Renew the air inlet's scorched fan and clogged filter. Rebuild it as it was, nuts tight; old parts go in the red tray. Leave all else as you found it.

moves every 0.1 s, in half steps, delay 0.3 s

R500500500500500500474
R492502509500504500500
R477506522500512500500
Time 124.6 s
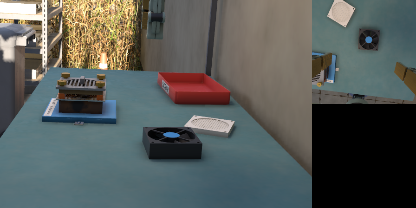C515 R500530515500600500510500400176e406375502

R457510543500522500500
R438516563500530500500
R426518578500536500500
R421520582500540500500
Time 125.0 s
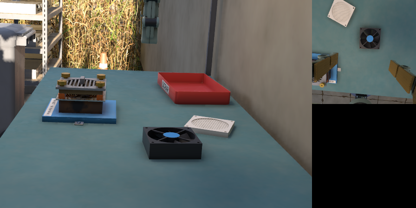C515 R497531518500600500504500400150e405375503

R419520582503540501500
R419520582503540501500
R420518584503540501500
R420520584503540503500
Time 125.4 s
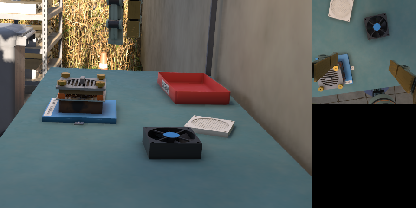C515 R482535533501600499478499403150e398372509

R419522582503540503500
R419520582503540503500
R421518582505540503500
R424520578505538503500
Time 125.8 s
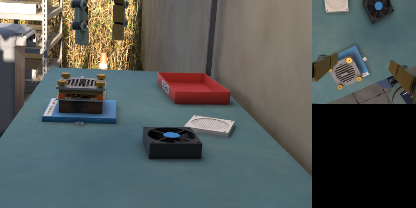C515 R466539550501600498450499413150e390370517

R437516566505532503500
R452512549503524503500
R475506527504512505500
R490504509504504505500
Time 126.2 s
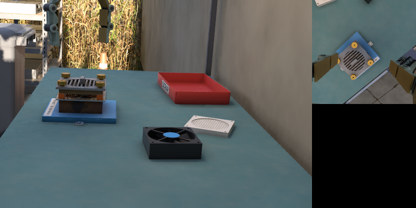C515 R450543566502600498428500430150e384369525

hold
hold
R500500500503502501460
R497506499502512499460
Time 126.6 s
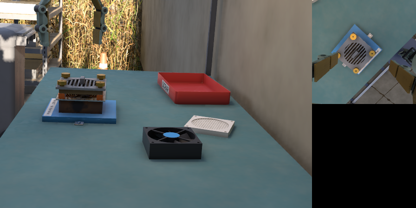C515 R445544571500600499423500437150e383369529

R496514495500526500460
R492526488500546500460
R489534485500562500460
R486538481500572500460
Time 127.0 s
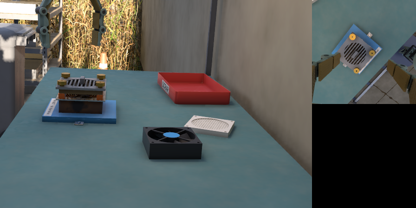C515 R445545571500600500419500441133e383369528

R486540481500574500460
R486540481500572500460
R486536483500568500460
R490526488500552500460
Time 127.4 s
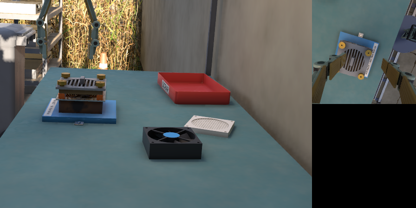C515 R443552568500600500402500482110e386370530

R493518492500534500460
R496508495500516500467
hold
hold
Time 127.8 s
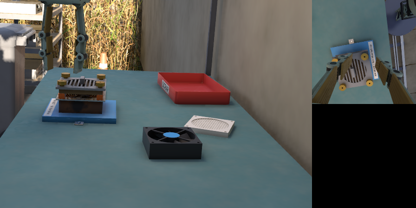C515 R440559565500600500403500525066e390372531

hold
R500518500
R500534500
R500542500
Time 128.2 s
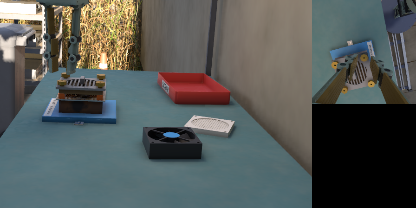C515 R440559565500600500404500529040e390373531

R499534498
R497520499
R500508500
hold
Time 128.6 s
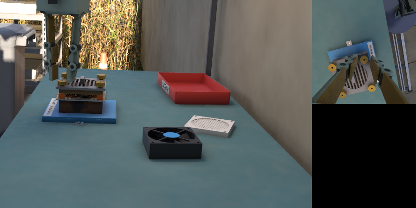C515 R440566564499600500404499529040e395375534

R500500500499500498476
R500500500
hold
hold
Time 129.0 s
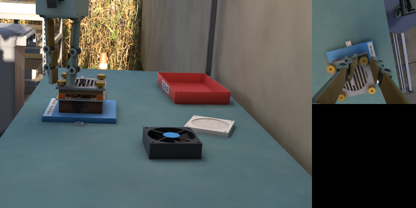C515 R440567564500600500404500529040e397377536

hold
hold
hold
R500500500500500500490
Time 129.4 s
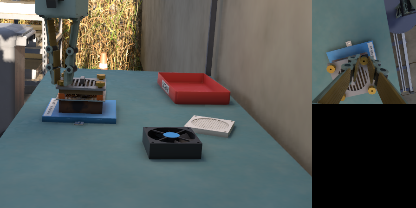C515 R440567564500600500404500529023e396377536

hold
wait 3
R500500500500468500500
R500500500500434500500
R500500500500416500500
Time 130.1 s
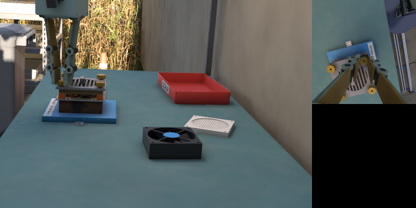C515 R440567564500600500404500529023e396377536

R500500500500416500500
R500500500500416500500
R500500500500416500500
R500500500500416500500
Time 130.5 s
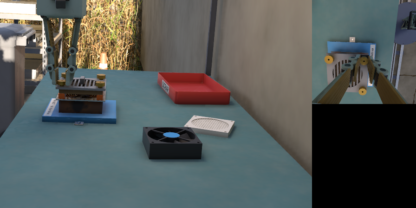C515 R440567564500600500400500492023e396377536

R500500500498418501500
R500500500498416501500
R500500500500416500500
R500500500500416500500
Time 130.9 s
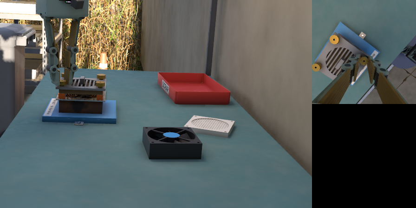C515 R440567564500600500422500437023e396377536

R500500500500418500500
R500500500500418500500
R500500500500416500500
R500500500500416500500
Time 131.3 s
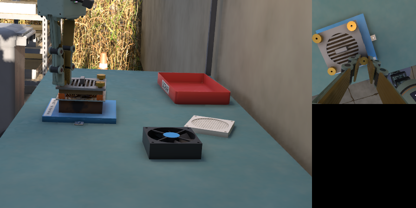C515 R440567564500600500471500404023e396377536

R500500500500416500500
R500500500500418500500
R500500500500418500500
R500500500500416500500
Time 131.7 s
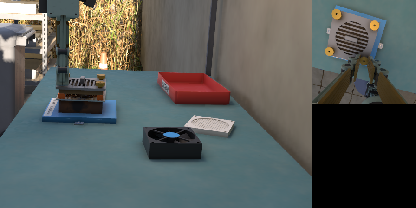C515 R440567564500600500530500405023e397377536

R500502500500416500500
R500502500500416500500
R500502500500418500500
R500502500500418500500
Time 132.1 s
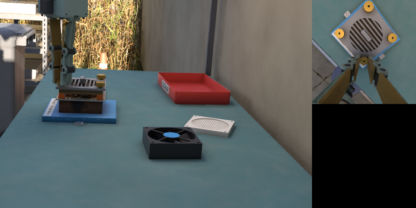C515 R440567565500600500579500438023e397377536

R500502500500416500500
R500502500500416500500
R500502500500416500500
R500502500500416500500
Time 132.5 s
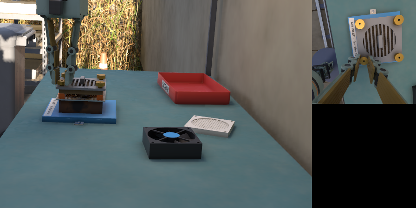C515 R440567565500600500600500493023e397377536

R500502500500418500500
R500502500500418500500
R500502500500416500500
R500502500500416500500
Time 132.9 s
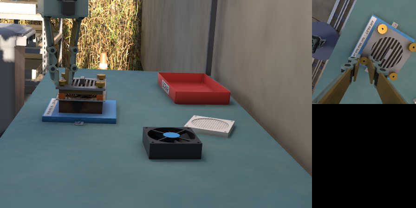C515 R440567565500600500586500551023e397377536

R500502500500416500500
R500502500500416500500
R500502500500416500500
R502502499500418500500
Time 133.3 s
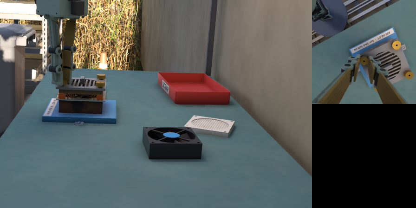C515 R440567565500600500542500591023e397377536

R502502499500422500510
R500502500500450500500
R500502500500484500500
R500502500500530500500
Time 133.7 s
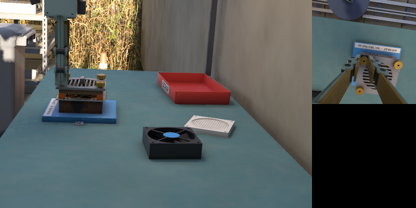C515 R440567564500600500484500599023e396377536

R500502500500566500500
R500502500500586500500
R500500500500588500500
R500500500500586500500
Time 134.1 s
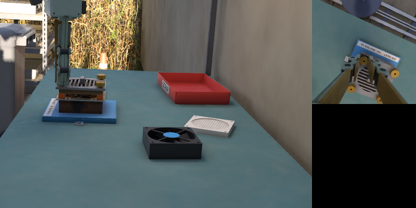C515 R440567564500600500469500595023e396377536

R500500500500586500500
R500500500500586500500
R500500500500586500500
R500500500500586500500
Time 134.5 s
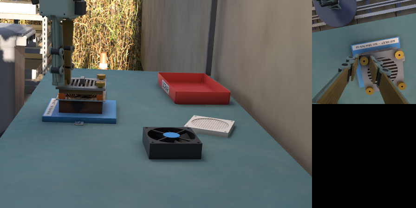C515 R440567564500600500529500596033e397377536

R500500500500586500500
R500500500500586500500
R500500500500586500500
R500500500500586500500
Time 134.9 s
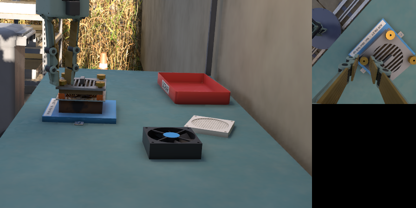C515 R440567564500600500580500561033e397377536

R500500500500584500500
R500500500500586500500
R500500500500586500500
R500500500500586500500
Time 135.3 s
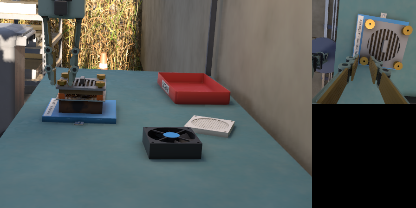C515 R440567564500600500600500504033e397377536

R500500500500584500500
R500500500500584500500
R500500500500586500500
R500500500500586500500
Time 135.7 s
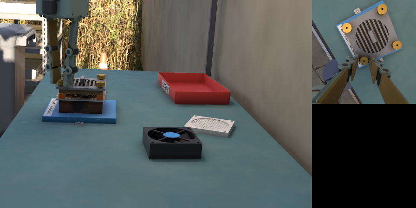C515 R440567564500600500584500445033e397377536

R500500500500586500500
R500500500500586500500
R500500500500586500500
R500500500500586500500
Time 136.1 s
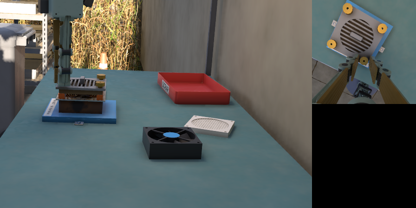C515 R440567564500600500537500407033e397377536

R500500500500586500500
R500500500500584500500
R500500500500584500500
R500500500500586500500
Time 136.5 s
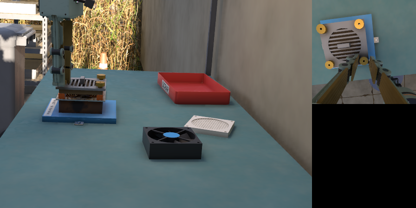C515 R440567564500600500476500403033e396377536

R500500500500586500500
R500500500500586500500
R500500500500586500500
R500500500500586500500
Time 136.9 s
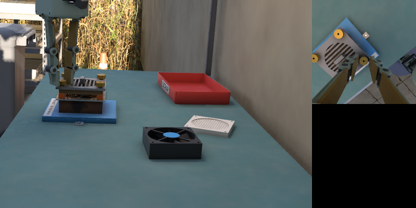C515 R440567564500600500425500434033e396377536

R500500500500584500500
R500500500500584500500
R500500500500580500483
R500500500500554500500
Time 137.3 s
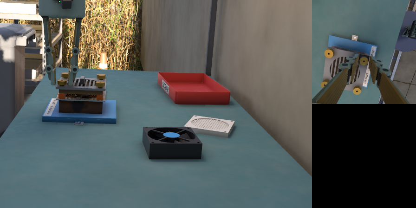C515 R440567564500600500400500490033e397377536

R500500500500522500500
hold
hold
hold
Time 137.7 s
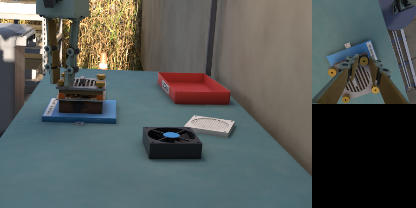C515 R440567564500600500409500542033e397377536

hold
hold
hold
R500500500500466500490
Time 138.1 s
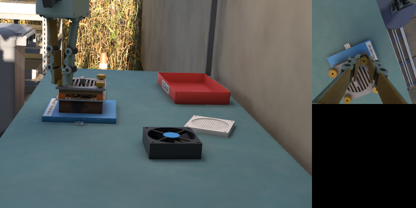C515 R440567564500600500410500543023e397377536

R500500500500432500500
R500500500500414500500
R500500500500414500500
R500500500500416500500
R500500500500414500500
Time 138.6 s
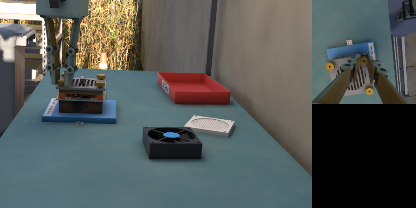C515 R440567564500600500401500513023e397377536

R500500500500414500500
R500500500500414500500
R500500500500414500500
R500500500500414500500
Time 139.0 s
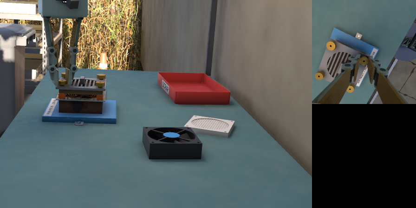C515 R440567564500600500411500454023e397377536

R500500500500414500500
R500500500500414500500
R500500500500414500500
R500500500500416500500
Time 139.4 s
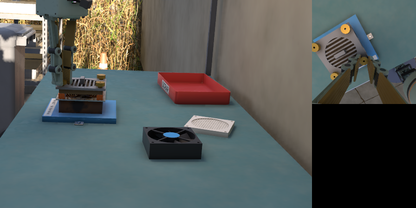C515 R440567564500600500454500411023e397377536

R500500500500416500500
R500500500500414500500
R500500500500414500500
R500500500500414500500
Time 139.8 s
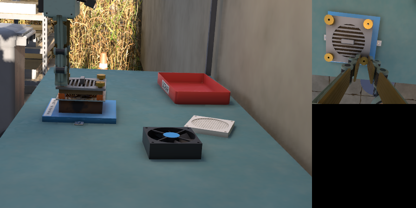C515 R440567564500600500514500401023e396377536

R500500500500414500500
R500500500500414500500
R500500500500414500500
R500500500500414500500
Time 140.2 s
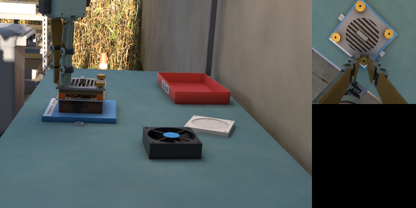C515 R440567565500600500568500427023e396377536

R500500500500414500500
R500500500500414500500
R500500500500416500500
R500500500500416500500
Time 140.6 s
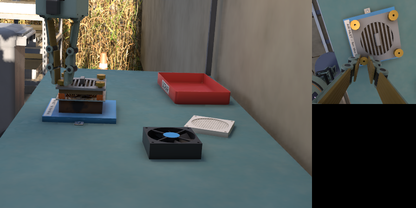C515 R440567565500600500598500481023e396377536

R500500500500414500500
R500500500500414500500
R500500500500414500500
R500500500500414500500
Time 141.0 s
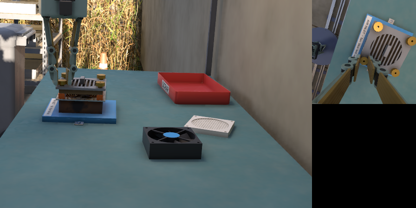C515 R440567565500600500592500540023e397377536

R500500500500414500500
R500502500500414500500
R500502500500414500500
R500502500500414500500
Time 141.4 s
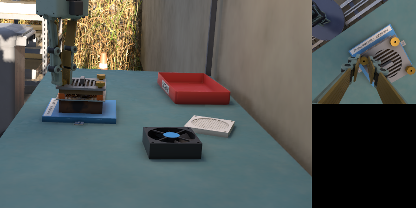C515 R440567564500600500551500586023e397377536

R500502500500416500500
R500502500500420500510
R500502500500448500500
R500502500500484500500
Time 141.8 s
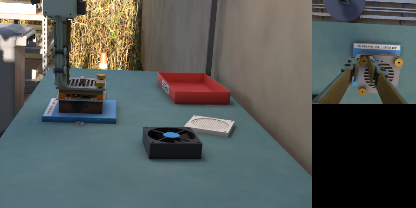C515 R440567564500600500492500600023e397377536

R500500500500530500500
R500500500500566500500
R500500500500584500500
R500500500500586500500
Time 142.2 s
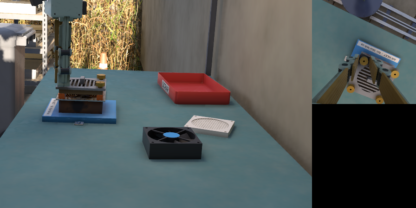C515 R440567565500600500465500594033e397377536

R500500500499586498500
R500500500499586498500
R500500500500586500500
R500498500500586500500
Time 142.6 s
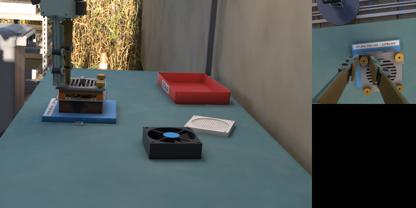C515 R440567564500600500522500598033e397377536

R500500500500586500500
R500500500500586500500
R500500500500584500500
R500500500500586500500
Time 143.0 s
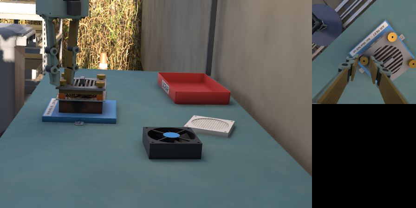C515 R440567564500600500575500567033e397377536

R500500500500586500500
R500500500500586500500
R500500500500586500500
R500500500500586500500
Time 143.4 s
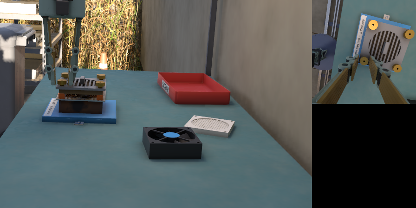C515 R440567564500600500599500511033e397377536

R500500500500584500500
R500500500500584500500
R500500500500586500500
R500500500500586500500
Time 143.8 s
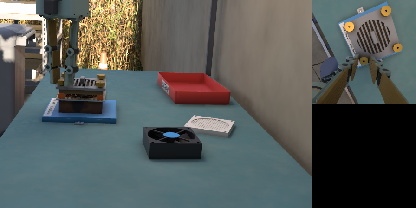C515 R440567564500600500588500452033e397377536

R500500500500586500500
R500500500500586500500
R500500500500586500500
R500500500500584500500
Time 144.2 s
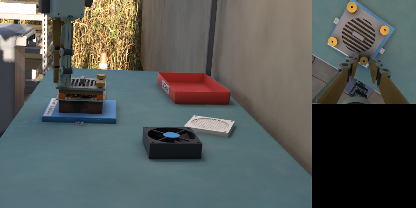C515 R440567564500600500544500410033e397377536

R500500500500586500500
R500500500500586500500
R500500500500586500500
R500500500500586500500
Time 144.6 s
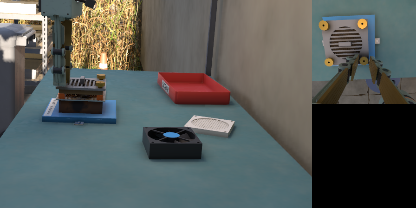C515 R440567564500600500484500401033e397377536

R500500500500584500500
R500500500500584500500
R500500500500586500500
R500500500500586500500
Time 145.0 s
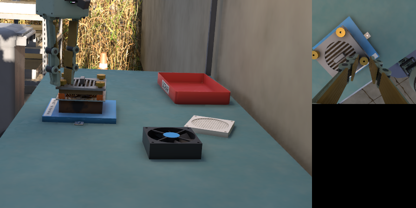C515 R440567564500600500430500429033e397377536

R500500500500586500500
R500500500500586500500
R500500500500586500500
R500500500500580500483
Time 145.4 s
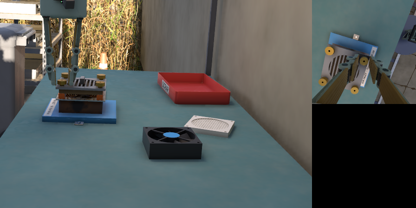C515 R440567564500600500402500482033e397377536

R500500500499552498500
hold
R498500501500502500500
hold
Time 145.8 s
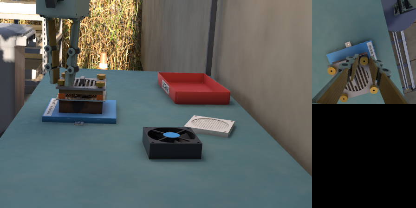C515 R440567564500600500408500540033e397377536

hold
R500500500500500500500
R500500500500500500490
hold
hold
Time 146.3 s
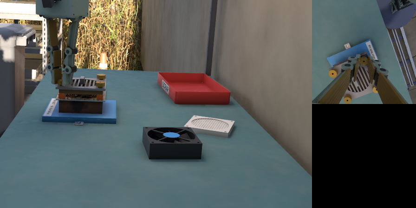C515 R440567564500600500410500543023e397377536

R500500500500466500500
R500500500500432500500
R500500500500414500500
R500500500500414500500
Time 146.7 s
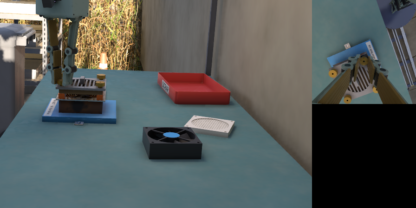C515 R440567564500600500409500542023e397377536

R500500500500414500500
R500500500500414500500
R500500500500416500500
R500500500500416500500
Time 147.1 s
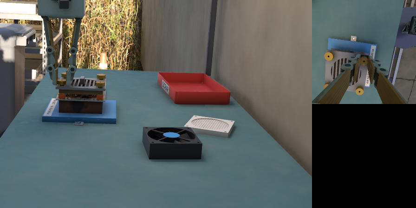C515 R440567564500600500402500483023e397377536

R500500500500414500500
R500500500500414500500
R500500500500414500500
R500500500500414500500
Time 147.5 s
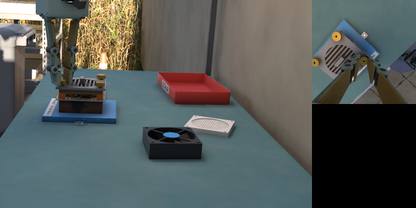C515 R440567564500600500429500429023e397377536

R500500500500414500500
R500500500500416500500
R500500500500414500500
R500500500500414500500
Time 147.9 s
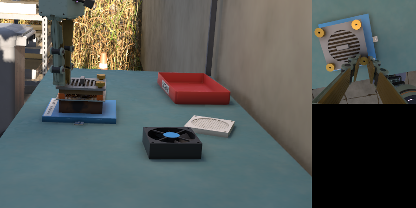C515 R440567564500600500483500401023e397377536

R500500500500414500500
R500500500500414500500
R500500500500414500500
R500500500500416500500
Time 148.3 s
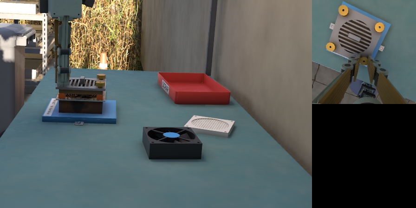C515 R440567564500600500543500410023e397377536

R500500500500416500500
R500500500500414500500
R500500500500414500500
R500500500500414500500
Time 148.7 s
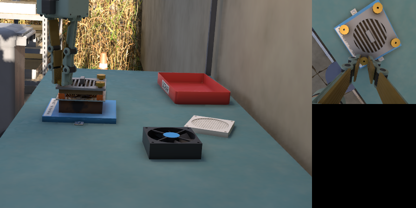C515 R440567565500600500587500451023e397377536

R500500500500414500500
R500500500500414500500
R500500500500414500500
R500500500500414500500
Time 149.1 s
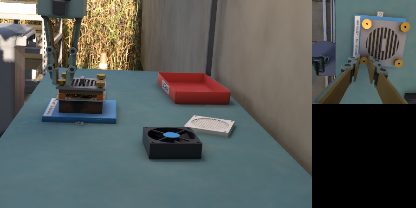C515 R440567565500600500599500511023e397377536

R500500500500414500500
R500500500500414500500
R500500500500414500500
R500500500500414500500
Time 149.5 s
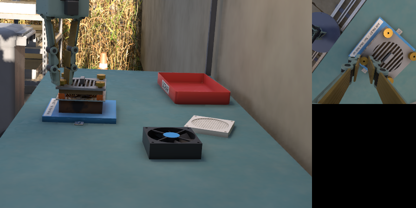C515 R440567565500600500575500566023e397377536

R500502500500416500500
R500502500500416500500
R500502500500414500500
R500502500500420500510
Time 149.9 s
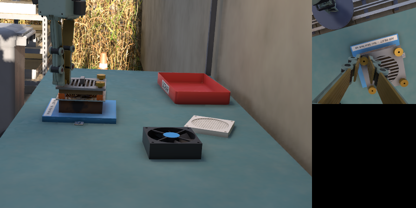C515 R440567565500600500522500597023e397377536

R500502500500448500500
R500502500500484500500
R500500500500530500500
R500500500500566500500
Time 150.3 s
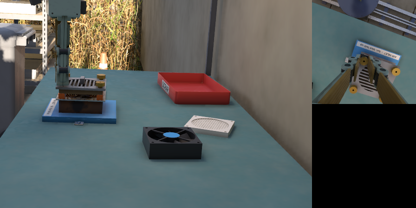C515 R440567564500600500466500594024e397377536

R500500500500584500500
R500500500500586500500
R500500500500586500500
R500500500500586500500
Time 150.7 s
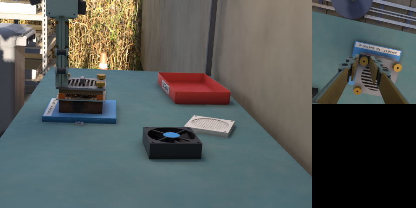C515 R440567565500600500491500600033e397377536

R500500500500586500500
R500500500500586500500
R500500500500586500500
R500500500500586500500
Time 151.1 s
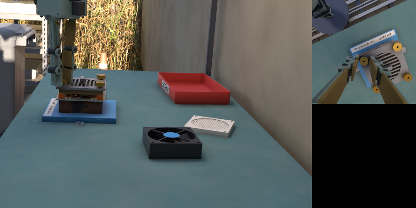C515 R440567565500600500551500586033e397377536

R500500500500586500500
R500500500500586500500
R500500500500584500500
R500500500500584500500
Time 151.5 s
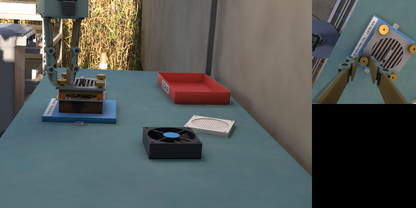C515 R440567564500600500591500541033e397377536

R500500500500586500500
R502500499500586500500
R500500500500584500500
R500500500500584500500
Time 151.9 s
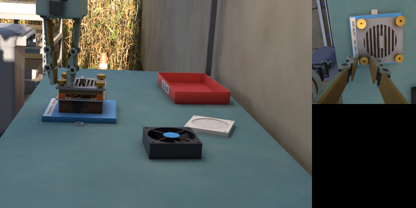C515 R440567564500600500598500481033e397377536

R500500500500586500500
R500500500500586500500
R500500500500586500500
R500500500500586500500
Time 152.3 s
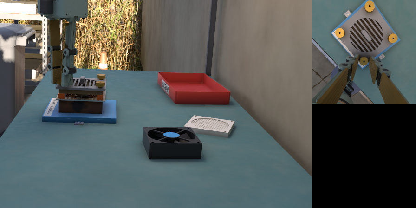C515 R440567564500600500569500428033e397377536

R500500500500586500500
R500500500500586500500
R500500500500584500500
R500500500500584500500
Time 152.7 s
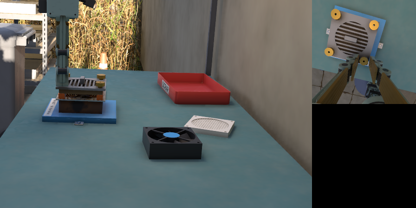C515 R440567564500600500514500401033e397377536

R500500500500586500500
R500500500500586500500
R500500500500586500500
R500500500500584500500
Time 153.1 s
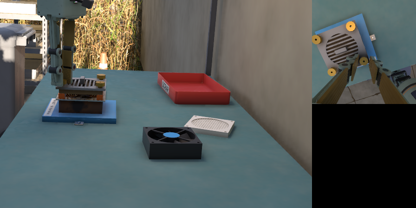C515 R440567564500600500455500411033e397377536

R500500500500586500500
R500500500500586500500
R500500500500586500500
R500500500500584500500
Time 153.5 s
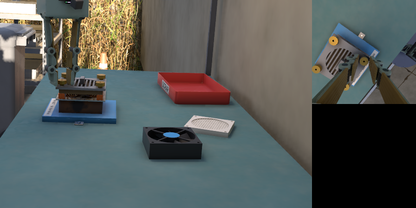C515 R440567564500600500412500453033e397377536

R500500500500584500500
R500500500500580500483
R500500500500554500500
R498500501500522500500
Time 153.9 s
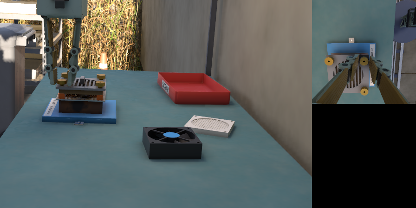C515 R440567564500600500401500513033e397377536

R500500500
hold
hold
R500500500
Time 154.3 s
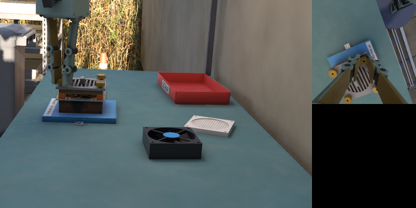C515 R440567564500600500410500544023e397377536

R500500500500500500490
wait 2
R500500500500466500500
R500500500500432500500
R500500500500414500500
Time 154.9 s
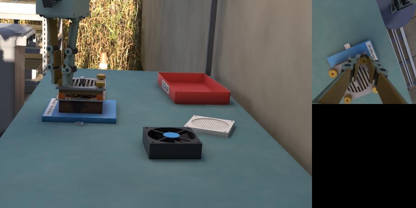C515 R440567564500600500410500543023e397377536

R500500500500414500500
R500500500500414500500
R500500500500414500500
R500500500500414500500
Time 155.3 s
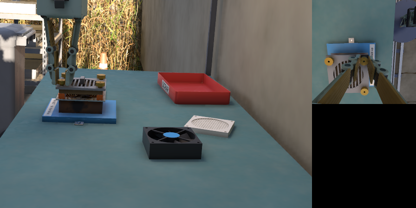C515 R440567564500600500400500498023e397377536

R500500500500414500500
R500500500500414500500
R500500500500416500500
R500500500500414500500
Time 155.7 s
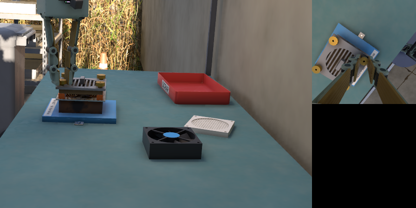C515 R440567564500600500419500441023e397377536

R500500500500414500500
R500500500500414500500
R500500500500414500500
R500500500500414500500
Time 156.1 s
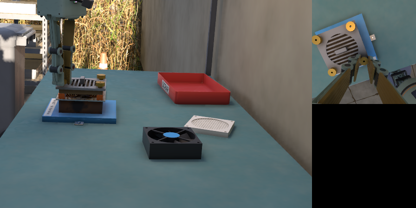C515 R440567564500600500469500405023e396377536

R500500500500416500500
R500500500500414500500
R500500500500414500500
R500500500500414500500
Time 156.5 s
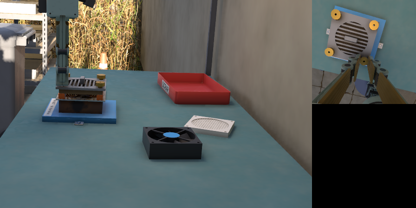C515 R440567564500600500529500404023e396377536

R500500500500414500500
R500500500498414501500
R500500500498416501500
R500500500500416500500
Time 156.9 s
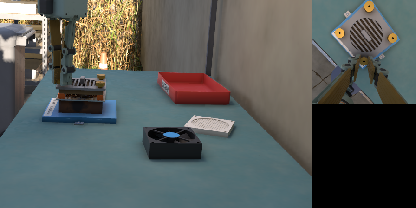C515 R440567565500600500579500439023e396377536

R500500500500414500500
R500500500500414500500
R500500500500414500500
R500500500500414500500
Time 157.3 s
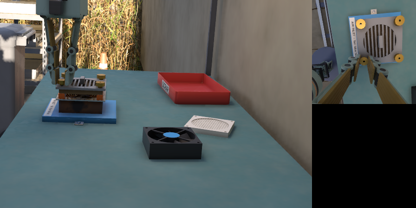C515 R440567565500600500600500495023e397377536

R500500500500414500500
R500500500500414500500
R500500500500414500500
R500500500500416500500
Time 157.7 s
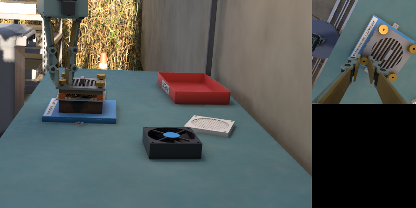C515 R440567565500600500584500554023e396377536

R500502500500414500500
R500502500500414500500
R500502500500414500500
R500502500500414500500
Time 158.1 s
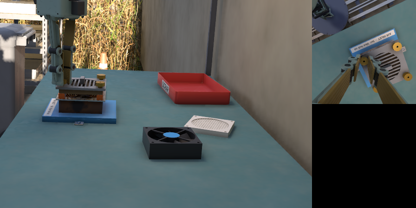C515 R440567564500600500538500593023e397377536

R500502500500420500510
R500502500500448500500
R500502500500484500500
R500500500500530500500
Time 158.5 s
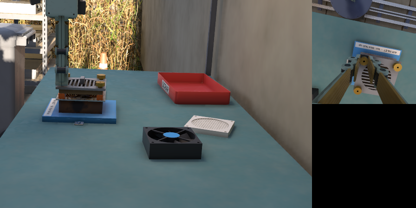C515 R440567564500600500477500597023e397377536

R500498500500564500500
R500500500500580500500
R500500500500584500500
R500500500500582500500
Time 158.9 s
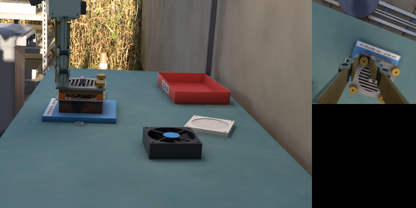C515 R440567564500600500476500597033e397377536

R500500500500582500500
R500500500500584500500
R500500500500584500500
R500500500500582500500
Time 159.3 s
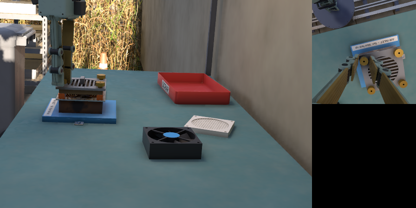C515 R440567564500600500534500594033e397377536

R500500500500582500500
R500500500500582500500
R500500500500582500500
R500500500500582500500
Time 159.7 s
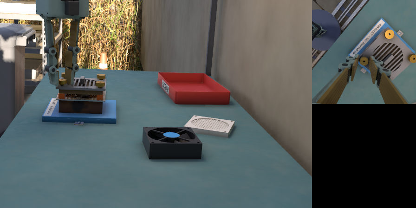C515 R440567564500600500581500558033e397377536

R500500500500582500500
R500500500500582500500
R500500500500582500500
R500500500500582500500
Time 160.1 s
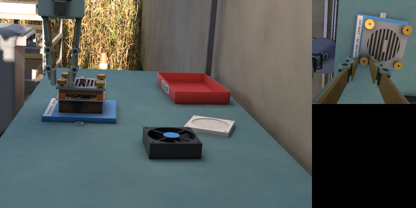C515 R440567564500600500600500503033e397377536

R500500500500584500500
R500500500500582500500
R500500500500582500500
R500500500500582500500
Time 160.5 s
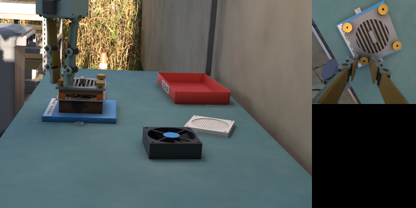C515 R440567564500600500585500447033e396377536

R500500500500584500500
R500500500500582500500
R500500500500582500500
R500500500500582500500
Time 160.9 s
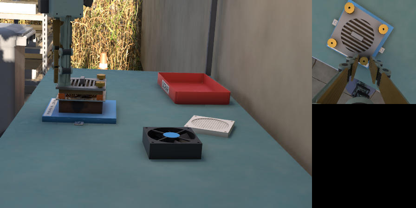C515 R440567564500600500540500408033e396377536

R500500500500584500500
R500500500500582500500
R500500500500582500500
R500500500500582500500
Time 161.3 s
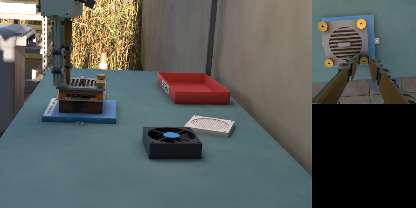C515 R440567564500600500482500402033e396377536

R500500500502582499500
R500500500502582499500
R500500500500578500483
R500500500500552500500
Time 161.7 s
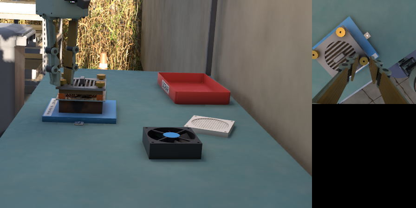C515 R440567564500600500430500429033e397377536

hold
hold
R500500500500500500500
hold
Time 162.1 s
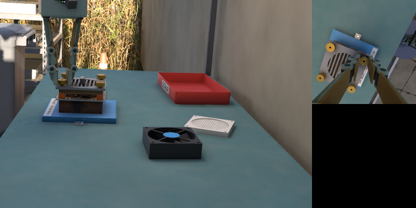C515 R440567564500600500406500467024e397377536

R500500500500500500490
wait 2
R500500500500466500500
R500500500500434500500
R500500500500418500500
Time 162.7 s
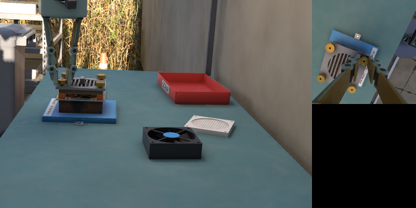C515 R440567564500600500406500467023e397377536

R500500500500418500500
R500500500500418500500
R500500500500418500500
R500500500500418500500
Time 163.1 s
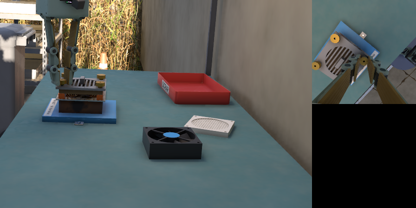C515 R440567564500600500424500435023e397377536

R500500500500418500500
R500500500500418500500
R500500500500418500500
R500500500500418500500
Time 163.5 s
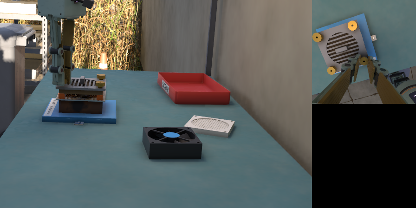C515 R440567564500600500473500404023e397377536

R500500500500418500500
R500500500500418500500
R500500500500418500500
R500500500500418500500
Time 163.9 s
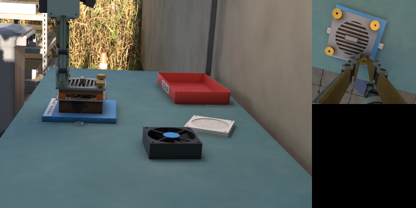C515 R440567564500600500531500405023e397377536

R500500500500418500500
R500500500500418500500
R500500500500418500500
R500500500500418500500
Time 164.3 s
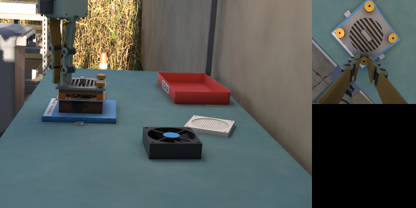C515 R440567564500600500579500439023e397377536

R500500500500418500500
R500500500500418500500
R500500500500418500500
R500500500500418500500
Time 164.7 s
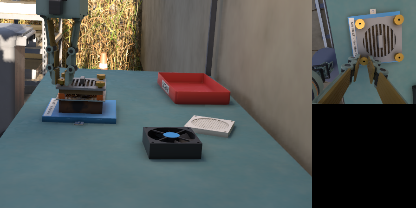C515 R440567564500600500600500493023e397377536

R500500500500418500500
R500500500500418500500
R500500500500418500500
R500496500500418500500
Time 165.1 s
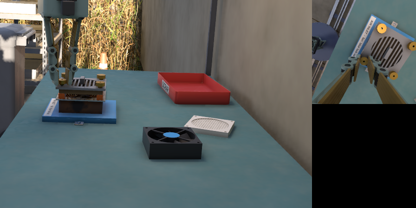C515 R440567564500600500587500549023e397377536

R500490500500424500500
R500492500500450500500
hold
R500500500
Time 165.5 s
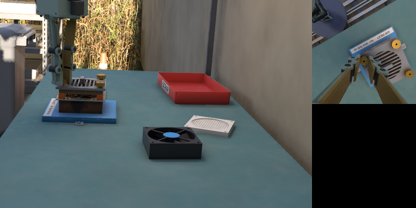C515 R440567565500600500545500589023e396377536

hold
hold
hold
R500490500500514500500
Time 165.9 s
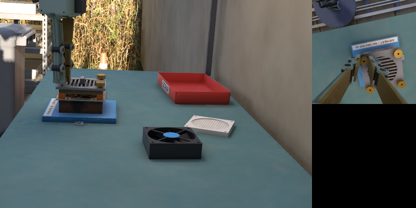C515 R440566565500600500524500597023e396376535

R502480499500528500500
R507468496500548500500
R517466493500564500500
R540476481500574500500
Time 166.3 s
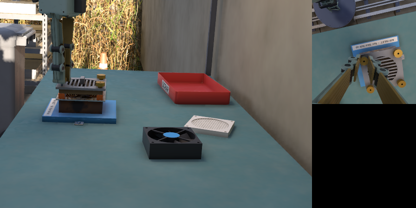C515 R440565565500600500527500596023e395376535

R564490471500578500500
R578502463500580500500
R580502462500580500500
R580502462497580497500
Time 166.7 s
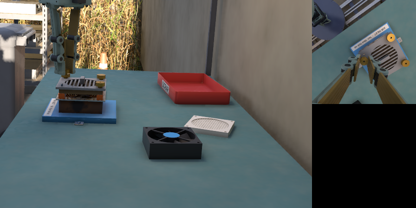C515 R444559563500600500564500577023e392373531

R581504464497580497500
R577510465497580497500
R571522467497580497500
R559546473497578497500
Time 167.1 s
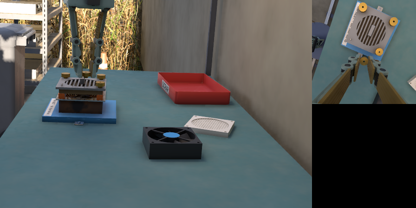C515 R460559555498600501596501529023e402377526

R545564477497578497500
R539578484499580496500
R533580485499580496500
R526578488499580496500
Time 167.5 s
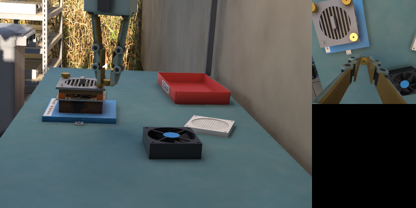C515 R474564548498600500596502472023e413382524

R518570492499578496500
R509556495499568496500
R502544499499556498500
R498530501499536498500
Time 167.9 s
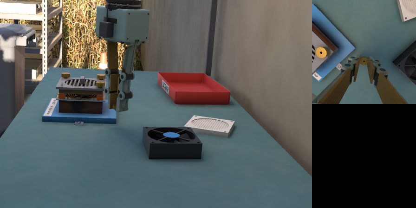C515 R481580545499600500565501424023e427393525

R498522501500518500500
hold
R500504500
hold
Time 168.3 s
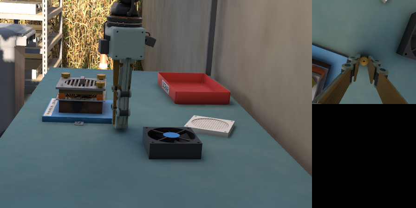C515 R482589544500600500530500405023e434399528

hold
R500500500500500500511
hold
hold
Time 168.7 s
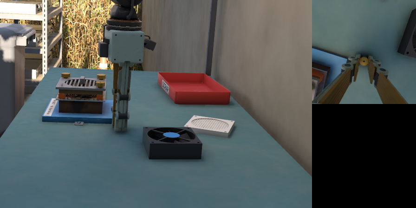C515 R482591544500600500527500404023e435400528

hold
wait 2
R500490500500512500500
R500478500500528500500
R500460500499550498500
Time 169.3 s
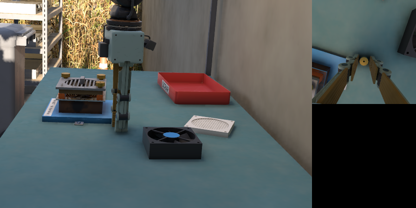C515 R482591544500600500527500404034e435400528

R498448501500566500506
R495434506500576500500
R492424513500580500500
R488416521500582500500
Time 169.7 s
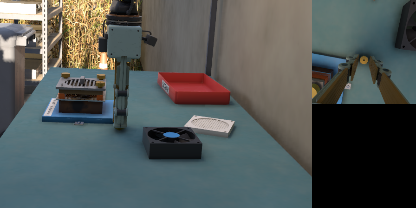C515 R482587544500600500509500400034e432397527

R483414524501580502500
R475428533501578502500
R470448543501576502500
R461468556501572502500
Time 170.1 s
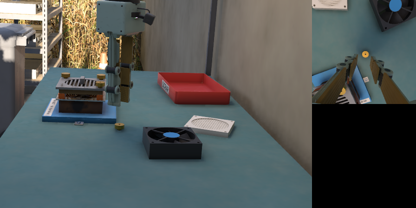C515 R481571547501600500454501411040e420387525

R457482562501570502500
R455494562501572502500
R459504557501574502500
R471522541503574503500
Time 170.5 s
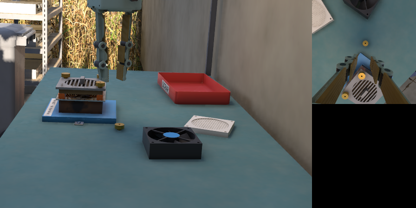C515 R475559555501600500415501448040e409381527

R485538519503572501500
R497544503503560501500
R500536500503540501500
R500520500503520501476
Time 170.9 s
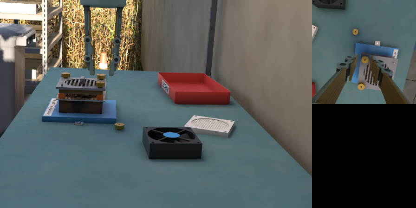C515 R467560567501600499400501498040e405380533

hold
hold
hold
R500500500
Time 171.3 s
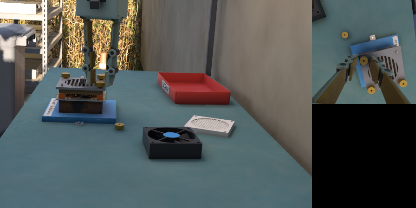C515 R466567567500600500404500529040e410384536

hold
hold
R500500500500500500490
hold
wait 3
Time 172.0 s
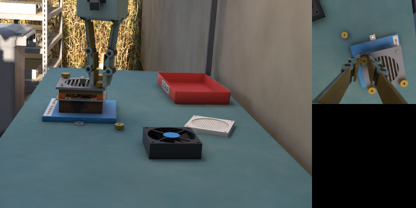C515 R466567567500600500404500529023e410384536

hold
R500500500500466500500
R500500500500430500500
R500500500500412500500
R500500500500412500500
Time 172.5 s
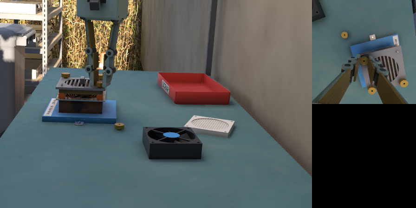C515 R466567567500600500404500528023e410384536

R500500500500414500500
R500500500500414500500
R500500500500414500500
R500500500500412500500
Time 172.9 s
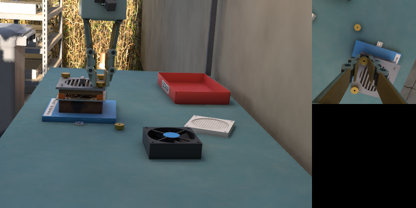C515 R466567567500600500405500467023e410384536

R500500500500412500500
R500500500500412500500
R500500500500414500500
R500500500500414500500
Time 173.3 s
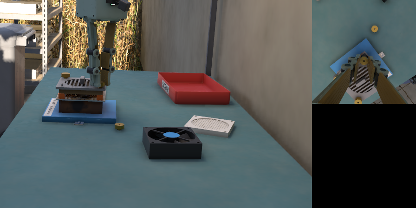C515 R466567567500600500442500418023e410384536

R500500500500412500500
R500500500500412500500
R500500500500414500500
R500500500500414500500
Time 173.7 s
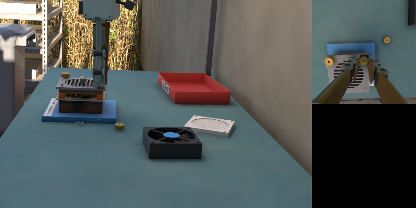C515 R466567567500600500501500400023e410384536

R500500500500414500500
R501500502500414500500
R501500502500412500500
R501500502500412500500
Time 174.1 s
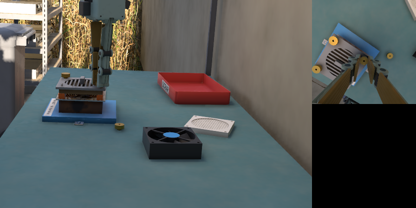C515 R466567567500600500559500419023e410384536

R500500500500412500500
R500500500500414500500
R501500502500414500500
R501500502500412500500
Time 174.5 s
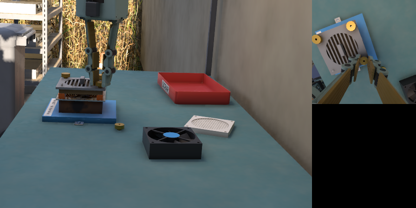C515 R466567567500600500595500470023e410384536

R501500502500412500500
R500500500500412500500
R500500500500414500500
R500500500500414500500
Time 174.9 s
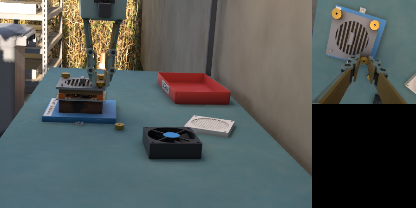C515 R466567567500600500595500531023e410384536

R501500502500412500500
R501500502500412500500
R500500500500414500500
R500500500500414500500
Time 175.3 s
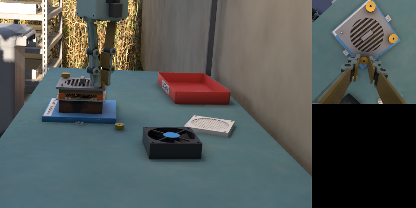C515 R466567567500600500559500581023e410384536

R500500500500412500500
R500500500500418500510
R500500500500446500500
R500500500500484500500
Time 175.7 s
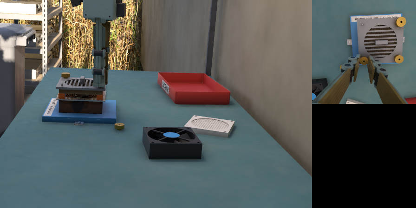C515 R466567567500600500501500600023e410384536

R500500500500530500500
R500500500500566500500
R500500500500584500500
R500500500500586500500
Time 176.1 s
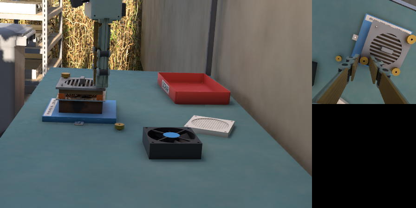C515 R466567567500600500472500596033e410384536

R500500500500586500500
R500500500500586500500
R500500500500586500500
R500500500500586500500
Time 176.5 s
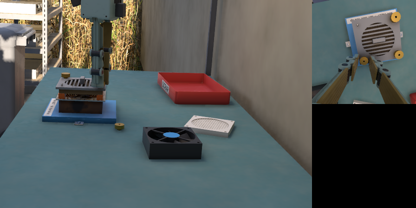C515 R466567567500600500529500596033e410384536

R500500500500586500500
R500500500500586500500
R500500500500586500500
R500500500500586500500
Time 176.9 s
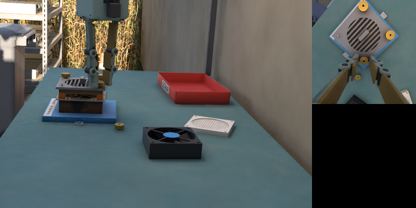C515 R466567567500600500580500561033e410384536

R500500500500584500500
R500500500500584500500
R500500500500586500500
R500500500500586500500
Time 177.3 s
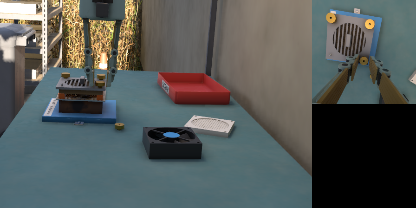C515 R466567567500600500600500504033e410384536

R498500501500586500500
R498500501500586500500
R500500500500586500500
R502500499500586500500
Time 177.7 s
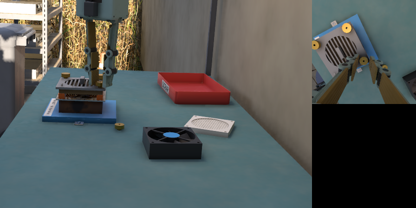C515 R466567567500600500584500445033e410384536

R500500500501586502500
R500500500501586502500
R500500500500584500500
R500500500500584500500
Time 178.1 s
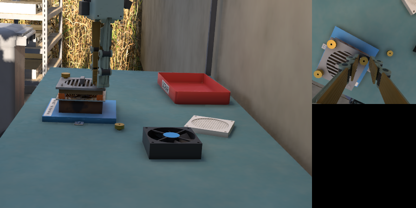C515 R466567567500600500536500407033e410384536

R500500500500586500500
R500500500500586500500
R501500502500586500500
R500500500500584500500
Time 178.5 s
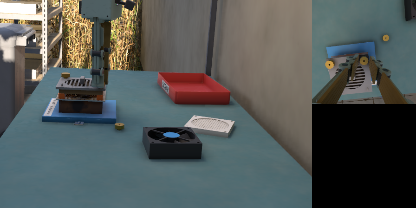C515 R466567567500600500476500403033e410384536

R500500500500584500500
R500500500500586500500
R500500500500586500500
R500502500500586500500
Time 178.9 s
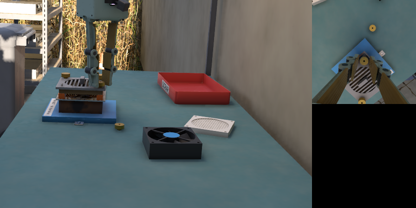C515 R466567567500600500425500434033e410384536

R500500500500586500500
R500500500500584500500
R500500500500584500500
R500500500500580500483
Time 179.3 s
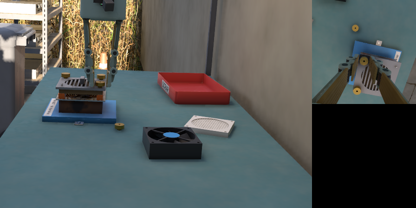C515 R466567567500600500400500490033e410384536

R500500500500554500500
R500500500500522500500
hold
hold
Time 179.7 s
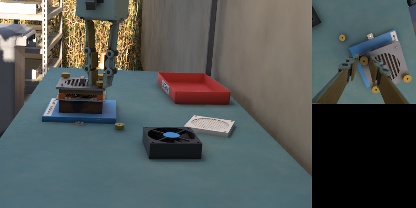C515 R466567567500600500411500546031e410384536

hold
hold
R500500500500466500490
R500500500500432500500
R500500500500414500500
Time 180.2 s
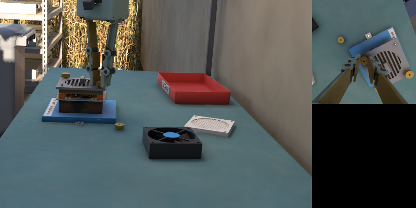C515 R466567567500600500413500550023e410384536

R500500500500414500500
R500500500500414500500
R500500500500416500500
R500500500500414500500
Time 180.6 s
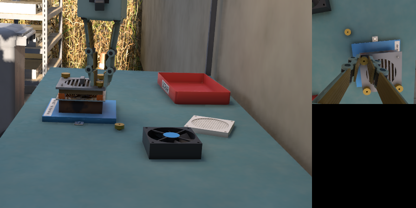C515 R466567567500600500400500506023e410384536

R500500500500414500500
R500500500500414500500
R500500500500414500500
R500500500500414500500
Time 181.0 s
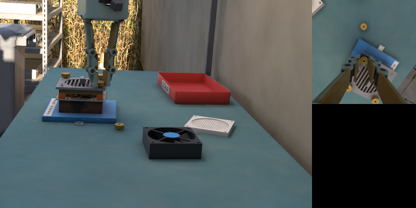C515 R466567567500600500415500447023e410384536

R500500500500414500500
R500500500502416499500
R500500500502414499500
R500500500500414500500
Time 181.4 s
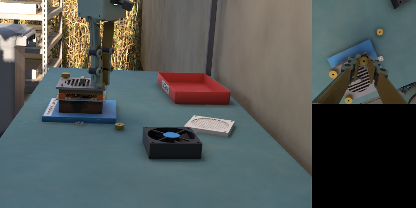C515 R466567567500600500461500408023e410384536

R500500500500414500500
R500500500500416500500
R500500500500416500500
R500500500500414500500
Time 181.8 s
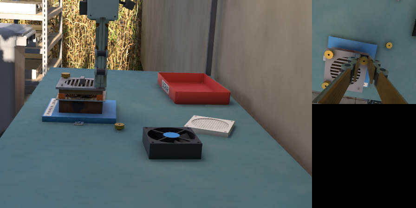C515 R466567567500600500522500402023e410384536

R500500500500414500500
R500500500500414500500
R500500500500414500500
R500500500500414500500
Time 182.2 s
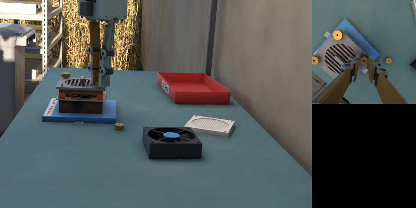C515 R466567567500600500574500433023e410384536

R500500500500414500500
R500500500500414500500
R500500500500414500500
R500500500500414500500
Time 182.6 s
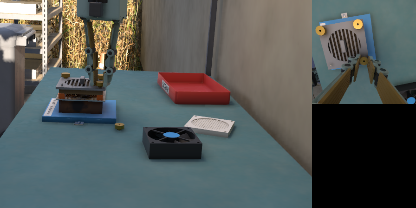C515 R466567567500600500599500488023e410384536

R500500500500414500500
R500500500500414500500
R500500500500414500500
R500500500500414500500
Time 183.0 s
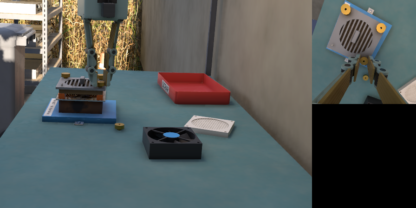C515 R466567567500600500588500547023e410384536

R500500500500414500500
R500500500500416500500
R500500500500414500500
R500500500500414500500
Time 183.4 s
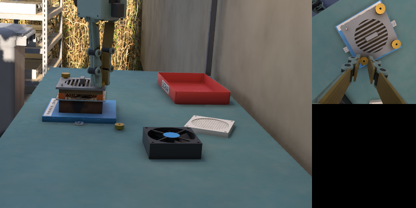C515 R466567567500600500544500590023e410384536

R500500500500420500510
R500500500500448500500
R500500500500484500500
R500500500500530500500
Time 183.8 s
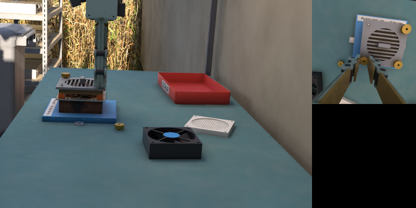C515 R466567567500600500485500599023e410384536

R500500500500566500500
R500500500500584500500
R500500500500588500500
R500500500500586500500
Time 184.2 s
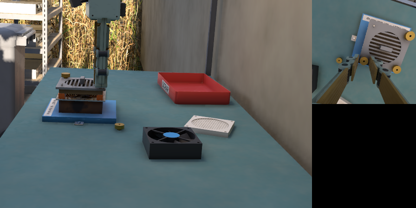C515 R466567567500600500484500599033e410384536

R500500500500586500500
R500500500500586500500
R500500500500586500500
R500500500500584500500
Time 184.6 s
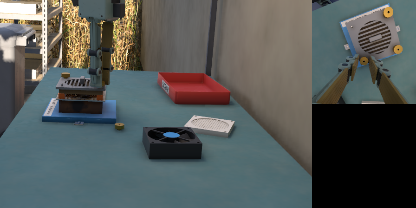C515 R466567567500600500544500590033e410384536

R500500500500584500500
R500500500500586500500
R500500500500586500500
R500500500500586500500
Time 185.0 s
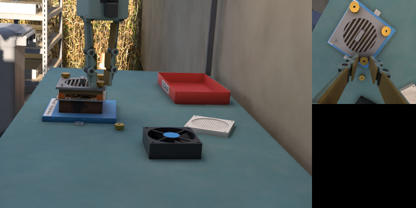C515 R466567567500600500588500548033e410384536

R500500500500586500500
R500500500500586500500
R500500500500586500500
R500500500500584500500
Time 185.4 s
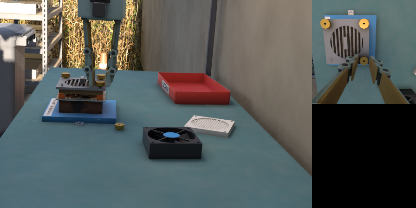C515 R466567567500600500599500488033e410384536

R500500500500584500500
R500500500500584500500
R500500500500586500500
R500500500500586500500
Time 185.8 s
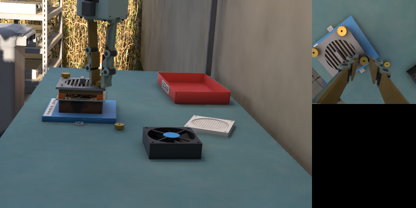C515 R466567567500600500574500433033e410384536

R501500502500586500500
R501500502500586500500
R500500500500586500500
R499500498500584500500
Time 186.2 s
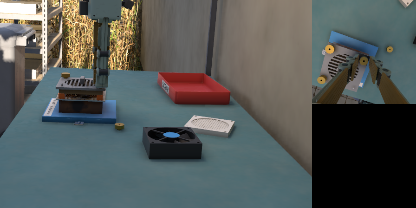C515 R466567567500600500522500402033e410384536

R500500500500586500500
R500500500500586500500
R500500500500586500500
R500500500502584499500
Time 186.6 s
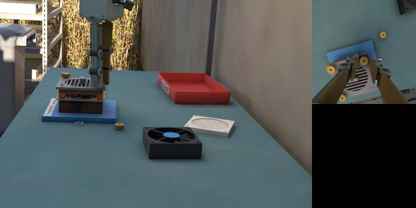C515 R466567567500600500462500408033e410384536

R500500500502586499500
R500500500500586500500
R500500500500586500500
R500502500500586500500
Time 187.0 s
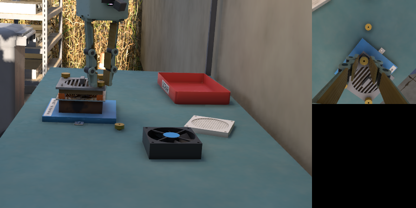C515 R466567567500600500416500447033e410384536

R500500500500586500500
R500500500500586500500
R500500500500580500483
R500500500500552500500
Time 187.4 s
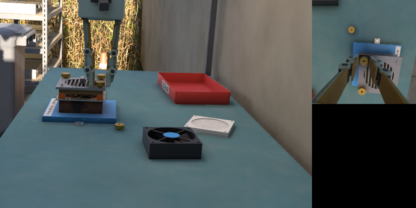C515 R466567567500600500400500506033e410384536

hold
R500500500500502500500
hold
R500500500500500500500
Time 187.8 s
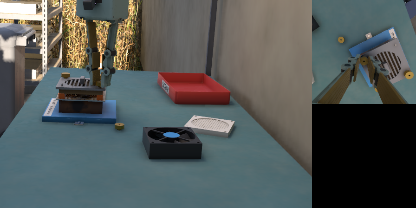C515 R466567567500600500413500550024e410384536

R500500500500500500490
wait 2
R500500500500466500500
R500500500500432500500
R500500500500414500500
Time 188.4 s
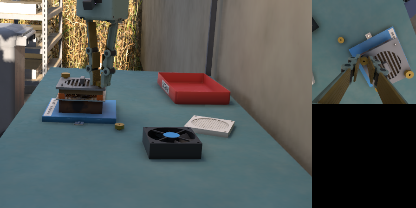C515 R466567567500600500413500550023e410384536

R500500500500414500500
R500500500500414500500
R500500500500414500500
R500500500500414500500
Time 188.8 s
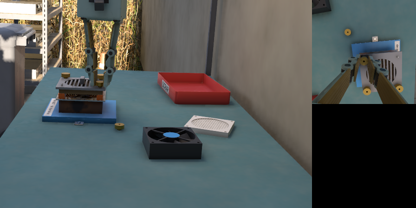C515 R466567567500600500400500506023e410384536

R500500500500414500500
R500500500500416500500
R500500500500414500500
R500500500500414500500
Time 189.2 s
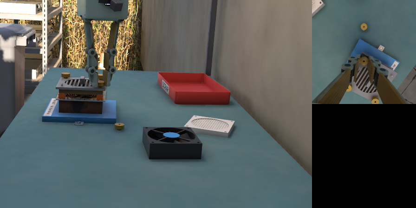C515 R466567567500600500415500447023e410384536

R500500500500414500500
R500500500500414500500
R500500500500414500500
R500500500500416500500
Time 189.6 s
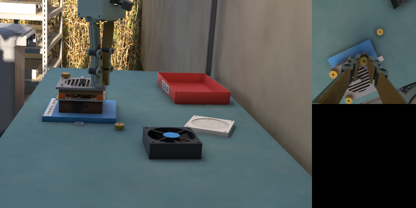C515 R466567567500600500461500408023e410384536

R500500500500414500500
R500500500500414500500
R500500500500414500500
R500500500500416500500
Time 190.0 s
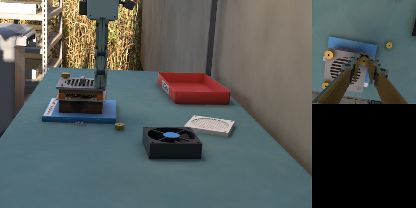C515 R466567567500600500521500402023e410384536

R500500500500414500500
R500500500500414500500
R500500500500414500500
R500500500500414500500
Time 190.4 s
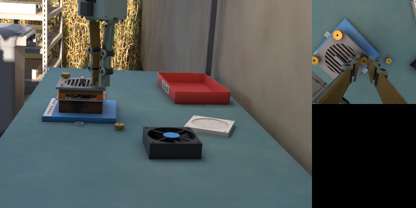C515 R466567567500600500574500432023e410384536

R500500500500414500500
R500500500500414500500
R500500500500414500500
R500500500500416500500
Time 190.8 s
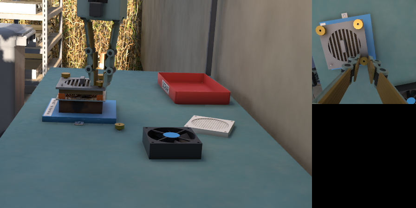C515 R466567567500600500599500488023e410384536

R500500500500416500500
R500500500500414500500
R500500500500414500500
R500500500500414500500
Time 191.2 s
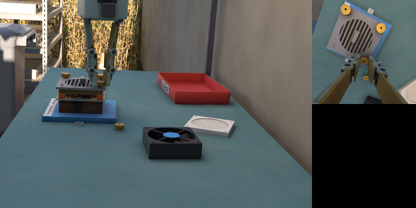C515 R466567567500600500588500547023e410384536

R500500500500414500500
R500500500500414500500
R500500500500414500500
R500500500500416500500
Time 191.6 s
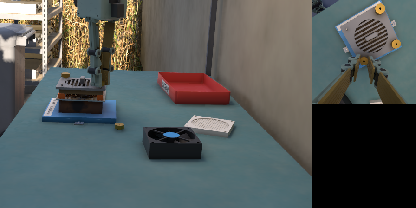C515 R466567567500600500545500590023e410384536

R500500500500420500510
R500500500500448500500
R500500500500484500500
R500500500500530500500
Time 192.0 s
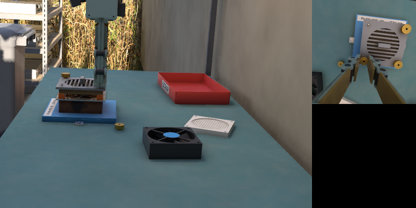C515 R466567567500600500485500599023e410384536

R500500500500566500500
R500500500500584500500
R500500500500586500500
R500500500500586500500
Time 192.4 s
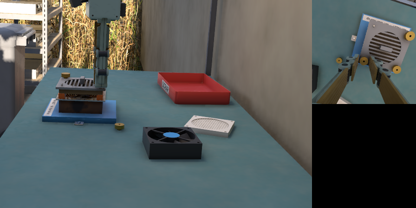C515 R466567567500600500484500599033e410384536

R500500500500586500500
R500500500500586500500
R500500500500586500500
R500500500500586500500
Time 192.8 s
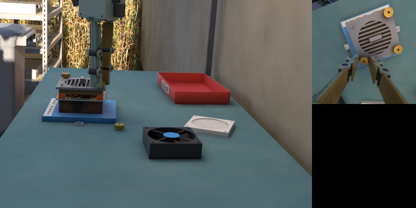C515 R466567567500600500544500590033e410384536

R500500500500584500500
R500500500500584500500
R500500500500586500500
R500500500500586500500
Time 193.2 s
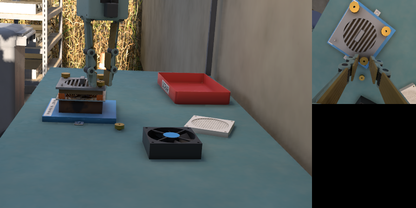C515 R466567567500600500588500548033e410384536

R500500500500586500500
R500500500500586500500
R500500500500586500500
R500500500500584500500
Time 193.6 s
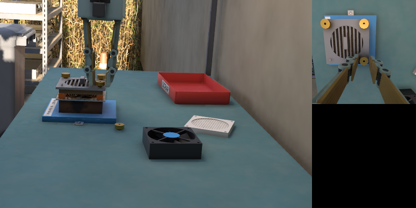C515 R466567567500600500599500488033e410384536

R500500500500584500500
R500500500500586500500
R500500500500586500500
R500500500500586500500
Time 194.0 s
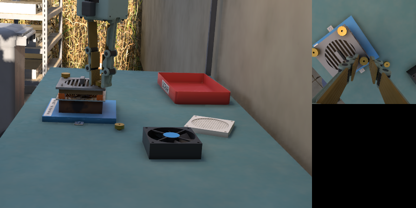C515 R466567567500600500575500433033e410384536

R500500500500586500500
R500500500500586500500
R500500500500584500500
R500500500500586500500
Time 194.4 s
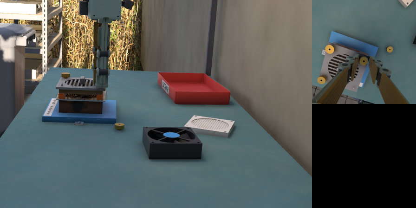C515 R466567567500600500522500402033e410384536

R500500500500586500500
R500500500500586500500
R500500500502584499500
R500500500502584499500
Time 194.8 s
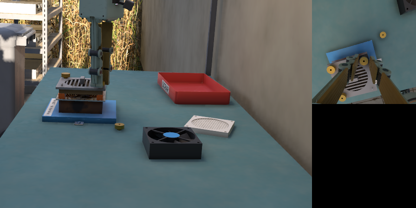C515 R466567567500600500461500408033e410384536

R500500500500586500500
R501500502500586500500
R501502502500586500500
R500500500500586500500
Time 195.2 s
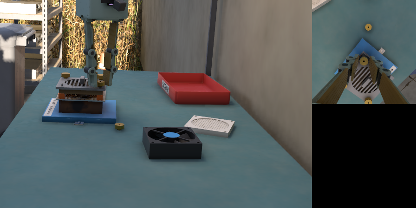C515 R466567567500600500415500447033e410384536

R500500500500586500500
R500500500500584500500
R500500500500580500483
R500500500500552500500
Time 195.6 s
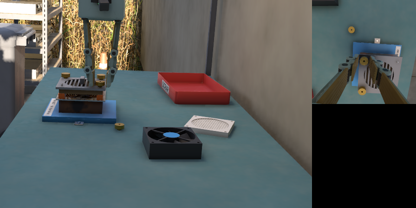C515 R466567567500600500400500506033e410384536

R500500500500522500500
R500500500
hold
R500500500
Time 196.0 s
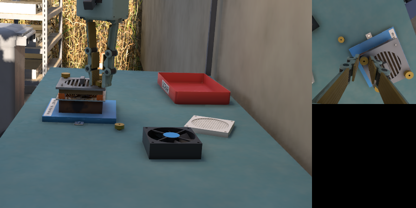C515 R466567567500600500413500550024e410384536

hold
R500500500500500500490
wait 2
R500500500500466500500
R500500500500432500500
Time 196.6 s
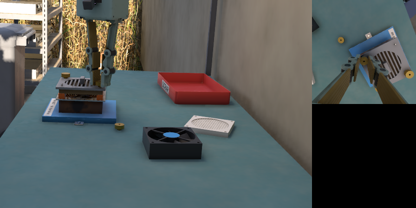C515 R466567567500600500414500550023e410384536

R500500500500414500500
R500500500500414500500
R500500500500414500500
R500500500500414500500
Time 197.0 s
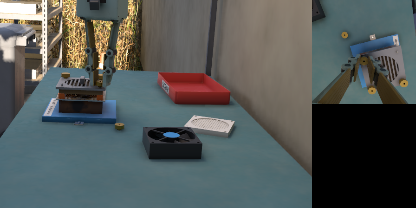C515 R466567567500600500402500522023e410384536

R500500500500414500500
R500500500500414500500
R500500500500414500500
R500500500500414500500
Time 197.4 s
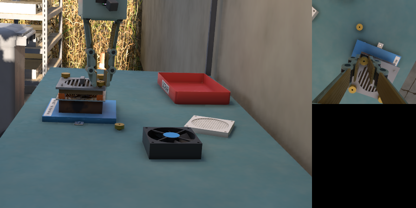C515 R466567567500600500408500461023e410384536

R500500500500416500500
R500500500500414500500
R500500500500414500500
R500500500500414500500
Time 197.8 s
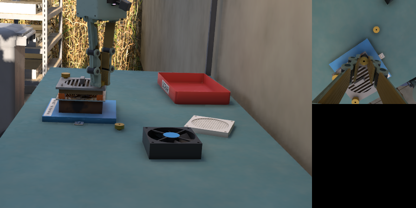C515 R466567567500600500447500415023e410384536

R500500500500414500500
R500500500500414500500
R500500500500414500500
R500500500500416500500
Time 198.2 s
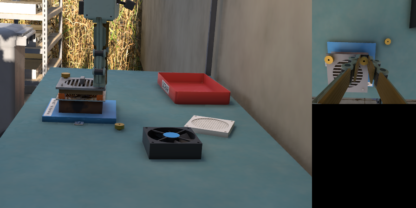C515 R466567567500600500506500400023e410384536

R500500500500416500500
R500500500500414500500
R500500500500414500500
R500500500500414500500
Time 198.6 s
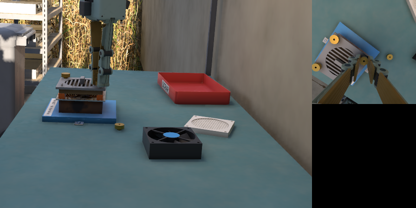C515 R466567567500600500562500422023e410384536

R500500500500414500500
R500500500500414500500
R500500500500414500500
R500500500500414500500
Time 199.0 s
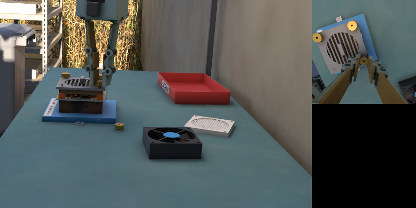C515 R466567567500600500596500473023e410384536

R500500500500414500500
R500502500500414500500
R500502500500414500500
R500502500500416500500
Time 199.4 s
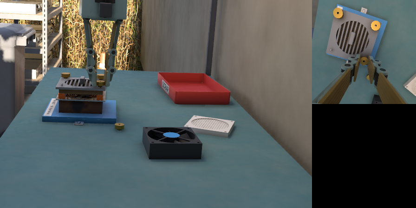C515 R466567567500600500594500533023e410384536

R500502500500416500500
R500502500500414500500
R500502500500414500500
R500502500500414500500
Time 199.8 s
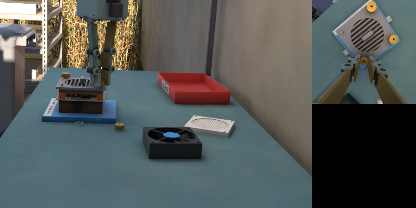C515 R466567567500600500558500581023e410384536

R500502500500414500500
R500502500500420500510
R500502500500448500500
R500502500500484500500
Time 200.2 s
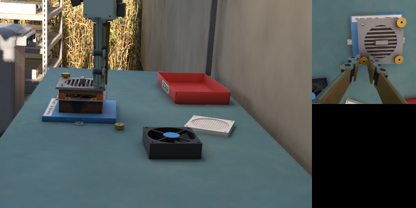C515 R466567567500600500500500600023e410384536

R500500500500528500500
R500498500500564500500
R500500500500582500500
R500500500500584500500
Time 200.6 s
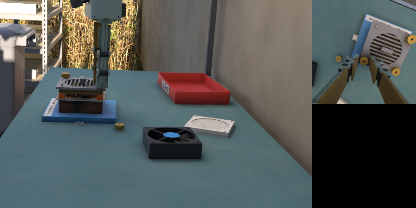C515 R466567567500600500472500596033e410384536

R500500500500582500500
R500500500500582500500
R500500500500582500500
R500500500500584500500
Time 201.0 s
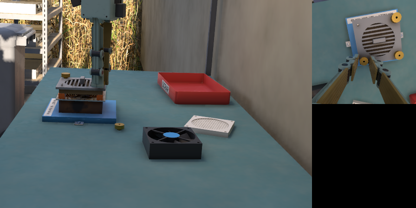C515 R466567567500600500528500596033e410384536

R500500500500584500500
R500500500500582500500
R500500500500582500500
R500500500500582500500
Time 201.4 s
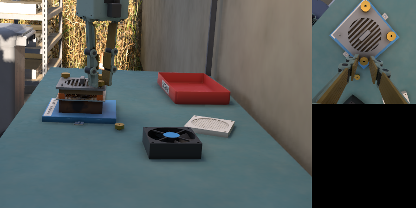C515 R466567567500600500577500564033e410384536

R500500500500582500500
R500500500500582500500
R500500500500582500500
R500500500500582500500
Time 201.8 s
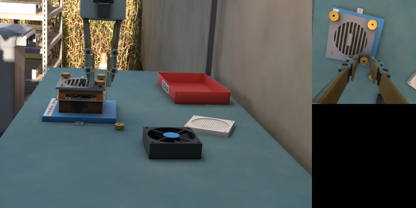C515 R466567567500600500600500510033e410384536

R500500500500584500500
R500500500500582500500
R500500500500582500500
R500500500500582500500
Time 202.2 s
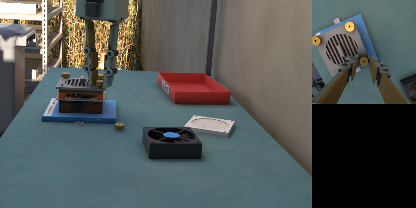C515 R466567567500600500588500453033e410384536

R500500500500584500500
R500500500500582500500
R500500500500582500500
R498500501500582500500
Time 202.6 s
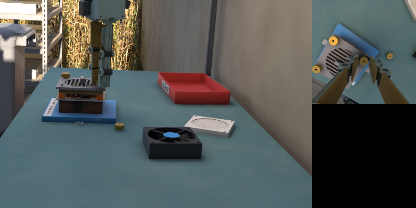C515 R466567567500600500547500412033e410384536

R500500500500584500500
R500500500501582502500
R500500500500582500500
R500502500500582500500
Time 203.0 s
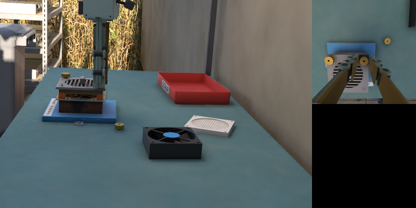C515 R466567567500600500489500401033e410384536

R501500502500584500500
R502498499500584500500
R500500500500582500500
R500500500500576500483
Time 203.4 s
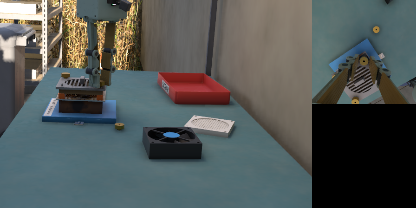C515 R466567567500600500435500424033e410384536

R500500500500550500500
R500500500500522500500
hold
hold
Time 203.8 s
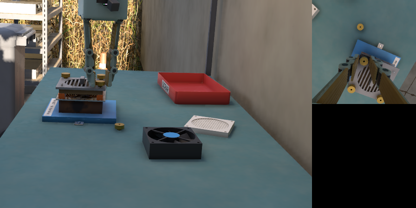C515 R466567567500600500405500470029e410384536

hold
R500500500500498500490
hold
hold
R500500500500468500500
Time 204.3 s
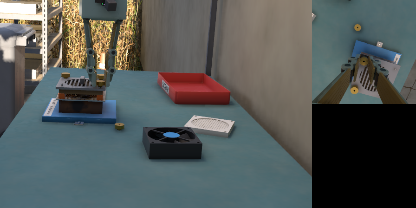C515 R466567567500600500403500474023e410384536

R500500500500434500500
R500500500500416500500
R500500500500416500500
R500500500500416500500
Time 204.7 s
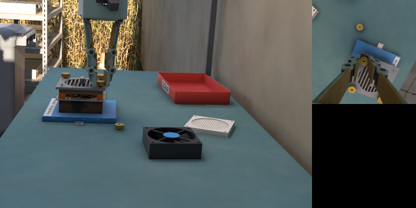C515 R466567567500600500408500460023e410384536

R500500500500416500500
R500500500500416500500
R500500500500416500500
R500500500500418500500
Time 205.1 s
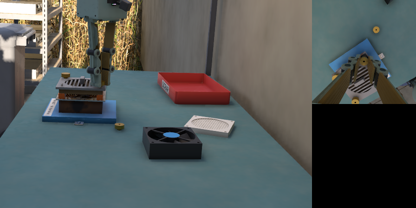C515 R466567567500600500447500415023e410384536

R500500500500416500500
R500500500500416500500
R500500500500416500500
R500500500500418500500
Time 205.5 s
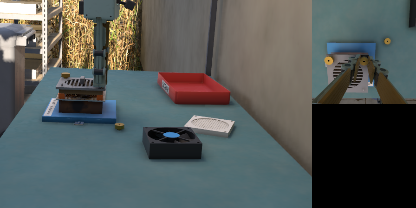C515 R466567567500600500504500400023e410384536

R500500500500416500500
R500500500500416500500
R500500500500416500500
R500500500500416500500
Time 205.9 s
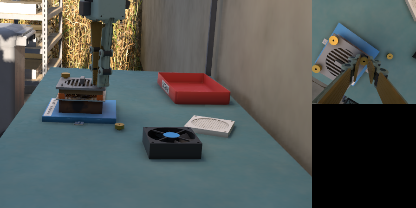C515 R466567567500600500560500420023e410384536

R500500500500418500500
R500500500500418500500
R500500500500416500500
R500500500500416500500
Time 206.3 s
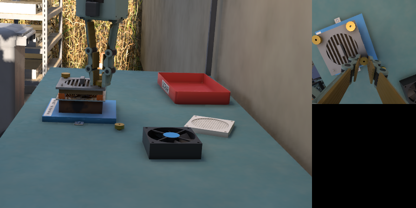C515 R466567567500600500595500468023e410384536

R500500500500416500500
R500500500500416500500
R500500500500416500500
R500500500500416500500
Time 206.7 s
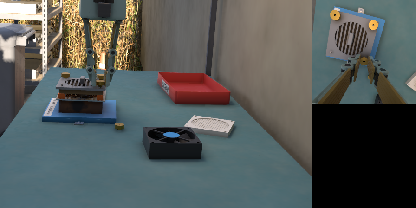C515 R466567567500600500596500527023e410384536

R500500500500416500500
R500496500500416500500
R500490500500424500500
R500492500500452500500
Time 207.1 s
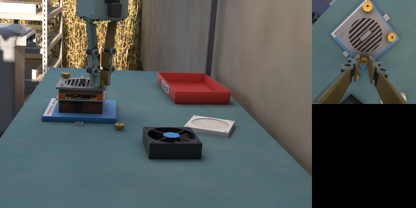C515 R466567567500600500563500577023e410384536

R500496500500480500500
hold
hold
R500492500500514500500
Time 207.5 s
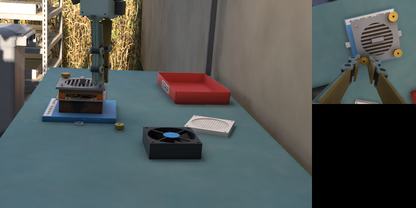C515 R466566567500600500524500597023e409383535

R500484500500530500500
R502472499500550500500
R506468500500566500500
R524474503500576500500
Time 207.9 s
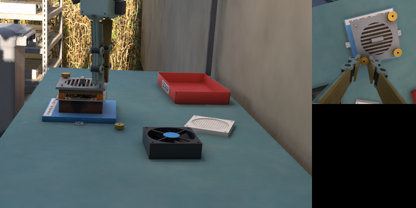C515 R466565567500600500530500596023e409383535

R544484505498578501500
R561498506498578501500
R567502506500580500500
R564510505501580497500
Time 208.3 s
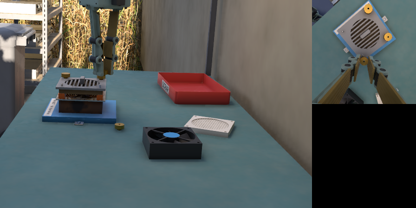C515 R469559567500600500570500571023e406381533

R558520505501580497500
R544536505499580498500
R534552502499580496500
R525562500499578496500
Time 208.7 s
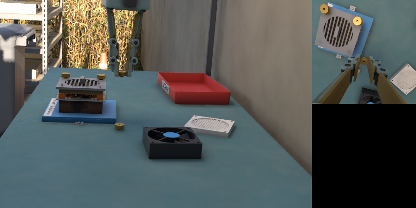C515 R482560568499600500598501522023e413385534

R523564501501578496500
R520564502501580497500
R518562503501580497500
R513556502499580498500
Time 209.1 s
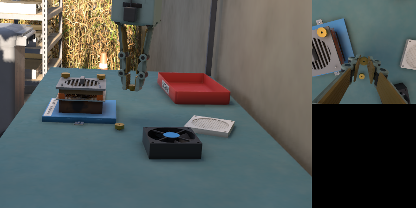C515 R489571569499600499594501466023e423393537

R506550500499578498500
R502540499499570498500
R500532500501556497500
R500526500502536499500
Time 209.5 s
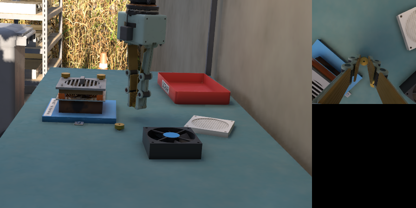C515 R493583569499600500560500420023e431401540

R500520500500518500500
hold
hold
hold
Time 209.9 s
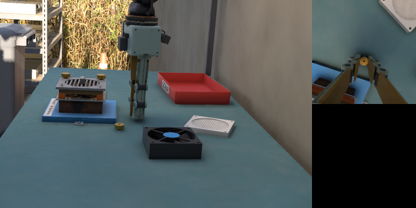C515 R493590569500600500529500404023e435405542

hold
R500500500500500500511
hold
hold
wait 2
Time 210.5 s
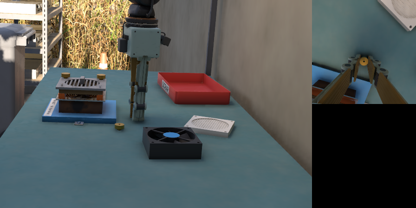C515 R493591569500600500528500404023e436406542

hold
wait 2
R500490500500514500500
R500476500500530500500
R499456498500550500500
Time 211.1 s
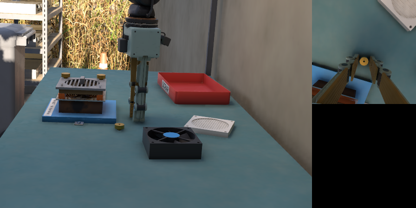C515 R493591569500600500528500404034e436406542

R498440501500566500506
R490424509500576500500
R478414517500578500500
R470410524500578500500
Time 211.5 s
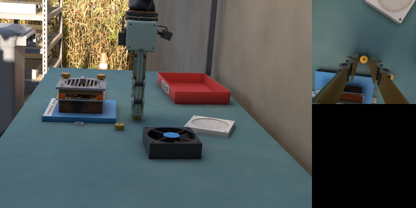C515 R493585569500600500502500400034e434403541

R465414528501578502500
R454436540501576502500
R444460547499574503500
R433478555499572503500
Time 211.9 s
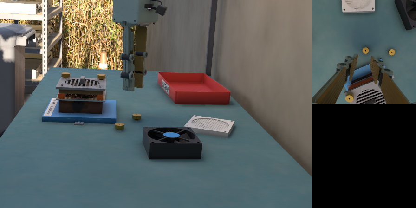C515 R488567573501600500449501414040e422393538

R430488558501572502500
R428494558501572502500
R431500555501572502500
R447514544503572503500
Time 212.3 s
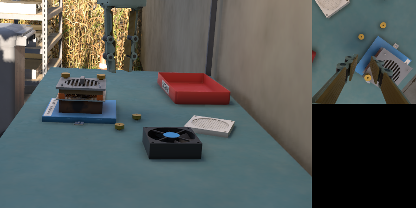C515 R476559583501600499412501452040e411386541

R470534524503570503500
R494546506503562503500
R500542500503544503500
R499524498503524501476
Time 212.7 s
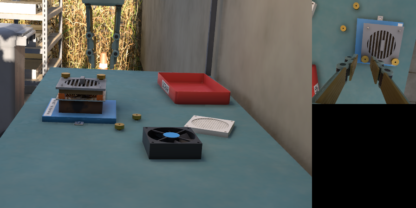C515 R464560593501600499400501502040e403384547

R500510500
R502504499500502500500
hold
R500500500
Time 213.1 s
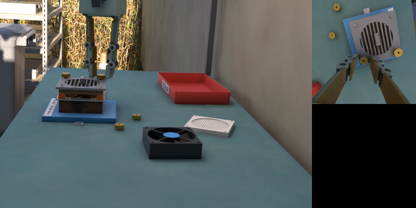C515 R463567593500600500404500529037e407388550

hold
hold
R500500500500500500490
hold
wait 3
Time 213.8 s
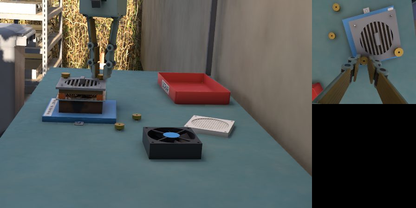C515 R464567593500600500404500529023e407388551

R500500500500466500500
R500500500500432500500
R500500500500416500500
R500500500500416500500
R500500500500416500500
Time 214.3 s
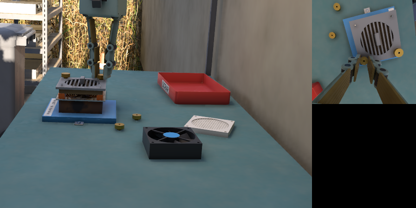C515 R464567593500600500402500522023e407388551

R500500500500416500500
R500500500500416500500
R500500500500416500500
R500500500500416500500
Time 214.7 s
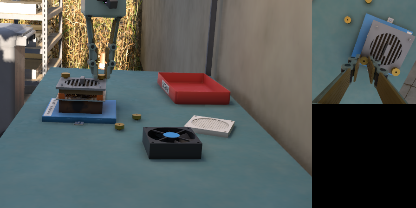C515 R464567593500600500407500462023e407388551

R500500500500416500500
R500500500500414500500
R500500500500414500500
R500500500500416500500
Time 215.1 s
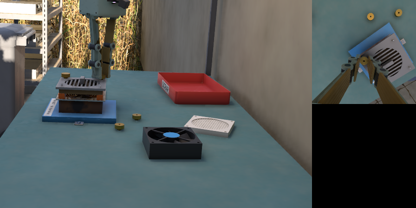C515 R464567593500600500445500416023e407388551

R500500500500416500500
R500500500500416500500
R500500500500416500500
R500500500500416500500
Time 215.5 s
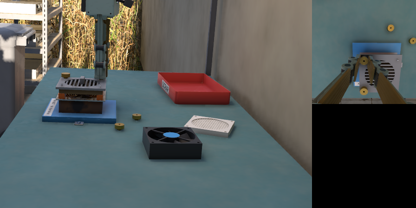C515 R464567593500600500503500400023e407388550

R500500500500416500500
R500500500500416500500
R500500500500416500500
R500500500500416500500
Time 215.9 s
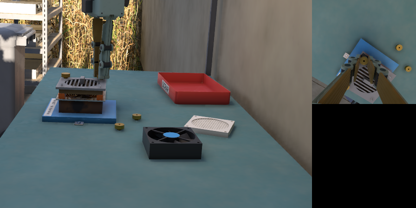C515 R464567593500600500559500419023e407388550

R500500500500416500500
R500500500500416500500
R500500500500416500500
R500500500500416500500
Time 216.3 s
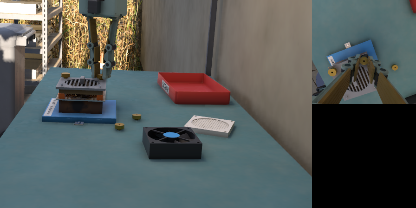C515 R464567593500600500595500468023e407388550

R500500500500414500500
R500500500500416500500
R500500500500416500500
R500500500500416500500
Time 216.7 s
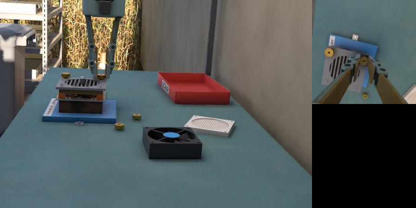C515 R464567593500600500596500527023e407388550

R500500500500414500500
R500500500500414500500
R500500500500416500500
R500500500500416500500
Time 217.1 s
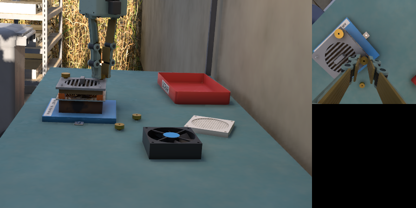C515 R464567593500600500564500577023e407388550

R500500500500416500500
R500500500500416500500
R500502500500422500510
R500502500500448500500
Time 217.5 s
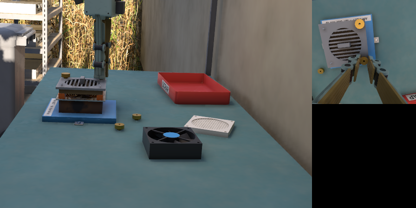C515 R464567593500600500508500600023e407388550

R500502500500484500500
R500500500500530500500
R500498500500566500500
R500500500500584500500
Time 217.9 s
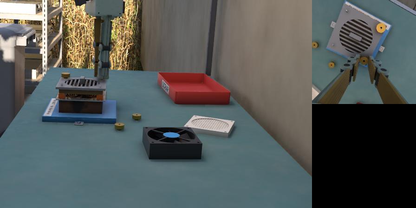C515 R464567593500600500457500590032e407388550

R500500500500586500500
R500500500500586500500
R500500500500586500500
R500500500500586500500
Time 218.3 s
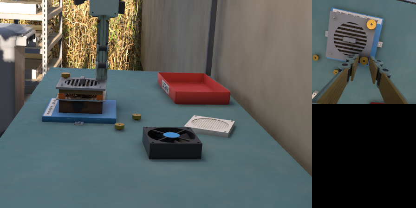C515 R464567593500600500493500600033e407388550

R500500500500586500500
R500500500500586500500
R500500500500586500500
R500500500500584500500
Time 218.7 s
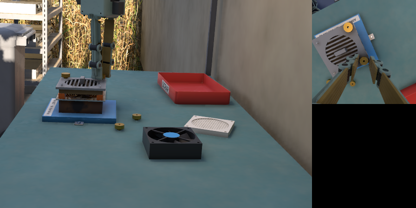C515 R464567593500600500552500586033e407388550

R500500500500586500500
R500500500500586500500
R500500500500586500500
R500500500500586500500
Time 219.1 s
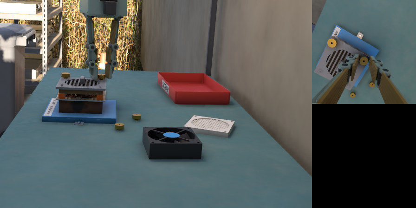C515 R464567593500600500592500540033e407388550

R500500500500584500500
R500500500500584500500
R500500500500586500500
R500500500500586500500
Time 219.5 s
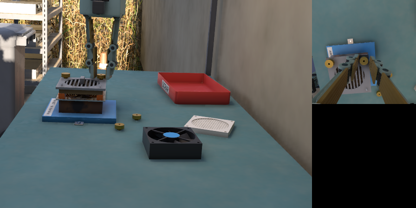C515 R464567593500600500598500479033e407388550

R500500500500586500500
R500500500500584500500
R500500500500584500500
R500500500501586502500
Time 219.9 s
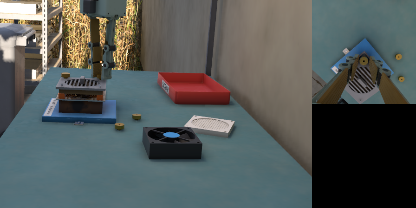C515 R464567593500600500568500427033e407388550

R500500500500586500500
R500500500500586500500
R498500501500586500500
R500500500500586500500
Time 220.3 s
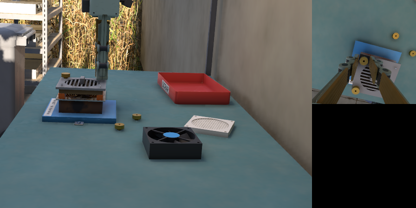C515 R464567593500600500514500401033e407388551

R500500500500584500500
R500500500500586500500
R500500500500586500500
R500500500500586500500
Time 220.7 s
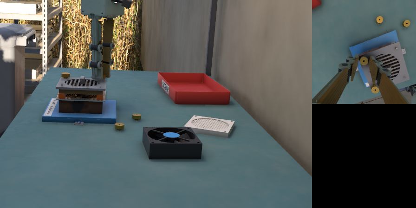C515 R464567593500600500454500411033e407388551

R500500500500584500500
R500500500500584500500
R500500500500586500500
R500500500500586500500
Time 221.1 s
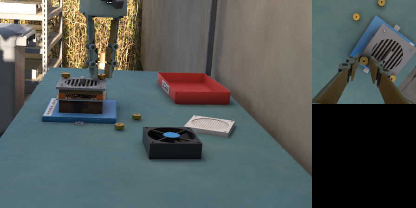C515 R464567593500600500411500455033e407388551

R500500500500580500483
R500500500500552500500
R500500500500522500500
hold
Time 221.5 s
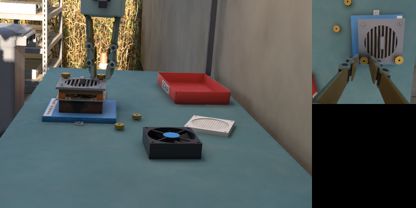C515 R464567593500600500401500514033e408388551

hold
hold
R500500500500500500490
hold
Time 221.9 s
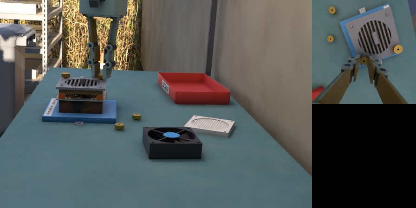C515 R464567593500600500407500537023e408388551

hold
R500500500500466500500
R500500500500432500500
R500500500500414500500
R500500500500414500500
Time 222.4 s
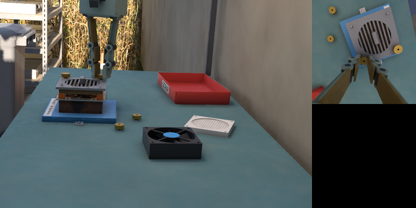C515 R464567593500600500407500537023e408388551

R500500500500414500500
R500500500500414500500
R500500500500414500500
R500500500500414500500
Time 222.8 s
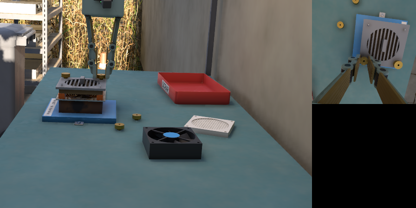C515 R464567593500600500401500484023e407388551

R500500500500414500500
R500500500500414500500
R500500500500414500500
R500500500500414500500
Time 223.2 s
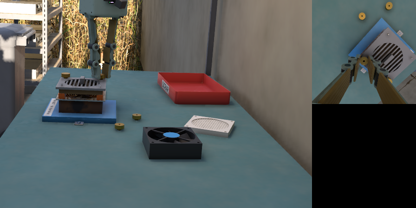C515 R464567593500600500429500430023e407388551

R500500500500414500500
R500500500500414500500
R500500500500414500500
R500500500500414500500
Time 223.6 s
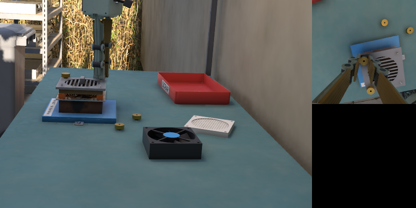C515 R464567593500600500482500402023e407388551

R500500500500416500500
R500500500500414500500
R500500500501414502500
R500500500500414500500
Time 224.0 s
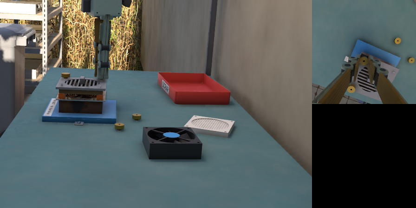C515 R464567593500600500543500409023e407388551

R500500500500416500500
R500500500500414500500
R500500500500414500500
R500500500500414500500
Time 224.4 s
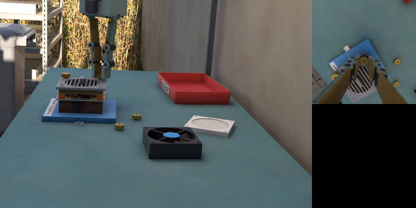C515 R464567593500600500587500451023e407388550

R500500500500414500500
R500502500500414500500
R500502500500414500500
R500502500500414500500
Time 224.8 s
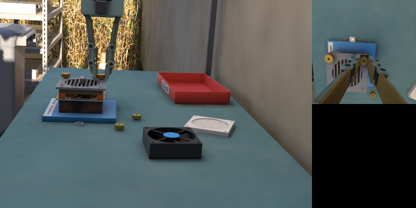C515 R464567593500600500600500510023e407388550

R500502500500416500500
R500502500500416500500
R500502500500414500500
R500502500500414500500
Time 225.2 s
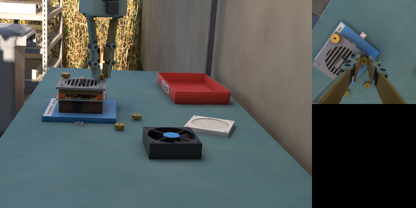C515 R464567593500600500575500566023e407388550

R500502500500414500500
R500502500500414500500
R500502500500414500500
R500502500500420500510
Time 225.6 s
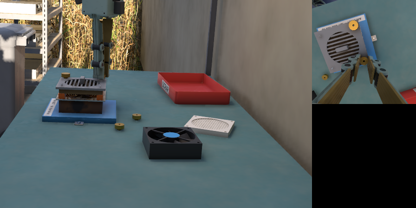C515 R464567593500600500524500597023e407388550

R500502500500448500500
R500502500500484500500
R500500500500530500500
R500500500500566500500
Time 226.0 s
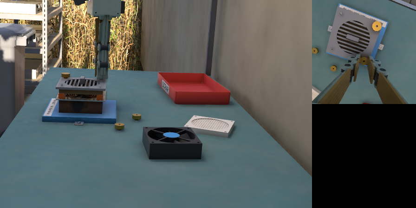C515 R464567593500600500464500593025e407388550

R500500500500584500500
R500500500500588500500
R500500500500586500500
R500500500500586500500
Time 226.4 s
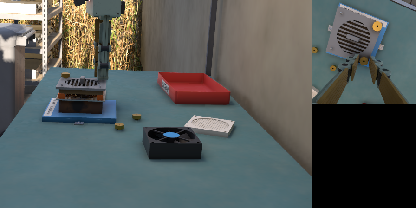C515 R464567593500600500477500597033e407388550

R500500500500586500500
R500500500500586500500
R500500500500586500500
R500500500500584500500
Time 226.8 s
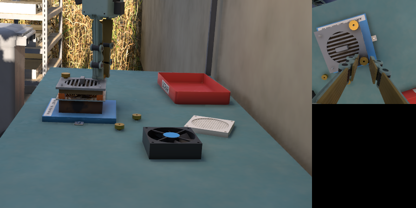C515 R464567593500600500538500593033e407388550

R500500500500584500500
R500500500500586500500
R500500500500586500500
R500498500500586500500
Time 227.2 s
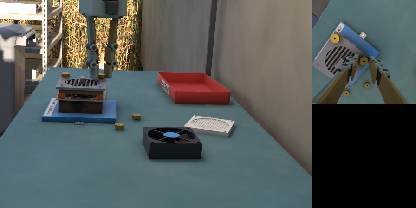C515 R464567593500600500585500553033e407388550

R500500500500584500500
R500500500500586500500
R500500500500586500500
R500500500500586500500
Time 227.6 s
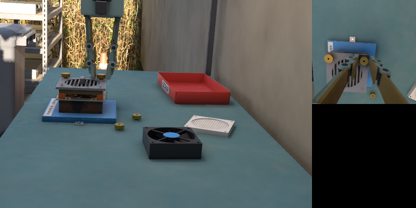C515 R464567593500600500600500495033e407388550

R500500500500584500500
R501500502501584502500
R500500500501586502500
R500500500500586500500
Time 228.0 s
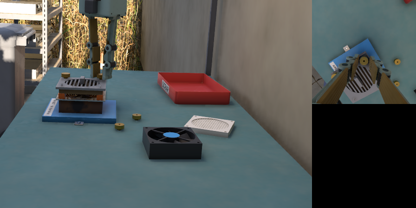C515 R464567593501600500578500438033e407388550

R500500500500586500500
R500500500500586500500
R500500500500586500500
R500500500500586500500
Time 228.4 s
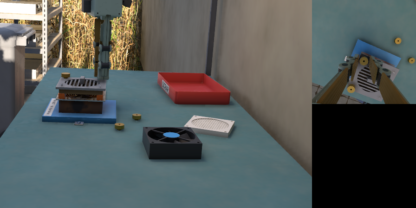C515 R464567593500600500529500404033e407388550

R500500500500586500500
R500500500500584500500
R500500500500584500500
R500500500500586500500
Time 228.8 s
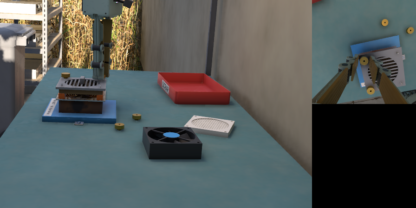C515 R464567593500600500468500405033e407388550

R500500500500586500500
R500500500500586500500
R500500500500584500500
R500500500500586500500
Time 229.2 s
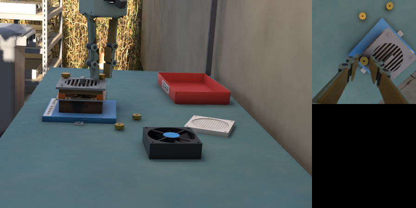C515 R464567593500600500419500441033e407388551

R500500500500586500500
R500500500500580500483
R500500500500552500500
R500500500500522500500
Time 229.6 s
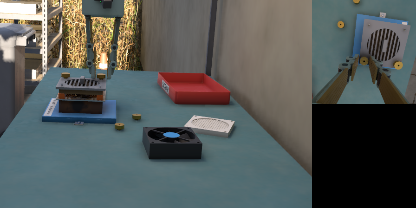C515 R464567593500600500400500499033e407388551

hold
hold
hold
R500500500500498500490
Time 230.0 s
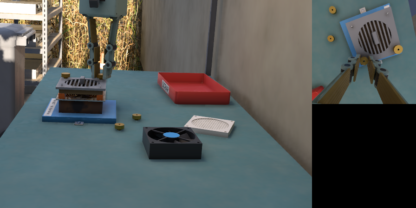C515 R464567593500600500407500537024e407388551

hold
R500500500500500500500
hold
R500500500500494500500
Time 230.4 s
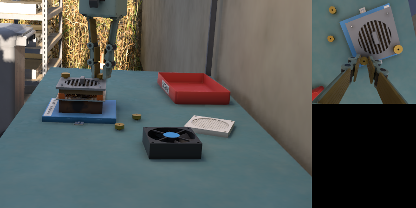C515 R464567593500600500407500537023e407388551

R500500500500466500500
R500500500500434500500
R500500500500418500500
R500500500500416500500
R500500500500414500500
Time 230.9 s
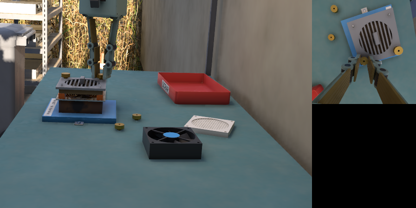C515 R464567593500600500404500528023e407388551

R500500500500414500500
R500500500500414500500
R500500500500414500500
R500500500500414500500
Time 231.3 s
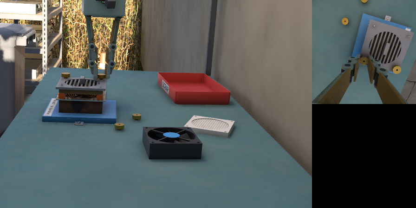C515 R464567593500600500405500469023e407388551

R500500500500414500500
R500500500500414500500
R500500500500414500500
R500500500500414500500
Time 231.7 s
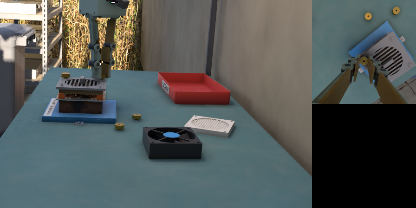C515 R464567593500600500440500420023e407388550

R500500500500416500500
R500500500500414500500
R500500500500414500500
R500500500500414500500
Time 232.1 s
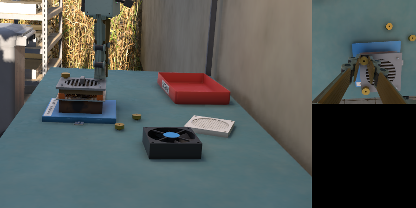C515 R464567593500600500498500400023e407388550

R500500500500416500500
R500500500500414500500
R500500500500414500500
R500500500500414500500
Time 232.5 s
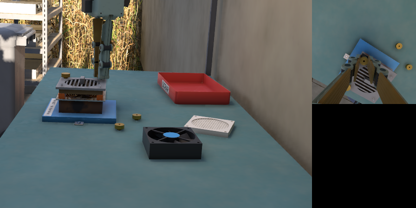C515 R464567593500600500556500417023e407388550

R500500500500414500500
R500500500500414500500
R500500500500414500500
R500500500500414500500
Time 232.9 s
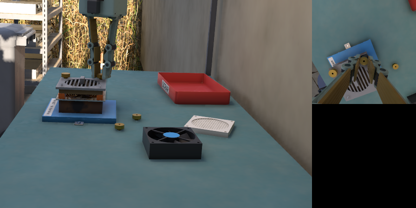C515 R464567593500600500593500464023e407388550

R500500500500414500500
R500500500500416500500
R500500500500414500500
R500500500500414500500
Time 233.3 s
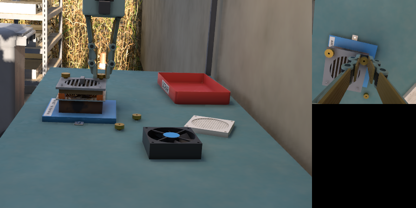C515 R464567593500600500597500525023e407388550

R500500500500414500500
R500500500500416500500
R500500500500414500500
R500500500500414500500
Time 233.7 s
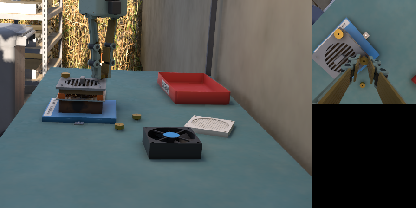C515 R464567593500600500564500576023e407388550

R500500500500414500500
R500500500500414500500
R500500500500420500510
R500502500500448500500
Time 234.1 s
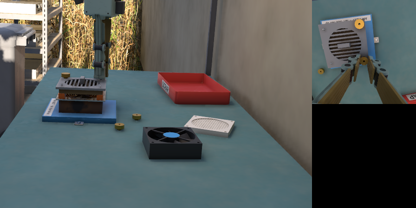C515 R464567593500600500509500600023e407388550

R500502500500484500500
R500500500500530500500
R500498500500566500500
R500500500500584500500
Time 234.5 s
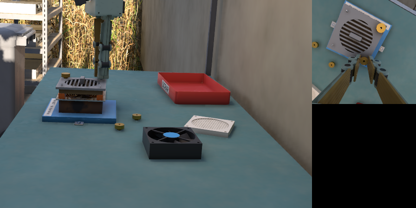C515 R464567593500600500457500590026e407388550

R500502500500586500500
R500500500500586500500
R500498500500586500500
R500500500500586500500
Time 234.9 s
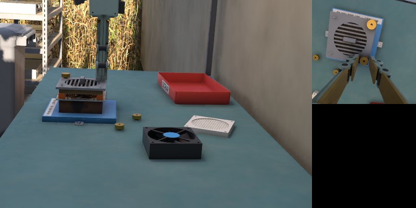C515 R464567593500600500492500600033e407388550

R500500500500586500500
R500500500500586500500
R500500500500586500500
R500500500500586500500
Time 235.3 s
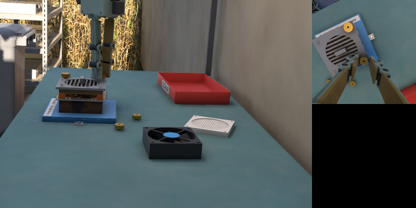C515 R464567593500600500551500586033e407388550

R500500500500586500500
R500500500500584500500
R500500500500584500500
R500500500500586500500
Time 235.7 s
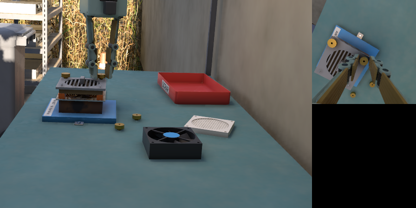C515 R464567593500600500592500540033e407388550

R500500500500586500500
R500500500500586500500
R500500500500586500500
R500500500500584500500
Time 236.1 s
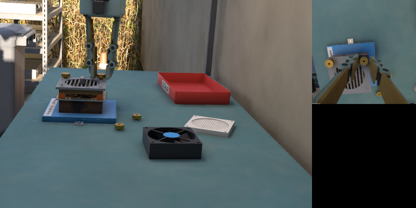C515 R464567593500600500598500480033e407388550

R500500500500584500500
R500500500500586500500
R500500500500586500500
R500500500500586500500
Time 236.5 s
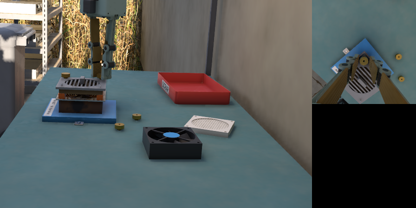C515 R464567593500600500568500427033e407388550

R500500500500584500500
R500500500500584500500
R500500500500586500500
R500500500500586500500
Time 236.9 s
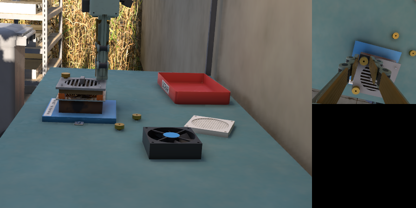C515 R464567593500600500513500401033e407388551

R500500500500586500500
R500500500500586500500
R500500500500586500500
R500500500502586499500
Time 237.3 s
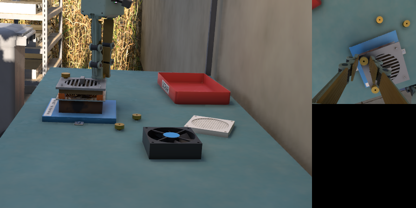C515 R464567593500600500454500411033e407388551

R500500500502586499500
R500500500500584500500
R500500500500584500500
R501502502500584500500
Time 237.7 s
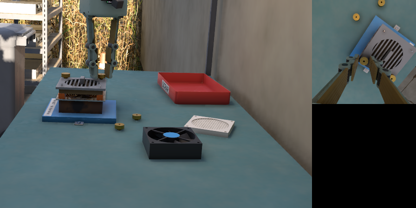C515 R464567593500600500411500455033e407388551

R500500500500580500483
R500500500500554500500
R500500500500522500500
R500500500500504500500
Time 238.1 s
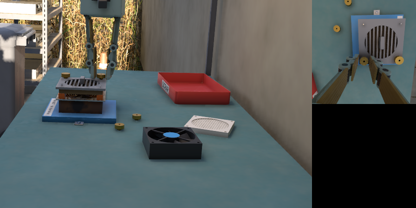C515 R464567593500600500401500514033e407388551

hold
hold
R500500500500498500490
hold
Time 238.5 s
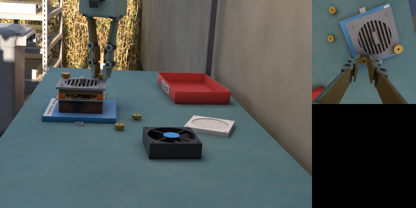C515 R464567593500600500407500537023e407388551

R500500500500500500500
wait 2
R500500500500466500500
R500500500500432500500
R500500500500414500500
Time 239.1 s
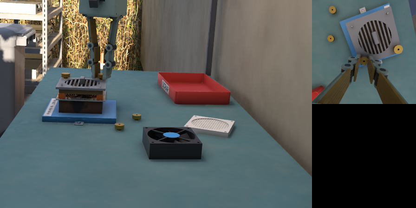C515 R464567593500600500407500537023e407388551

R500500500500414500500
R500500500500414500500
R500500500500414500500
R500500500500414500500
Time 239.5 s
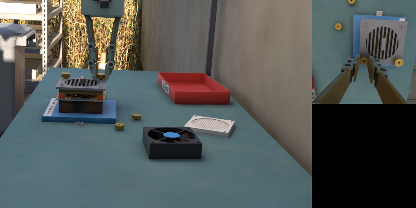C515 R464567593500600500400500492023e407388551

R500500500500414500500
R500500500500414500500
R500500500500416500500
R500500500500416500500
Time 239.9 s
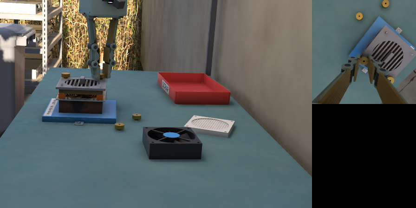C515 R464567593500600500424500435023e407388551

R500500500500414500500
R500500500500414500500
R500500500500414500500
R500500500500414500500
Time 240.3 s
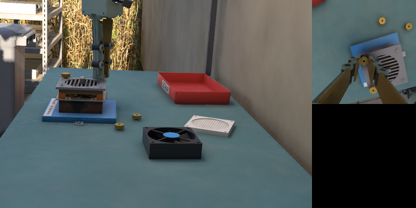C515 R464567593500600500475500403023e407388550

R500500500500414500500
R500500500500416500500
R500500500500416500500
R500500500500414500500
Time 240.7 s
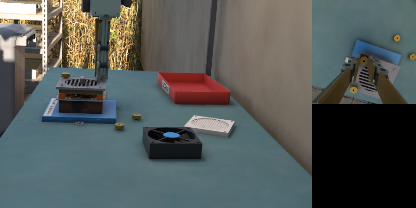C515 R464567593500600500536500407023e407388550

R500500500500414500500
R500500500500414500500
R500500500500414500500
R500500500500414500500
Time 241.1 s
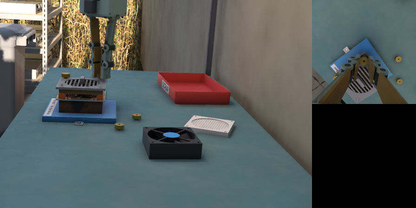C515 R464567593500600500583500444023e407388550

R500500500500414500500
R500500500500414500500
R500500500500414500500
R500500500500414500500
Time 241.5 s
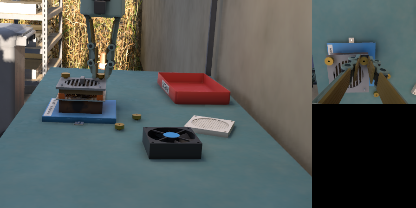C515 R464567593500600500600500502023e407388550

R500500500500416500500
R500500500500416500500
R500500500500414500500
R500500500500414500500
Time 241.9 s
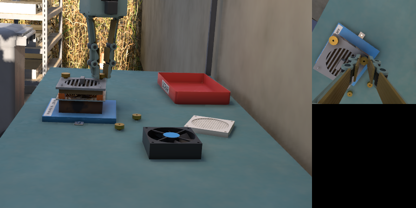C515 R464567593500600500580500559023e407388550

R500500500500414500500
R500500500500414500500
R500500500500414500500
R500500500500414500500
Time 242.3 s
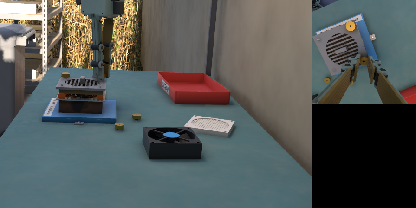C515 R464567593500600500532500595023e407388550

R500500500500420500510
R500500500500448500500
R500500500500484500500
R500500500500528500500
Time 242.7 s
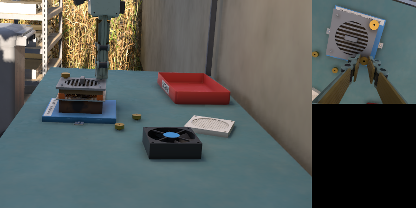C515 R464567593500600500471500596023e407388550

R500500500500564500500
R500500500500580500500
R500500500500584500500
R500500500500584500500
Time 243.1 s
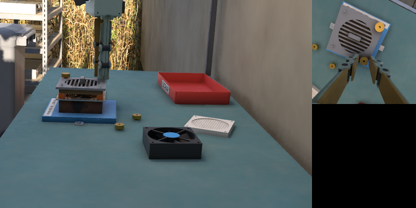C515 R464567593500600500469500595033e407388550

R500500500500584500500
R500500500500582500500
R500500500500582500500
R500500500500582500500
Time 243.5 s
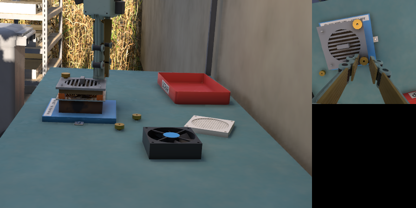C515 R464567593500600500528500596033e407388550

R500500500500582500500
R500500500500582500500
R500500500500582500500
R500500500500584500500
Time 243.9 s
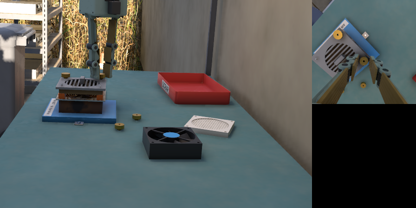C515 R464567593500600500577500564033e407388550

R500500500500584500500
R500500500500582500500
R500500500500582500500
R500500500500582500500
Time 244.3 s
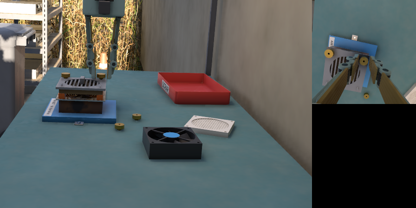C515 R464567593500600500600500509033e407388550

R500500500500582500500
R500500500500582500500
R500500500500582500500
R500500500500582500500
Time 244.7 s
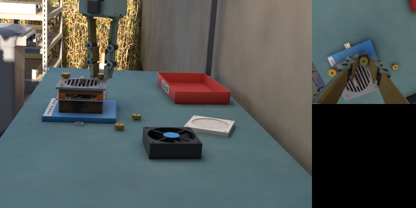C515 R464567593500600500588500452033e407388550

R500500500500584500500
R500500500500584500500
R500500500500582500500
R500500500500582500500
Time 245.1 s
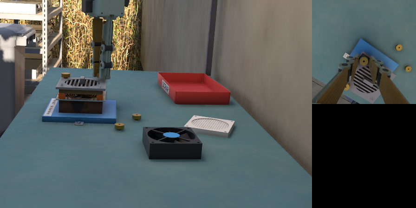C515 R464567593500600500546500411033e407388550

R500500500500582500500
R500500500500582500500
R500500500500582500500
R500500500500582500500
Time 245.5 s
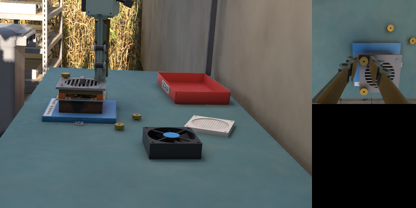C515 R464567593500600500488500401033e407388551

R500502500500582500500
R500502500500582500500
R500500500500578500483
R498498501500552500500
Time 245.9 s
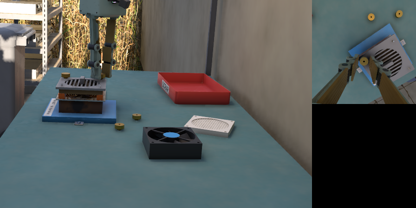C515 R464567593500600500435500424033e407388551

hold
hold
R500502500500500500500
hold
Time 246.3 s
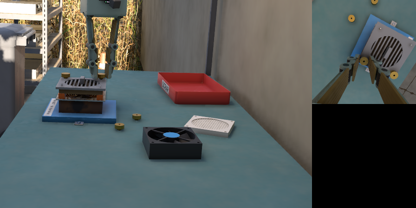C515 R464567593500600500408500460024e407388551

hold
R500500500500498500490
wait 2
R500500500500466500500
R500500500500432500500
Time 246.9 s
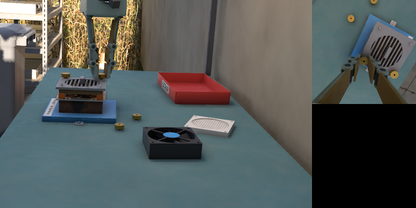C515 R464567593500600500408500460023e407388551

R500500500500414500500
R500502500500412500500
R500502500500412500500
R500502500500412500500
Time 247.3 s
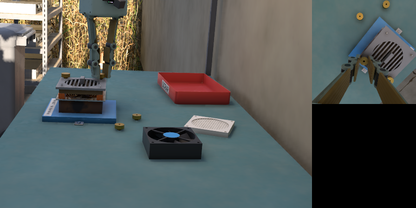C515 R464567593500600500425500434023e407388551

R500502500500414500500
R500502500500414500500
R500502500500414500500
R500502500500412500500
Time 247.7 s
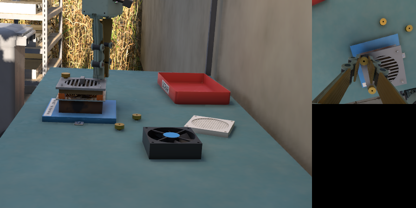C515 R464567593500600500478500402023e407388551

R500502500500412500500
R500502500500414500500
R500502500500414500500
R500502500500414500500
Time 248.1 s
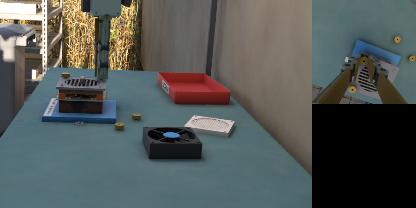C515 R464567593500600500539500408023e407388550

R500502500500412500500
R500502500500412500500
R500502500500412500500
R500502500500414500500
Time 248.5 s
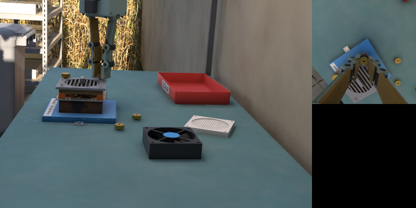C515 R464567593500600500585500448023e407388550

R500502500500414500500
R500502500498414501500
R500502500500414500500
R500502500500412500500
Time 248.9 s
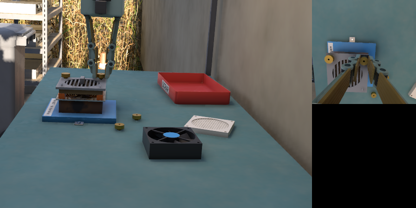C515 R464567593500600500600500508023e407388550

R500502500500412500500
R501500502500414500500
R500496500500414500500
R500492500500418500500
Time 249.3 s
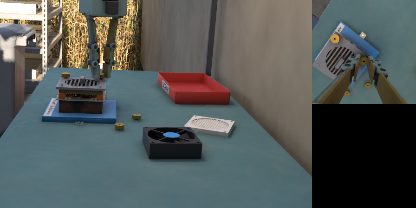C515 R464567593500600500576500565023e407388550

R500492500500446500500
hold
hold
hold
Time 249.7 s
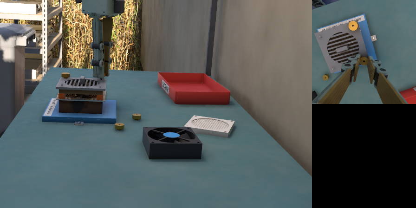C515 R464566593500600500527500596023e407388550

R500492500500514500500
R500484500500530500500
R502472499500550500500
R506466500500566500500
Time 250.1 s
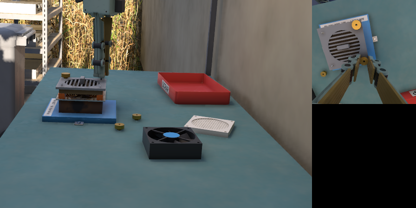C515 R464566593500600500525500597023e407387550

R524472503500574500500
R544486505500578500500
R561498506499578503500
R564504505500580500500
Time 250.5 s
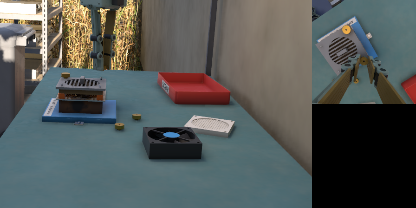C515 R465560593500600500560500580023e404385548

R565510507499580498500
R558520505499580496500
R545536505499578496500
R532550502501578496500
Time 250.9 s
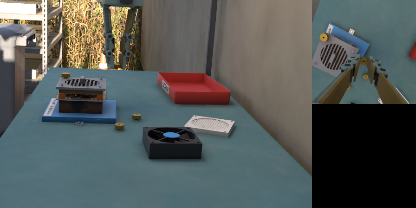C515 R476560594499600500594501535023e410389548

R526560502501578496500
R521566502501580497500
R520566502501580497500
R518562503501580497500
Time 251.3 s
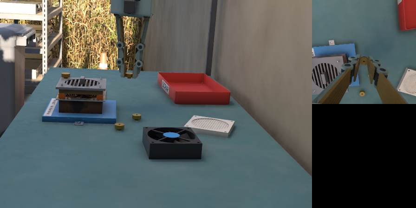C515 R485567595499600499598501480023e418395551

R513556500499580498500
R506550500499578498500
R502540499501568497500
R500532500501556497500
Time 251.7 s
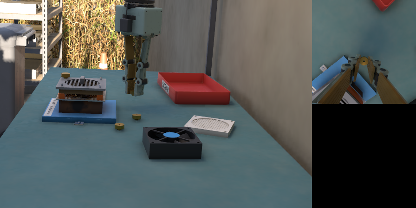C515 R489581595499600500571500429023e426404555

R500524500500536500500
R500520500500518500500
R500512500
hold
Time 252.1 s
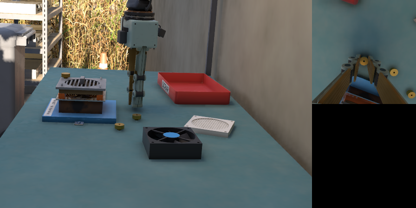C515 R490589595500600500532500405023e431409557

hold
R500502500500500500511
hold
hold
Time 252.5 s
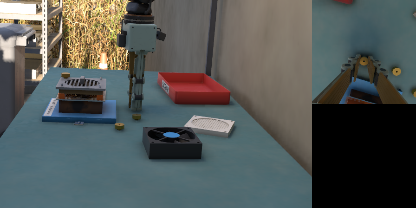C515 R490591595500600500528500404023e432410558

hold
hold
hold
hold
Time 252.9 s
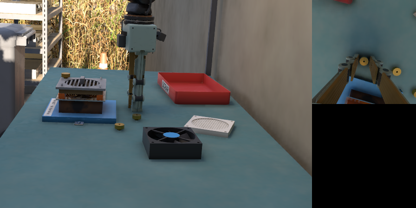C515 R490591595500600500528500404034e432411558

hold
R500488500500512500500
R500472500500528500500
R500452500500544500500
R498438501500556500506
R487420500501564502500
R474410498501568502500
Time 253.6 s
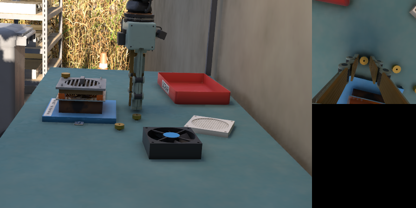C515 R490588595500600500519500402034e431409557

R461406496500570500500
R448412495498574501500
R424436492499576503500
R403466491499574503500
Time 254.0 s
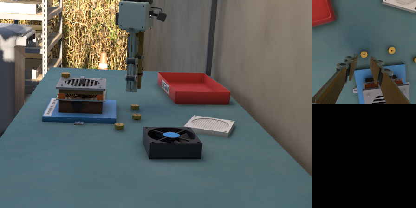C515 R487573595500600501476501403040e422399552

R389488489499572503500
R386492490499572504500
R386494490499572504500
R388496489499570504500
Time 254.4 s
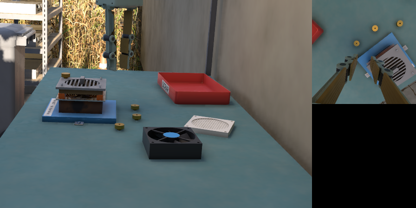C515 R473560594502600500430501429040e408387548

R394500489499566504500
R409510491499564504500
R444528495499562504500
R478544496499558504500
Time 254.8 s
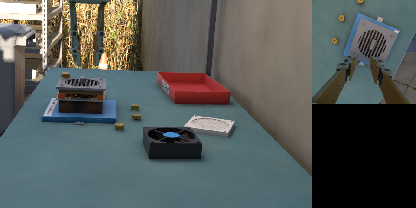C515 R450558592502600500404502473040e394379546

R500546500502544506500
R500534500501526504476
R500514500501512502500
R500506500
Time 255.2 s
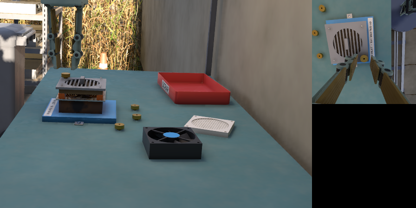C515 R437563591502600500401502517040e390378548

hold
hold
hold
hold
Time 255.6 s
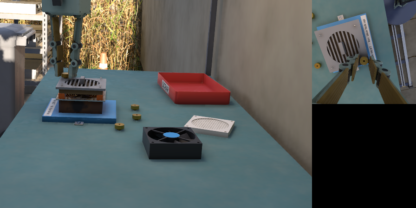C515 R438567591500600500404500530025e394381550

hold
R500500500500464500490
R500500500500430500500
R500500500500414500500
R500500500500416500500
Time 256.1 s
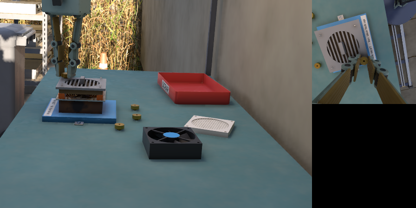C515 R438567591500600500404500528023e394381550

R500500500500414500500
R500500500500414500500
R500500500500414500500
R500500500500414500500
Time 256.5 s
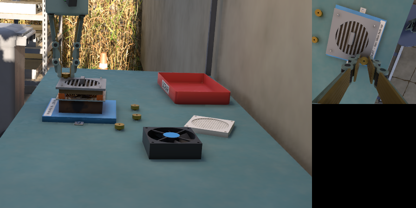C515 R438567591500600500405500469023e394381550

R500500500500414500500
R500500500500414500500
R500500500500414500500
R500500500500414500500
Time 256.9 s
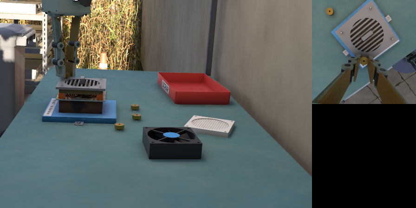C515 R437567591500600500441500419023e394381550

R500500500500414500500
R500500500500414500500
R500500500500414500500
R500500500500414500500
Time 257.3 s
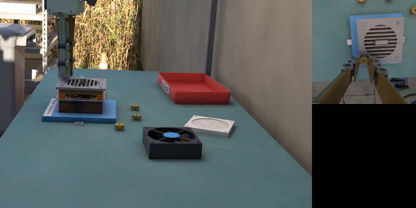C515 R437567591500600500499500400023e394381550

R500500500500414500500
R500500500500414500500
R500500500500414500500
R500500500500414500500
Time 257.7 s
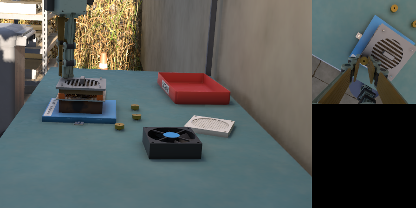C515 R437567591500600500557500418023e394381550

R500500500500414500500
R500500500500416500500
R500500500500414500500
R500500500500414500500
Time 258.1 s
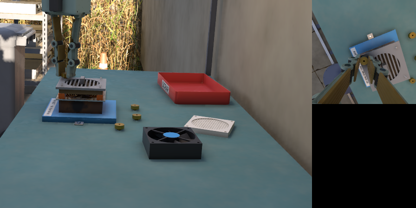C515 R437567591500600500594500466023e394381550

R500500500500414500500
R500500500500414500500
R500500500500414500500
R500500500500414500500
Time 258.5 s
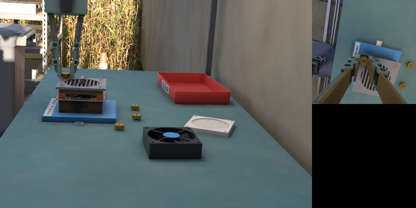C515 R437567591500600500596500526023e394381550

R500500500500414500500
R500500500500416500500
R500500500500416500500
R500500500500414500500
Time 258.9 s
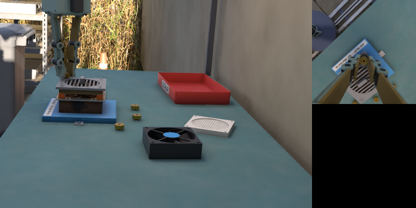C515 R438567591500600500563500578023e394381550

R500502500500414500500
R500502500500414500500
R500502500500414500500
R500502500500420500510
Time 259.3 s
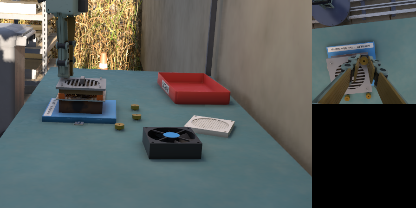C515 R438567591500600500507500600023e394381550

R500502500500446500500
R500502500500484500500
R500502500500530500500
R500500500500566500500
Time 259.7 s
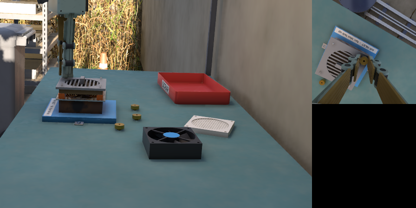C515 R438567591500600500451500587023e394381550

R500498500500584500500
R500500500500588500500
R500500500500586500500
R500500500500586500500
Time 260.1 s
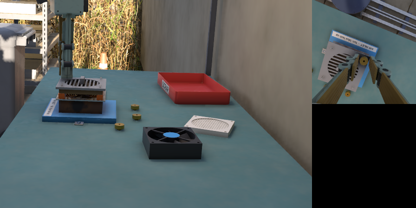C515 R437567591500600500475500597033e394381550

R500500500500586500500
R500500500500586500500
R500500500500586500500
R500500500500586500500
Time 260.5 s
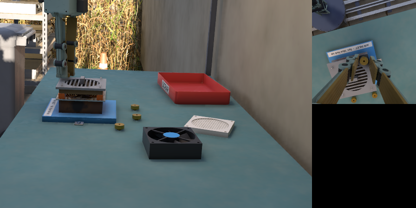C515 R437567591500600500536500593033e394381550

R500500500500584500500
R500500500500584500500
R500500500500586500500
R500500500500586500500
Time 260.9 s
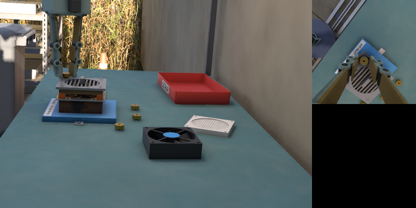C515 R438567591500600500584500555033e394381550

R500500500500586500500
R500500500500586500500
R500500500500586500500
R500500500500584500500
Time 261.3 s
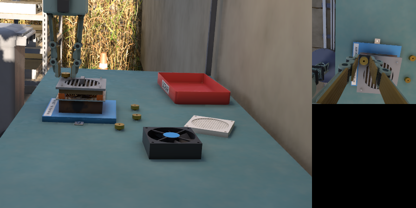C515 R438567591500600500600500497033e394381550

R500500500500584500500
R500500500500586500500
R500500500500586500500
R500500500500586500500
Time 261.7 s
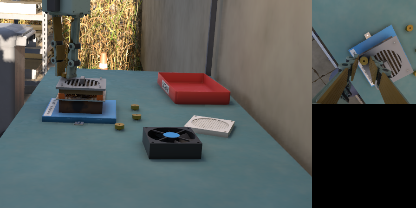C515 R437567591500600500580500440033e394381550

R500500500500586500500
R500500500500586500500
R500500500500586500500
R500500500500584500500
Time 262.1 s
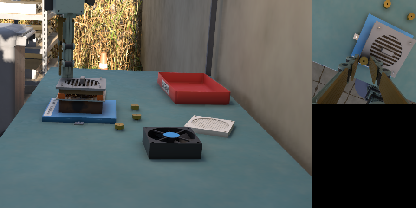C515 R438567591500600500530500405033e394381550

R500500500500584500500
R500500500502586499500
R500500500502586499500
R500500500500586500500
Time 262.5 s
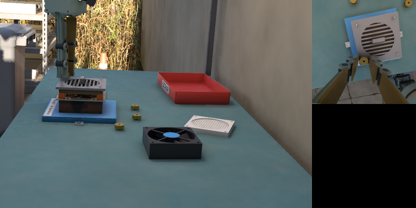C515 R438567591500600499470500405033e394381551

R500500500500586500500
R500500500500584500500
R500500500500586500500
R500500500500586500500
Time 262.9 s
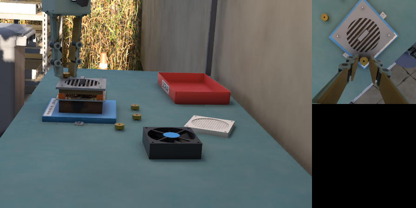C515 R438567591500600500420500440033e394381550

R500500500500586500500
R500500500500580500483
R500500500500552500500
R500500500500520500500
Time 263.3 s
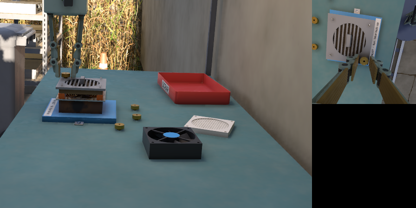C515 R438567591500600500400500497033e394381551

hold
R500500500500500500500
hold
hold
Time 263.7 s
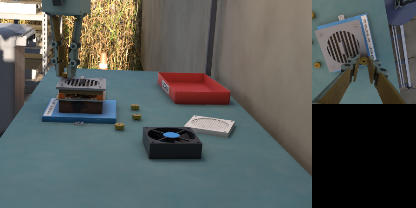C515 R437567591500600500404500528023e394381551

R500500500500500500490
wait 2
R500500500500466500500
R500500500500432500500
R500500500500414500500
R500500500500414500500
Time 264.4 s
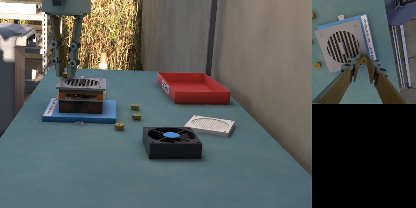C515 R437567591500600500404500528023e394381551

R500500500500414500500
R500500500500414500500
R500500500500414500500
R500500500500414500500
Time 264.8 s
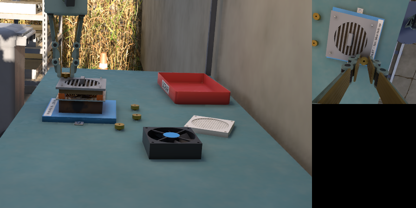C515 R438567591500600500403500475023e394381551

R500500500500414500500
R500500500500416500500
R500500500500414500500
R500500500500414500500
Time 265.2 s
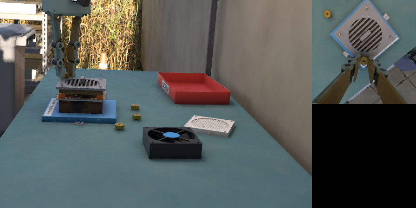C515 R438567591500600500436500423023e394381550

R500500500500414500500
R500500500500414500500
R500500500500414500500
R500500500500414500500
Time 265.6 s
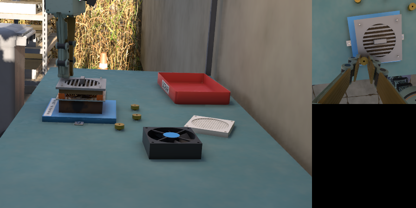C515 R438567591500600500492500400023e394381550

R500500500500416500500
R500500500500414500500
R500500500500414500500
R500500500500414500500
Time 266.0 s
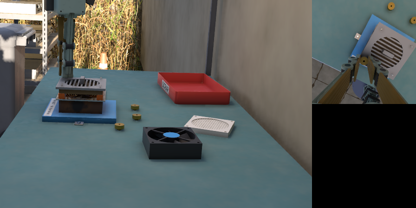C515 R438567591500600500551500414023e394381550

R500500500500414500500
R500500500500414500500
R500500500500414500500
R500500500500414500500
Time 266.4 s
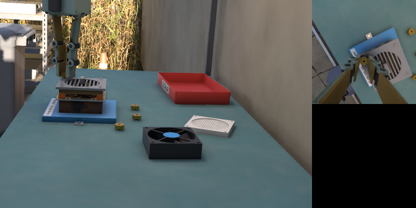C515 R438567591500600500591500459023e394381550

R500500500500414500500
R500500500500416500500
R500500500500416500500
R500500500500414500500
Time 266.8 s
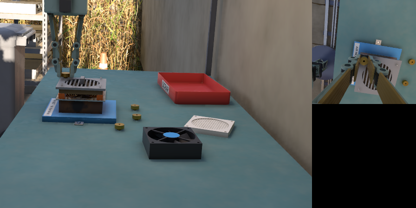C515 R438567591500600500598500519023e394381550

R500500500500414500500
R500500500500414500500
R500500500500414500500
R500500500500414500500
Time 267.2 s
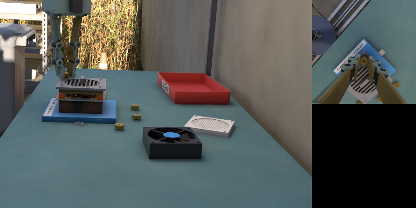C515 R437567591500600500569500572023e394381550

R500500500500414500500
R500500500500414500500
R500500500500416500500
R500500500500420500510
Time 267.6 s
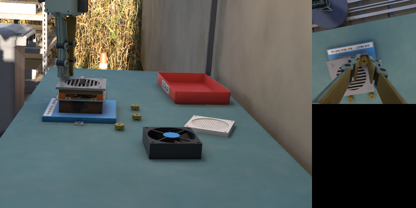C515 R437567591500600500515500599023e394381550

R500500500500448500500
R500500500500484500500
R500500500500530500500
R500500500500566500500
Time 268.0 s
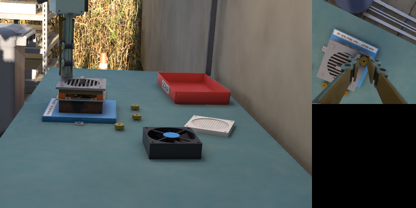C515 R437567591500600500456500590024e394381550

R500500500500584500500
R500500500500586500500
R500500500500586500500
R500500500500586500500
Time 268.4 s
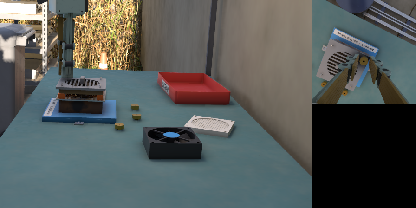C515 R437567591500600500468500595033e394381550

R500500500500586500500
R500500500500586500500
R500500500500584500500
R500500500500586500500
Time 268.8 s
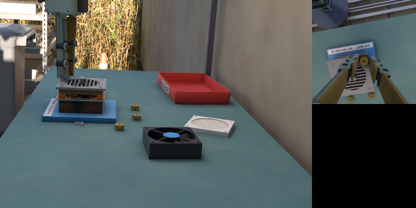C515 R437567591500600500529500596033e394381550

R500500500500586500500
R500500500500586500500
R500500500500584500500
R500500500500584500500
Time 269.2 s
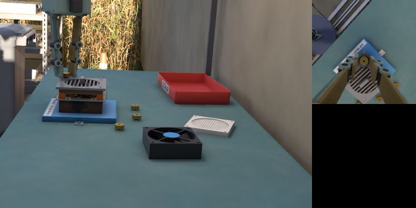C515 R437567591500600500579500561033e394381550

R500500500500586500500
R500500500500586500500
R500500500500586500500
R500500500500586500500
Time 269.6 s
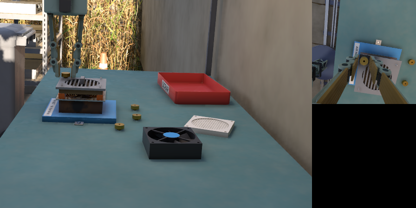C515 R437567591500600500600500505033e394381550

R500500500500586500500
R500500500500586500500
R500500500500584500500
R500500500500584500500
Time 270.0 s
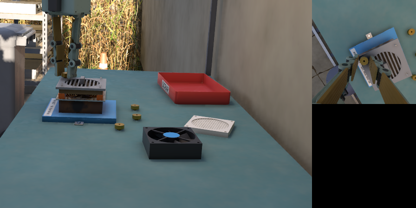C515 R437567591500600500584500446033e394381550

R500500500500586500500
R500500500500586500500
R500500500500586500500
R500500500500586500500
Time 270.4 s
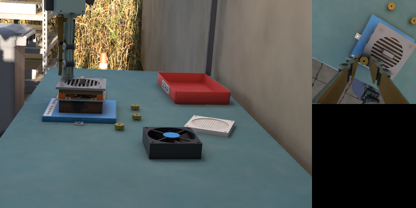C515 R437567591500600500538500407033e394381550

R500500500500586500500
R500500500500584500500
R500500500500586500500
R500500500500586500500
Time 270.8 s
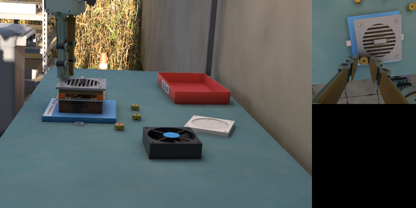C515 R437567591500600500477500403033e394381550

R500500500500586500500
R500500500500584500500
R500500500500584500500
R500500500500586500500
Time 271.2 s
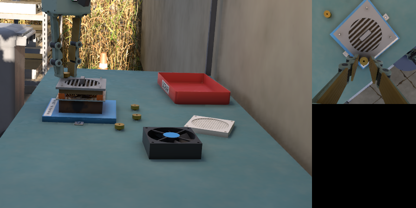C515 R437567591500600500425500434033e394381550

R500500500500586500500
R500500500500580500483
R500500500500552500500
R500500500500522500500
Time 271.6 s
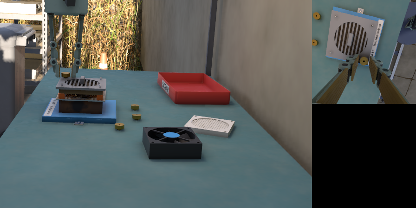C515 R438567591500600500401500489033e394381551

hold
hold
hold
hold
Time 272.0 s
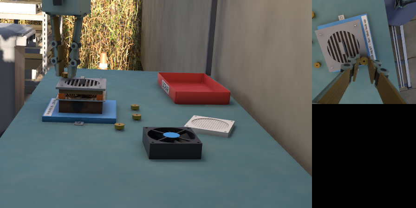C515 R438567591500600500404500528024e394381550

R500500500500500500490
hold
hold
R500500500500466500500
R500500500500432500500
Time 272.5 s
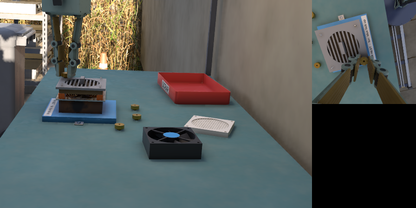C515 R438567591500600500404500528023e394381550

R500500500502414499500
R500500500502414499500
R500500500500414500500
R500500500500414500500
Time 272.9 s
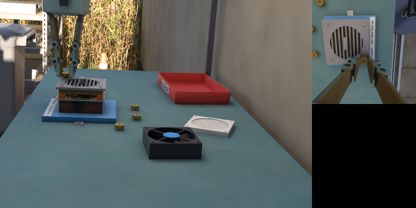C515 R438567591500600500400500498023e394381551

R500500500500414500500
R500500500500416500500
R500500500499416498500
R500500500499414498500
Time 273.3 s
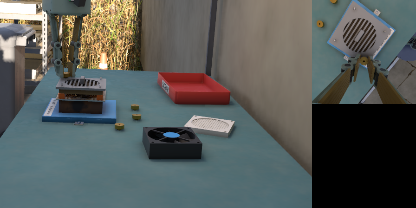C515 R438567591500600500420500440023e394381550

R500500500500414500500
R500500500500414500500
R500500500500414500500
R500500500500414500500
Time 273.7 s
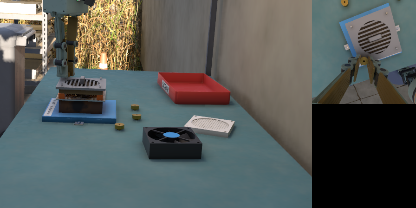C515 R438567591500600500469500405023e394381550

R500500500500414500500
R500500500500414500500
R500502500500414500500
R500502500500416500500
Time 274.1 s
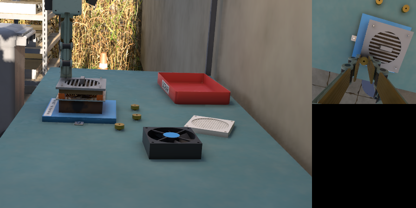C515 R438567591500600500529500404023e394381550

R500502500500414500500
R500502500500414500500
R500502500500414500500
R500502500500414500500
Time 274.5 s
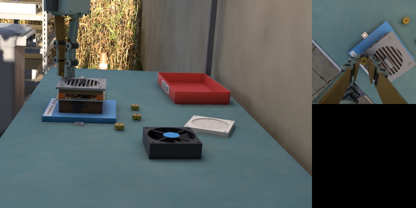C515 R438567591500600500579500439023e394381550

R500502500500414500500
R500502500500416500500
R500502500500416500500
R500502500500414500500
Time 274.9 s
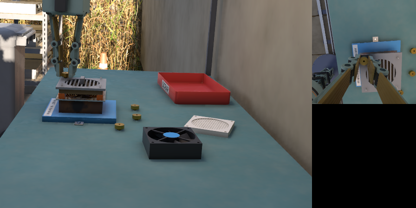C515 R438567591500600500600500496023e394381550

R500502500500414500500
R500502500500414500500
R500502500500414500500
R500502500500414500500
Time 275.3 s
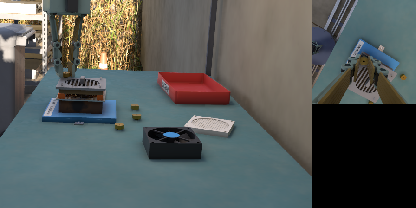C515 R437567591500600500584500555023e394381550

R500502500500416500500
R500502500500416500500
R500502500500414500500
R500502500500414500500
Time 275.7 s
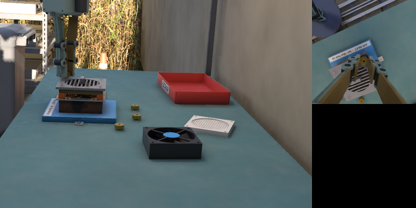C515 R437567591500600500537500593023e394381550

R500502500500414500500
R500502500500420500510
R500502500500448500500
R500502500500484500500
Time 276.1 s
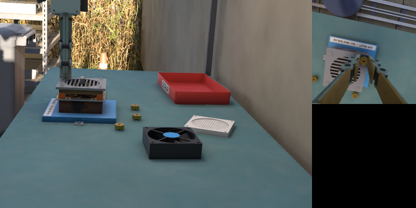C515 R437567591500600500477500597023e393381550

R500500500500528500500
R500500500500564500500
R502500499500582500500
R502500499500584500500
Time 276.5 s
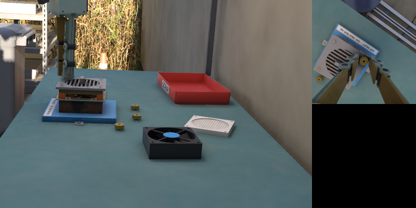C515 R437567591500600500450500587033e394381550

R500500500500582500500
R498500501500582500500
R500500500500584500500
R500500500500584500500
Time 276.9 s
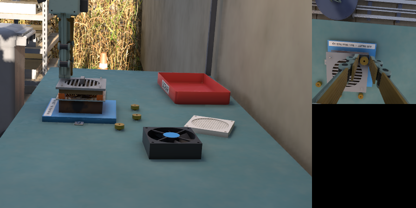C515 R438567590500600500504500600033e394381550

R500500500500582500500
R500500500500582500500
R500500500500582500500
R500500500500582500500
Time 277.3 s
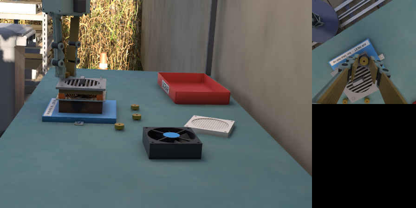C515 R438567591500600500560500580033e394381550

R500500500500582500500
R500500500500582500500
R500500500500582500500
R500500500500584500500
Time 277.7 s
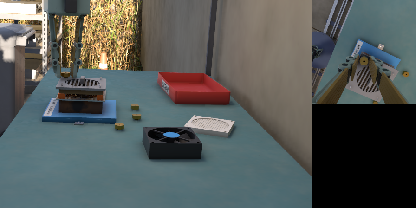C515 R438567591500600500594500533033e394381550

R500500500500584500500
R500500500500582500500
R500500500500582500500
R500500500500582500500
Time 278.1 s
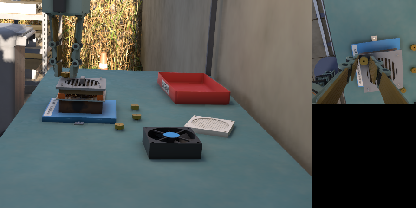C515 R438567591500600500597500474033e394381550

R500500500500582500500
R500500500500582500500
R500500500500582500500
R500500500500584500500
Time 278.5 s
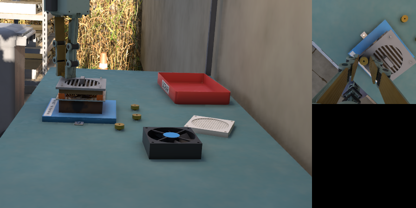C515 R438567591500600500566500425033e394381550

R500500500500584500500
R500500500500582500500
R500500500500582500500
R500500500500582500500
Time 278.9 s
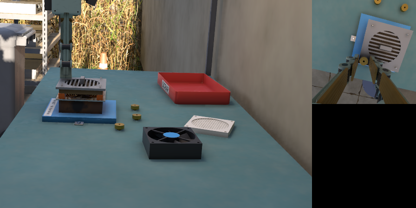C515 R438567590500600500512500401033e394381550

R500500500500582500500
R500500500500582500500
R500500500500582500500
R500500500500578500483
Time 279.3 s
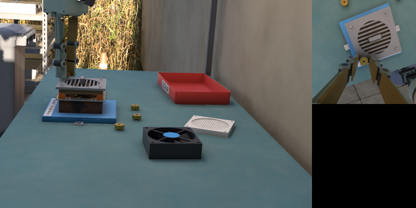C515 R438567591500600500455500411033e394381550

R500500500500552500500
hold
R500500500500502500500
hold
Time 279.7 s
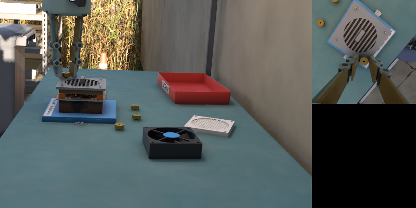C515 R438567591500600500414500449033e394381550

hold
hold
R500500500500500500490
hold
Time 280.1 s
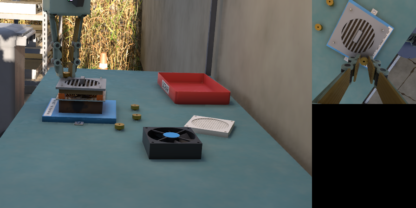C515 R438567591500600500412500452023e394381550

hold
R500500500500468500500
R500500500500434500500
R500500500500416500500
R500500500500416500500
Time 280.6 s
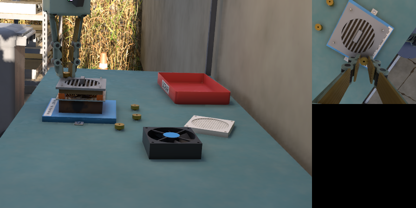C515 R438567591500600500412500452023e394381550

R500500500500418500500
R500500500500418500500
R500500500500418500500
R500500500500418500500
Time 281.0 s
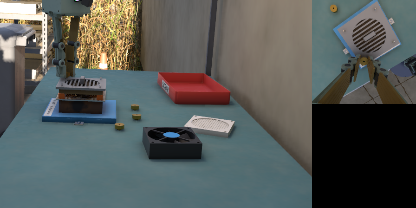C515 R438567591500600500448500414023e394381550

R500500500500416500500
R500500500500416500500
R500500500500418500500
R500500500500418500500
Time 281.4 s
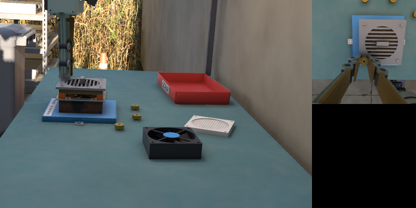C515 R438567591500600500504500400023e394381550

R500500500500418500500
R499500498500416500500
R499500498500416500500
R499500498500418500500
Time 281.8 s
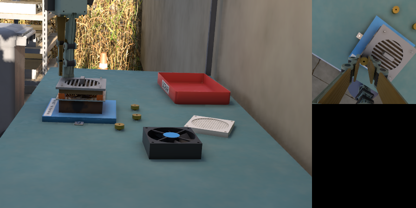C515 R438567591500600500560500420023e394381550

R499500498500418500500
R499500498500418500500
R499500498500418500500
R499500498500418500500
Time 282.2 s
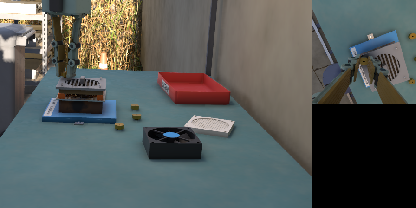C515 R438567591500600500594500467023e394381550

R499500498500418500500
R501500497500416500500
R502500499500416500500
R502500499500418500500
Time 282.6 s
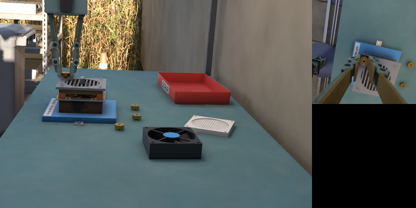C515 R437567591500600500597500525023e394381550

R502500499500418500500
R502500499500418500500
R502500499500418500500
R502500499500418500500
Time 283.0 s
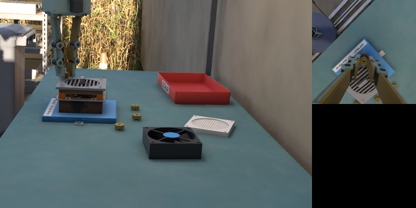C515 R437567591500600500566500575023e394381550

R502500499500416500500
R502500499500416500500
R502500499500418500500
R502500499500424500510
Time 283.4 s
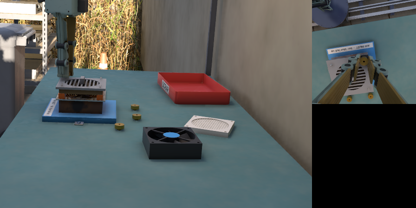C515 R437567591500600500513500599023e394381550

R502500499500450500500
R502500499500484500500
R502500499500528500500
R500500500500562500500
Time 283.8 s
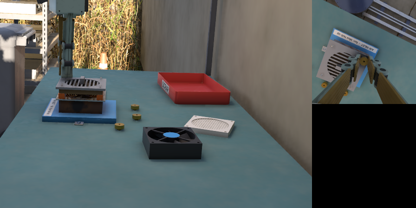C515 R437567591500600500456500590023e394381550

R498500501500580500500
R500500500500584500500
R500500500500584500500
R500500500500584500500
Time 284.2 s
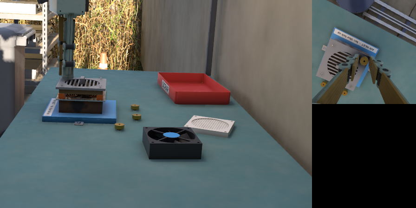C515 R438567590500600500467500594033e394381550

R500500500500584500500
R500500500500582500500
R500500500500582500500
R500500500500582500500
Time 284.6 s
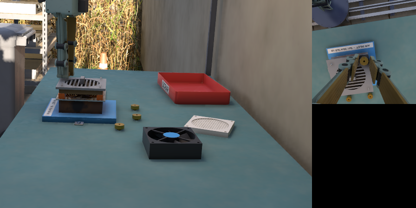C515 R438567591500600500526500596033e394381550

R500500500500582500500
R500500500498582501500
R500500500498582501500
R501500502500584500500
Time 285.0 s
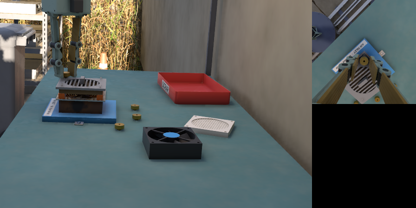C515 R438567591500600500576500565033e394381550

R500500500500584500500
R500500500500582500500
R500502500500582500500
R500500500500584500500
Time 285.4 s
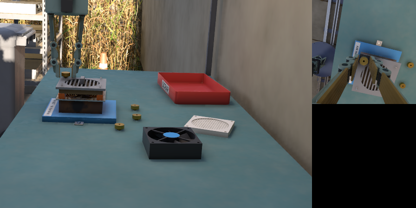C515 R438567591500600500599500512033e394381550

R500500500500582500500
R500500500500582500500
R500500500500582500500
R500500500500582500500
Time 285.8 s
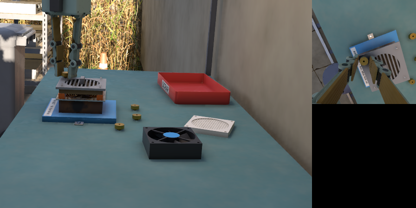C515 R438567591500600500589500454033e394381550

R500500500500584500500
R500500500500582500500
R500500500500582500500
R500500500500582500500
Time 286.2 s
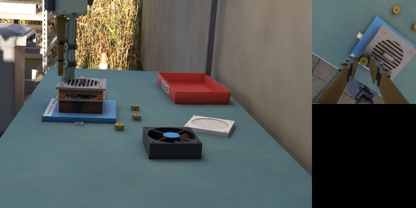C515 R438567591500600500548500412033e394381550

R500500500500584500500
R500500500500584500500
R500500500500582500500
R500500500500582500500
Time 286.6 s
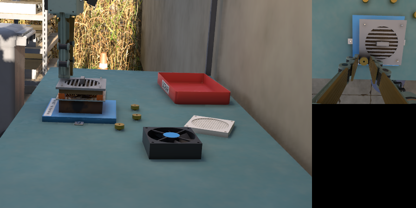C515 R438567591500600500491500400033e394381550

R500500500500582500500
R500500500500578500483
R500500500500550500500
R500500500500520500500
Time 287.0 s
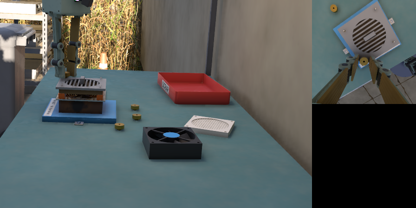C515 R438567591500600500436500423033e394381550

hold
R500500500500500500500
hold
R500500500500500500490
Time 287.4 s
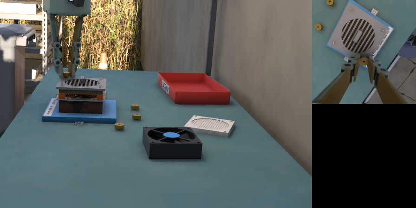C515 R438567591500600500412500452023e394381550

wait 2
R500500500500466500500
R500500500500434500500
R500500500500418500500
R500500500500418500500
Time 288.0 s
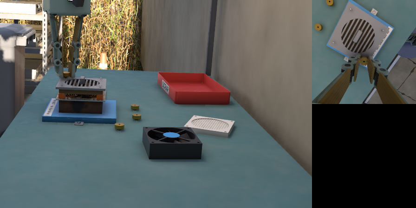C515 R438567591500600500413500451023e394381550

R500500500500418500500
R500500500500418500500
R500500500500416500500
R500500500500416500500
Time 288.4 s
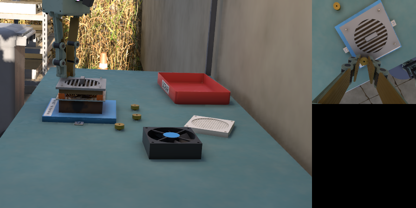C515 R438567591500600500454500411023e394381550

R500500500500418500500
R500500500500418500500
R500500500500418500500
R500500500500416500500
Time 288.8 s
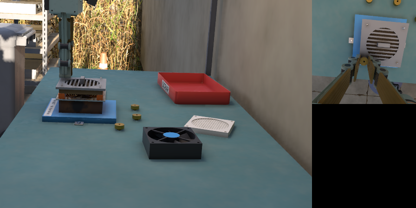C515 R438567591500600500512500401023e394381550

R500500500500416500500
R499500498500418500500
R499500498500418500500
R499500498500418500500
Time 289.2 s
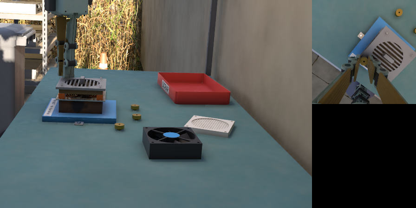C515 R438567591500600500566500425023e394381550

R500500500500418500500
R500500500500418500500
R499500498500416500500
R499500498500416500500
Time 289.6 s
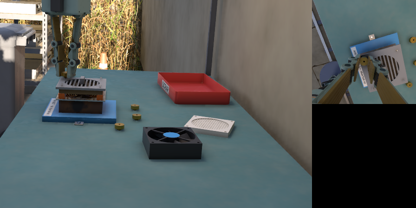C515 R438567591500600500597500474023e394381550

R499500498500418500500
R500500500500418500500
R502500499500418500500
R502500499500418500500
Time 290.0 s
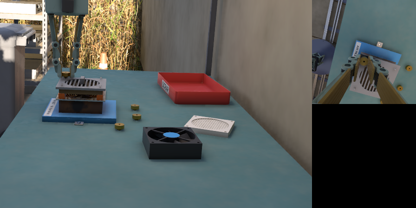C515 R437567591500600500594500533023e394381550

R502500499500418500500
R502500499500416500500
R502500499500416500500
R502500499500418500500
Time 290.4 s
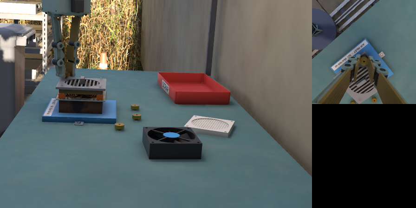C515 R437567591500600500560500580023e394381550

R502500499500418500500
R500500500499418498500
R500496500499418498500
R500490500500422500500
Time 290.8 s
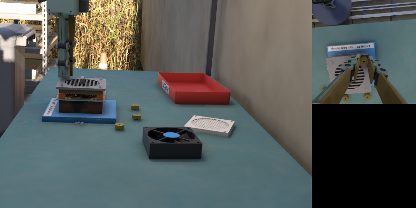C515 R438567591499600500505500600023e394381550

R500492500500450500500
R500496500
R500500500500498500500
hold
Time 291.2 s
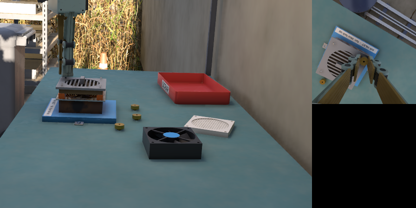C515 R438566591500600500451500587023e393380550

hold
R500490500500514500500
R501478502500530500500
R505468509500550500500
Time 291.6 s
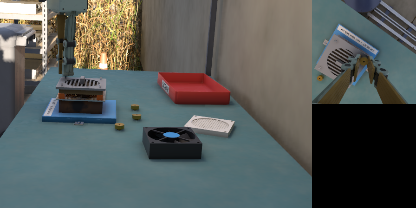C515 R438566591500600500448500585023e393380550

R515466520500564500500
R529478545500576500500
R543492568500580500500
R551508582500582500500
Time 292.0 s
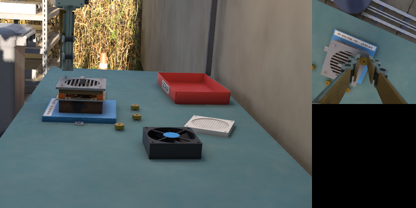C515 R438561592500600500472500596023e391378548

R552514580500580500500
R545532570503582497500
R537556558503582497500
R530576547503582497500
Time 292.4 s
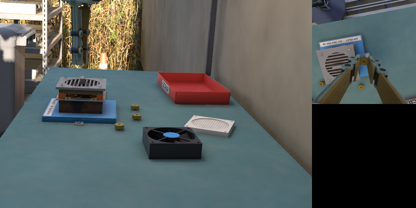C515 R447560605499600498528502596023e394382554

R528584542503582497500
R521586533503582497500
R514578525503580497500
R509566514503572495500
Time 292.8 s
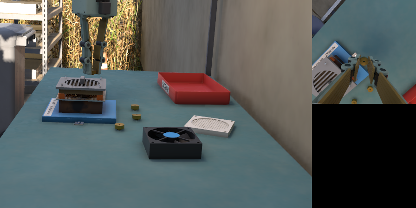C515 R454572617499600498577502564023e403393565

R504550505503560497500
R499536498501538497500
R499524498502518499500
R497512499500506500500
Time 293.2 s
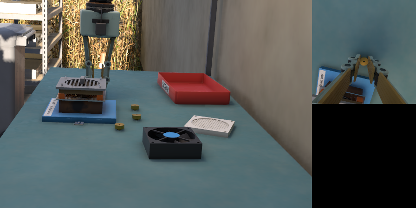C515 R457587621499600499599501515023e411404574

hold
hold
hold
R500500500500500500511
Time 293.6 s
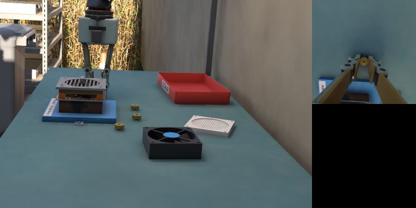C515 R457591621500600500600500502023e413407576

hold
hold
R500500500
hold
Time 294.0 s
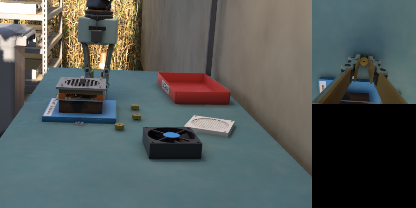C515 R457591621500600500600500502024e413407576

hold
R500478500
R499456498
R500432494
R500424485500498500496
R497410470
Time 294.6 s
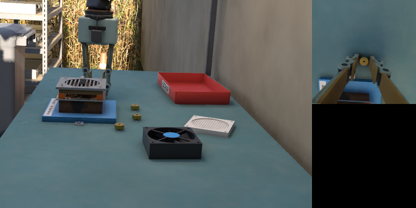C515 R457590621500600500600500502034e412406575

R493402452500496500500
R493412431498494501500
R489432411499494503500
R488458397499496503500
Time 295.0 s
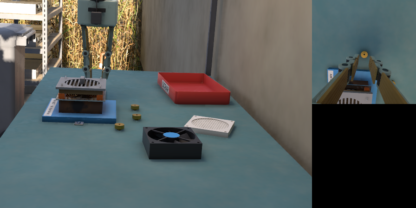C515 R457574618501600500600499503030e406396567

R487478385499496503500
R487492378496494501500
R486500383
R490522421
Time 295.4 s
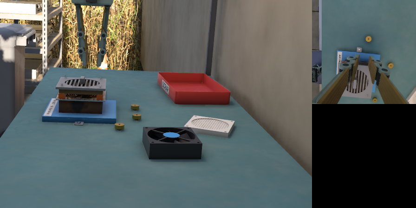C515 R455559601501600502600499507030e398383551

R497546470
R499554498494498502500
R501540502496498501470
R500520500
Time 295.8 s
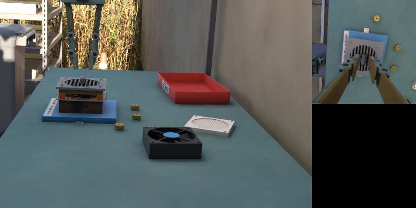C515 R452559579501600502600499509030e397378539

hold
hold
hold
hold
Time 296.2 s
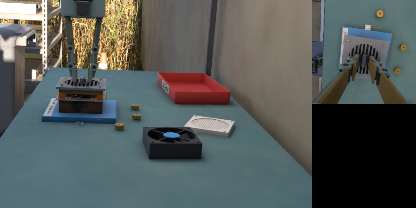C515 R452568579500600501599500510030e402382543

hold
hold
R500480500
R501462497
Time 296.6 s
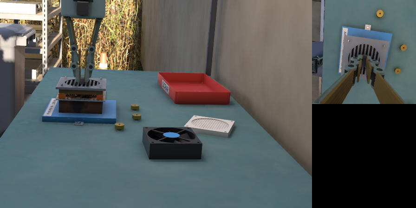C515 R452568579500600500599500510011e402382543

R500446487
R504452472
R506468439
R509486409
R512500391
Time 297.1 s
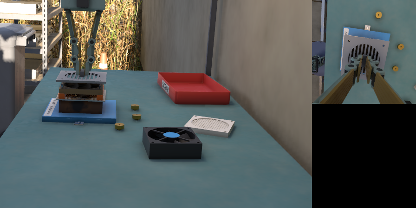C515 R452561578500600500599500510011e398379540

R510502384
R511506381
R513510381
R511518383
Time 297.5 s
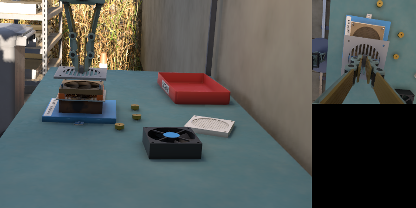C515 R454557562500600502599500510011e396375528

R513526387
R511536388
R511542388
R509544388
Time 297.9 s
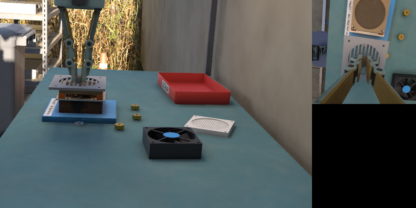C515 R456559538500600503599500510011e399373516

R509544390
R511542389
R511544389
R511544388
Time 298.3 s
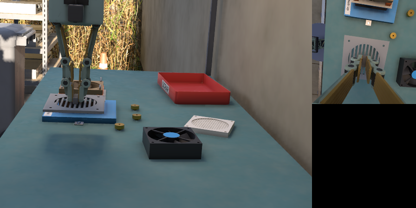C515 R458567515500600503599500510011e408376504

R510546392
R507554429
R503560470
R499552498
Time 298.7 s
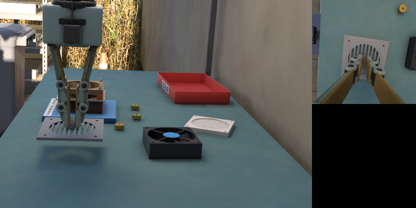C515 R460576492500600503599500510011e418381491

R499536503
R499516503
hold
hold
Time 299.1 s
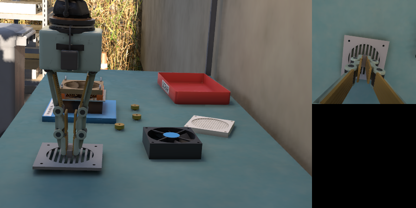C515 R461587483500600501600500510011e428389485

hold
R502500499500500500513
hold
hold
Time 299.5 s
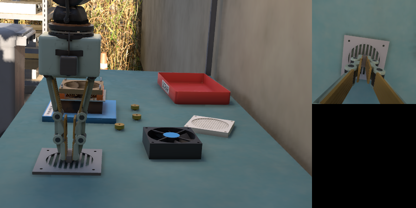C515 R461589483500600500600500510011e430391485

hold
hold
hold
hold
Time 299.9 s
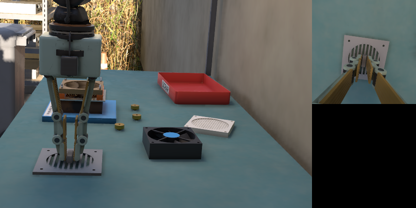C515 R461589483500600500599500510023e430391485

hold
R500480500
R499458504
R498438520
R496438539500500500540
R493446569500500500540
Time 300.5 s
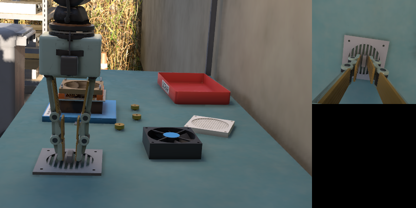C515 R461588483500600500599500510024e429390485

R488456596500500500540
R491462612501500502540
R489462612501500502540
R489462612503500501540
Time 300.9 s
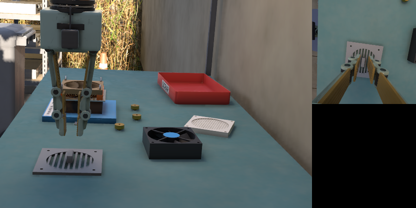C515 R460576491501600500600499510024e417381491

R485464614505500503540
R488464615505500503540
R490468614504500501540
R489476617504500501536
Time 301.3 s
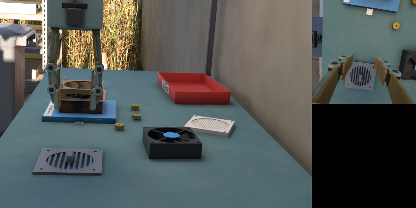C515 R458568513501600498600499510076e408376506

R487486617
R487494619
R487500619
R488502621
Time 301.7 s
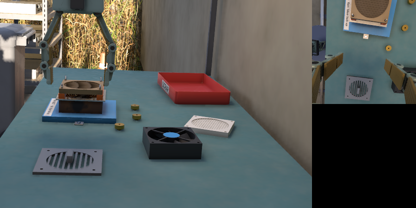C515 R456561536501600497600499509133e400374518

R487504617
R488514609
R491528591
R494552554
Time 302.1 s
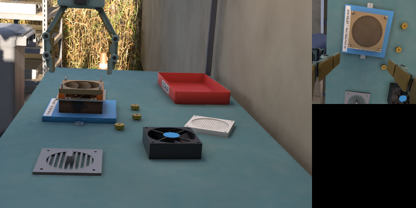C515 R454560561501600497600499509140e398376531

R498564521
R501560502
R499544498
R497522499
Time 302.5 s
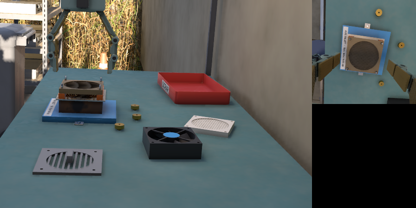C515 R452565579501600497600500509140e400381543

R500508500
hold
R500500500500500500475
hold
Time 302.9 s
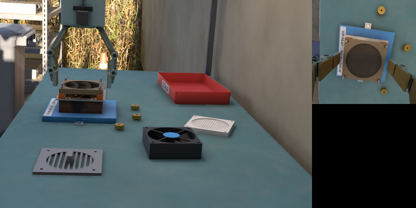C515 R452574579500600499600500509140e406386547

hold
hold
hold
hold
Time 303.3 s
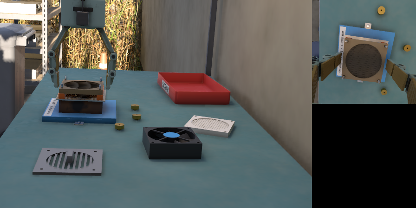C515 R452575579500600500600500509128e406386547

R500500500500500500494
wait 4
R500484500
R500466500
R500448500
R501444502
R500450500
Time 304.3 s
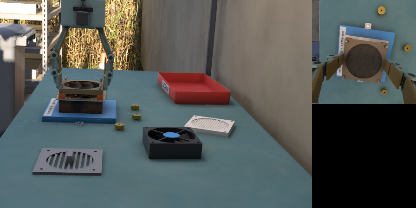C515 R452574579500600500600500509119e406385546

R500462500
R500480500
hold
hold
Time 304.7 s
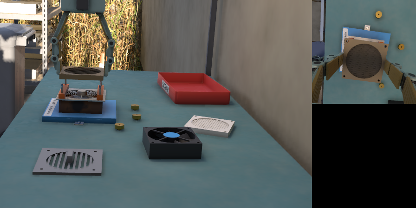C515 R452563579500600500600500509119e399380541

hold
B500501500
B500509500
R500500500 B500524500
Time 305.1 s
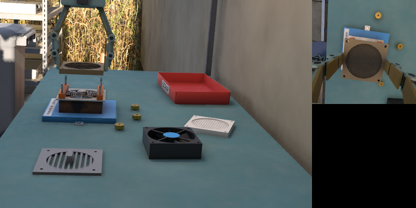C515 R452561579500600499600500509119e398379540

B500539500
R501500502498500501500 B500548499
R500500500 B500547499
R500500500 B500538499
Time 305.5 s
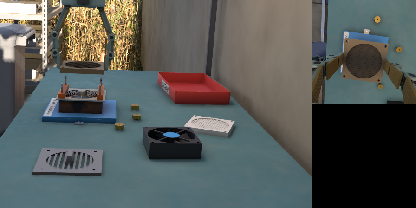C515 R451561584500600501600500509119e397379544

B500522500
hold
hold
hold
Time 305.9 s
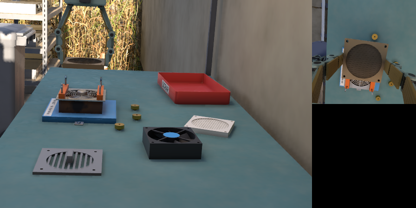C515 R450561602500600499600500509119e396379562

hold
hold
hold
R514500512500508500500
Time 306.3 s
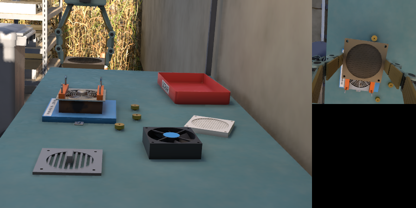C515 R450561602500600500600500510119e395379564

R534500527500516500500
R559502547500528500500
R576502560500536500500
R587504571502542499500
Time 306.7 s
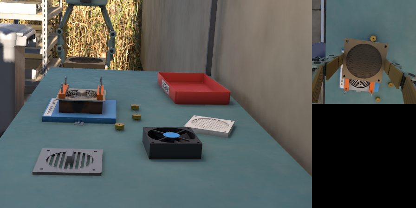C515 R452561604500600500600500506119e396379564

R590504574501544497500
R592508574503544495500
R592512572503544495500
R592518572503544495500
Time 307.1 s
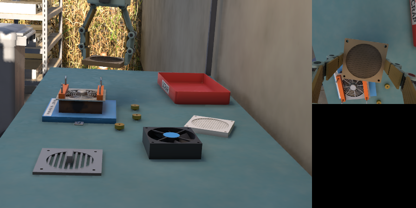C515 R467561616498600499598502479119e404386571

R590520572503546495500
R590520574503546495500
R590520574503544495500
R592522574503544495500
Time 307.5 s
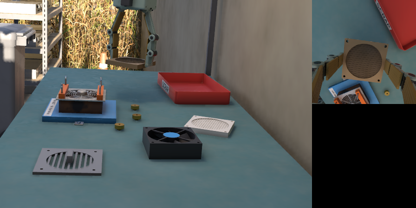C515 R486564631498600499586501449119e416398580

R592522572503544495500
R592522572505544494500
R592522572505544494500
R592520572503546495500
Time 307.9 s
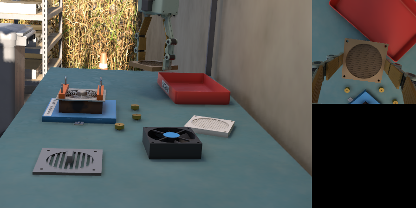C515 R505568646498600498565500424119e427413589

R592522572503546495500
R587522571503544495500
R584520566505540494500
R565516553505530494500
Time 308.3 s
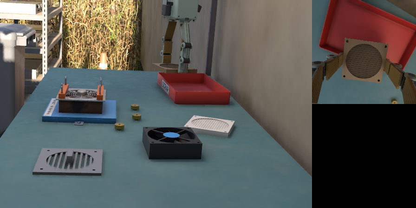C515 R523571660497600498538499407119e438432597

R544512534505520494500
R522506518503510495500
hold
R502498499
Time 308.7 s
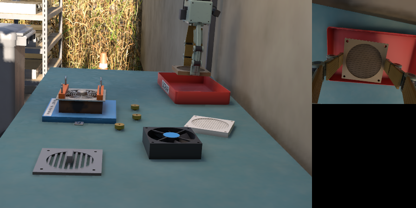C515 R538575672498600499513499401119e448456605

hold
hold
hold
hold
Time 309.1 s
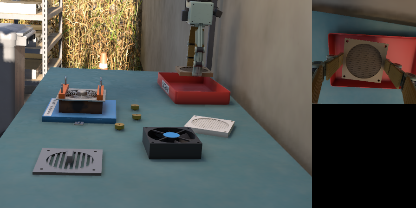C515 R540575673500600500510500401119e449459606

R502500499
hold
hold
hold
R485502500502494499500
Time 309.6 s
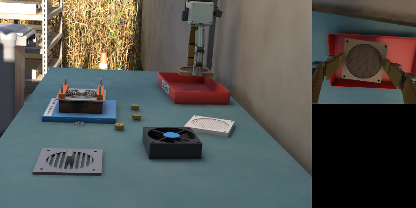C515 R540576673500600500510500401119e449459606

R473510502502486499500
R473528502499486498500
R484548503498492501500
R492562502
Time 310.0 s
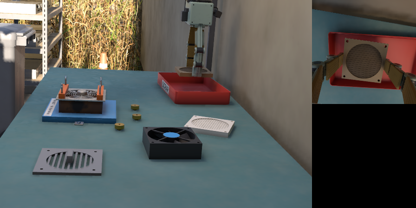C515 R538576673500600500513500401119e448458605

R496558501
R500546500
R500528500
R500512500
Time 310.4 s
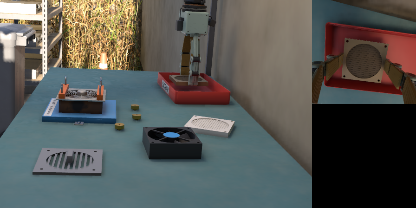C515 R535586674499600499519500402119e448458607

hold
hold
R500500500500500500511
hold
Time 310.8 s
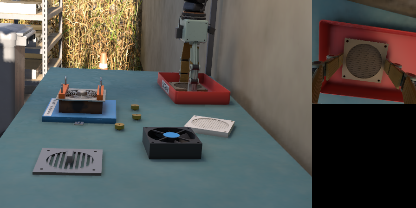C515 R535591674500600500519500402120e449462608

hold
hold
hold
hold
R500480500
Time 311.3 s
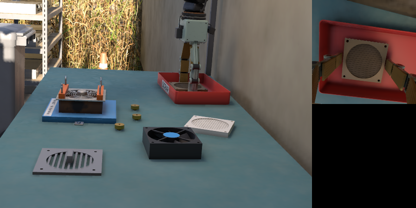C515 R535591674500600500519500402131e449462608

R500458500
R499436498
R497430497
R489432487500500500500
R476438472500500500460
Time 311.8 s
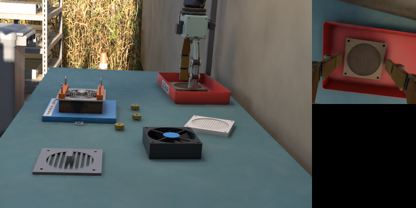C515 R535586674500600500519500402131e448460607

R454454447500502500460
R437468427500502500460
R425478415499502503460
R424480413499502503460
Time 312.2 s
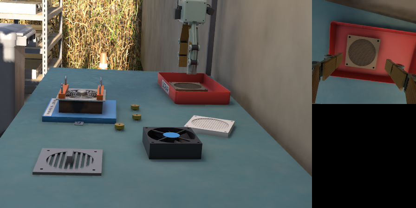C515 R532573670501600501518500402124e444448604

R424480413497502503460
R424478413497502503469
R427480414
R425482415497504505500
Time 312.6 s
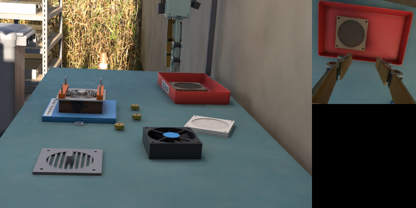C515 R517569653502600502517501401068e435425594

R425480415
R426480412
R426482412495502504500
R424486413
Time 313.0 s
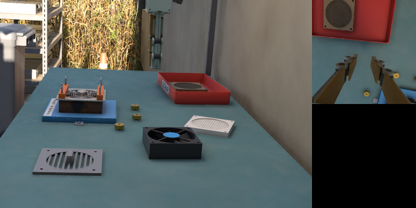C515 R501564635502600502515502401044e425407583

R425488415495502506500
R426492412497502505500
R426496412497504505500
R424498413
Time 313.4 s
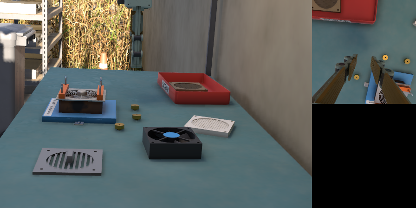C515 R486561618502600501514501401044e415394573

R424500413495502504500
R424500413497502503500
R425500415497502503500
R430504417497502503500
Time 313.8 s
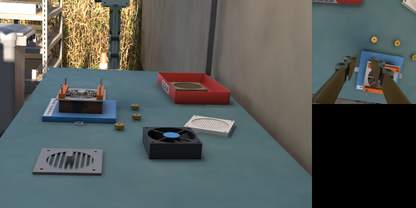C515 R470560600501600502512502401044e407384562

R446522435
R463544457
R485562480
R494568494497502503500
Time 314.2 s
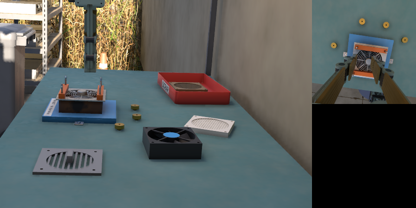C515 R455561583502600502510502401044e398377553

R500558500
R501540502
R500518500
hold
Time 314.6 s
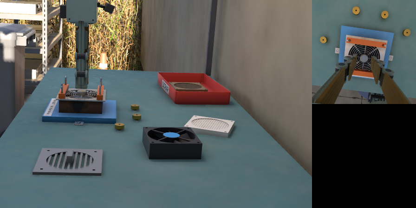C515 R452573579500600501509501400044e405381554

hold
R500498500500500500472
hold
hold
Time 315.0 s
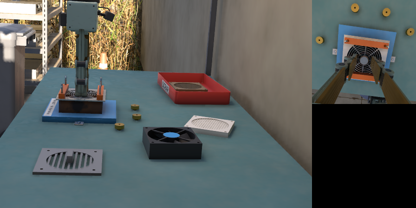C515 R452577579500600500509500400044e409384557

hold
hold
hold
hold
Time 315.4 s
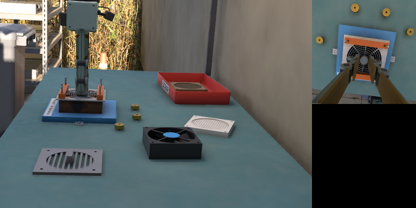C515 R452576579500600500509500400027e409384557

hold
R500482500
R500464500
R500446500
R500442500
R500440500
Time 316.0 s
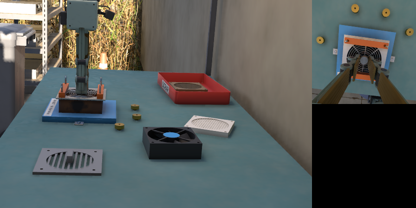C515 R452575579500600500509500400027e408383557

R501444496
R502458466
R502472434
R503488405
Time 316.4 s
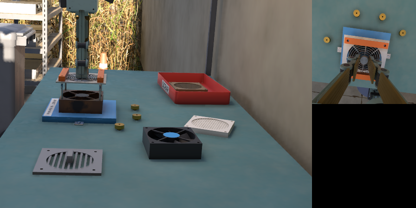C515 R452563579500600500509500400027e399377552

R504498394
R504504387
R504506387
R504516392
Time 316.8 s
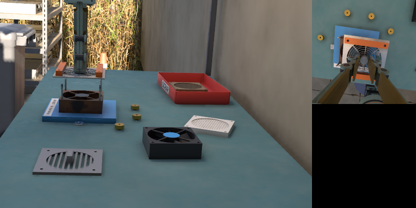C515 R452558565500600502509502400027e395373543

R506532398
R504558413
R502578428
R503590442
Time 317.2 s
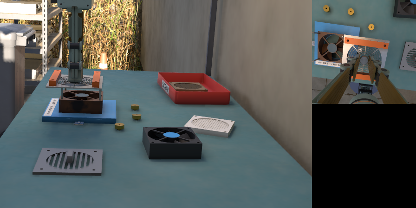C515 R453560542500600503509503400027e397372530

R501588451
R499580471
R499568490
R500550500
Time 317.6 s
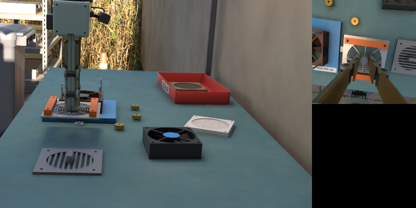C515 R454576528500600502509502400027e411379523

R501532502
R500512500
R500502500
hold
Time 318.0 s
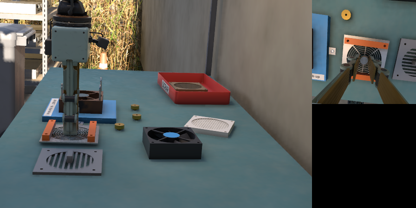C515 R453589525500600500509500400027e426389523

hold
R500502500500500500513
hold
hold
hold
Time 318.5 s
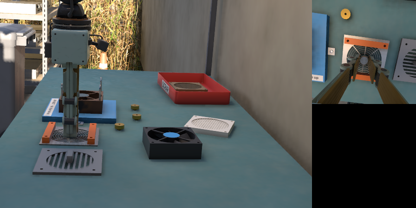C515 R454590525500600500509500400027e428390523

hold
hold
hold
hold
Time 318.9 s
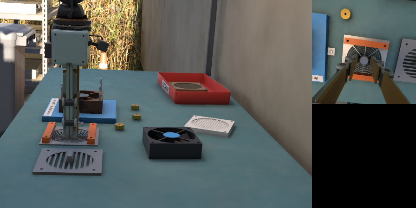C515 R454590525500600500509500400040e428391523

R500480500
R500458500
R499436504
R500430513500500500540
R500416525501500502540
R498406540501500502540
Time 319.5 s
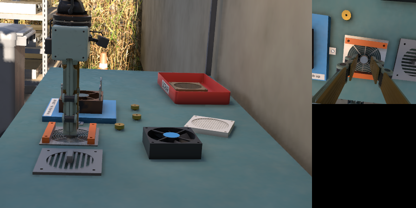C515 R454586525500600500509500400040e424387523

R499414563501500502540
R497434583500498500540
R496464602501498502540
R495486611501500502540
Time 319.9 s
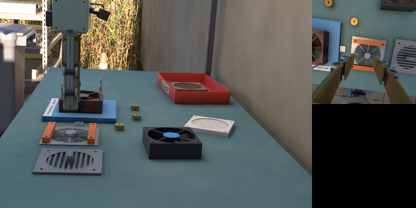C515 R453570530500600500509500400067e407376524

R496500614503500501530
R495500617
R494500613
R496506608
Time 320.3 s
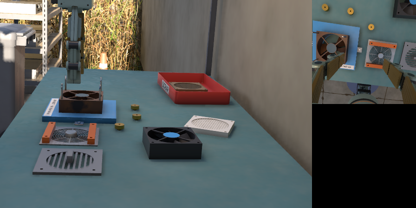C515 R453560549501600499509499400125e397372535

R495524583
R497546558
R500564527
R499572511
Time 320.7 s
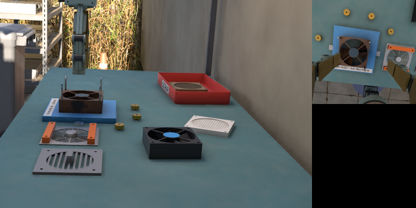C515 R452560571501600498509498400140e396374547

R499574503
R500572500
R500554500
R500538500
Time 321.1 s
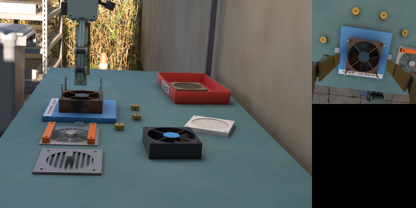C515 R452571579500600499510499400140e405381555

R498518501
hold
hold
R500500500500500500474
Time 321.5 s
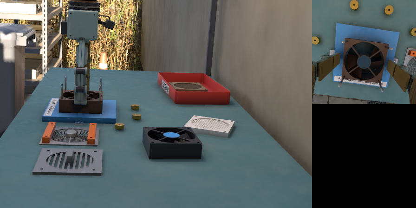C515 R452583579500600500510500400140e414388560

hold
hold
hold
hold
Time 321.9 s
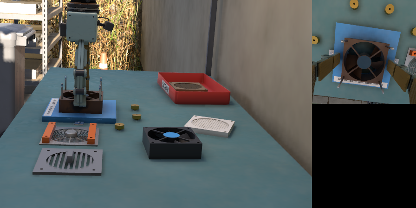C515 R452584579500600500510500400140e415389560

hold
R500500500500500500492
hold
hold
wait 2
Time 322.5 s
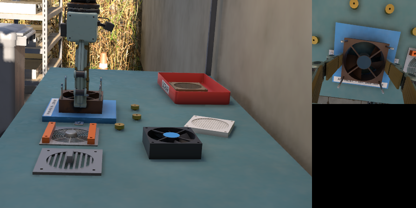C515 R452584579500600500510500400120e415389560

R500480500
R500458500
R500436500
R500426500
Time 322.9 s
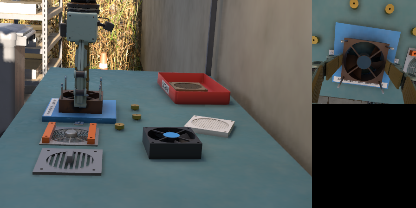C515 R452584579500600500510500400120e415389560

R500424500
R500426500
R501430502
R506434505501502502500
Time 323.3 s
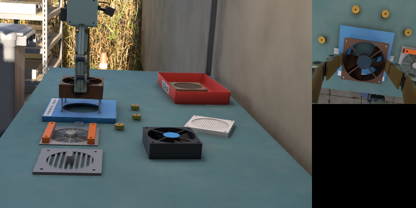C515 R452571579500600500510500400120e406382556

R535452525500516500500
R567476546500532500500
R589496564498540501500
R595502569500542500500
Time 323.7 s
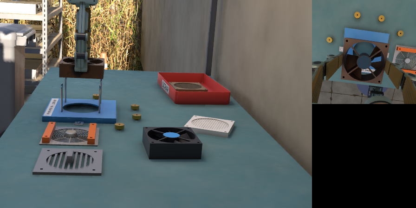C515 R452557579500600500508500400120e395375550

R598502570503544495500
R599504569505544494500
R597504568503544495500
R597506568503544495500
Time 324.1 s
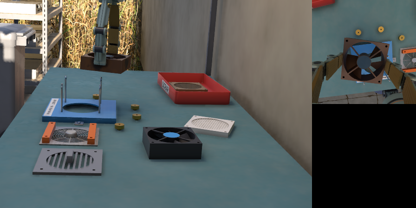C515 R470556592498600498479498402120e403380556

R595514569503544495500
R595520569503544495500
R595524569503544495500
R594524567503544495500
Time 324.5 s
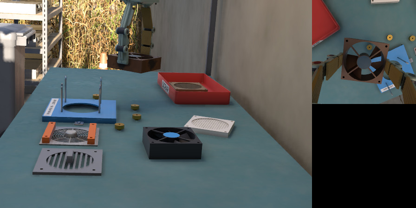C515 R490557606498600498449498414120e415390564

R594526565504544492500
R594526567504544492500
R594526567503544495500
R594524567503544495500
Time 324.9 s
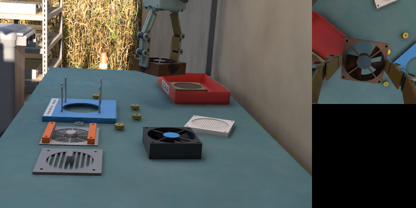C515 R509562620497600498424497435120e428404573

R592526565503542495500
R584524561504540492500
R568518548504530492500
R544510532505520494500
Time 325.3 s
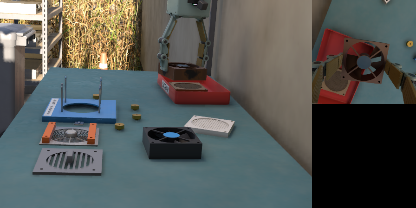C515 R529567633497600498408497462120e441422581

R522502518503510495500
R508500506
hold
hold
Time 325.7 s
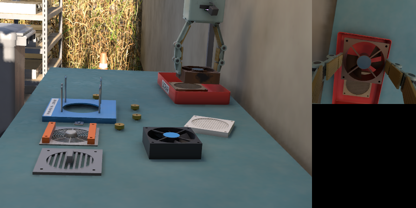C515 R541571642499600500402499481120e449437587

hold
hold
hold
R501496502
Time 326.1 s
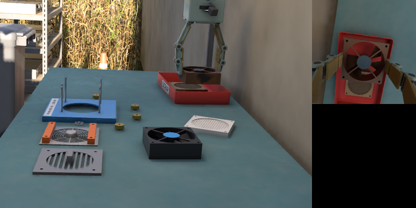C515 R541571642500600500402500481120e449437587

hold
R500496500
hold
hold
R500518500
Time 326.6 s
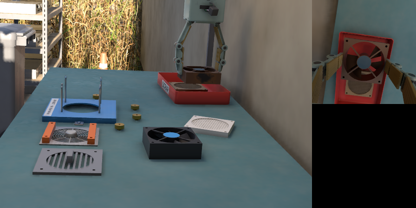C515 R541571642500600500402500481120e449437587

R500542500
R500564500
R500564500
R500550500502500499500
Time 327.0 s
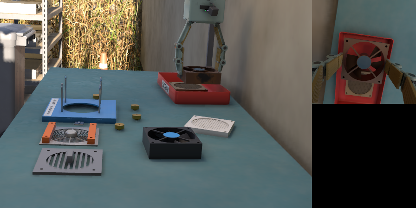C515 R541572642500600500402500481120e449438587

R499534498
R499514498
hold
hold
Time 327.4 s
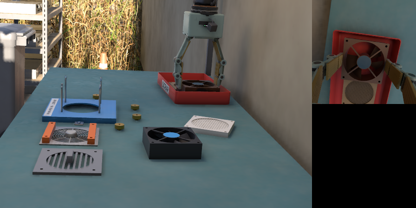C515 R541585642500600500402500481120e452444589

hold
hold
hold
hold
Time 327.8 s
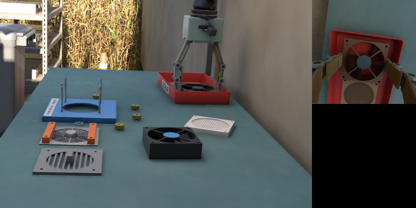C515 R541587642500600500402500481120e452445589

hold
R498500501
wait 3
R500502500500500500511
hold
hold
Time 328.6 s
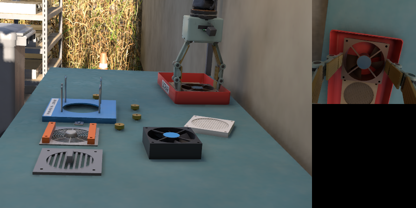C515 R541587642500600500402500481120e452445589

hold
hold
hold
hold
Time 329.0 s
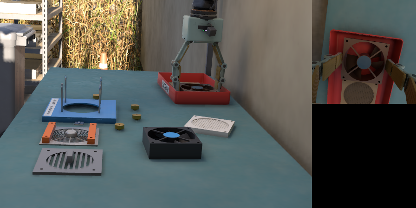C515 R541587642500600500402500481131e452445589

hold
R500478500
R500458500
R500436500
R500438494500500500509
R494454460
R485474419
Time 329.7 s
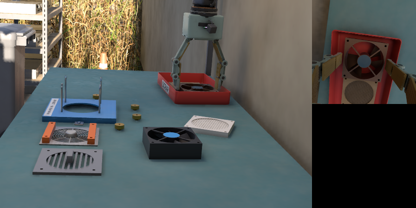C515 R541583642500600500402500481131e451443589

R479494393
R479498387
R479500387
R479502387499502503500
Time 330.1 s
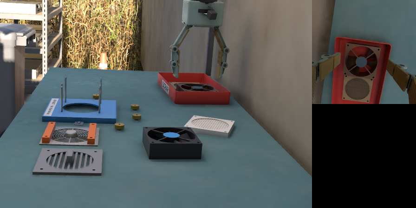C515 R540574634501600500402501481140e448433583

R479504385
R479502387
R479504387
R479504387
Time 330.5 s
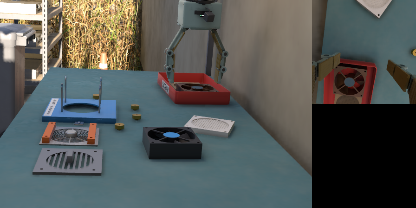C515 R535574611501600502402501482140e446421570

R479504387
R479502387
R479502387496502501500
R479502387
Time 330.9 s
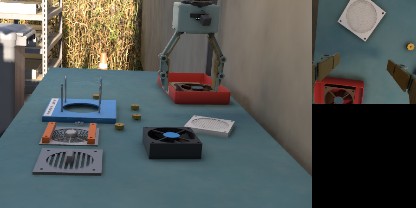C515 R530575588501600502402501482140e445414556

R479504387
R479504387
R480502389
R477502388
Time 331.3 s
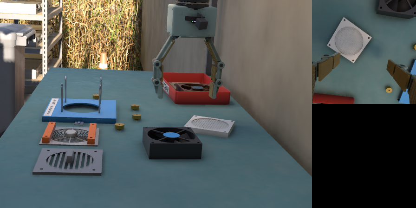C515 R526575565501600502401501483140e443408543

R479504387
R479504387
R480504389497502503500
R482502395
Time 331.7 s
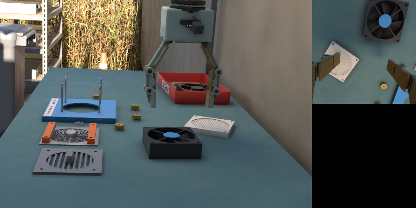C515 R521576542501600502401501483140e442404530

R484502417
R488502443
R496502474
hold
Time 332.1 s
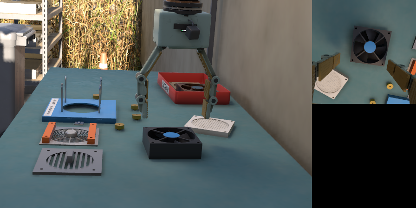C515 R517576519500600502401500483140e441402517

hold
hold
R502512499
R502526499
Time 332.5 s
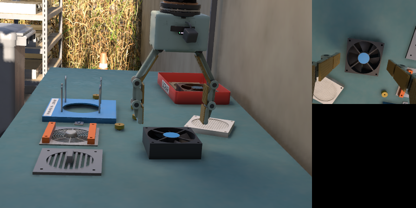C515 R515577511500600501401500484140e440401512

R502540499
R500542500499500498500
R500536500
R498530501
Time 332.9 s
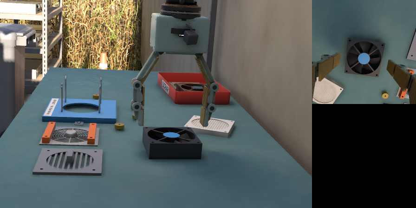C515 R516579511500600500401500484140e442403513

R500518500
hold
hold
R500498500500500500475
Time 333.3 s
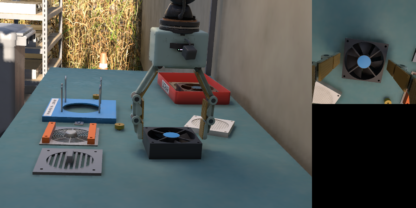C515 R516587511500600500401500484140e446407513

hold
hold
hold
hold
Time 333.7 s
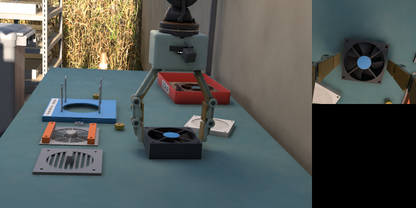C515 R516588511500600500401500484139e446407513

hold
R500500500500500500492
hold
hold
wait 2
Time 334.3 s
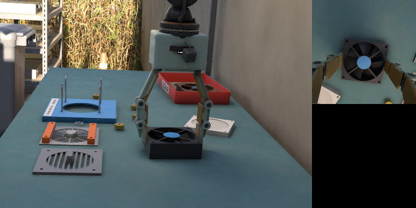C515 R516588511500600500401500484120e446407513

hold
R500480500
R497458503
R482436516
R465430536500502500500
R447434557
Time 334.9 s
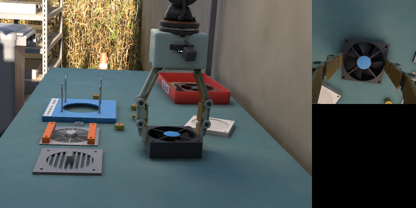C515 R516586511500600500401500484120e446407513

R434440571
R428446577501502502500
R426446578
R427446575501502504500
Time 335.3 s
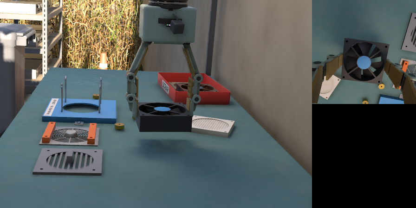C515 R508572520501600500401501485120e435397517

R427450575
R424456578501502504500
R421464583503502503500
R420476586503504503500
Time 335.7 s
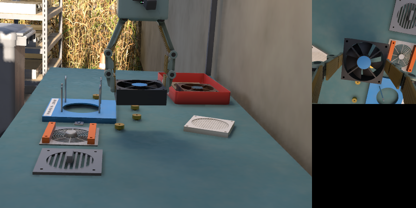C515 R493562535502600499401502486120e421385526

R420486584
R420492586
R418492585504502505500
R420492586
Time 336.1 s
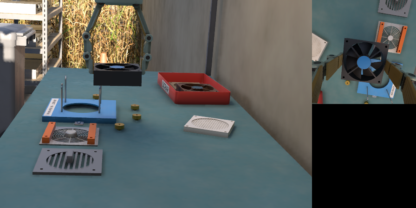C515 R477556552502600499401502488120e407378534

R421494583503502503500
R434504569
R451516551503502503500
R473530527
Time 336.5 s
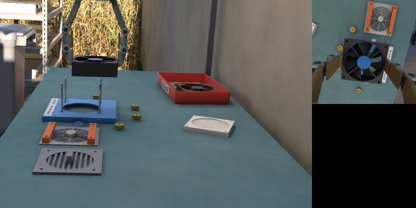C515 R460555569502600499401501489120e397374543

R491532511
R501520502
hold
hold
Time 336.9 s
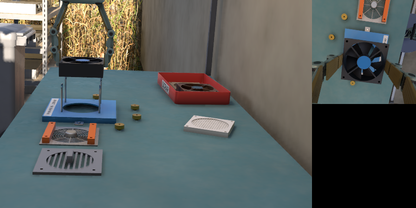C515 R451559579501600499400501490120e394374550

hold
R500508500
R501516502
R501522502
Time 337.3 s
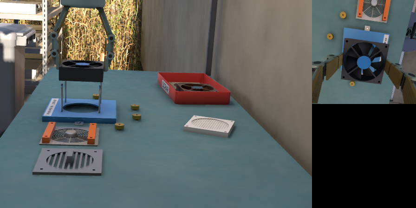C515 R452561578500600500400500491120e397375550

R498518501
R499510498
R500502500
hold
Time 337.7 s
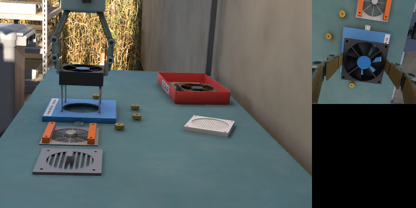C515 R452564579500600500400500491120e399377552

hold
R500516500
R500534500
R500550500
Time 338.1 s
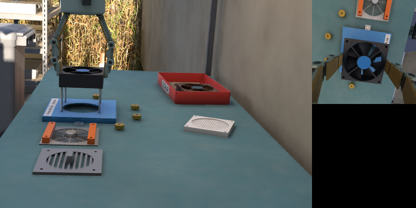C515 R452565579500600500400500491120e400378552

R499552498
R499554498
R500552500
R500538500
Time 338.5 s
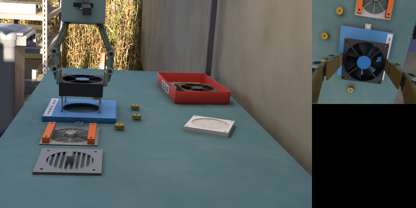C515 R452573579500600500400500490120e405381555

R500524500
hold
R500500500
hold
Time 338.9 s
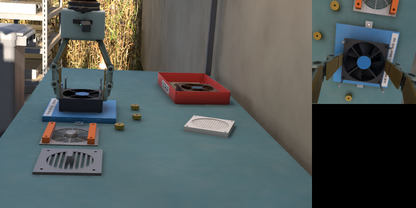C515 R452583579500600500400500491120e414388559

hold
R500502500500500500511
hold
hold
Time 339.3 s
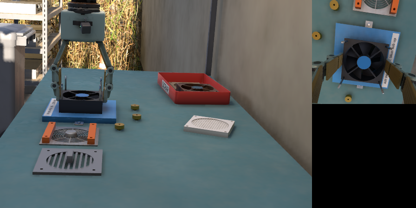C515 R452584579500600500400500490120e415389560

hold
hold
hold
R500480500
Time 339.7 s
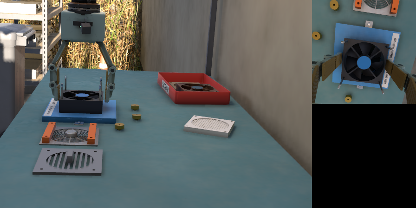C515 R452584579500600500400500490131e415389560

R500460500
R498440501
R500436500
R500432500
R501432496
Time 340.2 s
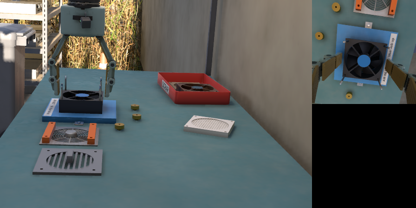C515 R452579579500600500400500490131e412386558

R503440482
R503450461500500500460
R504472432500500500460
R502490407499500503460
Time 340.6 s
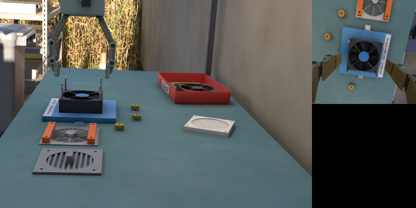C515 R452565578501600500400501490131e401378553

R506502393499500503460
R505504389498500501460
R502504388497500499460
R504510392496502499460
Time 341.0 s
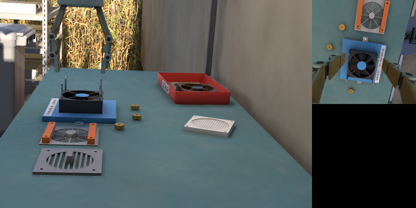C515 R452560563500600501400500490105e396373543

R504530398
R505552408
R504574427
R502582445
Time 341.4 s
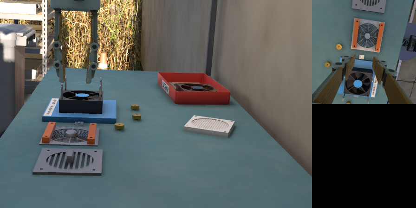C515 R453561541500600502400501491048e397372530

R501572464
R501550477
R498524488
hold
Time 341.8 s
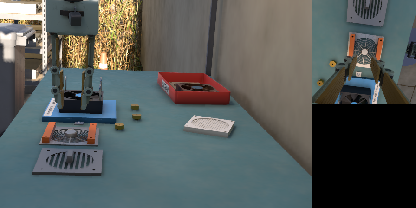C515 R454575527500600502400500491044e411379523

R499502498
hold
hold
hold
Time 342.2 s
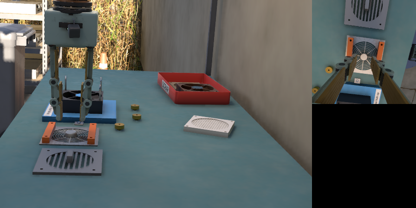C515 R454580525500600500400500491044e418383522

R500520500
R500540500
R503550501500498500500
R500542500
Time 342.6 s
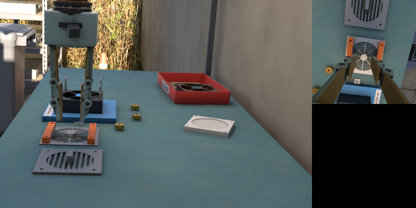C515 R454580525500600500400500491044e418383522

R500526500
hold
hold
R500498500500500500472
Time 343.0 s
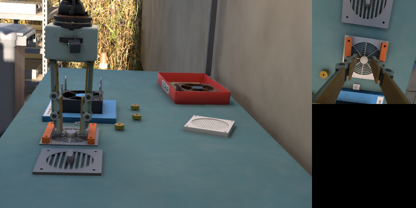C515 R454589525500600500400500490044e426389523

hold
hold
hold
hold
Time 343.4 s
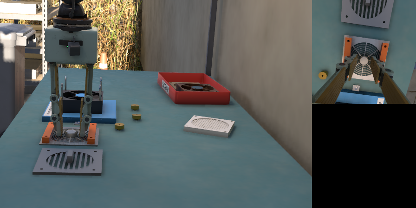C515 R454590525500600500400500490037e427390523

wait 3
R502480499
R501460502
R499438509
R499428517
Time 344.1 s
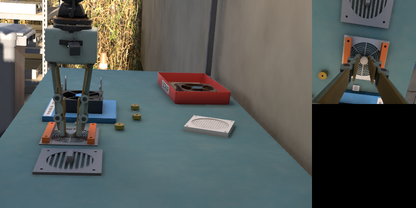C515 R454590525500600500400500490027e427390523

R498414532
R498408547
R497414564
R498426574
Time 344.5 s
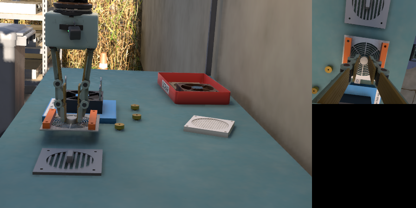C515 R454579527500600500400500490027e417383524

R497448591
R496470602
R497488610
R495492611
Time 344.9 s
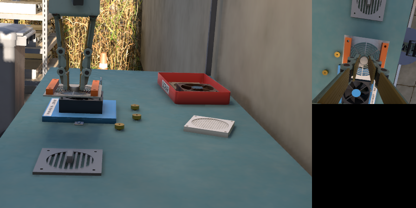C515 R453562538500600499400500490027e399373529

R495494611
R493498605
R495510585
R498522561
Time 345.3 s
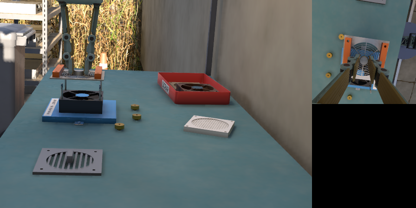C515 R453557560500600498400500490027e394372540

R499532532
R499530511
R500522500
hold
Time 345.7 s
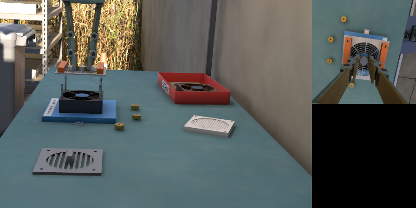C515 R452559577500600498400500490027e395375550

R500500500
hold
hold
R500508500
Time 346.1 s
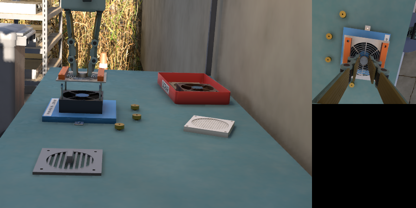C515 R452563579500600500400500490027e399377551

R498516501
R500522500
R500520500
R500512500
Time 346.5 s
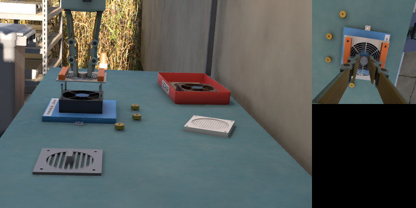C515 R452563579500600500400500490027e399377552

hold
hold
hold
R500512500
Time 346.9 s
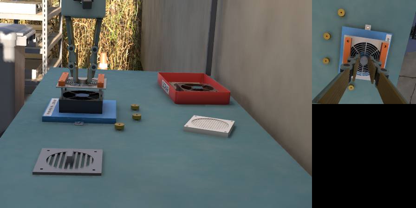C515 R452568579500600500400500490027e402379553

R500526500
R500536500
R500534500
R500526500
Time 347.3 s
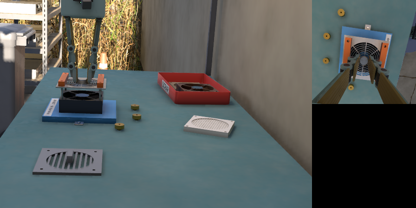C515 R452568579500600500400500490027e403379554

R500518500
R500508500
hold
hold
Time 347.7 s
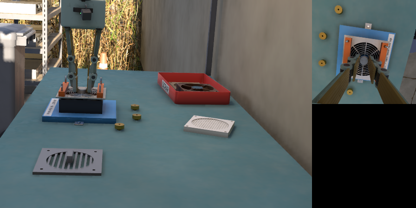C515 R452576579500600500400500490027e408383557

R500502500500500500513
hold
hold
hold
hold
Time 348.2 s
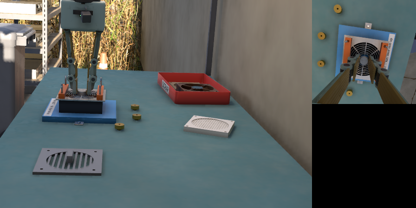C515 R452576579500600500400500490027e409384557

hold
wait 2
R500480500
R500458500
R500438500
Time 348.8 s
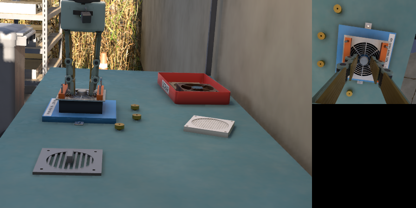C515 R452577579500600500400500490040e409384557

R504436501500500500540
R518440497500494500540
R537452490500486500540
R570476484499476503540
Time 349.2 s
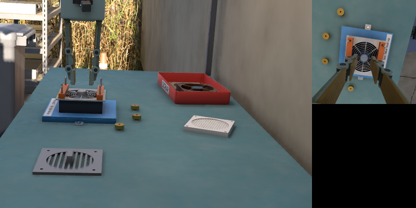C515 R452568579500600500400500490040e404380554

R595494481499468503540
R609504478500464500540
R610504478499464498540
R612502477499462496536
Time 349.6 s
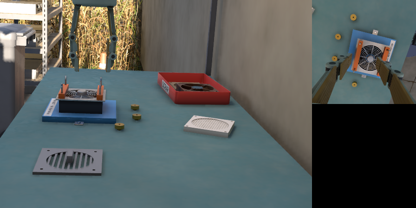C515 R462559577500600500402500478083e400377549

R612506477499462496500
R610512476499462496500
R610520476499462496500
R606532477499462496500
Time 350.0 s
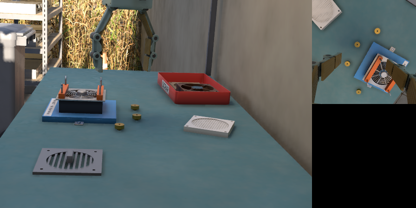C515 R484560572498600500412499453140e413383547

R604540478501462496500
R602548478501462496500
R602550478500464494500
R600550479500464494500
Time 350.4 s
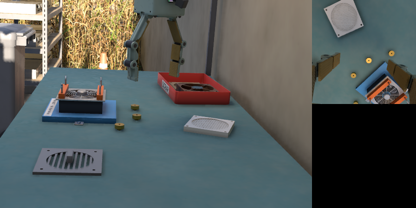C515 R506564567498600500428498431140e427393545

R600550479500462494500
R598550479501464496500
R590546480499466496500
R569536485500474494500
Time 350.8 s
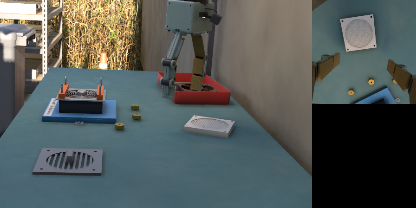C515 R526573563498600500448499414140e442406543

R544526493500482494500
R519514494
hold
hold
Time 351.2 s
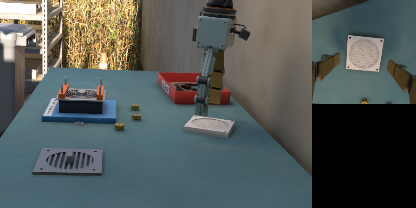C515 R543581560498600500468500405140e455420541

hold
R501520502
R500540500
R500552500
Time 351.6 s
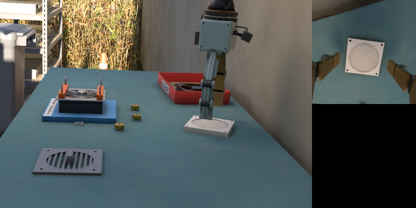C515 R544582559500600500470500405140e456422541

R500544500
R500526500
hold
hold
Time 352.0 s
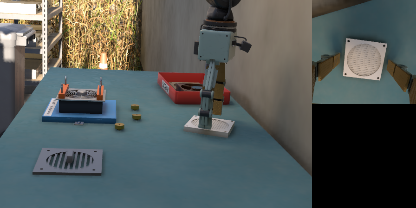C515 R544590559500600500470500405140e458425542

R500498500500500500475
hold
hold
hold
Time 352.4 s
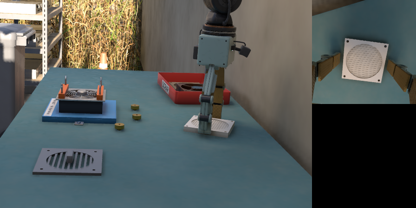C515 R544592559500600500470500405140e459427542

hold
hold
hold
R500500500500500500494
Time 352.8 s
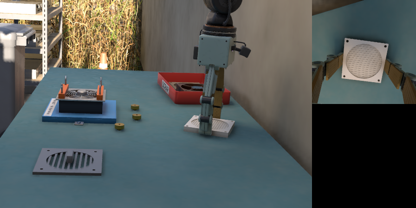C515 R544592559500600500470500405119e459427542

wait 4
R500478500
R496456501
R474438504500508500500
R449440510500520500500
R419444517500530500500
R402446521499536503500
R392454524499540504500
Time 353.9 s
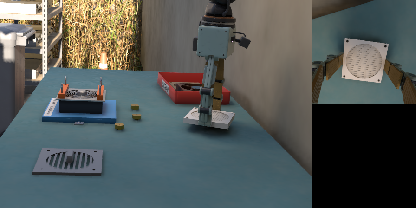C515 R542585559500600500468500405119e456422542

R392454524499540504500
R394454523500540506500
R392454524500540506500
R391456522500540506500
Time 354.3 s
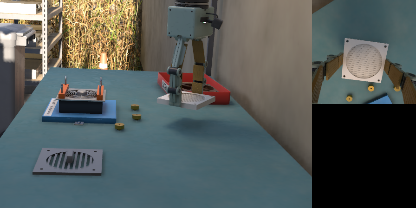C515 R524574563502600500446501416119e441406543

R390460522501540504500
R388470523501540504500
R384480524500540506500
R384488524500540506500
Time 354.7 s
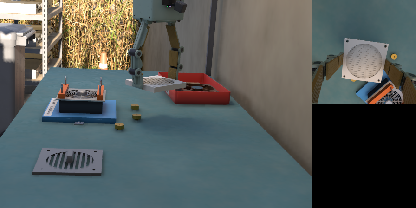C515 R502565568502600500424502435119e425392545

R384492526500540506500
R384494526502540506500
R390494524502538506500
R407504519502532506500
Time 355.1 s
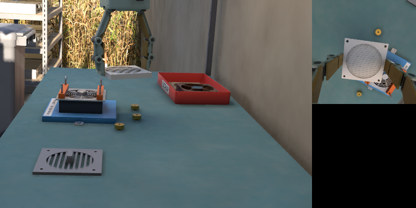C515 R479560573502600500409502459119e410382547

R431518513501524504500
R464532507
R487534504499504504500
R501524502
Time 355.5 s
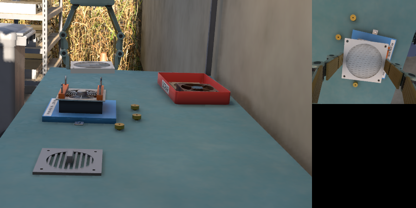C515 R456559578502600500401502485119e398376550

hold
hold
R500498500502500499500
hold
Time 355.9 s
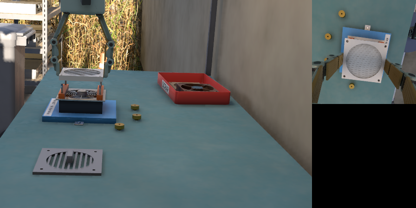C515 R452566579500600499400500491119e400378553

hold
R500510500
R500518500
R500524500
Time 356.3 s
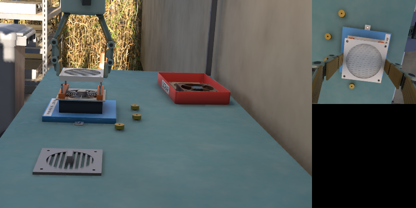C515 R452565579500600500400500491119e400378552

R500520500
R500512500
hold
hold
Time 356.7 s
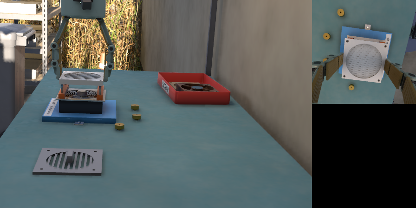C515 R452568579500600500400500491119e403379554

hold
R500512500
R500522500
R502526499
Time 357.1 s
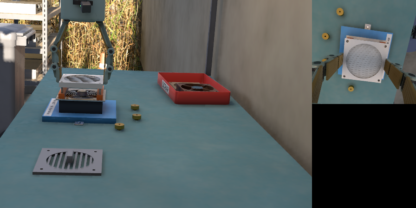C515 R452570579500600500400500491119e404380554

R500516500
R500508500
hold
hold
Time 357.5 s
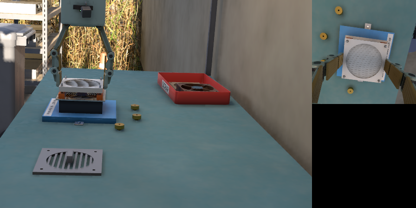C515 R452574579500600500400500491119e407382556

R500502500500500500511
hold
hold
hold
hold
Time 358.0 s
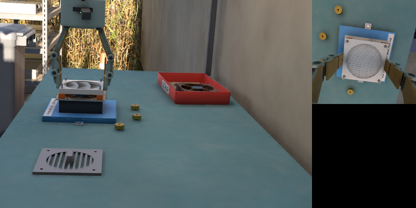C515 R452574579500600500400500491120e408383556

hold
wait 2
R500478500
R500456500
R500436500
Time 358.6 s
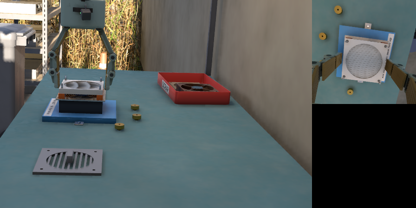C515 R452575579500600500400500491131e408383556

R503436495500500500460
R505450463500500500460
R506468425498500501460
R511488394498500501460
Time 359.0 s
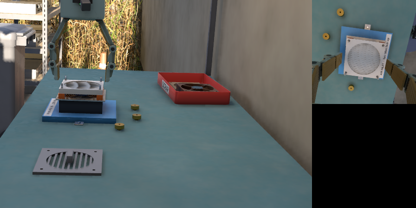C515 R452567579500600500400500491131e402379553

R510498386498500501460
R511502381498500501460
R511504381498500501460
R513508381498500501460
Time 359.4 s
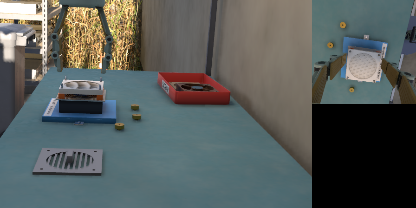C515 R453560566500600500400500491101e397374543

R513516383496500499472
R511526383
R508534386
R511538388
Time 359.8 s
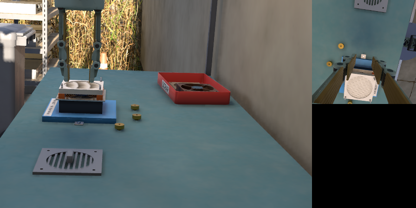C515 R455560542500600503400500490043e399373529

R511540388
R511542388
R511542388
R511540389
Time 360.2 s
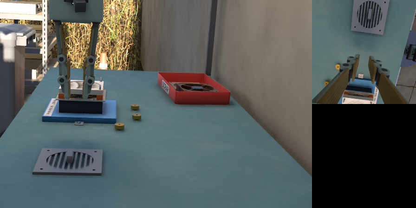C515 R458566519500600503400500490030e406376516

R511538394
R506530414
R504522440
R503510470
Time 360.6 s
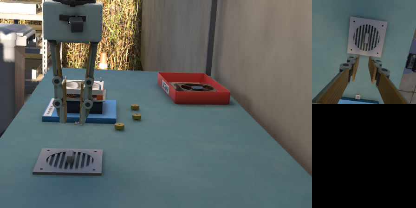C515 R460574497500600503400500490030e414381502

hold
hold
hold
R499514498
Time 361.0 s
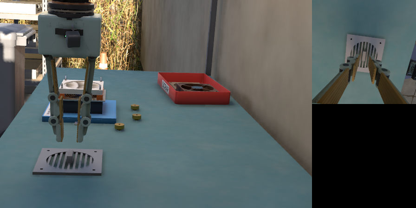C515 R461579483500600502400500490030e418385493

R501526497
R501538497
R502538499
R500534500
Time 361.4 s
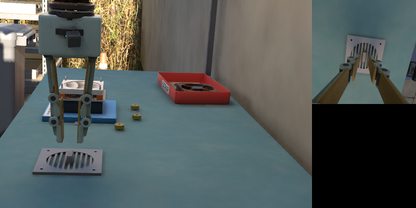C515 R461580483500600500400500491030e418385493

R500528500
hold
R498504501
hold
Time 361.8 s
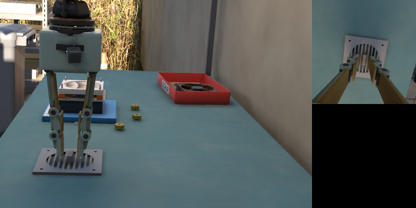C515 R461587483500600500400500490030e425391492

R500502500500500500470
hold
hold
hold
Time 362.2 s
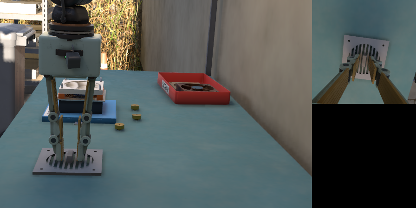C515 R461589483500600500400500490030e427392491

hold
hold
hold
hold
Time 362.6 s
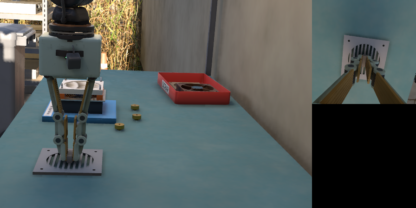C515 R461589483500600500400500490011e427392491

R500478500
R499456504
R496438526
R497438556
R492444587
R489450604
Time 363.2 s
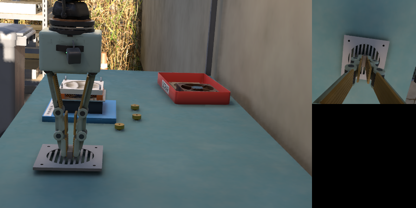C515 R461585483500600500400500490011e423389492

R489458611
R489458611
R489458611
R489458612
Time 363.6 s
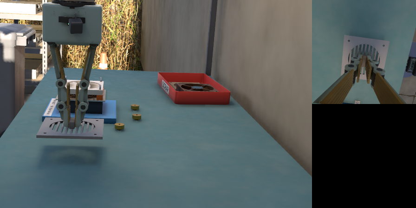C515 R460574499501600498400501491011e413380505

R489458612
R490462614
R489468617
R489478617
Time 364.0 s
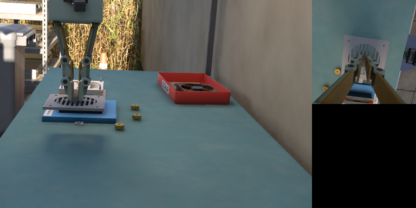C515 R457565521501600498400501490011e404375520

R489486619
R487492619
R488494621
R489496617
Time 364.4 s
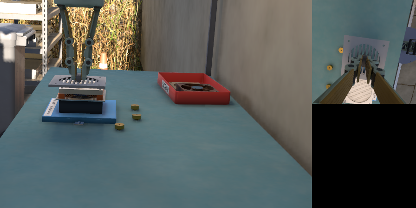C515 R455558545501600497400501491011e396372532

R491506599
R494520575
R498532540
R498532515
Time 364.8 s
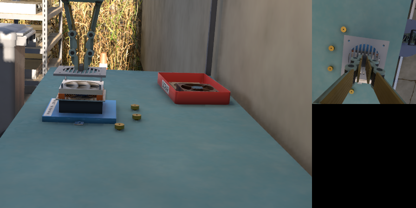C515 R453556569501600497400501491011e393373545

R500522500
R502510499
hold
R500500500
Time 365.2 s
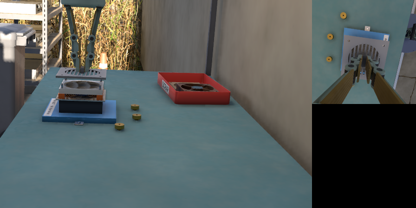C515 R452561579500600499400500490011e397376551

hold
R500506500
R500514500
R500520500
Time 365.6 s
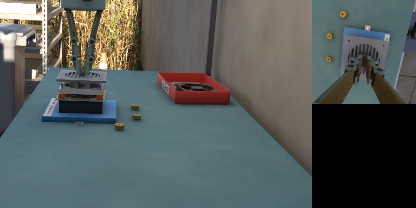C515 R452563579500600500400500491011e398376551

R500520500
R500518500
R500516500
R500510500
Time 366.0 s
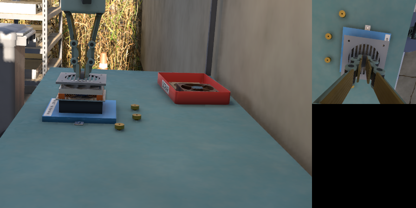C515 R452565579500600500400500490011e400378552

R500504500
hold
hold
R500502500500500500513
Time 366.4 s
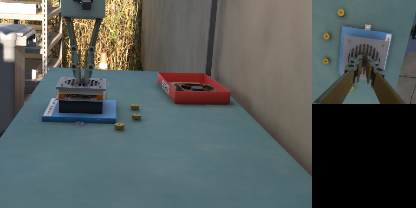C515 R452568579500600500400500491011e403379554

hold
hold
hold
hold
hold
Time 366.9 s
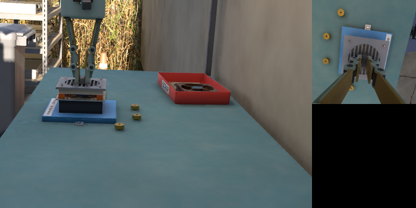C515 R452568579500600500400500490021e403379554

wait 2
R500480500
R501458502500498500500
R508444504500488500500
R517452507500474500516
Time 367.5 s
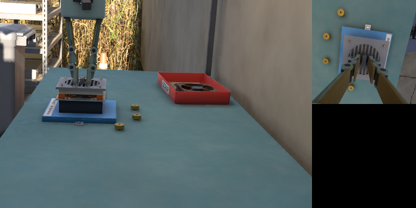C515 R452568579500600500400500490024e403379554

R536474514500452500500
R546492521498434501500
R556506526498422501500
R558508526500418500500
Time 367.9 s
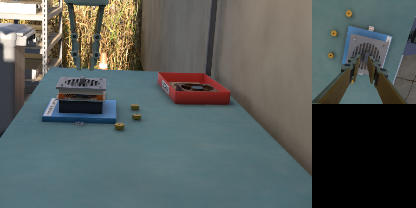C515 R454558580501600500402501478024e396375550

R558506524502418499500
R560508525502418499500
R556506526499418498500
R558506526501418497500
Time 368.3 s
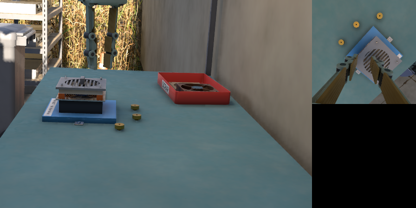C515 R465558585500600500429499430040e402379553

R554510525501418497500
R551518522501418497500
R541530518501418497500
R532544515501418497500
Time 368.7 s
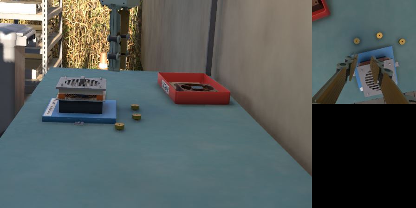C515 R477560590499600500480499402040e410384556

R524554509501416497500
R519558509501418497500
R519558507501422497500
R517554507501426497500
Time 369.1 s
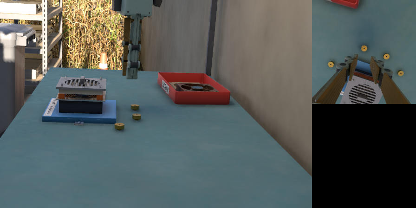C515 R485567593499600499538500408040e418391560

R513542507501442497500
R508528504501462497500
R504512501501482497500
R502502499
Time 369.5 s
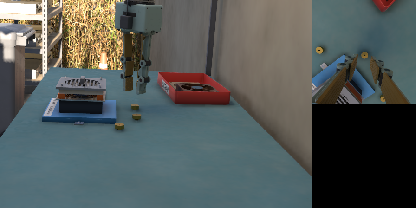C515 R489578595499600500581500441040e426398564

hold
hold
R500512500
R500524500
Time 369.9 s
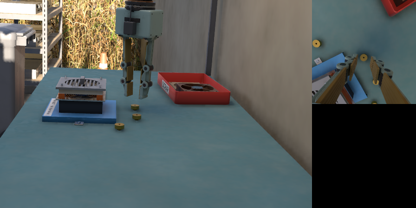C515 R490581595500600500588500452040e428401565

R500536500
R500538500
R500536500
R500528500
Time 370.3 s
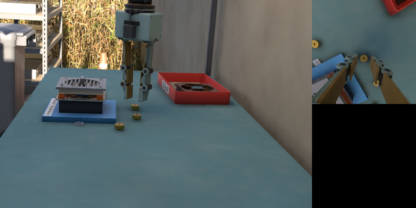C515 R490584595500600500587500451040e429402565

R500514500
hold
hold
R500500500500500500476
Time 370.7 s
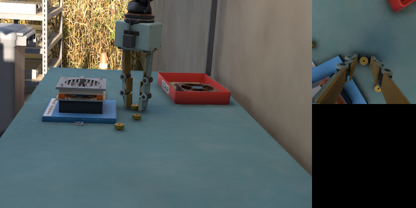C515 R490590595500600500587500451040e433406567

hold
hold
hold
hold
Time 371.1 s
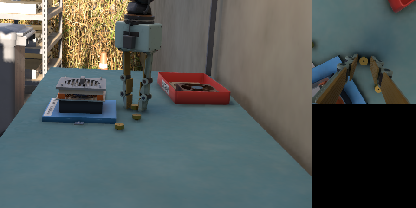C515 R490591595500600500587500451034e433406567

hold
hold
R500500500500500500490
hold
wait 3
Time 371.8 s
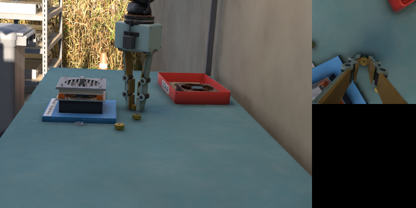C515 R490591595500600500587500451023e433406567

hold
R500488500500484500500
R498476501500466500500
R498458501500444500500
R498448501500428500500
R491432499498418501500
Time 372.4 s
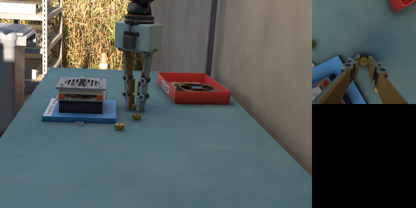C515 R490590595500600500589500455023e433406567

R480424498499416503500
R474416498499414503500
R470416497501414502500
R459426496499414503500
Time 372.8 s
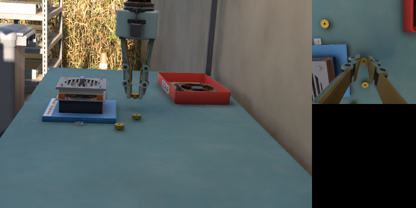C515 R489580595501600500600499501023e427399565

R446442496499414503500
R429466495499414503500
R420482492499414503500
R424498492501414502500
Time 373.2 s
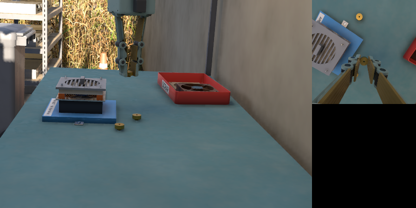C515 R483563595501600500581499558023e414388560

R442506495499414503500
R468520498499416503500
R489530499499420503500
R499530498499436503500
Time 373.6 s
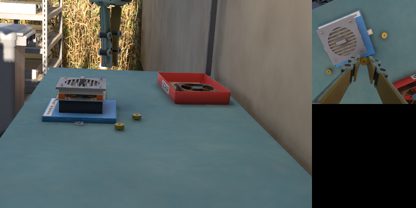C515 R468558593502600500532499595023e403381558

R502520499501456502500
R500508500500478500500
hold
hold
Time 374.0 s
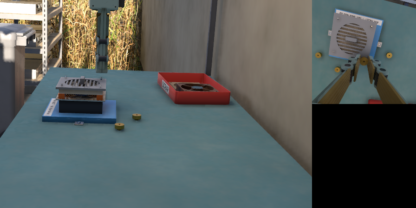C515 R464563593500600500478500597023e404382559

hold
R500506500
R500514500
R502518499
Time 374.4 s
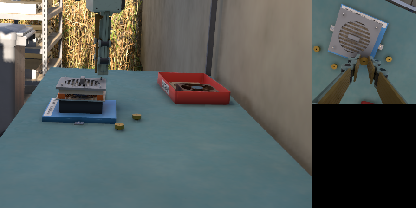C515 R464564593500600500468500595023e405383560

R500516500
R500508500
hold
hold
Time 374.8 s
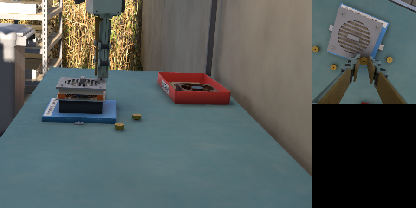C515 R464567593500600500468500595023e407384561

R502504499500534500500
R502504499500568500500
R502504499500586500500
R502504499499588498500
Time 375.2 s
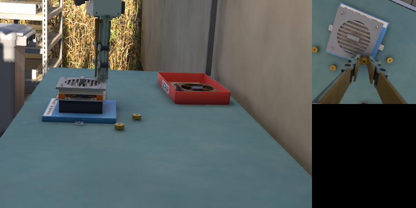C515 R464567593500600500468500595023e407384561

R502504499499588498500
R502504499500588500500
R502504499500588500500
R502504499499588498500
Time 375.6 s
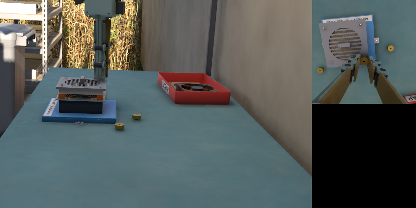C515 R464567593500600500521500598023e407384561

R502504499499588498500
R502504499500588500500
R502504499500588500500
R502504499500588500500
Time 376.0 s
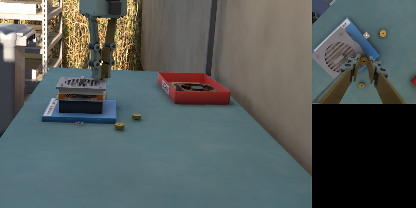C515 R464567593500600500574500567023e407384561

R502504499500588500500
R502504499500588500500
R502504499500586500500
R502504499500588500500
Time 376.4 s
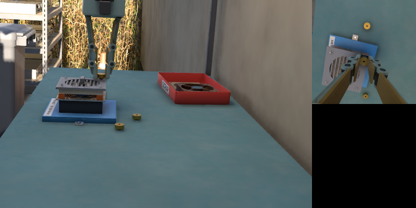C515 R464567593500600500599500512023e407384561

R500504500499588498500
R500502500500588500500
R500502500500588500500
R502502499500588500500
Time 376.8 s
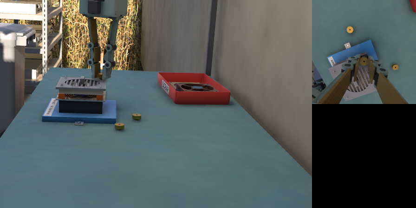C515 R464567593500600500588500452023e408384561

R500502500500588500500
R500502500500586500500
R500502500500588500500
R500502500500588500500
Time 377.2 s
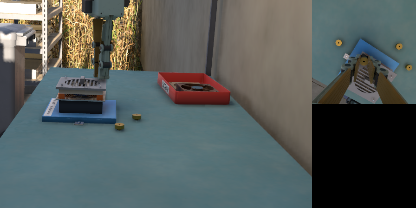C515 R464567593500600500543500410023e407384561

R500502500500588500500
R500502500500586500500
R500502500500588500500
R500502500500588500500
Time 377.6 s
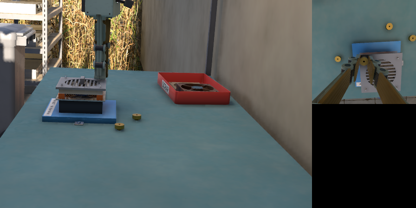C515 R464567593500600500483500402023e407384561

R500502500500588500500
R500502500500586500500
R500502500500586500500
R500502500500588500500
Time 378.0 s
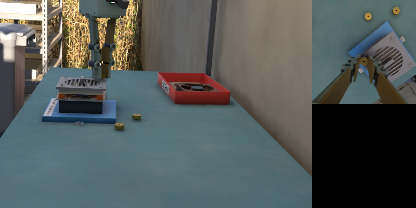C515 R464568593500600500429500430023e407384561

R500502500500588500500
R500502500502588499500
R502502499500588500500
R502502499500588500500
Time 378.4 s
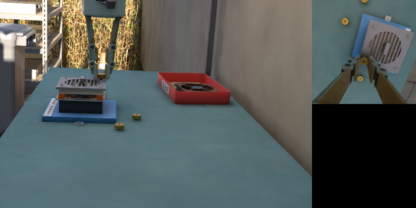C515 R464568593500600500401500484023e407384561

R500502500500586500500
R500502500500582500510
R500502500500554500500
R502502499500518500500
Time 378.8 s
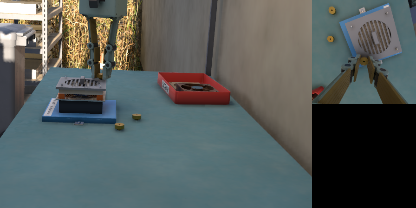C515 R464568593500600500411500545023e408384561

R502500499500470500500
R500500500500434500500
R500500500500416500500
R500500500500414500500
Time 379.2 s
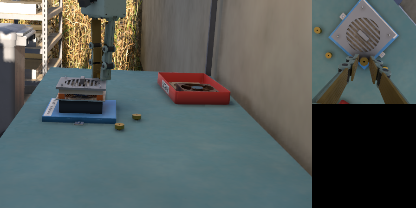C515 R464568593500600500434500575033e408385561

R500500500500414500500
R500500500500414500500
R500500500500414500500
R500500500500414500500
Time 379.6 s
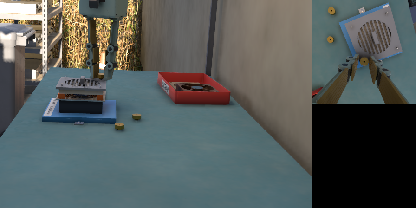C515 R464568593500600500405500532033e408385561

R500500500500414500500
R500500500500416500500
R500500500500414500500
R500500500500414500500
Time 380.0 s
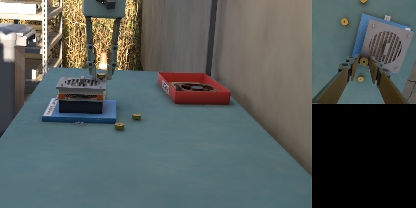C515 R464568593500600500404500471033e408385561

R500500500500414500500
R500500500500416500500
R500500500500416500500
R500498500500414500500
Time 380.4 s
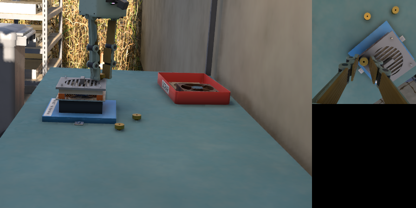C515 R464568593500600500439500421033e408384561

R500500500500414500500
R500500500500414500500
R500500500500414500500
R500500500500416500500
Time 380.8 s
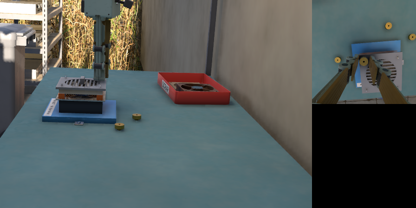C515 R464568593500600500496500400033e407384561

R500500500500416500500
R500500500498414501500
R500500500498414501500
R501500502500414500500
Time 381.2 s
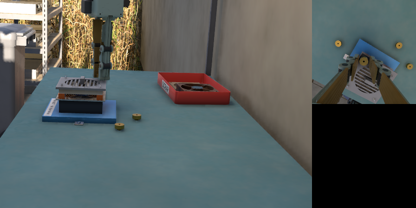C515 R464568593500600500554500416033e407384561

R500500500500414500500
R500500500500414500500
R500500500500414500500
R502500499500416500500
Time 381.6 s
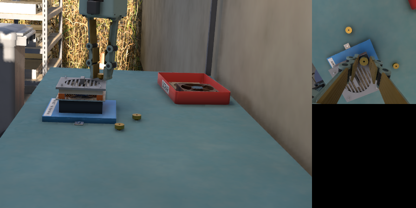C515 R464568593500600500593500462033e408384561

R500500500500416500500
R500500500500414500500
R500500500500414500500
R500500500500414500500
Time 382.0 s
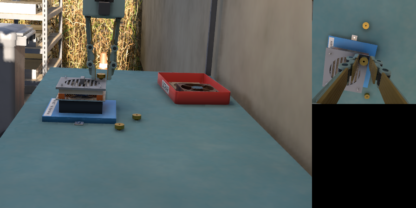C515 R464568593500600500597500523033e408384561

R500500500500416500500
R500500500500414500500
R500500500500414500500
R500500500500420500483
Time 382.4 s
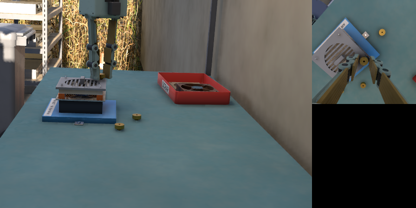C515 R464568593500600500566500575033e408384561

R500500500500448500500
R500500500500478500500
R500500500
hold
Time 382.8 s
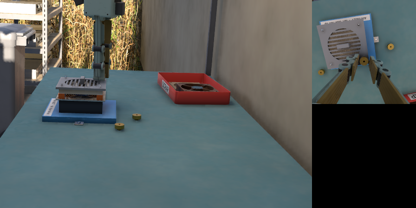C515 R464568593500600500512500599033e408384561

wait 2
R500500500500502500490
hold
R500500500500500500500
hold
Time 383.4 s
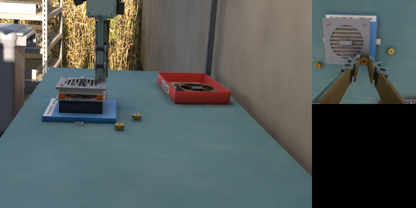C515 R464568593500600500502500600023e408384561

hold
R500500500500534500500
R500500500500568500500
R500500500500586500500
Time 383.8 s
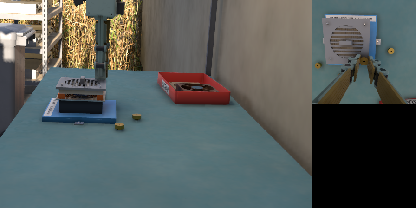C515 R464568593500600500502500600023e408384561

R500500500500586500500
R500500500500586500500
R500500500500586500500
R500500500500586500500
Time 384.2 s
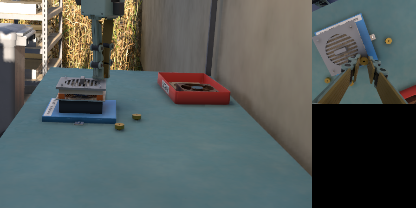C515 R464568593500600500547500588023e408384561

R500500500500586500500
R500500500500584500500
R500500500500584500500
R500500500500586500500
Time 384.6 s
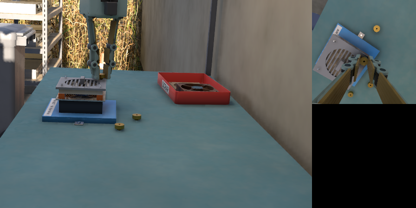C515 R464568593500600500589500545023e408384561

R500500500500586500500
R500500500500586500500
R500500500500586500500
R502500499500586500500
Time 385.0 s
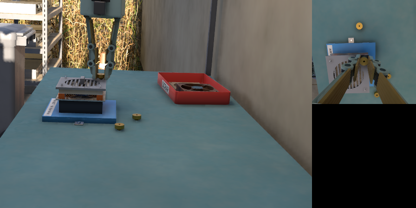C515 R464568593500600500599500485023e408384561

R502500499500586500500
R502500499500586500500
R502500499500586500500
R502500499500584500500
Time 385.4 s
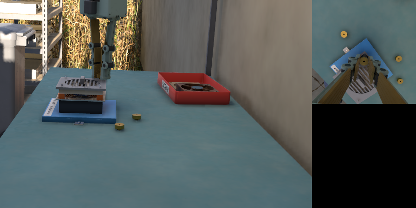C515 R464568593500600500572500431023e408384561

R502500499500584500500
R502500499500586500500
R502500499500586500500
R502500499500586500500
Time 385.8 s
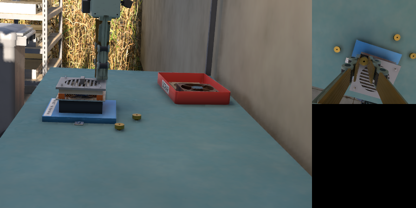C515 R464568593500600500519500402023e408384561

R502500499500586500500
R502500499500586500500
R502500499500584500500
R502500499500586500500
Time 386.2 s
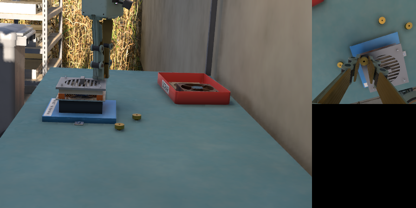C515 R464568593500600500459500409023e408384561

R502500499500586500500
R502500499500586500500
R502500499500586500500
R502500499500584500500
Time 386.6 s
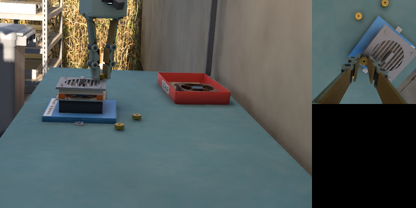C515 R464568593500600500414500450023e408384561

R502500499500586500500
R502500499500586500500
R502500499500586500500
R502500499500584500500
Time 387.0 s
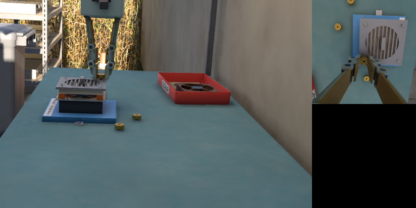C515 R464568593500600500400500508023e408384561

R500500500500580500510
R500500500500554500500
R499500498500516500500
R501500497500470500500
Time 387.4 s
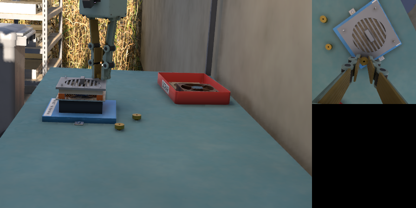C515 R464568593500600500423500564023e408384561

R500500500500434500500
R501500502500416500500
R500500500500414500500
R500500500500414500500
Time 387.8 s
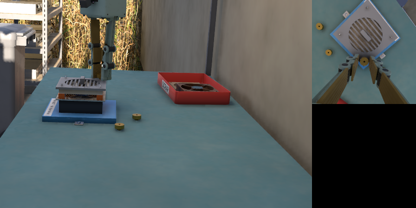C515 R464568593500600500424500565033e408384561

R500500500500414500500
R500500500500414500500
R500500500500414500500
R500500500498414501500
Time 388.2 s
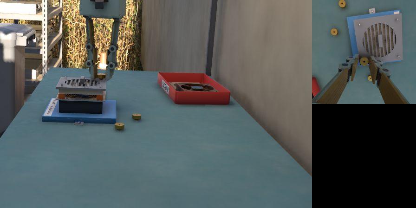C515 R464568593500600500400500509033e408384561

R500500500498414501500
R500500500500416500500
R500500500500414500500
R500498500500414500500
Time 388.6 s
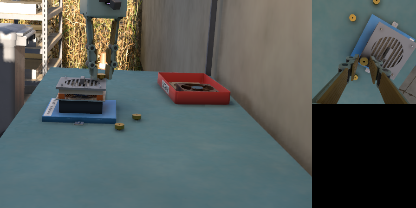C515 R464568593500600500414500450033e408384561

R500500500500414500500
R500500500500416500500
R500500500500416500500
R500500500500414500500
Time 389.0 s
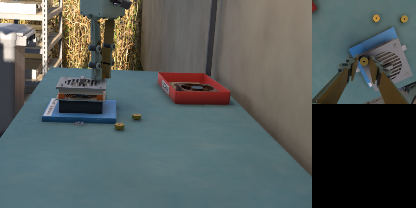C515 R464568593500600500458500409033e408384561

R500500500500414500500
R500500500500414500500
R500500500500414500500
R500500500500414500500
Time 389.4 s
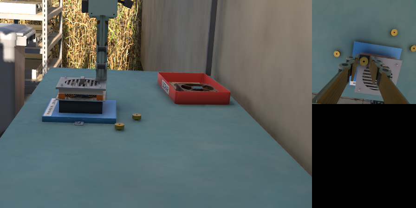C515 R464568593500600500519500402033e408384561

R500500500500414500500
R500500500500416500500
R500500500500414500500
R500500500500414500500
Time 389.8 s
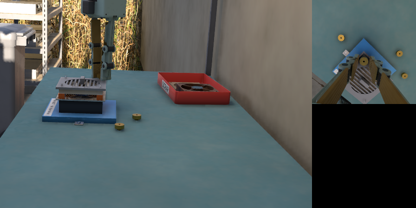C515 R464568593500600500572500430033e408384561

R500500500500414500500
R500500500500416500500
R502500499500414500500
R500500500500414500500
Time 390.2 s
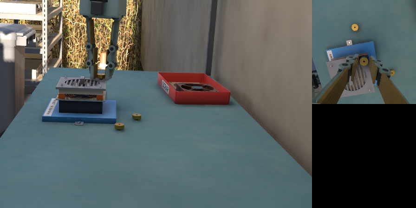C515 R464568593500600500599500485033e408384561

R500500500500414500500
R500500500499416498500
R500500500499416498500
R500500500500414500500
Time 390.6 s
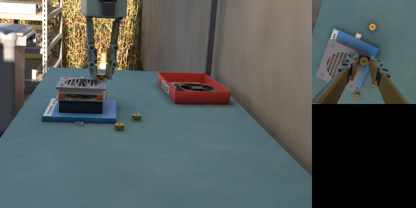C515 R464568593500600500589500545033e408384561

R500500500500414500500
R500500500500414500500
R500498500500420500483
R500500500500448500500
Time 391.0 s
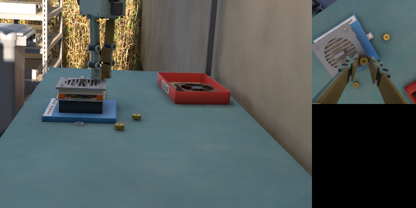C515 R464568593500600500547500588033e408384561

R500500500500478500500
hold
hold
hold
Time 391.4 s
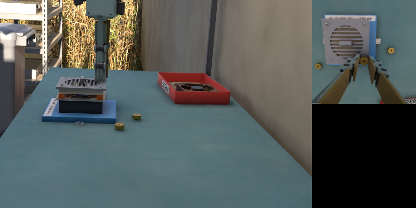C515 R464568593500600500503500600023e408384561

hold
R500500500500536500490
R500500500500570500500
R500500500500586500500
R500500500500584500500
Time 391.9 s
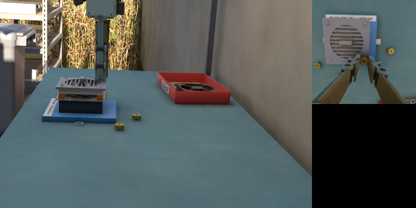C515 R464568593500600500504500600023e407384561

R500500500500586500500
R500500500500586500500
R500500500500586500500
R500500500500586500500
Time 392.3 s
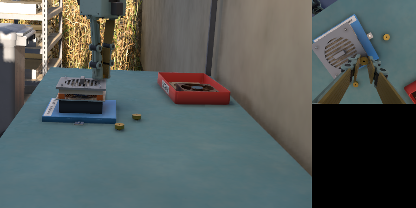C515 R464568593500600500560500580023e408384561

R500500500500586500500
R500500500500584500500
R500500500500584500500
R500500500500586500500
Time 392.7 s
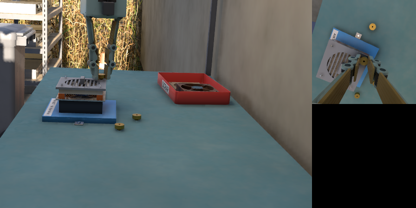C515 R464568593500600500595500530023e408384561

R500500500500586500500
R500500500500586500500
R502500499500586500500
R502500499500586500500
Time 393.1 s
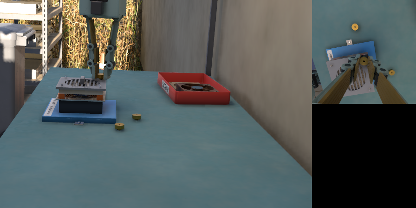C515 R464568593500600500596500470023e408384561

R502500499500586500500
R502500499500586500500
R502500499500586500500
R502500499500586500500
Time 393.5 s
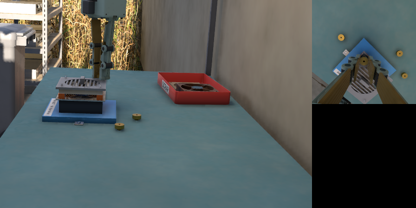C515 R464568593500600500561500421023e408385561

R502500499499586498500
R502500499499586498500
R502500499500586500500
R502500499500586500500
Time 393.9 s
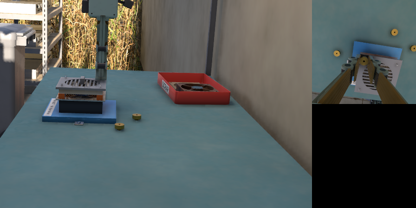C515 R464568593500600500504500400023e408385561

R502498499500586500500
R502498499500584500500
R502498499500586500500
R502498499500586500500
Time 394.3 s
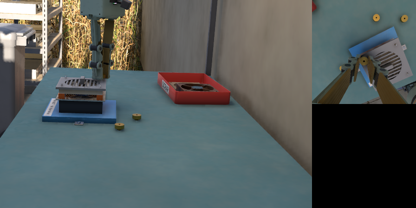C515 R464568593500600500445500416023e408384561

R501498497500586500500
R501498497500586500500
R501498497500586500500
R501498497500584500500
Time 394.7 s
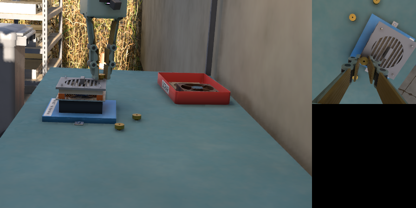C515 R464568593500600500407500463023e408384561

R501498497500584500500
R501498497500586500500
R499498498500586500500
R499498498500580500510
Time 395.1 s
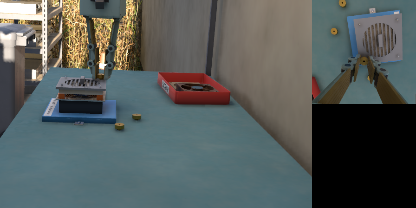C515 R464568593500600500403500524023e408384561

R499498498500552500500
R499498498500516500500
R499498498500470500500
R500500500500436500500
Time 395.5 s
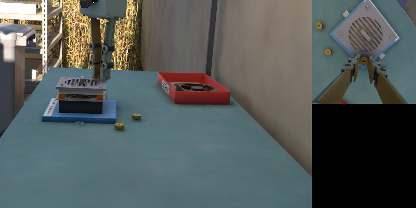C515 R464568593500600500432500573023e408384561

R500500500500420500500
R500500500500416500500
R500500500500416500500
R500500500500418500500
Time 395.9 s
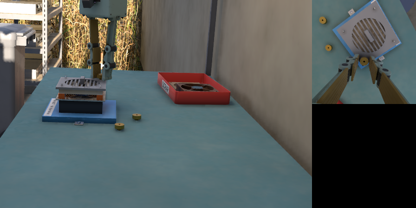C515 R464568593500600500416500554033e408384561

R500500500500418500500
R500500500500418500500
R502500499500416500500
R500500500500418500500
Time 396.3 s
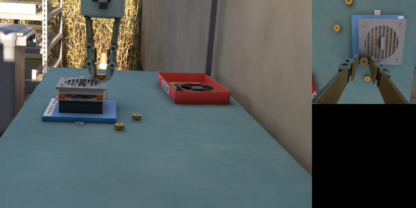C515 R464568593500600500400500497033e408384561

R500500500500418500500
R500500500500418500500
R500500500500416500500
R500500500500418500500
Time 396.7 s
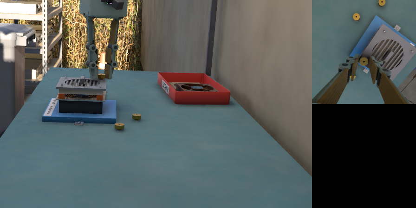C515 R464568593500600500419500442033e408384561

R500500500500418500500
R500500500500418500500
R500500500500418500500
R500500500499418498500
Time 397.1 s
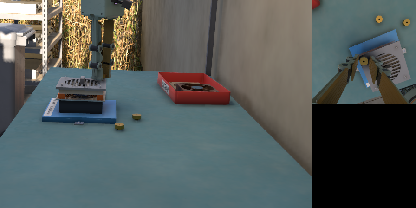C515 R464568593500600500466500406033e408384561

R500500500500416500500
R500500500500418500500
R503500501500418500500
R500500500500418500500
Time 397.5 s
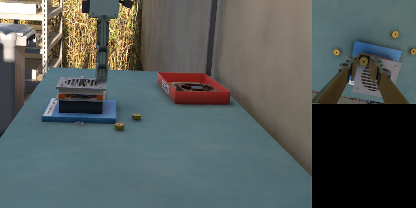C515 R464568593500600500524500403033e408384561

R500500500500418500500
R500500500500418500500
R500500500500418500500
R500500500500416500500
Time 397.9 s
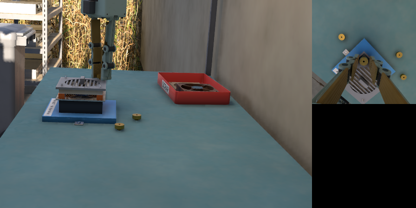C515 R464568593500600500574500433033e408384561

R500500500500416500500
R500500500500418500500
R500500500500418500500
R500500500500418500500
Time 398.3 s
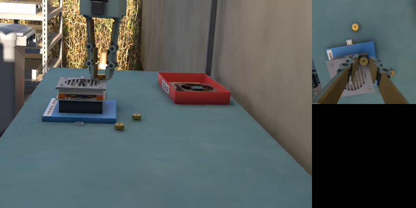C515 R464568593500600500599500486033e408384561

R500500500500418500500
R500500500500422500483
R500500500500450500500
R500500500500480500500
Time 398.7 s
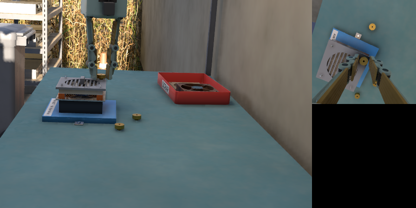C515 R464568593500600500590500544033e408385561

hold
hold
hold
hold
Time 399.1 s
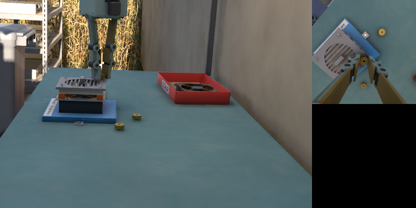C515 R464568593500600500572500569023e408385561

R500500500500532500490
R500500500500566500500
R500500500500582500500
R500500500500582500500
R500500500500582500500
R500500500500584500500
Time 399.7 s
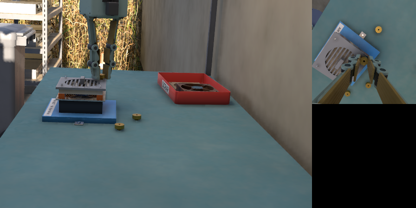C515 R464568593500600500586500551023e408384561

R500500500500584500500
R500500500500582500500
R500500500500582500500
R500500500500582500500
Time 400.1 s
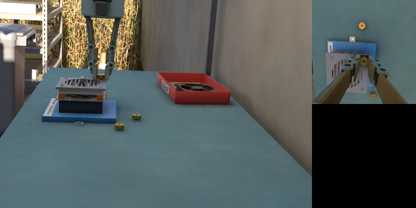C515 R464568593500600500600500494023e408384561

R502500499500584500500
R502500499500584500500
R502500499500582500500
R502500499500582500500
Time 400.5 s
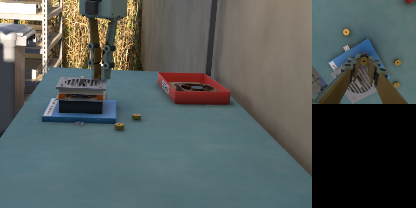C515 R464568593500600500580500440023e408384561

R502498499500584500500
R502498499500584500500
R502498499500582500500
R502498499500582500500
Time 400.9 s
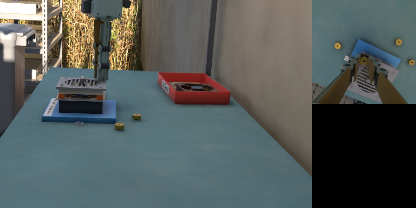C515 R464568593500600500532500405023e408384561

R502498499500582500500
R502498499500582500500
R502498499500582500500
R502498499500584500500
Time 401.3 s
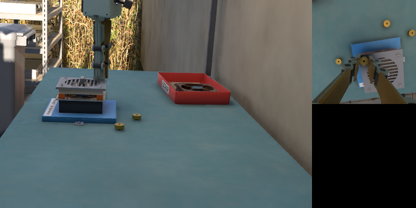C515 R464568593500600500473500404023e408384561

R502498499500584500500
R502498499500582500500
R501498497500582500500
R501498497500582500500
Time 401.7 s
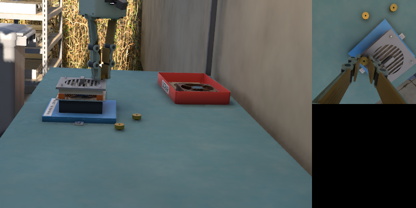C515 R464568593500600500424500435023e408384561

R501498497500582500500
R501498497500582500500
R501498497500584500500
R501498497500584500500
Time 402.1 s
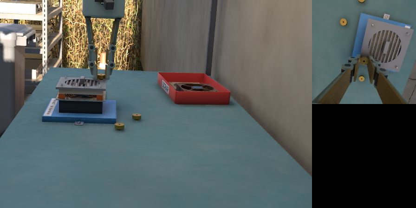C515 R464568593500600500401500489023e408384561

R499498498500582500500
R499498498500576500510
R499498498500550500500
R499498498500516500500
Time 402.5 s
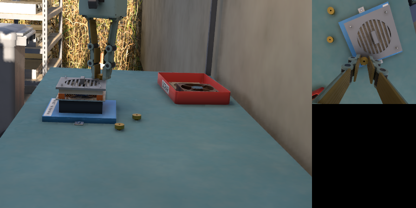C515 R464568593500600500412500547023e408384561

R500498500500470500500
R500500500500434500500
R500500500500416500500
R500500500500414500500
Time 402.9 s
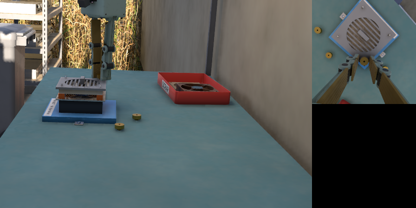C515 R464568593500600500434500575033e408384561

R500500500500414500500
R500500500500414500500
R500500500500414500500
R500500500500416500500
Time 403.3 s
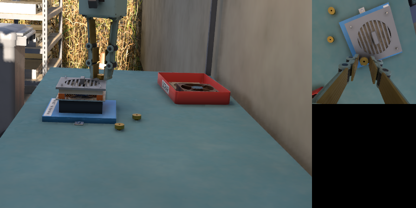C515 R464568593500600500405500532033e407384561

R500500500500416500500
R500500500500414500500
R500500500500414500500
R500500500500414500500
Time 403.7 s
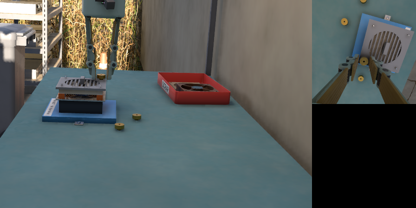C515 R464568593500600500404500471033e408384561

R500500500500416500500
R502500499500416500500
R502500499500414500500
R500500500500414500500
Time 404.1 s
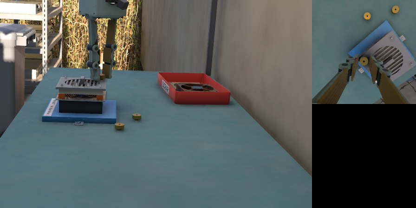C515 R464568593500600500438500421033e408384561

R500500500500414500500
R500500500499416498500
R500500500499416498500
R498500501500414500500
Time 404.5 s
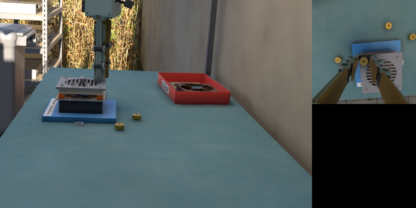C515 R464568593500600500495500400033e408384561

R500500500498414501500
R500500500500414500500
R501500502500414500500
R500500500500416500500
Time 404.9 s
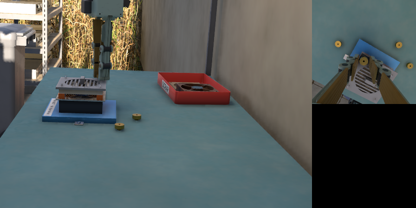C515 R464568593500600500553500415033e407384561

R500500500500416500500
R500500500500416500500
R502500499500414500500
R500500500500414500500
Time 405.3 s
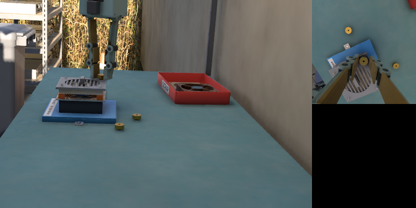C515 R464568593500600500592500461033e408384561

R500500500500414500500
R500500500500416500500
R500500500500416500500
R500500500500416500500
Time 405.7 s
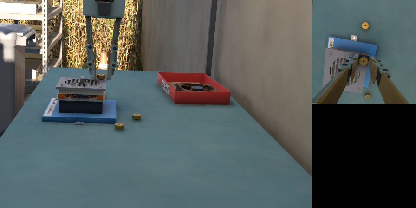C515 R464568593500600500598500522033e408384561

R500500500500414500500
R500500500500414500500
R500500500500414500500
R500500500500420500467
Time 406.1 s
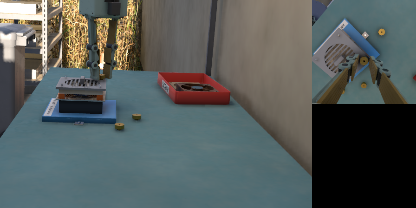C515 R464568593500600500568500574033e408384561

R500502500500448500500
hold
R500500500500496500500
R500500500500500500500
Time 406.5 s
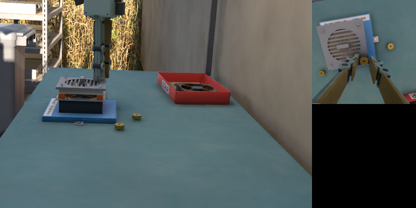C515 R464568593500600500514500599031e408384561

hold
hold
hold
hold
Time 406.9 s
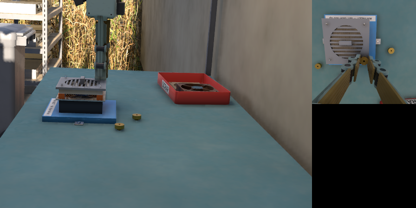C515 R464568593500600500504500600023e408385561

R500500500500534500500
R500500500500568500500
R500500500500584500500
R500500500500582500500
R500500500500584500500
R500498500500584500500
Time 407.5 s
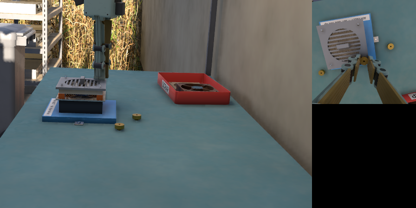C515 R464568593500600500527500596023e408385561

R500498500500584500500
R500498500500584500500
R500498500500584500500
R500498500500584500500
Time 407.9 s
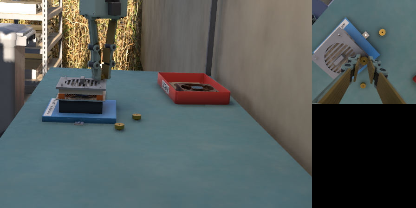C515 R464568593500600500576500564023e408385561

R500498500500584500500
R501498502500582500500
R501498502500582500500
R501498502500582500500
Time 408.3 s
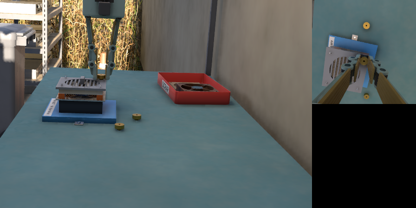C515 R464568593500600500600500510023e408384561

R503498501500584500500
R502498499500584500500
R503498501500584500500
R503498501500584500500
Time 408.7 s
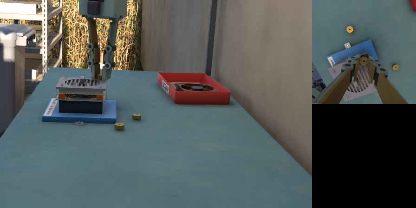C515 R464568593500600500588500452023e408384561

R503498501500584500500
R502498499500582500500
R502498499500584500500
R502498499500584500500
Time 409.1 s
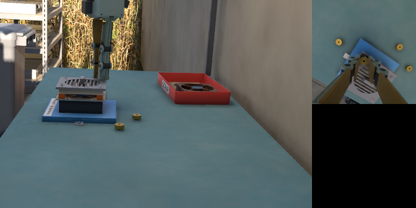C515 R463568593500600500545500411023e408384561

R502498499500584500500
R502498499500584500500
R502498499500584500500
R502498499500584500500
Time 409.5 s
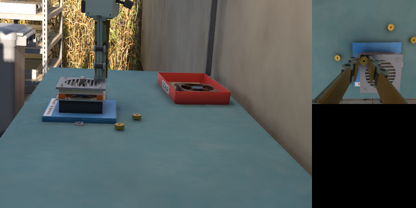C515 R463568593500600500487500401023e408384561

R502498499500584500500
R502498499500586500500
R501498497500586500500
R501498497500580500500
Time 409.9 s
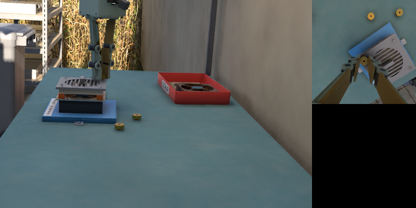C515 R463568593500600500434500425023e408384561

R501498497500554500500
hold
hold
hold
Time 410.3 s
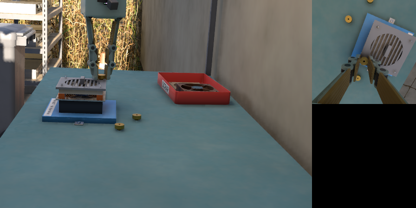C515 R464568593500600500404500473024e408384561

R500498500499502498510
hold
hold
hold
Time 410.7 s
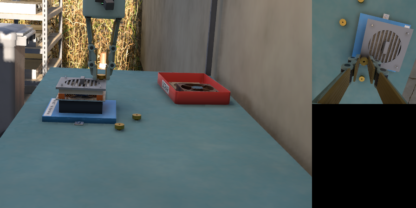C515 R464568593500600500402500483024e408385561

R500500500
hold
hold
R500490500500486500500
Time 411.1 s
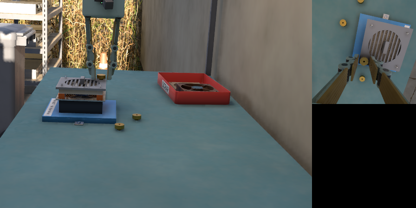C515 R464568593501600500401501483034e407384561

R500478500500470500500
R500460500500450500500
R501454497500436500506
R508462479499426503500
R516478457498426501500
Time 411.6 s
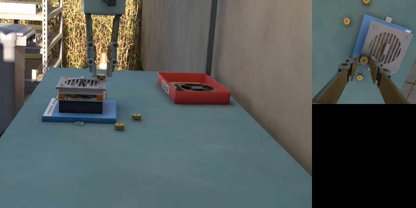C515 R464565593501600500405501470034e406383560

R524494436498428501500
R525500427500428500500
R530504423500428500500
R532506423498430501500
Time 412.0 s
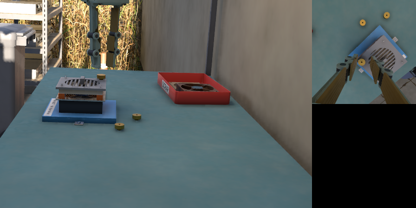C515 R466558587500600500432500427040e402379555

R530506423497430499500
R530506423497430499500
R528506424497430499500
R528512428496430499500
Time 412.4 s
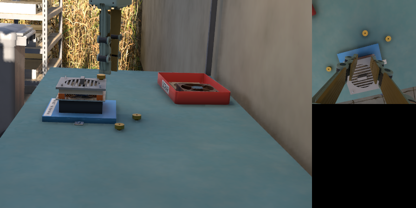C515 R472559572500600501476501403040e406379547

R526518431496428499500
R524538442497426499500
R517558455497424499500
R512572465497426497500
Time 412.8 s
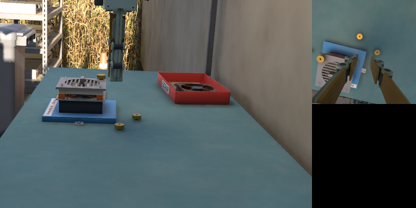C515 R478561556499600501527501404040e410380538

R510574472497430497500
R509562476497442497500
R508544485497460499500
R502524493499478498500
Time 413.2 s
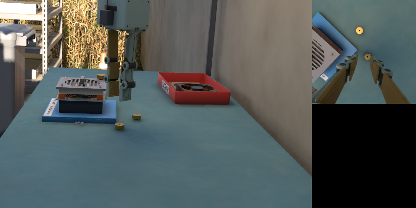C515 R481573547499600501572501430040e420386534

hold
R500502500499498498500
hold
R500500500
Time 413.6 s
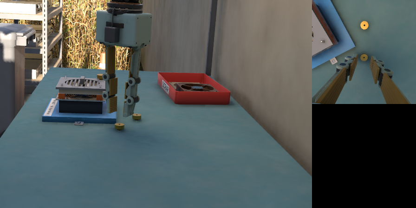C515 R482581544500600500587500451040e428392534

R500508500
R500520500
R500532500
R498538501
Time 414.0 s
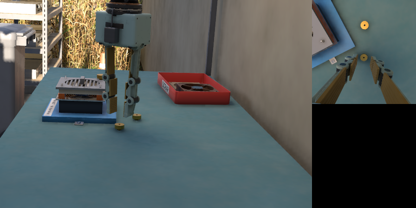C515 R482581544500600500587500451040e428392534

R500536500
R500530500
R500520500
hold
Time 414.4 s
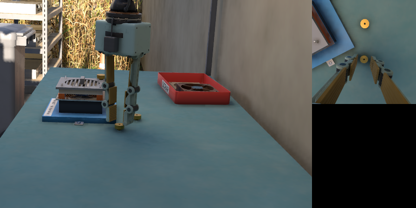C515 R482587544500600500587500451040e432395535

hold
R500498500500500500476
hold
hold
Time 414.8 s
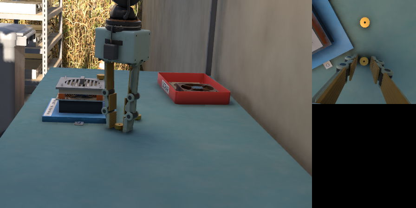C515 R482591544500600500587500451040e435398536

hold
hold
hold
hold
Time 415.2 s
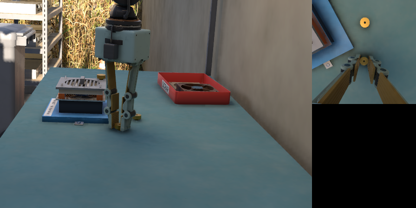C515 R482590544500600500587500451024e435398536

R500500500500500500490
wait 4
R500488500500486500500
R500474500500470500500
R496452501500450500500
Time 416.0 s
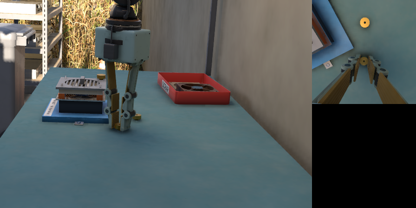C515 R482590544500600500587500451023e435398536

R493434504500436500500
R480414509499424503500
R467402515499418503500
R455404523501416502500
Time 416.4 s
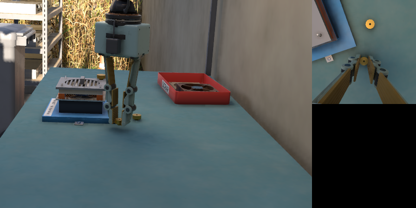C515 R482586544501600500595499469023e431395535

R443414526501416502500
R423442537501416502500
R405468545499414503500
R394488550499414503500
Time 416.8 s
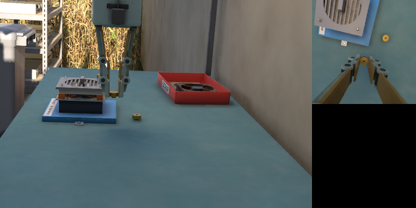C515 R476567547501600500597499526023e414382534

R392492549499414504500
R399496546502418506500
R412502540502420506500
R441518527502422506500
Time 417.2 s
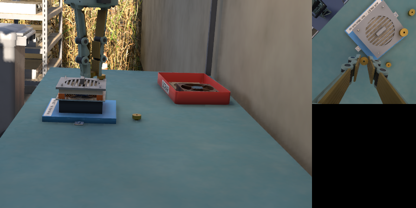C515 R458558556502600499564499577023e398373538

R470532512502424506500
R494534502502440506500
R500524500501458504500
R500512500500478500500
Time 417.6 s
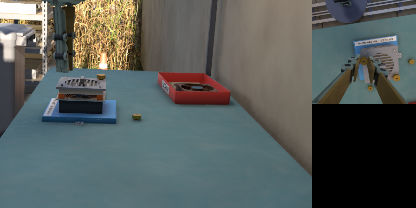C515 R441559564502600499512501599023e389370542

hold
hold
hold
R500506500
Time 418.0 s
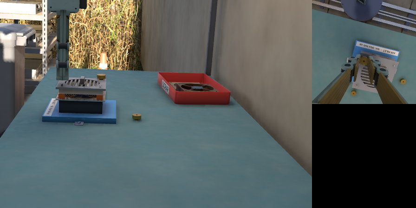C515 R440564564500600500479500598023e394373544

R500514500
R500518500
R500516500
hold
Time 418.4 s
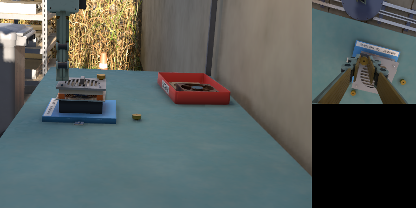C515 R440564565500600500479500598023e394373545

hold
R500504500500534500500
R500504500500568500500
R500504500500586500500
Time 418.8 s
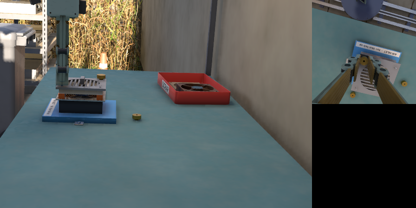C515 R440567564500600500479500598023e397374546

R500504500500588500500
R500504500500588500500
R500504500500588500500
R500504500500588500500
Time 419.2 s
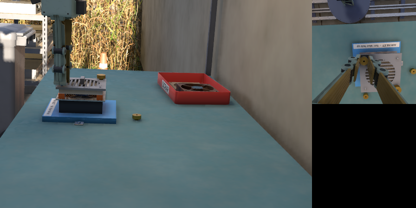C515 R440567564500600500516500599023e397374546

R500504500500588500500
R500504500500586500500
R500504500500586500500
R500504500500588500500
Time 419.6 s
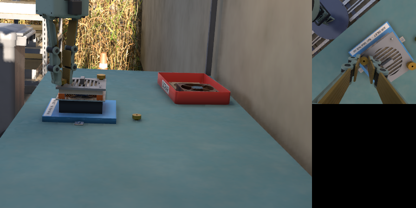C515 R440567564500600500571500570023e397374546

R500504500500588500500
R500504500500588500500
R500504500500588500500
R500504500500588500500
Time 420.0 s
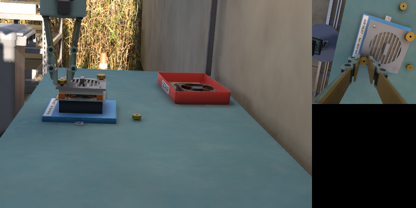C515 R440567564500600500599500516023e397374546

R500504500500588500500
R500504500500588500500
R500504500500588500500
R500504500500588500500
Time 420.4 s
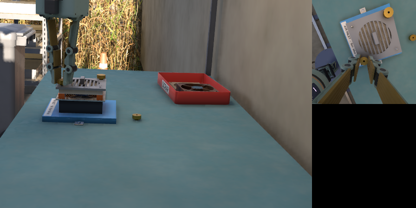C515 R440567564500600500590500456023e397374546

R500502500500588500500
R500502500500588500500
R500502500500588500500
R500502500500588500500
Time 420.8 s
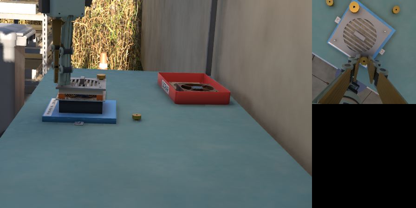C515 R440567564500600500547500412023e397374546

R500502500500586500500
R500502500500586500500
R500502500502588499500
R500502500500588500500
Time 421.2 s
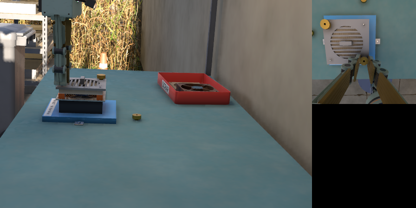C515 R440567564500600500487500401023e397374546

R500502500500586500500
R500502500500586500500
R500502500502588499500
R500502500500588500500
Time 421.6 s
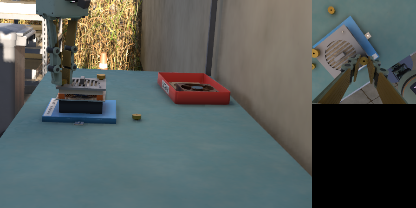C515 R440567564500600500432500427023e397374546

R500502500500586500500
R500502500500586500500
R500502500500588500500
R500502500500586500500
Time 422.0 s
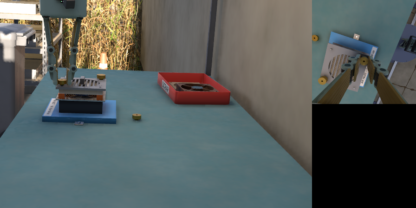C515 R440567564500600500402500480023e397374546

R500502500500586500500
R500502500500586500500
R500502500500582500510
R500502500500554500500
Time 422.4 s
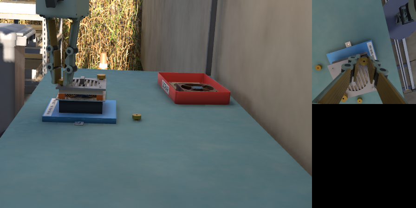C515 R440567564500600500409500541023e397374546

R500502500500516500500
R500500500500470500500
R500500500500434500500
R500500500500416500500
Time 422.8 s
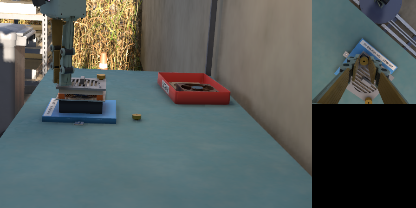C515 R440567564500600500443500582033e397374546

R500500500500412500500
R500500500500414500500
R500500500500414500500
R500500500500414500500
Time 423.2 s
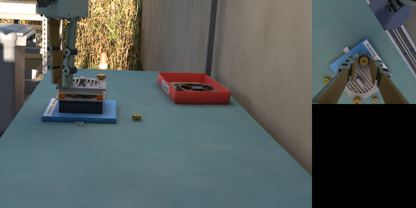C515 R440567564500600500417500556033e397375546

R500500500500414500500
R500500500500416500500
R500500500500416500500
R500500500500414500500
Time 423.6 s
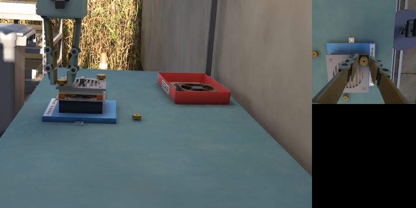C515 R440567564500600500400500497033e397375546

R500500500500414500500
R500500500500414500500
R500500500500414500500
R500500500500414500500
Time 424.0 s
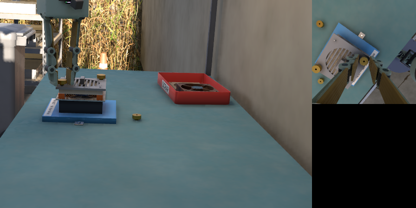C515 R440567564500600500420500440033e397374546

R500500500500416500500
R500500500500416500500
R500500500500414500500
R500500500500414500500
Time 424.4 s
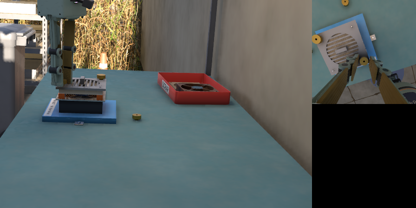C515 R440567564500600500470500405033e397374546

R500500500500414500500
R500500500500414500500
R500500500500416500500
R500500500500416500500
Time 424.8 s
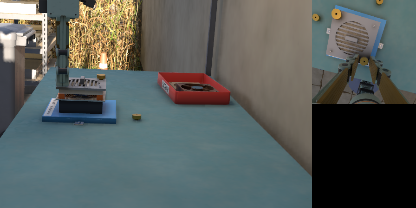C515 R440567565500600500530500405033e397374546

R500500500500414500500
R500500500500414500500
R500500500500414500500
R500500500500414500500
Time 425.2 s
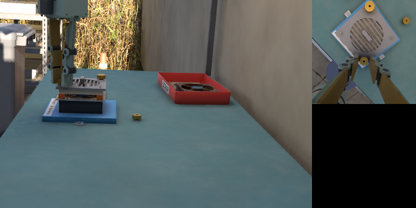C515 R440567564500600500579500439033e397374546

R500500500500414500500
R500500500500414500500
R500500500500416500500
R500500500500416500500
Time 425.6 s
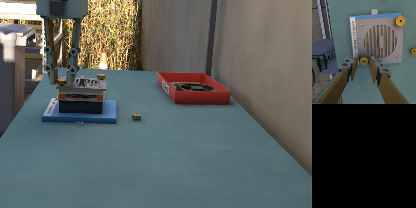C515 R440567565500600500600500497033e397374546

R500500500500414500500
R500500500500414500500
R500500500500414500500
R500500500500416500500
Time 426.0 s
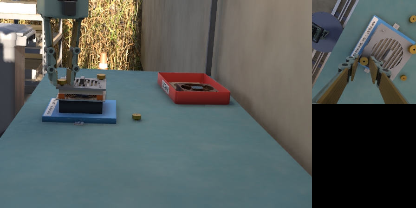C515 R440567564500600500584500555033e397375546

R500500500500420500483
R500500500500448500500
R500500500500478500500
hold
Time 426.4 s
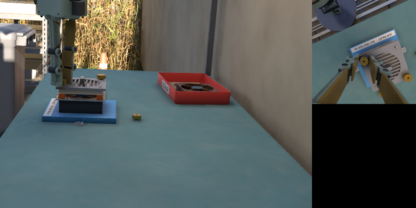C515 R440567564500600500536500593033e397375546

hold
hold
R502500499500500500490
hold
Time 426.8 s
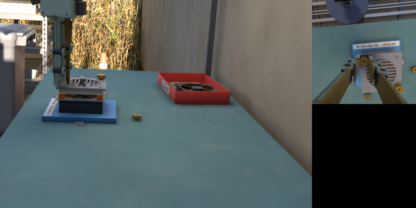C515 R440567564500600500513500599023e397375546

hold
R500500500500534500500
R500500500500568500500
R500500500500586500500
R502500499500586500500
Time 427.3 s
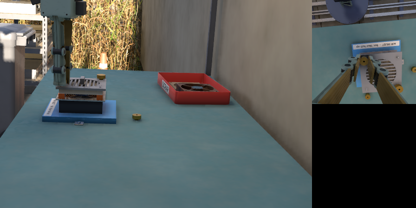C515 R440567564500600500513500599023e397375546

R502500499500586500500
R500500500499586498500
R500500500499586498500
R500500500500586500500
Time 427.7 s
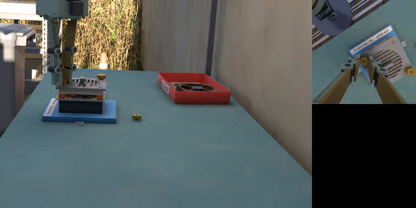C515 R440567565500600500562500578023e397375546

R502500499502586499500
R499500498500586500500
R499500498500586500500
R500500500500586500500
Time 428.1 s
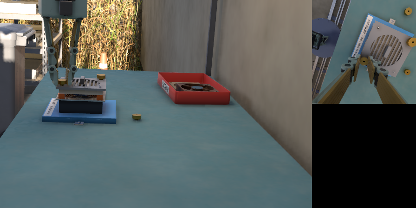C515 R440567565500600500596500528023e397375546

R500500500500586500500
R500500500500586500500
R500500500500584500500
R499500498500586500500
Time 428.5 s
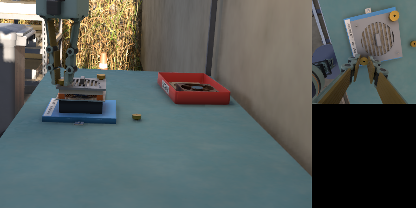C515 R440567565500600500594500467023e397375546

R500500500500586500500
R500500500500586500500
R500500500500586500500
R500500500500586500500
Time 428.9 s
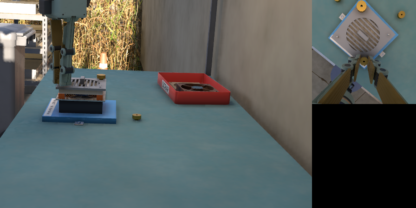C515 R440568564500600500558500419023e397375546

R500500500500584500500
R500500500500584500500
R500500500500586500500
R500500500500586500500
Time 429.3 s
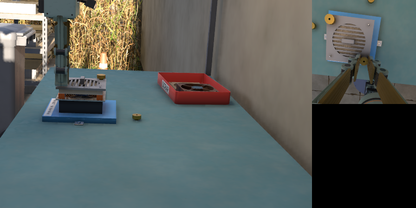C515 R440568564500600500500500400023e397375546

R500500500500586500500
R500500500500586500500
R500500500500586500500
R500500500500586500500
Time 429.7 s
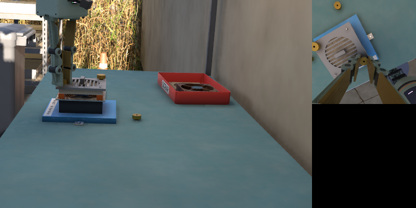C515 R440568564500600500443500418023e397375546

R500498500500584500500
R500498500500584500500
R500498500500586500500
R500498500500586500500
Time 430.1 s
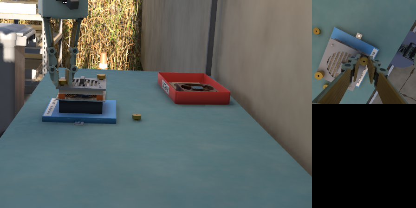C515 R440568564500600500406500467023e397375546

R500498500500586500500
R500498500500586500500
R500498500500586500500
R500498500500580500510
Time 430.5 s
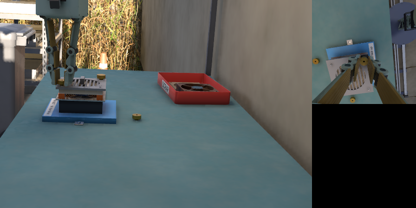C515 R440568564500600500404500527023e397375546

R500498500500552500500
R500498500500516500500
R500498500500470500500
R500500500500434500500
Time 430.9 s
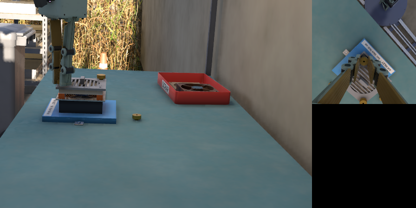C515 R440568564500600500436500577023e397375546

R500502500500416500500
R500500500500414500500
R500500500500414500500
R500500500500414500500
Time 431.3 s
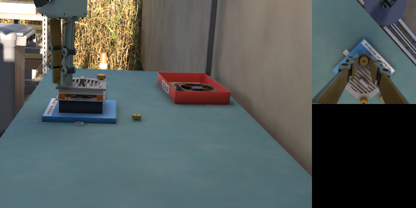C515 R440567564500600500427500568033e397374546

R500500500500414500500
R500500500500414500500
R500500500500414500500
R500500500500414500500
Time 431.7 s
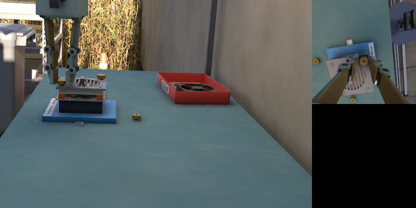C515 R440567564500600500401500513033e397374546

R500500500500414500500
R500500500500414500500
R500500500500416500500
R500500500500416500500
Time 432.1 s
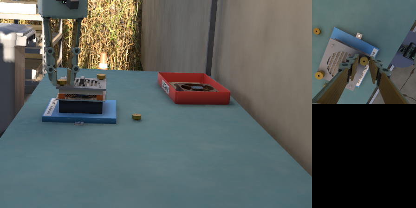C515 R440567564500600500412500453033e397374546

R500500500500414500500
R500500500500414500500
R500500500498414501500
R500500500500414500500
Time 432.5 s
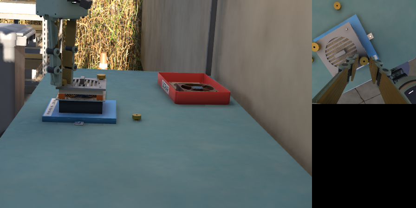C515 R440567564500600500455500411033e397374546

R500500500500414500500
R499500498500414500500
R500500500500414500500
R502500499500416500500
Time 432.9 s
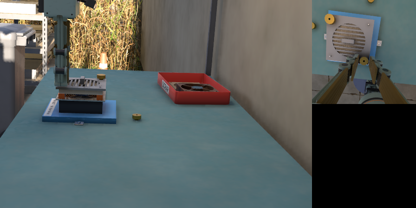C515 R440567565500600500515500401033e397374546

R500500500500416500500
R500500500500414500500
R500500500500414500500
R500500500500414500500
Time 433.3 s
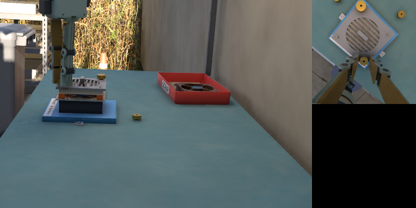C515 R440567564500600500569500428033e397374546

R500500500499414498500
R500500500499414498500
R500500500500416500500
R500500500500416500500
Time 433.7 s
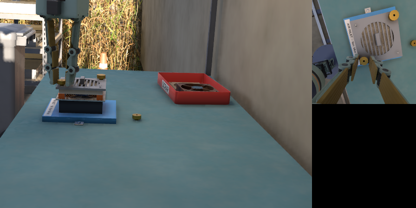C515 R440567564500600500598500481033e397374546

R500500500500414500500
R500500500500414500500
R500500500500414500500
R500500500500414500500
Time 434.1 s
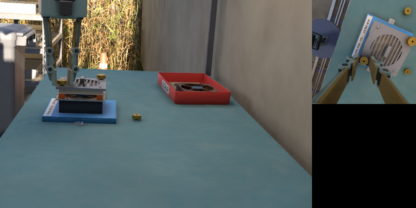C515 R440567564500600500591500541033e397374546

R500500500500414500500
R500500500500420500483
R500500500500448500500
R500500500500478500500
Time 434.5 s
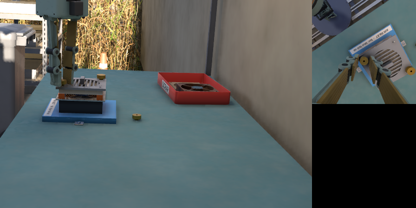C515 R440567564500600500550500587033e397374546

R500500500
hold
hold
R500500500500502500490
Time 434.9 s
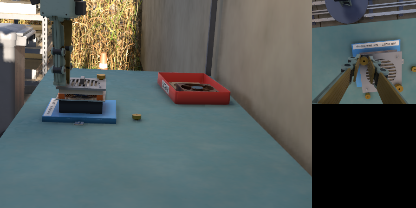C515 R440567564500600500513500599023e397374546

hold
hold
R500500500500534500500
R500500500500568500500
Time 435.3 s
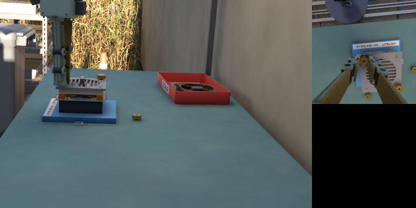C515 R440567564500600500514500599023e397374546

R500500500500586500500
R500500500500584500500
R500500500500586500500
R500500500500586500500
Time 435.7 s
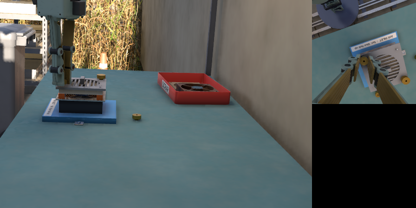C515 R440567564500600500543500590023e397374546

R500500500500586500500
R500500500500586500500
R500500500500586500500
R500500500500584500500
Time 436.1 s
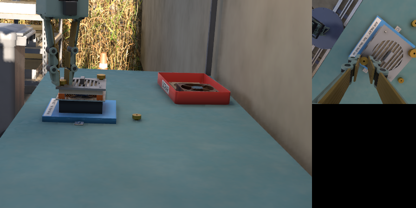C515 R440567564500600500587500549023e397374546

R500500500500586500500
R500500500500586500500
R500500500500586500500
R500500500500586500500
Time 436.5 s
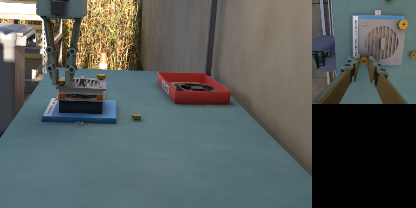C515 R440567564500600500599500490023e397374546

R500500500500584500500
R500500500500586500500
R500500500500586500500
R500500500500586500500
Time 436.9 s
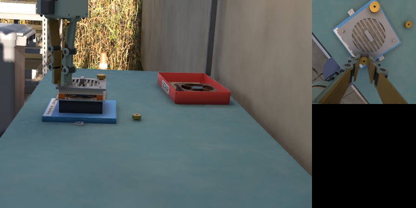C515 R440568564500600500575500434023e397375546

R500500500500586500500
R500500500500586500500
R500500500500586500500
R500500500500586500500
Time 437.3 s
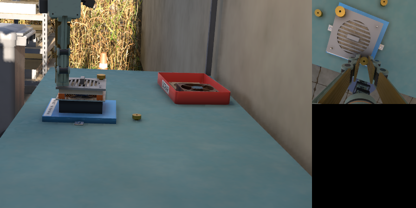C515 R440568564500600500523500403023e397375546

R500500500500584500500
R500500500500584500500
R500500500500586500500
R500500500500586500500
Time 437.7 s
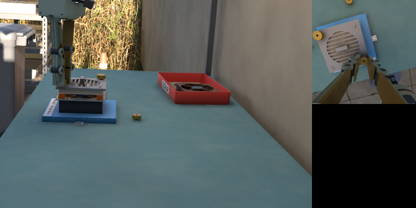C515 R440568564500600500463500407023e397375546

R500500500500586500500
R500498500500586500500
R500498500500586500500
R500498500500586500500
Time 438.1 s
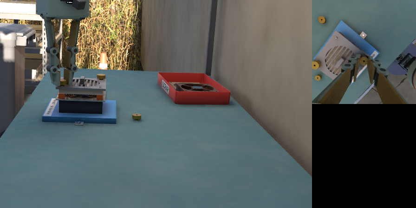C515 R440568565500600500416500445023e397375546

R500498500500586500500
R500498500500586500500
R500498500500586500500
R500498500500586500500
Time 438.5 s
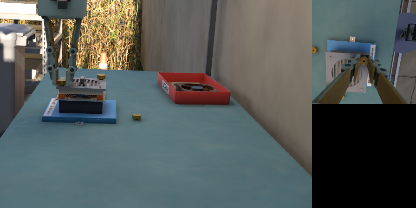C515 R440568565500600500400500504023e397375546

R500498500500586500500
R500498500500580500510
R500498500500552500500
R500498500500516500500
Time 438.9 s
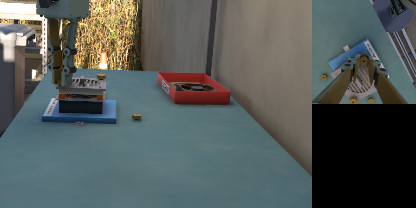C515 R440568564500600500421500561023e397375546

R500500500500470500500
R500502500500436500500
R500500500500420500500
R500500500500416500500
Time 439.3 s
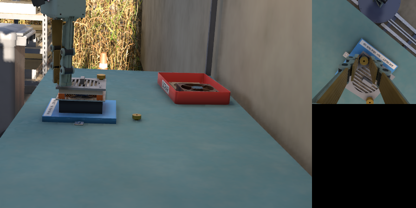C515 R440567564500600500441500581033e397374546

R500500500500416500500
R500500500500416500500
R500500500500418500500
R500500500500418500500
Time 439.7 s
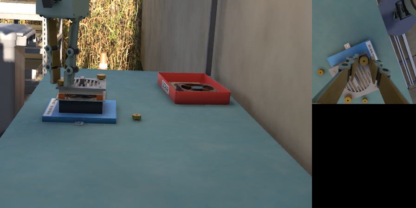C515 R440567564500600500407500537033e397374546

R500500500500418500500
R500500500500418500500
R500500500500418500500
R500500500500418500500
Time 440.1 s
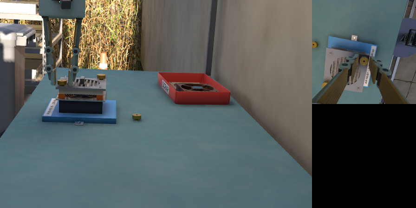C515 R440567564500600500402500478033e397375546

R500500500500418500500
R500500500500418500500
R500500500500418500500
R500500500500418500500
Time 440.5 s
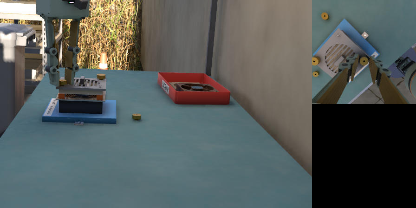C515 R440567564500600500431500427033e397375546

R500500500500416500500
R500500500500416500500
R500500500500418500500
R499500498500418500500
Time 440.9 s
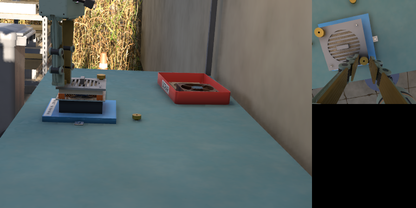C515 R440567564500600500483500401033e397374546

R500500500500418500500
R500500500500418500500
R500500500500418500500
R502500499500418500500
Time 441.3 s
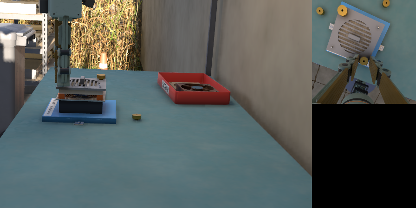C515 R440567564500600500542500409033e397374546

R500500500500418500500
R500500500500418500500
R500500500500416500500
R500500500500416500500
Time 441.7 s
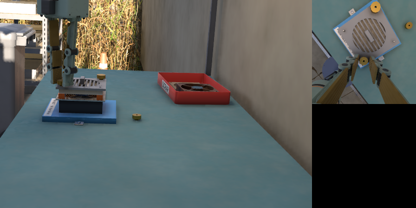C515 R440567564500600500585500448033e397375546

R500500500500418500500
R500500500500418500500
R500500500500418500500
R500500500500422500483
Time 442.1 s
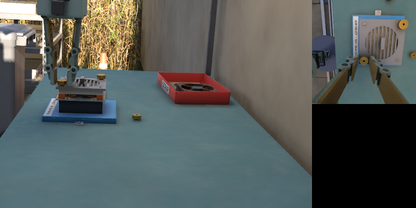C515 R440567564500600500600500505033e397374546

R500500500500448500500
R500500500
hold
R500500500500500500500
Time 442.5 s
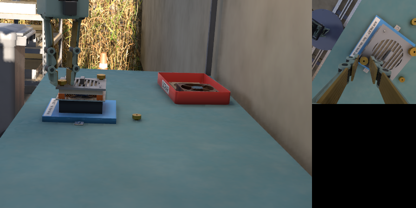C515 R440567564500600500582500558033e397375546

hold
hold
R500500500500500500490
hold
hold
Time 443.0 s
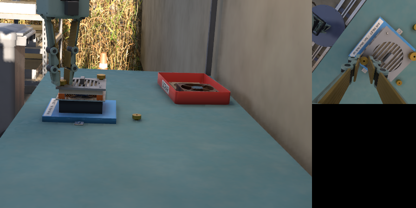C515 R440567564500600500579500561023e397375546

R500500500500534500500
R500500500500566500500
R500500500500582500500
R500500500500582500500
R500500500500584500500
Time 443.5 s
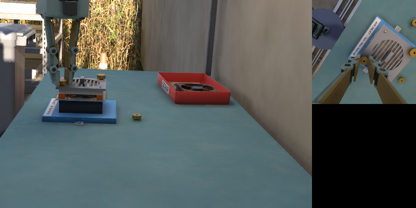C515 R440567564500600500588500548023e397375546

R500500500500584500500
R500500500500584500500
R500500500500582500500
R500500500500582500500
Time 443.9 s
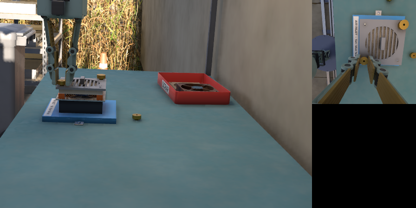C515 R440567564500600500600500490023e397375546

R500500500500582500500
R500500500500582500500
R500500500500582500500
R500500500500582500500
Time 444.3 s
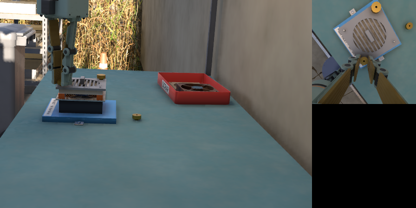C515 R440567564500600500577500437023e397374546

R500500500500584500500
R502500499500584500500
R502500499500582500500
R502500499500582500500
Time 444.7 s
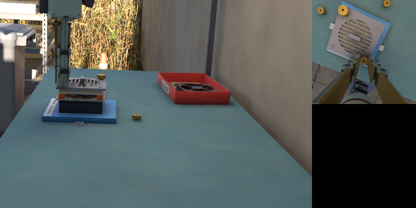C515 R440567564500600500529500404023e397374546

R502500499500582500500
R502500499500584500500
R502500499500584500500
R502500499500582500500
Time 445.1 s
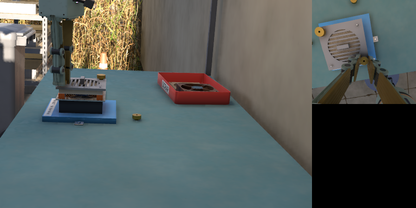C515 R440567564500600500470500405023e397374546

R502500499500582500500
R502500499500582500500
R502500499500582500500
R502500499500584500500
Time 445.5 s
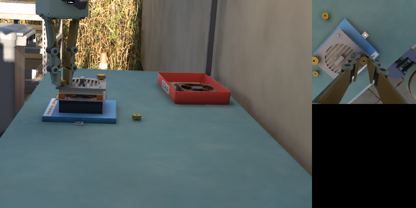C515 R440567565500600500422500438023e397374546

R502500499500584500500
R500500500500582500500
R499500498500582500500
R499500498500582500500
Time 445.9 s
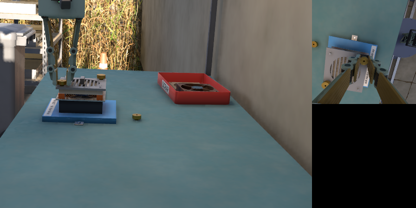C515 R440568565500600500400500493023e397374546

R499500498500582500500
R500500500500584500500
R500500500500578500510
R499500498500550500500
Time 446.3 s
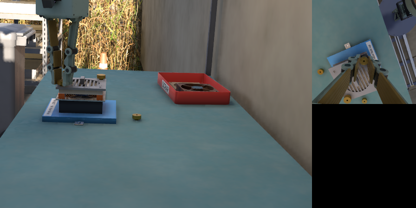C515 R440568565500600500413500549023e397374546

R499500498500516500500
R500500500500472500500
R500500500500436500500
R500500500500418500500
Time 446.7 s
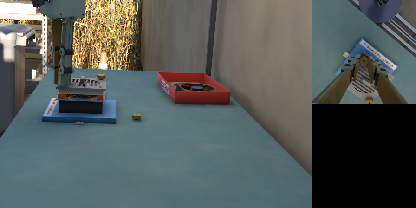C515 R440568564500600500443500582028e397375546

R500500500500416500500
R500500500500418500500
R500500500500418500500
R500500500500418500500
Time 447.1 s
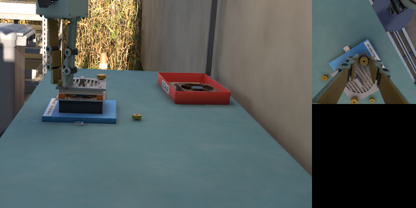C515 R440568564500600500413500550033e397374546

R500500500500416500500
R500500500500418500500
R500500500500418500500
R500500500500418500500
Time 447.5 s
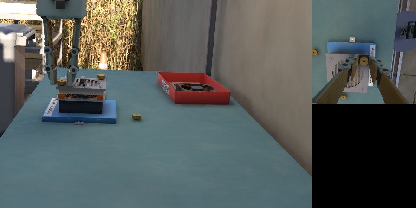C515 R440568564500600500400500493033e397374546

R500500500500418500500
R500500500498416501500
R500500500498416501500
R500500500500418500500
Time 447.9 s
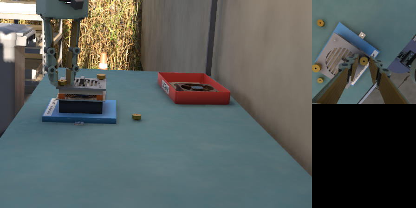C515 R440568564500600500421500439033e397374546

R500500500500418500500
R500500500500418500500
R500500500500418500500
R500500500500418500500
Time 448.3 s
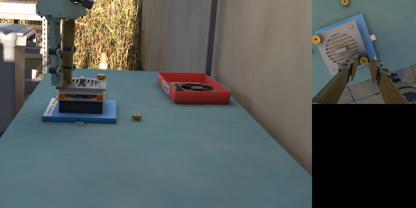C515 R440568564500600500469500405033e397375546

R500500500500418500500
R500500500500418500500
R500500500500418500500
R500500500500418500500
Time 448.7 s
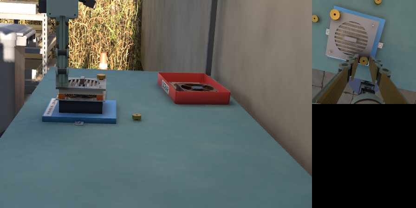C515 R440568564500600500528500404033e397374546

R500500500500416500500
R500500500500418500500
R500500500500418500500
R500500500500418500500
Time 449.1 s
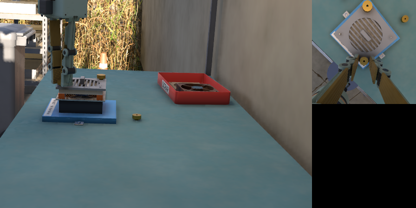C515 R440568564500600500577500436033e397374546

R500500500500416500500
R500500500500416500500
R500500500500418500500
R500500500500418500500
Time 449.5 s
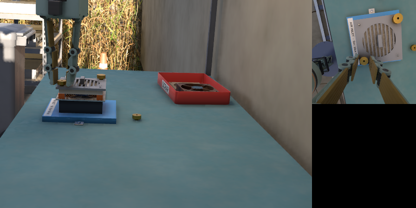C515 R440568564500600500599500490033e397375546

R500500500500422500467
R500500500500450500500
R500500500500480500500
hold
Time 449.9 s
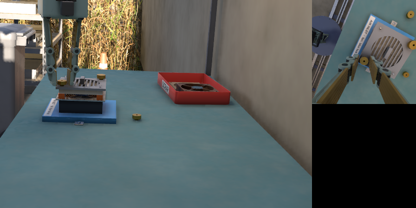C515 R440568564500600500588500547033e397375546

hold
hold
hold
R500500500500534500500
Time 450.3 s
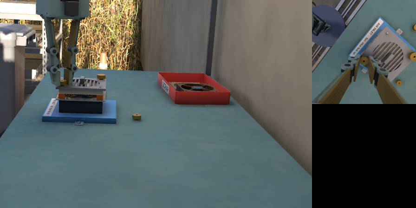C515 R440568564500600500580500561023e397375546

R500500500500566500500
R500500500500584500500
R500500500500584500500
R500500500500582500500
R500500500500582500500
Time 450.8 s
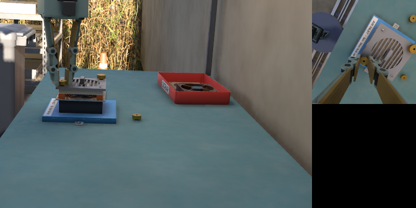C515 R440568564500600500591500541023e397375546

R500500500500584500500
R500498500500584500500
R500498500500584500500
R500498500500582500500
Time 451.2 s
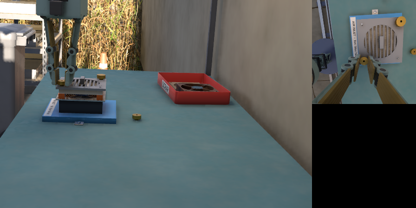C515 R440568564500600500598500483023e397375546

R500498500500584500500
R500498500500584500500
R500498500500584500500
R500498500500584500500
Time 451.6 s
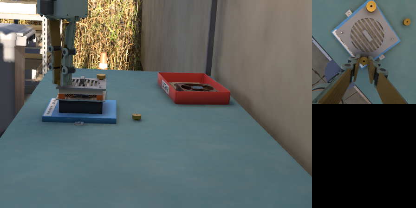C515 R440568564500600500571500430023e397375546

R500498500500584500500
R500498500500582500500
R500498500500582500500
R500498500500584500500
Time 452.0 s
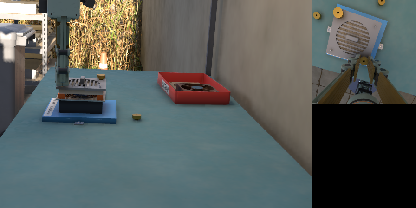C515 R440568564500600500519500402023e397375546

R500498500500584500500
R500498500500584500500
R500498500500584500500
R500498500500584500500
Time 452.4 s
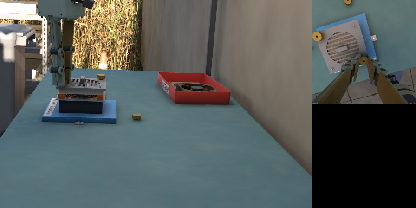C515 R440568564500600500461500408023e397375546

R500498500500584500500
R500498500500584500500
R500498500500584500500
R500498500500584500500
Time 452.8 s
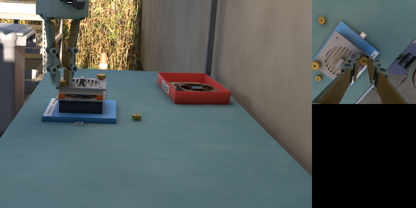C515 R440568564500600500416500446023e397375546

R500498500500586500500
R500498500500586500500
R500498500500586500500
R500498500500582500500
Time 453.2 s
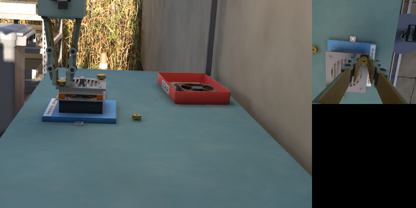C515 R440568565500600500400500502023e397375546

R500498500500554500500
R500498500500524500500
hold
hold
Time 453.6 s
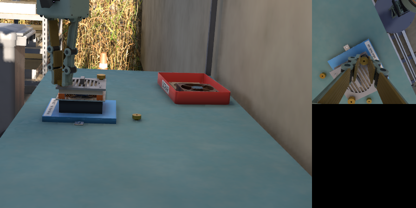C515 R440568565500600500418500557025e397375546

hold
hold
hold
R500496500
hold
hold
R500496500500502500510
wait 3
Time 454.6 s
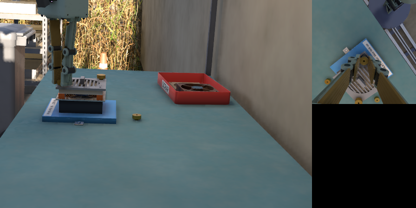C515 R440568565500600500424500565024e397375546

hold
hold
hold
hold
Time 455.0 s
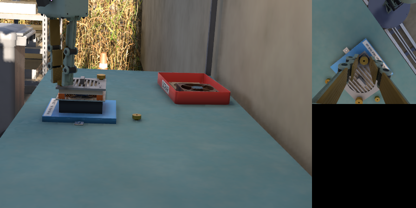C515 R440567565500600500424500565035e397374546

hold
R500502500
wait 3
R500492500500486500500
R500482500500470500500
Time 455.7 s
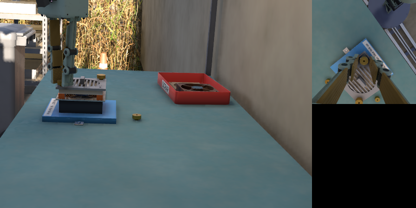C515 R440567565500600500424500566035e397375546

R500466500500448500500
R501458502500432500505
R504462513500422500500
R510472531500420500500
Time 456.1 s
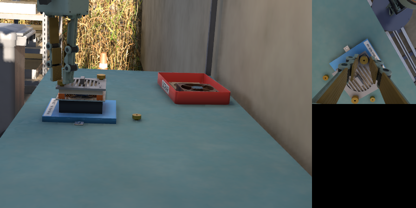C515 R440565564500600500416500554035e396374545

R517488553500420500500
R520498569500420500500
R522506577500418500500
R524506576501418502500
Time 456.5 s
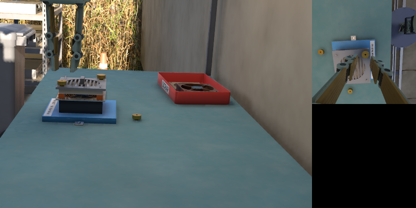C515 R442558569500600500400500502040e389370544

R524506576503420501500
R525506578503420501500
R522504577504420499500
R522504577504418499500
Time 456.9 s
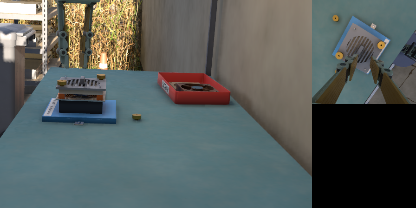C515 R446558584500600498416499446040e391373552

R524506576504420499500
R524510576504420501500
R521522567503420501500
R518536557502418499500
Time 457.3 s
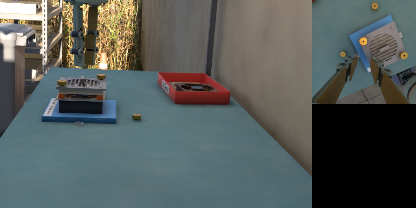C515 R451559600500600499459499409040e395378561

R514554546504418499500
R510564537504420499500
R510568532504424499500
R510562531504430499500
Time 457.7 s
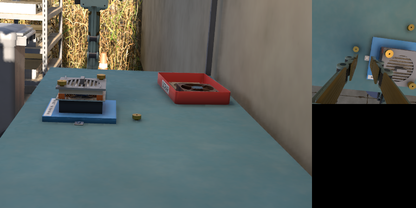C515 R455565613499600498516498401040e400384571

R507546521504448499500
R504530513502466499500
R502512506502484499500
R501506502
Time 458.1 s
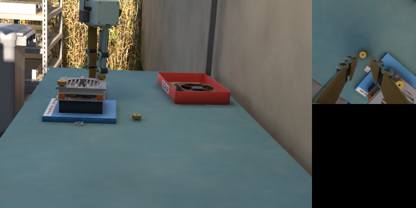C515 R457578620499600499564500423040e408393580

hold
R499500498501500497500
R500500500
hold
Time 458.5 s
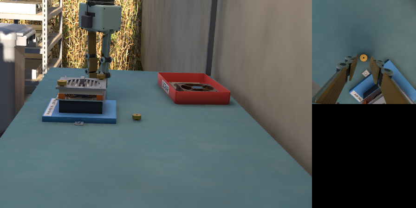C515 R457581621499600500572500430040e410395583

hold
hold
R500512500
R500526500
R500538500
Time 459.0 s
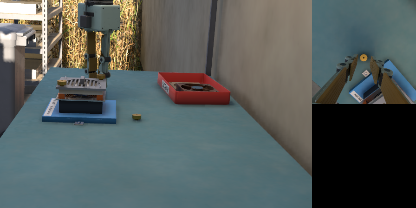C515 R457580621501600500572500430040e410395582

R500538500
R502534499
R500528500
R500514500
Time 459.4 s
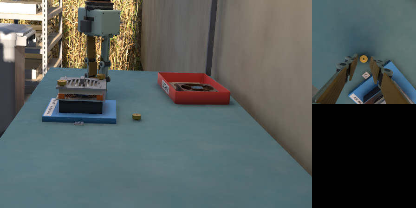C515 R457585621500600500572500430040e412398584

hold
hold
R500500500500500500476
hold
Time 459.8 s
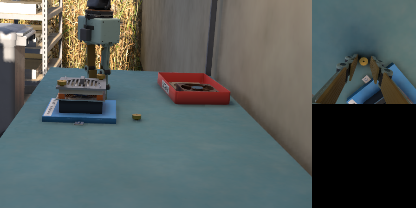C515 R457591621500600500572500430040e415401587

hold
hold
hold
hold
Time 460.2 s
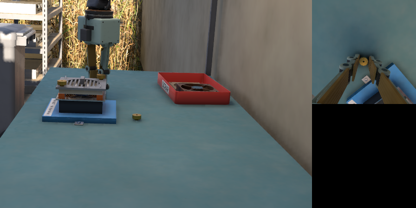C515 R457591621500600500572500430024e415401587

hold
R500500500500500500490
hold
hold
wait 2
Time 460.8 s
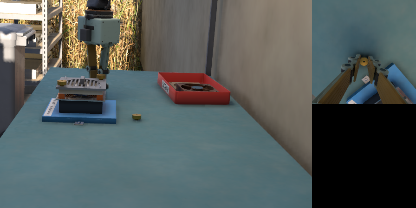C515 R457591621500600500572500430023e415401587

R500490500500488500500
R500480500500472500500
R500466500500450500500
R499456498500436500500
R495446491498426501500
R489438485498422501500
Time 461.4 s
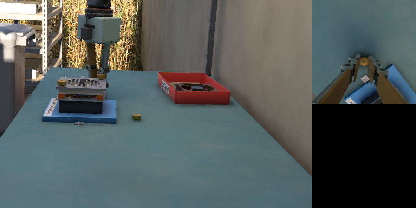C515 R457589621500600500578500437023e414400586

R484434476499422503500
R480430469499422503500
R478432465499422503500
R476434464498420501500
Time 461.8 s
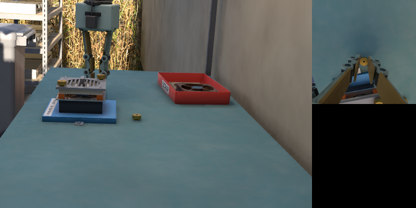C515 R456578619501600500598499482023e408393581

R474446458498420501500
R467460449499420503500
R463478442499422503500
R459488435498422501500
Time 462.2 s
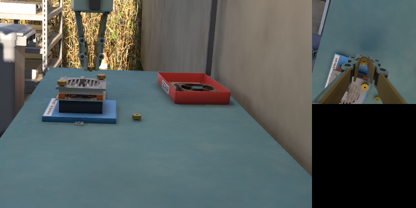C515 R452564613501600501592499538023e398383571

R456494432496420501500
R459494435496420501500
R468504451496420501500
R480514471496422501500
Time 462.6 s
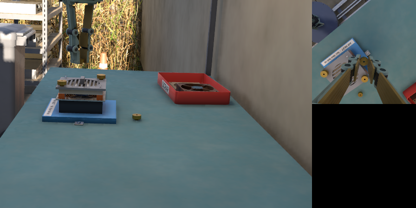C515 R445559601501600501558499582023e391376562

R491524486497424503500
R497528497497428503500
R500522500500444500500
R501516502499462498500
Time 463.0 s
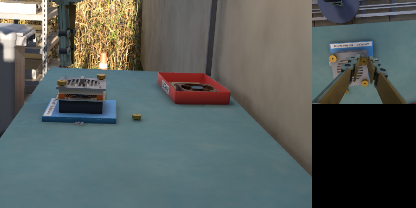C515 R438559591501600501504499600023e387373556

R500508500501480497500
hold
hold
hold
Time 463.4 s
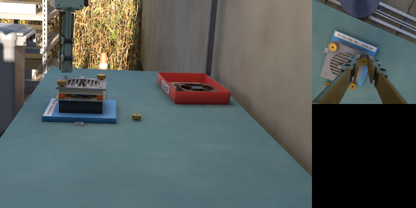C515 R437564590500600500464500593023e391375559

R500506500
R500514500
R500518500
R500516500
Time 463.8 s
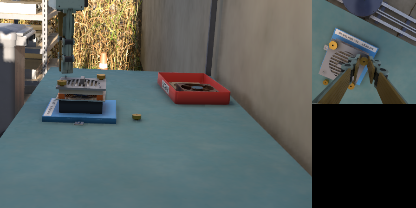C515 R438564590501600500461500592023e391375559

R500510500500500500500
R502506499
hold
hold
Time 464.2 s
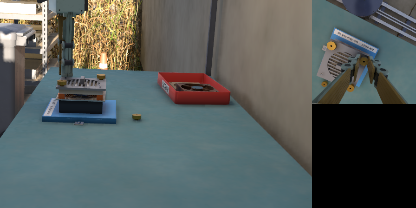C515 R437567591500600500461500592023e394377561

R502502499500534500500
R503502501500568500500
R503502501500586500500
R502502499500588500500
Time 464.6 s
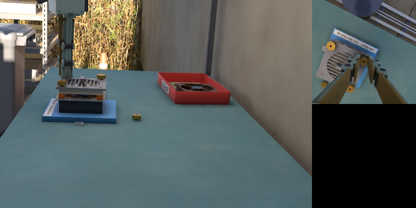C515 R437567591500600500461500592023e394377561

R504502499500590500500
R504502499499588498500
R504502499499586498500
R502502499500586500500
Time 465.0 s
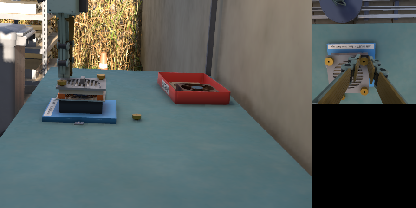C515 R437567591500600500513500599023e394377561

R504502499500588500500
R504502499500588500500
R502502499500588500500
R501502497500588500500
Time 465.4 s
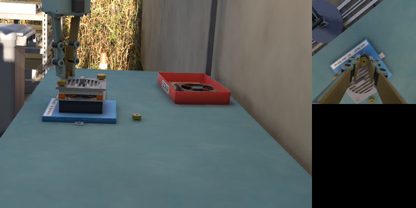C515 R437567591500600500568500573023e394377561

R501502497497588499500
R501502497498588501500
R501502497498588501500
R501502497500588500500
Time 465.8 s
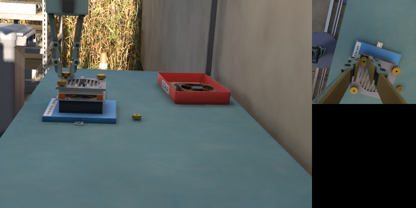C515 R437567591500600501598500519023e394377561

R501502497500586500500
R501502497500588500500
R501502497500588500500
R499502498500588500500
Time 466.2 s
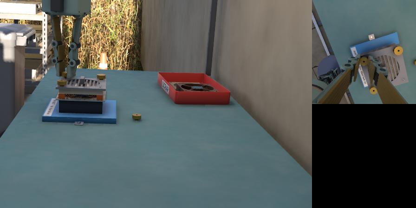C515 R438567591500600500591500459023e394377561

R499502498500588500500
R499502498500588500500
R499502498500586500500
R500502500498586501500
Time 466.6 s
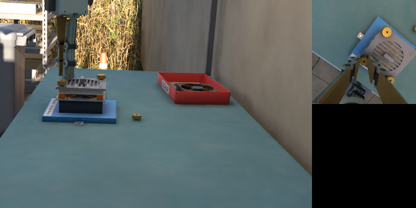C515 R438567591500600500550500413023e394377561

R500502500500586500500
R500502500500588500500
R500502500500588500500
R500502500500586500500
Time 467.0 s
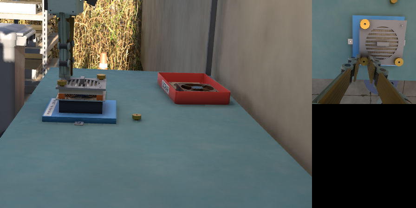C515 R438567591500600500490500400023e394377561

R500502500500586500500
R500502500500586500500
R500502500500586500500
R500502500500586500500
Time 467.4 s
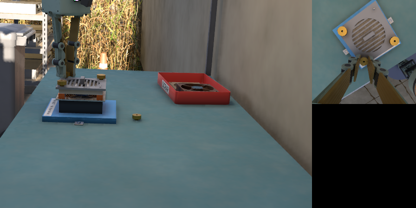C515 R438567590500600500434500425023e394377561

R500502500500586500500
R501502502500586500500
R503502501500588500500
R503502501502588499500
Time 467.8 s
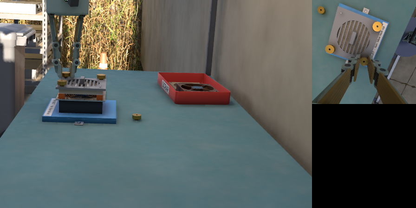C515 R438567590500600500403500477023e394377561

R503502501502586499500
R503502501500580500510
R503502501500554500500
R503502501500516500500
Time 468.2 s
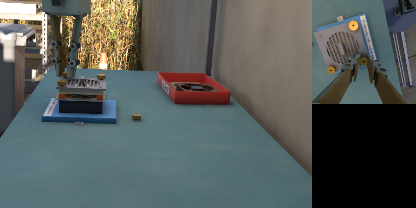C515 R437567590500600500408500539023e394377561

R503502501502470499500
R500500500500434500500
R499498498500416500500
R500498500500412500500
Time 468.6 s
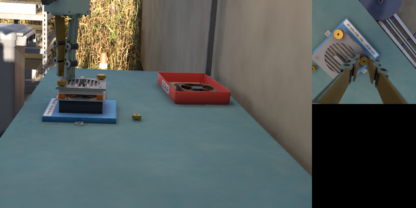C515 R438568591500600500429500570032e395377561

R500500500500414500500
R500500500500414500500
R500500500500414500500
R500500500500414500500
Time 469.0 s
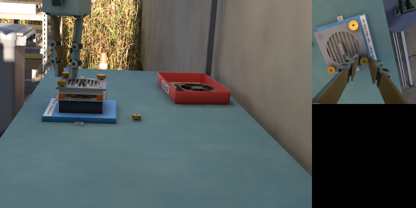C515 R438568590500600500403500524033e394377561

R500500500500416500500
R500500500500416500500
R500500500500414500500
R500500500500414500500
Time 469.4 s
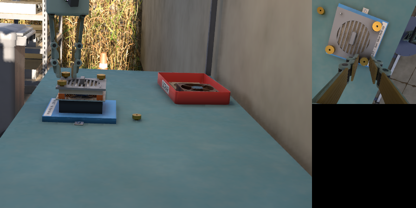C515 R438568590500600500407500464033e394377561

R500502500500414500500
R500500500500414500500
R500500500500414500500
R500500500500416500500
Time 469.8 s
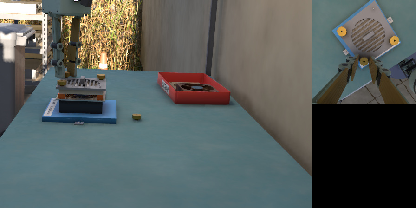C515 R438568591500600500445500417033e394377561

R500500500500416500500
R500500500500414500500
R500500500500414500500
R500500500500416500500
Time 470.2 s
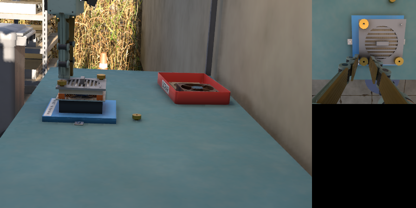C515 R438568591500600500503500400033e394377561

R500500500500416500500
R500500500500414500500
R500500500500414500500
R500500500500414500500
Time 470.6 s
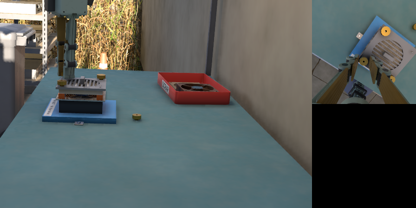C515 R438568591500600500560500420033e394377561

R500500500500414500500
R500500500500414500500
R500500500500416500500
R500500500499414498500
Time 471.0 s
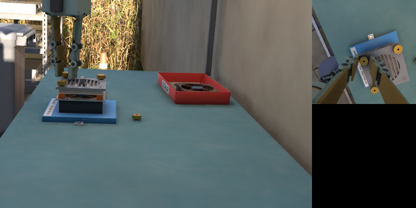C515 R438568591500600500595500470033e394377561

R500500500499414498500
R500500500500414500500
R500500500500416500500
R500500500500416500500
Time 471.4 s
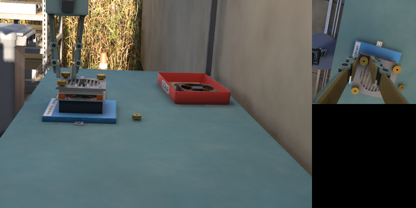C515 R438568590500600500595500530033e394377561

R500500500500414500500
R500500500500414500500
R500500500500414500500
R500500500500420500483
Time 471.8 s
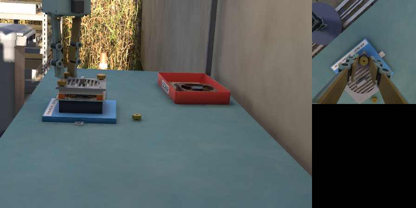C515 R438568591500600500561500580033e394377561

R500500500500448500500
R500500500500478500500
hold
hold
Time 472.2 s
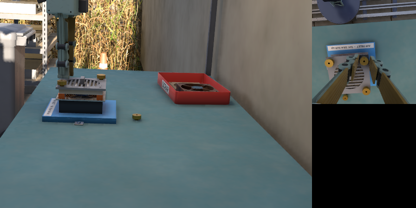C515 R438568591500600500505500600033e394377561

hold
hold
R500500500500534500490
R500500500500568500500
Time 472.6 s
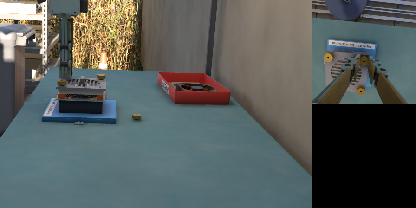C515 R438568591500600500495500600023e394377561

R500500500500586500500
R500500500500586500500
R500500500500586500500
R500500500500586500500
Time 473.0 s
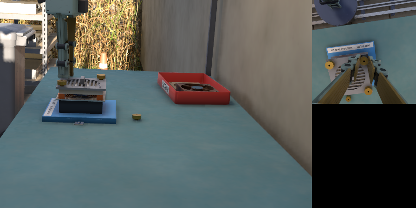C515 R438568591500600500525500597023e394377561

R500500500500586500500
R500500500500586500500
R500500500500586500500
R500500500500584500500
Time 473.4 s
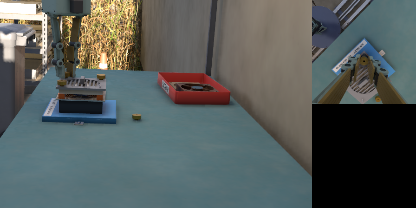C515 R438568590500600500577500564023e394377561

R501500502500584500500
R503500501500586500500
R503500501500586500500
R503500501500586500500
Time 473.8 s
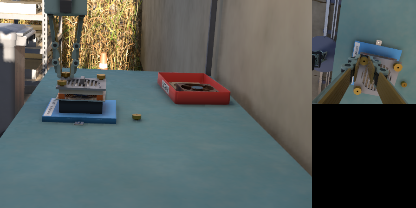C515 R438568590500600500600500509023e394377561

R503500501500586500500
R503500501500586500500
R503500501500586500500
R503500501500586500500
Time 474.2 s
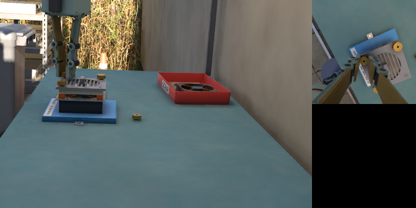C515 R437568590500600500586500449023e394377561

R503500501500586500500
R502500499500586500500
R502500499500586500500
R502500499500586500500
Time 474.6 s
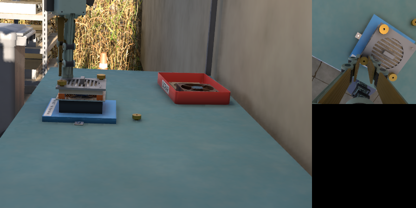C515 R437568591500600500541500409023e394377561

R502498499500586500500
R502498499500586500500
R502498499500586500500
R502498499500586500500
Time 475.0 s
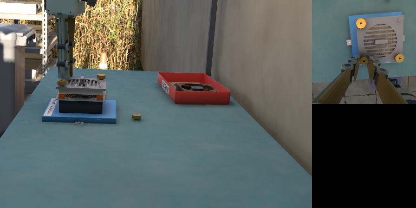C515 R437568591500600500481500402023e394377561

R502498499500586500500
R502498499500584500500
R502498499500584500500
R501498497500586500500
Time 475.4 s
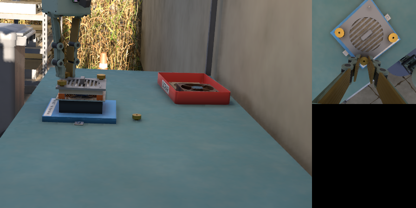C515 R437568591500600500427500431023e394377561

R501498497500586500500
R501498497500586500500
R501498497500586500500
R501498497500586500500
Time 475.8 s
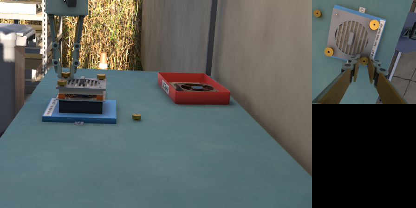C515 R437568591500600500401500486023e394377561

R501498497500586500500
R501498497500580500510
R501498497500552500500
R501498497500516500500
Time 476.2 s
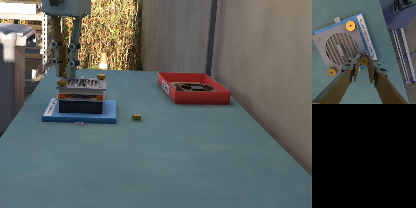C515 R438568591500600500411500546023e395377561

R499498498500470500500
R500498500500434500500
R500500500498416501500
R500502500500412500500
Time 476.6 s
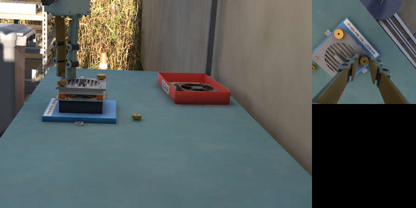C515 R438568590500600500427500569033e395377561

R498502501500414500500
R500500500500414500500
R501498502500414500500
R500500500500414500500
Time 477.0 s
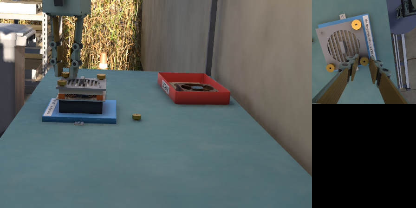C515 R438568590500600500401500517033e394377561

R500500500500414500500
R500500500500414500500
R500500500500414500500
R500500500500416500500
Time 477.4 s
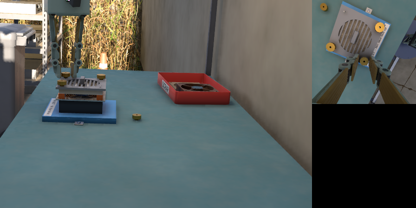C515 R438568591500600500410500457033e394377561

R500500500500416500500
R500500500500414500500
R500500500500414500500
R500500500500414500500
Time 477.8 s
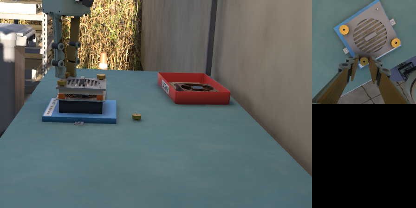C515 R438568591500600500451500413033e394377561

R500500500500414500500
R500500500500414500500
R500500500500416500500
R500500500500416500500
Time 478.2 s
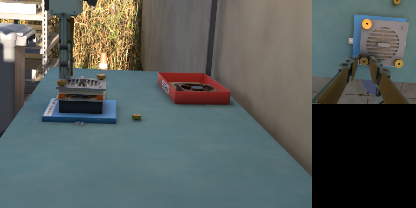C515 R438568591500600500511500401033e394377561

R500500500500414500500
R500500500500414500500
R500500500500414500500
R500500500500414500500
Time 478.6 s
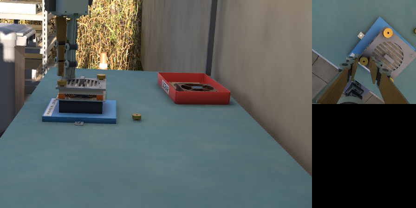C515 R438568591500600500566500425033e394377561

R500500500500414500500
R500500500500416500500
R500500500500416500500
R500500500500414500500
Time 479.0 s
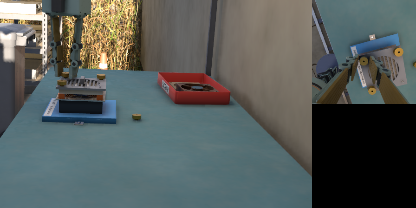C515 R438568591500600500597500477033e394377561

R500500500500414500500
R500500500500414500500
R500500500500416500500
R500500500500416500500
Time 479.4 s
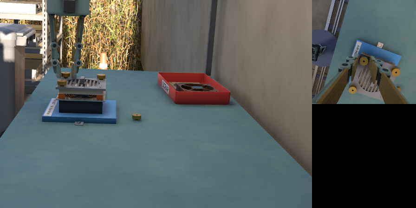C515 R438568591500600500593500538033e394377561

R500500500500414500500
R500500500500414500500
R500500500500414500500
R500500500500420500483
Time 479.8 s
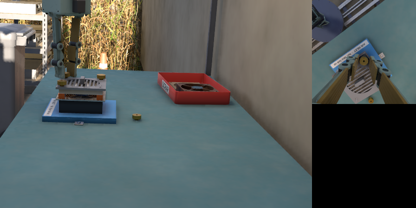C515 R438568591500600500554500584033e394377561

R500500500500448500500
R500500500500480500500
R500500500500496500500
hold
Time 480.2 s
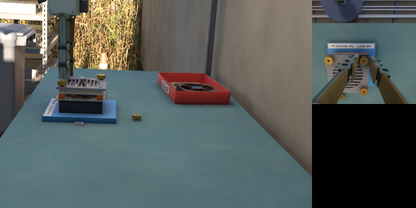C515 R438568591500600500499500600033e394377561

hold
hold
R500500500500500500490
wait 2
R500500500500534500500
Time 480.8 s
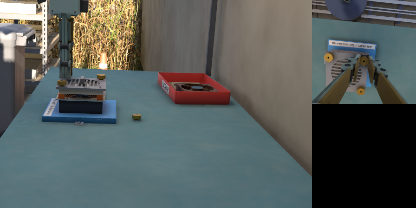C515 R438568591500600500495500600023e394377561

R500500500500570500500
R500500500500586500500
R500500500500586500500
R500500500500586500500
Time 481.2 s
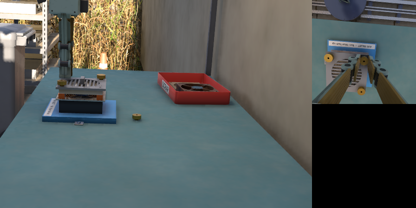C515 R438568591500600500502500600023e394377561

R500500500500586500500
R500500500500586500500
R500500500500586500500
R500500500500586500500
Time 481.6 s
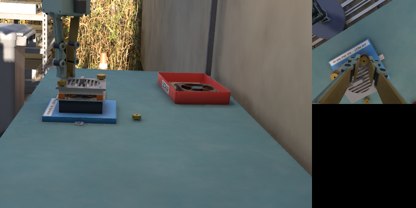C515 R438568591500600500560500580023e394377561

R500500500500586500500
R500500500500586500500
R502500499500586500500
R503500501500586500500
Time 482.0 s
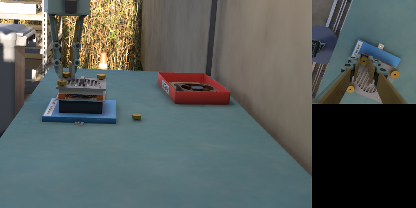C515 R438568590500600500595500531023e394377561

R503500501500584500500
R503500501500584500500
R503500501500586500500
R503500501500586500500
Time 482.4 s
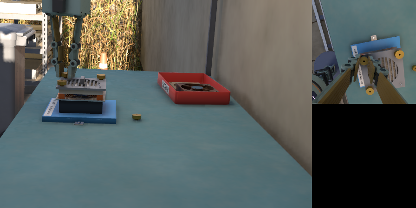C515 R437568590500600500595500470023e394377561

R502500499500586500500
R502500499500586500500
R502500499500586500500
R502500499500584500500
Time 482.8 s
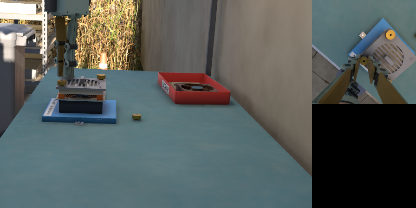C515 R437568591500600500561500421023e394377561

R502500499500586500500
R502500499500586500500
R502500499500586500500
R502498499500586500500
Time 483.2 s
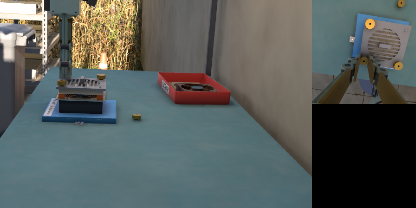C515 R437568591500600500504500400023e394377561

R502498499500586500500
R502498499500584500500
R502498499500586500500
R502498499500586500500
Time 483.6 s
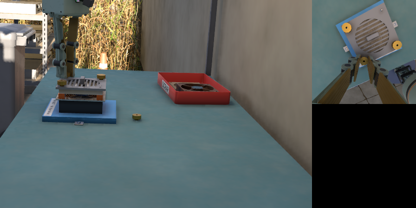C515 R437568591500600500445500417023e394377561

R502498499500586500500
R501498497500586500500
R501498497500586500500
R501498497500584500500
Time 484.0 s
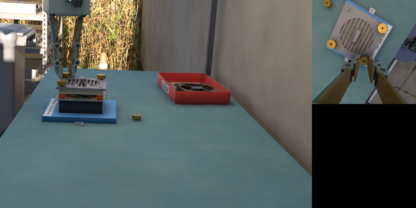C515 R437568591500600500407500463023e394377561

R502498499500584500500
R501498497500586500500
R501498497500580500510
R501498497500552500500
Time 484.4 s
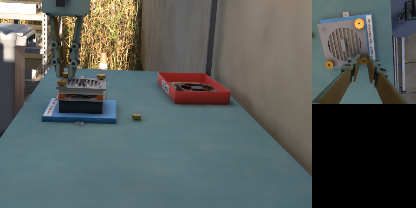C515 R438568591500600500403500524023e394377561

R502498499500516500500
R502498499500470500500
R500498500500434500500
R498500501500416500500
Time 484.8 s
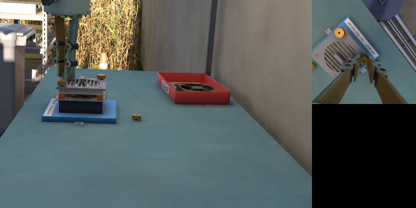C515 R438568591500600500428500569023e394377561

R500500500500414500500
R500500500500414500500
R500500500500414500500
R500500500500416500500
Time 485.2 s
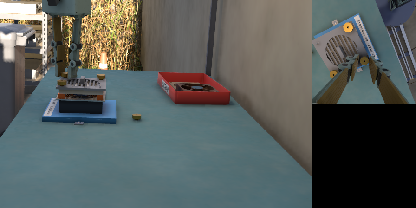C515 R438568591500600500408500539033e394377561

R500500500500416500500
R500502500500414500500
R500500500500414500500
R500500500500416500500
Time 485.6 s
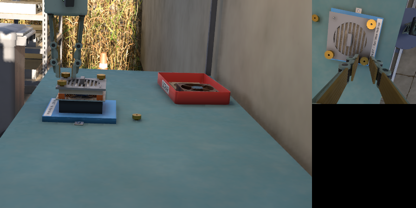C515 R438567591500600500402500479033e394377561

R500500500499416498500
R500500500499414498500
R500500500500414500500
R499500498500414500500
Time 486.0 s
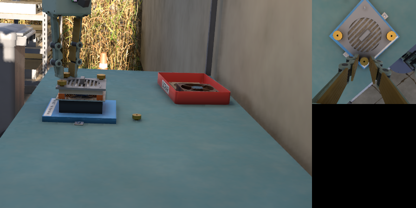C515 R438568591500600500432500427033e394377561

R500500500500416500500
R500500500500416500500
R500500500498416501500
R500500500498414501500
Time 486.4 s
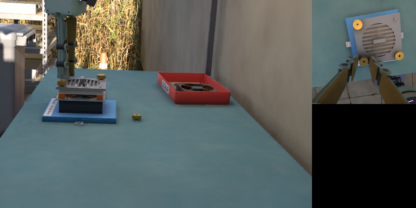C515 R438568591500600500487500401033e394377561

R498500501500414500500
R500500500500414500500
R500500500500416500500
R500500500500416500500
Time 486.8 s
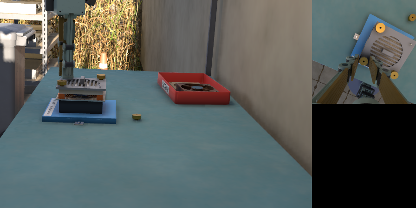C515 R438568591500600500546500411033e394377561

R500500500500414500500
R500500500500414500500
R500500500500416500500
R502500499500416500500
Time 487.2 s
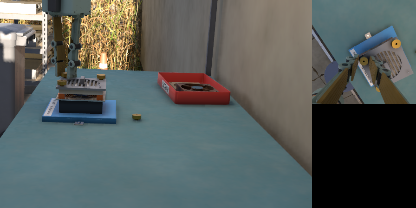C515 R438568591500600500589500454033e394377561

R500500500500414500500
R500500500500414500500
R500500500500414500500
R500500500500416500500
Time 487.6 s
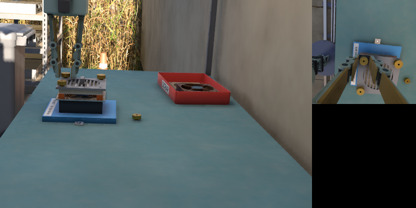C515 R438568591500600500599500514033e394377561

R500500500500416500500
R500500500500414500500
R500500500500414500500
R500500500500416500500
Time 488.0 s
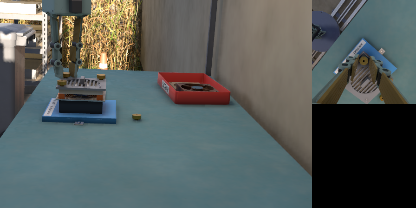C515 R438568591500600500573500568033e394377561

R500500500500420500483
R500500500500448500500
R500500500500478500500
hold
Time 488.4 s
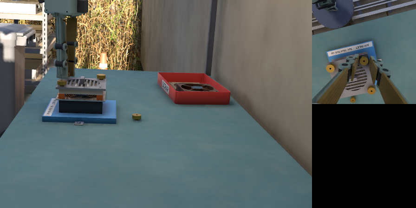C515 R438568591500600500520500598033e394377561

hold
hold
hold
R500500500500500500490
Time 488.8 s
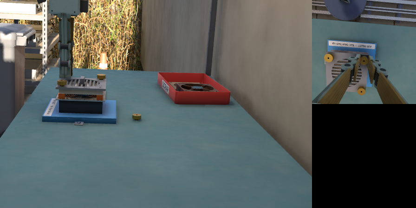C515 R438568591500600500496500600023e394377561

hold
hold
R500500500500534500500
R500500500500568500500
R500500500500586500500
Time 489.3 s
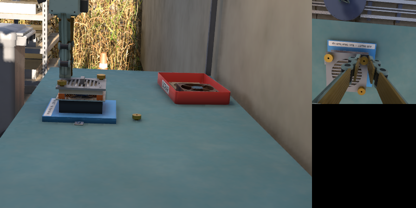C515 R438568591500600500497500600023e394377561

R500500500500586500500
R500500500500586500500
R500500500500584500500
R500500500500584500500
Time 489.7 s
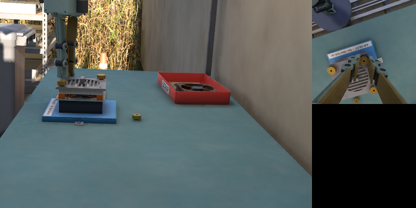C515 R438568591500600500542500591023e394377561

R500500500500586500500
R500500500500586500500
R501500502500586500500
R501500502500586500500
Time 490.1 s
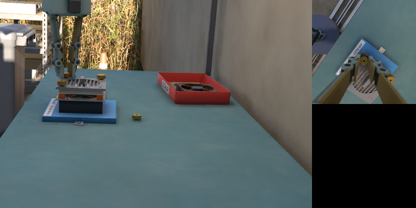C515 R438568590500600500586500551023e394377561

R501500502500586500500
R503500501500584500500
R503500501500584500500
R503500501500586500500
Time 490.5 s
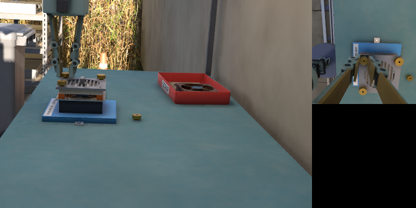C515 R437568590500600500600500491023e394377561

R503500501500586500500
R503500501500586500500
R503500501500584500500
R503500501500586500500
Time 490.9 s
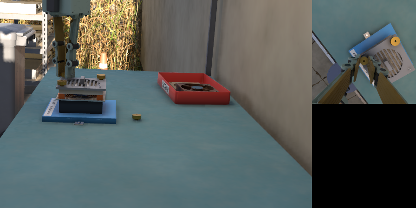C515 R437568590500600500576500435023e394377561

R503500501500584500500
R503500501500584500500
R504500499500586500500
R504500499500586500500
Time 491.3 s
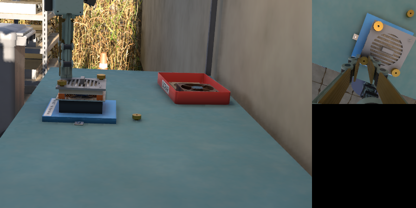C515 R437568591500600500525500403023e394377561

R504500499500586500500
R502500499500586500500
R502500499500584500500
R504500499500584500500
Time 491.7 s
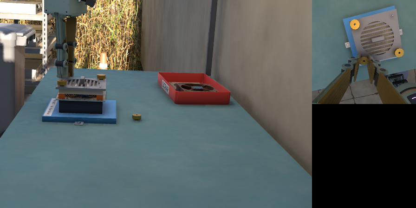C515 R437568591500600500465500406023e394377561

R504500499500586500500
R504500499500586500500
R501500497500586500500
R501500497500584500500
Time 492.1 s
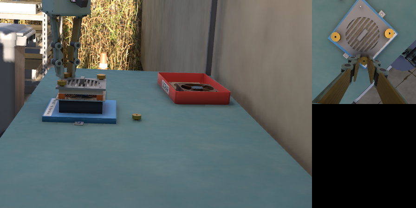C515 R437568591500600500418500443023e394377561

R501500497500584500500
R501500497500586500500
R501498497498586501500
R501498497500584500500
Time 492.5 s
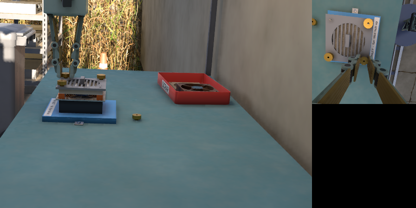C515 R438568591500600500400500501023e394377561

R501498497500580500510
R501498497500552500500
R501498497498516501500
R499500498500470500500
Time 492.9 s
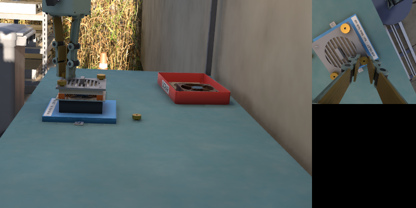C515 R438568591500600500419500558023e394377561

R498502501500436500500
R500500500500420500500
R501500502500416500500
R500500500500416500500
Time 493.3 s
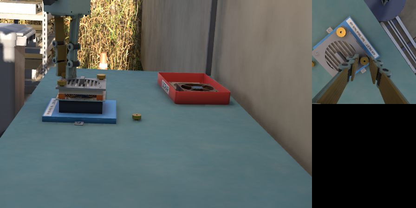C515 R438568590500600500420500560033e394377561

R500500500500416500500
R500500500500418500500
R500500500500418500500
R500500500500418500500
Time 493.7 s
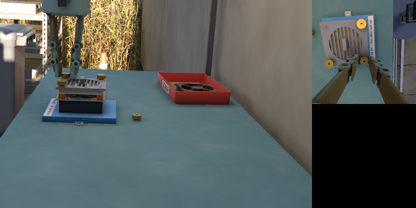C515 R438568591500600500400500504033e394377561

R500500500500418500500
R500500500500418500500
R500500500500418500500
R500500500500418500500
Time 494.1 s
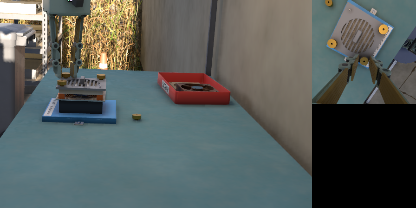C515 R438568591500600500415500448033e394377561

R500500500500416500500
R500500500500416500500
R500500500500418500500
R500500500500418500500
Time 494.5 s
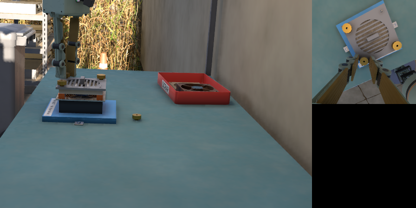C515 R438568591500600500459500409033e394377561

R500500500500418500500
R500500500500416500500
R500500500500416500500
R500500500500418500500
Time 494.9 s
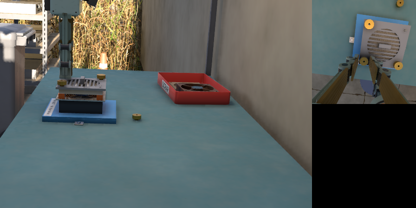C515 R438568591500600500517500401033e394377561

R500500500500418500500
R500500500500418500500
R500500500500418500500
R500500500499418498500
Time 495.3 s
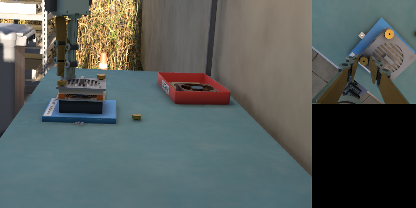C515 R438568591500600500569500428033e394377561

R500500500500418500500
R500500500500418500500
R502500499500416500500
R500500500500418500500
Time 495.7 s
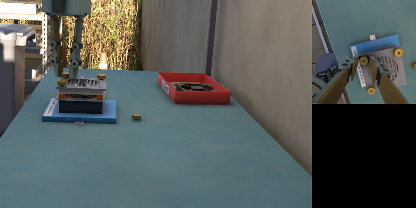C515 R438568591500600500598500479033e394377561

R500500500500418500500
R500500500500418500500
R500500500500422500467
R500500500500450500500
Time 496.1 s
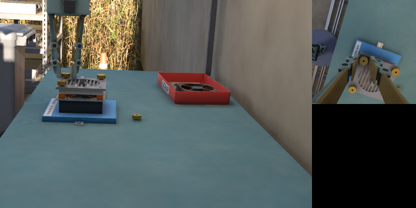C515 R438568591500600500593500537033e394377561

R500500500500480500500
hold
hold
hold
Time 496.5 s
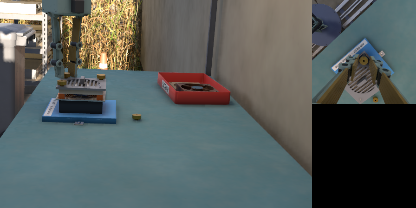C515 R438568591500600500567500574030e394377561

hold
R500500500500534500500
R500500500500570500500
R500500500500588500500
R500500500500586500500
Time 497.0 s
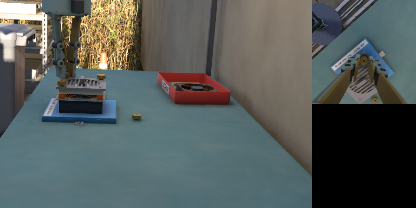C515 R438568590500600500567500574023e394377561

R501500502500586500500
R501500502500586500500
R501500502500586500500
R503500501500586500500
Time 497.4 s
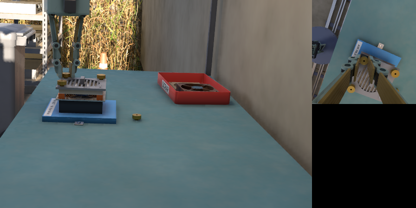C515 R438568590500600500596500529023e394377561

R503500501500588500500
R503500501500588500500
R503500501500586500500
R503500501500586500500
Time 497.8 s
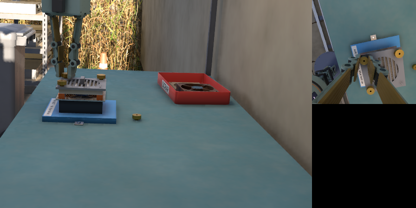C515 R437568590500600500595500468023e394377561

R503500501500586500500
R503500501500588500500
R503500501500588500500
R504500501500586500500
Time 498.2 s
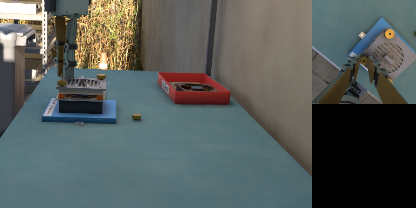C515 R437568590500600500558500419023e394377561

R504500499500586500500
R504500499500586500500
R504500499499586498500
R504500499499588498500
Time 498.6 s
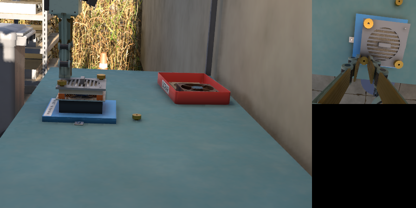C515 R437568591500600500500500400023e394377561

R502500499499588498500
R502500499500588500500
R502500499500588500500
R501500497500584500500
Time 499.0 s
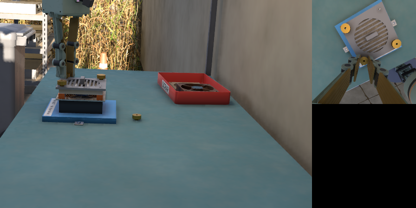C515 R437568591500600500442500419023e394377561

R502500499499556498500
hold
R501500502500506500500
hold
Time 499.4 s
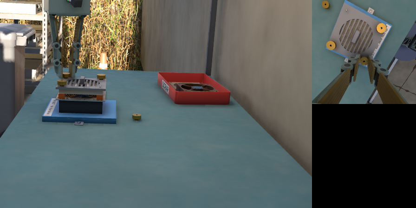C515 R438568590500600500406500465025e395377561

hold
R501500502500502500510
R501500502500502500509
hold
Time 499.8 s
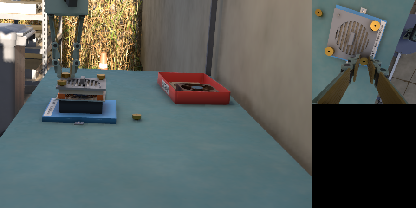C515 R438568590500600500403500475025e394377561

hold
hold
hold
R499488498500486500500
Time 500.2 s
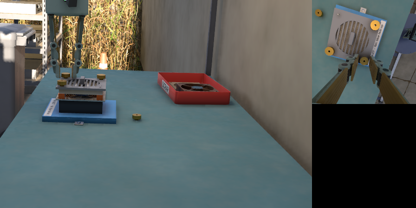C515 R438568591500600500403500476034e394377561

R500476500500472500500
R500460500500452500500
R506454498500436500506
R528462489500428500500
R554478479500428500500
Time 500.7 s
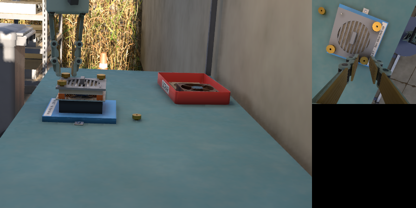C515 R438565590500600500405500467034e393376560

R575496472499430503500
R582504468498430501500
R588508466499428498500
R588508466499428498500
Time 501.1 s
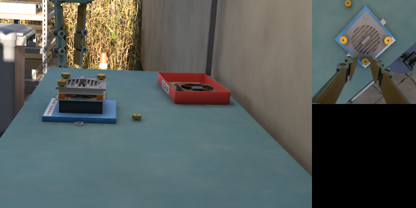C515 R443558588501600500431501427040e390373555

R588504466499428498500
R590506465499428496500
R590508465499426496500
R586514467499426496500
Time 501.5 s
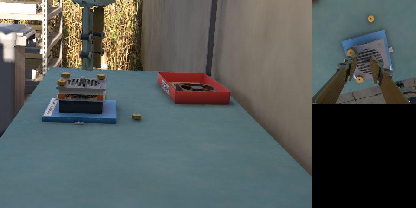C515 R460559582499600501476501403040e400377551

R580526468499424496500
R567550473499422496500
R554572479499422496500
R539582485499428496500
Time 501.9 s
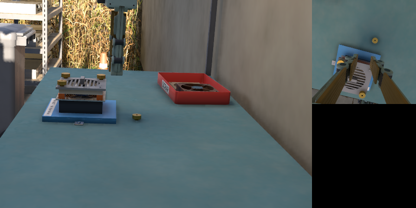C515 R478560575498600501528501404040e411383548

R530572488500440494500
R520552491500456494500
R513534494499472496500
R506516498
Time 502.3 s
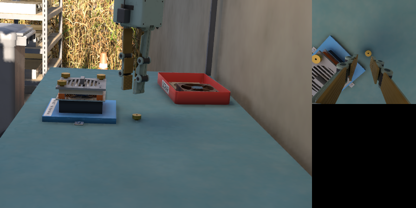C515 R490573570498600500574502432040e425393548

R500504500499496498500
R498500501
hold
R500504500
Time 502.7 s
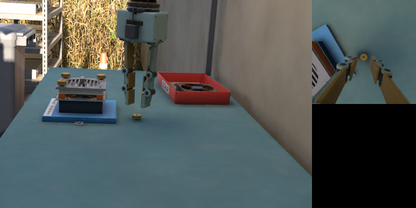C515 R493581569499600500587501451040e431398549

R500514500
R501526502
R501538502
R498538501
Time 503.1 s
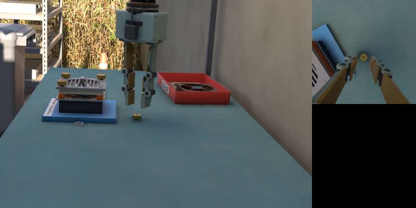C515 R493581569500600500587500451040e431398549

R500534500
R500524500
R500512500
hold
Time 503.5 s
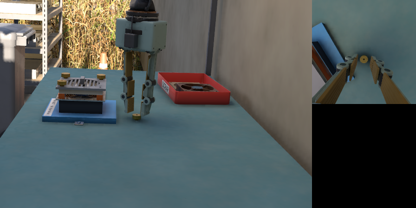C515 R493587569500600500587500451040e435402550

hold
R500500500500500500476
hold
hold
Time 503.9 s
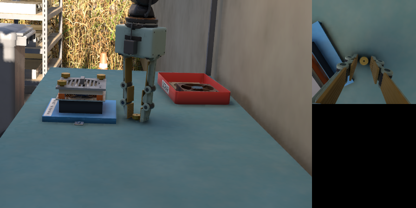C515 R493591569500600500587500451040e437404551

hold
hold
hold
hold
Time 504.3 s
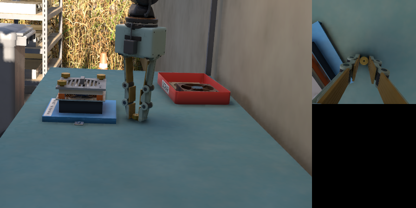C515 R492591569500600500587500451024e437404551

R500500500500500500490
hold
hold
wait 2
R500490500500488500500
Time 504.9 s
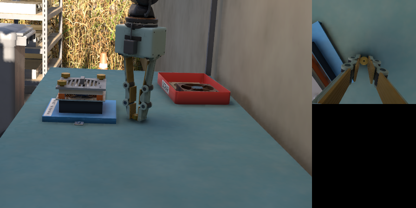C515 R493591569500600500587500451023e437404551

R500478500500472500500
R500460500500450500500
R498448501500434500500
R489434499500424500500
R480422498500420500500
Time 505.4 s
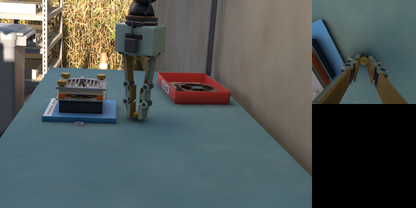C515 R493589569500600500591500460023e436402551

R474416498500418500500
R470416497499418503500
R459428496499420503500
R446444496499420503500
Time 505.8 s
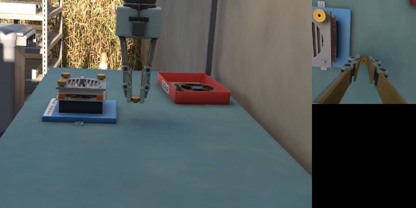C515 R491576569501600500599499510023e427394548

R431464493499420503500
R420480492499418503500
R427496494499418503500
R442508495499420504500
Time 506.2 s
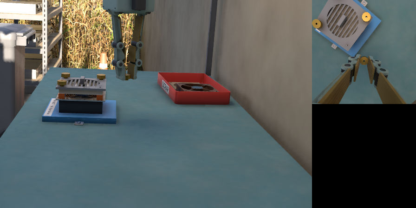C515 R482561568502600500577499563023e413383545

R468520498497422505500
R489530497499426504500
R500528500499442503500
R502518499501460502500
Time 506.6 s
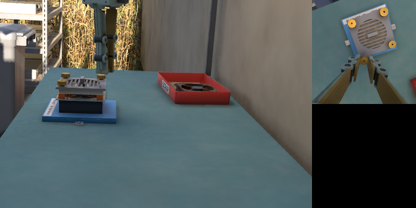C515 R468559567502600500530499596023e403377543

R500506500500480500500
hold
hold
hold
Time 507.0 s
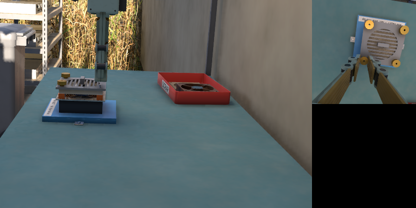C515 R466564567499600500487500599023e407380545

R500508500
R500514500
R500520500
R500516500
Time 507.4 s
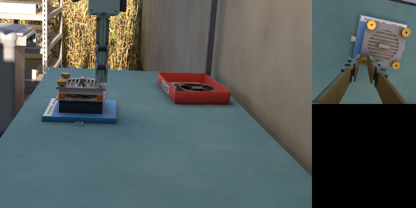C515 R467564567500600500484500599023e407380545

R500510500
hold
hold
R500504500499534498500
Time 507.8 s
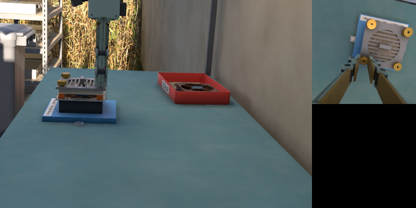C515 R466567567500600500485500599023e410381546

R497504499499568498500
R497504499500586500500
R497504499500588500500
R498504501500588500500
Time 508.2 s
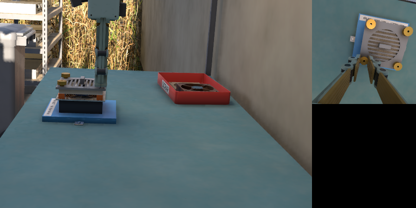C515 R466567567500600500492500600023e410381546

R498504501500586500500
R498504501500586500500
R500504500500588500500
R500504500502588499500
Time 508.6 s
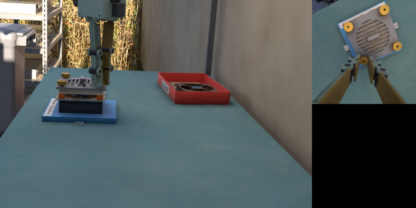C515 R466567567500600500551500586023e409381546

R500504500502588499500
R500504500500588500500
R501504502500588500500
R501504502500588500500
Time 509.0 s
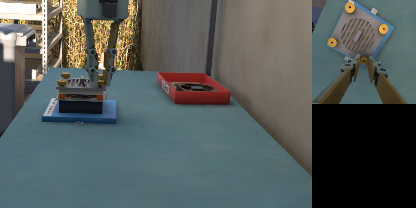C515 R466567567500600500591500541023e409381546

R501504502500588500500
R501504502502588499500
R501504502502588499500
R503504501500588500500
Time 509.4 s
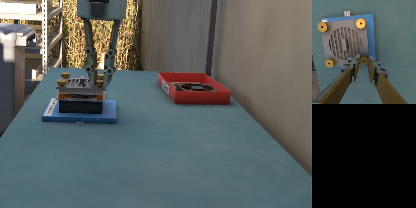C515 R466567567500600499598500480023e409381546

R503504501500588500500
R503504501502588499500
R503504501501588497500
R502504499500588500500
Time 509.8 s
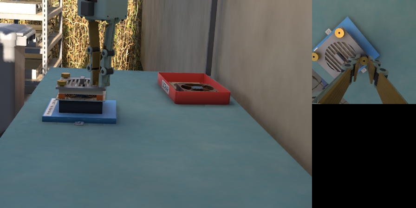C515 R466567567500600500568500427023e410381546

R502502499500586500500
R502502499500588500500
R502502499499588498500
R502502499499588498500
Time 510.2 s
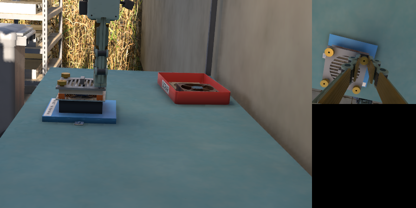C515 R466567567500600500512500401023e410381546

R502502499499586498500
R502502499500588500500
R502502499500588500500
R501502497499586498500
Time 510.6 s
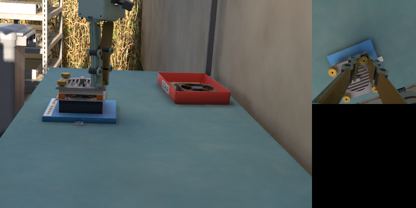C515 R466567567500600500452500412023e410381546

R501502497499586498500
R501502497500588500500
R501502497500588500500
R501502497500588500500
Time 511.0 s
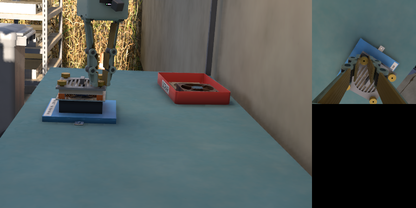C515 R466567567500600500410500456023e410381546

R499502498500588500500
R499502498500588500500
R499502498500588500500
R499502498500588500500
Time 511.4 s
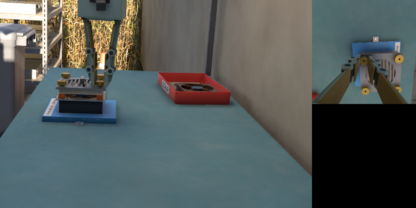C515 R466567567500600500401500517023e410381546

R499502498500582500510
R499502498500554500500
R499502498500516500500
R499502498500470500500
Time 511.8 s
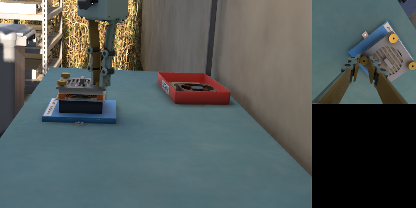C515 R466567567500600500430500571023e410381546

R498500501500434500500
R500500500500418500500
R500500500500414500500
R500500500500414500500
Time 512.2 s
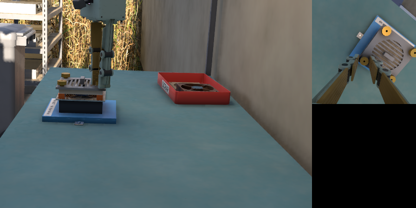C515 R466568567500600500441500581033e410381546

R500500500500414500500
R500498500500414500500
R500500500500414500500
R500500500500414500500
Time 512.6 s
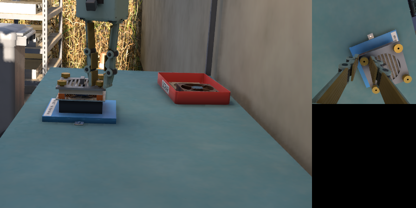C515 R466568567500600500406500533033e410381546

R500500500500414500500
R500500500500414500500
R500500500500414500500
R500500500500414500500
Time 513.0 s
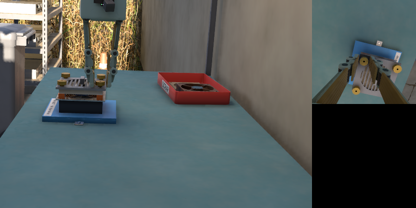C515 R466568567500600500404500473033e410381546

R500500500500414500500
R500500500499416498500
R500500500499416498500
R500500500500414500500
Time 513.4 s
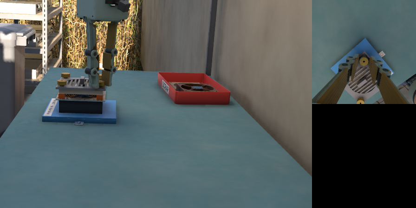C515 R466568567500600500438500422033e410381546

R500500500500414500500
R500500500500414500500
R498500501500414500500
R500500500500414500500
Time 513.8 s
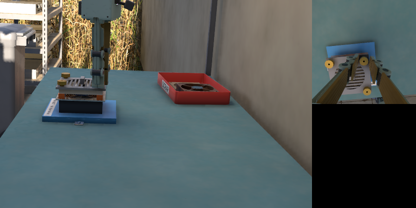C515 R466567567500600500494500400033e410381546

R500502500498416501500
R500500500500416500500
R500500500500414500500
R501500497500414500500
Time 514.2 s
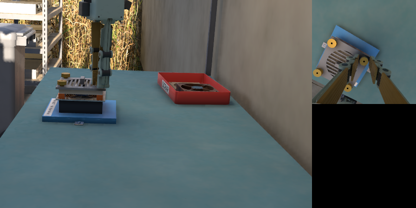C515 R466568567500600500553500415033e410381546

R500500500500414500500
R500500500500414500500
R500500500500414500500
R500500500500414500500
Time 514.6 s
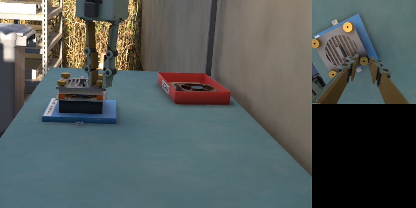C515 R466568567500600500592500461033e410381546

R500500500500416500500
R500498500500416500500
R500500500500414500500
R500502500500414500500
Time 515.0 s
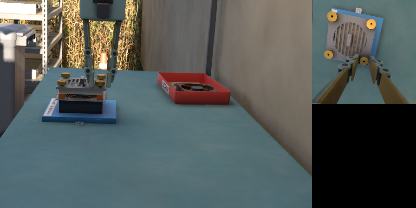C515 R466568567500600500598500522033e410381546

R500500500500416500500
R500498500500416500500
R500500500500420500483
R500500500500448500500
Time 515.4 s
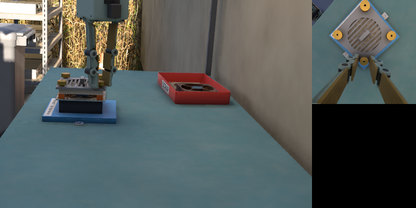C515 R466568567500600500567500574033e410382546

R500500500500478500500
hold
hold
hold
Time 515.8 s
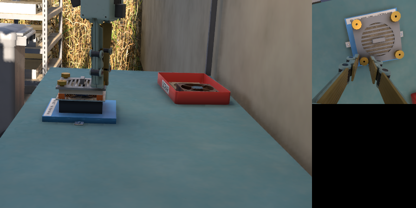C515 R466568567500600500521500598027e410381546

hold
R500500500500534500490
R500500500500568500500
R500500500500584500500
R500500500500586500500
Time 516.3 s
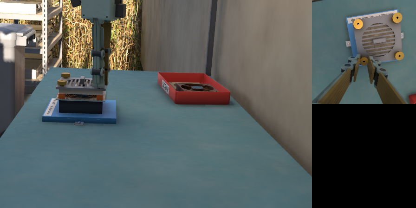C515 R466568567500600500519500598023e410381546

R500500500500586500500
R500500500500586500500
R500500500500586500500
R500500500500586500500
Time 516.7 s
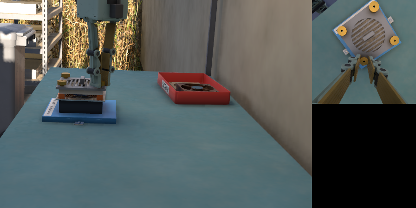C515 R466568567500600500567500574023e410381546

R500500500500586500500
R500500500500586500500
R500500500500586500500
R500500500500584500500
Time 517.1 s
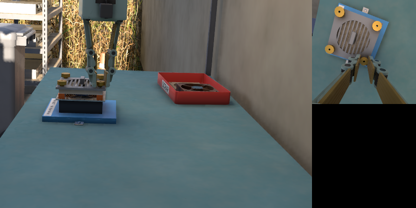C515 R466568567500600500598500522023e410381546

R500500500500586500500
R500500500500586500500
R500500500500586500500
R500500500500586500500
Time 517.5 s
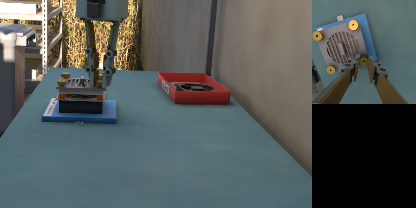C515 R466568567500600500592500462023e410381546

R500500500500584500500
R500500500500584500500
R500500500500586500500
R500500500500586500500
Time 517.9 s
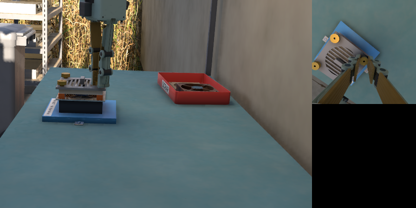C515 R466568567500600500553500415023e410381546

R500500500500586500500
R500500500500586500500
R500500500500586500500
R500500500500586500500
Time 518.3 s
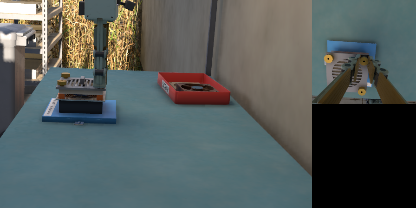C515 R466568567500600500495500400023e410381546

R500500500500586500500
R500500500500584500500
R500498500500586500500
R500498500500586500500
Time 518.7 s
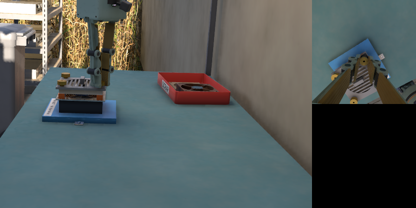C515 R466568567500600500438500422023e410381546

R500498500500586500500
R500498500500586500500
R500498500500586500500
R500498500500584500500
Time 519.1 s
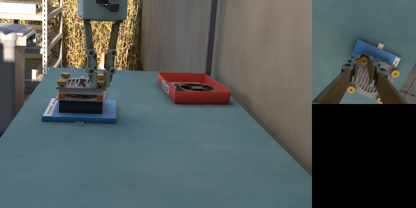C515 R466568567500600500404500472023e410381546

R500498500500586500500
R500498500500586500500
R500498500500586500500
R500498500500580500510
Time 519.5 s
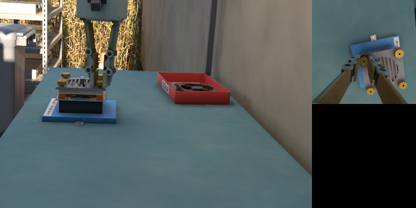C515 R466568567500600500405500532023e410382546

R500498500500552500500
R500498500500516500500
R500500500500470500500
R500500500500434500500
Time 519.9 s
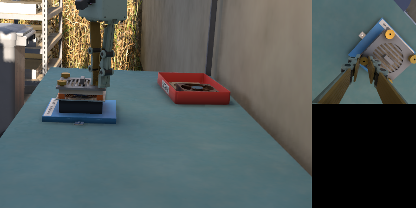C515 R466568567500600500440500580023e410382546

R500500500500416500500
R499500498500414500500
R500502500500414500500
R500500500500414500500
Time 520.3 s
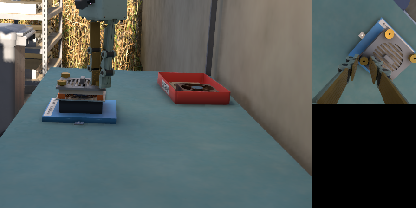C515 R466568567500600500431500572033e410381546

R500500500500414500500
R500500500500414500500
R500500500500414500500
R500500500500414500500
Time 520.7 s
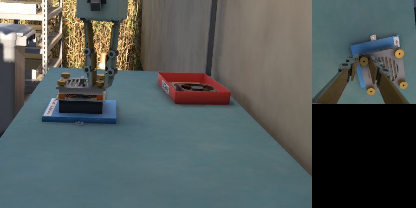C515 R466568567500600500402500518033e410381546

R500500500500414500500
R500500500500416500500
R500500500500416500500
R500500500500414500500
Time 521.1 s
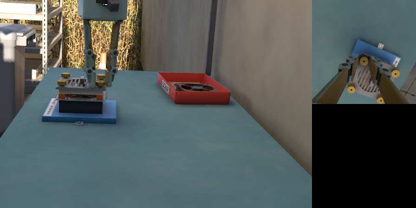C515 R466568567500600500409500458033e410381546

R500500500500414500500
R500500500500414500500
R500500500500414500500
R500500500498414501500
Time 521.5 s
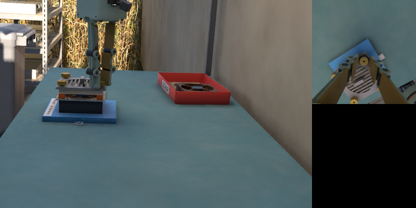C515 R466568567500600500450500413033e410381546

R499500498498416501500
R500500500500414500500
R500500500500414500500
R500500500500414500500
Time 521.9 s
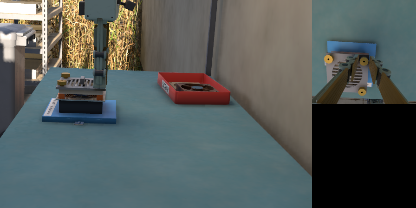C515 R466568567500600500509500400033e410381546

R500500500500416500500
R500500500500416500500
R500500500500416500500
R500500500500414500500
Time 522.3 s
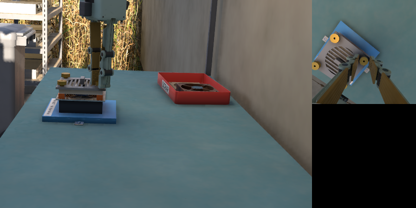C515 R466568567500600500565500424033e410381546

R500500500500414500500
R500498500500414500500
R500500500500414500500
R500500500500414500500
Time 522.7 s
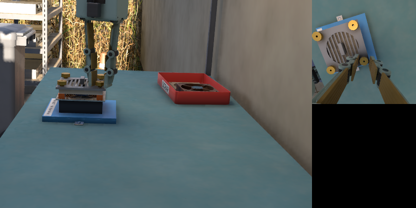C515 R466568567500600500597500475033e410381546

R500500500500414500500
R500500500500416500500
R500500500500414500500
R500500500500414500500
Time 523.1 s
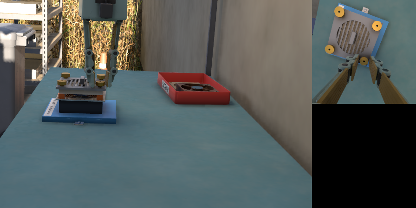C515 R466568567500600500593500536033e410381546

R500500500500414500500
R500500500500422500483
R500500500500448500500
R500500500500478500500
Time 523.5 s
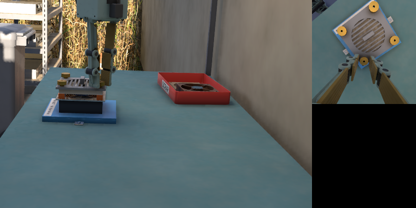C515 R466568567500600500555500584033e410381546

hold
hold
hold
hold
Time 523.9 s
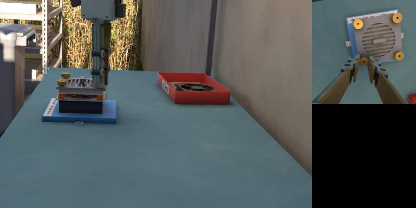C515 R466568567500600500519500598024e410381546

R500500500500534500490
R500500500500568500500
R500500500500586500500
R500500500500586500500
R500500500500586500500
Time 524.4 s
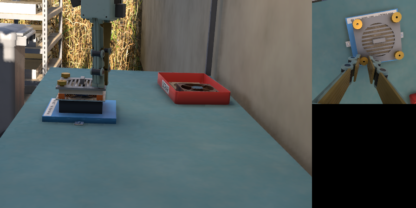C515 R466568567500600500527500596023e410381546

R500500500500586500500
R500500500500586500500
R500500500500586500500
R500500500500584500500
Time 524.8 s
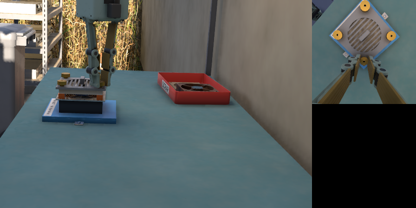C515 R466568567500600500578500563023e410381546

R500500500500586500500
R500500500500586500500
R500500500500586500500
R500500500500586500500
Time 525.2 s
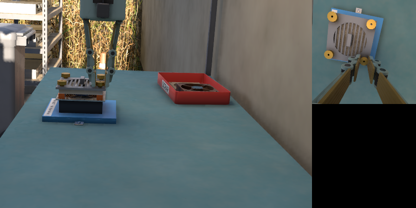C515 R466568567500600500600500507023e410381546

R500500500500586500500
R500500500500584500500
R500500500500586500500
R500500500500586500500
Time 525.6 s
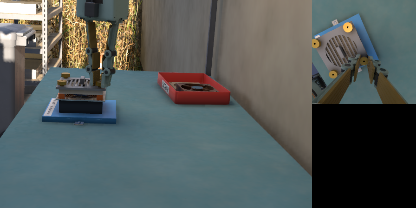C515 R466568567500600500585500448023e410381546

R500500500500586500500
R500500500500586500500
R500500500500586500500
R500500500500586500500
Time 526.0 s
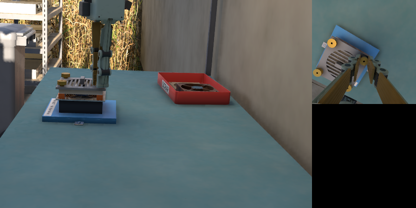C515 R466568567500600500540500408023e410381546

R500500500500584500500
R500500500500584500500
R500500500500586500500
R500500500500586500500
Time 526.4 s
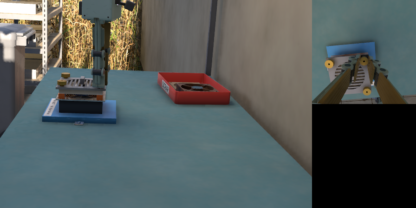C515 R466568567500600500479500402023e410381546

R500500500500586500500
R500500500500586500500
R500500500500586500500
R500500500500586500500
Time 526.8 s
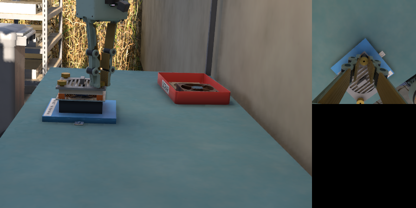C515 R466568567500600500427500432023e410381546

R500500500500586500500
R500500500500586500500
R500500500500586500500
R500500500500584500500
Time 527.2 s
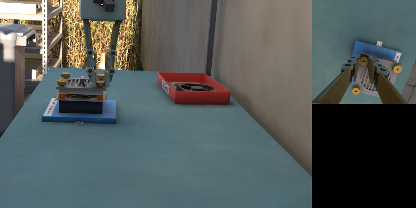C515 R466568567500600500401500487023e410381546

R500500500500586500500
R500500500500586500500
R500498500500580500510
R500498500500552500500
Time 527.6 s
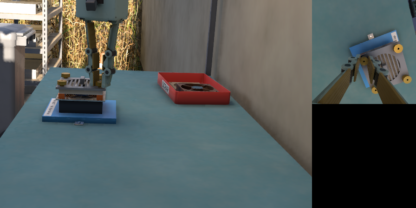C515 R466568567500600500411500546023e410381546

R500498500500516500500
R500498500500470500500
R500500500500434500500
R500502500500416500500
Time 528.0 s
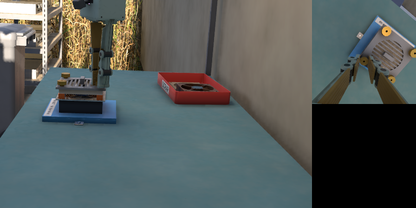C515 R466568567500600500447500585032e410381546

R500500500500414500500
R500500500500414500500
R500500500500416500500
R500500500500416500500
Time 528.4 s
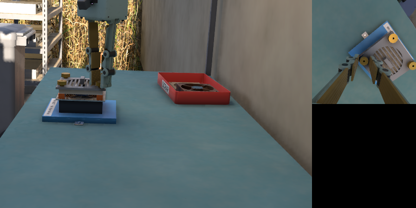C515 R466568567500600500420500560033e410381546

R500500500500414500500
R499500498500414500500
R499500498500416500500
R500500500500414500500
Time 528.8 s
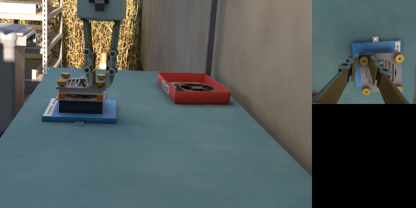C515 R466568567500600500400500504033e410381546

R500500500500414500500
R500500500498414501500
R500500500498416501500
R501500502500416500500
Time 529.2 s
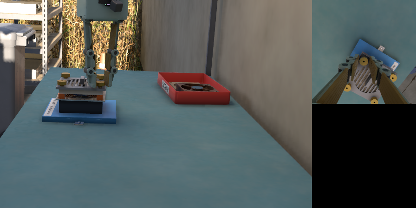C515 R466568567500600500416501445033e410381546

R500500500500416500500
R500500500500414500500
R500500500500414500500
R500500500500414500500
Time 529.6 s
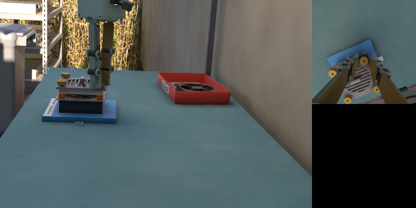C515 R466568567500600500463500407033e410381546

R500500500500416500500
R500500500500416500500
R500500500500414500500
R500500500500414500500
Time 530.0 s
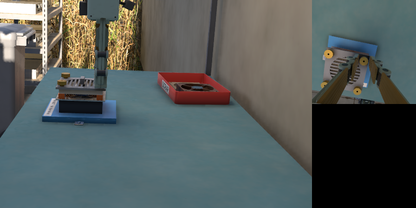C515 R466568567500600500524500403033e410381546

R500500500500414500500
R500500500500416500500
R500500500500416500500
R500500500500416500500
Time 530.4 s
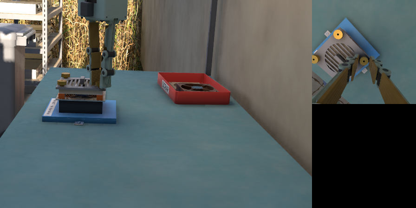C515 R466568567500600500575500434033e410381546

R500500500500414500500
R500500500500414500500
R500500500500414500500
R500500500500416500500
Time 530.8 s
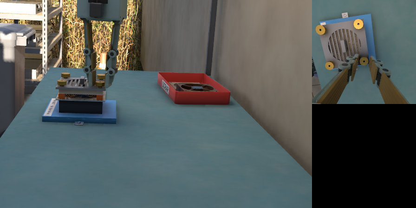C515 R466568567500600500599500489033e410381546

R500500500500416500500
R500500500500414500500
R500500500500414500500
R500500500500414500500
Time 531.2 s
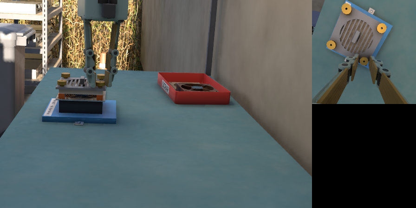C515 R466568567500600500587500548033e410381546

R500500500500420500483
R502500499500448500500
hold
R500500500500496500500
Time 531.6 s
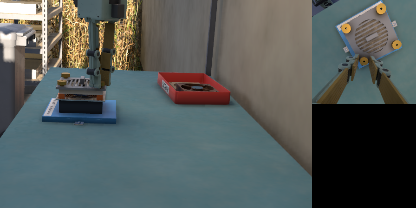C515 R466568567500600500543500590033e410382546

hold
hold
hold
hold
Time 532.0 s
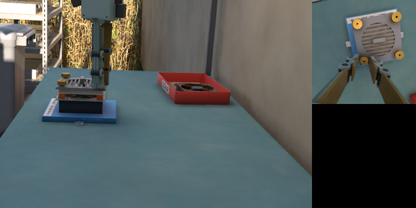C515 R466568567500600500521500598033e410382546

hold
R500500500500536500490
R500500500500570500500
R500500500500586500500
R500500500500584500500
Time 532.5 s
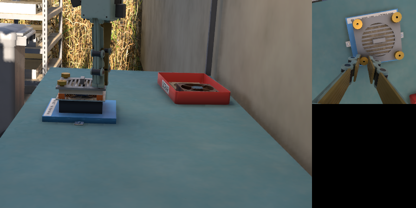C515 R466568567500600500521500598023e410382546

R500500500499584498500
R500500500499586498500
R500500500500586500500
R500500500502584499500
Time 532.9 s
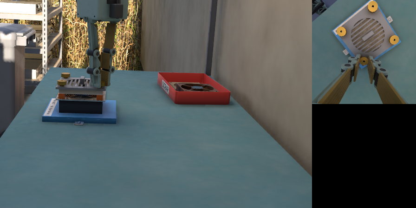C515 R466568567500600500568500573023e410382546

R500500500502584499500
R500500500500586500500
R500500500500586500500
R500500500500586500500
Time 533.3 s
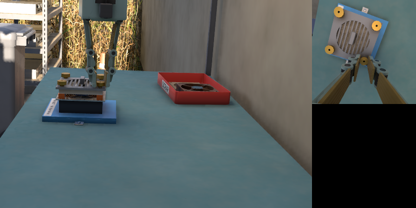C515 R466568567500600500598500521023e410381546

R500500500500586500500
R500500500500586500500
R500500500500584500500
R500500500500584500500
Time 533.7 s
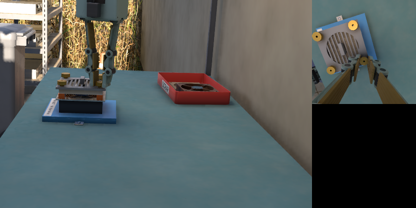C515 R466568567500600500592500460023e410381546

R500500500500586500500
R500500500500586500500
R500498500500586500500
R500498500500586500500
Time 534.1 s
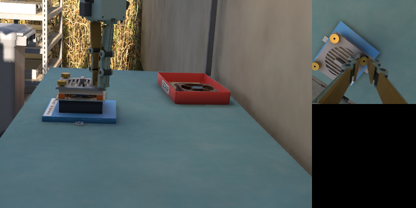C515 R466568567500600500553500415023e410381546

R500498500500584500500
R500498500500584500500
R500498500500584500500
R500498500500586500500
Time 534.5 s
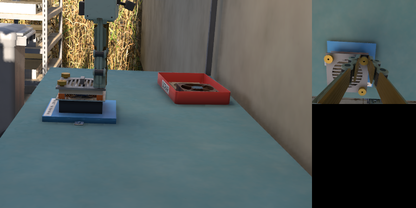C515 R466568567500600500494500400023e410381546

R500498500500586500500
R500498500500586500500
R500498500500586500500
R500498500500586500500
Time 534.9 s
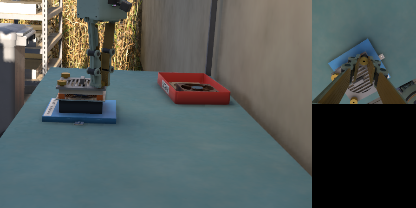C515 R466568567500600500438500422023e410381546

R500498500500586500500
R500498500500584500500
R500498500500584500500
R500498500500586500500
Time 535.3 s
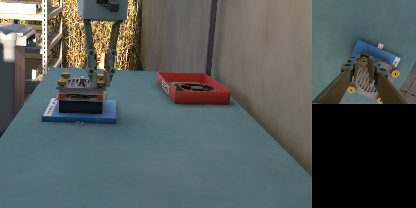C515 R466568567500600500404500472023e410382546

R500498500500586500500
R500498500500586500500
R500498500500584500500
R500498500500580500510
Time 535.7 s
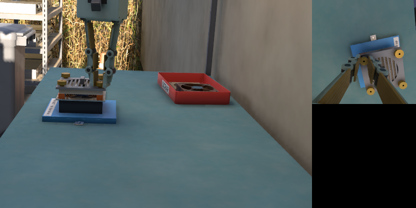C515 R466568567500600500405500533023e410382546

R500498500500552500500
R500498500500516500500
R500500500500472500500
R500500500500436500500
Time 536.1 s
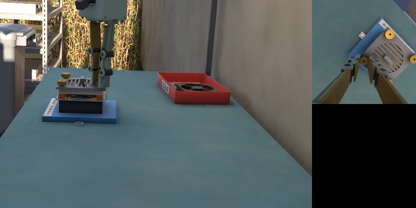C515 R466568567500600500441500580024e410382546

R500500500500418500500
R500500500500416500500
R500500500500418500500
R500500500500418500500
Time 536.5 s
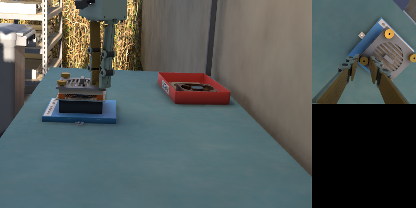C515 R466568567500600500431500573033e410381546

R500500500500418500500
R500500500500416500500
R500500500500418500500
R500500500500418500500
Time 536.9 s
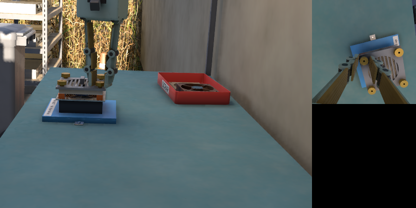C515 R466568567500600500402500521033e410381546

R500500500500418500500
R500500500500418500500
R500500500500418500500
R500500500500416500500
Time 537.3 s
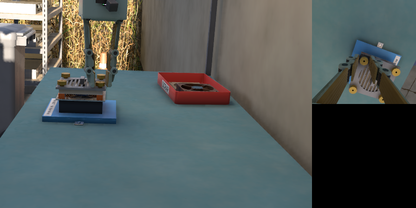C515 R466568567500600500407500463033e410381546

R499500498500416500500
R499500498500418500500
R500500500500418500500
R500500500500418500500
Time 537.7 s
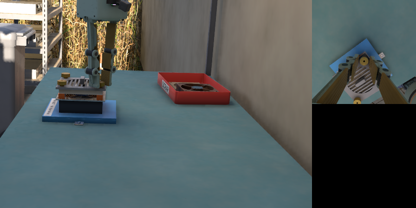C515 R466568567500600500444500417033e410381546

R500500500500418500500
R500500500500418500500
R500500500500418500500
R500500500500418500500
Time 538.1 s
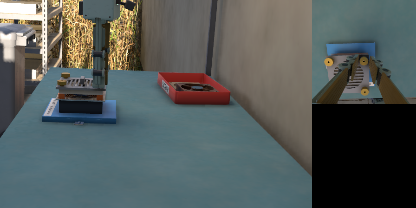C515 R466568567500600500500500400033e410381546

R500500500500416500500
R500500500500416500500
R500500500500418500500
R500500500500418500500
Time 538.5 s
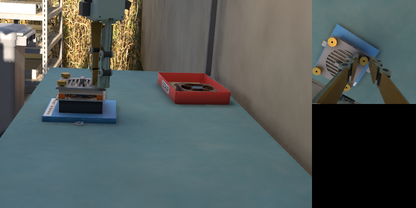C515 R466568567500600500556500417033e410381546

R500500500500418500500
R500500500500418500500
R500500500500416500500
R500500500500418500500
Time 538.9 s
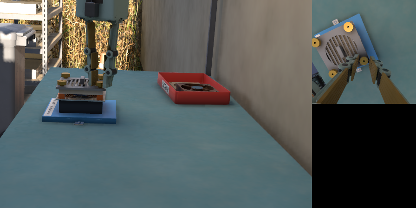C515 R466568567500600500593500463033e410381546

R500500500500418500500
R500500500500422500467
R500500500500450500500
R500500500500480500500
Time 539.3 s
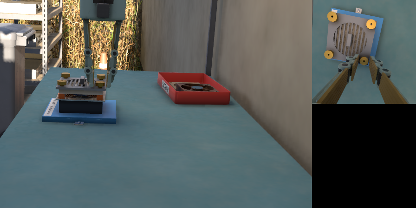C515 R466568567500600500598500521033e410381546

hold
hold
R500500500500500500500
hold
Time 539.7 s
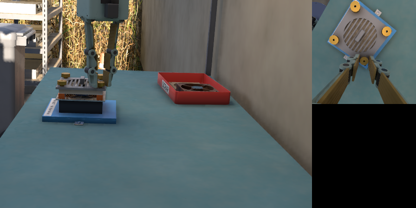C515 R466568567500600500583500556024e410381546

hold
R500500500500534500500
R500500500500570500500
R500500500500586500500
R500500500500586500500
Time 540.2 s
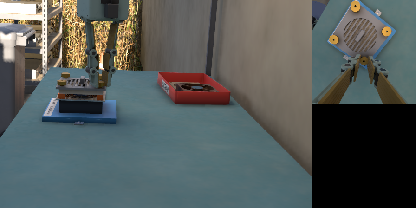C515 R466568567500600500584500555023e410381546

R500500500500586500500
R500500500500588500500
R500500500500588500500
R500500500500586500500
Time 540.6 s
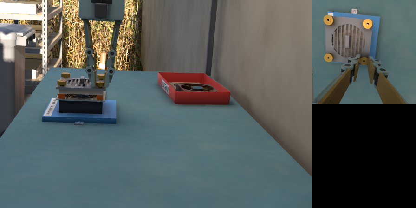C515 R466568567500600500600500497023e410381546

R500500500500586500500
R500500500500586500500
R500500500500586500500
R500500500500588500500
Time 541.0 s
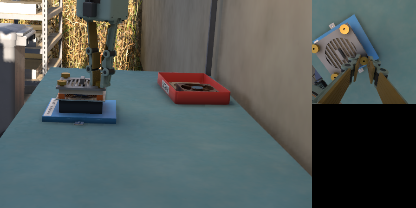C515 R466568567500600500579500439023e410381546

R500500500500588500500
R502500499500586500500
R502500499500586500500
R502500499500586500500
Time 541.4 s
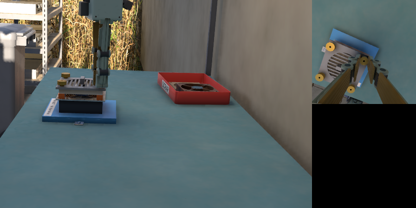C515 R466568567500600500529500404023e410381546

R500500500500586500500
R500500500500586500500
R502500499500586500500
R502500499500588500500
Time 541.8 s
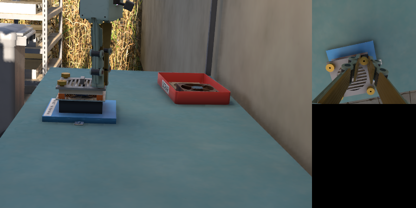C515 R466568567500600500468500405023e410381546

R502500499500588500500
R500500500500588500500
R500500500500588500500
R500500500500584500500
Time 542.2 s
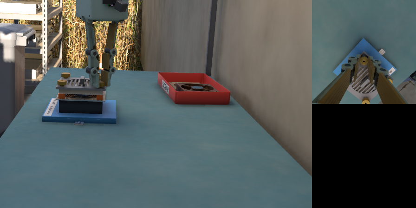C515 R466568567500600500419500442023e410381546

R500500500500556500500
hold
hold
hold
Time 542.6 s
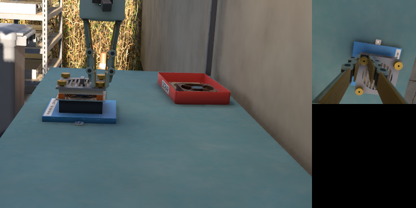C515 R466568567500600500400500495024e410381546

R500500500500502500510
hold
hold
hold
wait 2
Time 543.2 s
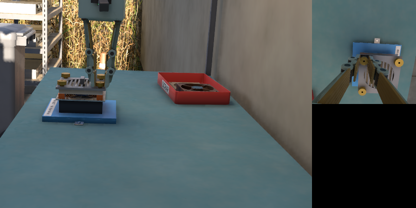C515 R466568567500600500400500499024e410382546

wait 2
R500482500
R500462500500498500540
R499442498500490500540
R500432500500480500540
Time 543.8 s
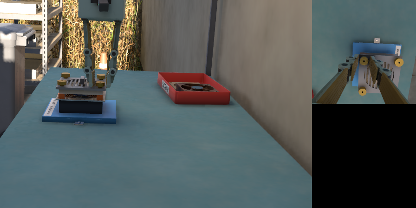C515 R466568567500600500400500500034e410382546

R502416499500466500540
R500406500500454500539
R500410500501450502500
R500420500499454503500
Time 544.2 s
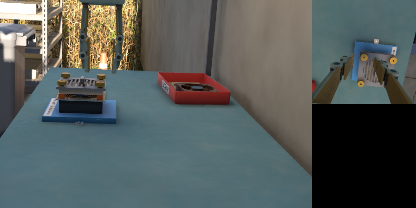C515 R466555567501600500400501490068e402376543

R500440500499466503500
R500460500498478501500
R502482499
hold
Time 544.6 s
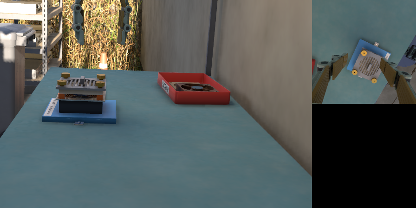C515 R466537567500600500409500458100e389369538

R500502500501500502500
hold
hold
hold
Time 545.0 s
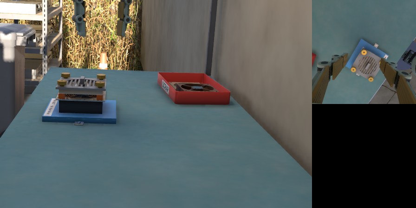C515 R466534567500600500412500452100e385368537

hold
hold
hold
hold
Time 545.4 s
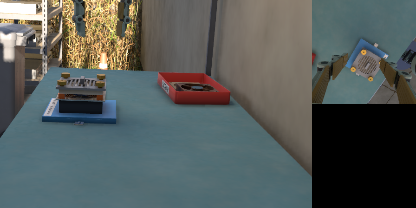C515 R466534567500600500412500452100e386368537

hold
hold
hold
hold
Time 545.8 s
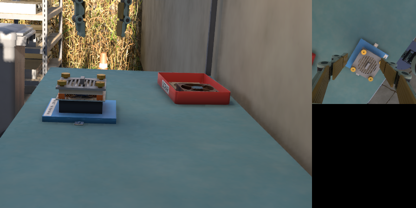C515 R466534567500600500412500452100e386368537

done
